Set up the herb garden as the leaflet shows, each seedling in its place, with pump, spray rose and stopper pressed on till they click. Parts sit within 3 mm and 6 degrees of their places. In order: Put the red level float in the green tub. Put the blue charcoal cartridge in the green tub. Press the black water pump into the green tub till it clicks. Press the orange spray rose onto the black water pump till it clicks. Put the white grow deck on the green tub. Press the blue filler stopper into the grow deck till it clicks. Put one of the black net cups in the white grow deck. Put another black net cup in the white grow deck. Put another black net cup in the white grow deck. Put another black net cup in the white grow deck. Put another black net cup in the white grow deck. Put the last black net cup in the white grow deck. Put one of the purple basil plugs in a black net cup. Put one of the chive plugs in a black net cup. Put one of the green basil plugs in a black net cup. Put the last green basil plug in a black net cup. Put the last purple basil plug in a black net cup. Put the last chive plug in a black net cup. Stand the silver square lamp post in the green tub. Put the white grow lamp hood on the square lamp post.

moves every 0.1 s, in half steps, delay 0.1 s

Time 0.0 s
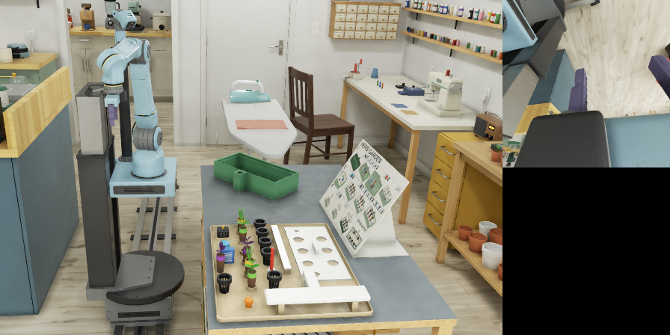C521 R384632694500600500512500401072e388582775

hold
B500498497
B500492489
B500485479
B500477468
B501470458
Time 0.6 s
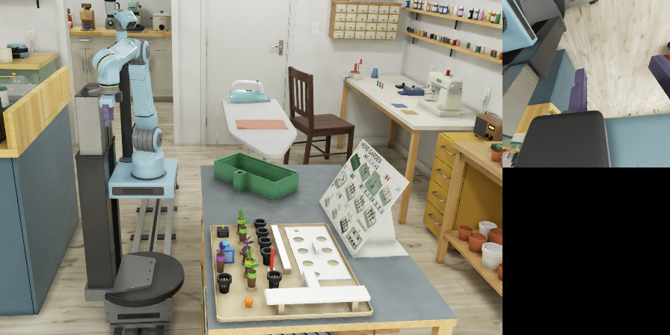C521 R378632688500600500506500400072e387582768

B503464450
B504459441
B506455435
B509453430
B511451426
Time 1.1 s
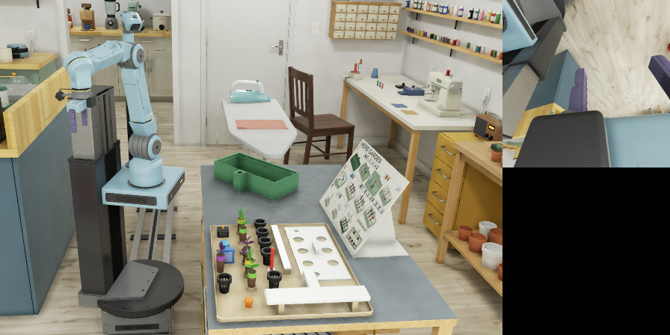C521 R358632667500600500483500401072e385582743

B514451423
B518453422
B520456423
B521459424
B521463427
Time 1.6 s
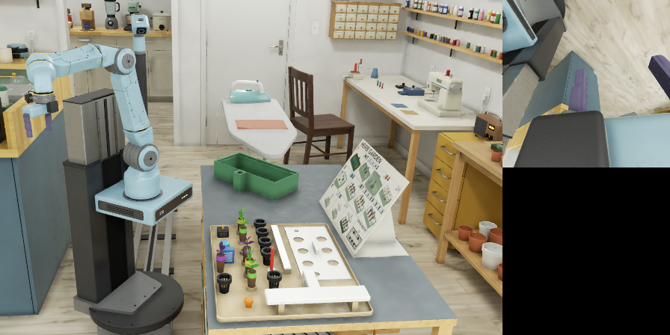C521 R335632651500600500457500410072e383582720

B521467431
B520474438
B519479445
B516483453
B508491463
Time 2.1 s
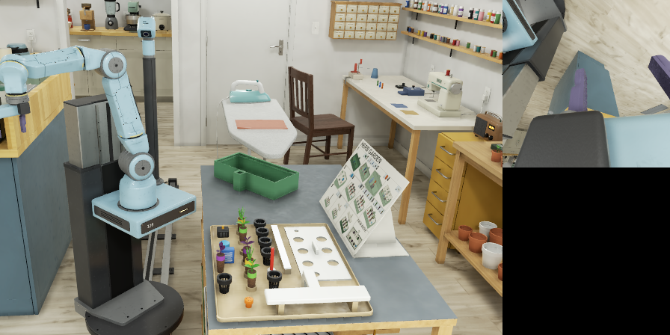C521 R317632646500600500437500422072e379582701

B501498473
B499501483
hold
hold
hold
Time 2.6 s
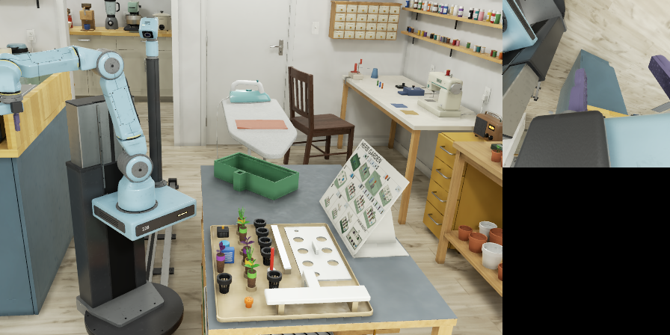C521 R312632649500600500431500427072e377582698

hold
R507494496500500500460
R517492494499500498460
R540498486499500498460
R563508479496500497460
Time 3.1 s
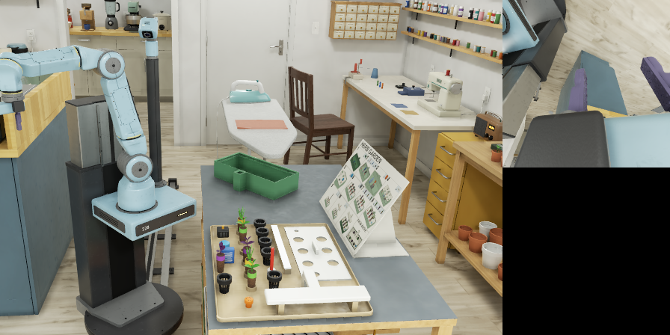C521 R317631648501600500431500427051e380582699

R590514470495500496500
R605520464495500494500
R615524457495500494500
R616522459495500494500
R619522457495500494500
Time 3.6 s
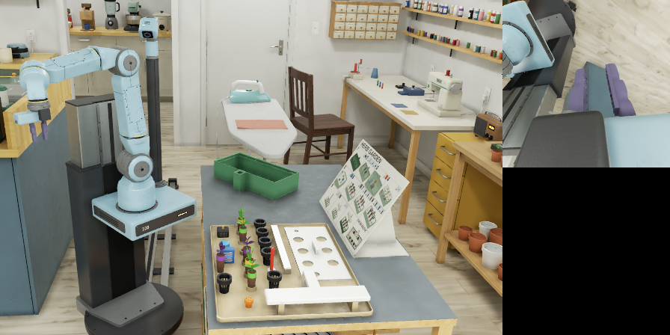C521 R342636639505600495431500427023e390580703

R620522459493500495500
R616524459493500495500
R618524458494500492500
R618524458494500492500
R616522459495500494500
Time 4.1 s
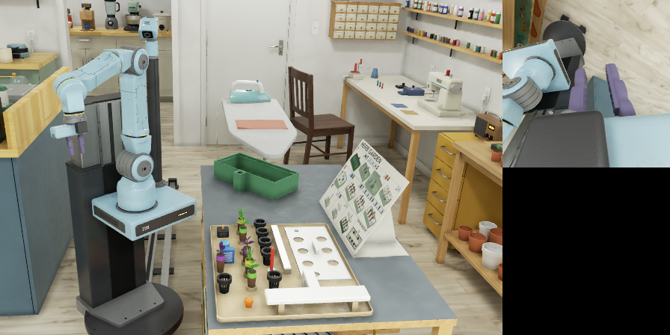C521 R378643626511599489432500427023e398580708

R619522460495500494500
R619524457494500492500
R619524457492500493500
R618522458493500495500
R619524457495500494500
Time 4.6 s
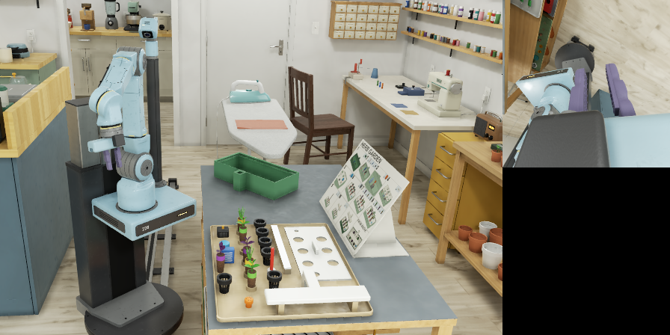C521 R411650615517597484432499427023e397580702

R617526456495500494500
R615528457494500492500e478510430
R619530457492500493500
R615532457492502493500
R619532457495500494500
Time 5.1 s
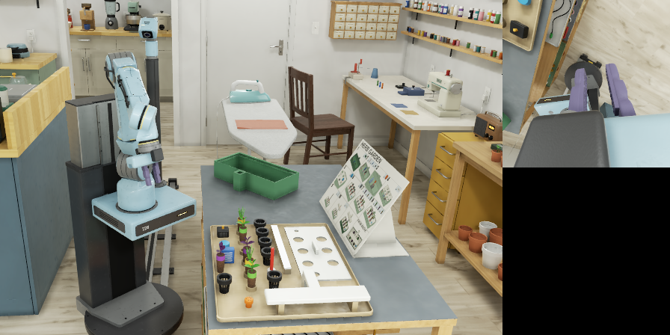C521 R440657605522595479431500427023e393582687

R617530456495500494500
R616532454492500493500
R619532455492500493500
R615532457493500495500
R615532457493500495500
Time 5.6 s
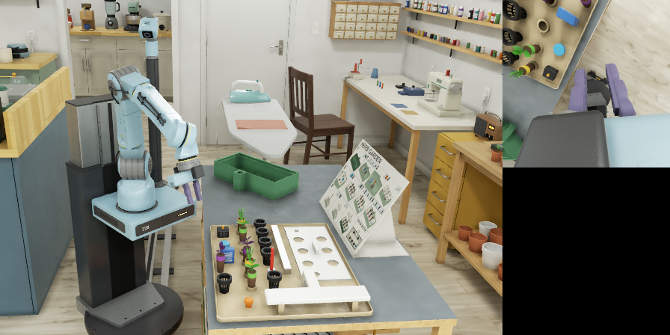C521 R476666593528592474432500427023e405593660

R617534456493500495500
R613532453493500495500
R616532454493500495500e579566444
R616532454493500495500
R614532455493502495500
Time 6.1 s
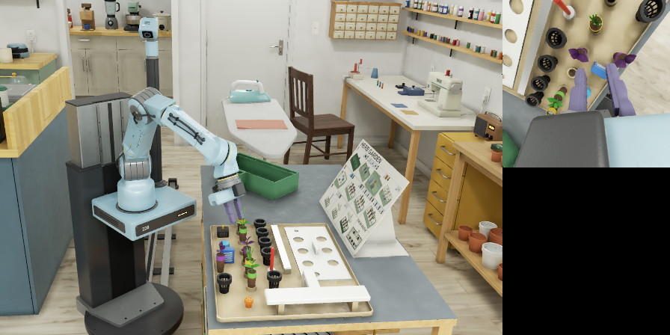C521 R508674582533589469432500427023e427610645

R603530461493500495500
R584524466495500494500
R560518472
R537514481496500497500
R515504490
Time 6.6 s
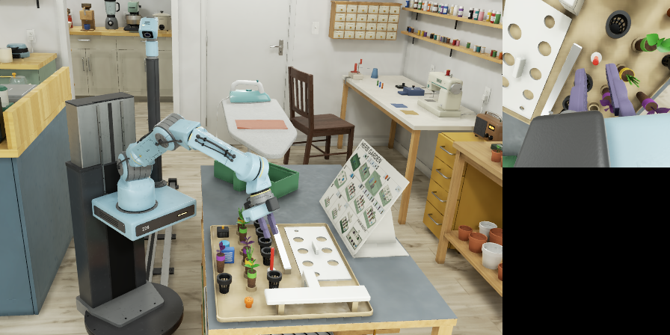C521 R529680575537587466432501427023e445626640

R504500494
hold
hold
R498514496
R497528495498502501500
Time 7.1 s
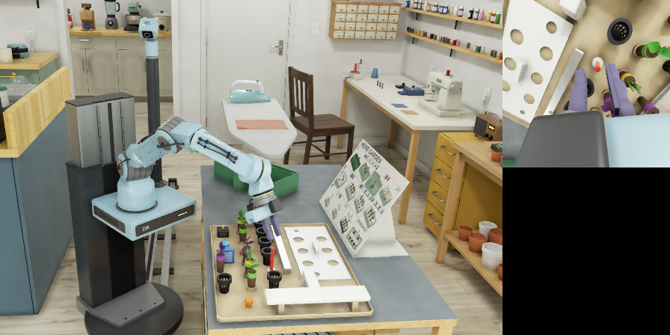C521 R529681574537586466432500427023e445628639

R499540494
R500544496
R497538495
R495528496
R494522496
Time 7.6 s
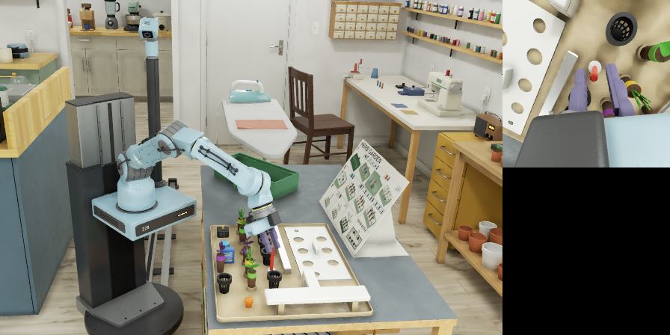C521 R529691573536586465431499427023e446630638

R495520496500500500477
hold
hold
hold
R500500500
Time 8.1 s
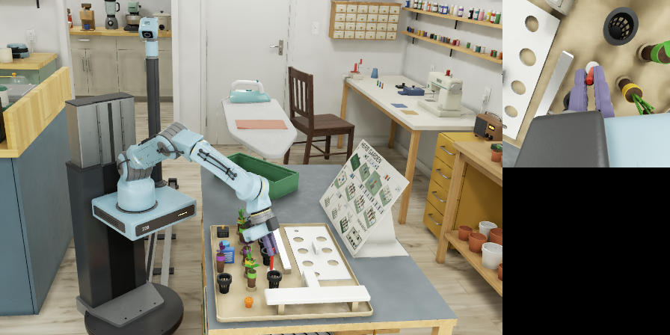C521 R528694572536586465431500428008e445631637

hold
R500498500
R500482500
R500462500
R500440504
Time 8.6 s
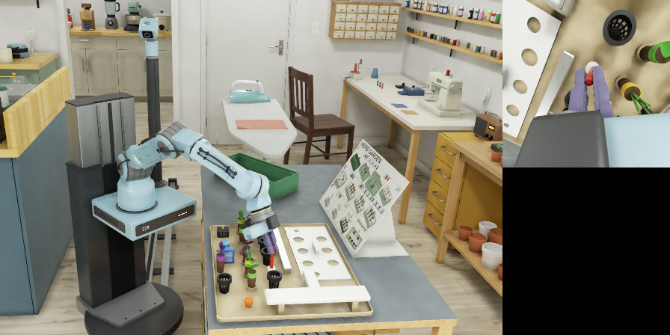C521 R528690572536586465431499428008e445630638

R503426510
R505434527
R508458546
R510476571e488454533
R513484596e487444545
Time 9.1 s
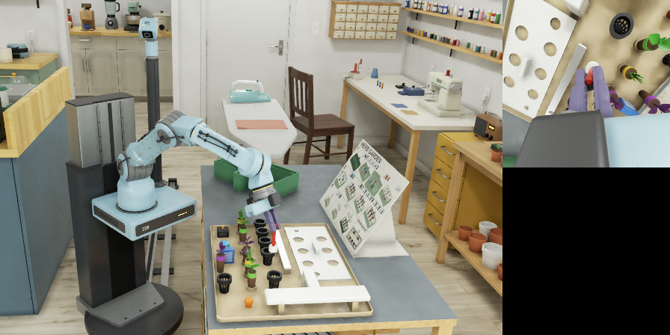C521 R529676580536586465431499428008e444623643

R515488613500498500500
R517490626
R516492629
R518490628
R518490628501498502500
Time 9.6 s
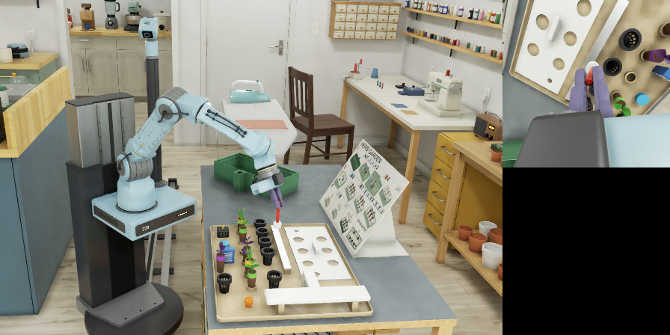C521 R534673616537586465432500427008e443605663

R518490628
R518492628
R518492628
R517492626
R518490628502498499500e507486553
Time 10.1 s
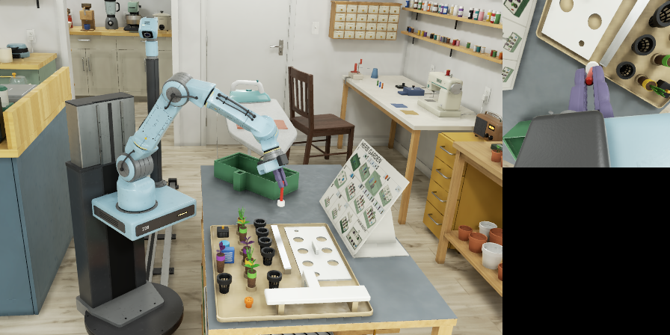C521 R539671652537586465432499426008e445597682

R516492629e508490550
R518492628e513494552
R518494628
R518492628500498500500
R518492628
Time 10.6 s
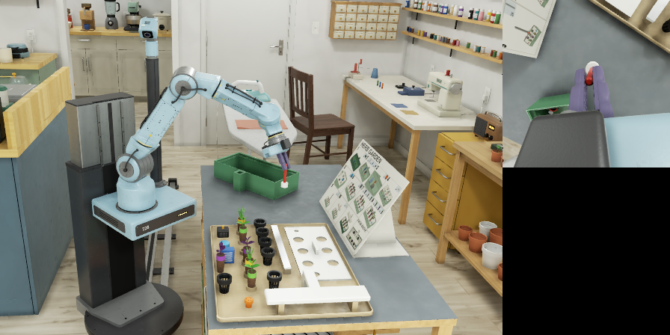C521 R543668687538586466433500426008e448596696

R517496630
R517502630
R516508624501498502500
R516512611
R513514596
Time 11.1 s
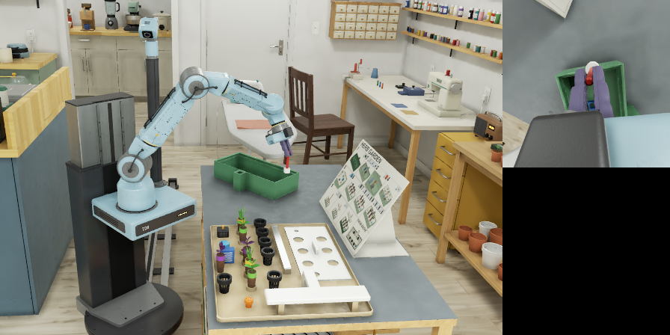C521 R548669722537587467434500425008e456600711

R510514567
R505512540
R502508517
hold
R500500500
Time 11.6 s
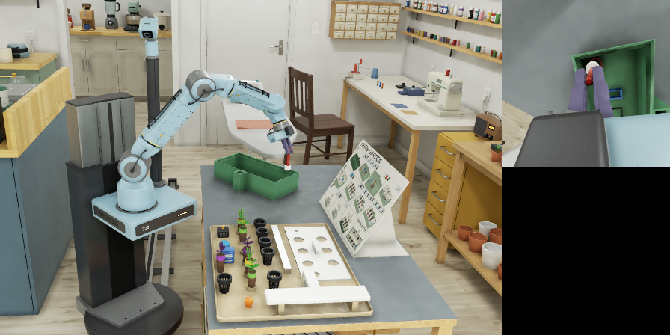C521 R549672732537587467434500425008e459603717

hold
R500502500
R500514500
R497530499
R494552501499500498500e512510496
R491564500
R493562499
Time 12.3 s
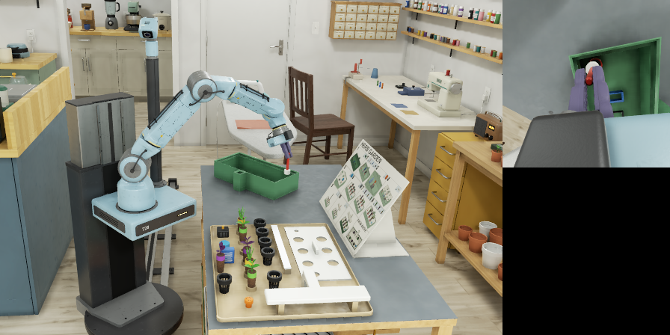C521 R548680732538586467434500425008e461605716

R496546500
R496534502
R498528501
R500522500
R500518500
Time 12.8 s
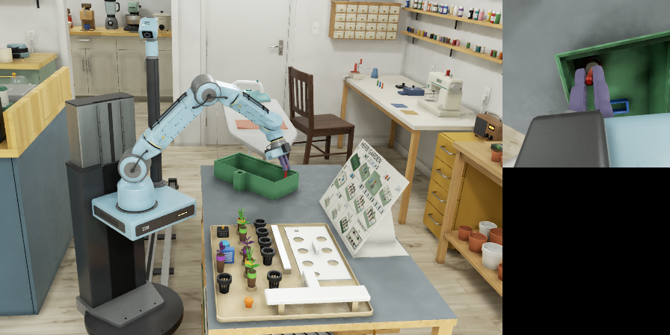C521 R547691732538586467434500425008e464608717

R500510500
hold
hold
R500500500500500500510
R500500500500500500507
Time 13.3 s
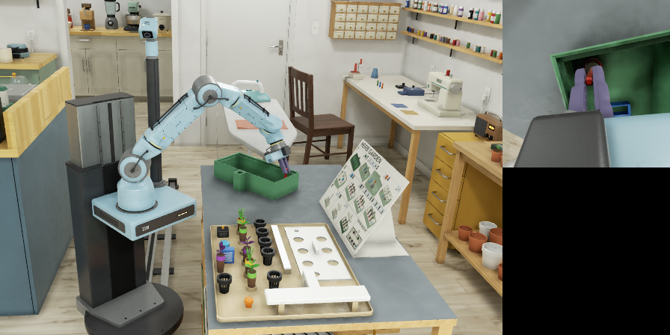C521 R547693732538586467434500425008e465608718

hold
hold
hold
R503500501
R504492503
R501476502
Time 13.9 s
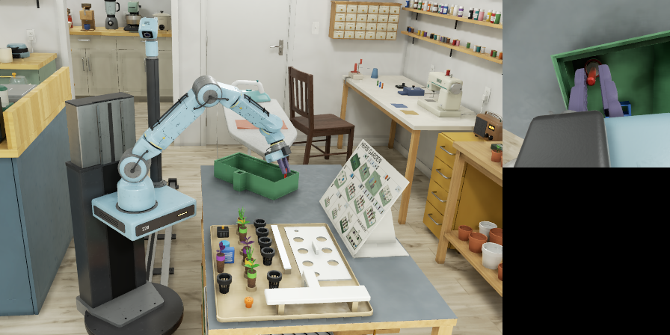C521 R548693732538586467434500425015e465608718

R499458498
R499446494502502499500
R493454481504508500500
R486474464507514501500
R479490441511522499517
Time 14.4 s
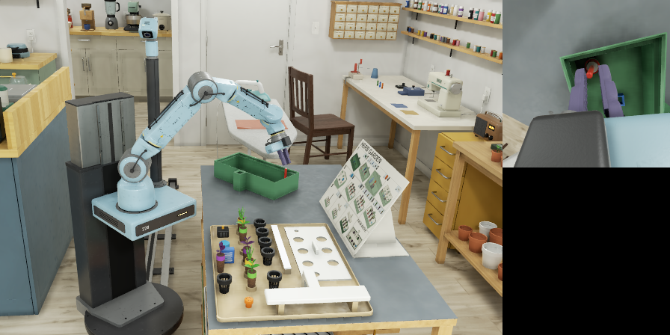C521 R546682730537587467431502428015e461604716

R470494414517534498500
R460492395521542498500
R455494381522546500500
R455494377522550500500e465480437
R455492377521550501500
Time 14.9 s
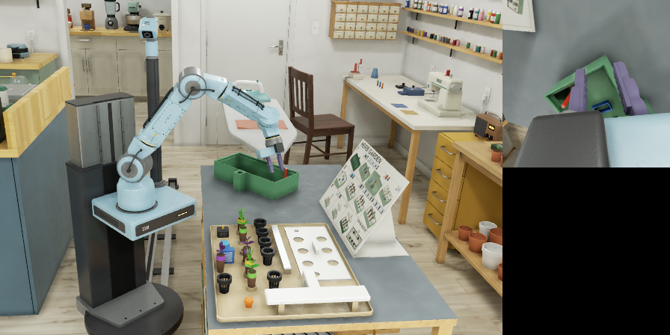C521 R537680703527592472410513458032e453598704

R453492378519550502500
R453492378517552503500
R454492380515552503500
R455492377513552504500
R456492379512552505500
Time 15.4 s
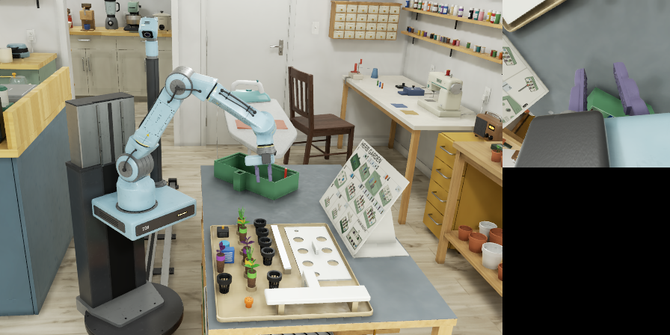C521 R524678669512597478401515508032e445595690

R452494376512554505500
R453494378510552506500
R454494375506554508500e502520447
R455500377504554507500e508526444
R454506380504552507500
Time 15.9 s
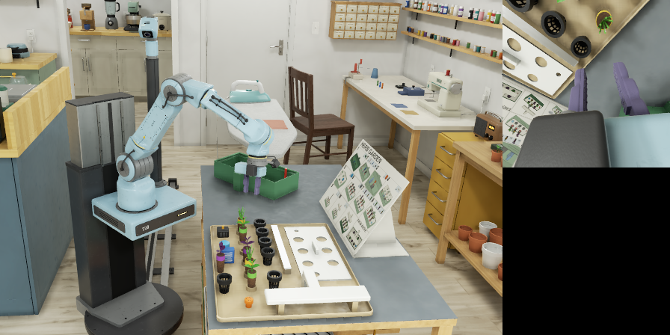C521 R510676632496599485421506561032e444600674

R453512378502552508500
R454518380500552509500
R454520380500552509500
R455520381498552510500
R459526393497546511500
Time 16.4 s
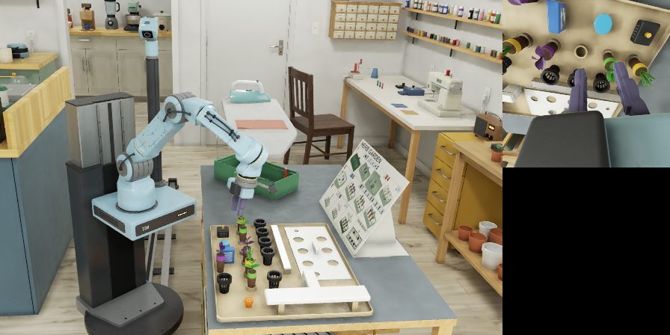C521 R499680602483598492456500590032e449610661

R467532414496536509500
R479534441496526506500
R487534466497514504500
R494526485498506501500
R497510495
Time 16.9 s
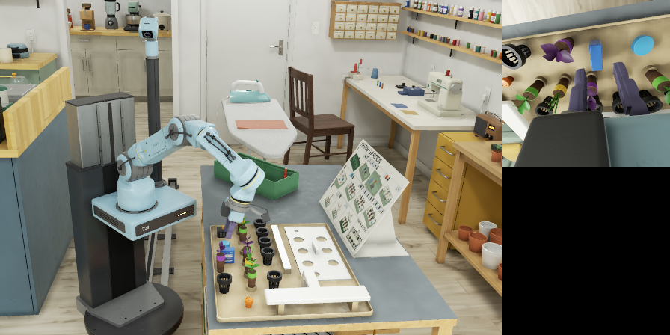C521 R492689584475597495481500598032e454626648

hold
hold
hold
hold
R502486499500500500503
R502474499
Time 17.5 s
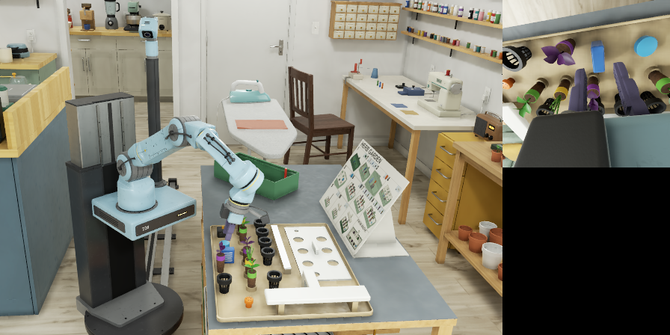C521 R492688583475597495482500598032e454626647

R499474498502496499500
R499480494503490496500
R498486487505482493500
R498492483509474491500
R499496480510470488500
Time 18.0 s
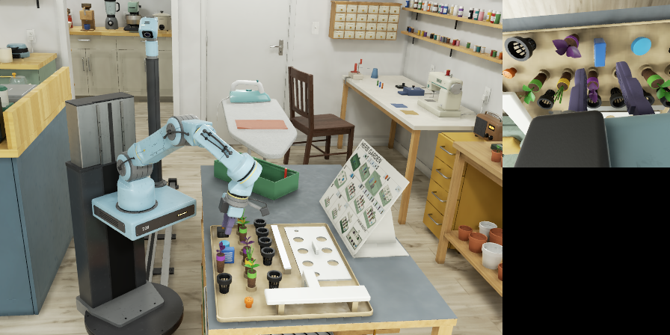C521 R492683581479598496471498596035e452625647

R497498477509466486500
R496500475508460485500
R497504472507458483500
R498504474506460486500e471512470
R498504479504468487500
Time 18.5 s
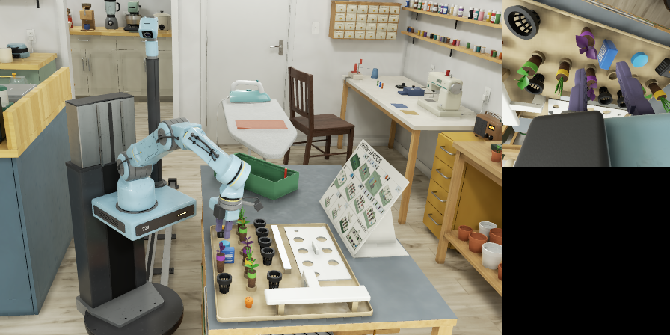C521 R491683574495600499436497577035e444628639

R499504485502478490500
R500504491502486495500
R500504496
R499502498500498500500
hold
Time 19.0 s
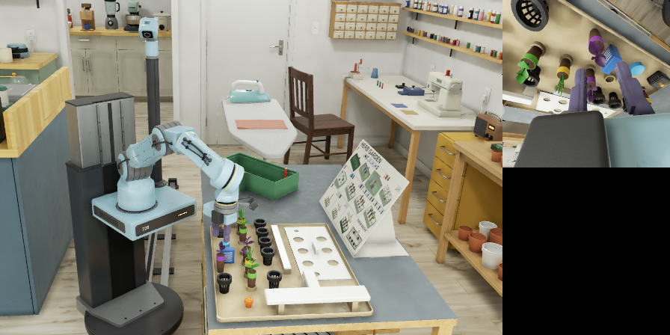C521 R491684572500600500427500569035e442629636

hold
R500514500
R500528500501502497500
R500542500
R498548501
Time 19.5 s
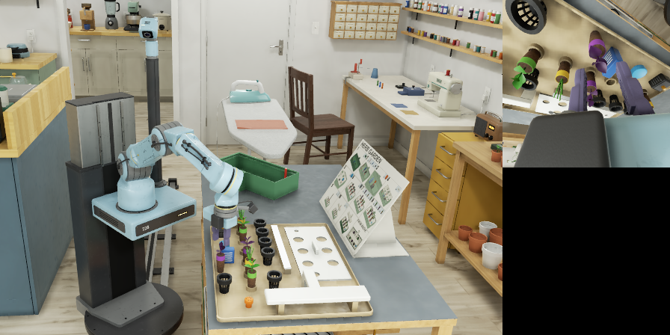C521 R491690572501600500428500569035e441629635

R500550500
R498546501
R497534504
R496520505500500500484
R497508504
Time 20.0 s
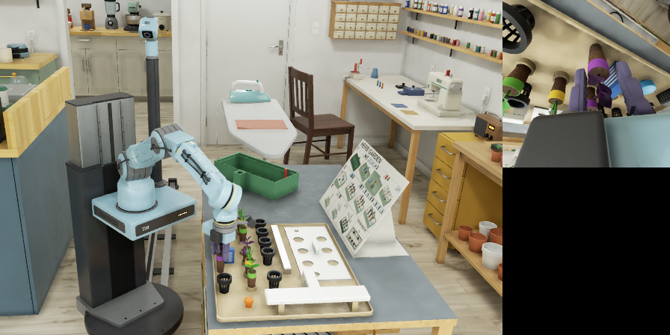C521 R491700572501600500428500569033e441631634

hold
hold
hold
hold
R500500500500500500492
hold
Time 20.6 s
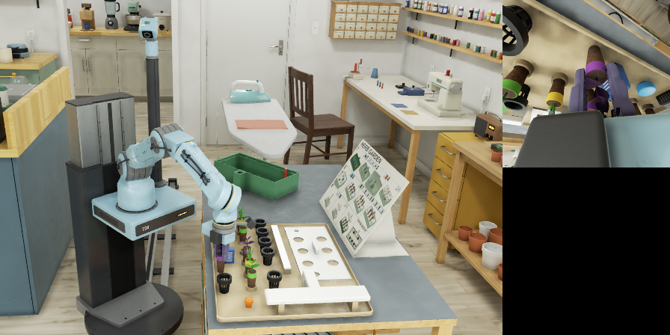C521 R490700572501600500428500569024e441631634

R500498500
R500484500
R500464500
R502438508
R502420521
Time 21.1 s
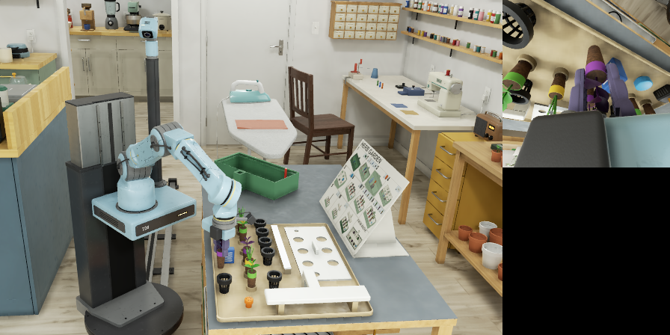C521 R490695573501600500428500569024e441629635

R503424546
R507436571
R512446597
R512452615
R512456624e477426577
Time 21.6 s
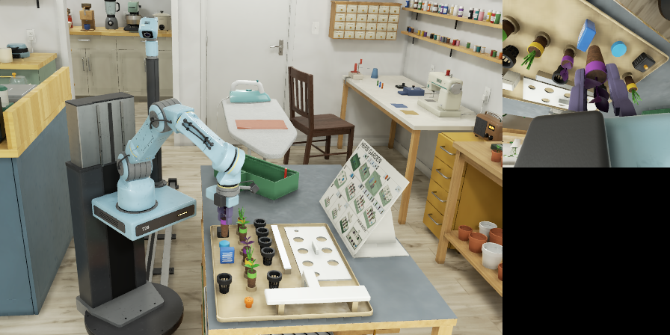C521 R492677591501600500428501569024e438613648

R513458622e475438574
R513462617
R512466611
R509476588
R507486566
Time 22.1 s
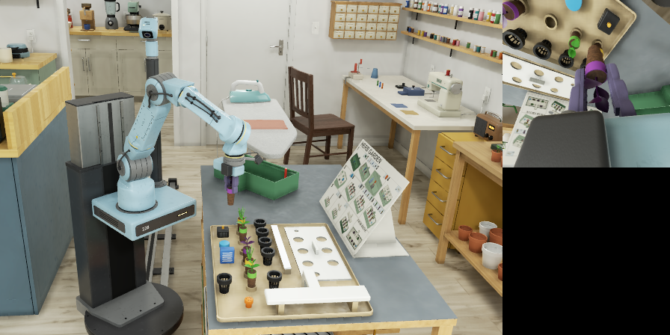C521 R495666625501600500428501569024e431595671

R507498553
R507506548
R504522543
R504538538
R506564546
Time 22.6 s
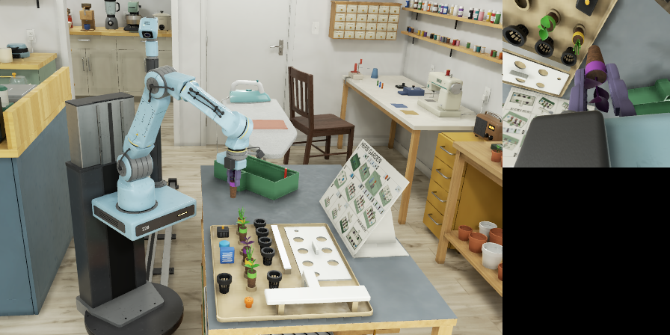C521 R497669637501600500428500569024e430592677

R508586559
R507590562
R506580555
R503558541
R501536524
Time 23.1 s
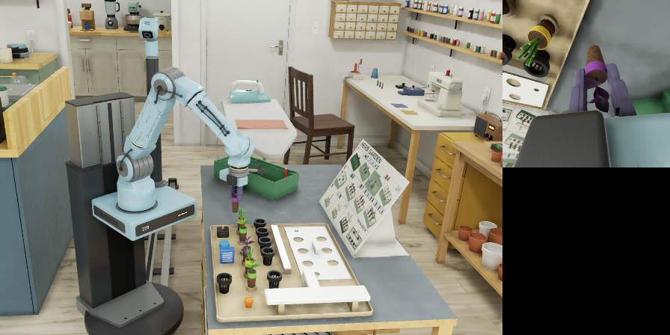C521 R498692652500600500428500569024e437594679

R501518511
hold
hold
hold
R498514501
R496526502
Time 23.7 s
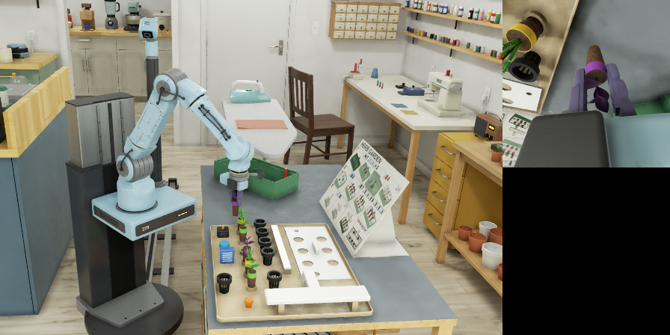C521 R498694654501600500428500569024e438595679

R498528501e506508486
R499522498
R499518498
R500514500
R498508501
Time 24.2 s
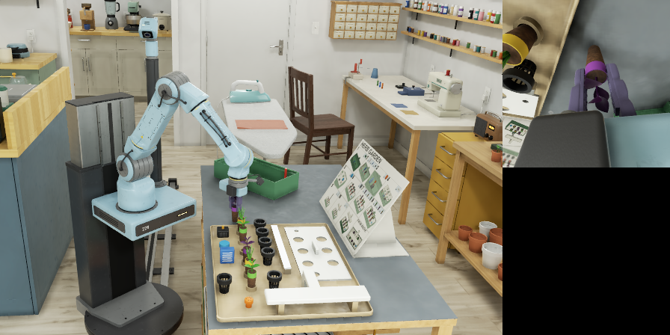C521 R498700654501600500428500569024e440597676

hold
R500500500
hold
R500500500500500500510
R500500500500500500508
hold
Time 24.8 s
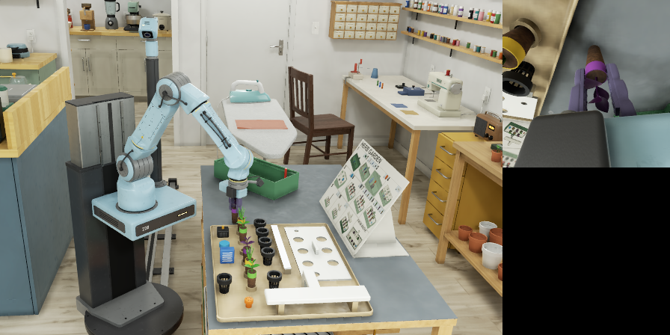C521 R498701654501600500428500569029e440597676

hold
hold
R501500497
R503498496
R503484496
R502464499
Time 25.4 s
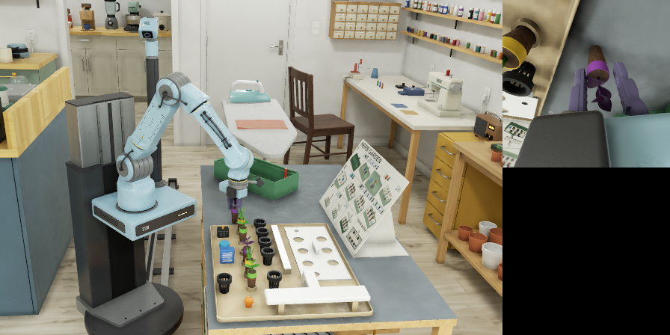C521 R498701654501600500428500569032e440597676

R499438498
R499422494500502500500
R498426479500506500500
R498440461500512500500
R495460442500518500500
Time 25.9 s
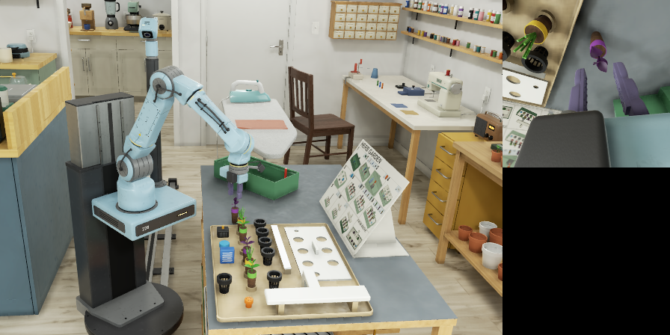C521 R498685651501600500429501570032e434593680

R494472427500522500500
R494482418500526500500
R494488418500526500500
R493496420500524500500
R493504420500524500500
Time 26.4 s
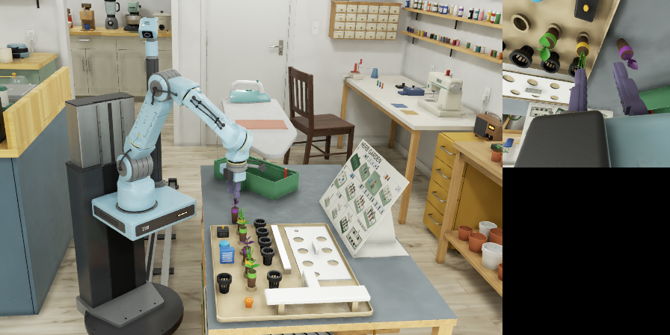C521 R497677630501600500447500585032e435596672

R493518407500528500500
R492530392500534500500e520546434
R489542382500536500500
R489548387500534500500
R493546398498532501500
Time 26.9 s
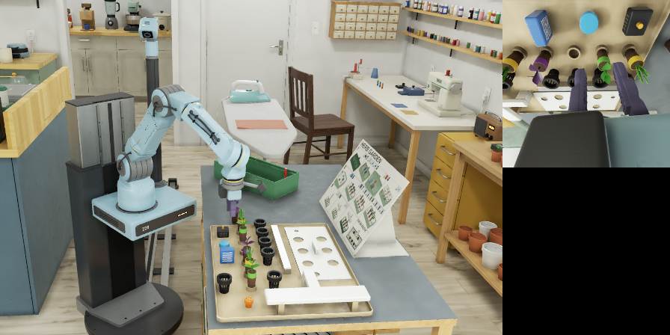C521 R494684601501600501475499597032e441610654

R494540413497528499500
R495528437497518499500
R496518462500512500500
R499506485
R500502496
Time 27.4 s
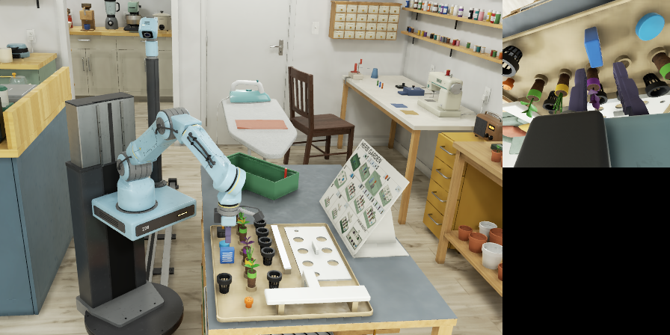C521 R493693583500600500494500600032e444620645

hold
hold
hold
hold
R501498502
hold
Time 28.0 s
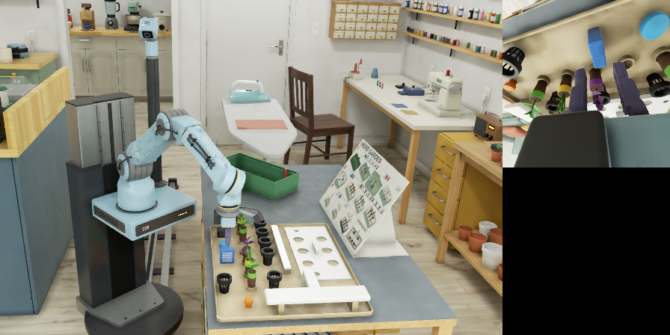C521 R493693583500600500494500600032e444620645

R501500502
hold
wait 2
R500512500500496500500
R498524501500492500500
R498534501500490500500
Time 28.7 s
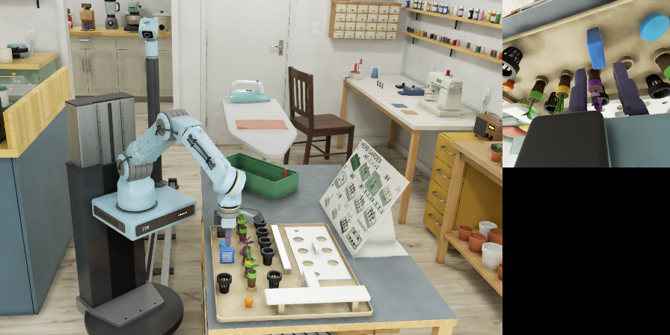C521 R493694584500600500492500600032e444620645

R499538503
R499536503500496500500
R499528503
R500520504
R501516506500500500479
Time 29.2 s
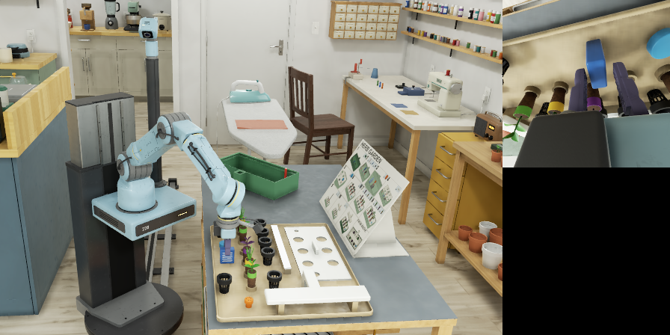C521 R493704585500600500488500599032e445623643

R499508503
hold
hold
hold
hold
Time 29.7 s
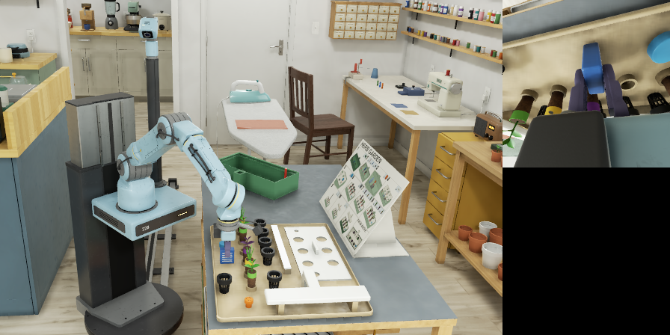C521 R493705585500600500487500599019e445623643

R500498500
R501484502
R502466504
R504444516498498501500
R507428535500496500500e485458532
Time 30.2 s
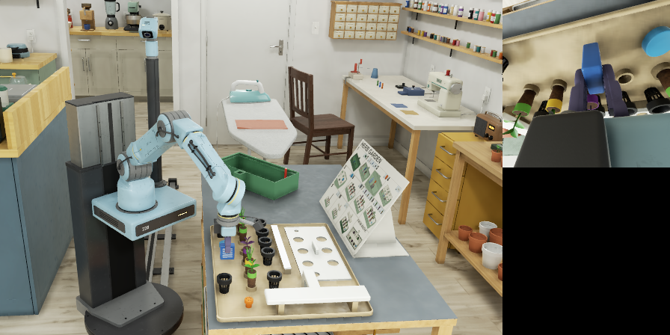C521 R493700586500600500487500599019e445621645

R511414557500494500500e482446543
R513406570500490500500
R518412583500488500500
R519424589501488502500
R520448600501488502500
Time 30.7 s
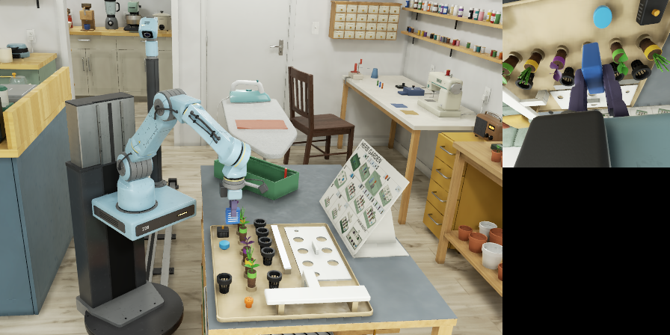C521 R497675606500600499478501597019e440604661

R523470610500486500500
R524482618500484500500
R524488622503484501500
R523496614503484501500
R522502608500486500500
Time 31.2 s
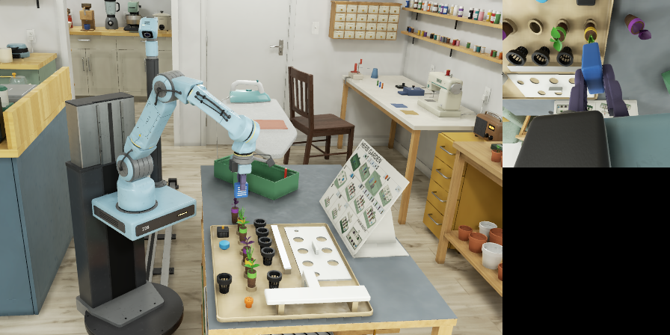C521 R503670638500600500464500593019e437594678

R524506613500484500500
R525508620500484500500
R525512620500484500500e499490534
R525514624500484500500
R524514622502484499500
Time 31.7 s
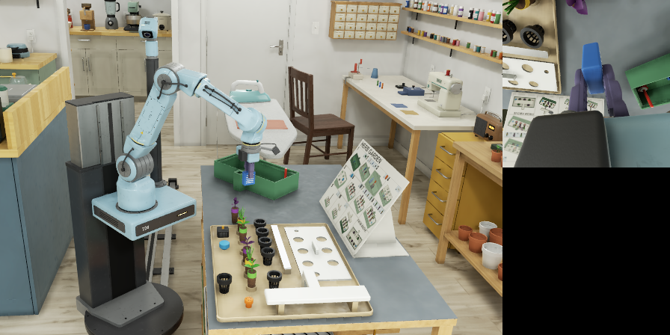C521 R509672667500600499451501587019e436591688

R525514624502482499500
R524514622500482500500
R524514622501484502500
R525514624500484500500
R525514620500484500500
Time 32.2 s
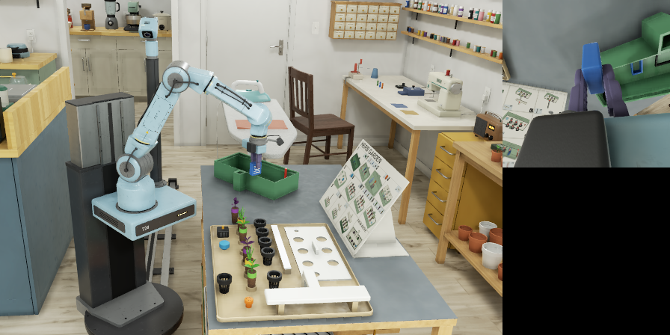C521 R516676704500600499437501578019e442592700

R525514624500482500500
R525514620502482499500
R521516606502486499500
R519518589500488500500
R513514565500492500500
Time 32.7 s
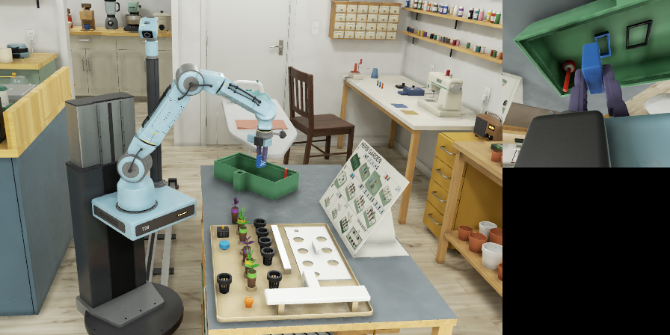C521 R521680733500600500427500568019e450596709

R507508539500494500500e515512508
R502502517
R502502504
hold
hold
hold
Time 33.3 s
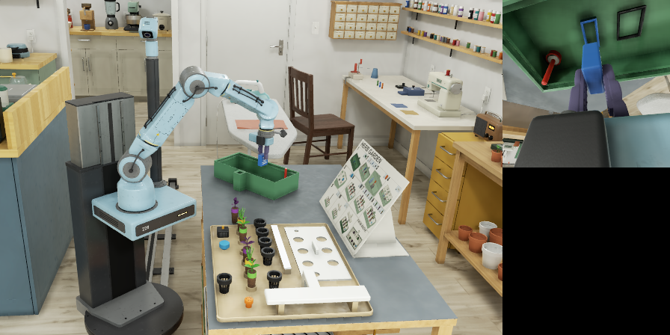C521 R523682740500600500425500566019e454599712

hold
R499500498
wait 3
R500516500
R500534500
R501554502500498500500
R501566502500496500500
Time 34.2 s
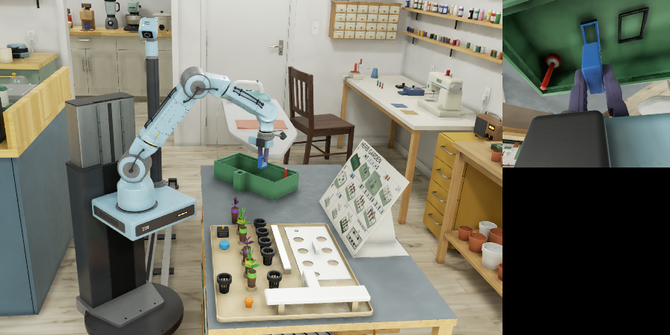C521 R523687740500600500424500566019e456600712

R500562500
R500546500
R500534500
R500526500
R500522500
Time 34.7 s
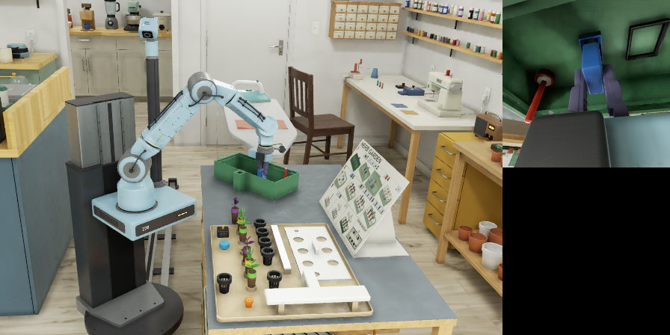C521 R523701740500600500423500564019e462605713

R500520500
hold
hold
R500502500500500500510
R500502500500500500507
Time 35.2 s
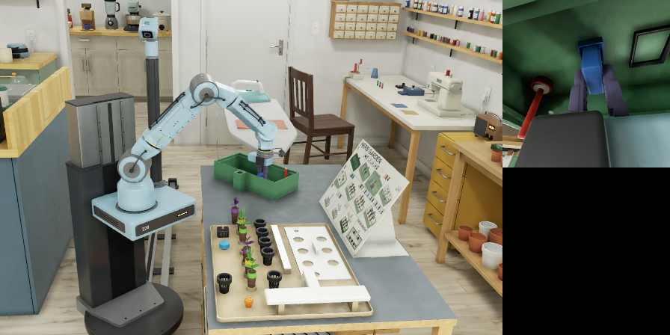C521 R523704740500600500423500564019e463606713

hold
hold
hold
R502500499
R504496498
R503484496
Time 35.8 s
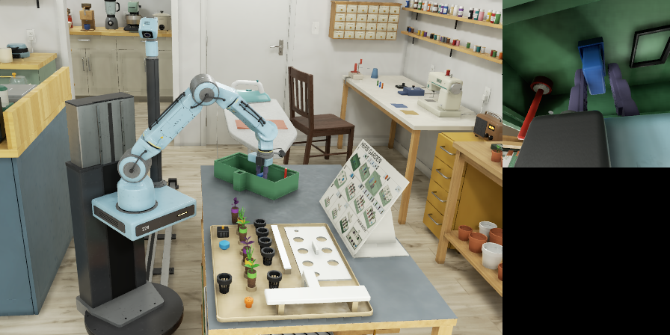C521 R523704740500600500423500564026e463606713

R501466497500498500500
R497446490500492500500
R491434478500486500500
R485438458500474500500
R480452443500462500524
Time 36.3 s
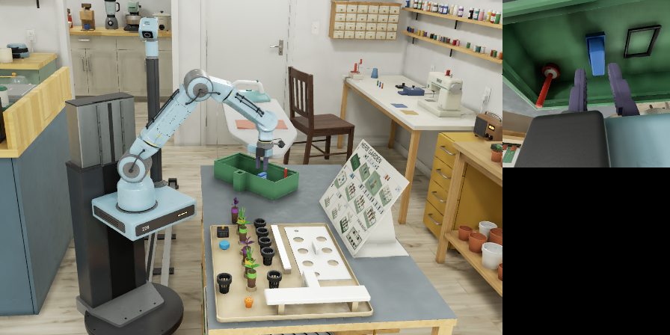C521 R522690735500600500416500555026e455599709

R476468431501456502500e464476451
R472482427501452502500e467482449
R471490421500448500500
R470490419500446500500
R471488416500446500500
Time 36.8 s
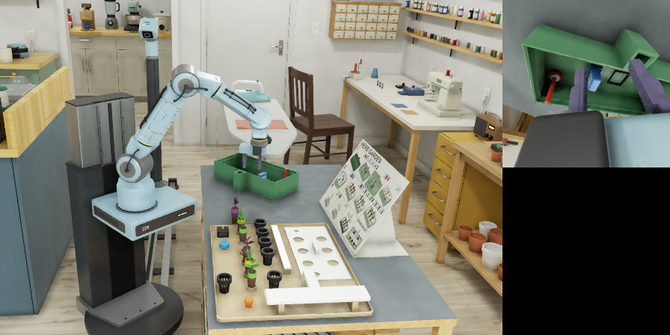C521 R515685716500600500401500516050e447595699

R470490414500444500500
R468488415500444500500
R470488414498444501500
R471490416498444501500
R470490414500444500500
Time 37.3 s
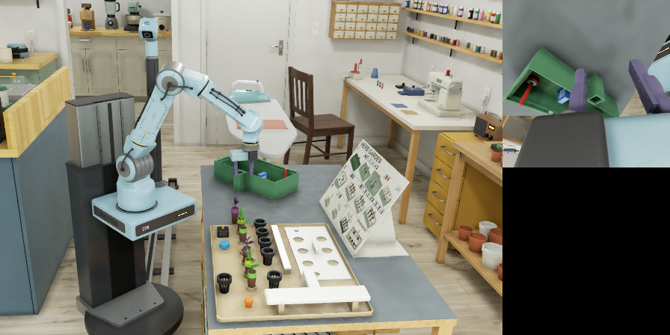C521 R506681691500600500409500459050e435591687

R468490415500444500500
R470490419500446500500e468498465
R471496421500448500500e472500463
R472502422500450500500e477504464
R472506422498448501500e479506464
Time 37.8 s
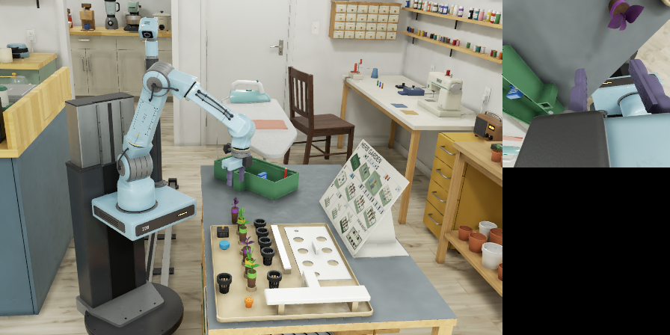C521 R498680668501600500441501419050e426590678

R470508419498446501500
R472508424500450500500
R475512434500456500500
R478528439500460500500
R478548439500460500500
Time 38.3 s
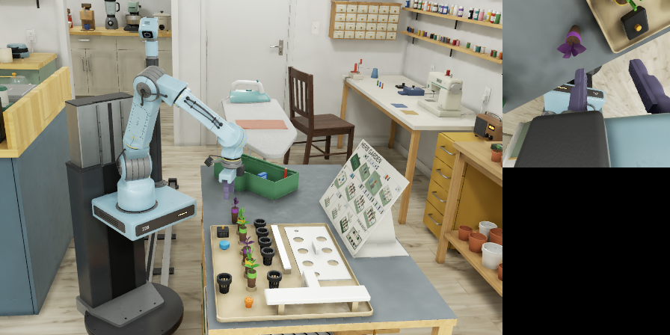C521 R491682650500600500478500402050e422592669

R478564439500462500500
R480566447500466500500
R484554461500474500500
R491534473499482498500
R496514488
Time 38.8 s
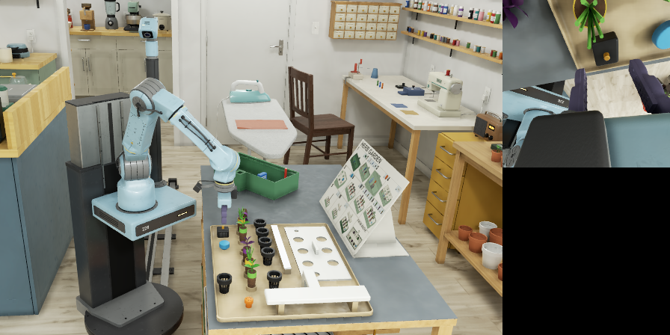C521 R486698636500600501509501400050e422600656

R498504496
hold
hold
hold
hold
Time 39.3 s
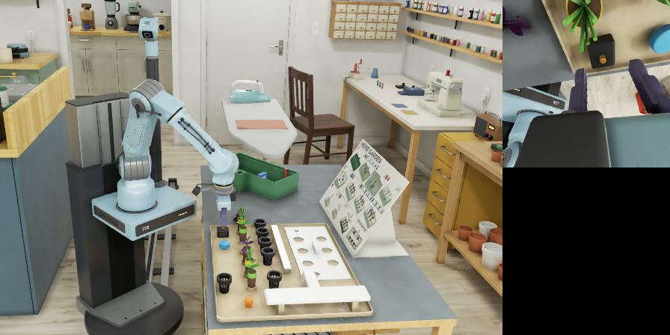C521 R486699635501600500511500401050e422601654

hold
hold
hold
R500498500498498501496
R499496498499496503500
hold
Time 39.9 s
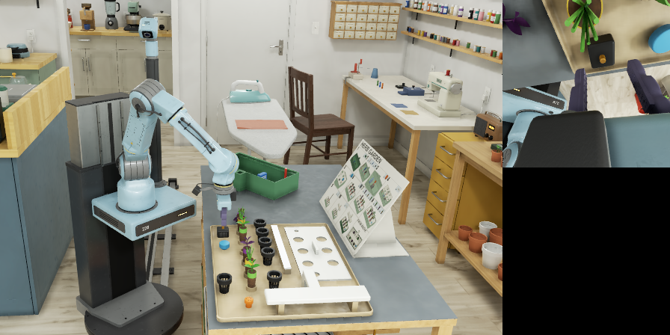C521 R486698636500600500512500401046e422600655

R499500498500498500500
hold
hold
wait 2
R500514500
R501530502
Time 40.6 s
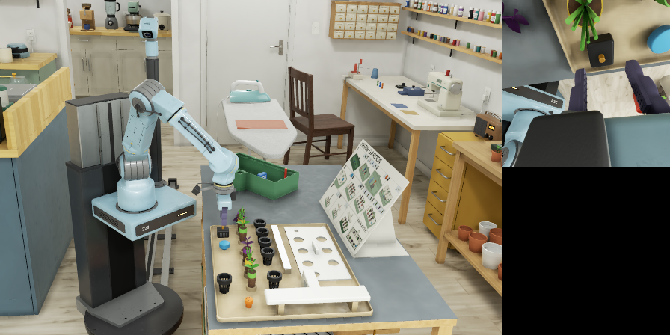C521 R486699635500600500514500401046e422601654

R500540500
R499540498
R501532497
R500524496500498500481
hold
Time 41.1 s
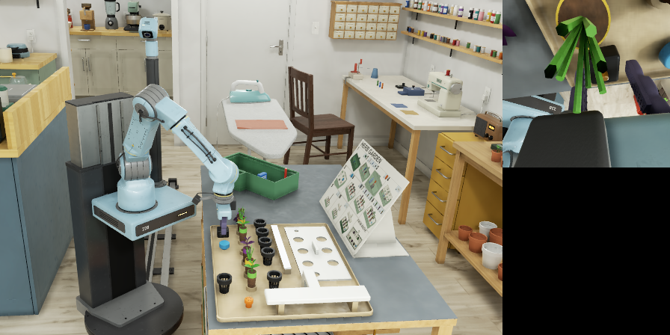C521 R486708635500600500514500401046e426604651

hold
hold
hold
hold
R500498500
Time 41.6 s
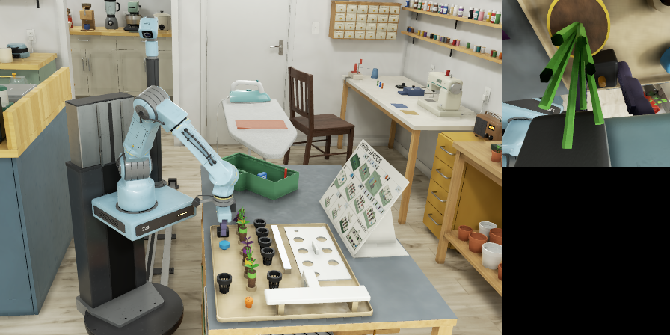C521 R486709635500600500515500401035e426605650

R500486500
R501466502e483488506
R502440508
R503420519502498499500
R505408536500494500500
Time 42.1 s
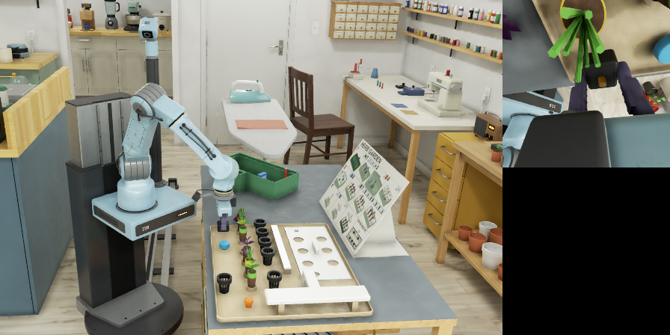C521 R486699636500600500515500401035e421600655

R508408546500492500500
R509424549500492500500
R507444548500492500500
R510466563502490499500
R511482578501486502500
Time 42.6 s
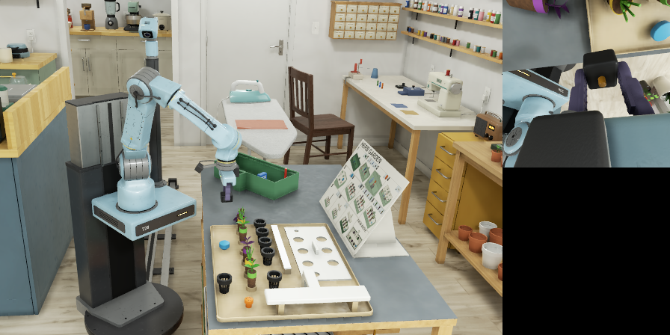C521 R488680647500600499521499402035e417592666

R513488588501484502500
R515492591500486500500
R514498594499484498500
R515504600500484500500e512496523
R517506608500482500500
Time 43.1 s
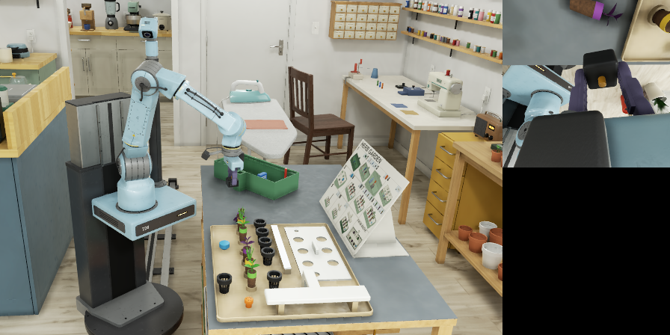C521 R492677674500600499536499407035e420588678

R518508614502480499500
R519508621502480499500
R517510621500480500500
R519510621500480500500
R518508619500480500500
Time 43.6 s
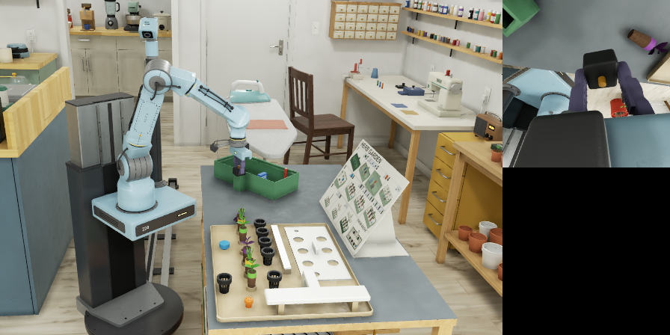C521 R496680706500600499553499415035e430589685

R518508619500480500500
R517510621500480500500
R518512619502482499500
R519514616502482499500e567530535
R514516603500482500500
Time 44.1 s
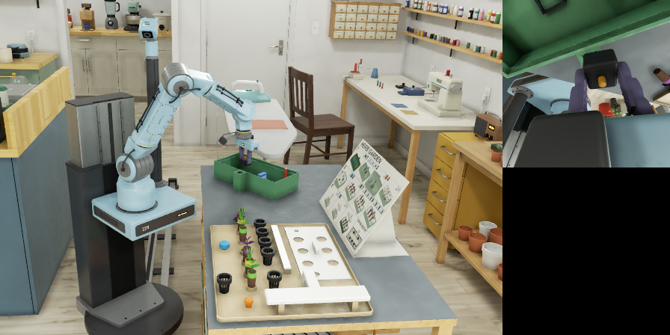C521 R501683739500600500568500427035e447595694

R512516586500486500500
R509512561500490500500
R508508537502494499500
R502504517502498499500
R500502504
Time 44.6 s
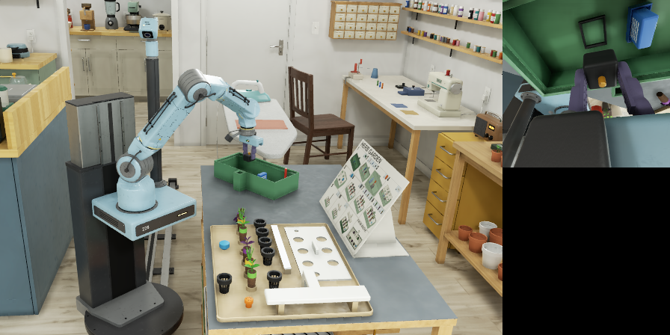C521 R504686757500600500575500434035e455600701

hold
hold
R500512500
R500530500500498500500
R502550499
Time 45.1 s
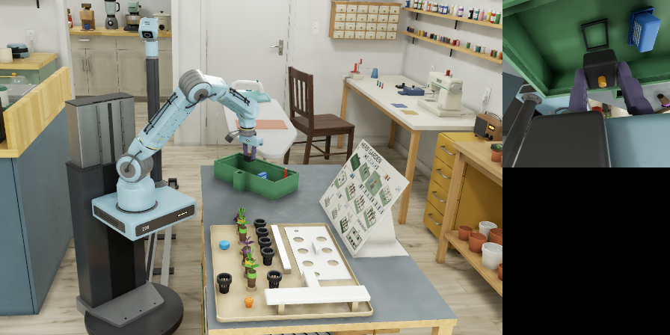C521 R503687757500600500575500434035e456601701

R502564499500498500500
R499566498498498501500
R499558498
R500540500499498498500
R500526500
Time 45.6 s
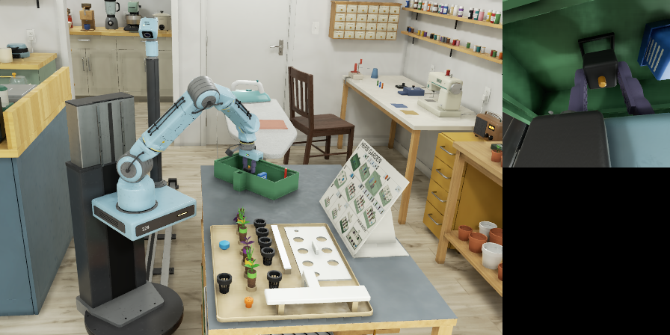C521 R504704757500600500576500435035e464607703

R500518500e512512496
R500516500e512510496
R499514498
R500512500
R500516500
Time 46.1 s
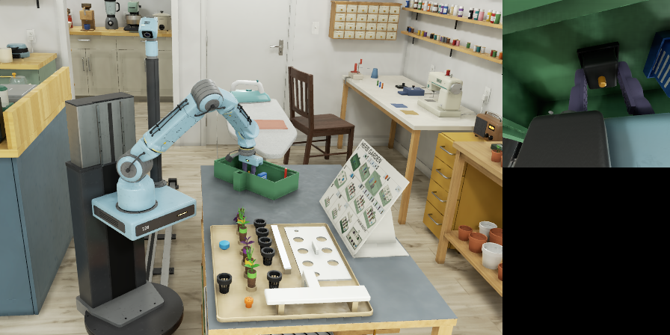C521 R504708757501600499577499436035e466609703

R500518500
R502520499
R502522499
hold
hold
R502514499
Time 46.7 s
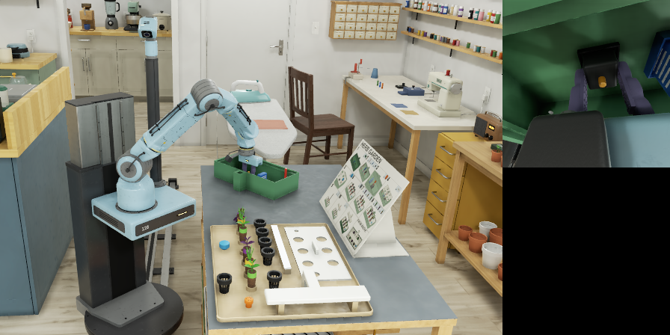C521 R504708757501600499577498436035e466609703

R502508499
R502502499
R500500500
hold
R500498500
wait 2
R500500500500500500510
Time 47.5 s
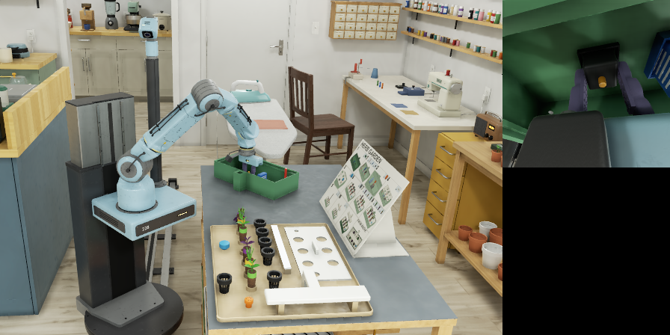C521 R504708757500600499577499436035e466609703

R500500500500500500507
hold
hold
hold
R498500501
R498490501
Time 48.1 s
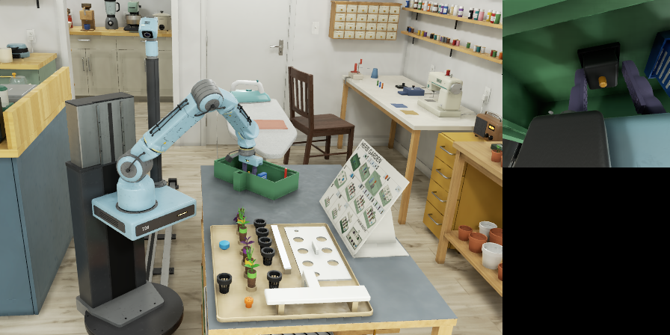C521 R504708757500600499577499436042e466609703

R498474501
R500454496
R500438487500502500500
R501430466501504497500
R499434442502508495500
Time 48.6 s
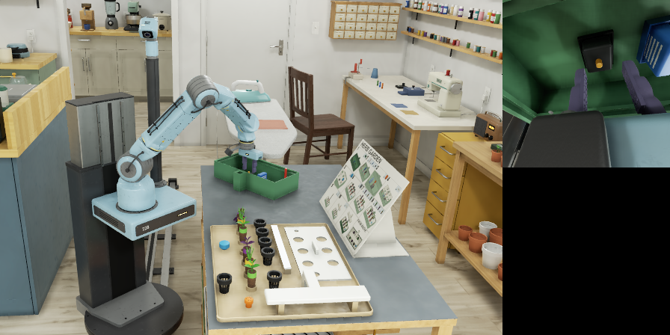C521 R503697755501600499576499435042e458602700

R498448427501510493493
R499464424499510494500
R501474414498512492500e447476462
R501482392499514489500
R500486377501516488500
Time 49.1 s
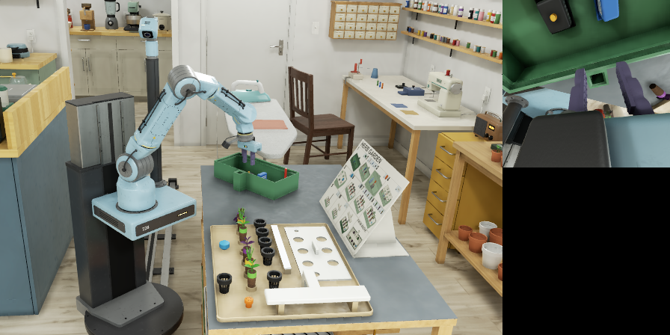C521 R503686736507600499570494428035e445595692

R499486375503516487500
R500486372503516487500
R499486370501518488500
R500488372501518488500
R499486370503516487500
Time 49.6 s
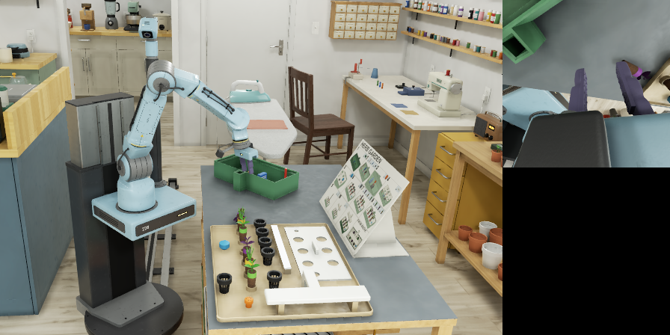C521 R504682698520598498555488417035e425589680

R499486370504516487500
R500486372504518487500e466508450
R499486370503518489500
R498486369503516489500
R501488374504516487500
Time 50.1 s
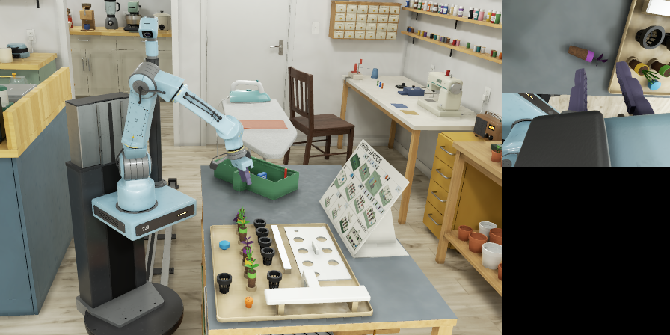C521 R503678665530595498541486410035e417590670

R501490374504516487500
R499494375505516488500
R500500372505516488500
R500506372506516486500
R500510372506516486500
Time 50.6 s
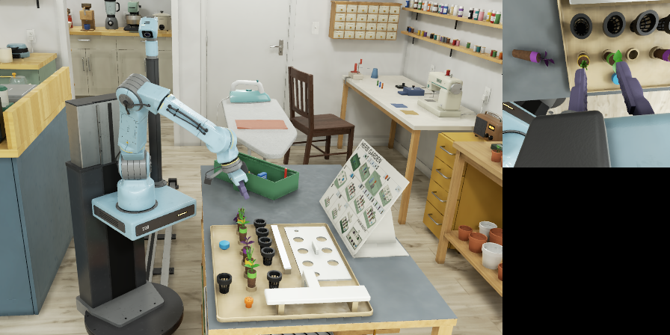C521 R504676630540592498525486404035e411598653

R497510371507516487500
R500510372507516487500e489564429
R500510372507516487500
R499510370507514487500
R498510373507514487500
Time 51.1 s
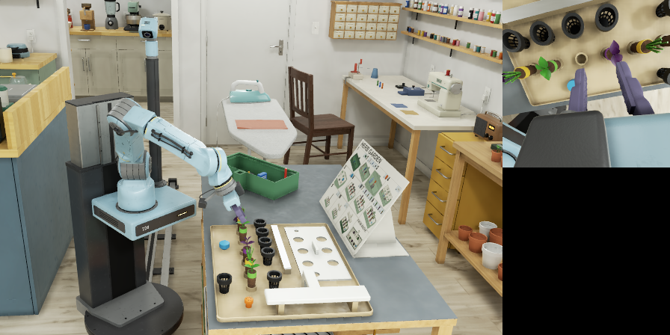C521 R504678595551586497509491401035e408614634

R499512379509514486500
R499516393507512487500
R500526412506510490500
R501528436504508494500
R502526461503506496500
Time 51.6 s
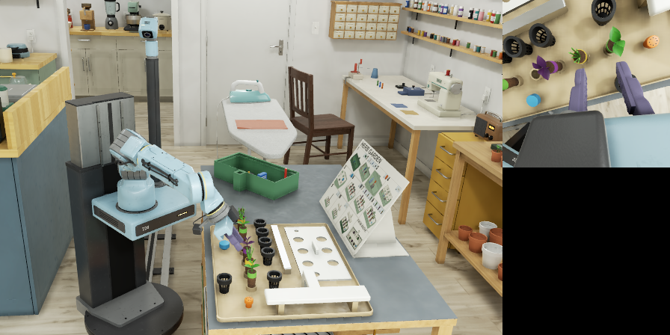C521 R503683562560580497496499400035e415638620

R501518479
hold
R500502500499500498500
R501500502
hold
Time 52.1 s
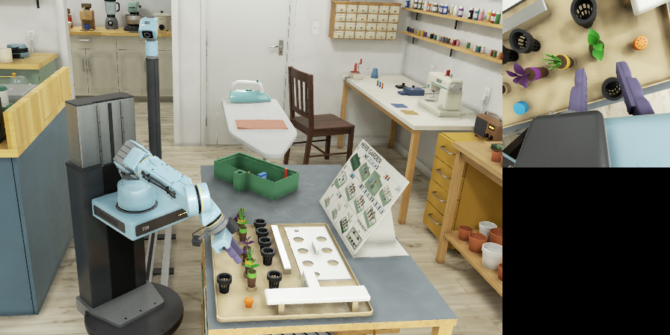C521 R503687558561579497494500400035e416641618

R504504500
R511514499
R520526499
R529536499
R530540498
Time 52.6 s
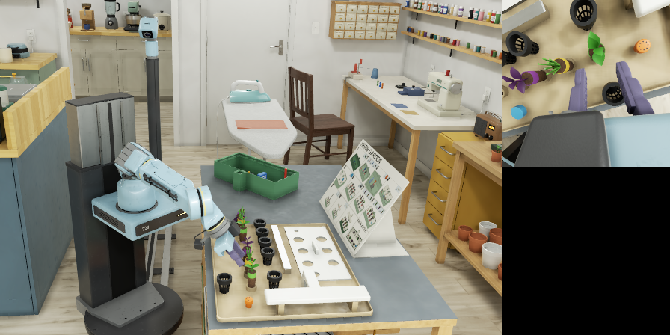C521 R506691558561579497494500400035e419645618

R529538496
R524530494
R515522494
R509512495
R503504496
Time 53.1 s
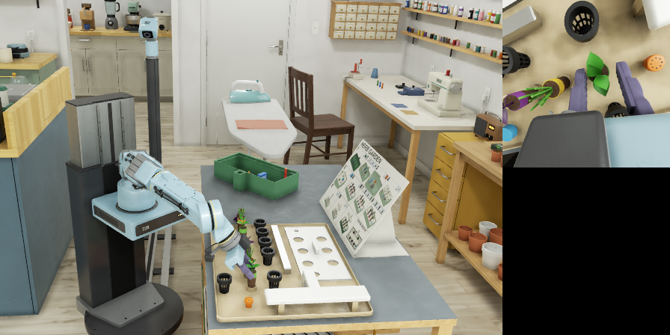C521 R513699557561579497494500400035e425652617

hold
hold
R500500500499500498484
hold
hold
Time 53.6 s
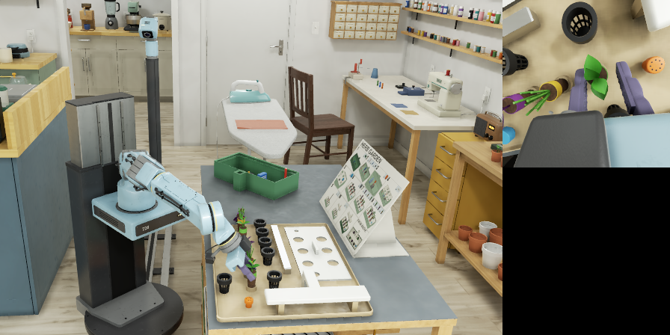C521 R513699556562578496494500400029e425652617

hold
hold
hold
R500500500500500500492
hold
hold
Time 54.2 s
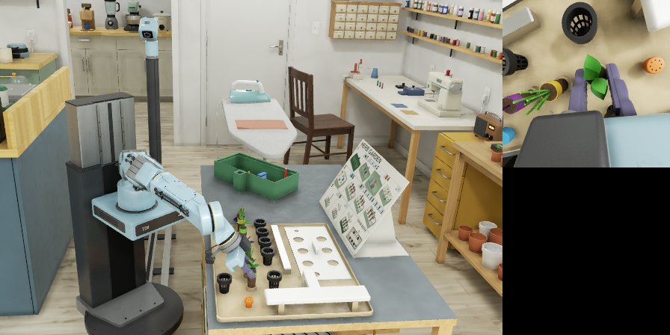C521 R513699556562578496494500400024e425652617

hold
R500492500
R500478500
R497456504
R496434509
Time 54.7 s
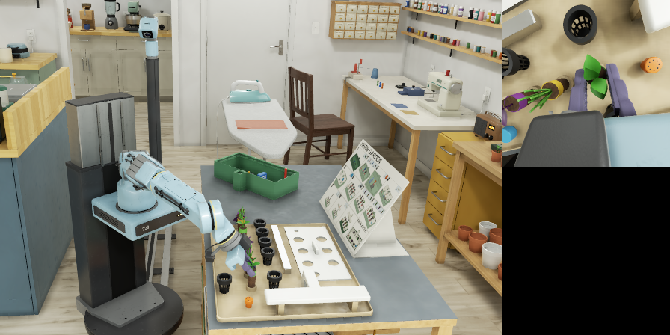C521 R513696556562578496494500400024e425650618

R489414517
R483404524
R480408526e474442520
R481428525e475454517
R482454523e475462513
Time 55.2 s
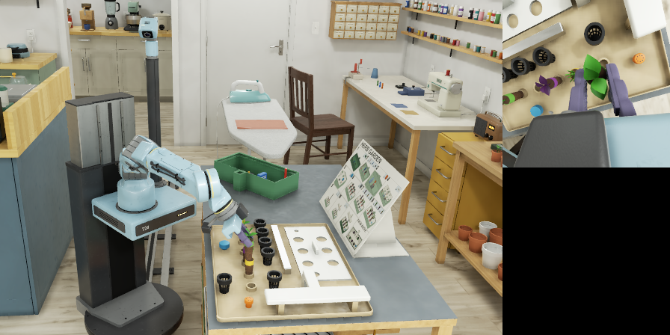C521 R509674561562578496494499400024e421637622

R482474523e471468510
R481488528e464468509
R477498534e456466511
R476508532e458470510
R481520523e467484506
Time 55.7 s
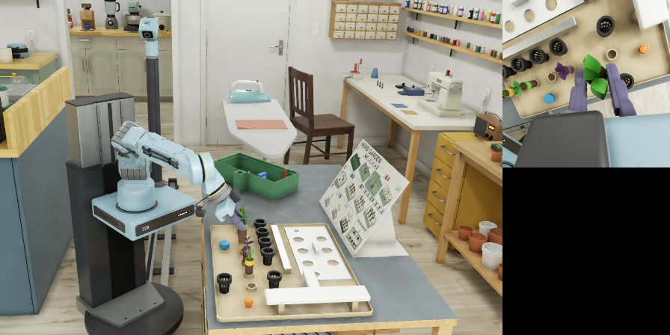C521 R503668570562578496494500400024e409626626

R485540519e472496498
R484564522e470504495
R481576525e470508490
R481578523e472510490
R485566519e480510492
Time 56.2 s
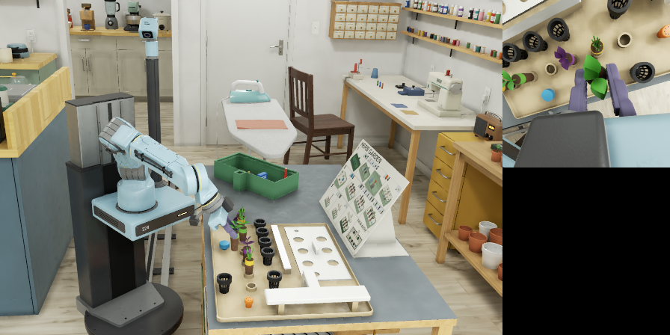C521 R499681575562578496494500400024e403626625

R491544514e490508494
R493526508e494506496
Re497502499
hold
hold
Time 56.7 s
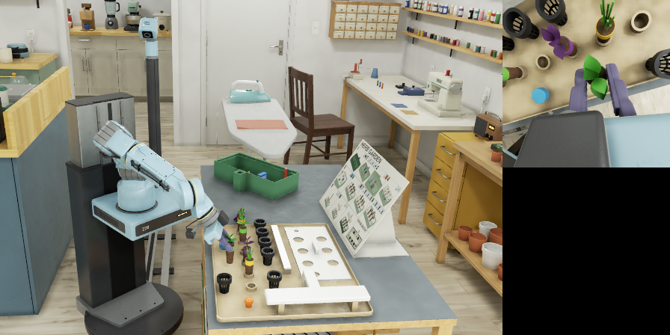C521 R496692578562578496494500400024e400628624

hold
R500514500498500501500
R501528502
R501530502
R499522498
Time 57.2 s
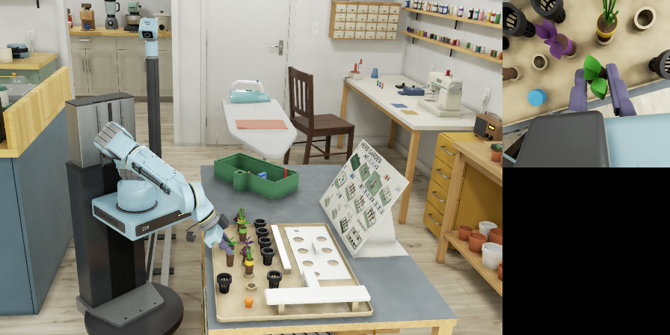C521 R497696579562579496494499400024e400629623

R499518498
R500514500
R500508500
hold
hold
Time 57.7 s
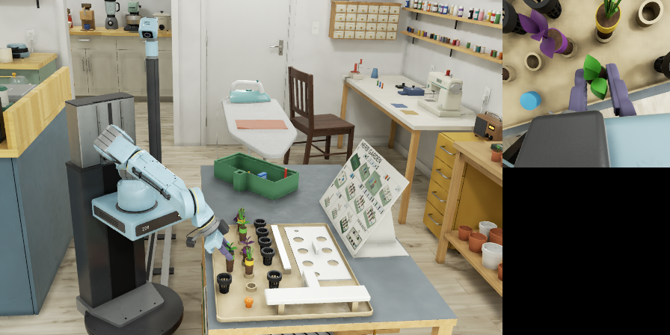C521 R497699579562579496494499400024e400631622

hold
R498500501498500501510
R498500501498500501508
R500500500500500500500
hold
R501500502
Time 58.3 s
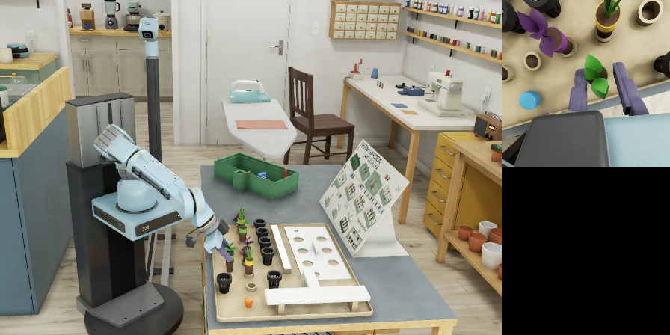C521 R496699579562579495494498400032e400630622

R500500504
R496492505
R486480503
R474462502
R468442503
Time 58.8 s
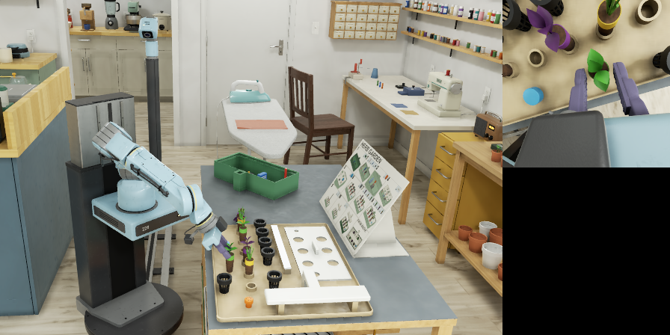C521 R494696579562579495494498400032e399629623

R471436501
R486444498501500502500
R501462488502502504500
R508476476502506508500
R509488460503508514521
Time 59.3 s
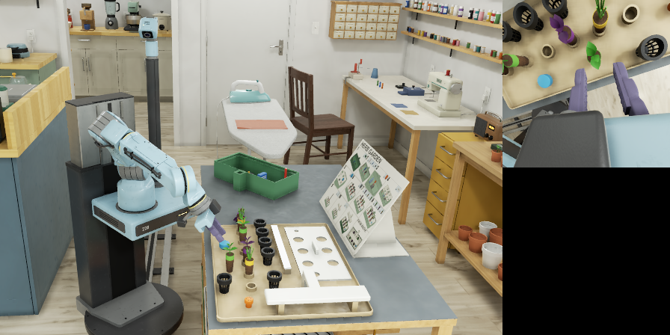C521 R490682577559581494492499400032e397621628

R509492448505510518500
R509502448505510518500
R508514458503510514500
R509528460500510513500
R509542453501510515500
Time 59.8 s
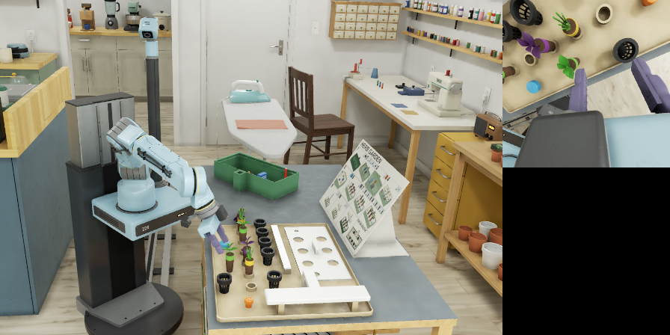C521 R492684564546589492483500401053e412627625

R511546452502510517500
R508536462502508513500
R503520480499506507500
R500508491
R501500497
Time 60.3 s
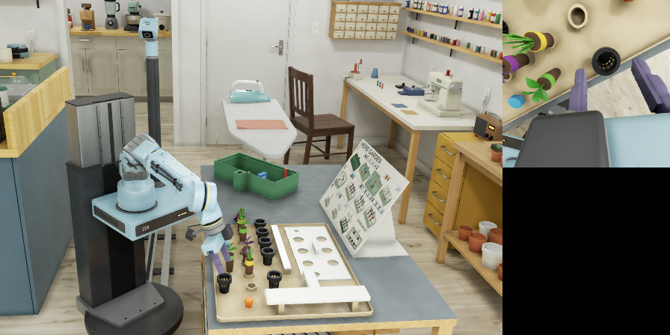C521 R494692556537593491477499403053e422637622

hold
hold
R500512500
R500528500502500499500
R499540498
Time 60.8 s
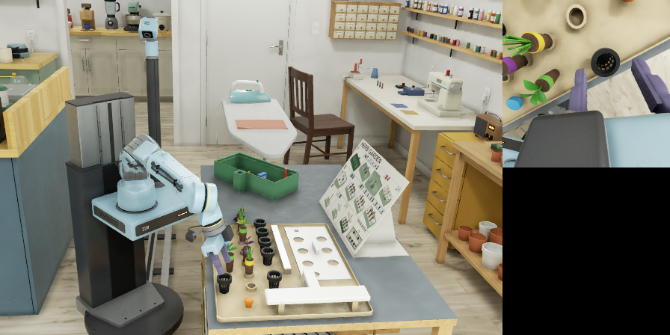C521 R494695556537593491477500403053e422638622

R501540497
R500532496e496520488
R497522495501498502500
hold
R502502499500500500500
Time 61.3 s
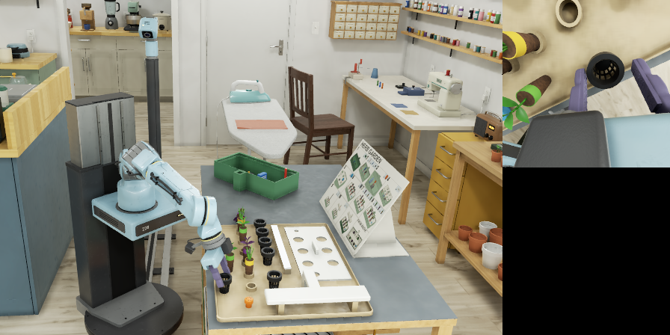C521 R494702555536593492477500403053e422643620

hold
R500500500500500500483
hold
hold
hold
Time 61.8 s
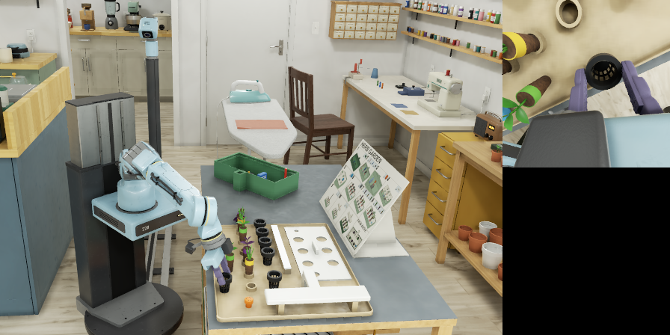C521 R494702555536593492477500403040e422643620

R500500500500500500493
hold
hold
hold
R500492500
R500474500
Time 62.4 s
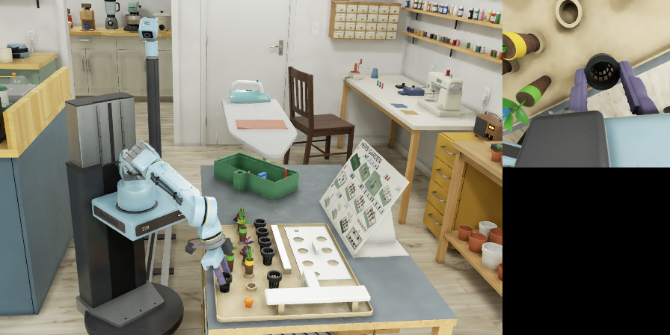C521 R494702555536593492477500403038e422643620

R505464506
R514468515
R521480523
R523490527
R518496522
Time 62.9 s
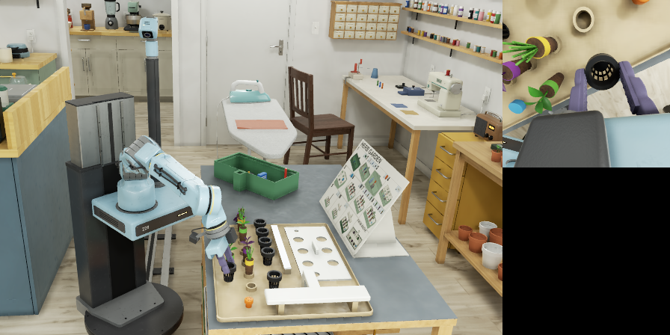C521 R498695559536593492477500403038e424638623

hold
hold
hold
R500500500
R500508500
R499520498
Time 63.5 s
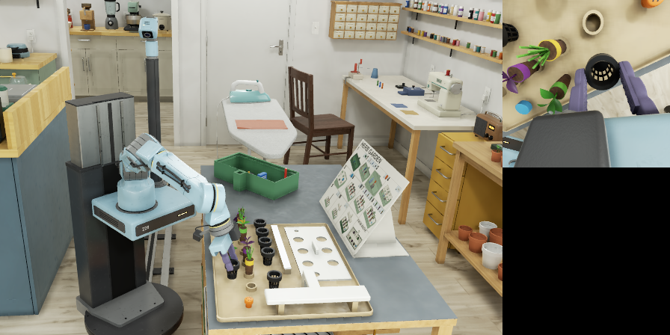C521 R499695561536593492477500403038e424637623

R499528498
R500526500
R500520500
R500516500
R500512500
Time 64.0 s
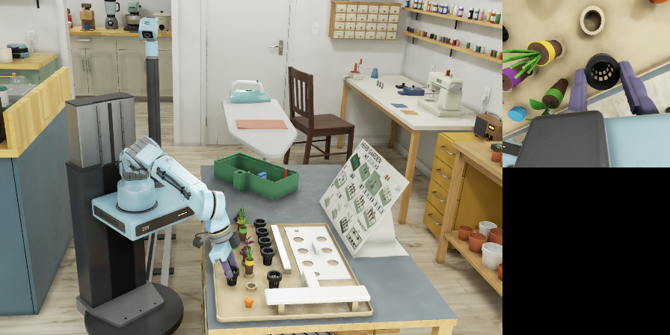C521 R499701560536593492477500403038e424640622

hold
hold
hold
R500500500500500500511
hold
hold
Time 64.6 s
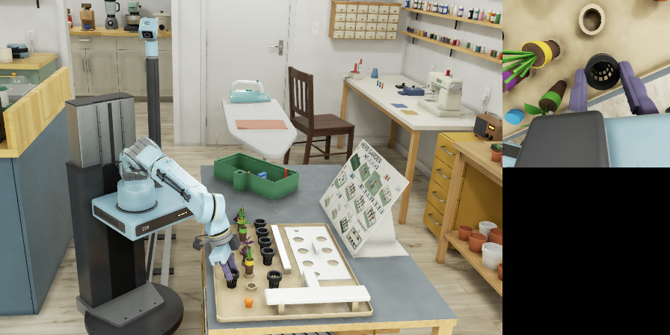C521 R499702560536593492477500403043e424640621

hold
R501500502
R502500504
R500490504
R499476503
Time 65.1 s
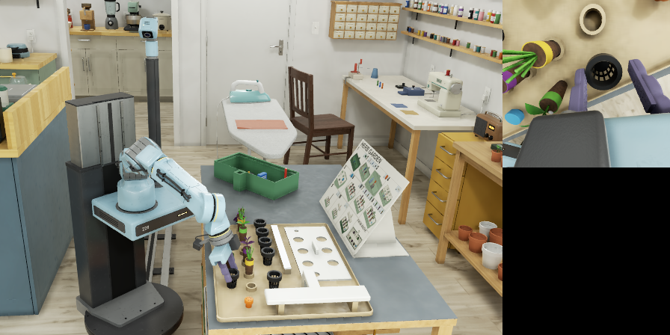C521 R499702561536593492477500403049e424639622

R499466498500506500500
R502466495504514498500
R504474494507524496500
R503482489508534494500
R505486484512544492485
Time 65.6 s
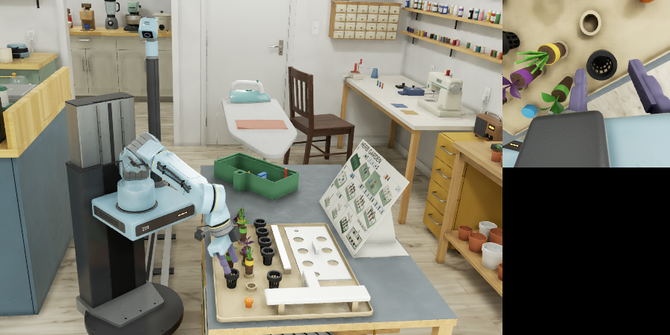C521 R499695560537593490467503406049e425636623

R505488484513550491500
R505490484513550491500
R505488484514550488500
R504490482514550488500e502504499
R505490484514550488500
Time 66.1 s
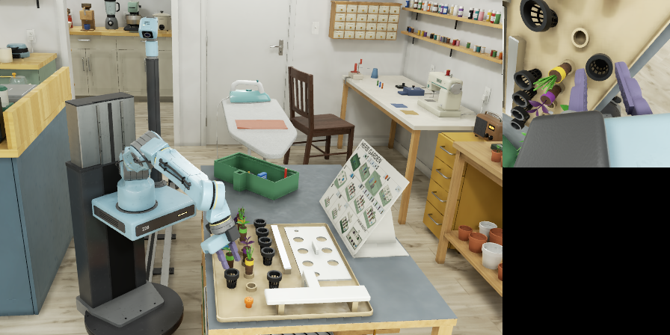C521 R501691555540590484427520435034e427636625

R504490482515552486500
R505490484515550486500
R503490485517550485500
R505490484517550485500
R504490482516550483500
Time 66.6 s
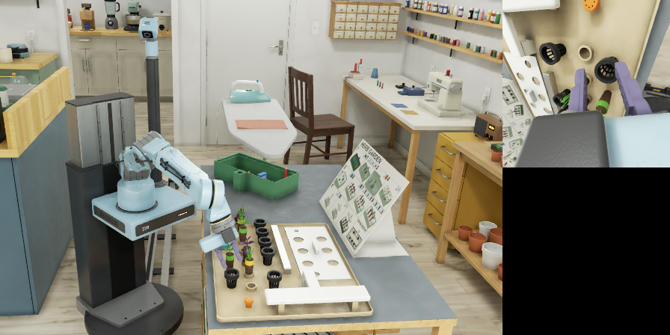C521 R502688551542588478410536475034e429636625

R505492484516548483500
R505494484516548483500
R504496482518550482500
R504496482517548480500
R505496484517548480500
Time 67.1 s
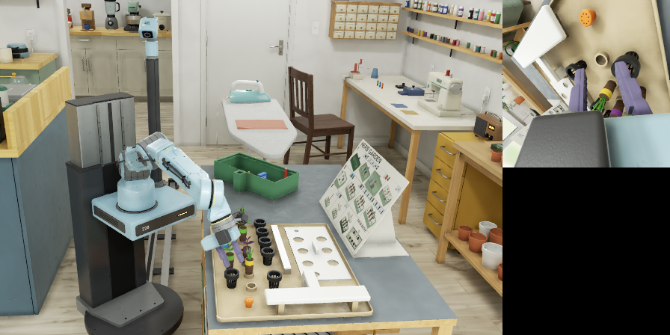C521 R503686546545585471420552529034e432637626

R505498484519548479500
R504500482519546479500
R503500483518546477500
R505500484518546477500
R505500484519546477500
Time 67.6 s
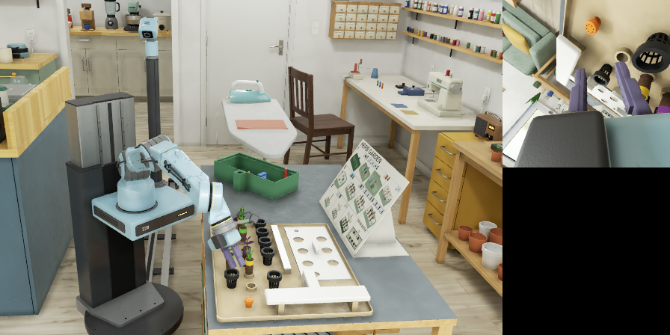C521 R505686542547581465453556568034e435639626

R505504484519544477500
R503506483519544477500
R505510484519544475500
R505514484520544474500
R503516483520544474500
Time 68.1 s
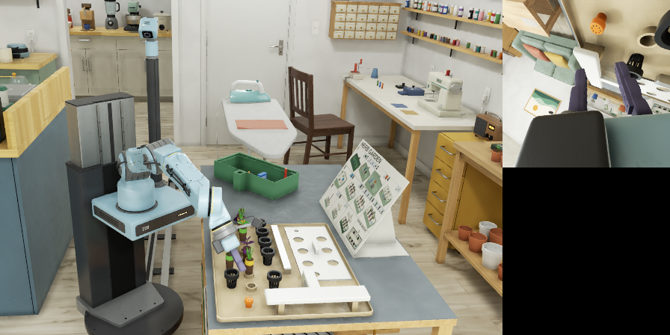C521 R506688537549577460500547589034e437642626

R504520482519544472500
R505522484519542472500
R503520485519542472500
R505518484521542471500
R505520484519538472500
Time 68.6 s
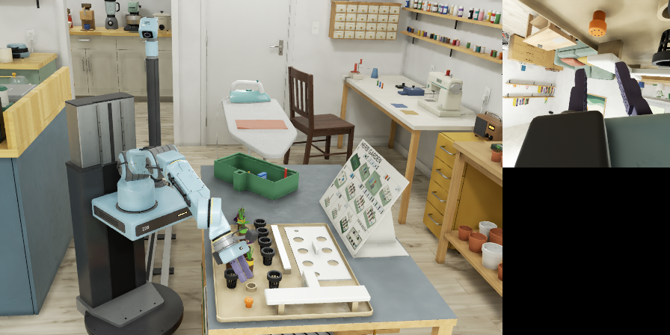C521 R507693533551573454542525587034e439645625

R504520487517532476500
R502514490512526480500
R501510493509518486500
R500508496505510493500
hold
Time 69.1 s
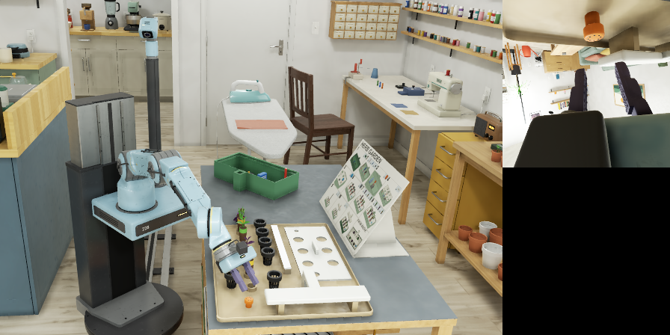C521 R508697529552569450569501573034e440650624

hold
R500512500
R503528501500498500500
R503538501
R501538502e495514491
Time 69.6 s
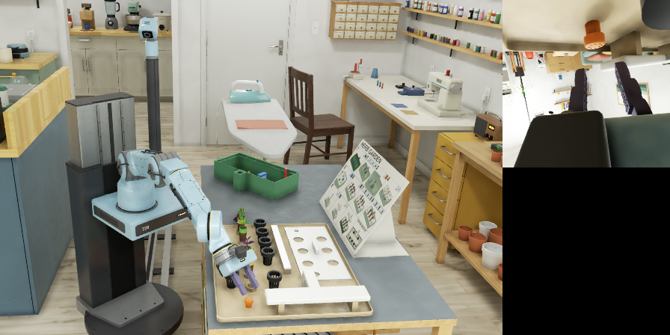C521 R508701529553569451568500573034e441652624

R502532504e495512491
R504522503500500500480
R505510504
hold
hold
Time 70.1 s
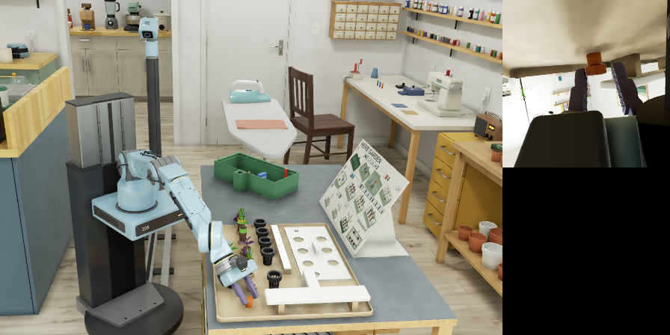C521 R509708530553569451569500573023e440653623

hold
hold
R500496500
R500482500
R500464500
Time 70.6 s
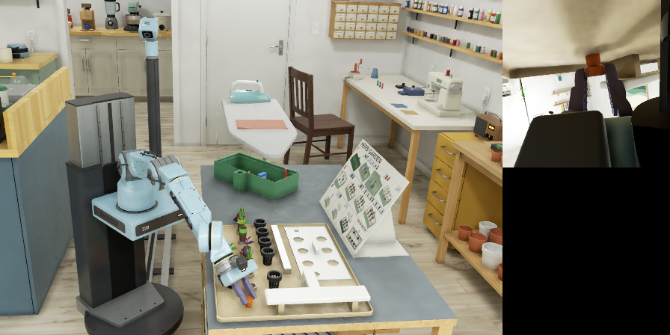C521 R509707530553569451568500573022e440653623

R500440504501498502500
R501424511500496504500
R500424527498492510500
R500434547497488517500
R500434570497480524500
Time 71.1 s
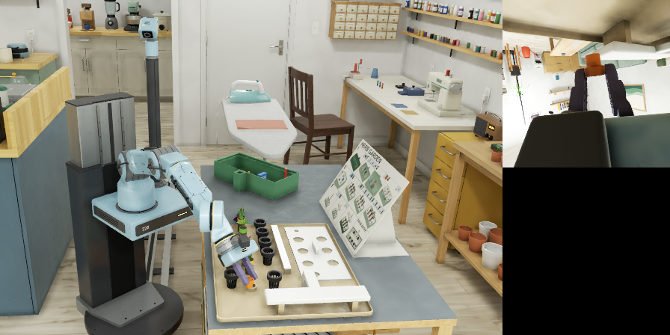C521 R509690534551572452565504576022e440640629

R501430585497474529500
R499438586497474529500
R501454580498476526500
R500474579498474526500
R499488586498470528500e493450544
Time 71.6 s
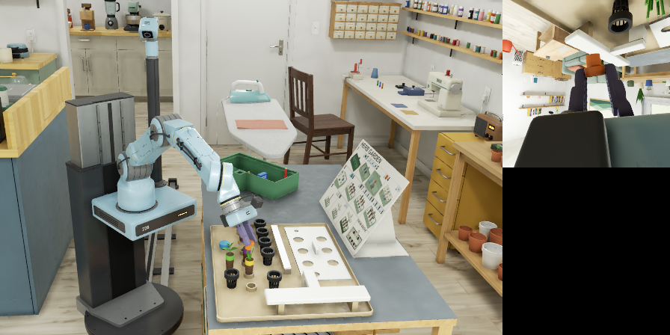C521 R509674556542581460543521588022e440619643

R501496603500466531500
R501498616501460533500
R501500625502456535500
R499500626504454534500
R501500625506454533500
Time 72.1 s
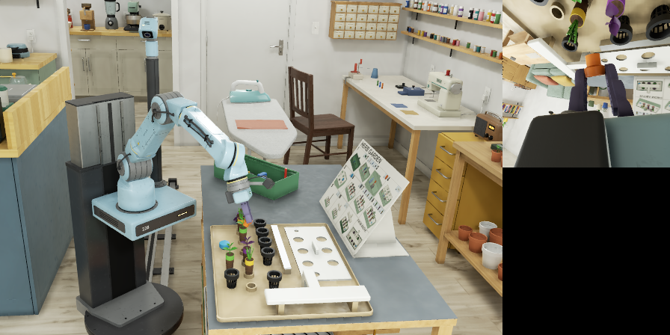C521 R509673587529592472500529596022e439605659

R501500625507452532500
R502500627508450529500
R499500626510452529500
R499500626512452528500e497482533
R501500625515450524500
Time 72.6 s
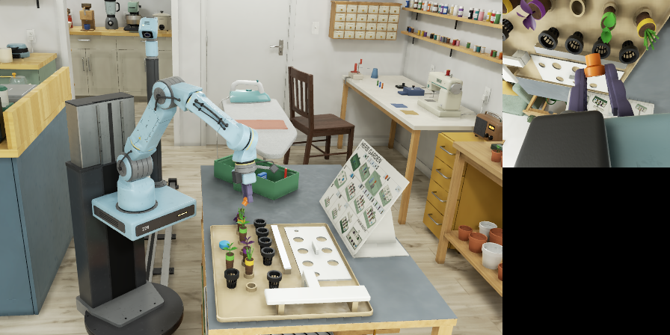C521 R508672621511599488452516586022e438598671

R500504628516448523500
R500510628517450520500
R501514625519450519500
R502514627523450518500
R502514627523450515500
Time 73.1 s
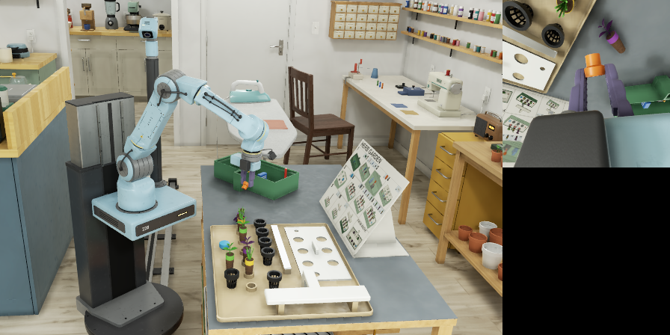C521 R508674655493600504416492554022e439595679

R501514625525450514500
R499514626527450513500
R501514625528452510500
R499514626530452510500e530516502
R500512623531454509500e534522501
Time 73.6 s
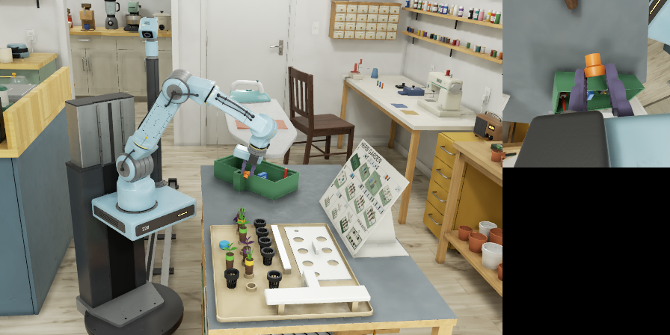C521 R508678690476595520404474506022e446598682

R500512623532454506500e540524504
R501512625533456503500
R500512623535458502500
R499512622538458503500
R500512623540458500500
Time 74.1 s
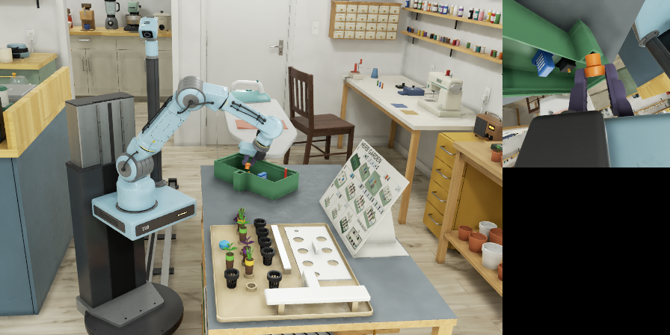C521 R507681724459585535413475458022e459606684

R502512623539462498500
R500510610538468499500
R500510592532474497500e547548509
R502508564523482497500
R500506540515488499500
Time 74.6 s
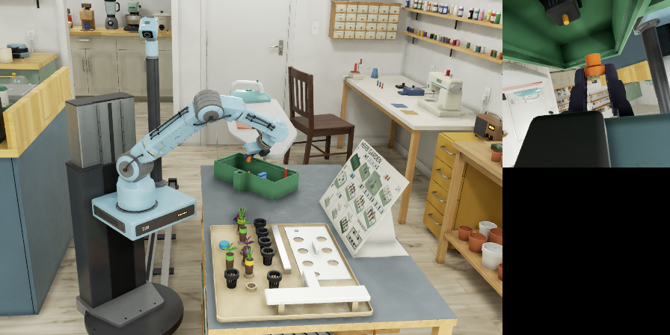C521 R507684753447571546432496427022e472618688

R500502518508494498500
hold
R500500500
hold
hold
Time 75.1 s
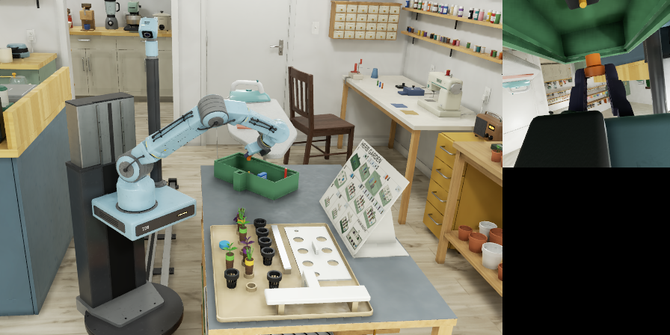C521 R507684757446570547435501424022e473619689

hold
R502516499
R504534498
R504546500
R503550501498500501500
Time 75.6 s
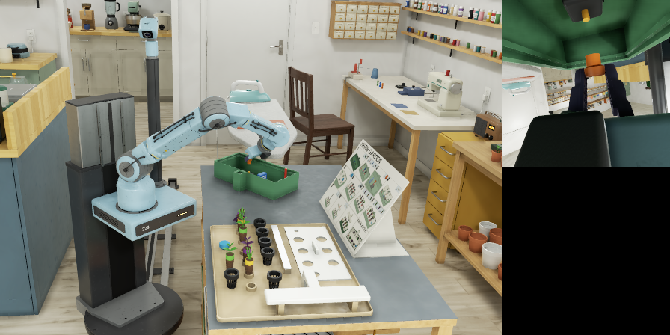C521 R508689757446569547435500424022e474621689

R502542499
R502526499
R500512500
R500504500
hold
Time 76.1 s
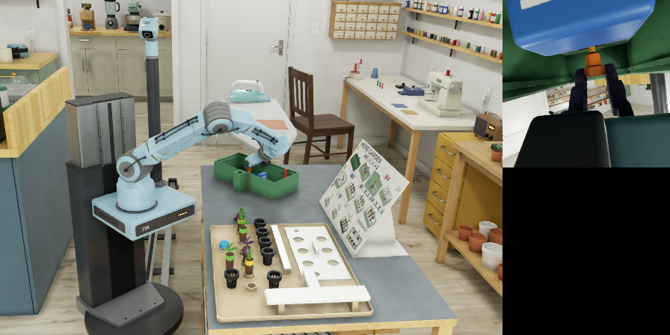C521 R508697757446570547435500424022e477626689

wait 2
R500502500
R500506500
R500506500
R500506500
hold
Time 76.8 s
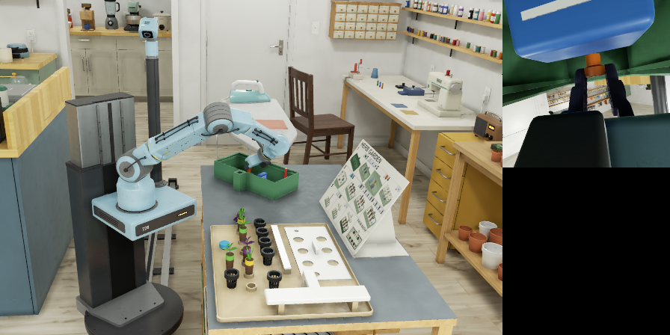C521 R508698757446570547435500424022e478626689

hold
R500504500
hold
R500504500
hold
R500506500
hold
R502504499
R502504499
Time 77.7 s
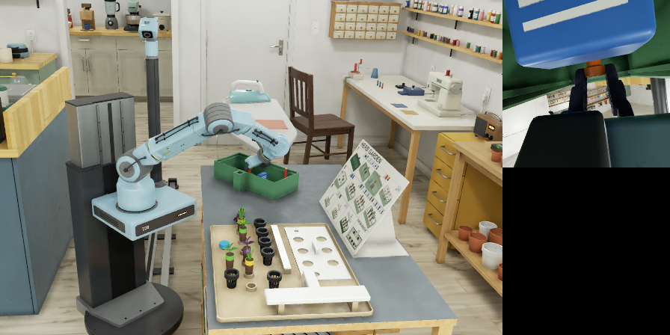C521 R508699757445569547434499424022e478626689

hold
R500506500
hold
R500508500
hold
R500508500
R500510500500500500500
hold
R500512500500500500500
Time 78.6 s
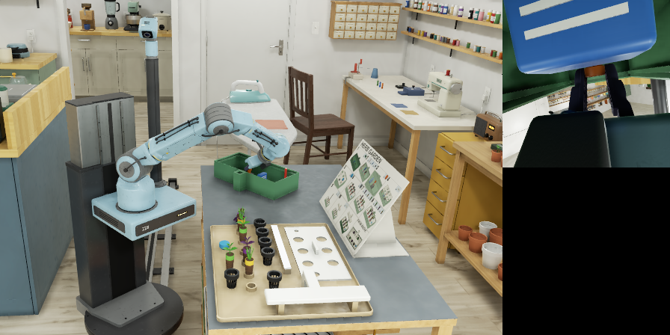C521 R508699757445569547434499425022e478627689

R500510500
R500510500499500503500
R500512500
hold
R498514501
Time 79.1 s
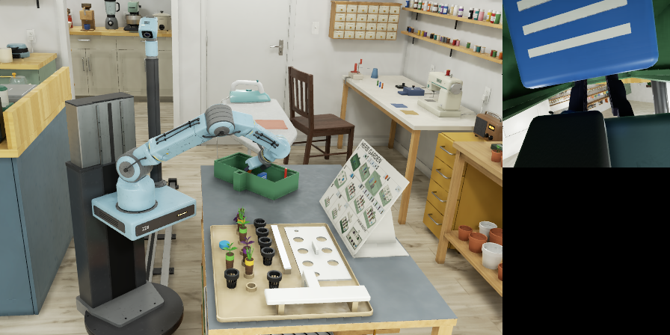C521 R508700757444568547434498425022e479628689

R498516501500500500500
hold
R497518499499498503500
hold
R497516499498500501500
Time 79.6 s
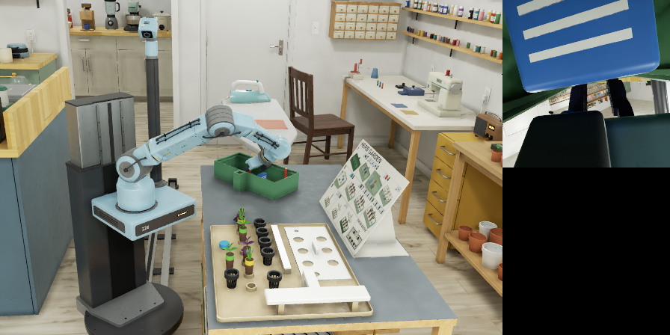C521 R508700757442567547435497424022e480629689

R497516499498500501500
R500500500500500500500
hold
R502500499
hold
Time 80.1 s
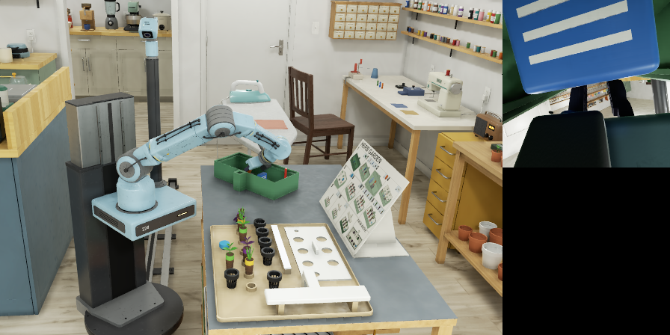C521 R508700757442567547434497425022e480629689

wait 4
R502500499500500500510
R502500499500500500507
hold
hold
R500500500
R501500502
R502490504
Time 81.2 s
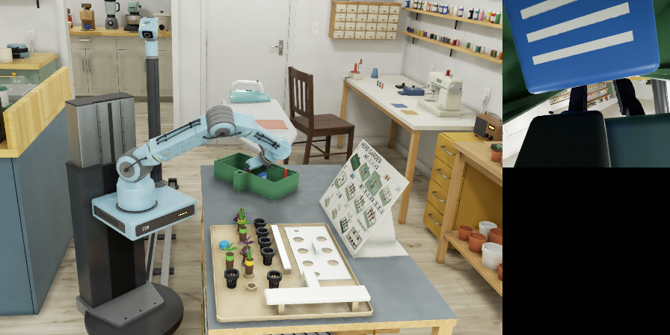C521 R508700757442567547434497425029e480629689

R501476502
R503462492501496497500
R509452478500492491500
R516448456501484484500
R522450433502474477500
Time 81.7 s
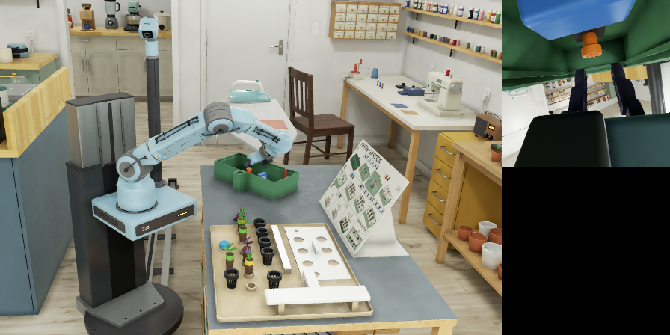C521 R509693755443568546436499423029e477625689

R526462424501472475495
R524474429500472478500
R523484427498470479500
R529490416499464476500
R530494406498460474500e492500475
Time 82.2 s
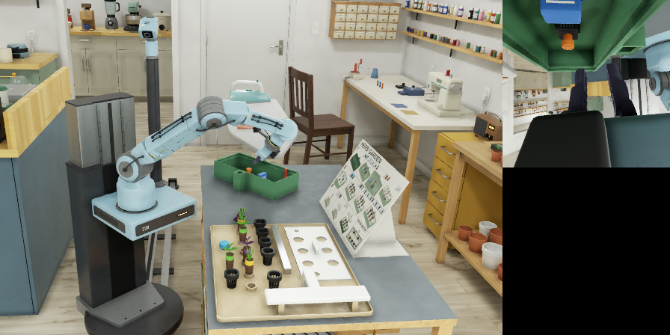C521 R516683736449580532459510409024e472620685

R533498402496458475500e492502475
R534502399495456478500
R535504397494454479500
R534508399493454481500
R534512399491452482500
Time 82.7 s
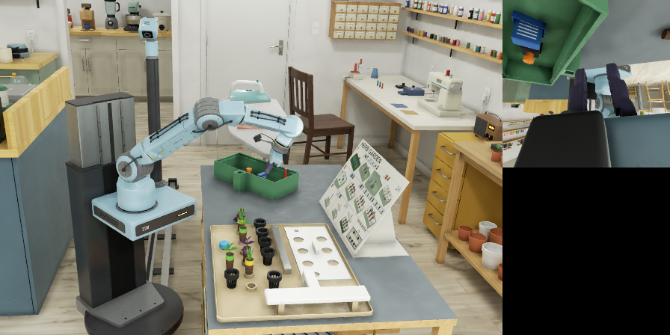C521 R526682706461592509506512401024e469620678

R535516397490452485500
R535518397489452488500
R536518399488452490500e502516479
R534518399486452491500e504518478
R533518398486452494500e503516480
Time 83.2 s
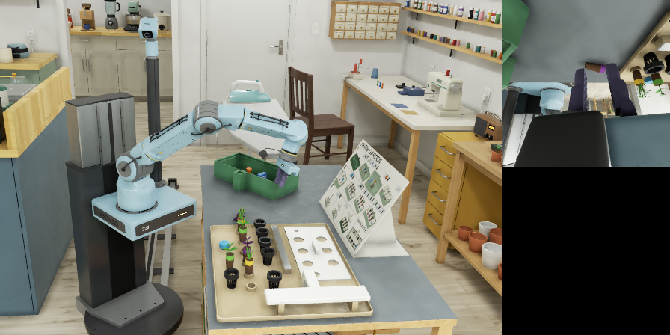C521 R535686681472595487546501411024e470622674

R535516397485450497500e506518481
R537516398484450499500
R537518398482452500500
R536518399480454501500
R534516399479454504500
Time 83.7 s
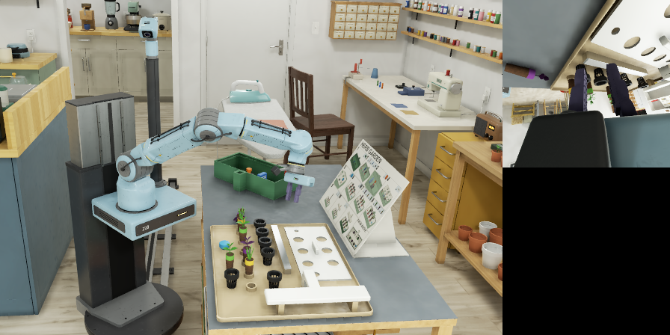C521 R544690653486592464580490441024e472628669

R534516399479454506500
R536516399476454510500e511540478
R536516399474456511500
R536516399475456513500
R533512407475460513500
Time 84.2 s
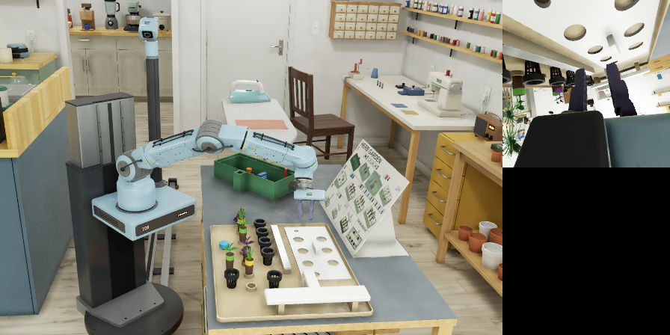C521 R555694623500580441598489486024e476640663

R530512417477466512500
R524510438481474512500
R518508460487484509500
R511504478493490504500
R504502491
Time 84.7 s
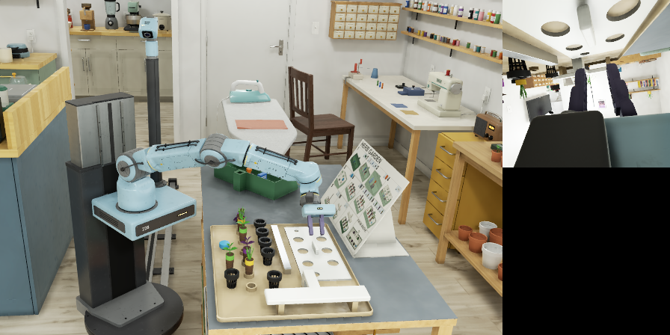C521 R561696605508570429599500511024e479649662

hold
hold
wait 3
R501502502
hold
hold
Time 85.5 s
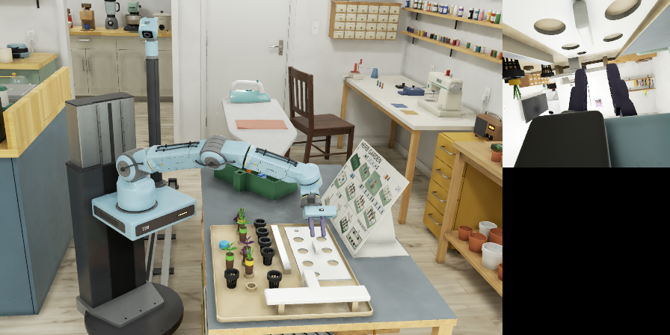C521 R561696605509570429599500512024e479649662

hold
R497510499
R497524499
R497536499
R497540499
R499536498e502518490
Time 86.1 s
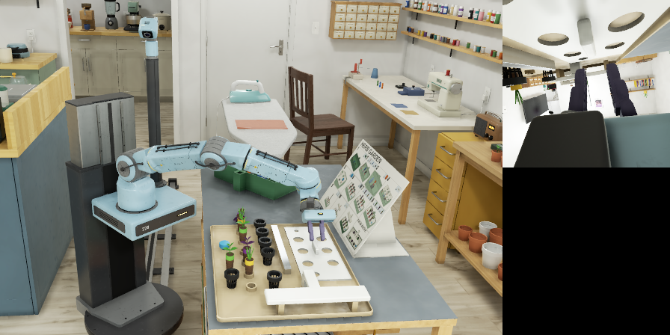C521 R561702605509570429599500512024e479651661

R504528500e504522494
R504522500
R505516502
R503508501
hold
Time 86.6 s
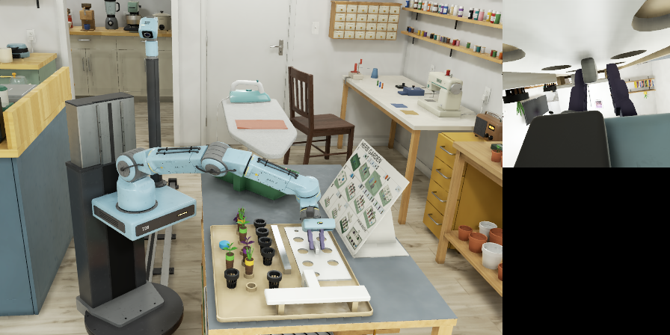C521 R562708605509570429599500512024e480655660

hold
R502500499498500501482
hold
hold
hold
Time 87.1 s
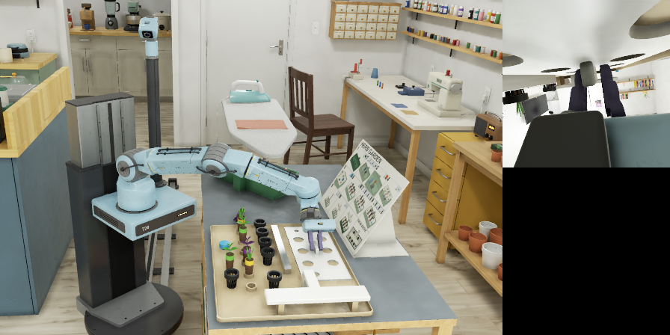C521 R562709605508569428599500512012e480655660

hold
hold
R500498500
R500484500
R498464501
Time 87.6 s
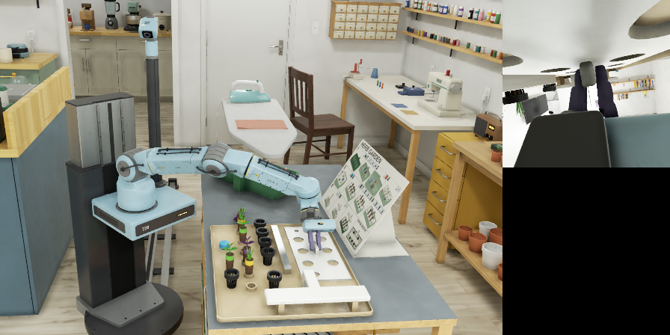C521 R562708605508569428599500512011e480655660

R499434503501502497500
R497416508
R495418521504506495500
R488432533510514493500
R484448548515520490500
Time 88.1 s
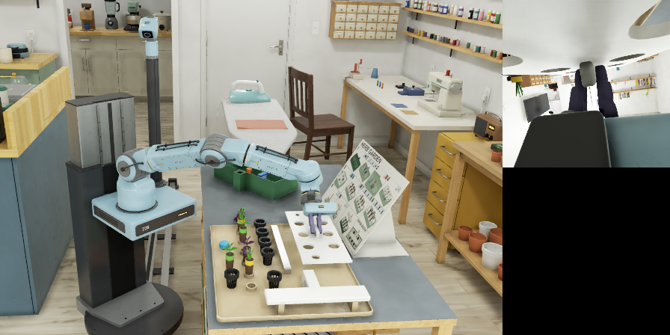C521 R561690608508571430600497508011e478644664

R479458560517524489500
R478458567519528488500e485458514
R477456570519530488500e487462514
R476460571519530488500
R477464573518530491500
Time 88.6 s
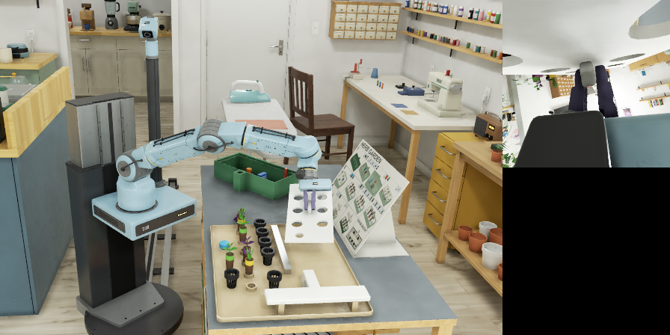C521 R556679623501581441598488485011e475635667

R477468573519532493500
R478472572519532493500
R476476571517534494500
R477478573515534494500
R478482572513534495500
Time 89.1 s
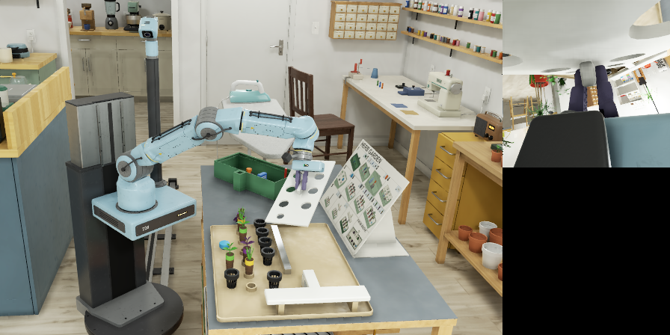C521 R548671645491590458586486451011e471624674

R476486571514534497500
R476488571513536500500
R477490573513536500500e494488510
R478496572512534501500
R477498568512534501500
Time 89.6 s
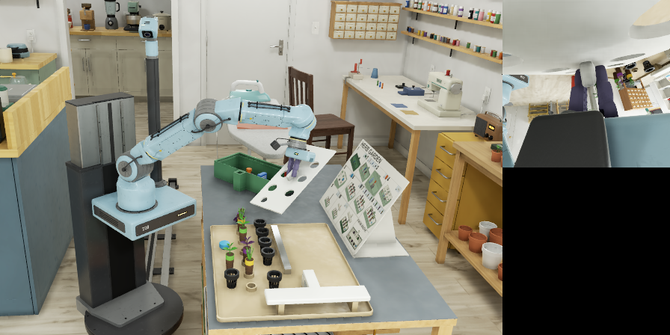C521 R542668663482595473568492427011e470621678

R477498574511536503500
R477498573509536504500
R477500573510536506500
R476498571510536506500
R477498570508534507500
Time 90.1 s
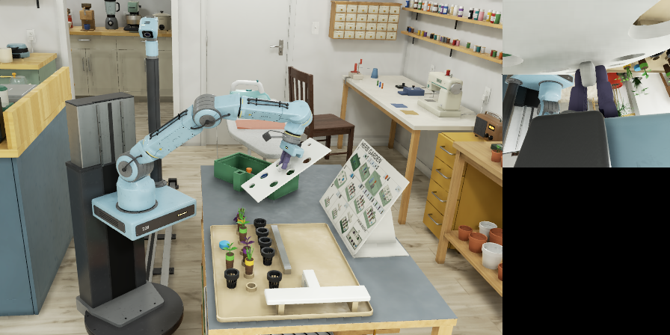C521 R536667683473596491539502408011e469617681

R477500570507534510500e499498503
R478502572508534512500e501502502
R477502570508534512500
R477502573506534512500
R476504571505534513500
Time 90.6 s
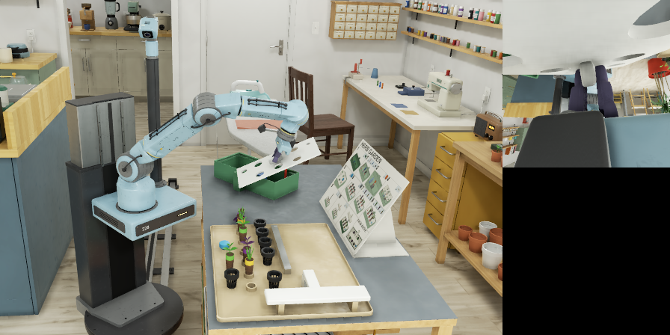C521 R529668704463592510502512401011e468616683

R477508570506532515500
R477512570506532515500
R477518570505532518500
R477522570503532519500
R479524569501530520500
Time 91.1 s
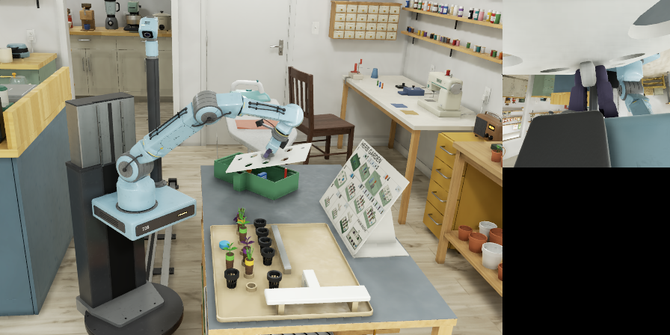C521 R523671722456586526472514405011e468615685

R477524570502530521500
R477524570502528521500e513512507
R479524569502528521500e514512509
R482522561502524521500
R483520551500520518500
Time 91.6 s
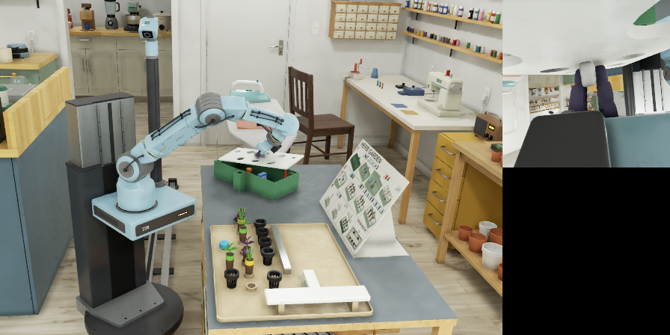C521 R516678742449576541444507417011e471617688

R489516535500514513500
R493510522500510509500
R496506509
hold
hold
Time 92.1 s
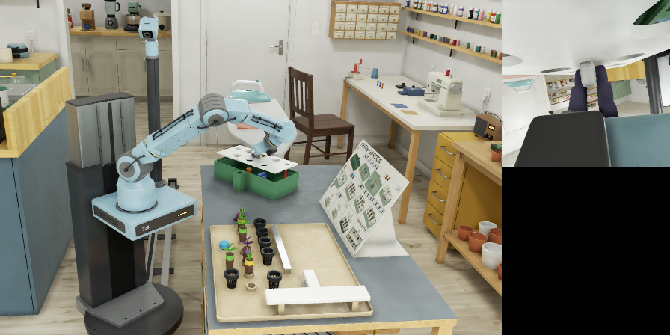C521 R513682751446570547434500425011e473619690

R502498499
R502500499
R500512500502500499500
R500524500503498501500
R502530499503498501500
R503528501
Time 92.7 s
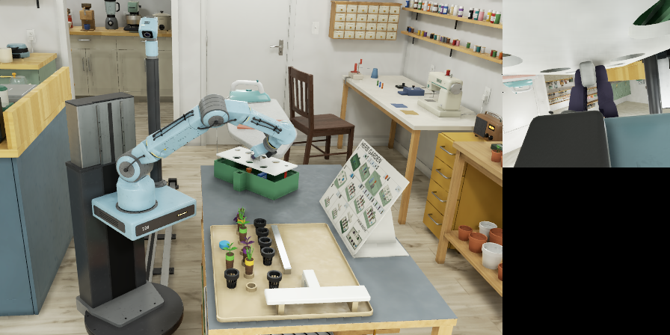C521 R513685751445569548435501424011e475621690

R498522501
R498518501
R500516500
R502514499
R500510500
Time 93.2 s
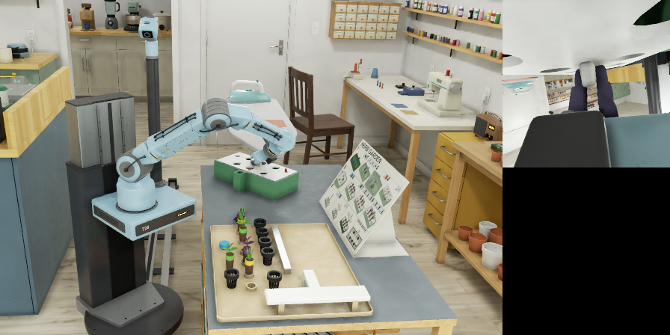C521 R513691751446569548434501425011e476623690

hold
R500500500
hold
R500502500500500500510
R500502500502500499506
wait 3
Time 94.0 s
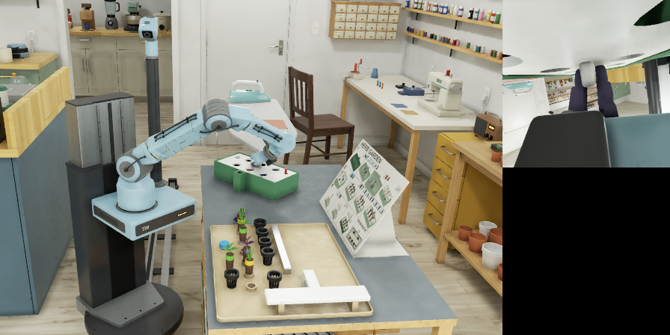C521 R513692751446569548434501425013e476624690

R500500500500500500500
hold
R501498502
R504496503
R504484503
R500468500
R498456496499500498500
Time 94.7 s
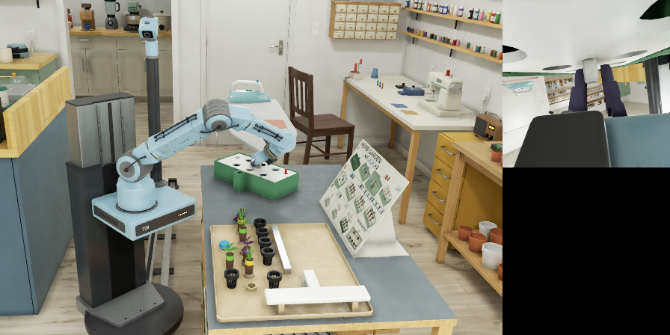C521 R514690751446569548434501425018e476622690

R498454487498500496500
R494468471497498495500
R491484453495498491526
R488494423493496486500e460468462
R484496398489496479500e447460453
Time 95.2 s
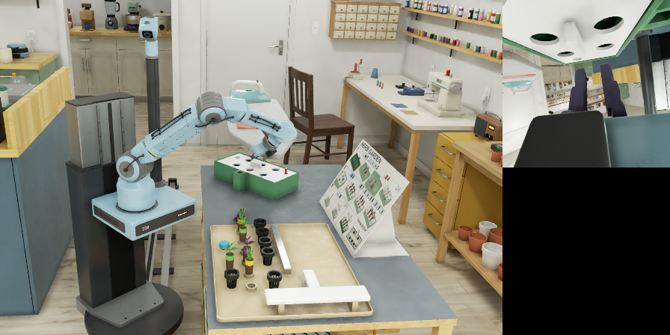C521 R513682745449572546435502424018e470616688

R480498382487494475500
R479498376487494475500
R479498371485494474500
R478498370485494474500
R479496371485492474500
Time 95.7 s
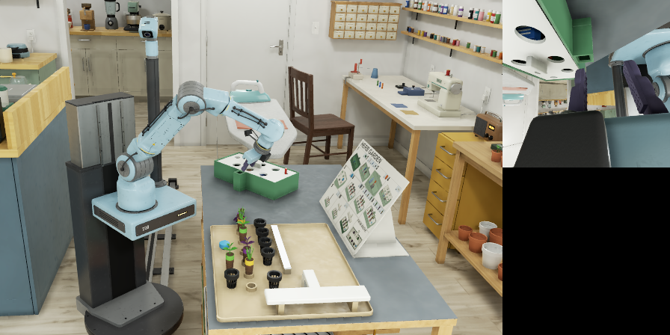C521 R508681713465587535440508420044e453605677

R479496371484492477500
R480496373484494477500
R479496371483494475500e441480476
R478496374484494477500
R479496371484494477500
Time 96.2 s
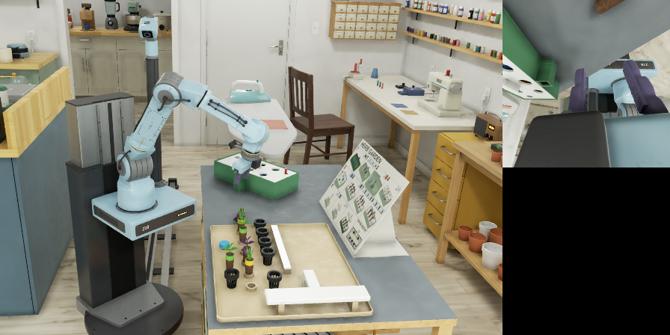C521 R502680678485597520448509415044e436597670

R479496371481492476500
R480496373481492476500
R482498381485494479500
R482502390486494480500
R485508409487496484500
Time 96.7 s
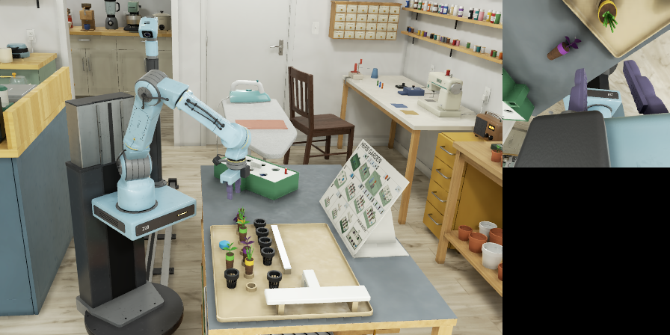C521 R497679643506600504455506411044e423595664

R489518425488498486500
R490534424488496486500e483518462
R489550421488496486500e485526454
R490566437490498489500e495530455
R495572460492498493500
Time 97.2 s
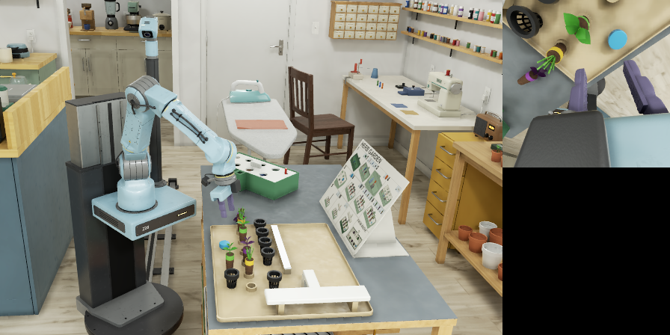C521 R493688618521597492460502408044e418601652

R497560477495498496500
R499540489
R499520498
hold
hold
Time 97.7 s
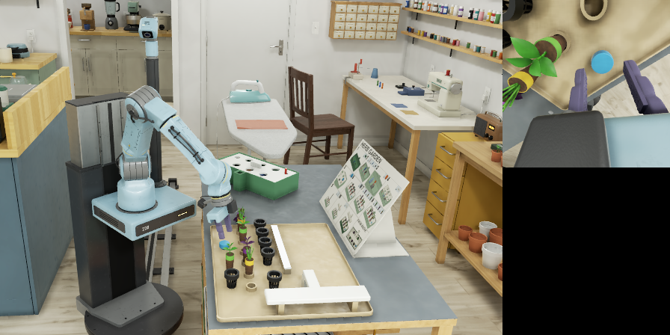C521 R493700613524597490461500408044e420605648

hold
R497512499499500498500
R496526500499502498500
R496536500
R498538501
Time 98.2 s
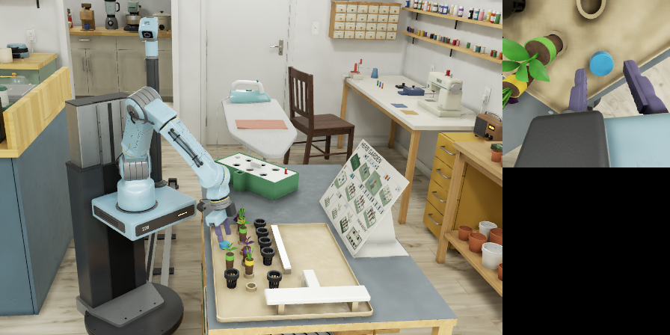C521 R492704613524596490460500408044e421606647

R498532496
R497520495500500500480
R498510496
hold
hold
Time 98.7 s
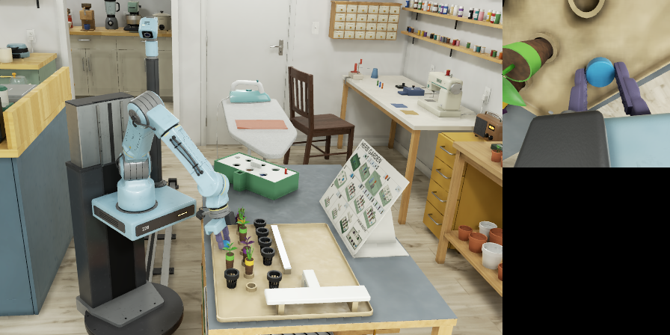C521 R491709612524596490460500408033e422608645

hold
hold
R500496500
R500484500
R499470503
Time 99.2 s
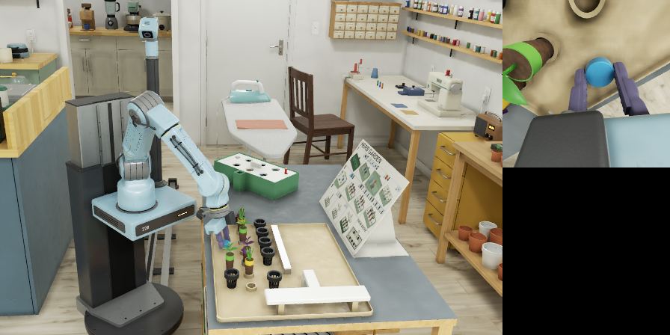C521 R491709612524596490460500408032e422608645

R499460521
R502456544
R504454574
R504456599500498500500
R503454615
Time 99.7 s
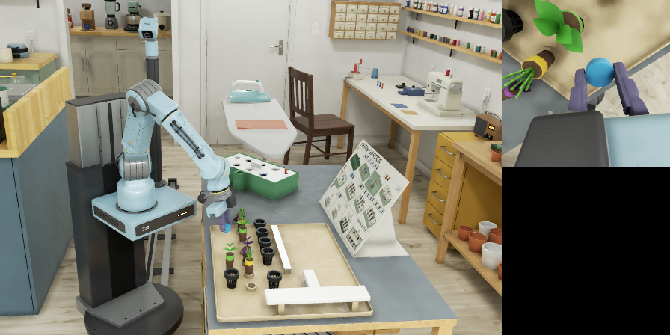C521 R492696628525596489461500408032e419597658

R505456619
R506466621
R505474623
R504480626500498500500
R504484626
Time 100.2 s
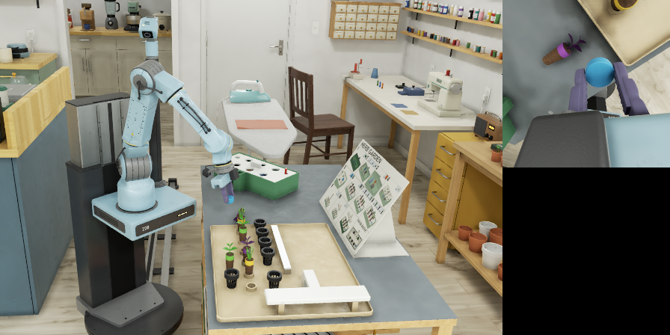C521 R492687662525596489461500408032e418587681

R506488625
R505488628
R504488626501498502500e499490546
R504486626e501494538
R506486625
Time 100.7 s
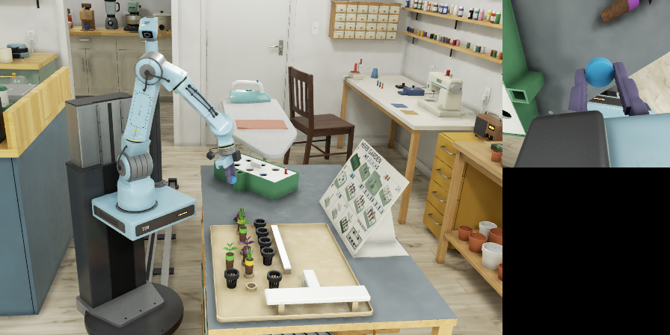C521 R493684696524596489462499408032e418583696

R506486625
R505490619
R504494613500498500500
R506500612
R506506618
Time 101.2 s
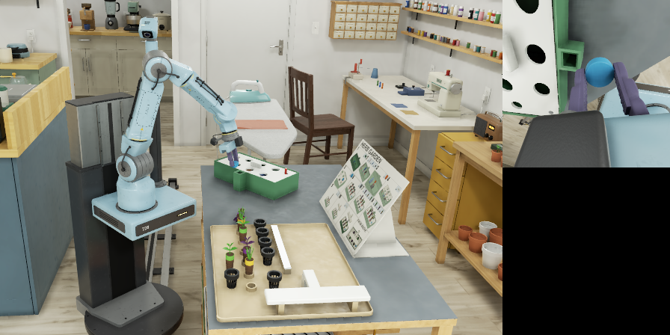C521 R494681729524596489462499407032e424584704

R507510622
R504510626502498499500
R504512626
R505516623
R506516612
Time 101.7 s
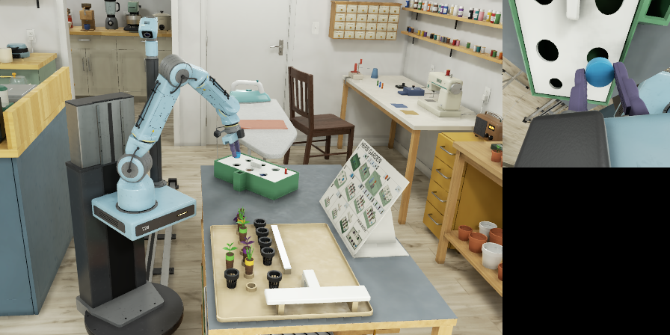C521 R495685763525596490463500407032e440591715

R503514593500498500500
R502510566
R503508541
R500504518
hold
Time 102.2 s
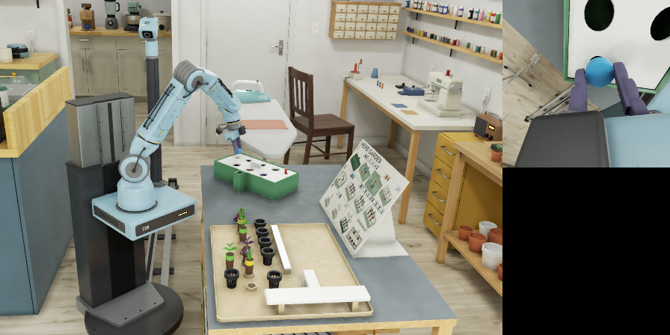C521 R496687779525596490464500407032e448596724

hold
hold
R499508498503500501500e510504493
R497516499504500503500
R499520498
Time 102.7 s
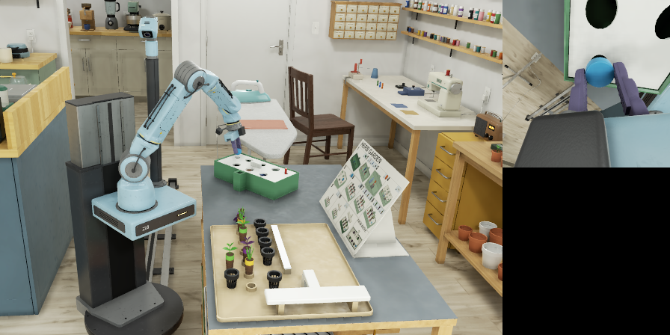C521 R496689779524597492464501407032e449597723

R498518501
R500516500
R502516499
R500514500
R500512500
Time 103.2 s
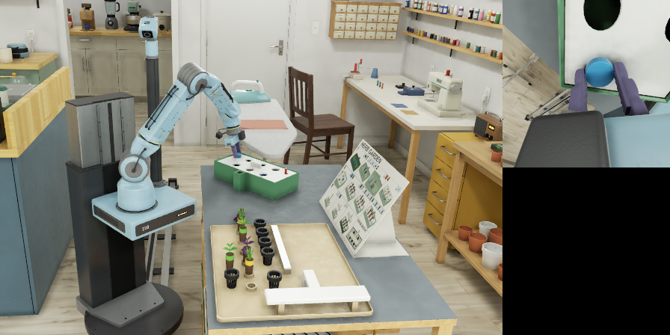C521 R496693779524597492464501407032e451598724

R500514500
R500518500
R500520500
R500520500
hold
hold
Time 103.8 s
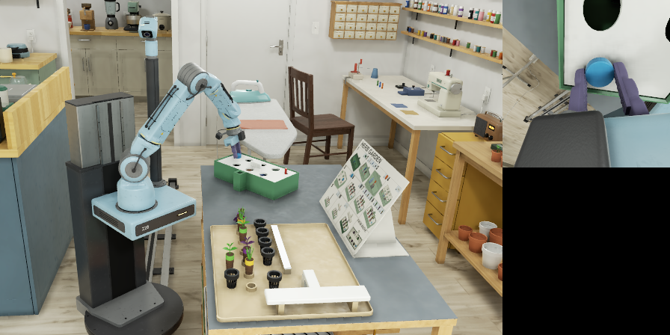C521 R496693779524597491464500407032e451598725

R500514500
R500506500
R500502500
R500500500
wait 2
R500498500502500499510
R501498502502500499508
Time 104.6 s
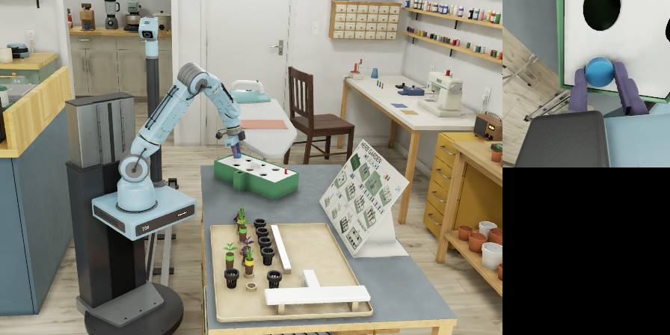C521 R496693779524597491464500407032e451598725

hold
hold
hold
R499500503
R500492504
R501476502
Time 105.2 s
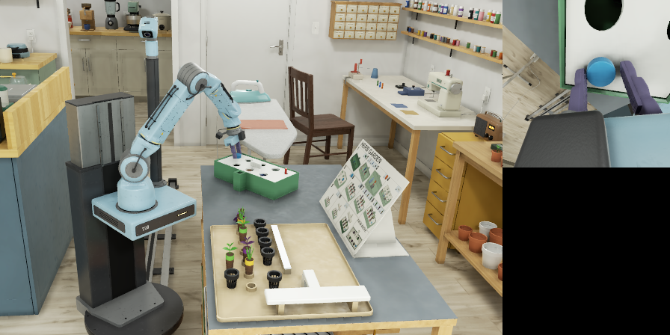C521 R496693780524597492464501407040e451598725

R503464492
R503460480501500502500
R509468455
R512480427502500504500
R517490401503502505513
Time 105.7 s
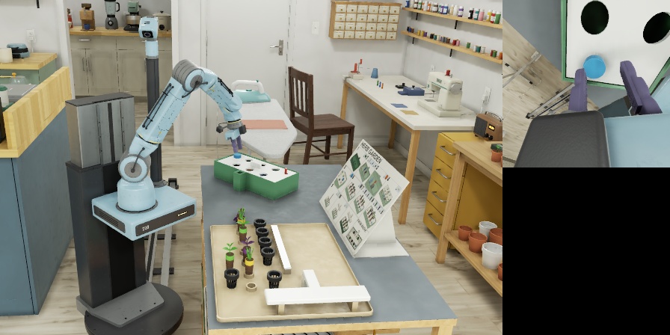C521 R497685775523597492464501407040e446594720

R521496384503502505500
R522498376501500506500e477490433
R521500375501500506500
R521500375504502507500
R521500375504502507500
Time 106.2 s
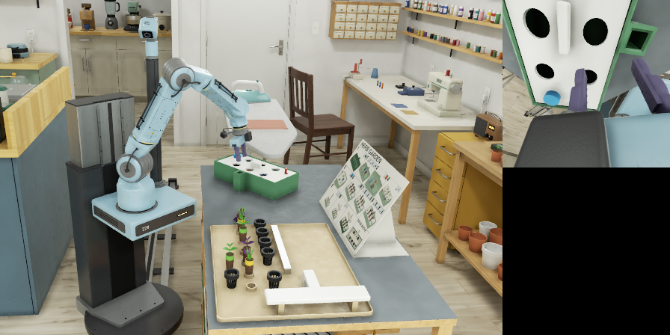C521 R503683741517598494463501407053e438590700

R523504374501502506500
R522508376501500506500
R520512377503500505500
R521516375503502505500e507520431
R522518376501502506500
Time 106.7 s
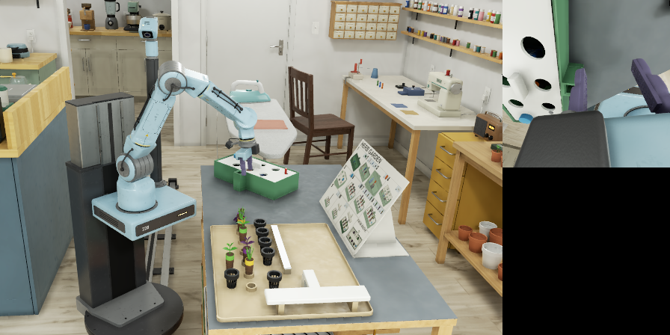C521 R509685706511599497462501407053e437593684

R522518376501502506500
R520518377503500505500
R521518375503500505500
R521518375503502505500
R522518376501502506500
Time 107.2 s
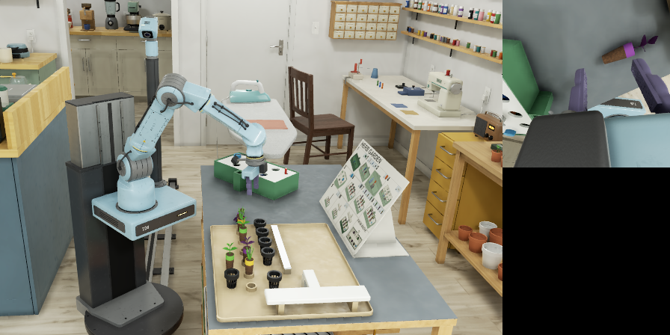C521 R515690672506600499462501408053e441602666

R520516382501502506500
R519516396501502506500e516546447
R514512421502500504500
R508508446501500502500
R505504470
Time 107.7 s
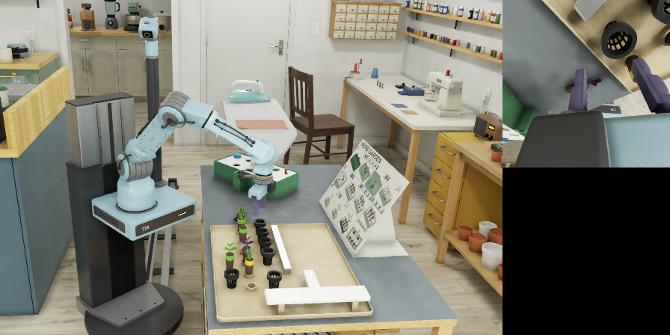C521 R520694644501600501461501408053e445612654

hold
R501500497
hold
hold
R501512502
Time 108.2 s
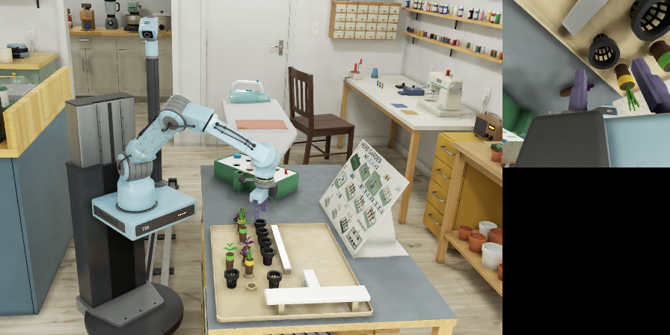C521 R520694642501600501460501408053e445613654

R501524502498500501500
R500532500
R500534500
R498528496
R497518495500500500482
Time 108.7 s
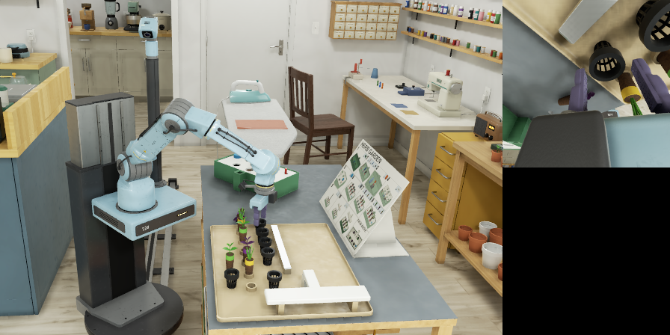C521 R521702642500600500461500408053e448616652

R498508496
hold
hold
hold
hold
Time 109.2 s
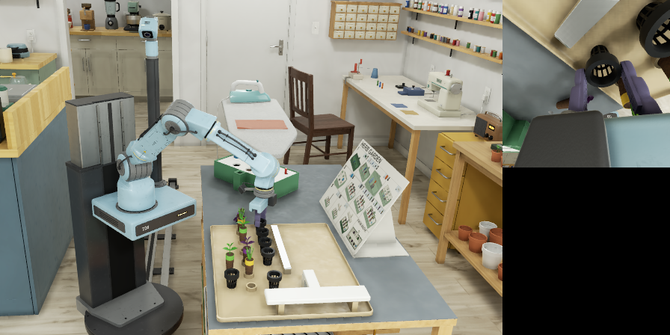C521 R520703641500600500461500408039e448616652

R500498500
R500486500500500500494
R501472502
R500462513500498500500
R499458530500494500500
R501462558500486500500
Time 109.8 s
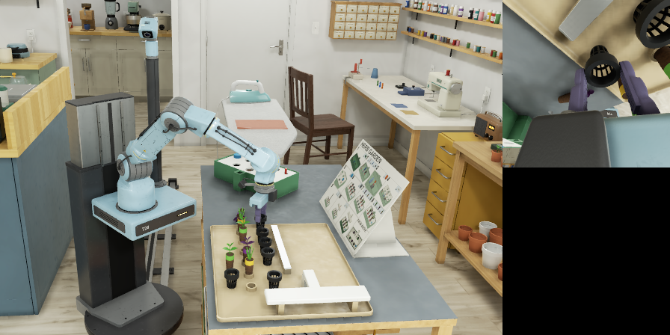C521 R520696643500600500462500408038e446612655

R501466585500480500500
R500468606500476500500
R499466613500474500500e497472542
R502466614501474502500e500476540
R503466615501474502500e504478543
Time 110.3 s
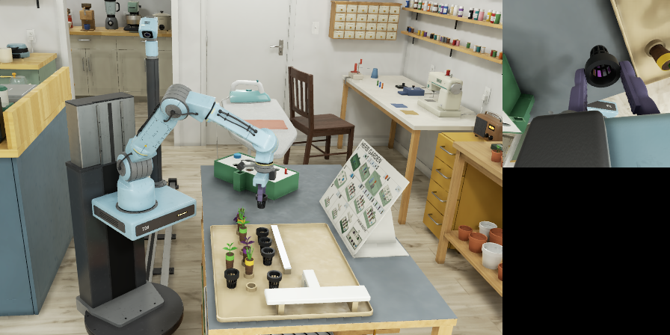C521 R520687669500600500481500402038e445604667

R501468616500472500500
R498468615500472500500
R501468612500474500500
R502470609500476500500
R500478592500480500500
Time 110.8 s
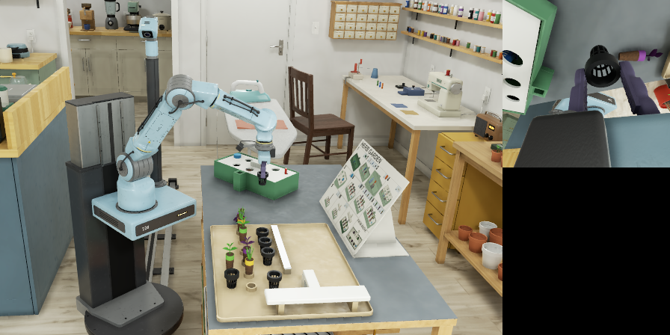C521 R520679698500600499505499400038e446600677

R501488580502482499500
R501500580503482501500
R502510582501480502500
R501516576500482500500e529514521
R501518567500484500500
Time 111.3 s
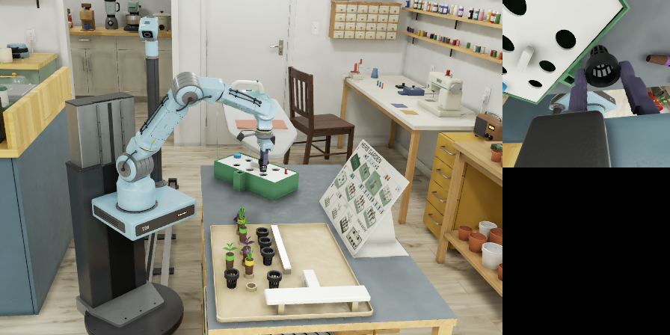C521 R520677724500600500525500403038e453601687

R500520547500490500500
R500518531502494499500
R500510513
R499504503500498500500
hold
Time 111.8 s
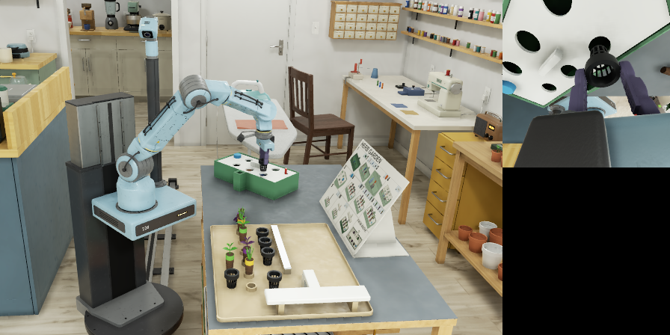C521 R520681733500600500532500405038e457603690

hold
R501510497
R501522497497500499500
R501530497
R500532500
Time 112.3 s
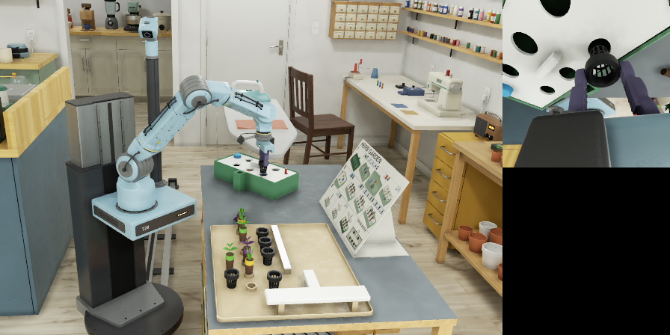C521 R520684733500600499532499405038e457604690

R500534500
R500532500
R500524500
R500520500
R500512500
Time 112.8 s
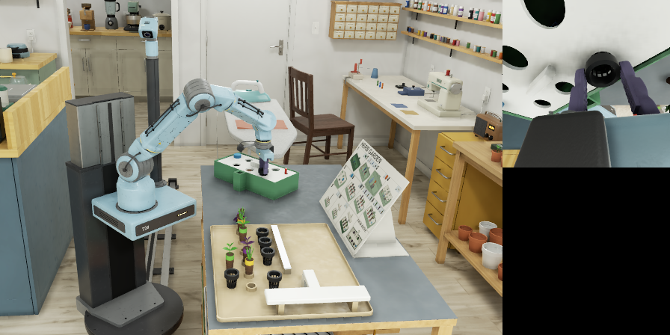C521 R520692733500600499533499405038e461606690

hold
hold
R500500500500500500511
hold
hold
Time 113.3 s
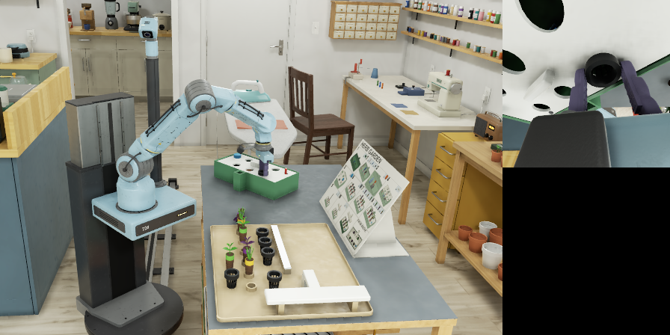C521 R520693733500600499533499405049e461607690

hold
R498500501
R499500503
R499490503
R499474503
R499464494
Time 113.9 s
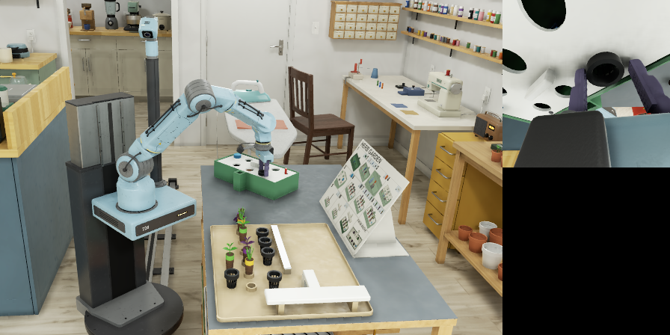C521 R520693733500600499533499405050e461606690

R498462479
R498468456500496500500e476488474
R497478432500494500500
R497490416500494500504
R496496417500494500500
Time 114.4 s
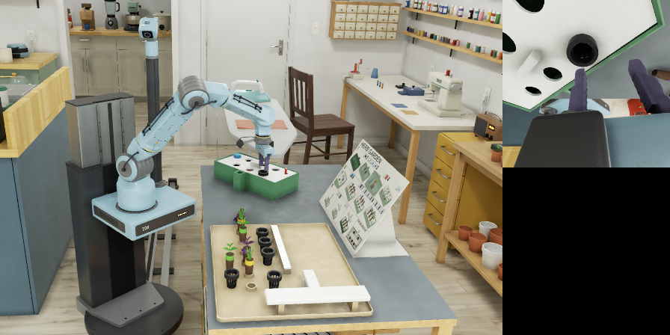C521 R519684721500600499535499406050e453602683

R496500408500492500500
R495504390500490500500
R493508373500490500500
R494510370500490500500e473512438
R494510370500490500500e476518436
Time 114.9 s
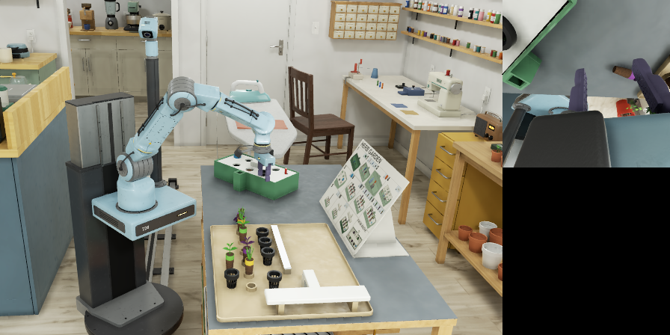C521 R518684696501600499542499409054e447602673

R494512370500490500500
R494514370500490500500
R495518372500490500500
R495518372500490500500
R494518370500488500500
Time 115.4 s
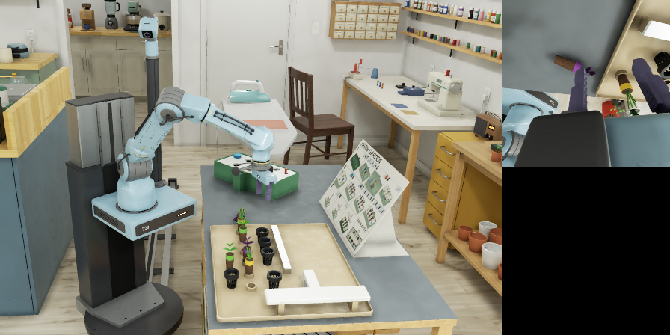C521 R517688660501600500551499414054e441608656

R494518379500490500500
R495516390500492500500e494538454
R496512417500494500500e497532463
R498508443500494500500e498522479
R498504470e500512491
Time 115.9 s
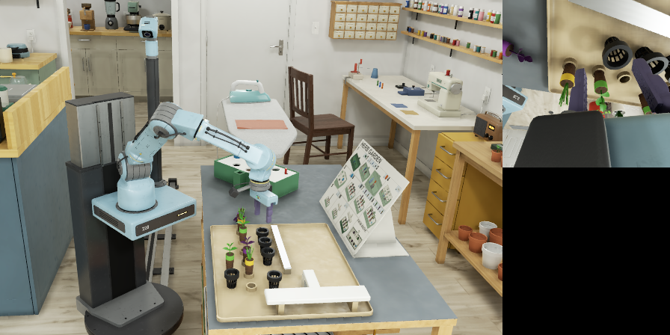C521 R516692629500600500558500419054e439618644

Re498504496
hold
hold
R502500499
hold
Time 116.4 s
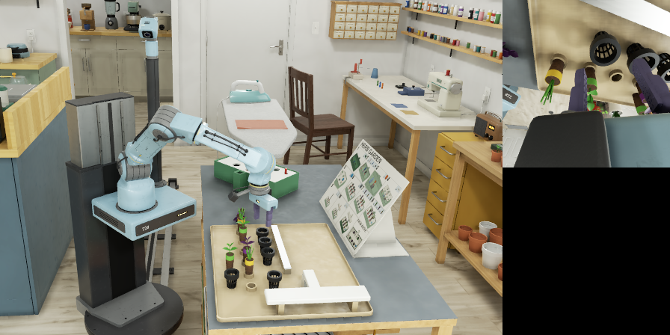C521 R516693625500600500560500420054e439619642

hold
R501512502
R503526501498500501500
R504538500
R504540498
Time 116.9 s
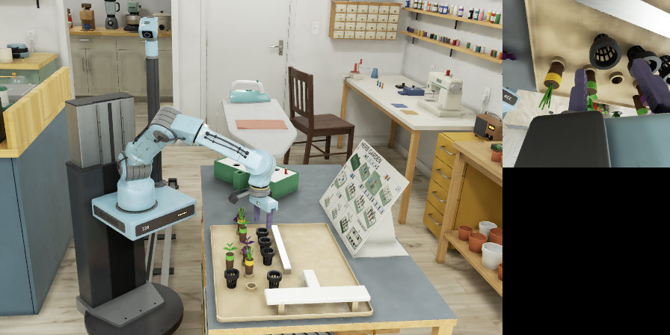C521 R516697625500600499560500420054e441621642

R503532496
R503520496499500498482
R501510497
hold
hold
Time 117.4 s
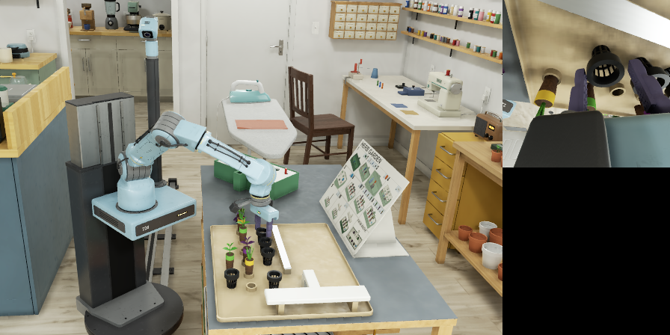C521 R517703624501600499560499420041e442623640

R500500500
R500500500500500500493
R500498500
R500484500
R499468503
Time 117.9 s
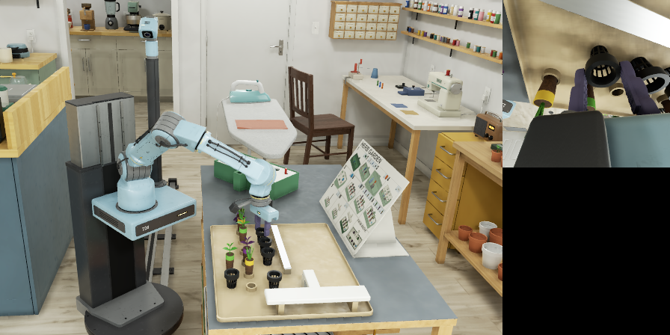C521 R517702624501600499560499420038e441623641

R498460519
R497460538
R495466570e488466524
R491472597501498502500
R489474615
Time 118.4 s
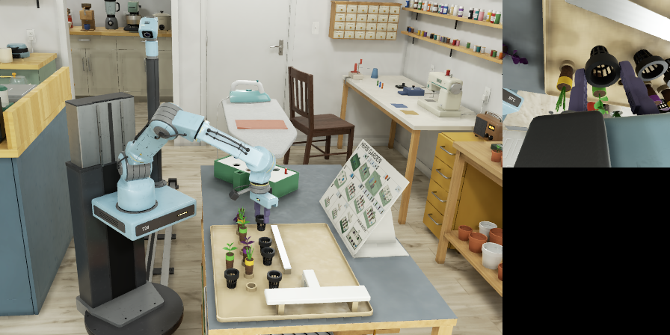C521 R516693633501600499560499420038e439616645

R489474623
R488474625
R489474627502498499500
R490474624
R489474623e500472549
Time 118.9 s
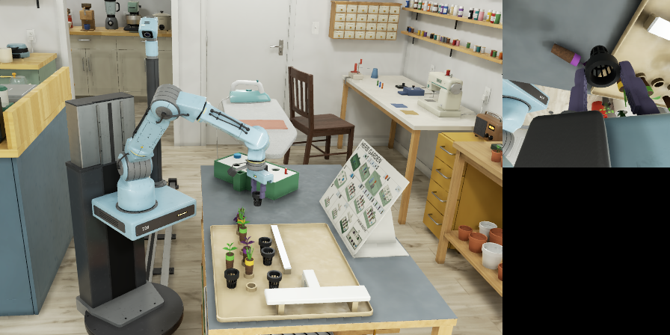C521 R512686670501600499561499421038e437602662

R488474625e503476550
R488474625500498500500e507476553
R489474623e509480554
R489476623e512484554
R489480615e516490548
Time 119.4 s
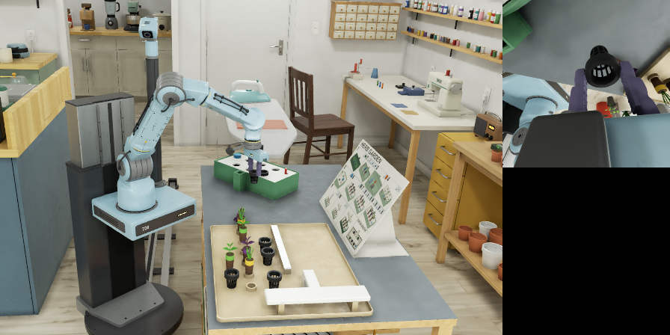C521 R509679704501600499562499421038e439596677

R489488607501498502500
R489500607
R491510606
R491514592
R492516576
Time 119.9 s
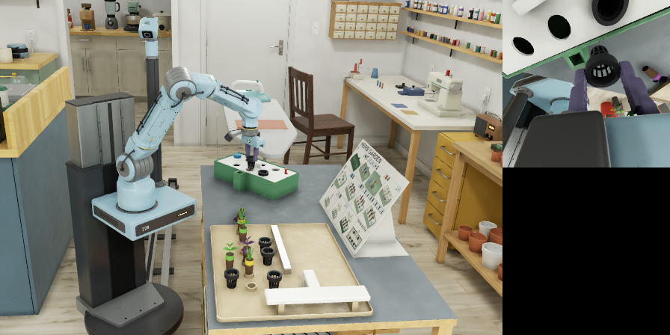C521 R506677731500600499562499422038e445596687

R495518556
R498518535
R499510516
hold
hold
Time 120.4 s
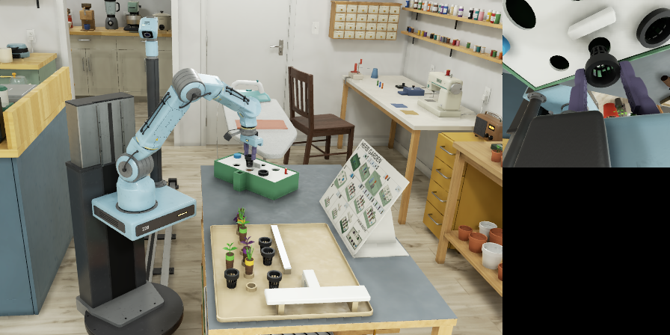C521 R504682745500600500562500422038e451598693

hold
R499516498499498498500
R498532496
R499540498
R500540500
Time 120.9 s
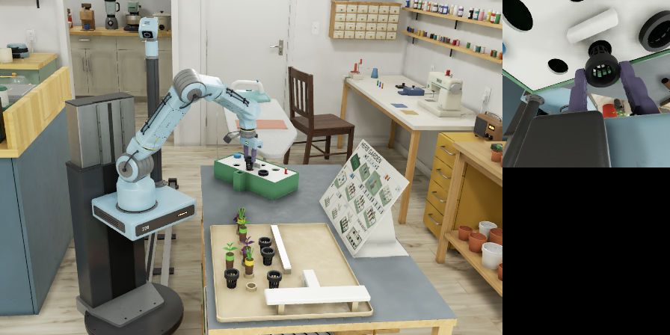C521 R504686744501600499563499422038e453600693

R500536500e520516494
R500530500
R500516500
hold
hold
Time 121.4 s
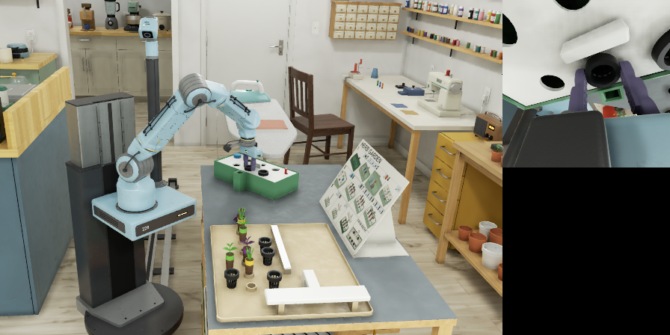C521 R504693744501600499563499422038e456602692

R500500500500500500511
hold
hold
hold
hold
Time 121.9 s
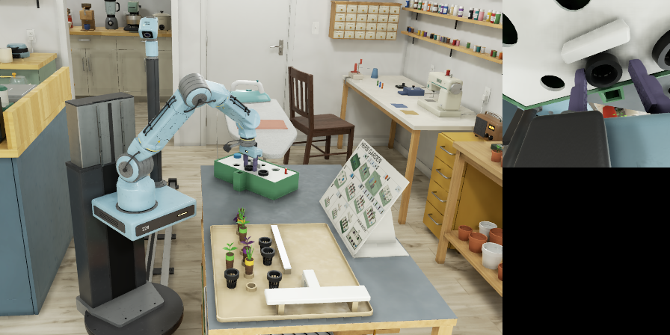C521 R504694744501600499563499422049e456602692

R498500501
R498498501
R499484503
R500470500
R500462487
R502464470
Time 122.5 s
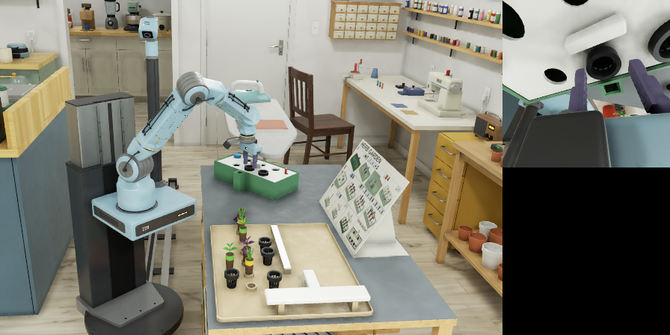C521 R504688743501600499563499422049e453600692

R506474445
R507486422500502500504
R508496402
R510500392e474500444
R511502382
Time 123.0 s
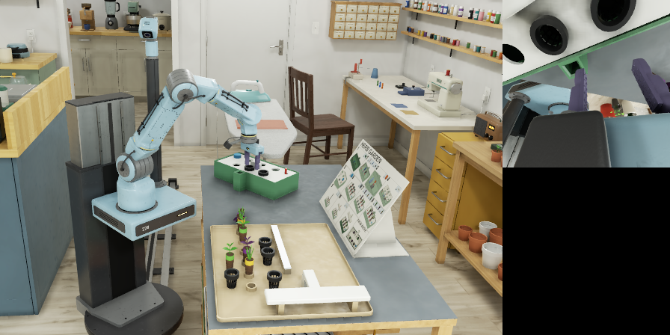C521 R506684721501600499562499422053e445597681

R512504375501502502500
R512506375
R512506375
R510504376
R511504373499502498500
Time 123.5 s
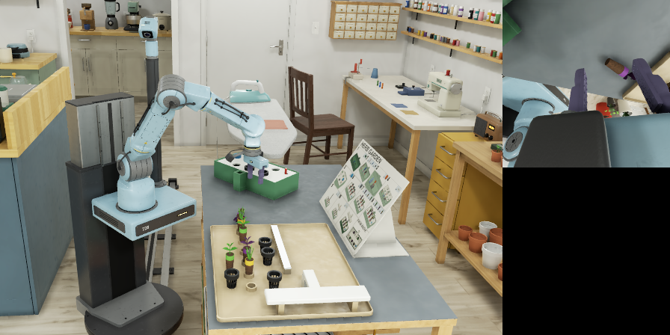C521 R510685687500600500562500421053e438600667

R512508375e488526446
R512512375500502500500
R512514375
R511514377
R511514377
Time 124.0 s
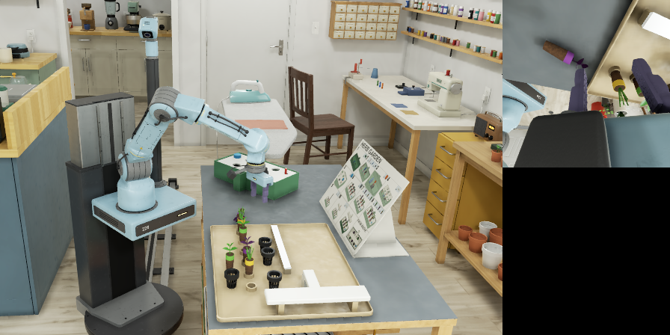C521 R513688656501600500561500420053e437606655

R512516375500502500500
R511514377
R512514379e513552455
R511512389e516552460
R509512408e517546471
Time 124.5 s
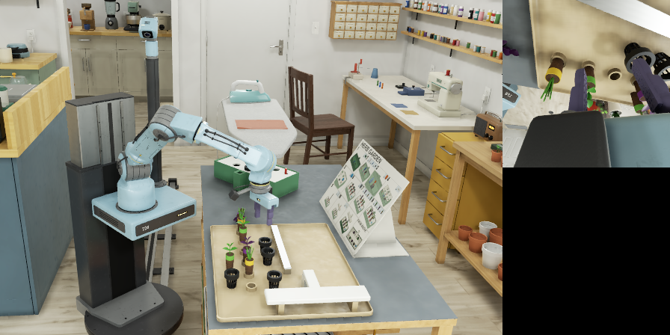C521 R517692619500600501560500420053e440622641

R507508436e515536481
R505506461
R502502481
R499500494500502500500
hold
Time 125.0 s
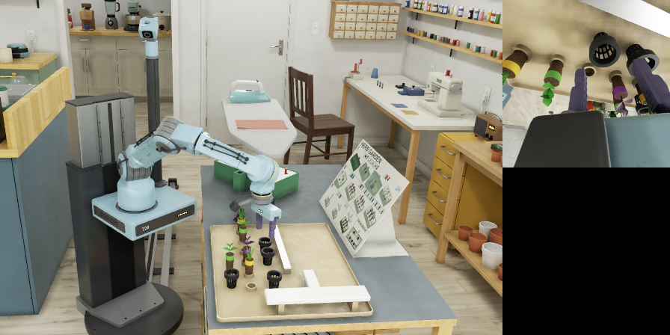C521 R518693609500600501560500420053e443627638

hold
R503512501
R505526502498500501500
R505536502498498501500
R503536501
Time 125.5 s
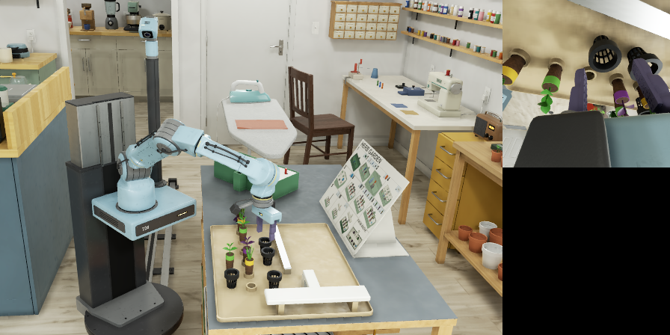C521 R518698609500600500560500420053e444629637

R501530497
R503520496500500500482
R503510496
hold
hold
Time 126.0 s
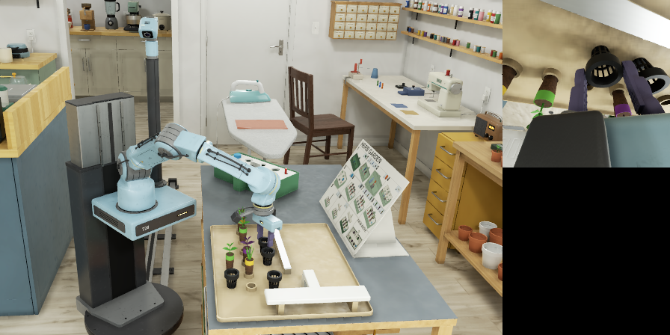C521 R519703608500600500560500420040e445632636

R500500500500500500491
hold
R500498500
R500484500500500500505
R499466503
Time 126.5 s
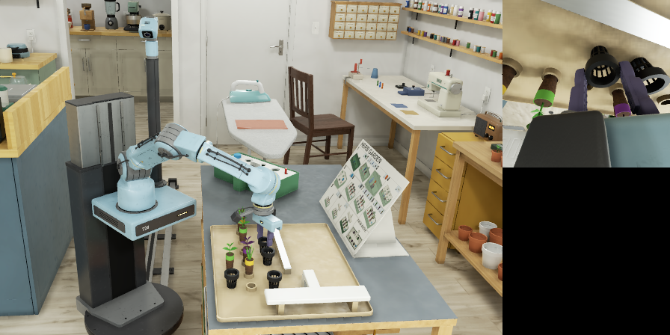C521 R519702608500600500560500420038e445632636

R497446517
R494432532
R491432552
R488442565e473448527
R486464574500500500500e473454525
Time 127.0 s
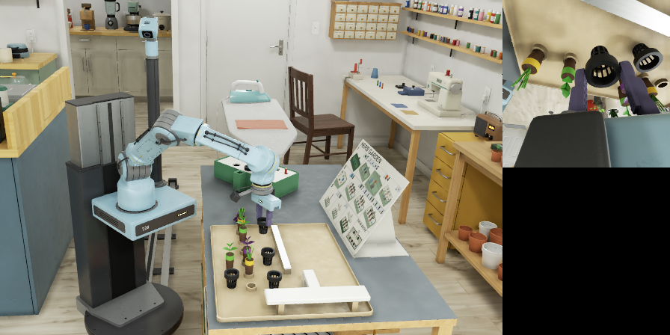C521 R517685619500600499560499420039e440619643

R485482580
R483490599
R480490614
R478490619500498500500
R477490622e482458543
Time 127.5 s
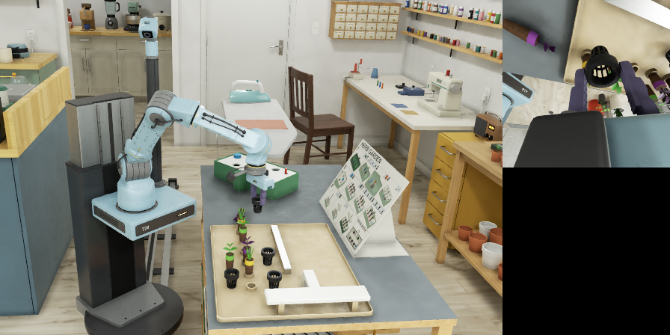C521 R511682646500600499560499420039e434606654

R478488624
R477488622
R478490624
R478490624500498500500
R477488622
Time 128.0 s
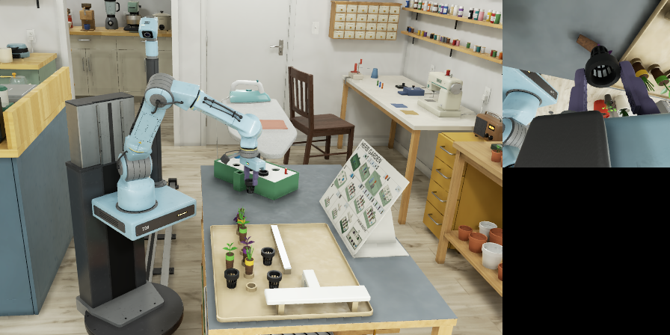C521 R505679677500600499561499421039e431598665

R477488622e500478547
R478490624
R479490621501498502500
R478490624
R477492622
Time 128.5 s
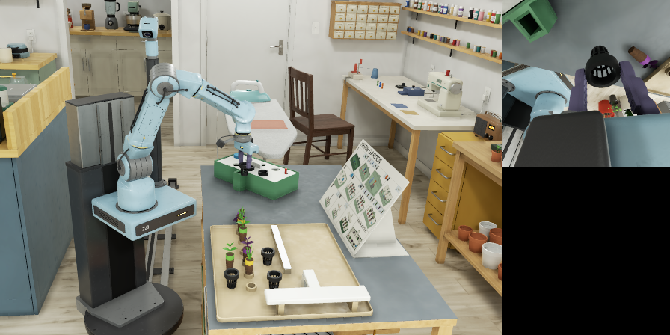C521 R498676715500600499562499422039e432591682

R478494619
R478496615502498499500
R481502599
R484510587e532510528
R486520583
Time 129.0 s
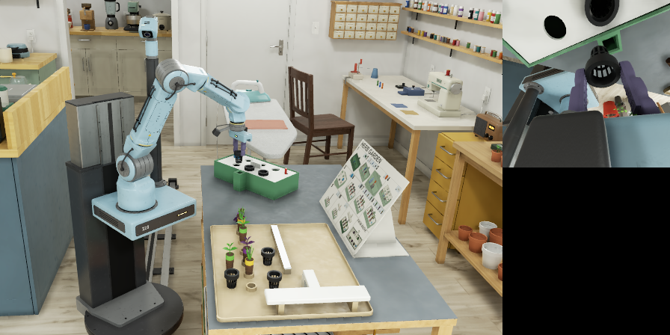C521 R492676744500600499563499422039e438591694

R486526579
R489524557
R493518535
R498510514
hold
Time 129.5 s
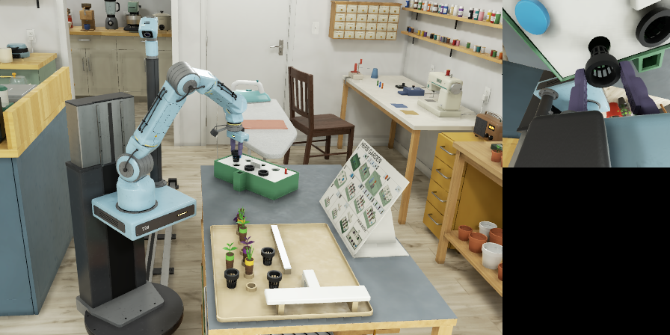C521 R490682757500600500563499422039e445594700

hold
hold
hold
R499516498
R501532497501500502500
R502538499
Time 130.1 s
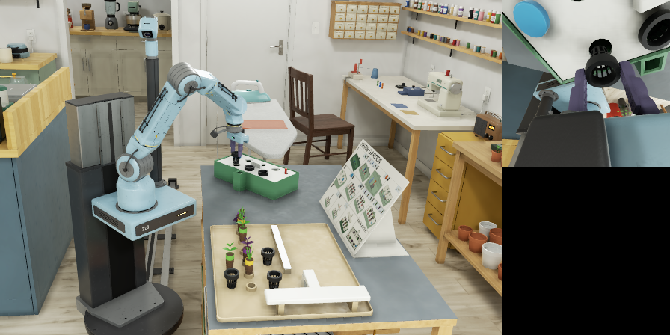C521 R490684757500600500563500422039e446594700

R502538499
R500536500
R499530498
R499516498
hold
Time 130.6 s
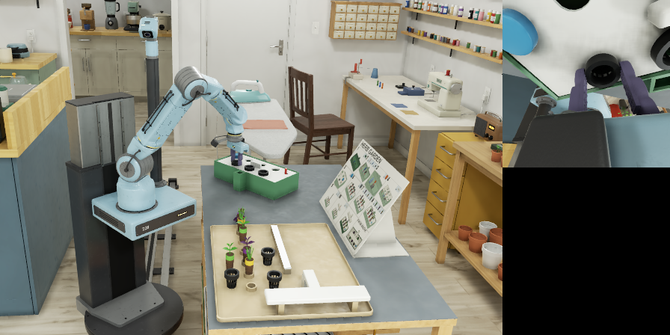C521 R490694757500600500563500422039e452598700

hold
R500502500500500500510
hold
hold
R500500500
hold
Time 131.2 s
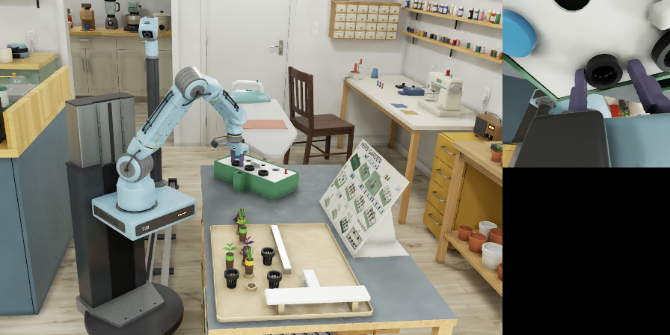C521 R490694757500600500563500422049e452598700

R497500504
R497490504
R499476503
R501464493
R504462478e474488480
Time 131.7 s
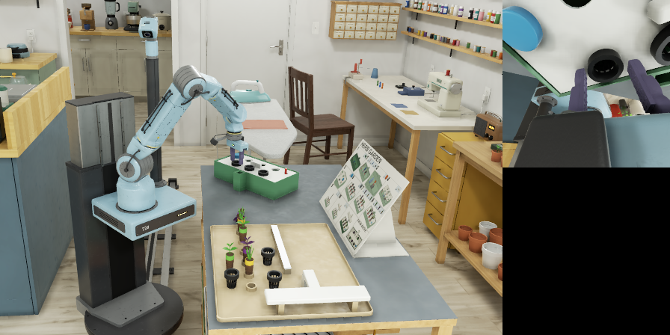C521 R490690757500600500563500422049e451597701

R508470453e472488467
R514482423
R518490399500500500504
R521496384
R522498376
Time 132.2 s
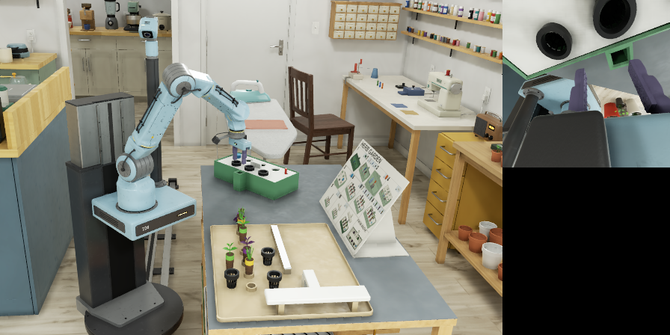C521 R493684738500600500563500422052e442593692

R522498376
R524498375500502500500e475506443
R522500376e480510443
R521500375e483512448
R522498376e485514449
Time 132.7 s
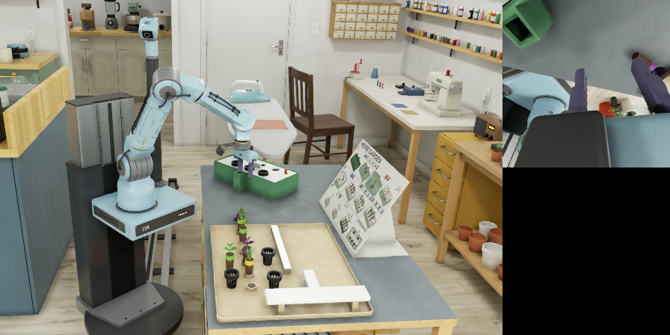C521 R500684703500600501562501421053e434594676

R524498375e490520449
R522500376e492522450
R521500375497502499500e497526450
R524498375
R524498375
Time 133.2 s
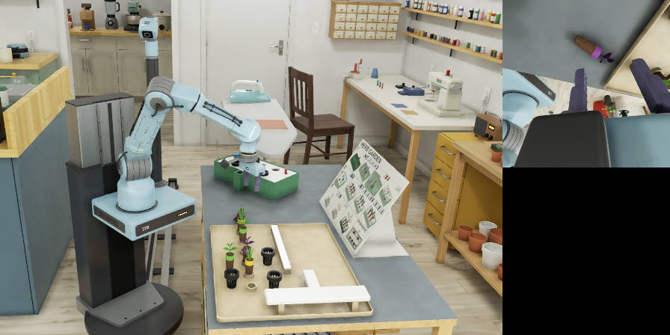C521 R507683666500600500561500421053e432601659

R523500374
R522500376
R522500376500502500500
R522500376
R523504378
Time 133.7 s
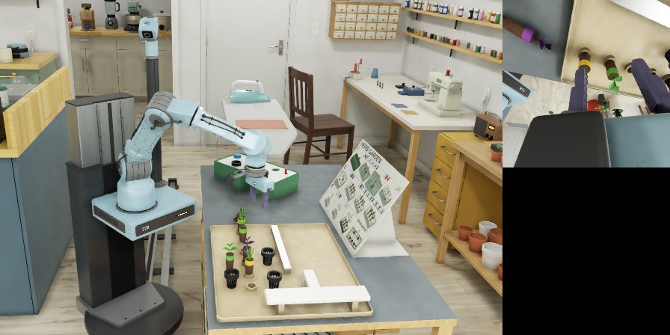C521 R513683631500600500561500420053e436612647

R521514384e529562456
R522528385
R521538388
R520538402
R515528427499502498500
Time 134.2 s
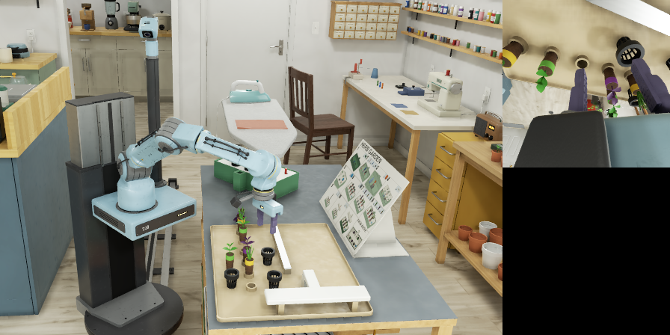C521 R519690600500600500560500420053e447632637

R509518453
R507510474
R503504489
hold
hold
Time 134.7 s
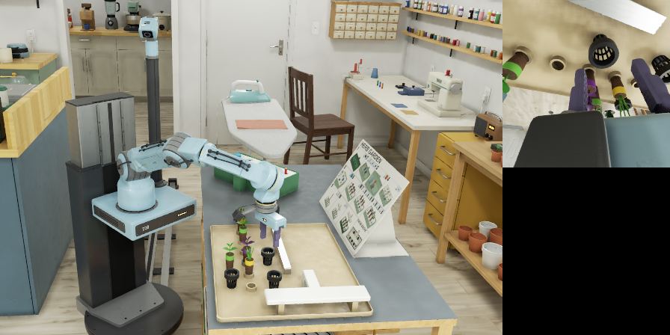C521 R520693593501600500560500420053e451639636

R500512500
R497526499
R497538499
R499540498
R503532496
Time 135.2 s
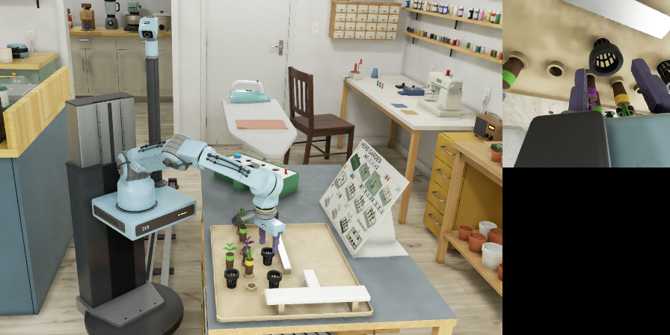C521 R520700592501600500560500420053e450641634

R503520496498500501483
R502510499
hold
hold
hold
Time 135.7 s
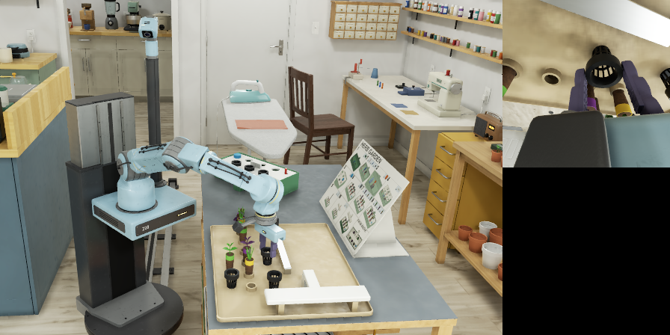C521 R521703592500600499560499420040e451642634

R500500500500500500493
hold
hold
R500498500
R500484500
R502468504
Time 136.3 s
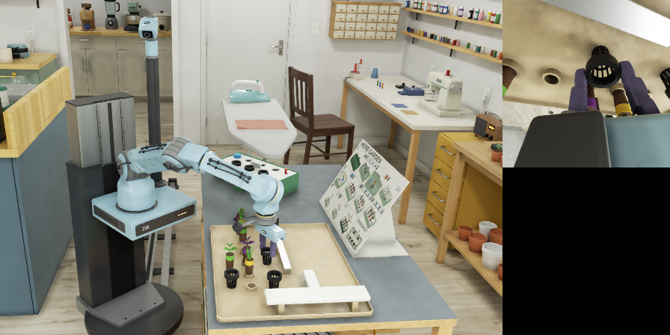C521 R521703592500600499560499420039e451642634

R503460523
R504460547
R505462580e476444519
R507464606502498499500
R508468622
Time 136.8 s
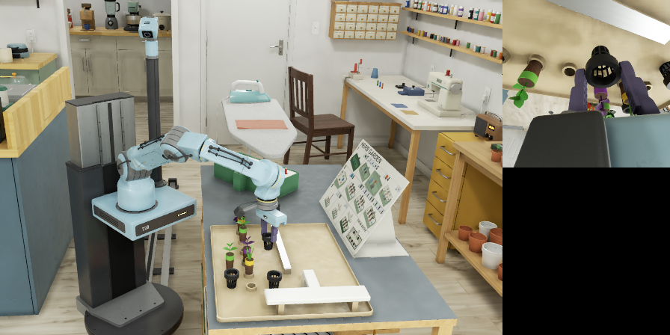C521 R521693602500600499560499420039e448633638

R509472628
R510478630501500502500
R510478630
R510478630500498500500e501462542
R510476630
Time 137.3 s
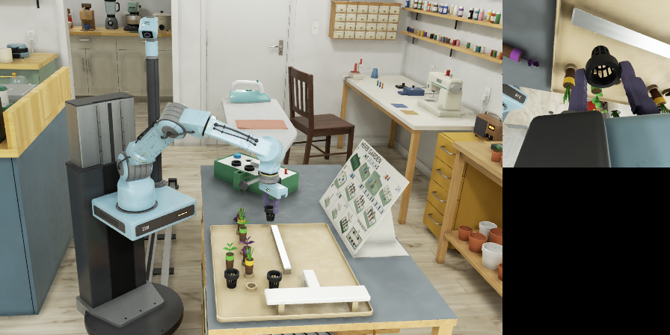C521 R524685641500600499561499420039e445615652

R509478628
R511478627
R509478628
R510476630501498502500
R511476631e524486551
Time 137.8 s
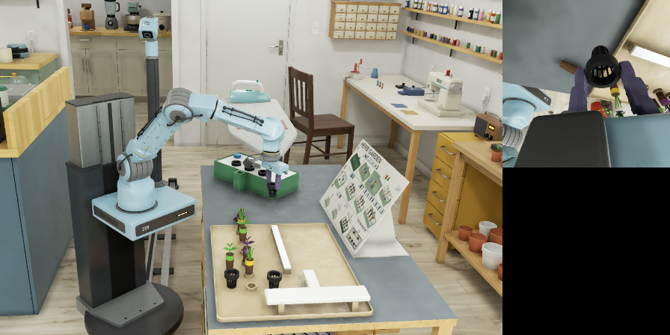C521 R526680673501600499561499421039e448608663

R511480627e525492548
R508486626e526496552
R509490632502498499500
R511496627
R511500622
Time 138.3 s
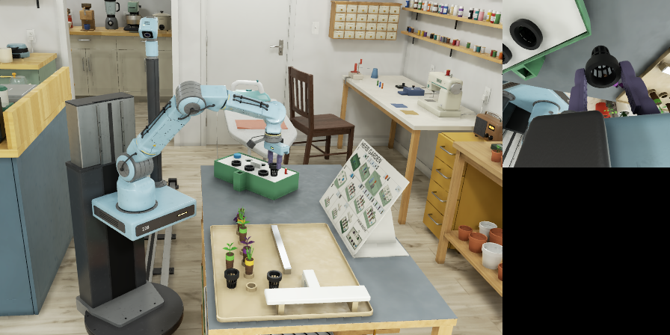C521 R529675712500600500562500422039e457606682

R508506608
R506510591500498500500
R507520584
R506528582e536524540
R504526565
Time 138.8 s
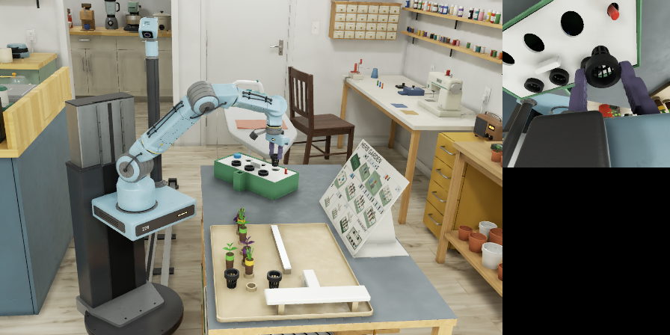C521 R531678740500600500563500422039e466610695

R503518541
R502508517
R501502506
R500500500
hold
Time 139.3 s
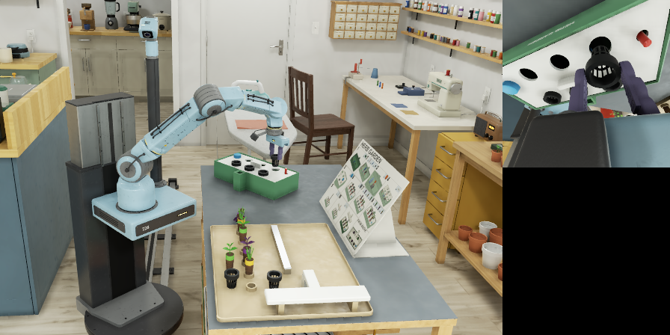C521 R531681747500600500563500422039e469612698

R500502500
R501516497501500502500
R501532497505500504500
R501540497
R500540500
R500536500
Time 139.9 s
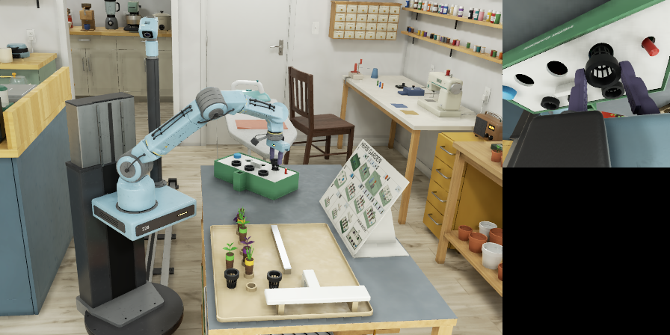C521 R532687747498600502563503422039e471615697

R502530499
R500516500
hold
hold
hold
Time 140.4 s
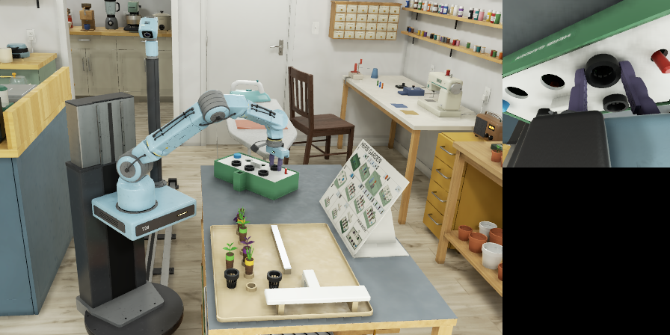C521 R532693747498600502563503422039e473617696

R500500500500500500510
hold
hold
hold
hold
R496500502
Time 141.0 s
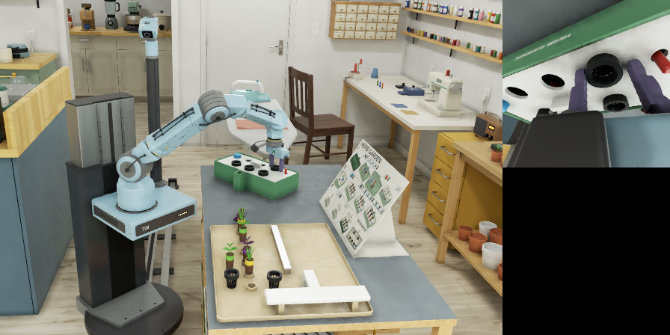C521 R532693747498600502563503422049e473617696

R497492504
R499476503
R499460498
R498450492e484484495
R496456479500502500500
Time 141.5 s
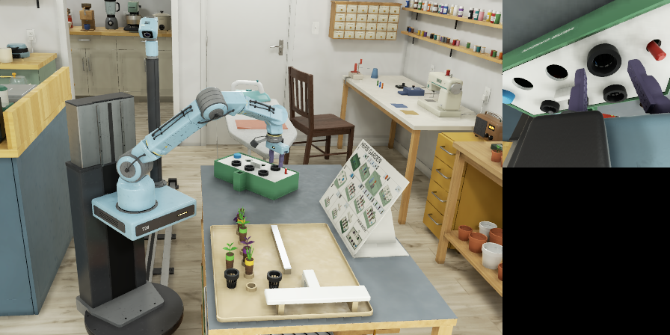C521 R531686747498600502563502422049e470614697

R493474465500504500500
R489488443499506498504
R486494415500510496500
R482494395500512496500
R479494385500514496500
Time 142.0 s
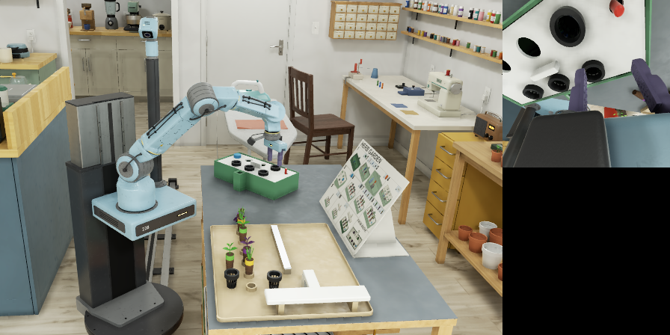C521 R528681728501600502557501418053e461608686

R476494379500514496500e443476437
R476492375500514496500e442480440
R478492379499514494500e444482448
R476492379499514494500
R476492375500514496500
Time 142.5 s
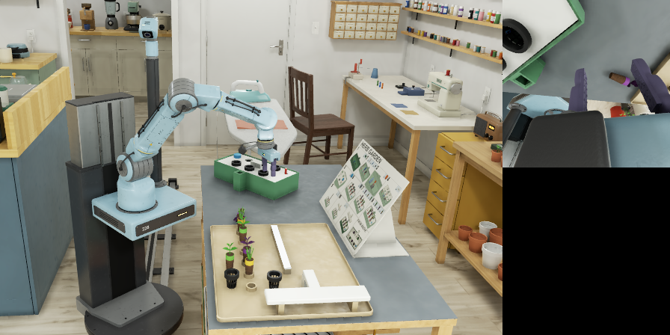C521 R522679695507600501545498411053e445602671

R478494374500514496500
R478494379500514496500
R477492377500514496500
R477492377500514496500e459506456
R477494377500514496500e463512454
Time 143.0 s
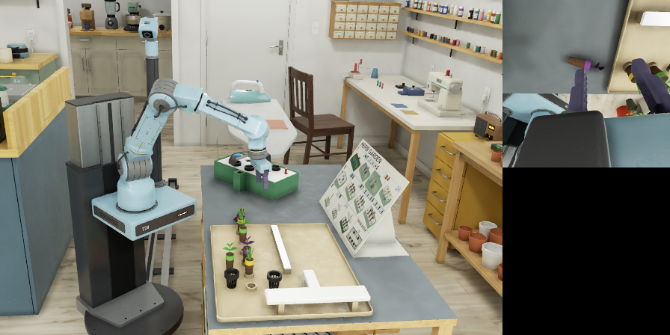C521 R516677660511599500533497406053e433601659

R477494377502514495500
R478494379502514495500
R476498375499514494500
R478504379500514496500
R479508380502514495500
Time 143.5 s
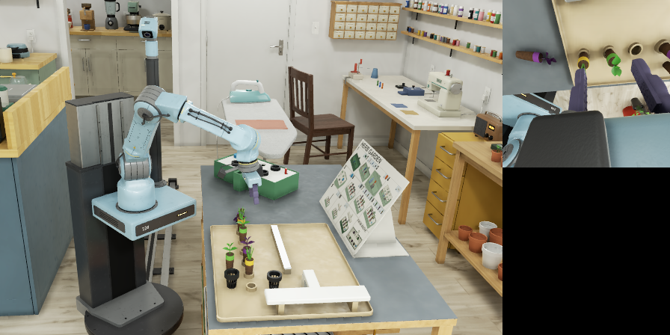C521 R510676630516599499521496402053e426605650

R477510377502514495500e485540449
R475508376502514495500e487544448
R478508379502514495500e494546454
R478510379501514493500e501552454
R477512377502514495500e509560455
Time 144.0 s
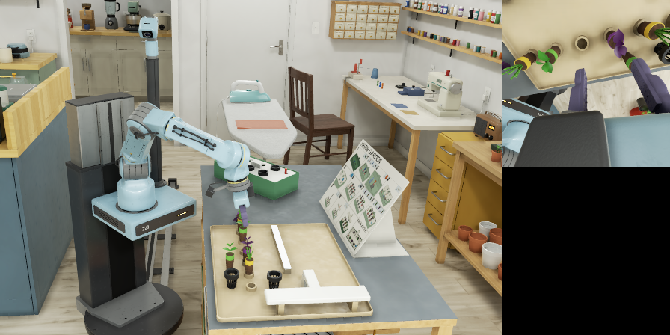C521 R504678596521598499508498400053e423616637

R476514379502514495500
R481520393502512495500
R486532411502510495500
R490546437501508497500
R492548459499506498500
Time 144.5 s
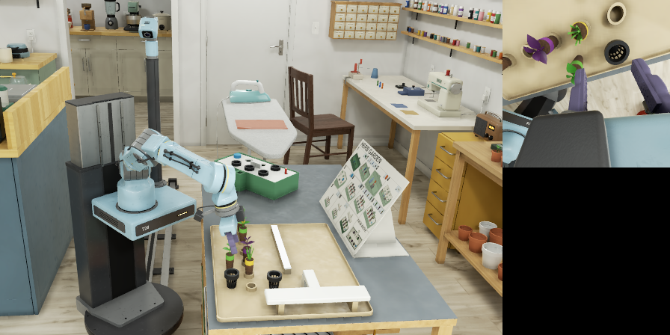C521 R499686565525597499496500400053e429637624

R497540477
R498526487
hold
hold
hold
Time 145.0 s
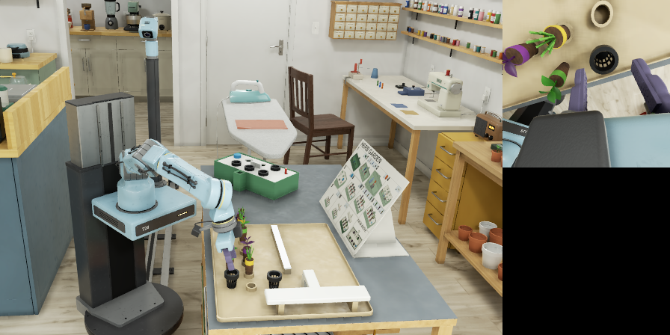C521 R498692562526597498495500400053e429641623

hold
R500514500
R498526501
R498536501502502499500
R498538501
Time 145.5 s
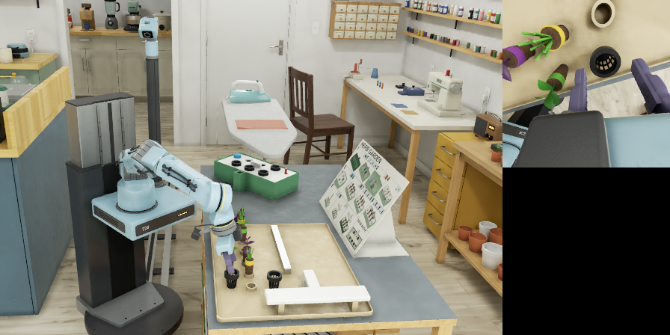C521 R498697562526596498494500400053e428642622

R498534496
R499522494500500500483
hold
R502502499
hold
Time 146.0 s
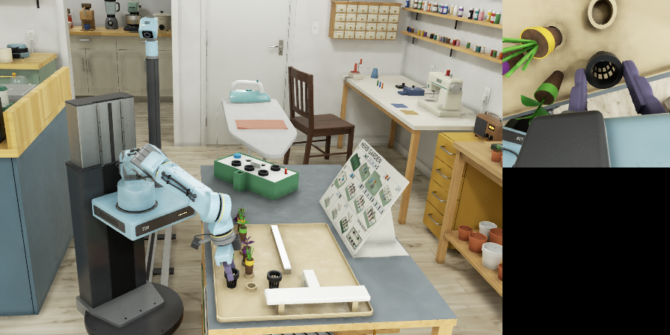C521 R498702561526596498494500400041e428645621

R500500500
R498500501500500500492
hold
hold
R500496500
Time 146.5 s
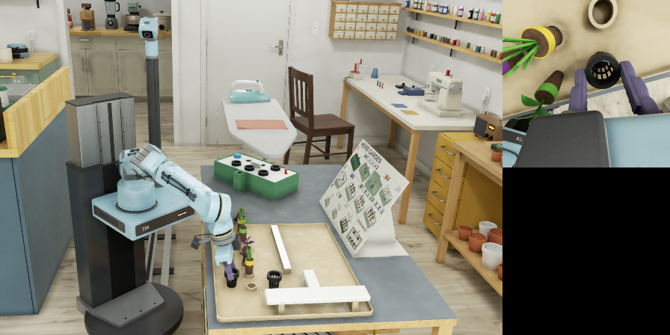C521 R498702561526596498494500400039e428645621

R500482500
R502464499
R500434500
R501412502
R502400513
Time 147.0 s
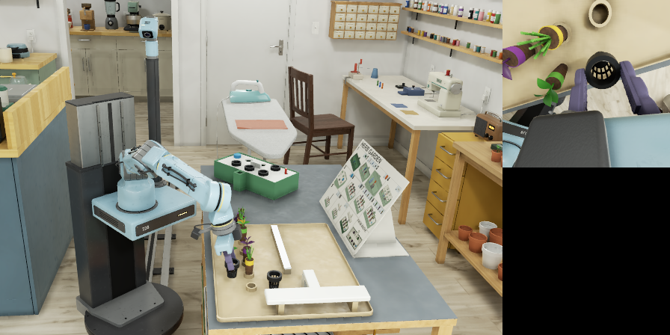C521 R498691561526596498494500400039e429642622

R504408525501498502500e507466523
R505428545501494502500e485452523
R508452568500494500500e466434526
R510472585500494500500e456426532
R511484596500492500500e459430534
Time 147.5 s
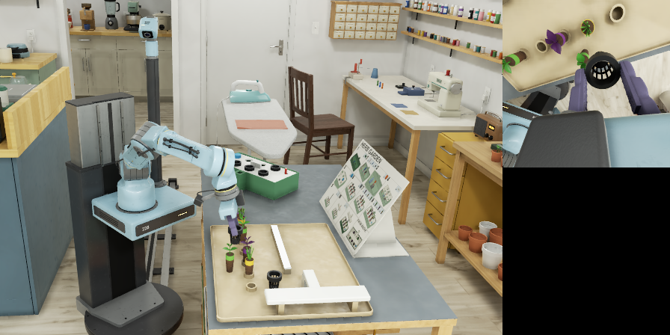C521 R500671576526597499498500400039e425625630

R512490606501490502500e464434539
R512490620501490502500e469438545
R515488625500490500500
R516488627500490500500
R514488628501490502500
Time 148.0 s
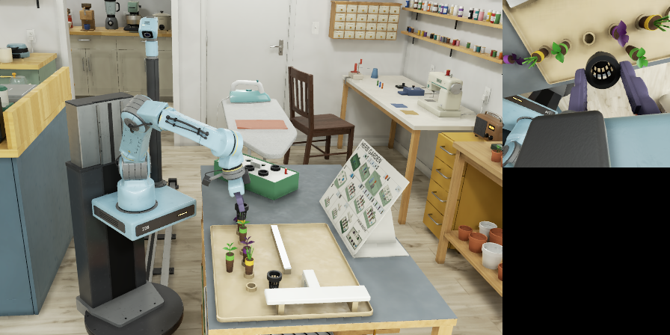C521 R503668609525597501507499400039e417608643

R514488628501488502500
R515490630502488499500e495462547
R515494625502490499500e498468544
R515498625500490500500e504470547
R516502629500490500500
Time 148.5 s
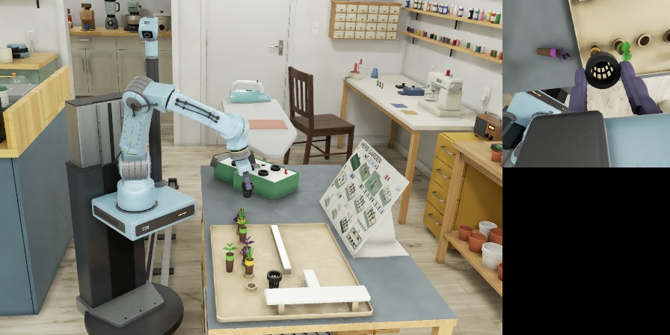C521 R506667641525597504516500401039e416599655

R516504627500490500500
R514506628500488500500
R514506628501490502500
R516506627501490502500
R516508629502488499500e527492536
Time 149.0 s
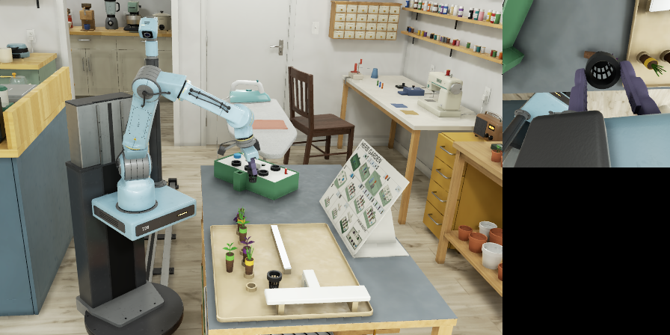C521 R511668680524597506527500404039e422592671

R514506628502490499500e531496534
R514506628500490500500e534498536
R514508628500490500500
R516508627502490499500
R515506625502490499500
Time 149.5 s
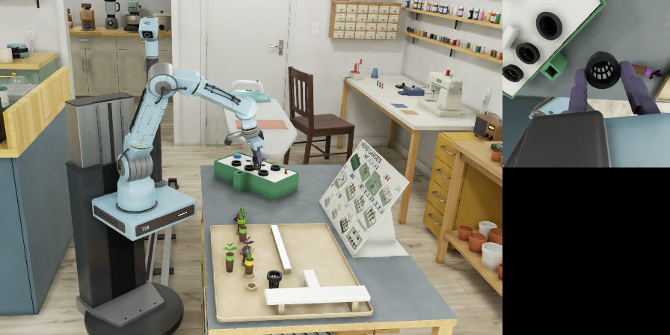C521 R514670716523597509536500407039e433591681

R516506627499488498500
R516506627499488498500
R513508617500490500500
R511506600502492499500
R510512580502494499500e542518530
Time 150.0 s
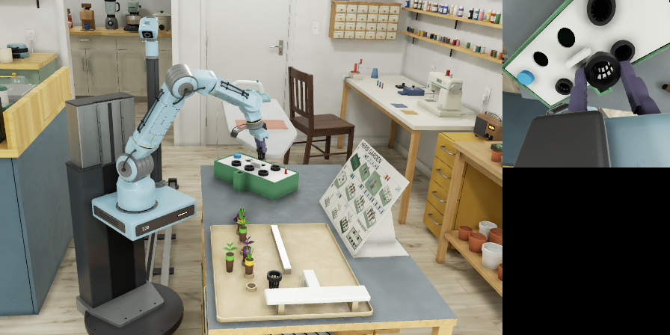C521 R518672749523597512546500411039e446595695

R507526562500496500500e540520525
R507534544
R502532530501498497500
R502522517502498499500
R501510506
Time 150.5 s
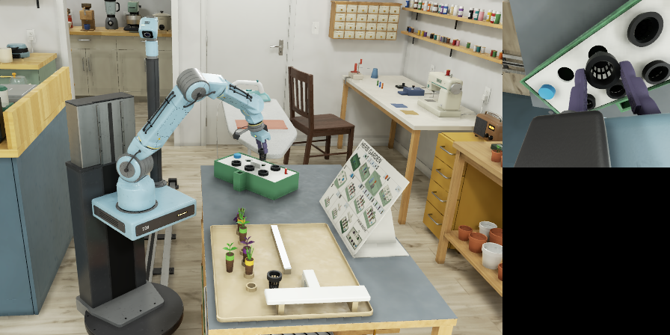C521 R519679760523596513548500412039e454599700

hold
hold
hold
R497510499
R495524498
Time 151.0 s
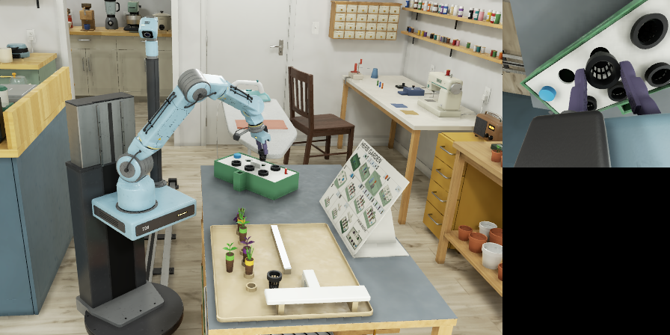C521 R519681760523597513548500412039e455600700

R496534500
R497536499
R499534498
R499532498
R498528501
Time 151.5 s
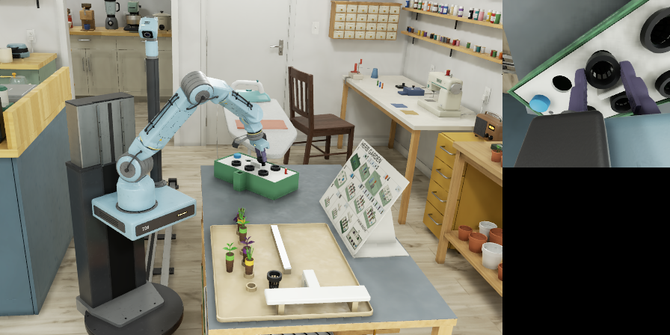C521 R518689760523597513548501412039e457602700

R500522500
R500512500
R500504500
hold
hold
R500500500500500500510
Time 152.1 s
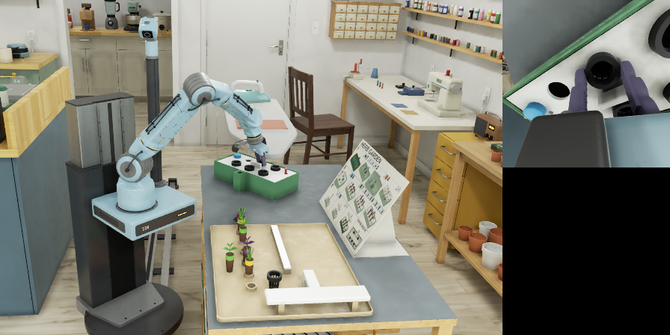C521 R518693760523597513548501412039e459603701

hold
hold
hold
hold
R499500503
R497492504
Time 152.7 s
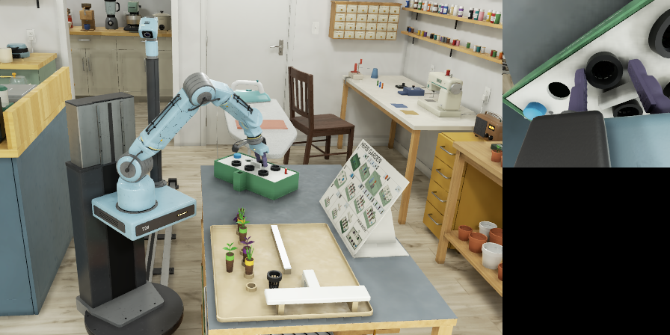C521 R518693760523597513548501412049e459603701

R499476503
R501462497497500499500
R500454491497498499500
R499460476496496502500
R500476453492494502500e484492472
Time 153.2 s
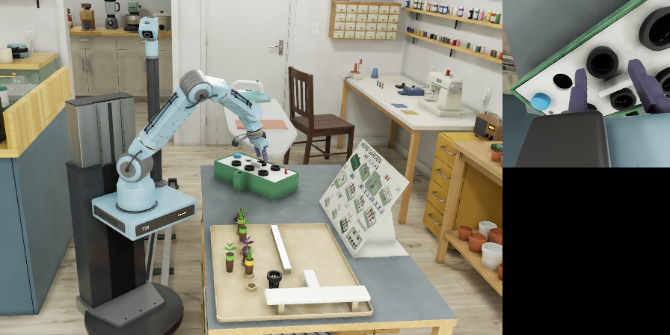C521 R518684759523597512549499413049e454599700

R502488429489492501504
R502492402486488503500
R502496385482486505500
R501500376480484506500
R502502373480484506500
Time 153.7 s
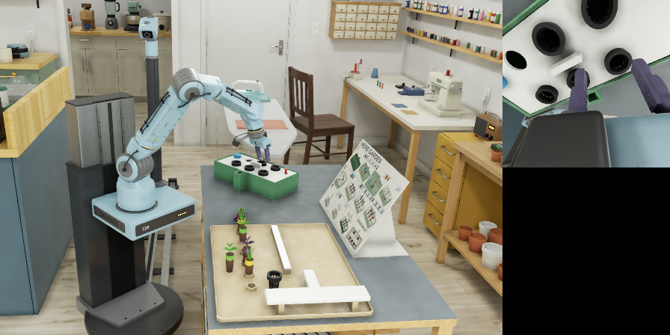C521 R518682734520598501558489419053e448597689

R501502371479484506500
R501504371479484506500
R501504369480484506500
R501504369481484507500e486506460
R502504373480484508500e492510462
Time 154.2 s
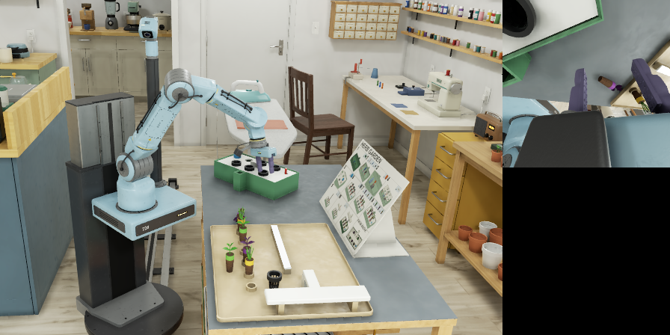C521 R519682698515598485570479432053e443597679

R502504373480484508500
R501502369480484510500
R501502369480484510500
R501502371480484510500
R501502371480484510500
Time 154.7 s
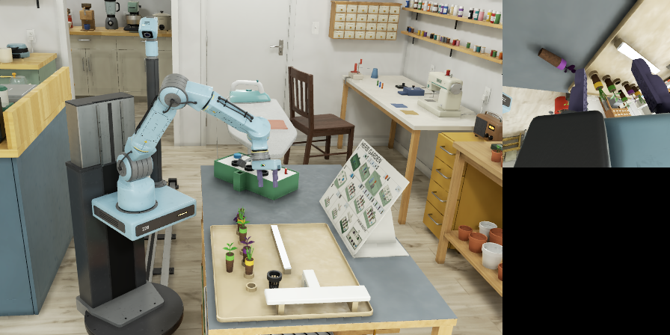C521 R520683666510595471581475447053e441599672

R501502371480486510500
R501502371481486512500e509526460
R502502373481486512500
R503502370481486512500
R502502373482486514500
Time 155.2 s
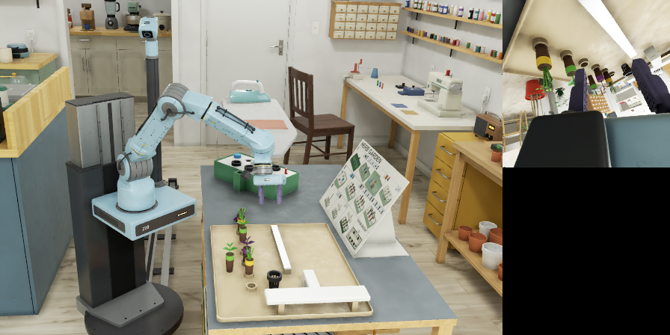C521 R520684627505589454591477465053e444607660

R501502371482486514500
R502502373482486514500
R503502370482486514500
R503504370482486514500
R502508373483486515500e523564457
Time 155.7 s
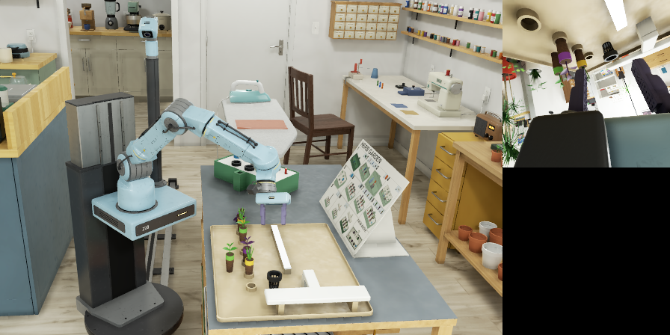C521 R521684591500581441597485481053e450620649

R503510375483486515500e525574456
R504516381482488514500e527578461
R503518397484490513500
R503518422489492510500
R503516449492494506500
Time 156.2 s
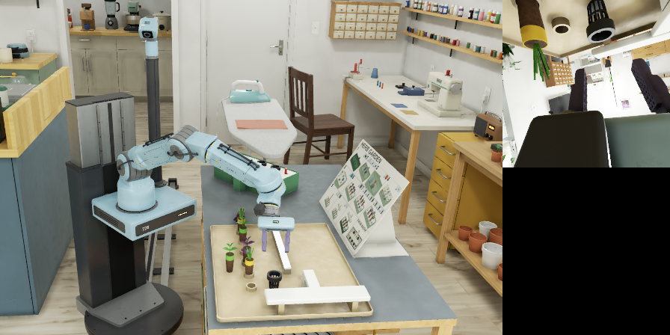C521 R521688562497572430600497492053e455637641

R504512473
hold
hold
hold
hold
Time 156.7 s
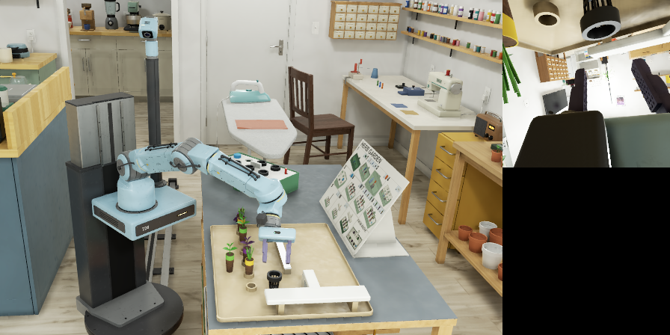C521 R522690554497569428600499494053e458644639

R500514500
R500530500501502502500
R500544500
R503546501
R502536499
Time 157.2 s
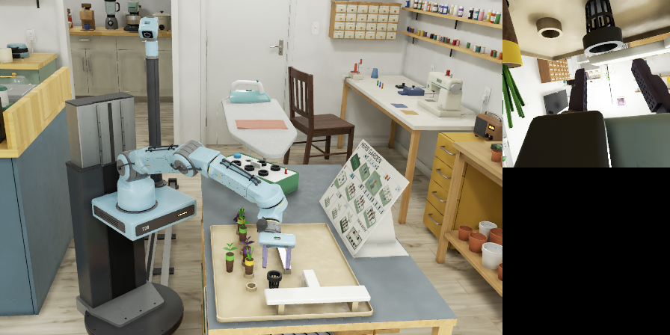C521 R522696554495569428600500494053e459647638

R504526500500500500482
R504512500
R502502499
hold
hold
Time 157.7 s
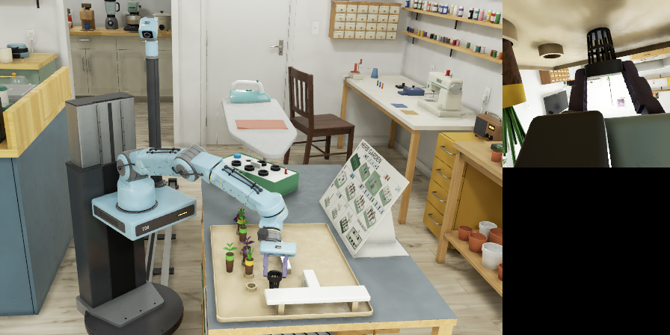C521 R523702554495569428600500494040e460650638

R500500500500500500492
R500496500500500500504
R500482500
R499466503
R498450510
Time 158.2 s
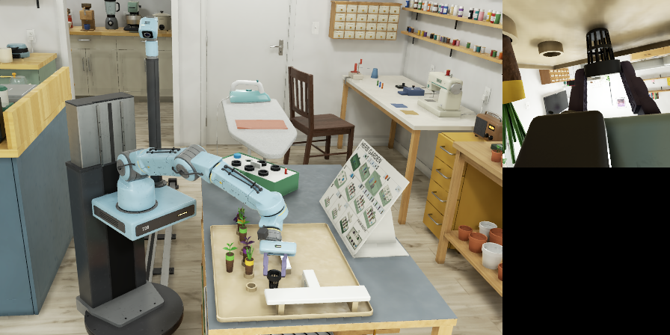C521 R522700554495569428600500494039e460650638

R498442523
R496450554e477430521
R493460582
R489466607
R490470622
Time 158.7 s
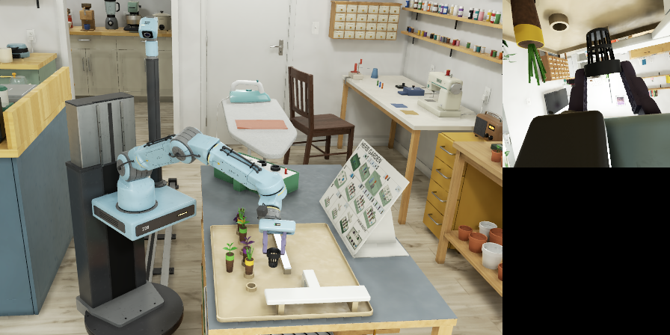C521 R521686568496569428600500494039e454628646

R488476630501498502500
R489484632
R488490630e483442554
R489492632
R489490632
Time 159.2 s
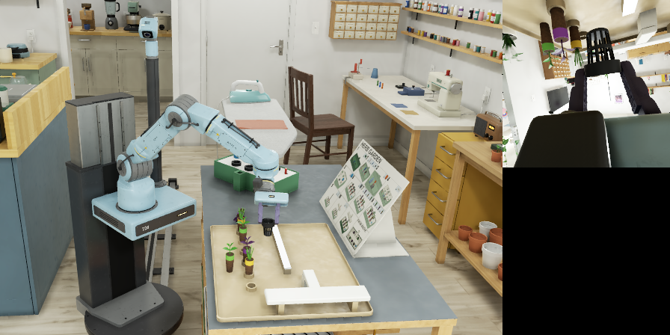C521 R518681604496569428600500495039e449609663

R491490631
R488492630
R489492632502500499500
R491490632
R491490631e497480551
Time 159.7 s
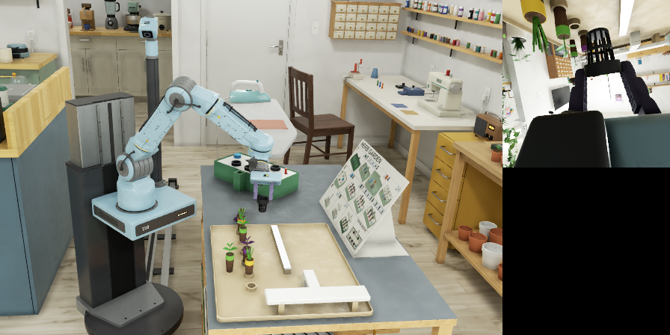C521 R514679636497569428600500496039e447600676

R489492632501500502500e500486547
R489490632
R489490632
R489492632
R490492633
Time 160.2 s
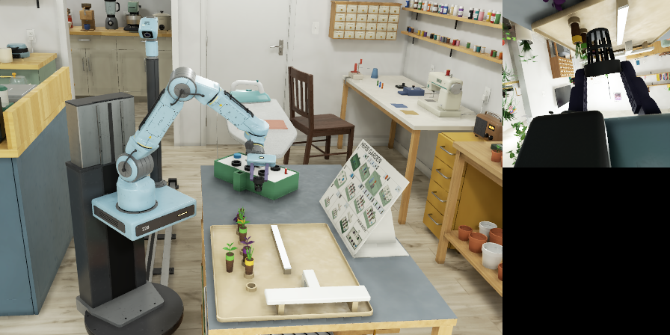C521 R510675675497569428600500496039e447595694

R491490631500500500500
R491490631500498500500
R489490632e521508550
R488492630
R488494630
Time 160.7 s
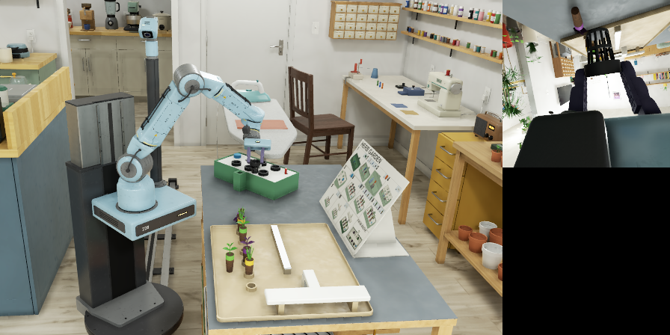C521 R507673708498569428600500497039e450596706

R489496632
R489498632
R489504627
R489512627500498500500
R491526610e530542568
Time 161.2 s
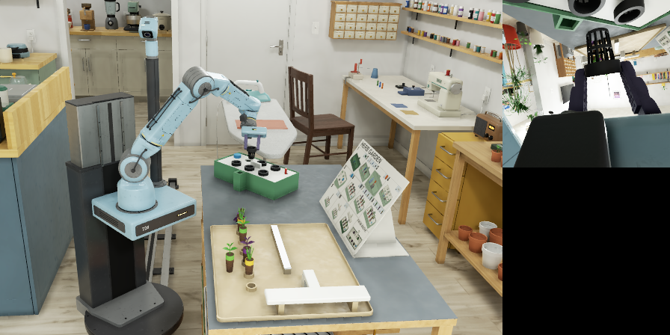C521 R503672747498570428600500497039e458604729

R491536592e532544558
R494536564e523536545
R496526540e512524528
R499512516
R500504504
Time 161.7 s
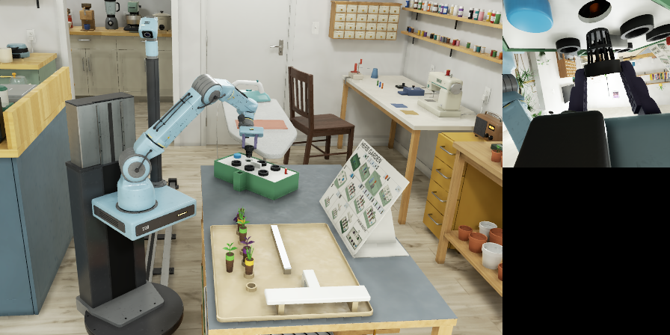C521 R502680766498569428600500498039e463612739

hold
R500500500
R500502500
R500510500
R500520500
R498528501499500498500
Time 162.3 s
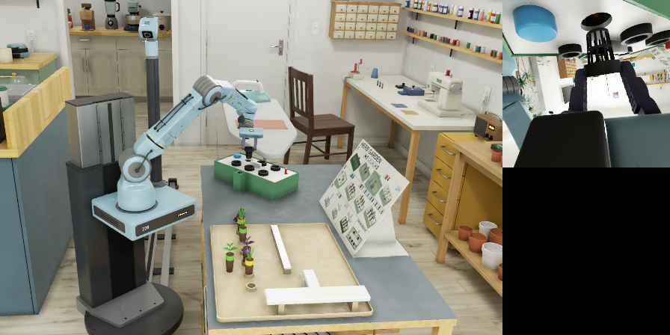C521 R502683766498570428600500498039e464613740

R498532501
R500532500
R500530500
R500526500
R500522500
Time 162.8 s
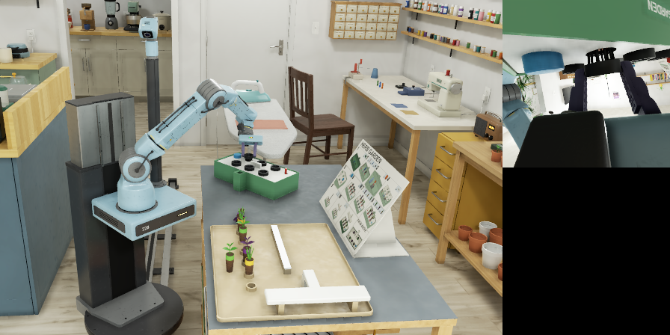C521 R501691767499569428600499498039e468617740

R500514500
hold
hold
R500500500500500500510
hold
hold
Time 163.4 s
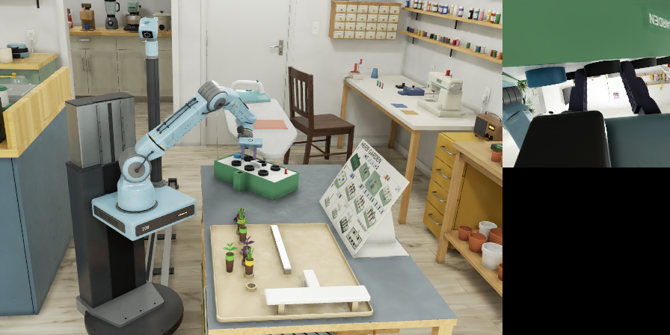C521 R501692767499569428600499498039e468618740

hold
hold
R497500499
R496494500
R498478501
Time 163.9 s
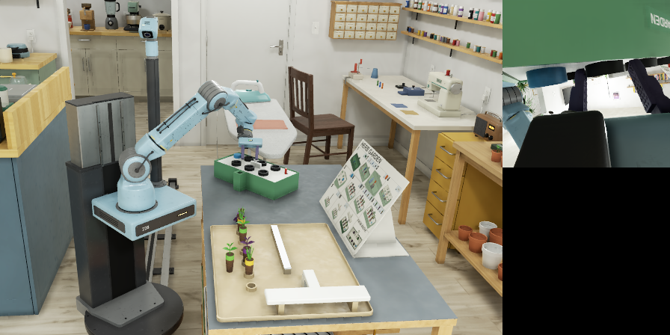C521 R501692767499569428600499498049e468617740

R500464496502500499500
R498458483504500500500
R498460461509500500500e484464447
R498466434517502498500
R496476414523502497486
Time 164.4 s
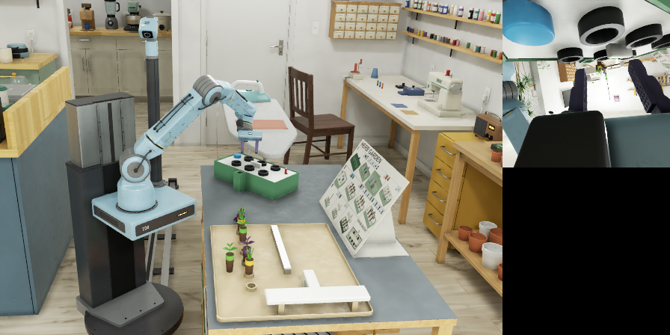C521 R501683761499573432600499498049e464611735

R494484409524502499500
R494492409524502499500
R496498408526502498500
R495504402528502497500
R495510393529502499500e423456438
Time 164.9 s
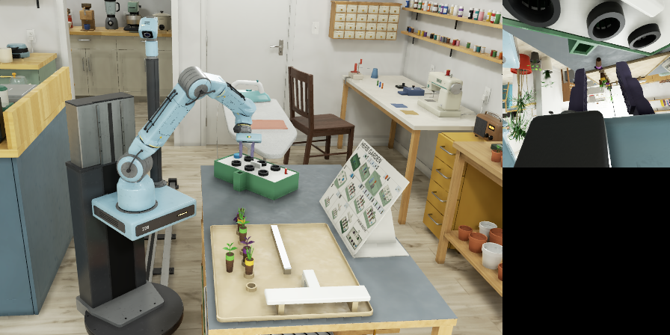C521 R499680735500587451600498496035e454599708

R494514388530502498500e416454467
R494520386531502495500e429468458
R495524386530502498500
R495526386530502498500
R494526388530504498500
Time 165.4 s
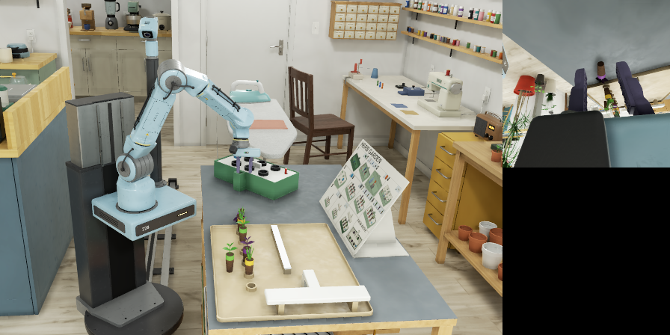C521 R498686704500597478600498493035e436590692

R494528388530504498500
R496528387530502498500
R494526388530502498500
R494524400529502499500
R495524415522502500500
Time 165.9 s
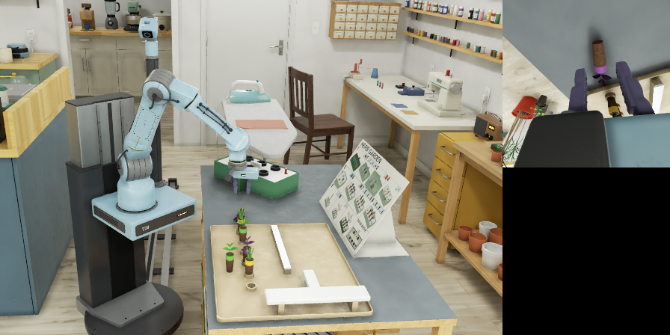C521 R496694671502600509599499490035e428597664

R498524438515502499500
R500526464511500499500
R498520483
R499508494
hold
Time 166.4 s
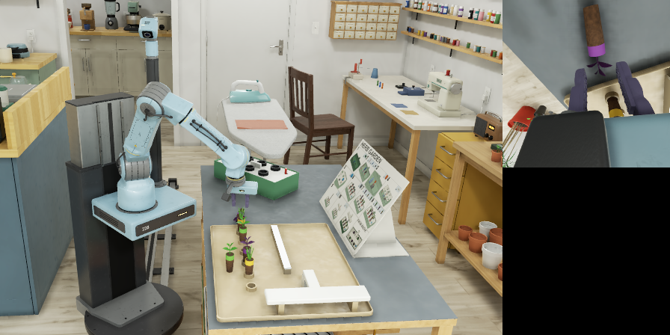C521 R496699661502598518599500490035e427603654

hold
R501500497506502504500
R502500495514504506500
R506500490524504512500
R506498490532504515500
R506500490530504514500
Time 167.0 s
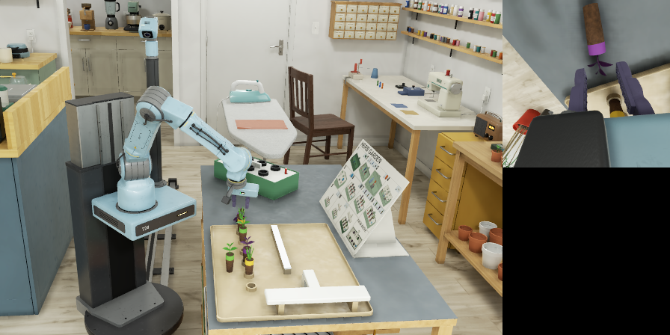C521 R497698660496595531599508488035e429609646

R503502492523504511500
R501514502514502506500
R499528512506500504500
R497538520
R496544522
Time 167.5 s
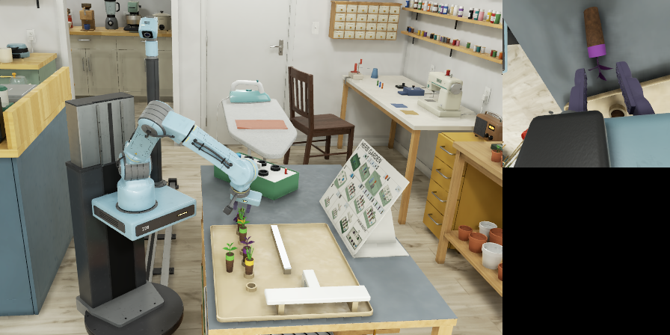C521 R497703660490589545598517488035e432616641

R500536518
R504524512500500500484
R502512504
R500504500
hold
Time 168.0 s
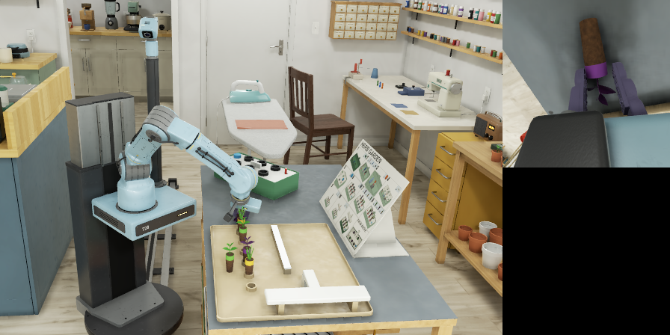C521 R497710664490589545598517488025e434619640

hold
hold
R500500500498500501491
hold
R500500500500500500500
hold
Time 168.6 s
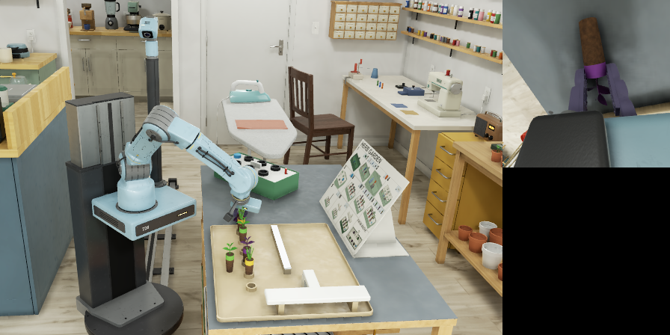C521 R497710664490589544598517488024e435619640

R500498500
R500482500
R500464500
R501438502
R503418505496500500500
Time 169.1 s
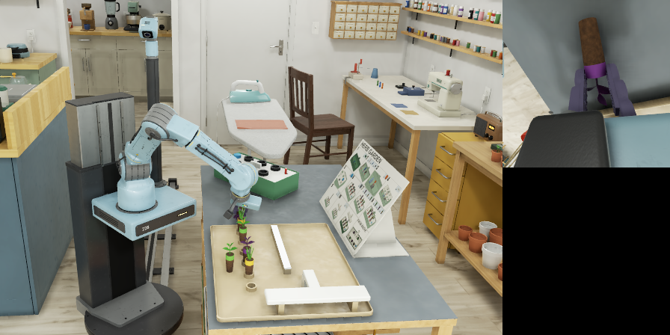C521 R497706664490589544598517488023e433617641

R506422521487500502500
R513438538477500503500
R519456555463498503500
R522466570453498504500
R526470577449498506500e537462598
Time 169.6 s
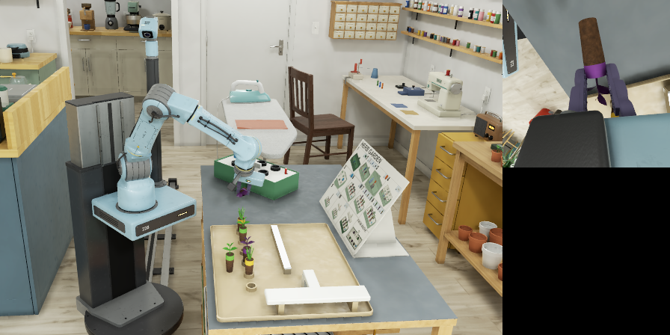C521 R500688671489595528598516485023e433603658

R528468576449498506500e537476586
R528468576448496504500e542484586
R527468574450496503500
R527468574451498505500
R526466572451498505500
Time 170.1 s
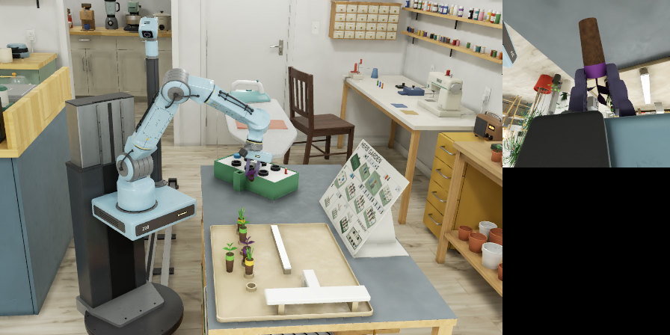C521 R507678694485596476597511480023e446596687

R524468573451498505500
R525472575451498505500
R528480576449498506500
R527490574451498505500
R524500569455498505500
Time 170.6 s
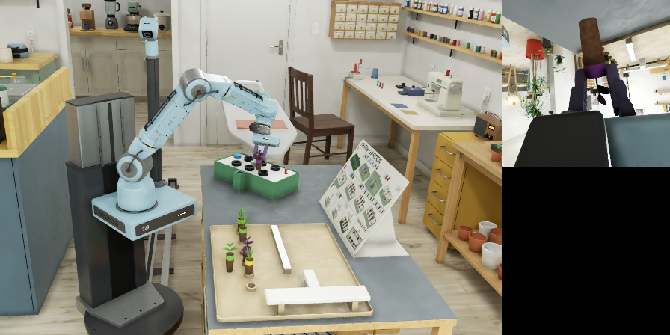C521 R515670714482574435597504477023e460603713

R518510558462498506500
R515516546469498505500
R512518532477498503500
R508518520487498502500
R502512508494500501500
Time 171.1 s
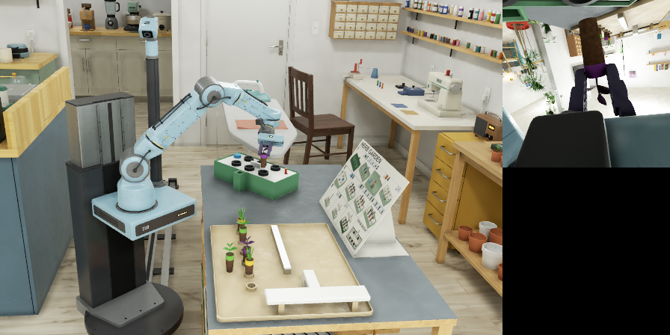C521 R519674728481551416598500478023e467613731

R500504500498500501500
hold
hold
hold
R498514501
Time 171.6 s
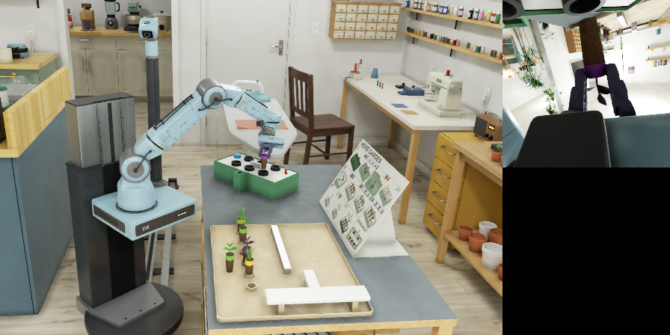C521 R519674728481550416598500478023e468613731

R498528501
R498538501501500497500e517516489
R498540501e518518486
R500538500
R500536500
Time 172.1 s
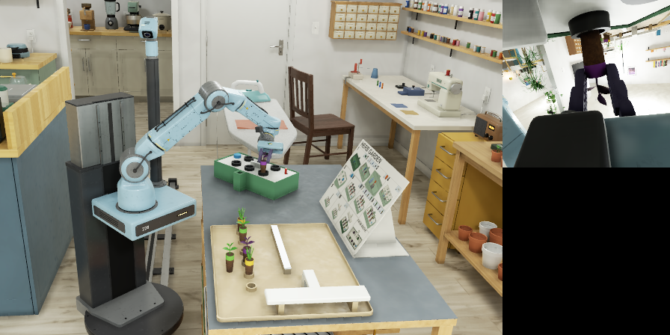C521 R519682728482551416598499478023e471616729

R498530501
R500526500
R500514500
hold
hold
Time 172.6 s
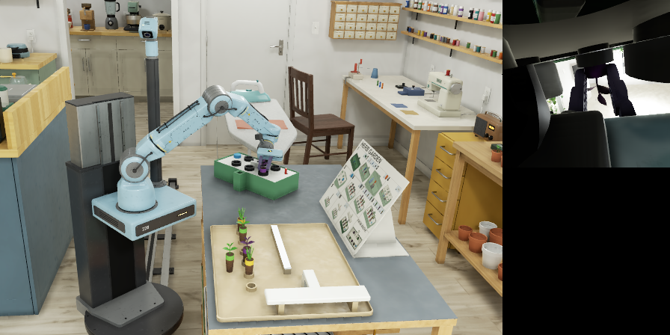C521 R519689729482551416598499478023e474620729

hold
R500502500
hold
hold
R500500500500500500500
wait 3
R500500500500500500510
R500502500500500500508
R500502500501500502500
hold
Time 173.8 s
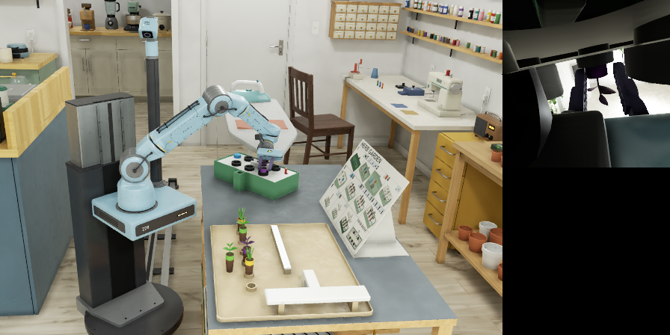C521 R519689729482551416598499478032e474620729

hold
R497500499
R496496506
R500490518
R505480531
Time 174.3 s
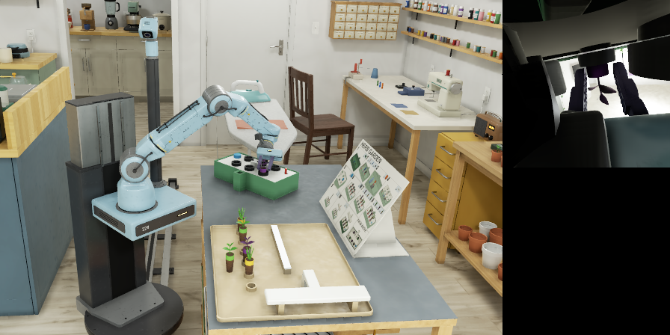C521 R518688730481551416598500478032e473620730

R510466542
R509452540
R506440520501500497500
R500436496503502496500
R496450479504502495500
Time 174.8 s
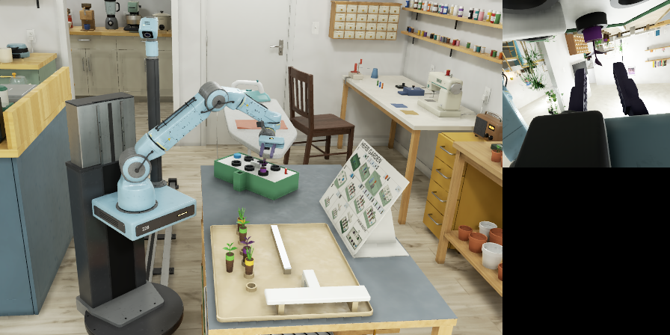C521 R520674737482552416597498478032e468616737

R493466465508504494504
R490480449512506489500e482464435
R486490438517508485500
R484498429517508485500
R482504421519510484500
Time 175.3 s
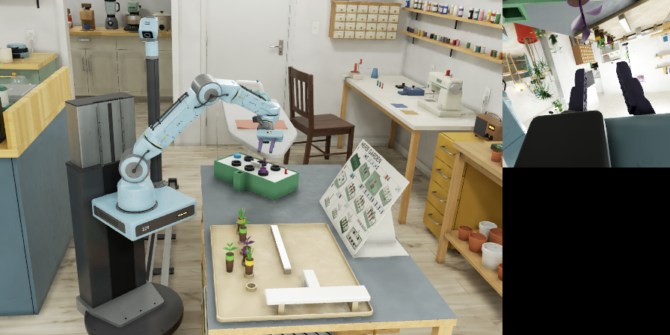C521 R517669724483562423596492473036e464608724

R482512408524514481500
R478516392529516478500
R476518387531518477500
R475518385532520479500
R475516385530520480500e438476419
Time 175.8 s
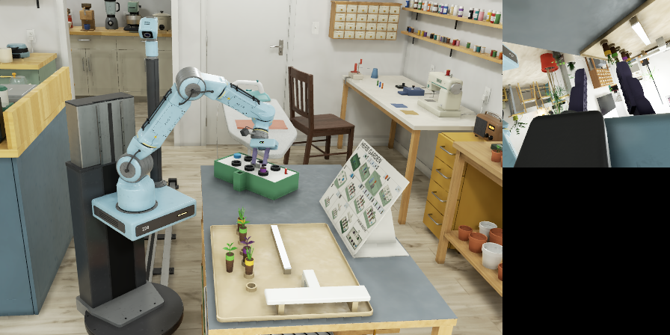C521 R511674693488583446587483454036e448596696

R475516385530520480500
R475516385531520482500
R477516384532522484500
R477516384533522485500
R477516388531522486500
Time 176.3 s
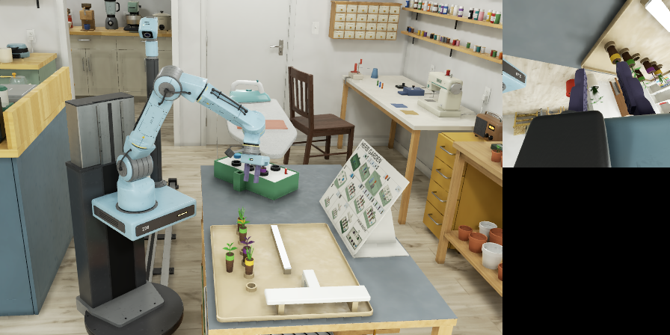C521 R505678665493596473574486435036e436593680

R478514396529520490500
R481512411525518492500
R486512433520514494500e481522445
R490514454513510495500
R493522470510506497500
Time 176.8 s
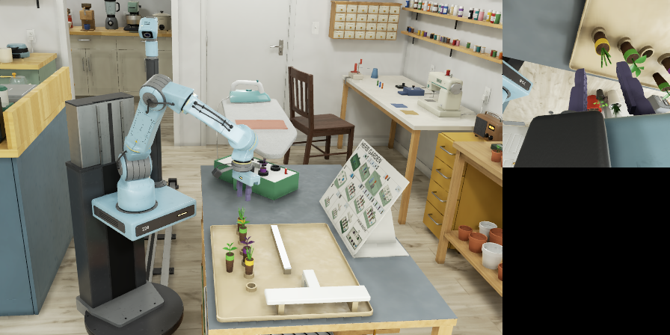C521 R500682640499600497561498421036e428599661

R495522482506504499500
hold
hold
hold
hold
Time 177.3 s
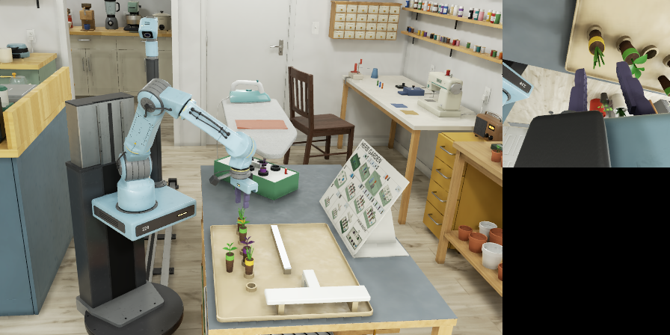C521 R499685637500600500560500420036e428601658

R500512500
R500526500
R500542500499500498500
R501550502
R502550499
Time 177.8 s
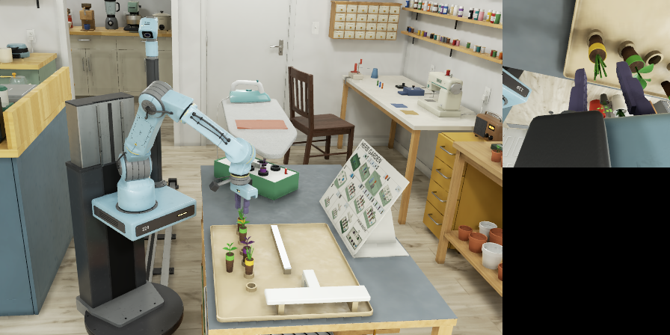C521 R499691637501600500560500420036e429602656

R501546497
R503532496
R503518496498500501483
R501510497
hold
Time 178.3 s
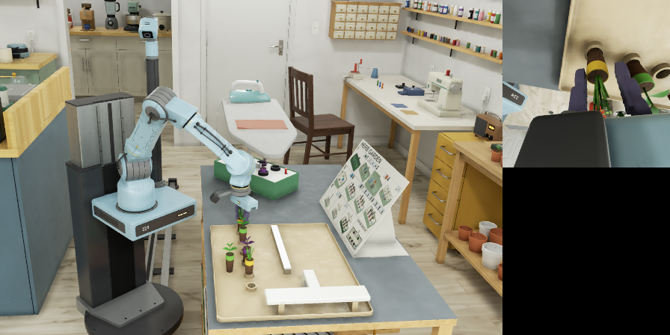C521 R500701637500600499560499420029e433606653

R500500500
hold
hold
R500498500500500500492
R500484500
R501468502
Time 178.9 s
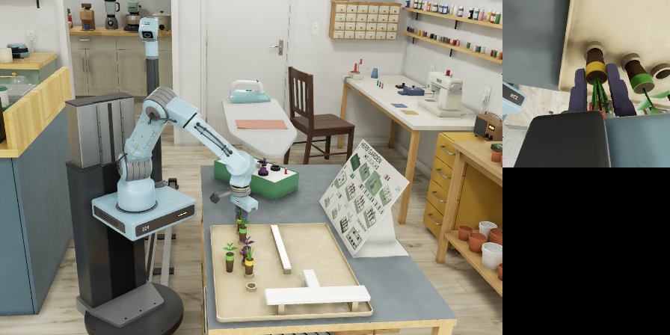C521 R500700637500600499560499420024e433606653

R501460515
R501460533
R504464565
R507470593502498499500
R508472613
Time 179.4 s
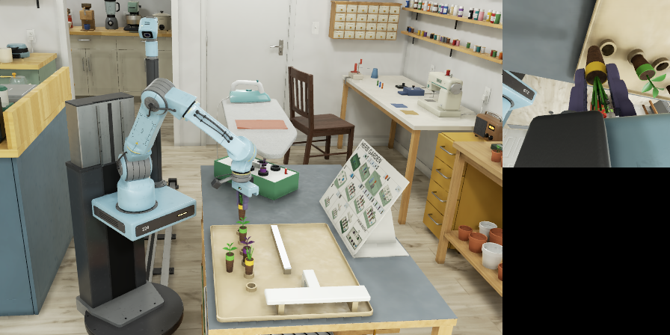C521 R501689650501600499560499420024e430599663

R506472621501498502500e501472551
R507474622
R507474620
R507472624500498500500
R507472624
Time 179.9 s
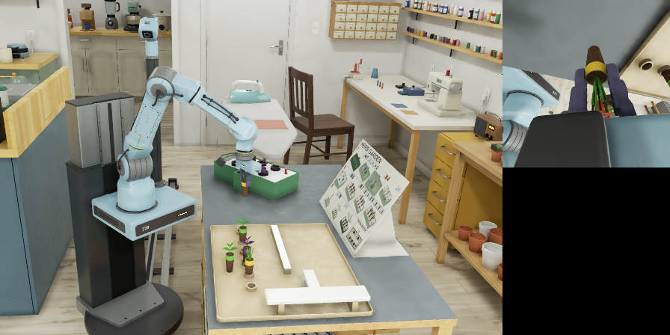C521 R502683680500600499561500421024e431593674

R507474624
R507474622
R508474622502498499500
R509474623
R507480620
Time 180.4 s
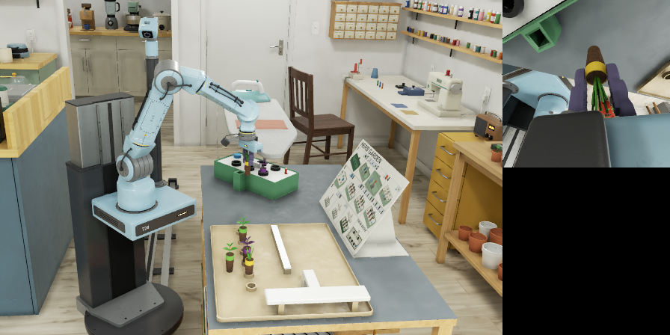C521 R504675714500600499562499422024e434590689

R506488614500498500500
R506500596
R503508572
R502514548
R502518530e524514503
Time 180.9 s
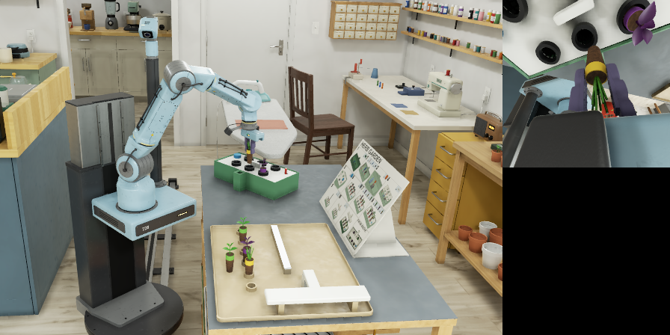C521 R505675741500600499563499422024e443592699

R503512514
hold
hold
hold
R497514499
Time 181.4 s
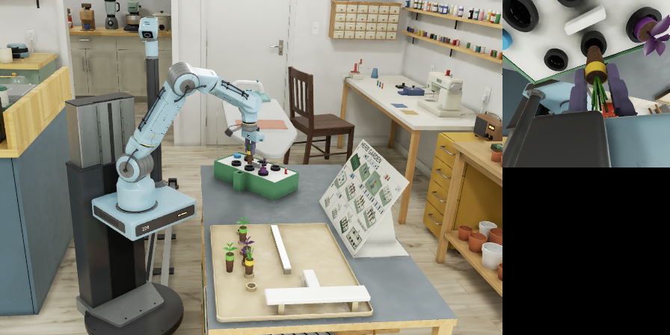C521 R506676743500600500563499422024e445594699

R497526499
R500534500
R500538500
R500538500
R500534500
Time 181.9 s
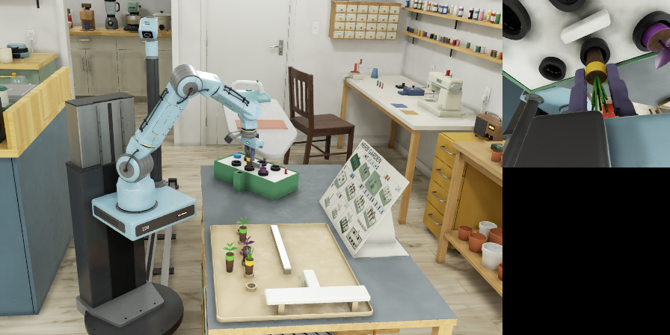C521 R505686743500600500563500422024e449596698

R500530500
R499524498
R500514500
hold
hold
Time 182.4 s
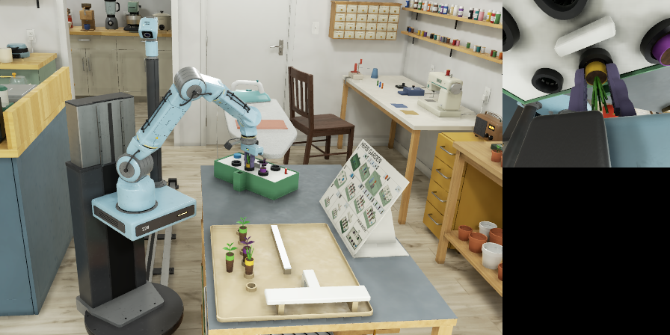C521 R505691743500600499563499422024e451598699

R500500500
hold
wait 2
R500500500500500500510
R500500500500500500508
hold
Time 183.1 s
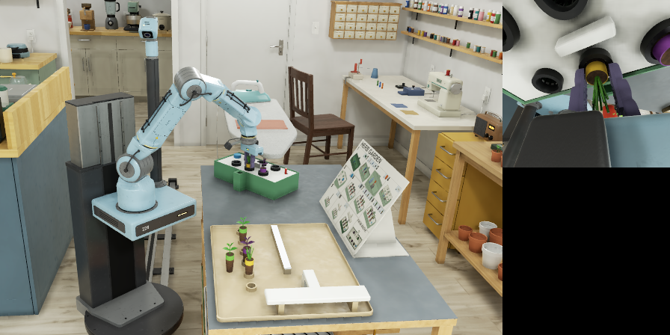C521 R505691743500600500563499422031e451598698

hold
R499500503
R497502504
R497494504
R498478501
R500458500
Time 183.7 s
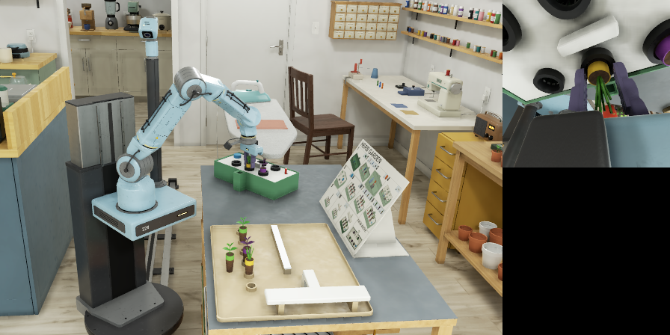C521 R505689743500600500563499422032e450597699

R501434497
R499422494
R499432485
R500454469501502502500
R497478445501504502500
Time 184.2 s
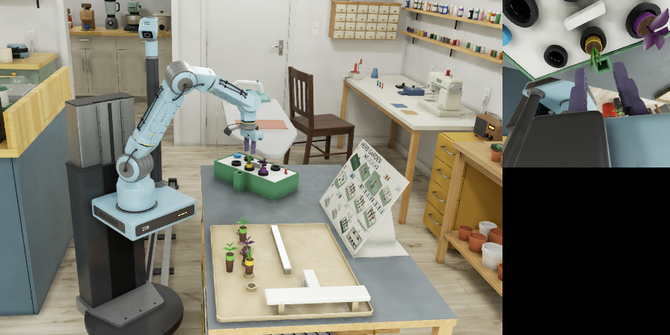C521 R505672741501600500563499422032e441591698

R492494423500506500504
R494502400500506500500
R492506383500508500500
R492506374500508500500
R490506375498508501500
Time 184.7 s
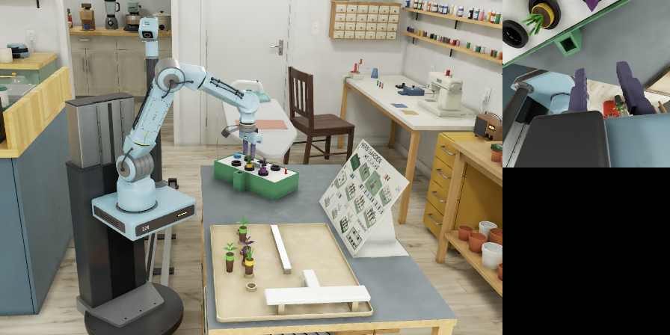C521 R503672715500600500558500418036e431588691

R492506374498508501500
R490506375500510500500e481504458
R490508375500510500500
R492508374500508500500
R492506374500508500500
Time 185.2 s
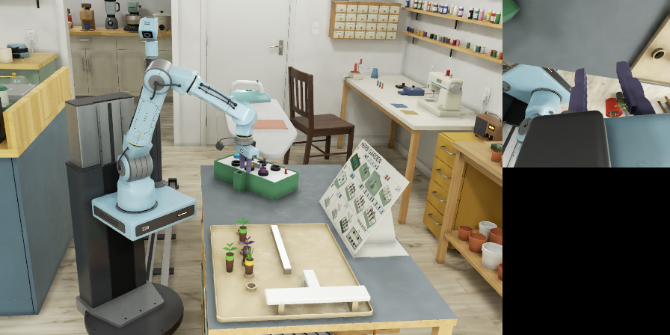C521 R501673684500600500551500414036e426589682

R491508372500508500500
R492510374498508501500
R492512374498510501500
R492512374500510500500
R490512375499508498500
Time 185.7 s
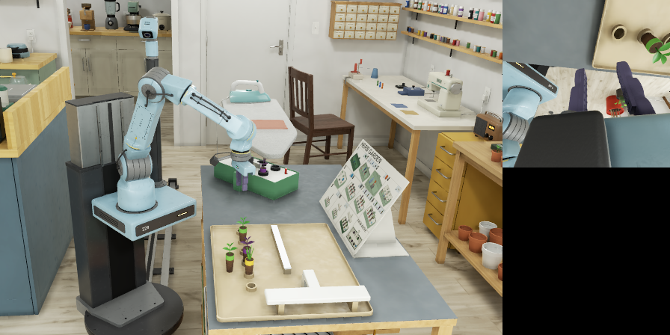C521 R499676645500600500543500410036e426596665

R491514377499508498500
R492514374500508500500
R492514374500508500500e511550434
R491514377498508501500e510554436
R490514375498510501500
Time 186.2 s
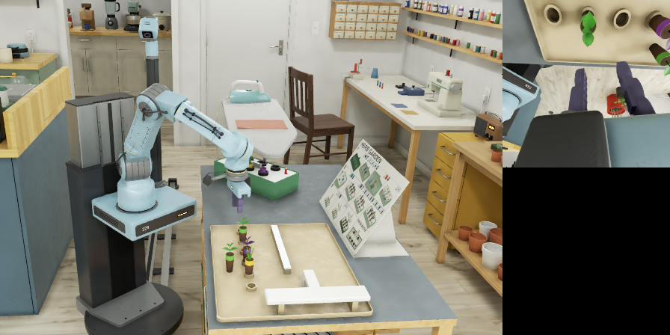C521 R496679611500600500536500407036e429608648

R493514380500508500500
R493514394500506500500
R495516415499506498500
R497516445
R498512470498502501500
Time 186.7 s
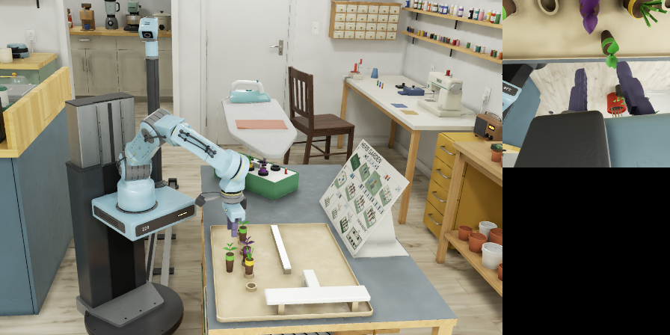C521 R494683582500600500530500405036e434624636

hold
R502502499
hold
hold
R500512500
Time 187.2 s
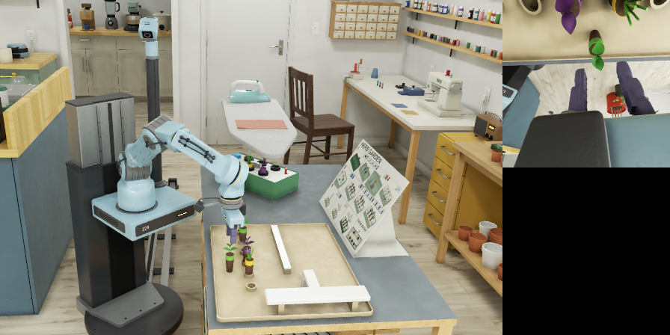C521 R494684580500600500529500404036e435625635

R497526499501502497500
R497542499
R498548501500500500500
R500550500
R500544496
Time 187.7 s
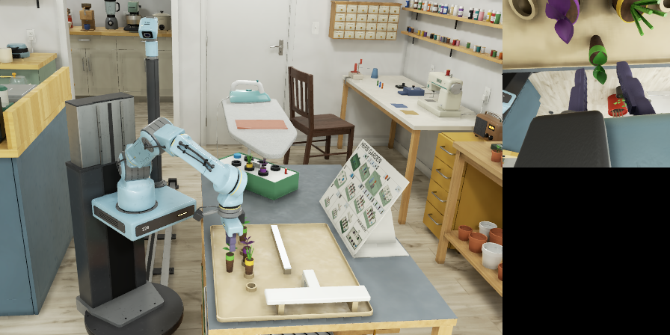C521 R494693580500600500529500404036e434627633

R500534496
R502520495500500500483
R501508497
hold
hold
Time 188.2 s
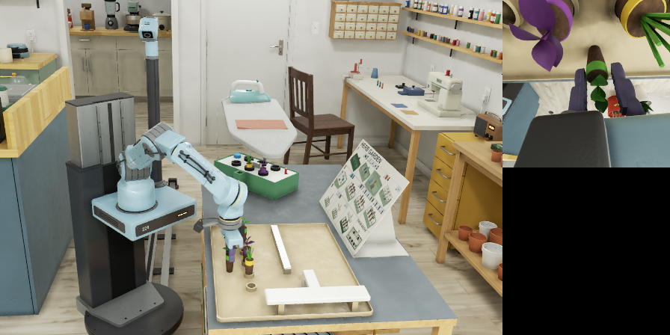C521 R494700579500600500529500404024e435630631

hold
hold
R500498500500500500492
R500484500
R501466502
R499444512
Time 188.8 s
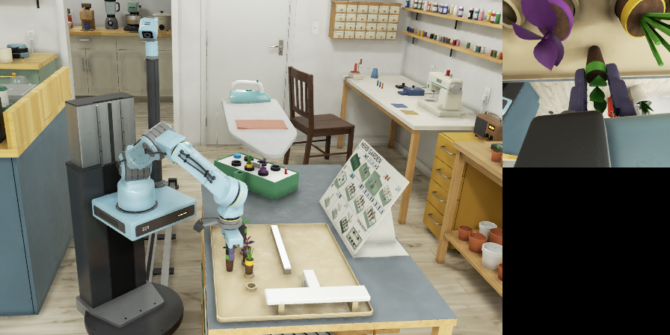C521 R494699579500600500529500404024e435630632

R499430525
R501428554
R501434580e472430546
R499440599
R497444609
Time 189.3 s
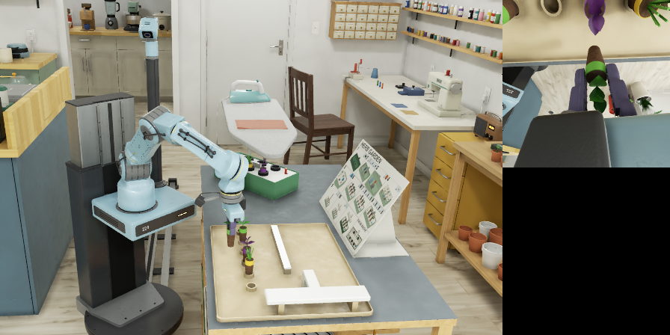C521 R494682590500600500529500404024e431617640

R501454612
R500466610500498500500
R500482614
R499492622
R500498623
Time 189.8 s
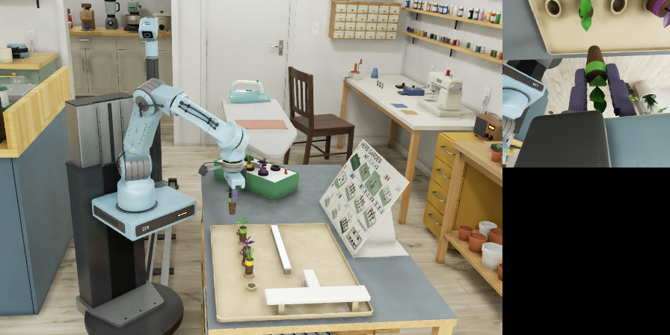C521 R494671624500600499530499404024e423596662

R499500626
R500502628
R500502628
R499502626502498499500
R499502626
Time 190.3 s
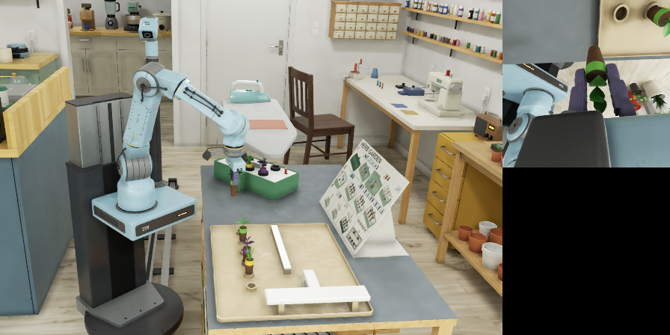C521 R493672659500600499530499405024e420588680

R499502626
R500502628501498502500
R501500625
R502500627e505494531
R499502626e509498527
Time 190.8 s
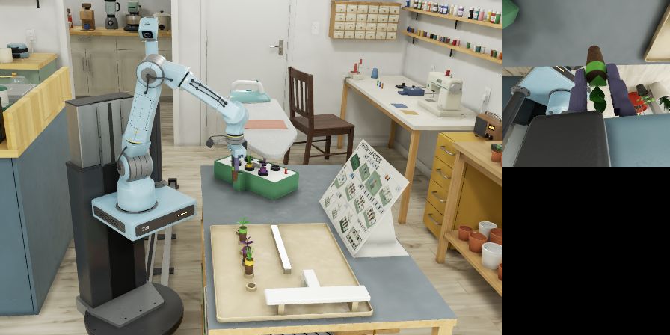C521 R493672691500600500531500405024e420585691

R499502626e515500526
R500502628
R501502625500498500500
R502502627
R501504625
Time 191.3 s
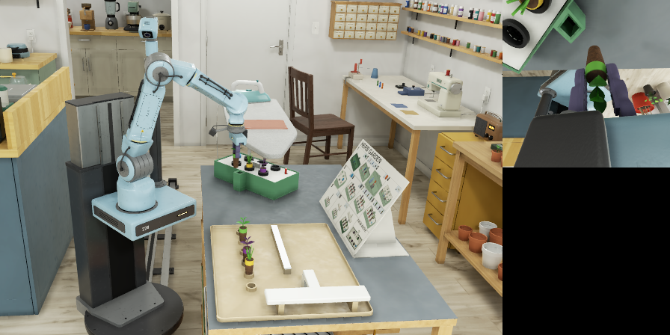C521 R493673729500600499532499405024e428586699

R499508613
R499510595
R500514565
R500514540
R500508518
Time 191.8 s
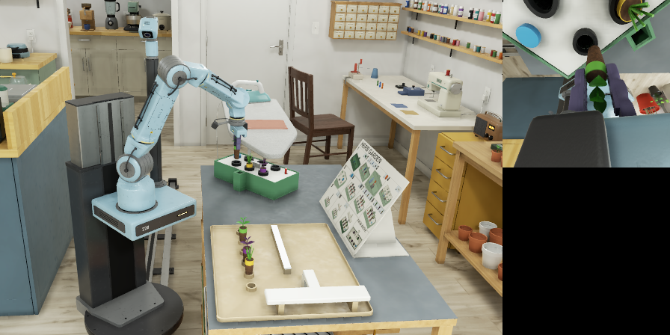C521 R493675753500600499532499405024e437589705

hold
hold
hold
R500500500
R500508500
R498520501
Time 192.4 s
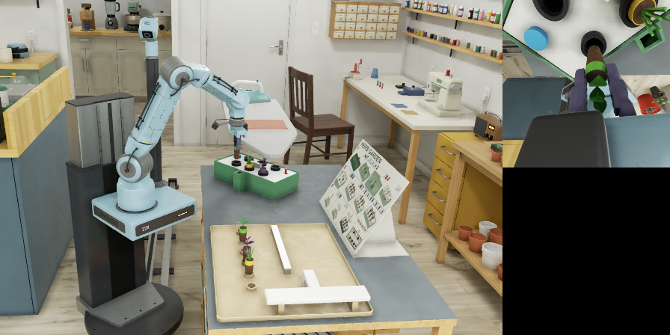C521 R493676756500600500532500405024e439590706

R498532501
R500538500
R500540500502500499500
R500538500
R500532500
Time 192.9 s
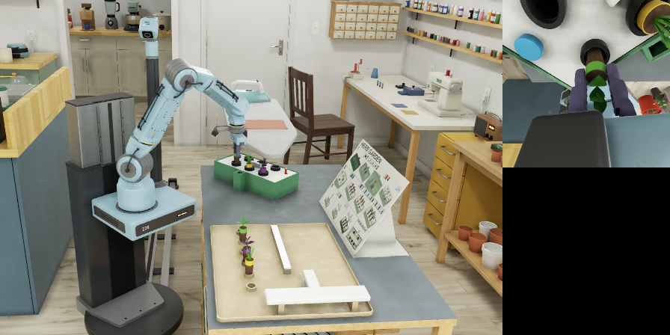C521 R492685756501600501532500405024e444592706

R500528500
R499520498
hold
hold
R500500500
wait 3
R500500500500500500510
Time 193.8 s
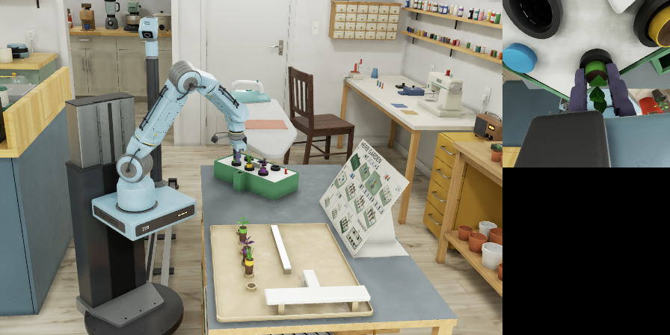C521 R492690756501600501532500405024e446593706

R500502500500500500508
hold
R500502500
hold
R499500503
hold
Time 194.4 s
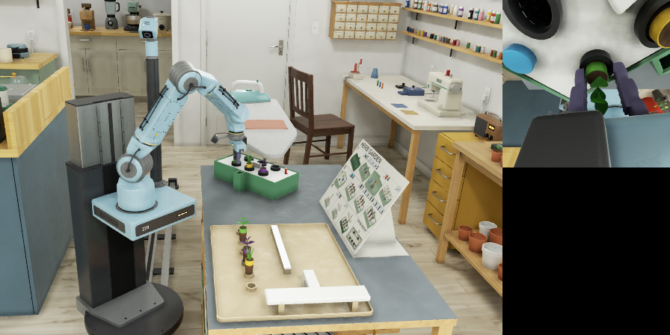C521 R492691756501600501532500405032e446594706

R499486503
R499470503
R500446500
R500426496
R501428484
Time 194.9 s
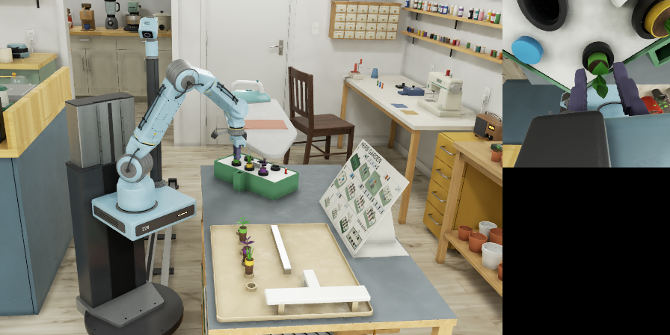C521 R492682756501600501532500405032e439590706

R502446472
R506470450
R506486432498500501504
R507498413
R508504397
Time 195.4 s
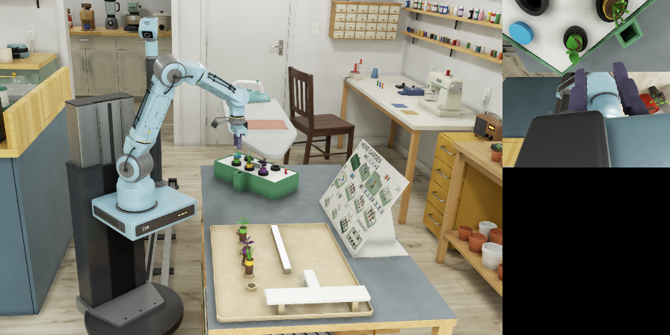C521 R493672745501600500532500405033e432587703

R508506384501502502500
R509508376
R510508378
R510508374
R510510374
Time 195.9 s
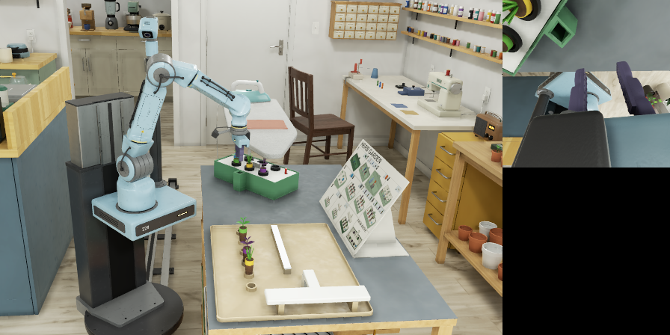C521 R496673714500600500531500405036e425586695

R510510374e500510451
R509510376497502499500e502512447
R509512376
R509514376
R509516376500502500500
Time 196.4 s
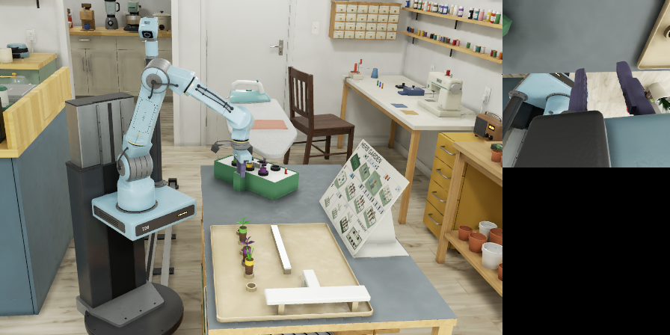C521 R499676676500600500531500405036e426590679

R508514375
R510514374
R509514376
R510516378
R509514390
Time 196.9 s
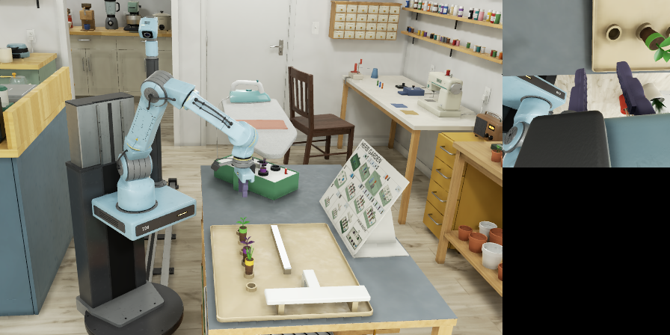C521 R501680642500600500530500405036e430599662

R506514407498502501500
R505516435
R503516458
R502510481
hold
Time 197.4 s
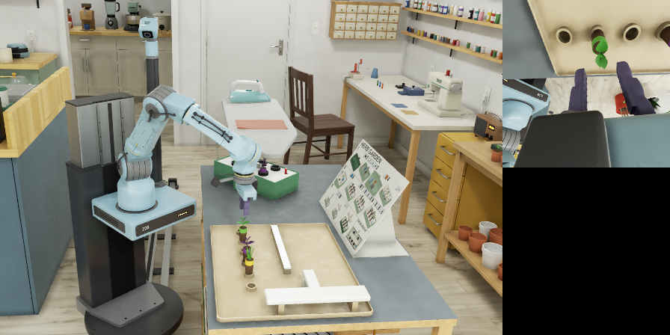C521 R503684622499600500529500404036e433606654

hold
R500512500
R500526500501502497500
R498540501
R498548501
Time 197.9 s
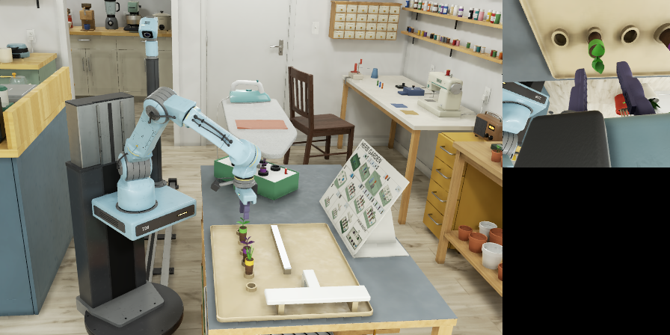C521 R503687622500600500529500404036e433607653

R502550499
R502548499
R501532497
R500520496500500500483
R501510497
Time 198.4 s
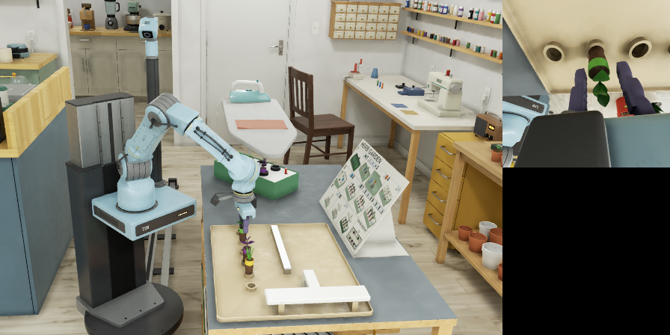C521 R503700621501600500528500404036e436611649

hold
hold
hold
hold
R500498500500500500492
R500484500
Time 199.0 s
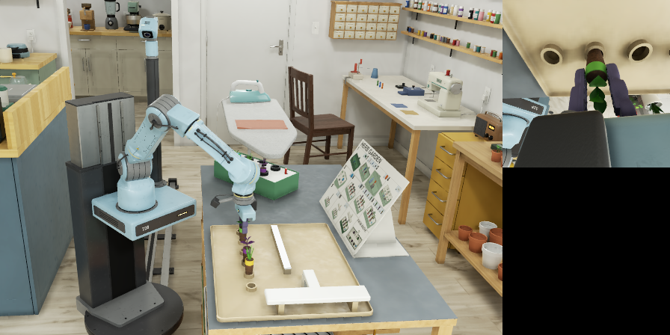C521 R503701621501600500528500404024e436611649

R501468502e488492504
R503458514
R507456530
R516458562500498500500
R522462587
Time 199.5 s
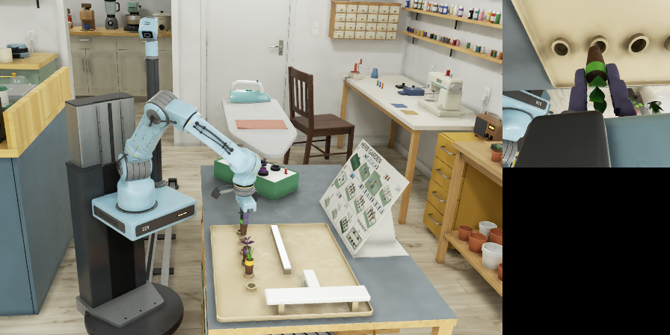C521 R504691626501600500528499404024e434606654

R527464605
R530462611
R529462613
R529464613500498500500
R530462615
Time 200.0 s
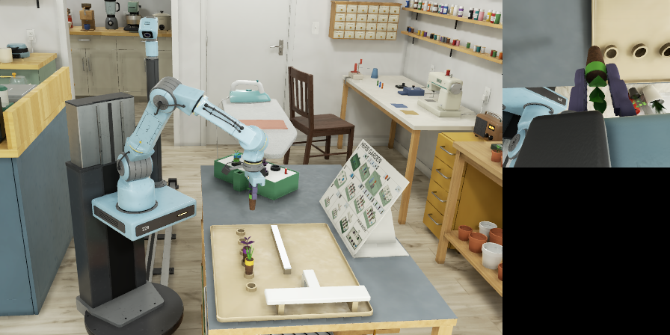C521 R511682652501600500529499404024e436600666

R530462615
R529462613
R531462612501498502500
R529462613e524498537
R529464613502498499500e525502536
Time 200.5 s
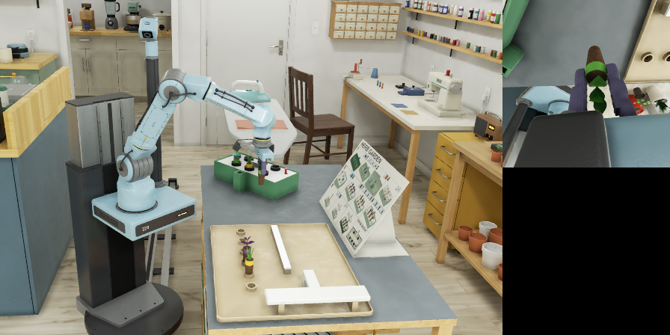C521 R519670687500600499531499405024e442596682

R529464613e528504542
R529464613e532508544
R530464611
R527470601
R521484586500498500500
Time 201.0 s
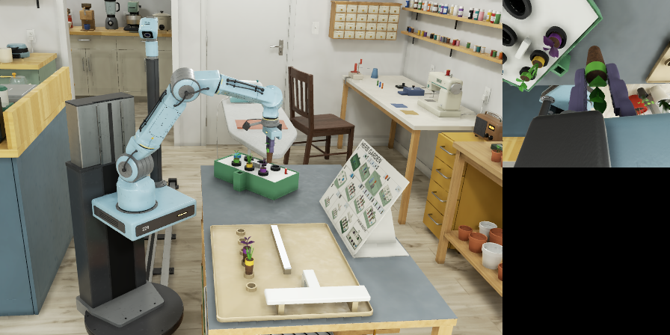C521 R526661715501600500531500405024e449597692

R519502571
R518530565
R519554567
R515564564
R513560556
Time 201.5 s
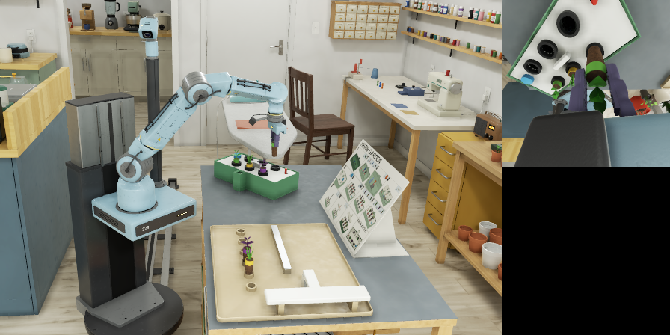C521 R532667738500600500532500405024e461604703

R511546544
R509530527
R504514512
hold
hold
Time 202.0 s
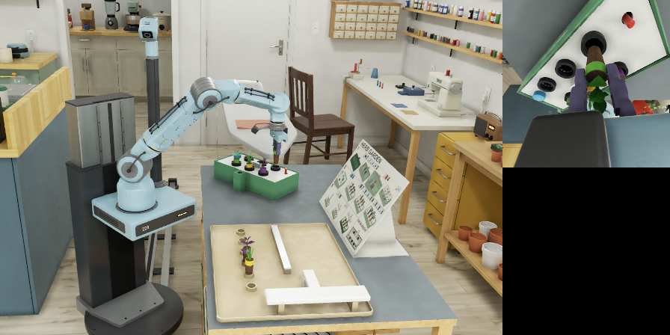C521 R534676746501600500532500405024e465608706

hold
hold
R499512498
R497526499
R497536499503500501500
R500538500
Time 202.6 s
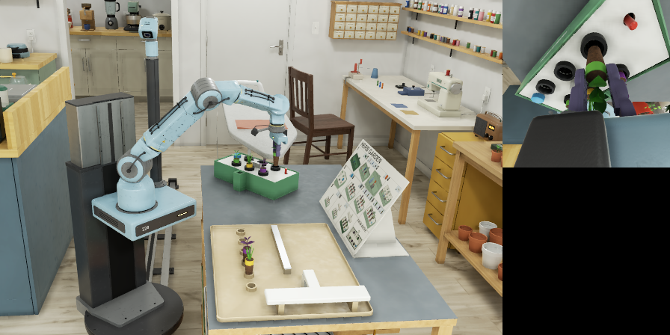C521 R534680746501600500532500405024e466609705

R500538500
R500536500
R500530500e512512492
R500524500
R500514500
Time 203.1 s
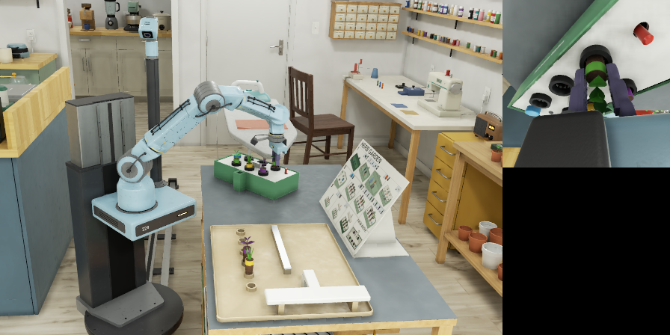C521 R534689746500600501532501405024e469612704

hold
hold
R500500500500500500510
R500500500500500500508
hold
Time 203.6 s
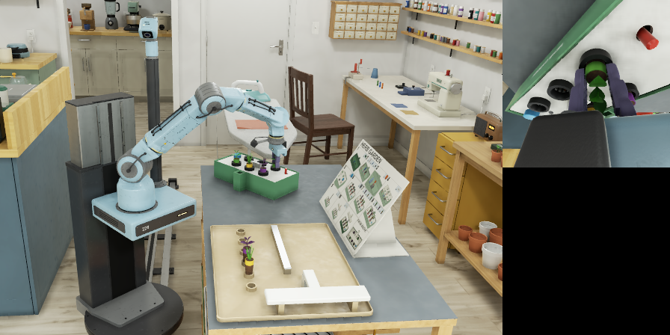C521 R534690746500600501532501405029e469612704

hold
hold
R499500503
R497492504
R499474503
R500452500
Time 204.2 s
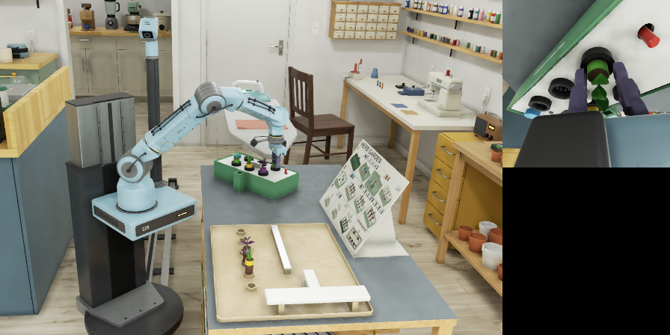C521 R534688747500600501532501405032e468611704

R498430496
R496426484
R494440462
R490460436
R483476410
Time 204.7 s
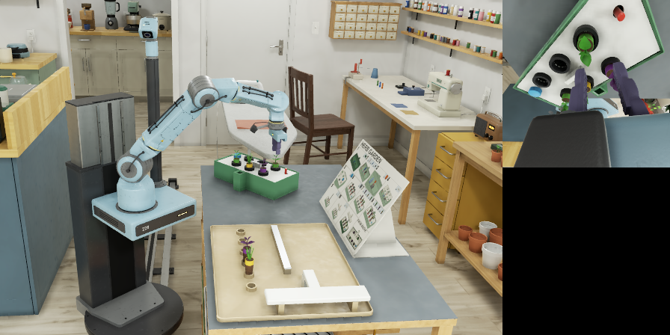C521 R533673741501600501532501405032e463606703

R481490397500500500503
R482498395
R480502391
R479506380498502501500e467490445
R478510374
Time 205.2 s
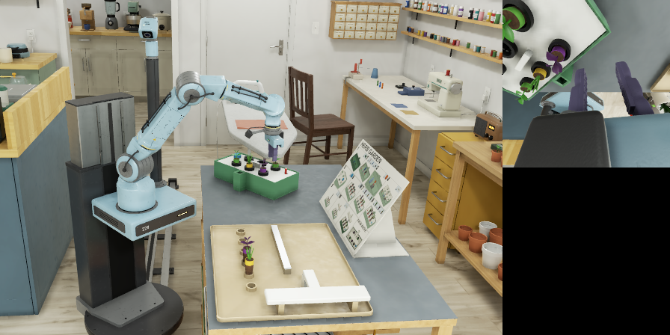C521 R527671708500600501532501405035e451599687

R479512371
R477510372
R478510370
R477510372
R477512372
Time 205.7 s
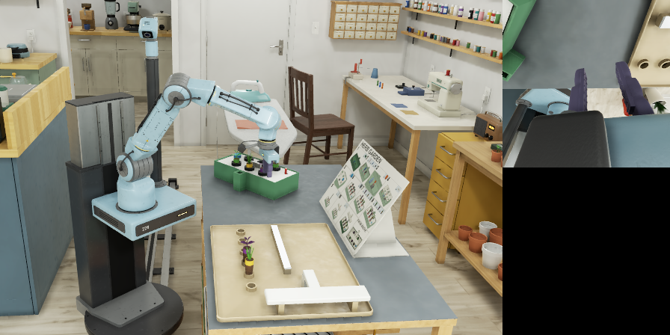C521 R521674673500600501531500405035e443599674

R477512372500502500500
R477512372
R478512374e487524444
R478514374e491530442
R477514372498502501500e494534445
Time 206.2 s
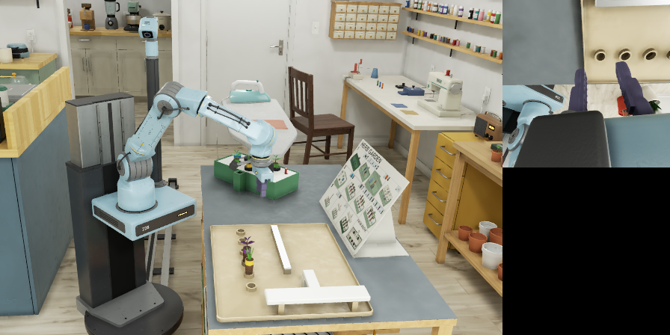C521 R515677638500600501530501405035e439605659

R478512374
R478512374
R477514372
R478514379
R482514395
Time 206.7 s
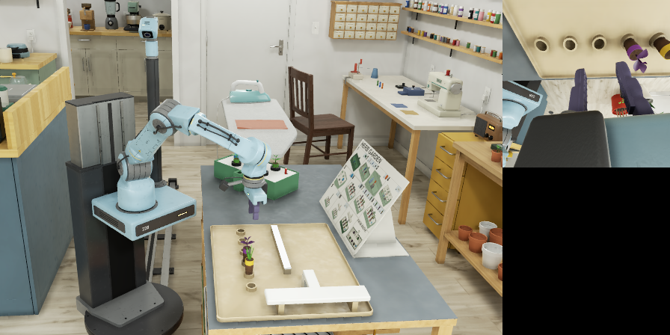C521 R510680606500600500530500405035e440615647

R487514417
R490518445
R495512473
hold
hold
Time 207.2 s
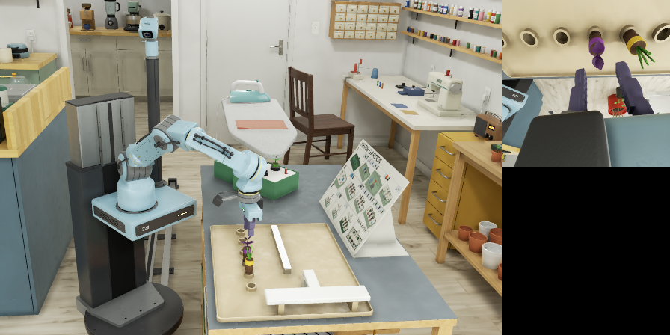C521 R507684590500600500530500404035e442626639

R500500500
hold
R500508500500502500500
R498520501
R498534501499502498500
R498546501
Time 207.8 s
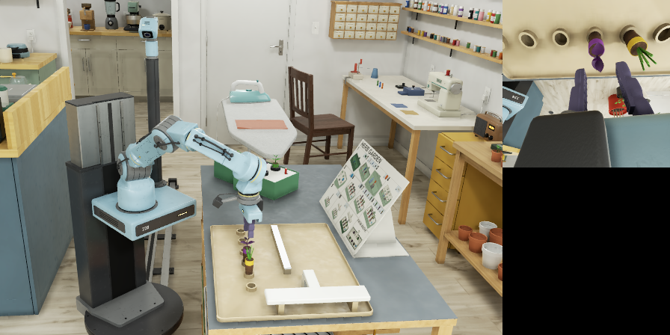C521 R507687590500600500529500404035e442626638

R498552501
R499552498
R500540496
R502526495
R502514495500500500484
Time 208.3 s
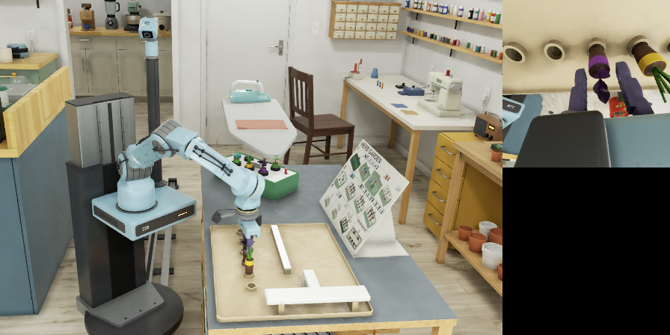C521 R507699589501600500528500404035e442630635

R501506497
R500502500
hold
hold
hold
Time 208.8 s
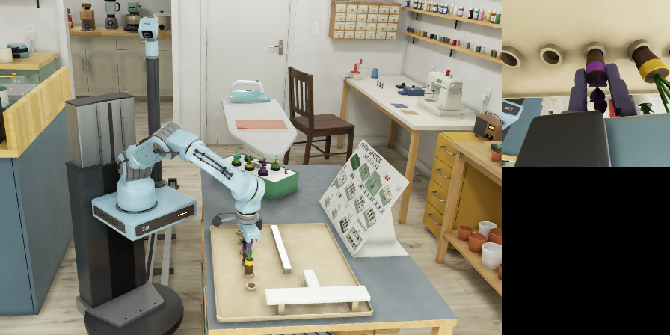C521 R507701589501600500528500404024e442631635

R500492500500500500491
R500476500
R500462509
R501456524e491472514
R504458552e486458525
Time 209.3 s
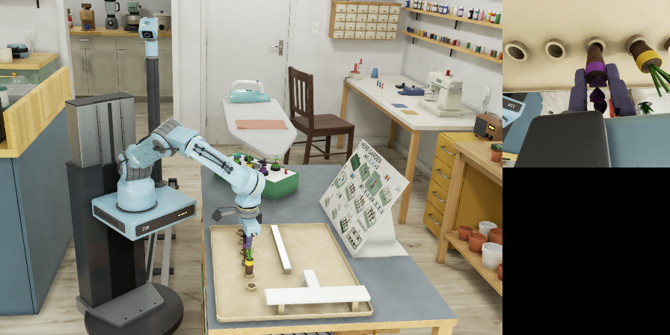C521 R507695590501600500528500404024e442629636

R507464584e485444537
R511466609
R511466618
R511468622
R512468624501498502500
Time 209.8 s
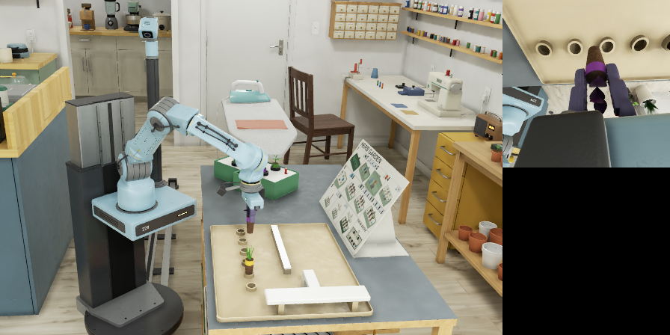C521 R509684620501600499528499404024e437610651

R510466625
R512466624500498500500
R511468622
R511468622e495468552
R511468622
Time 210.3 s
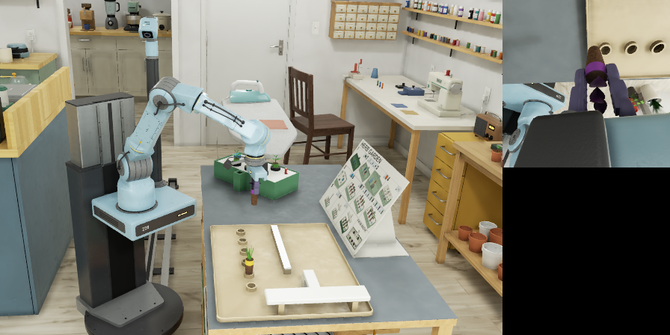C521 R512676651501600499530499404024e436600665

R511468622
R512468624
R512466624500498500500
R510468621
R511468622
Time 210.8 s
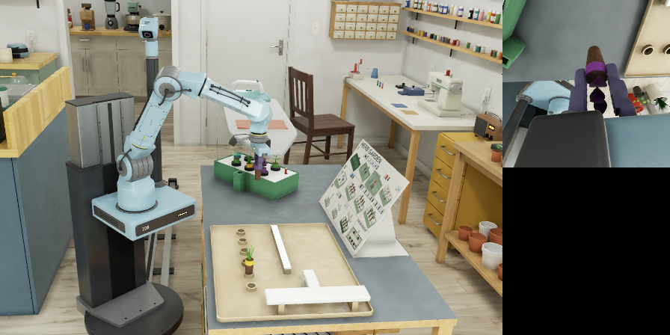C521 R515667685501600499530499405024e436594680

R511468622
R511468622501498502500
R510474621
R513482617
R511494609
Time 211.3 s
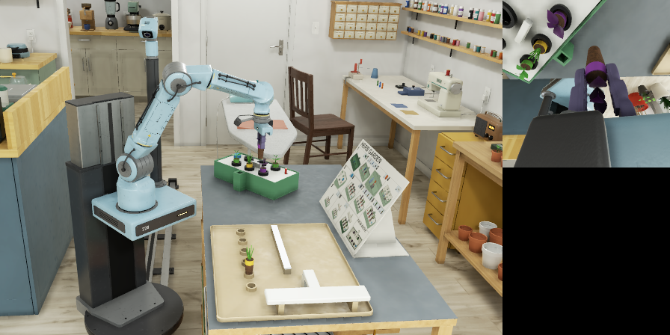C521 R517659721500600499531499405024e442593695

R508506599e534516527
R509524592
R510548594502498499500
R509562592
R506562582
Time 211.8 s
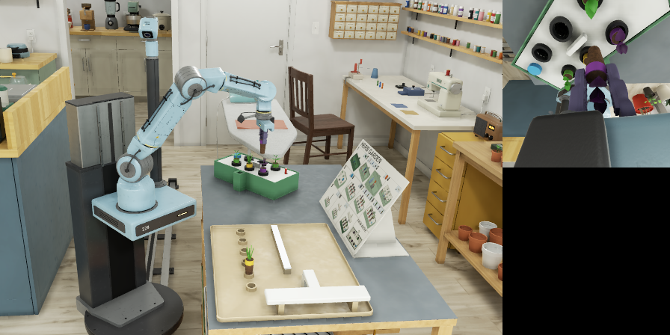C521 R520668748500600500532500405024e454599704

R506552564
R503536541
R501520520
hold
R501502502
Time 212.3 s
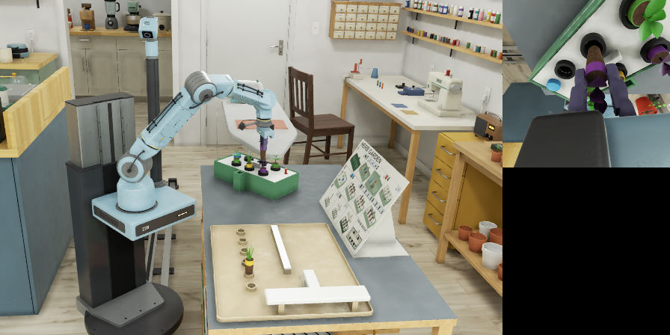C521 R520676758500600500532500405024e460603709

hold
hold
R497512499
R495526498
R497534499
R497536499
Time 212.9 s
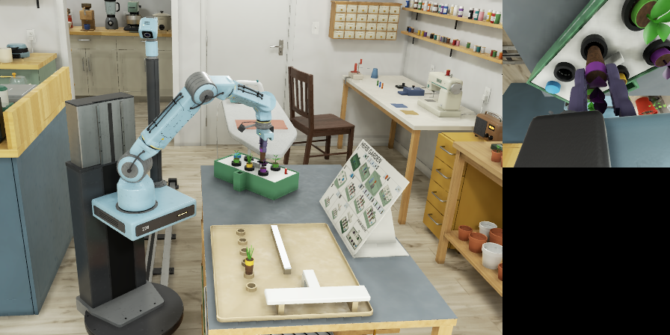C521 R520680758500600500532500405024e461604709

R497536499
R498536501
R500530500501500497500
R500524500
R499512498500500500500
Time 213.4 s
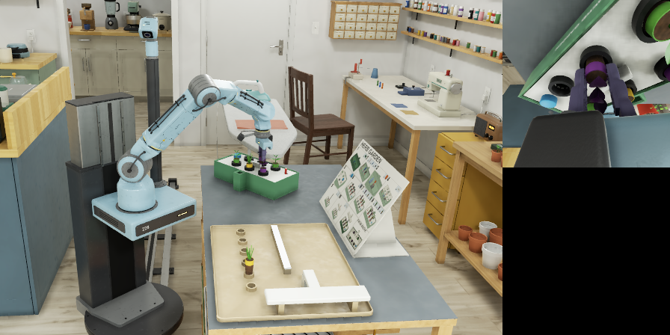C521 R520690758501600500532500405024e463606708

R500504500
hold
hold
R500500500500500500510
R500500500500500500508
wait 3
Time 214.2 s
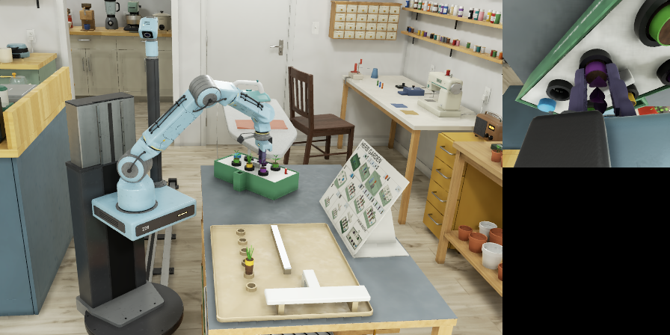C521 R520690758501600500532500405025e464606709

hold
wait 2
R501500502
R499500503
R499492503
R499474503
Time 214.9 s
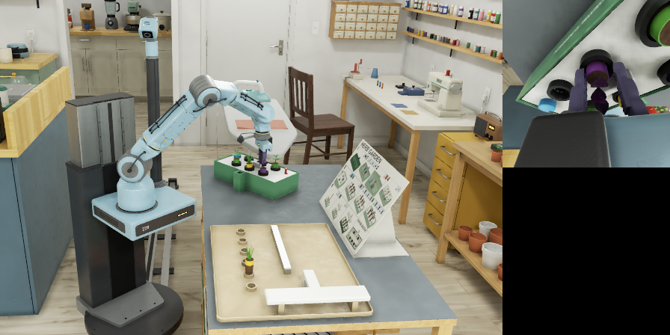C521 R519690759501600500532500405032e463606709

R500450500
R499428498
R498426487500502500500e475478490
R498442474499504498500
R498464452499506498500
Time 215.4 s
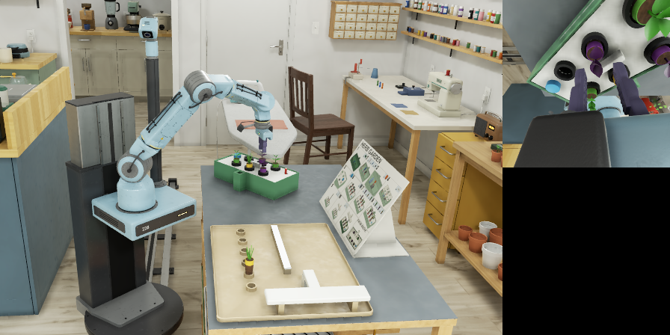C521 R519676758501600500532500405032e458602708

R495482428499508498500
R495490402498510496504
R492492383498512496500
R491492377498514496500
R491496377498514496500
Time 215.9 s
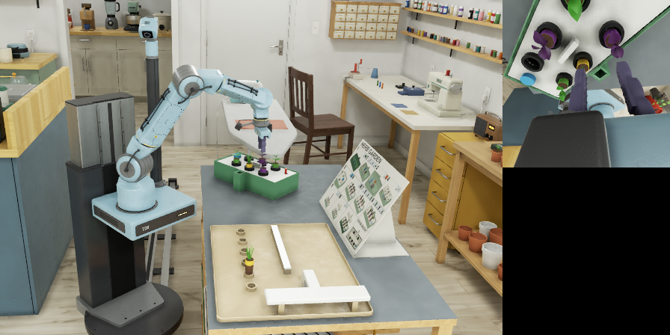C521 R518670732504600499522498402036e445594696

R493500380498514496500
R492506374499514494500
R491510372499514494500
R490510370497516495500e474500457
R491510372498516496500
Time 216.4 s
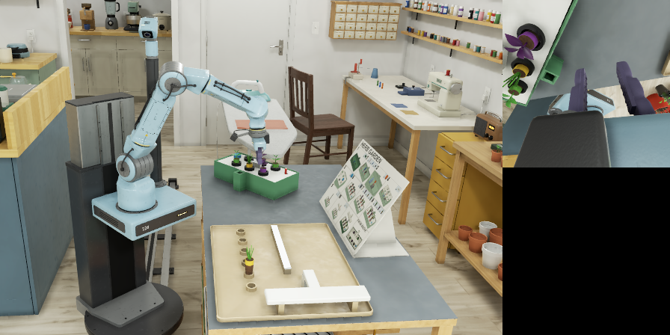C521 R516671698509600497508496400036e435591686

R491510368500514496500
R492510369499514494500
R492510369499516494500
R492510369499516494500
R492512369499514494500
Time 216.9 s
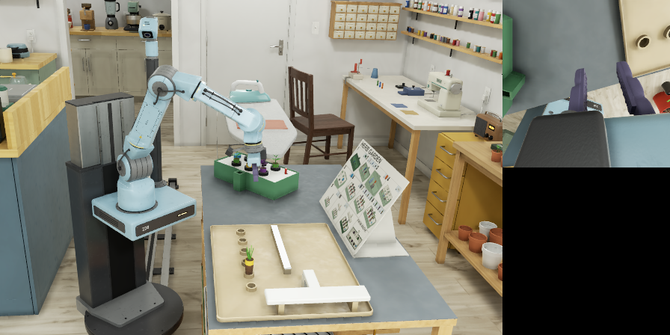C521 R513674661513599495493496400036e431594673

R492510374499514494500
R491510372500516496500
R491510372500514496500
R492510369499514494500
R490510370499514494500
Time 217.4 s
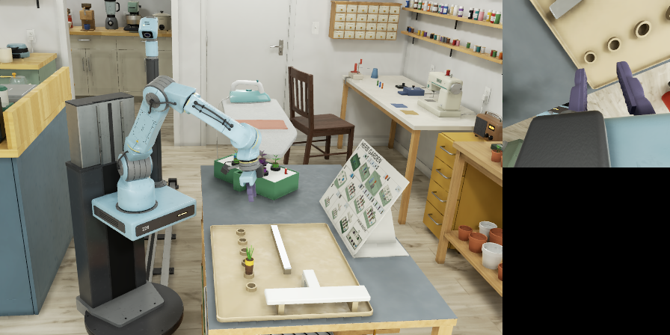C521 R511677626517598493480496402036e431602658

R491510368501516493500
R492512369501516493500e503554431
R490512370499514494500e506562432
R492512383499512494500
R494516400500512496500
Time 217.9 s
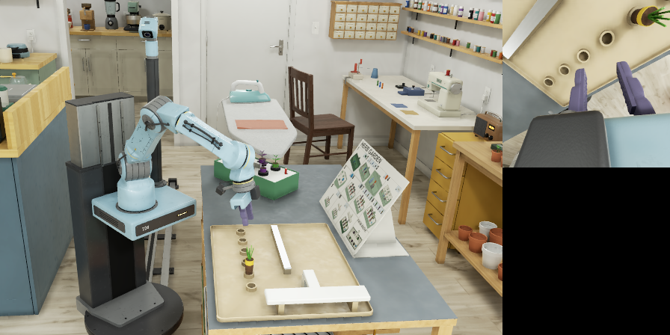C521 R509679593521597491467498405036e433614644

R495520424500510496500
R498522452
R499516476499502498500
R500508491
hold
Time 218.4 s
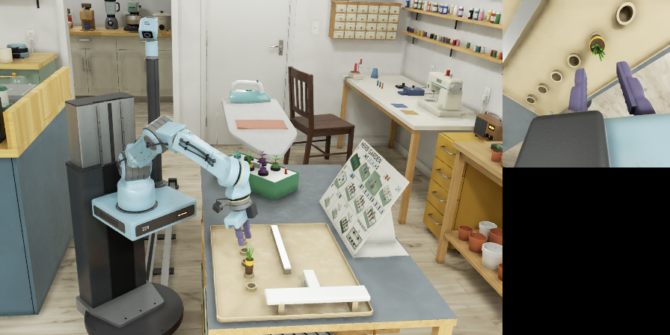C521 R508684575524597490461500408036e436626635

hold
hold
R504512500
R508526498502502499500
R512540496
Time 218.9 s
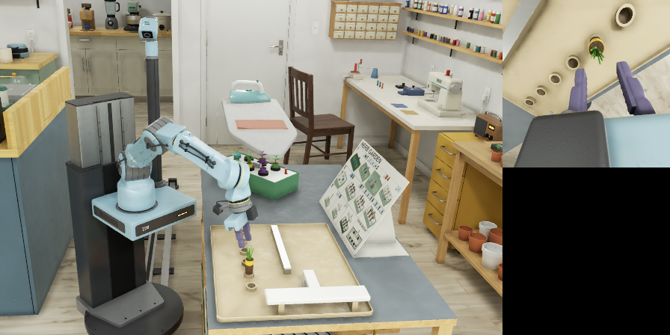C521 R509687575524597490460500408036e436628634

R513548495
R513548495
R511544495
R505532493
R504520494500500500483
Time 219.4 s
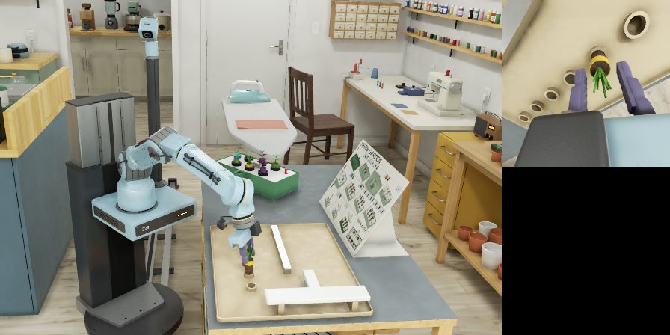C521 R511698573524597490460501408036e439633632

R500508496
hold
hold
hold
hold
R500496500498500501490
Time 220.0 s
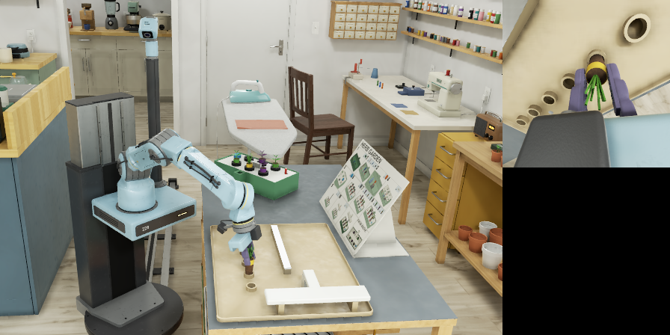C521 R511700572524597490460501408024e439635631

R500484500
R500468504500500500500
R499460516
R500460536
R501464567
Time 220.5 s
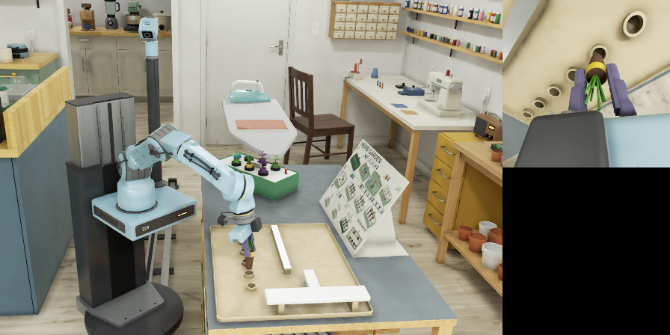C521 R511693575524596490460500408024e439632633

R499468595
R498470615
R500470623e475424560
R499470626501498502500
R499472624
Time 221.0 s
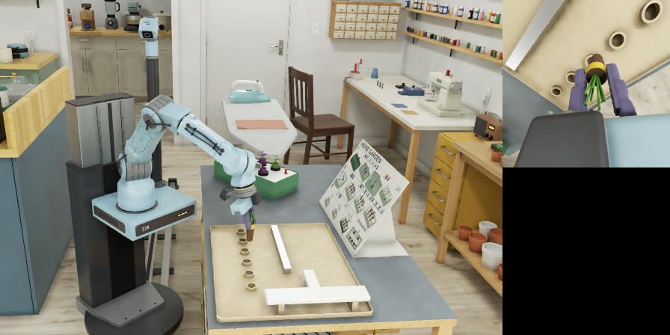C521 R511684607524597489460500408024e432608650

R500472623
R499472622502498499500
R499472622
R501472625
R500472623
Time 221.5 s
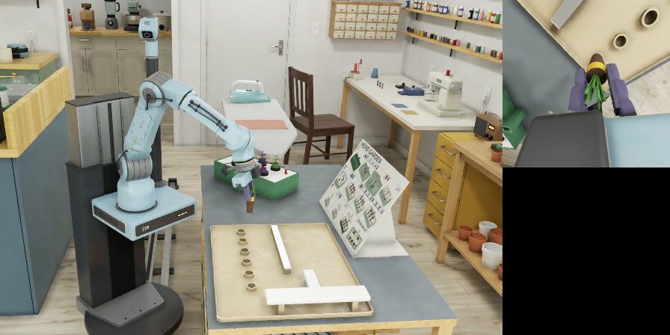C521 R511676641525596490461500408024e428594670

R499470624
R500470623
R500472623501498502500
R500472623
R499472624500498500500
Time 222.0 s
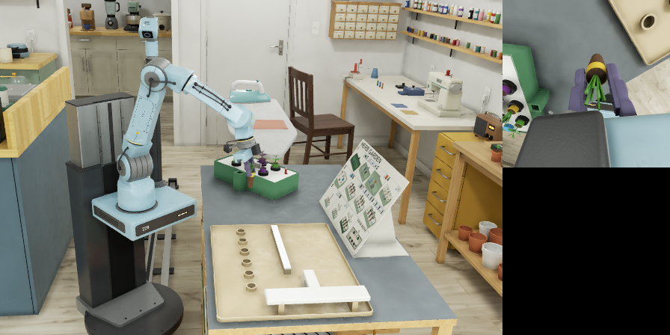C521 R510668675524597490462500408024e424586688

R500472623
R500472623
R500472623
R499472626
R500472623500498500500
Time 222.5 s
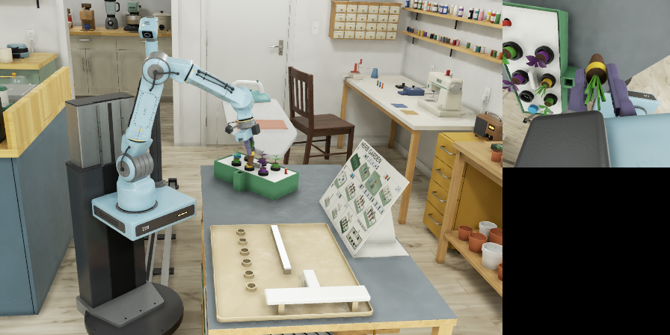C521 R510661710524597490462500407024e422584701

R500474623
R499482622
R500490623e539510518
R501502612
R502514600
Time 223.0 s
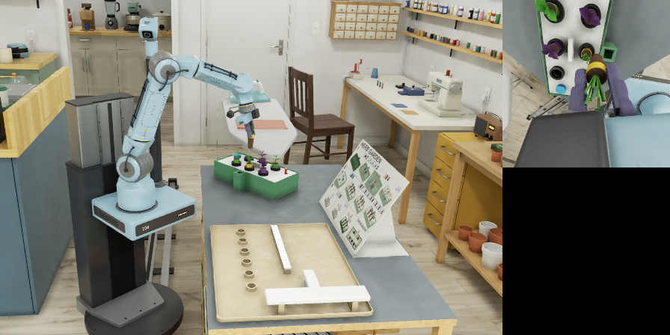C521 R509657743524597490463500407024e430586707

R499538595
R499560595500498500500
R500568583
R500562570
R499546550
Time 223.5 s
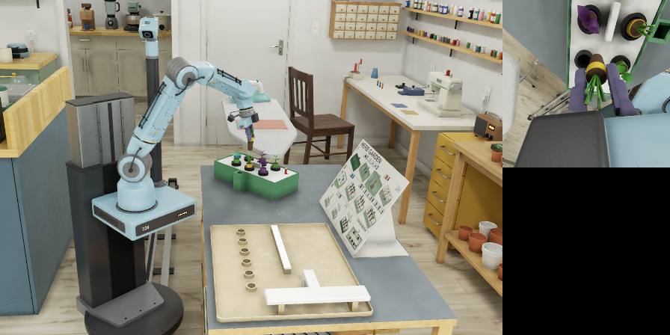C521 R509669765524597490464500407024e442591714

R499530532
R500512513
hold
hold
hold
hold
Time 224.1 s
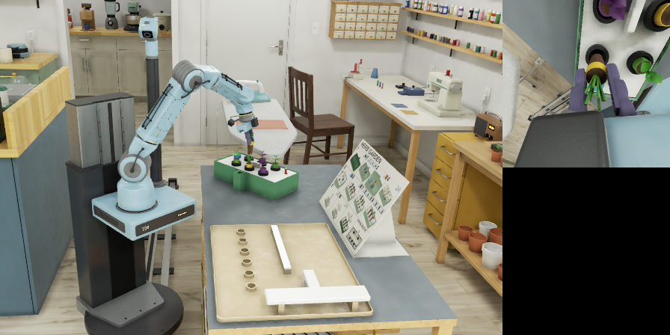C521 R509675771524597491464500407024e447595719

R497512499504500498500
R495528498505500497500
R495538498505500497500
R496540500504500500500
R497540499
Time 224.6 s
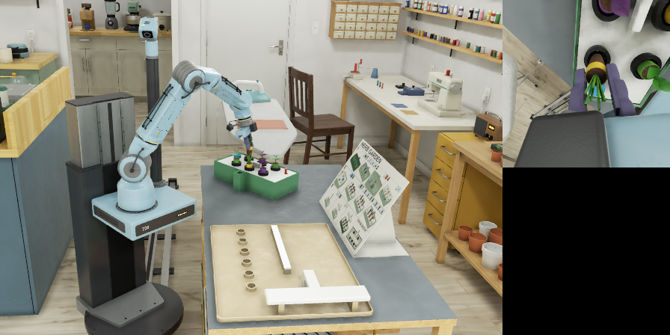C521 R508682771526596494464504407024e449595718

R500538500
R500532500
R500524500
R500514500
hold
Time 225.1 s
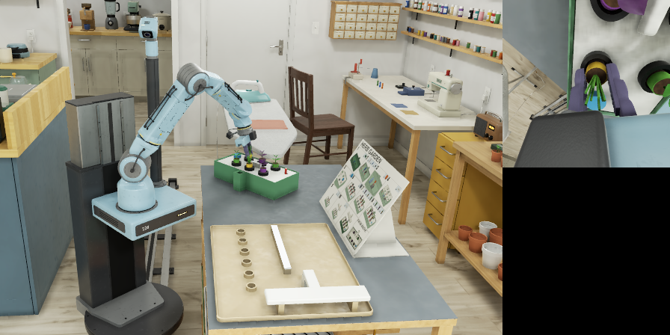C521 R508690771525597495464504407024e452597719

hold
R500500500500500500510
R500500500500500500507
hold
hold
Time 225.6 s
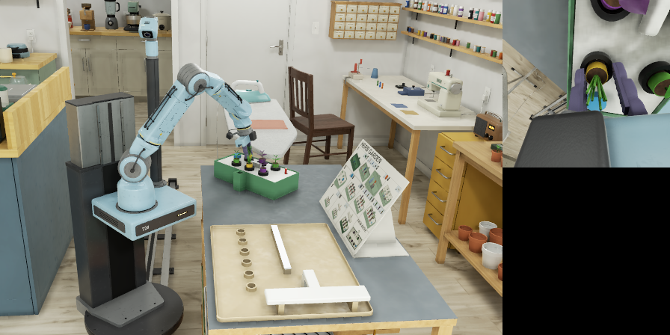C521 R508690771525597495464504407031e452598719

hold
R501500502
R502496504
R497484504e495496494
R491466505e484490490
R488440504
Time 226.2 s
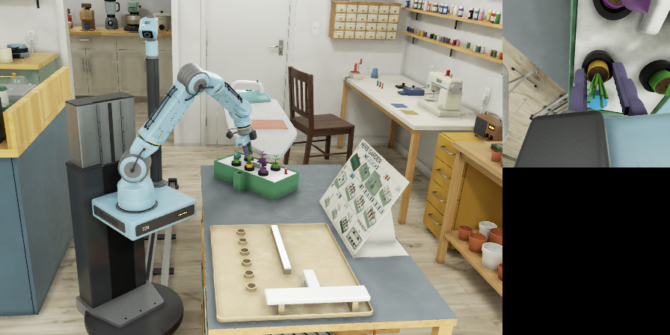C521 R508688771525597495464504407031e451597719

R487422502
R492430493500502500500
R501448479500504500500
R509468453498508501500
R514482423496514502500
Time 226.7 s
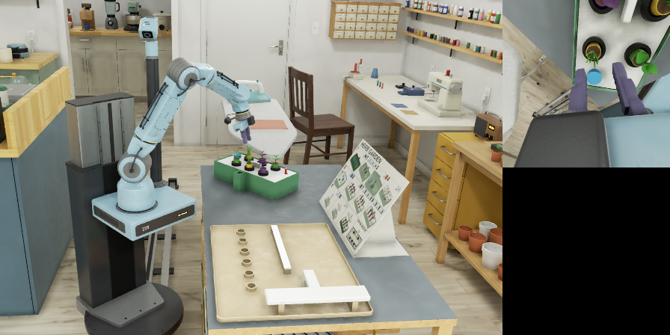C521 R506672769526597494462504408031e442592716

R521490397496520502500
R524490380496524500500
R523492374494524501500
R524494371494524501500
R527502372494526501500
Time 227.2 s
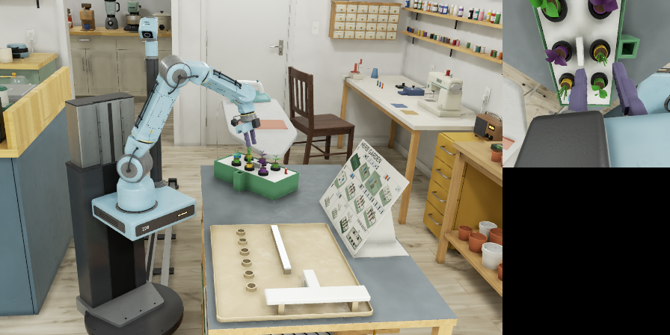C521 R512668738522596485444500417031e435588706

R525512373494526501500e506504463
R526524375493524499500e514508461
R525530373493524499500
R524532375492524497500
R525534377494524496500
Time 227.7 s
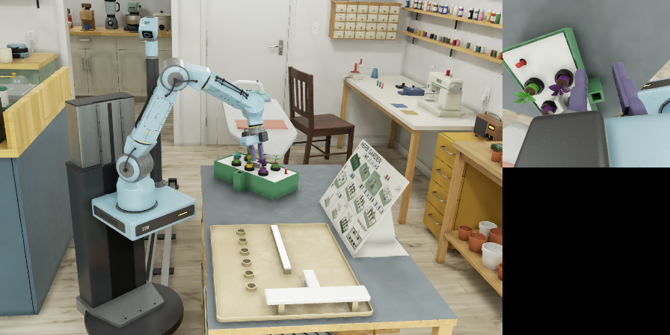C521 R519673703518595475426496433031e439591697

R524534375494522496500
R524532375492522497500
R524532375491524496500
R523532378493524495500
R524532375493524495500
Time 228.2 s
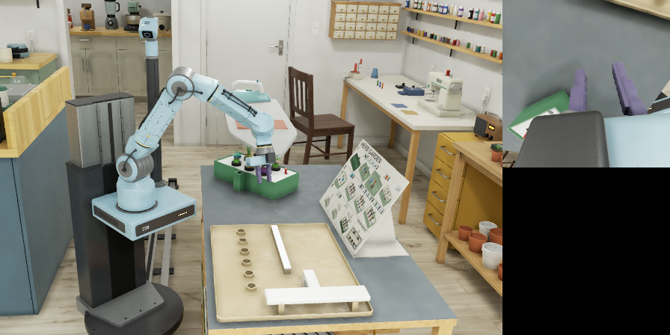C521 R526681672514593466414495449031e446596688

R525532377491522496500e537542450
R525534377490522494500
R524534375492522493500
R525532377492522493500
R527530376490522494500
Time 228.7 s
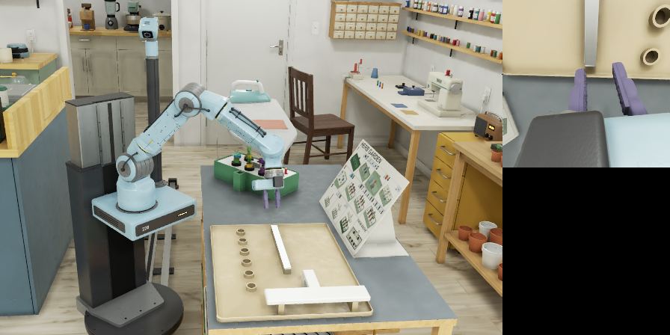C521 R533691634510589456404497472031e458611672

R522528390490520494500
R520524407492516493500
R515518434495512494500
R509510460
R504504482499502498500
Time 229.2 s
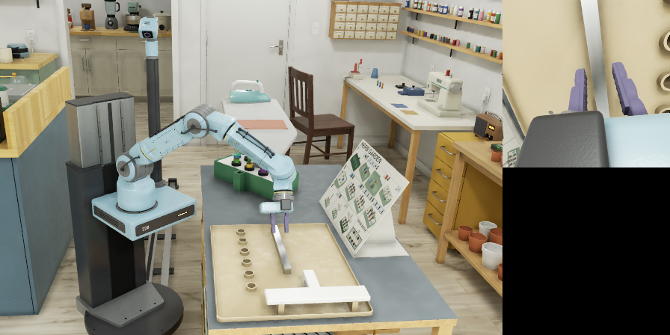C521 R538698609507586449401500487031e465624664

R502500495499502498500
hold
hold
R501512502
R499524503498500501500
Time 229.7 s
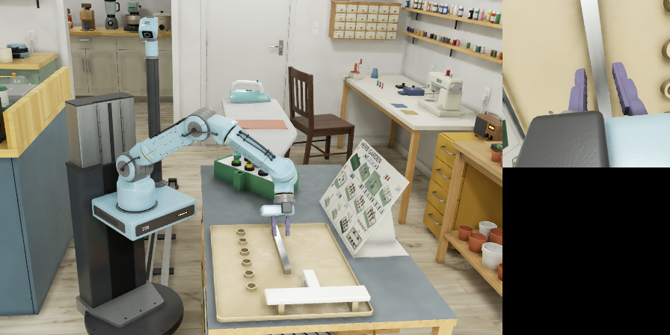C521 R539698607507585449401501488031e466625664

R499534503
R500540500
R497536499
R496528500
R496520500e500508491
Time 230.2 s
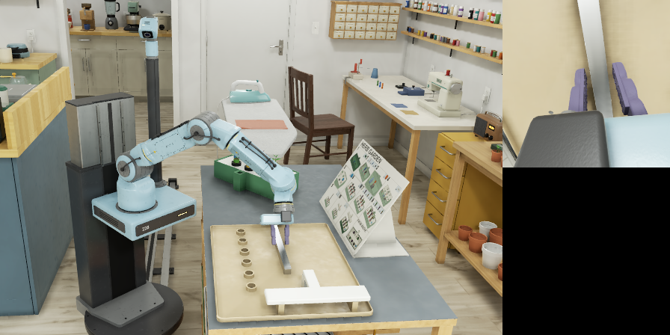C521 R538707607506585448401500488031e468628663

R497516499500500500482
R497510499500500500500
hold
hold
hold
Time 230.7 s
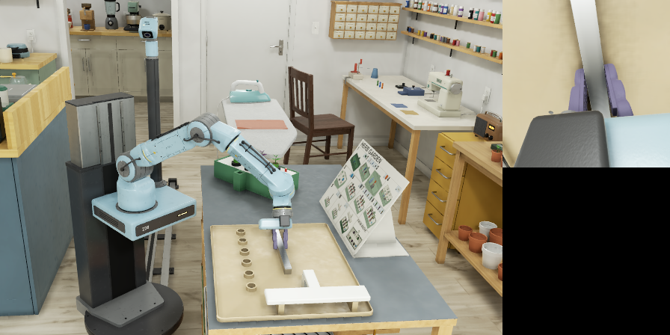C521 R538710607507585448401500488022e468629662

hold
R500498500
R501486502
R500470504501500502500
R494456519505498504500
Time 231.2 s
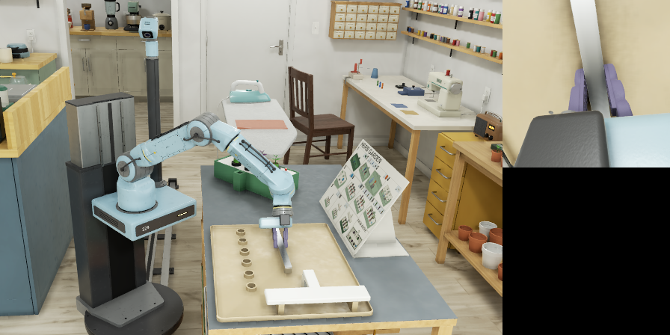C521 R538707608506585448401500488021e467627663

R487452540512496510500
R478450567518492518500
R474452590525490523500
R471452602529490526500
R468452604532488527500
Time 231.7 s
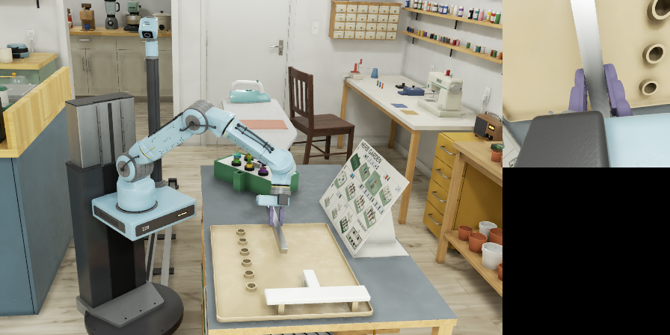C521 R532695624496592462403488481021e463619667

R469452606533488526500
R468450609533488526500e485474519
R470452608532486524500
R468452604534486523500
R467450607536488522500
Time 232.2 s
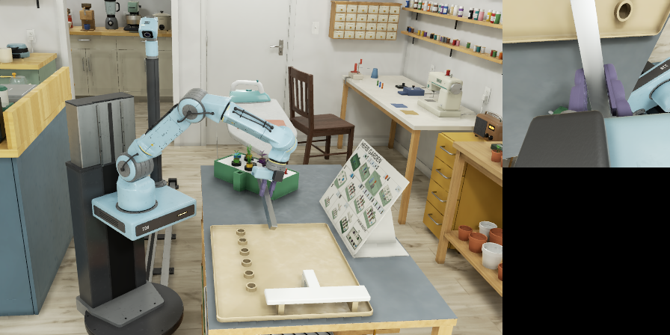C521 R523682653477597489410475463021e458611673

R467452607536488522500
R468456609535488520500
R469460606535488520500
R469458606537488519500
R469460606538490517500e495494507
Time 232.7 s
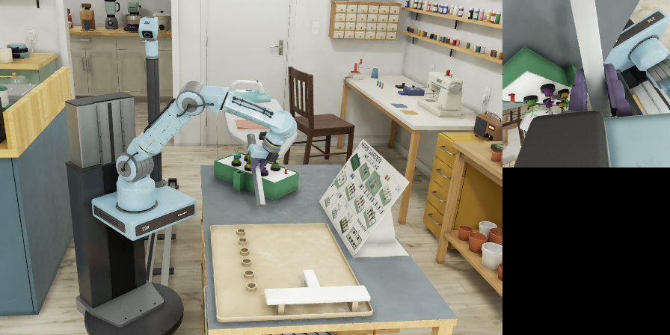C521 R513669685457588519422474443021e456605680

R469460606538490517500
R469458606538490517500
R470458608540490516500
R469460606539492514500
R473464592536492513500
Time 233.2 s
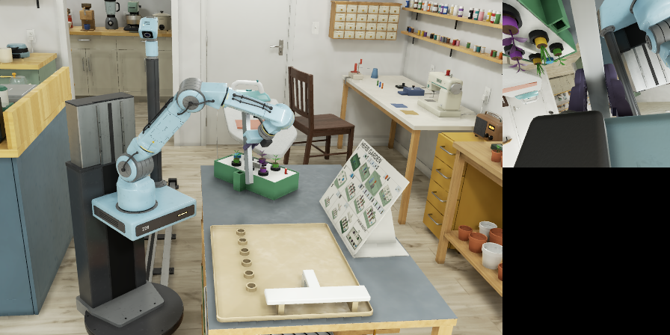C521 R504658713443570542431487429021e455604683

R477472577531494511500
R481488564527496509500
R484500556523498506500
R490510541516498505500
R493514530511498503500
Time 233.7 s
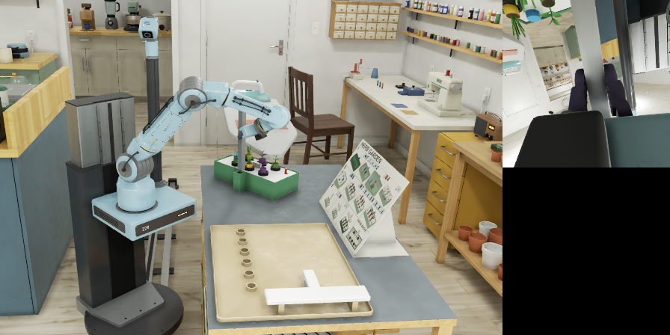C521 R500655729437556554434498425021e455603685

R497510515
hold
hold
R500500500
R500502500
R499512498
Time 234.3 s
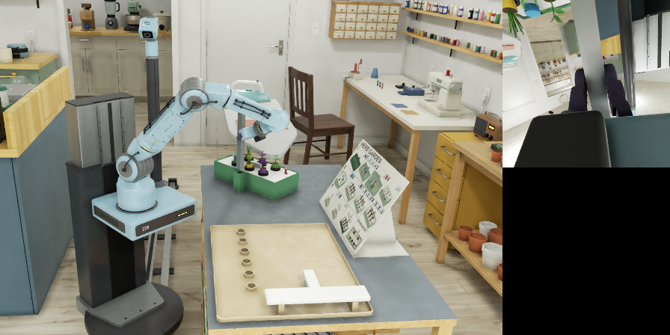C521 R499657732436553555435500424021e456604686

R498524496502500499500
R499528498
R502528499
R500528500
R500530500
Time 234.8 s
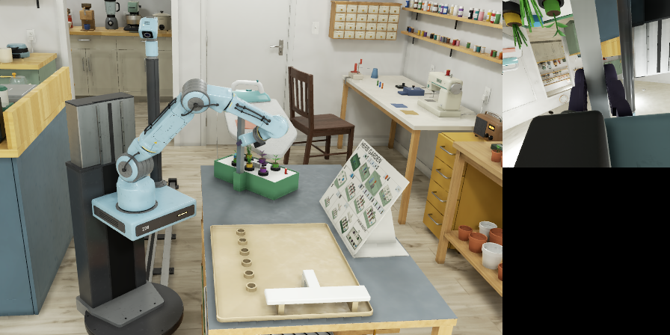C521 R499664732436553556435501424021e458606685

R500528500
R500528500
R500528500
R500528500
R500526500
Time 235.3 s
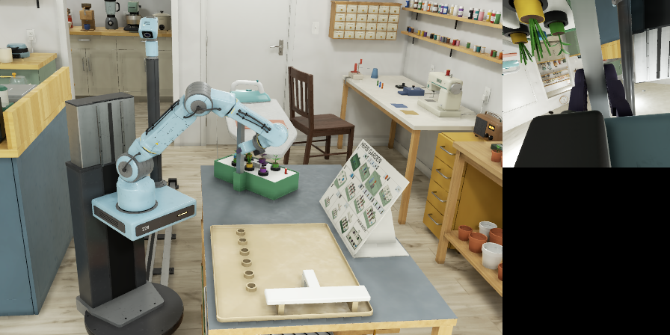C521 R499671732436553556435501424021e461608685

R500522500
hold
hold
R500504500
R500500500500500500500
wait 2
R497500499500500500510
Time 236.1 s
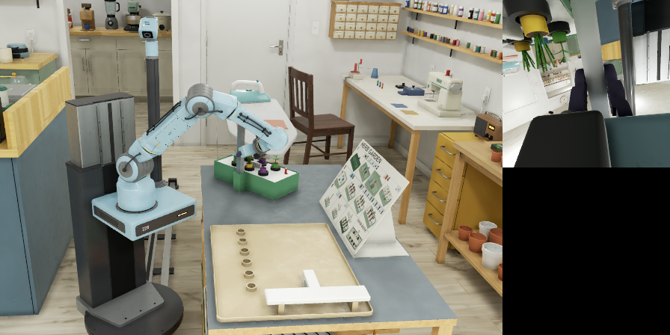C521 R499674732436553556434500424021e462609685

R500500500500500500507
R500500500
hold
hold
R501500502
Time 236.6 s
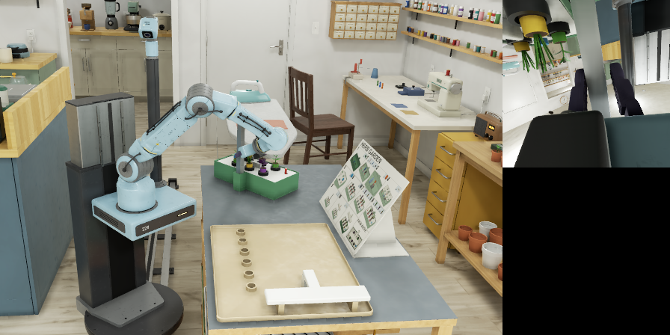C521 R499674732436553556434500424028e462609685

R505498502
R512490494
R519480484
R521464480
R520444483
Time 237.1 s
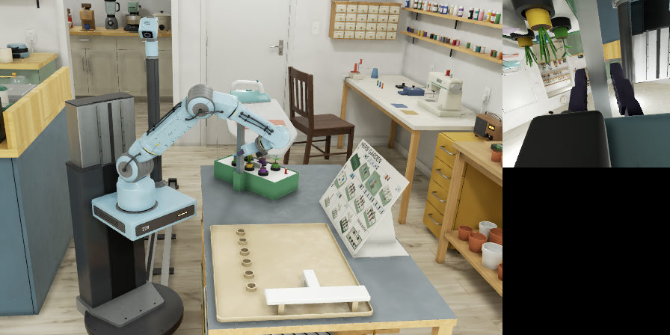C521 R503670729436553556434500425028e463610684

R512414492
R504392498
R498386501
R499392498
R500414496502498499500
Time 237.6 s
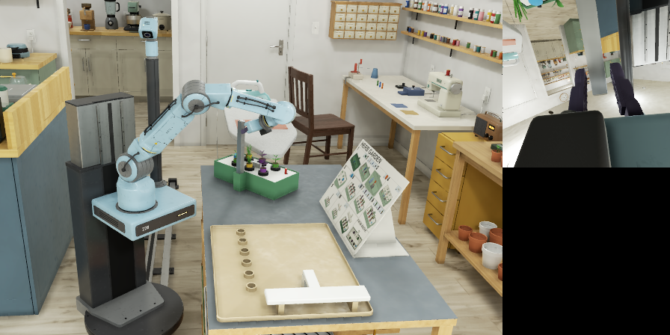C521 R504645728436553556434500425028e458606684

R502440490500496496500
R506474472499492489500
R510500454500486482517
R516518431498480474500
R520528420496474471500
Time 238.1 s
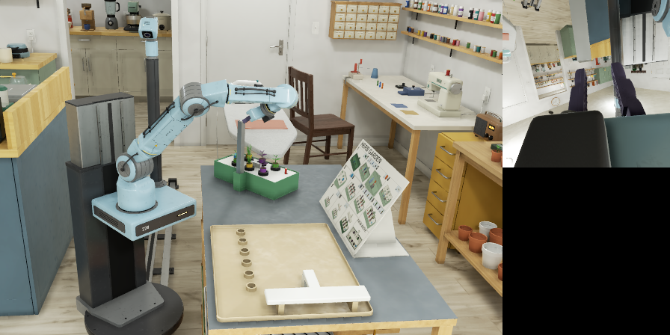C521 R506636718439563548443508418039e458609677

R517526428496476475500
R514522444496480479500
R510518454498482483500e496488513
R512516453496482484500e492474538
R516520438494476480500e495482530
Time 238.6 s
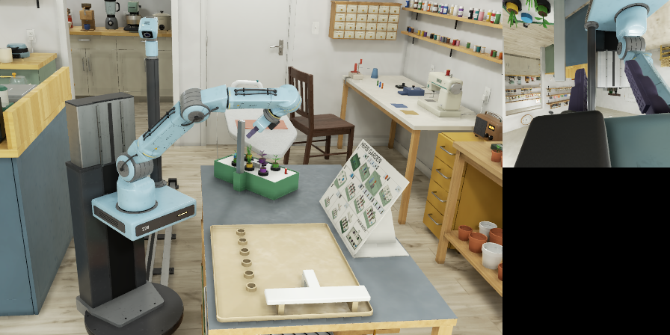C521 R511642701444575535463515408045e458609675

R521528413493466474500
R524534398491460473500
R523534396489460474500
R524534398487458475500e498516470
R526534397486456478500e498518465
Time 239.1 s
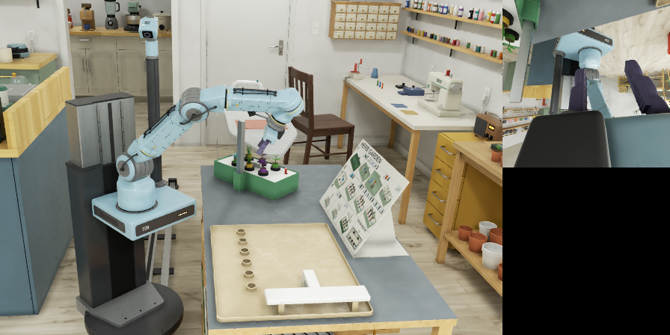C521 R517651675456589510501512401045e458612672

R526534397486456480500
R526532397485454483500
R526532397484454486500
R528532396482454487500
R526532397481454489500e492522463
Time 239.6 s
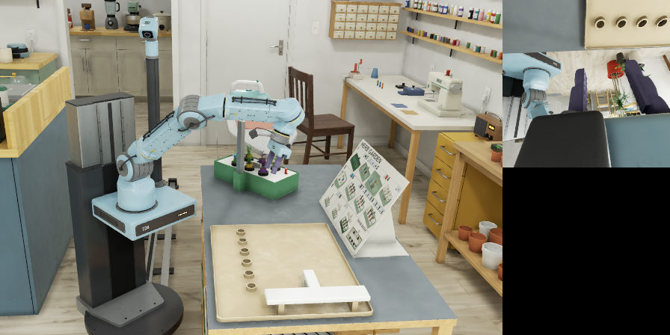C521 R524659647471594481543495410045e458616664

R526536397478454493500e495526460
R528540396478454496500
R527538399477456498500
R527538399476456501500
R528540396474456502500
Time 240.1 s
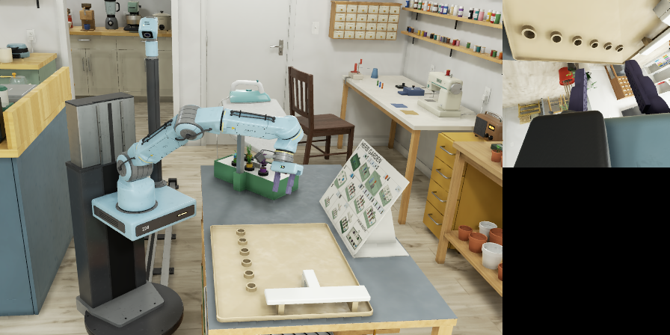C521 R531669619487587453576478439045e457623655

R526538397471458504500e496534462
R527538399470460507500e499540462
R528538400471462508500e503542467
R527538399468462512500e507544470
R527538399467464515500e509550473
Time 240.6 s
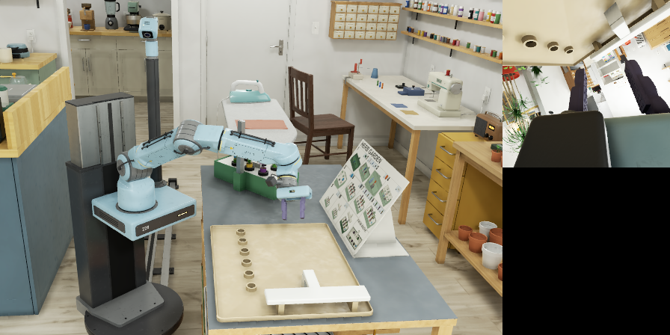C521 R538678593501572431593474474045e458631647

R527538399465466516500e511558474
R525538400463468516500
R525536400463470519500
R525532409466474517500
R523530421470478515500
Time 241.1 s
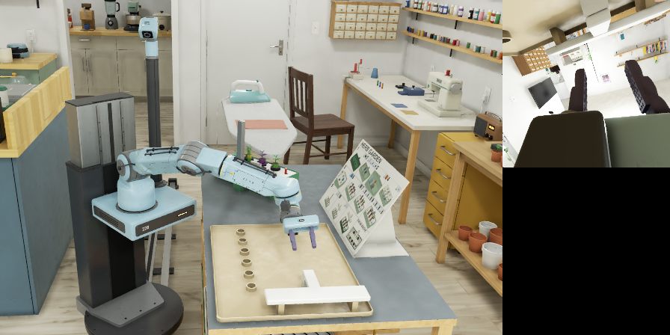C521 R545689563515545412599490512045e464652640

R516522443475484513500
R512516462484490508500
R508508480493494504500
hold
hold
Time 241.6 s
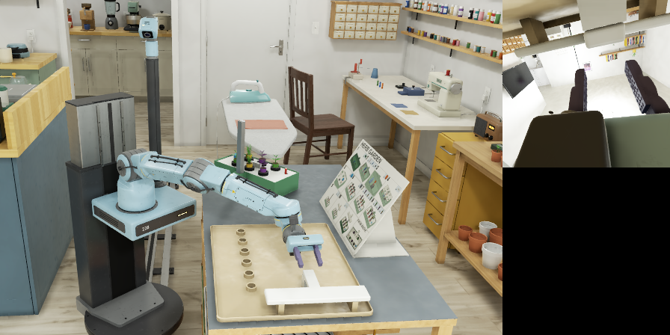C521 R547692554520535408598500521045e467663640

R501514502499500498500
R502526499
R502534499
R503534501
R504532503
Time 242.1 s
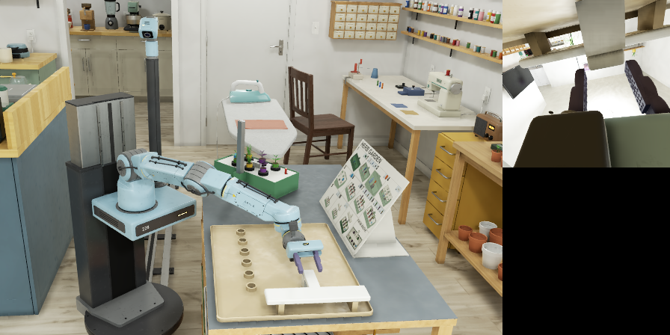C521 R548699554520534408598499521045e468666640

R505526502
R504520500
R504516500500500500478
R503510501
hold
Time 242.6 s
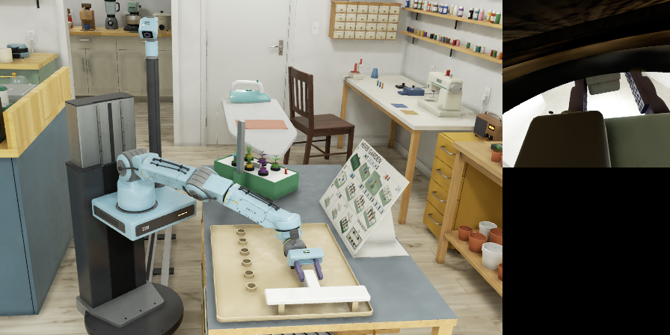C521 R549704554520534408598499521041e469670641

hold
hold
hold
hold
hold
R500482500e493492495
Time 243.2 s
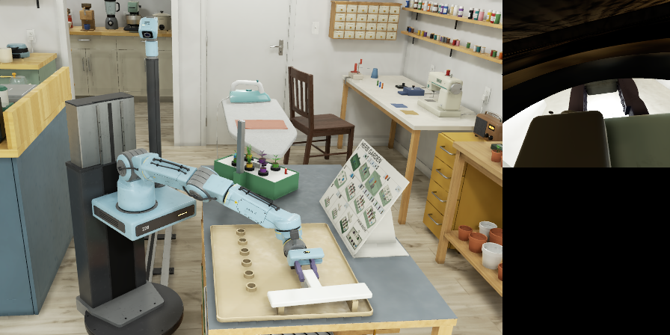C521 R549704554520534408598499521032e470671641

R499462503
R496440509503502492500
R494436519508502485500
R491442531513504478500
R490454541519508472500
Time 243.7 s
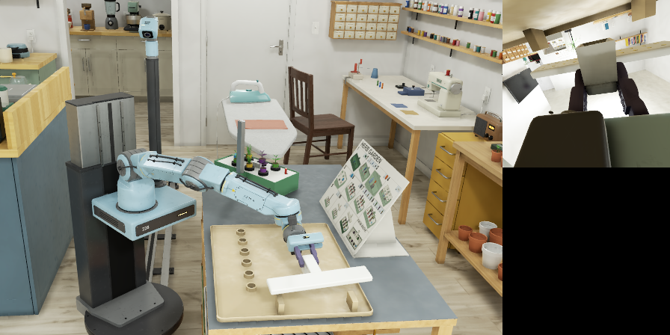C521 R548692557522537410598491520032e466661639

R488458551526510467500
R485456555526512464500e457436491
R484456557526514464500e455444491
R486458556529514465500
R486456556529516465500
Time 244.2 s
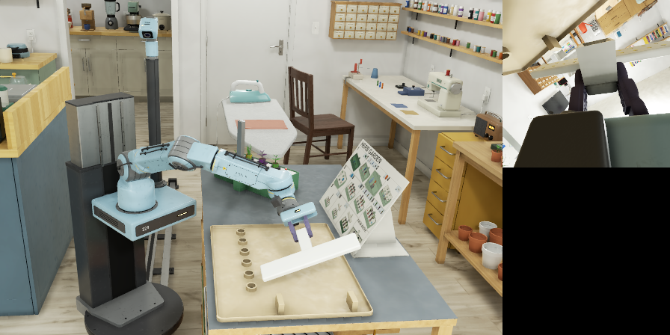C521 R544679574527553420589455500032e453639637

R484456557529518465500
R487458558530518467500
R486458556530518467500
R486458556531520468500e465468498
R486462556532520470500e467474497
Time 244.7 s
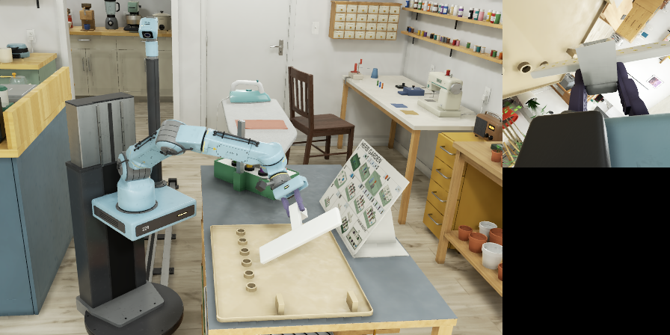C521 R540667590533565432569434469032e443627638

R487462558532520470500e467474501
R485462559532522470500e470474502
R485460559533524472500
R486460556534524474500
R486460556535524476500
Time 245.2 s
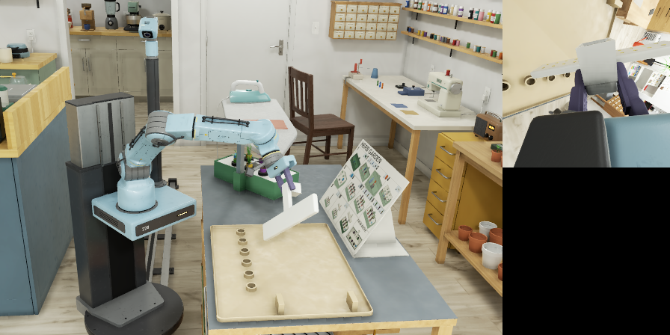C521 R536657606539575447540434436032e434620639

R486460556535524476500
R485460559536524477500e476486501
R485460559535526480500e478490500
R486462556535526480500e480488501
R487460558536526482500
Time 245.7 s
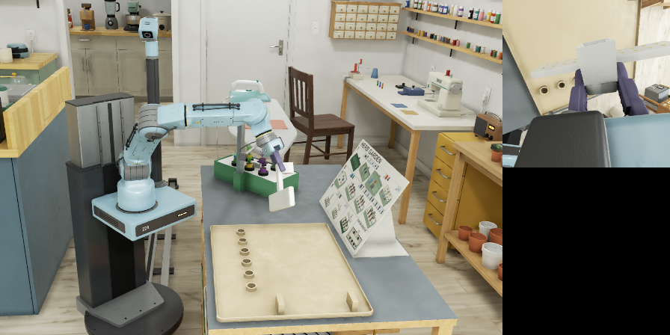C521 R531646622545582464510456411032e428616639

R486460556537526484500
R487460558537526484500
R484460557537528485500
R484460557538528487500
R485458559538528487500e487494500
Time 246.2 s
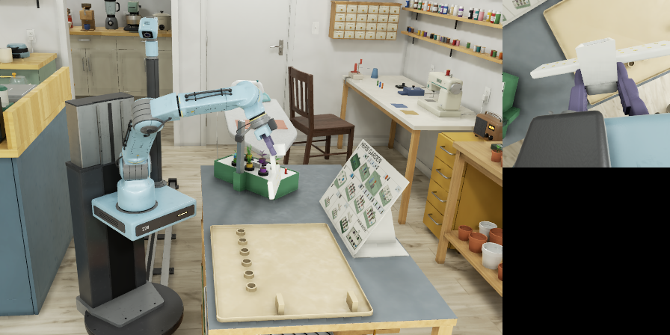C521 R527636637549585480484487402032e424612641

R485458559539526489500
R486460556538526492500
R487460558538528492500
R485458559539528493500
R484458557540526495500
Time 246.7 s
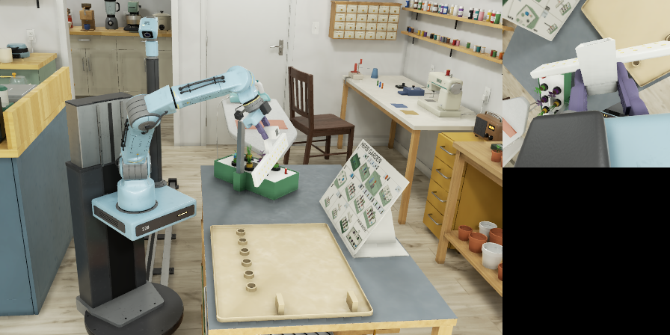C521 R523625653554584498459525412032e420610642

R484458557540526495500e493498499
R485458559541526497500
R485460559542526499500
R484458557540524500500
R484456557541524501500
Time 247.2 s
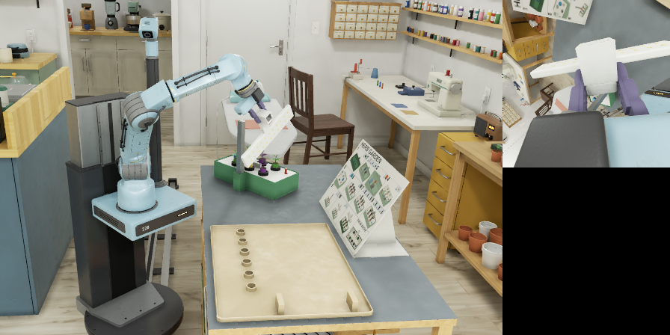C521 R518613671558579518439557445032e417608643

R484458557542524503500e499498503
R485458559542524503500
R484458557540522504500
R484458557541522506500
R484460557544522507500
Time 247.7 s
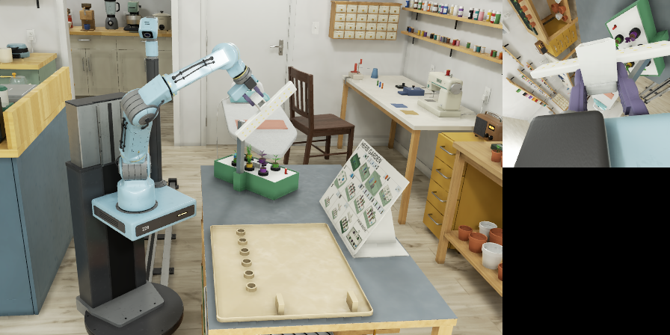C521 R515602686561572533429568481032e417606645

R485470555543520509500
R484482557541518510500e498506492
R486506556541518510500
R485528555541518510500
R484544556542516512500
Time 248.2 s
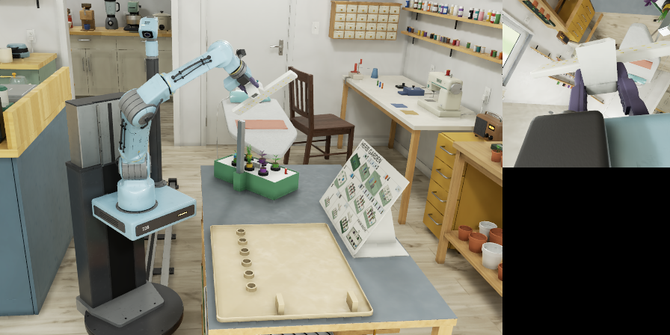C521 R511599701562561548423560522032e415606644

R483554558545516513500
R484558556544514516500
R482560557544512516500e494524476
R484562556545512517500
R484560553543512518500e488502495
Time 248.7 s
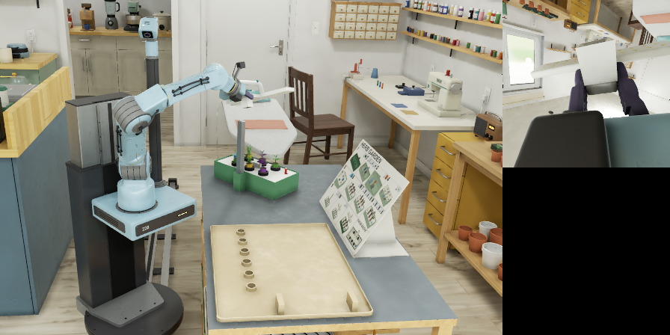C521 R506614717563547562422533554032e412611638

R485554550540510516500e482486509
R487548545534508514500e485482514
R490536532526504511500e493488513
R494524519517502507500
R496512506508502503500
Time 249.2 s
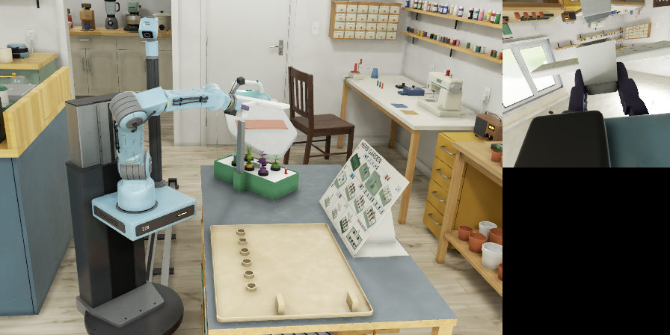C521 R503626729562536570424503565032e408608640

hold
R500500500502500499500
hold
hold
R500508500502500499500
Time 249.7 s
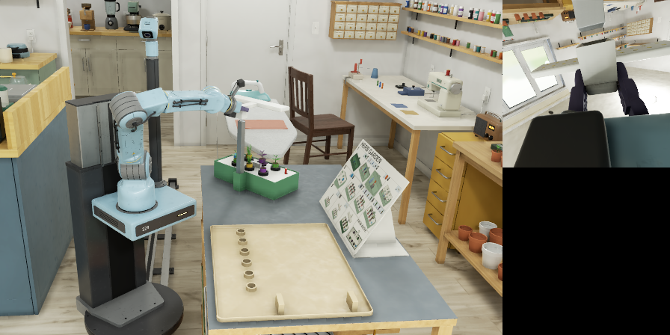C521 R502627729562535570425501566032e408608641

R499516498504500498500
R499520498
R500522500e500498500
R500522500e502496504
R500522500
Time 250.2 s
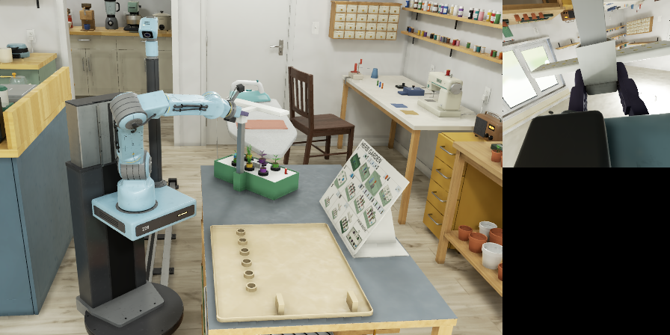C521 R502632729562533571425501566032e409609640

R499522498
R500522500
R500518500
R500516500
R498510501
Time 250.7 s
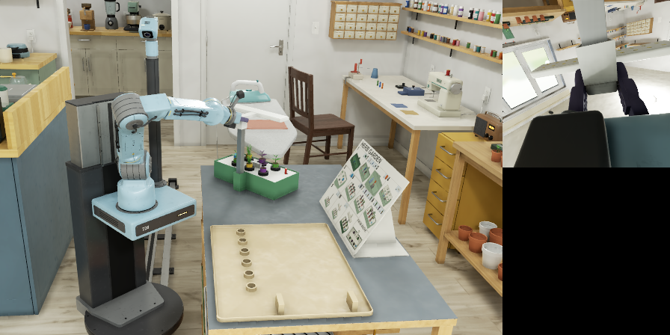C521 R503638729562534571425501566032e410609640

hold
hold
hold
R502502499500500500510
R502502499500500500507
hold
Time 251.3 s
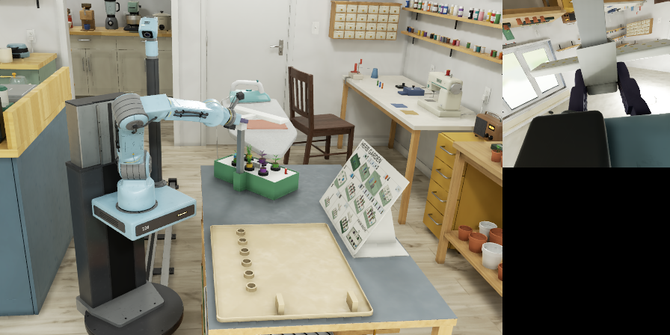C521 R502639729562534571425500566037e410609639

hold
hold
R502500499
R498496492
R490492485
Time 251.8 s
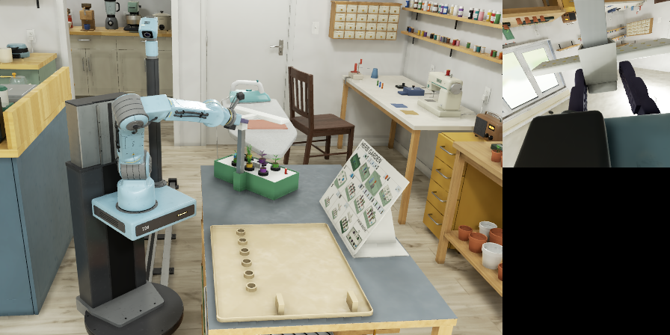C521 R502639729562534571425500566039e410610639

R476486472
R463480458
R456470449500500500521
R457464450
R467464461
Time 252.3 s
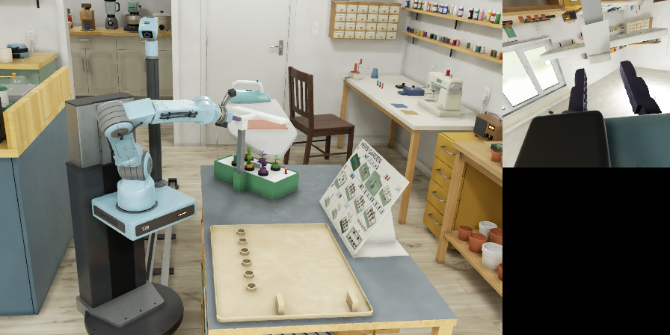C521 R493632717562534571425501566049e396616632

R478472475
R490484489
R495494496
hold
hold
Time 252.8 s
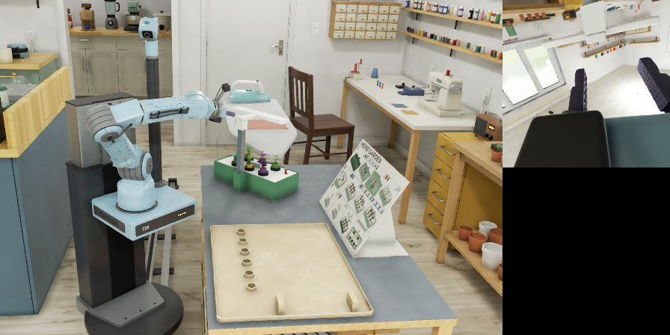C521 R490628714562534571425501566060e391617631

hold
hold
hold
hold
hold
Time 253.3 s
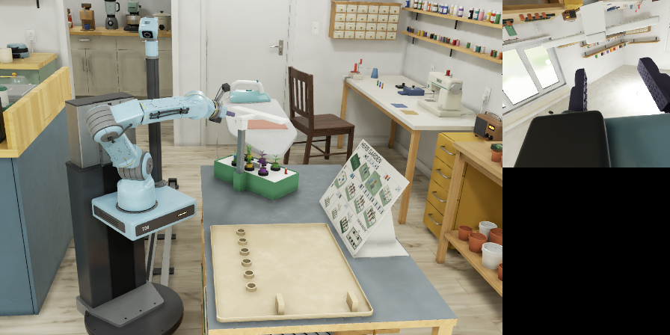C521 R490628714562534571425501566060e391617631

hold
hold
hold
hold
hold
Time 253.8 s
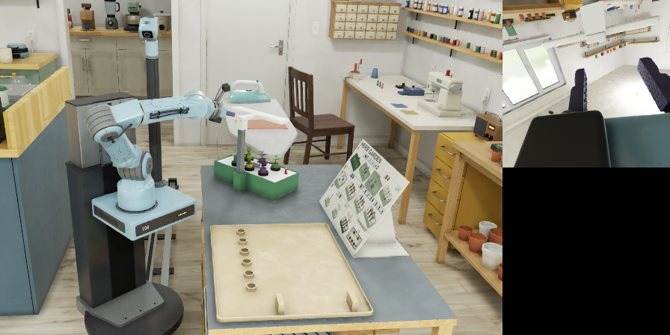C521 R490628714562534571425501566060e391617631

done
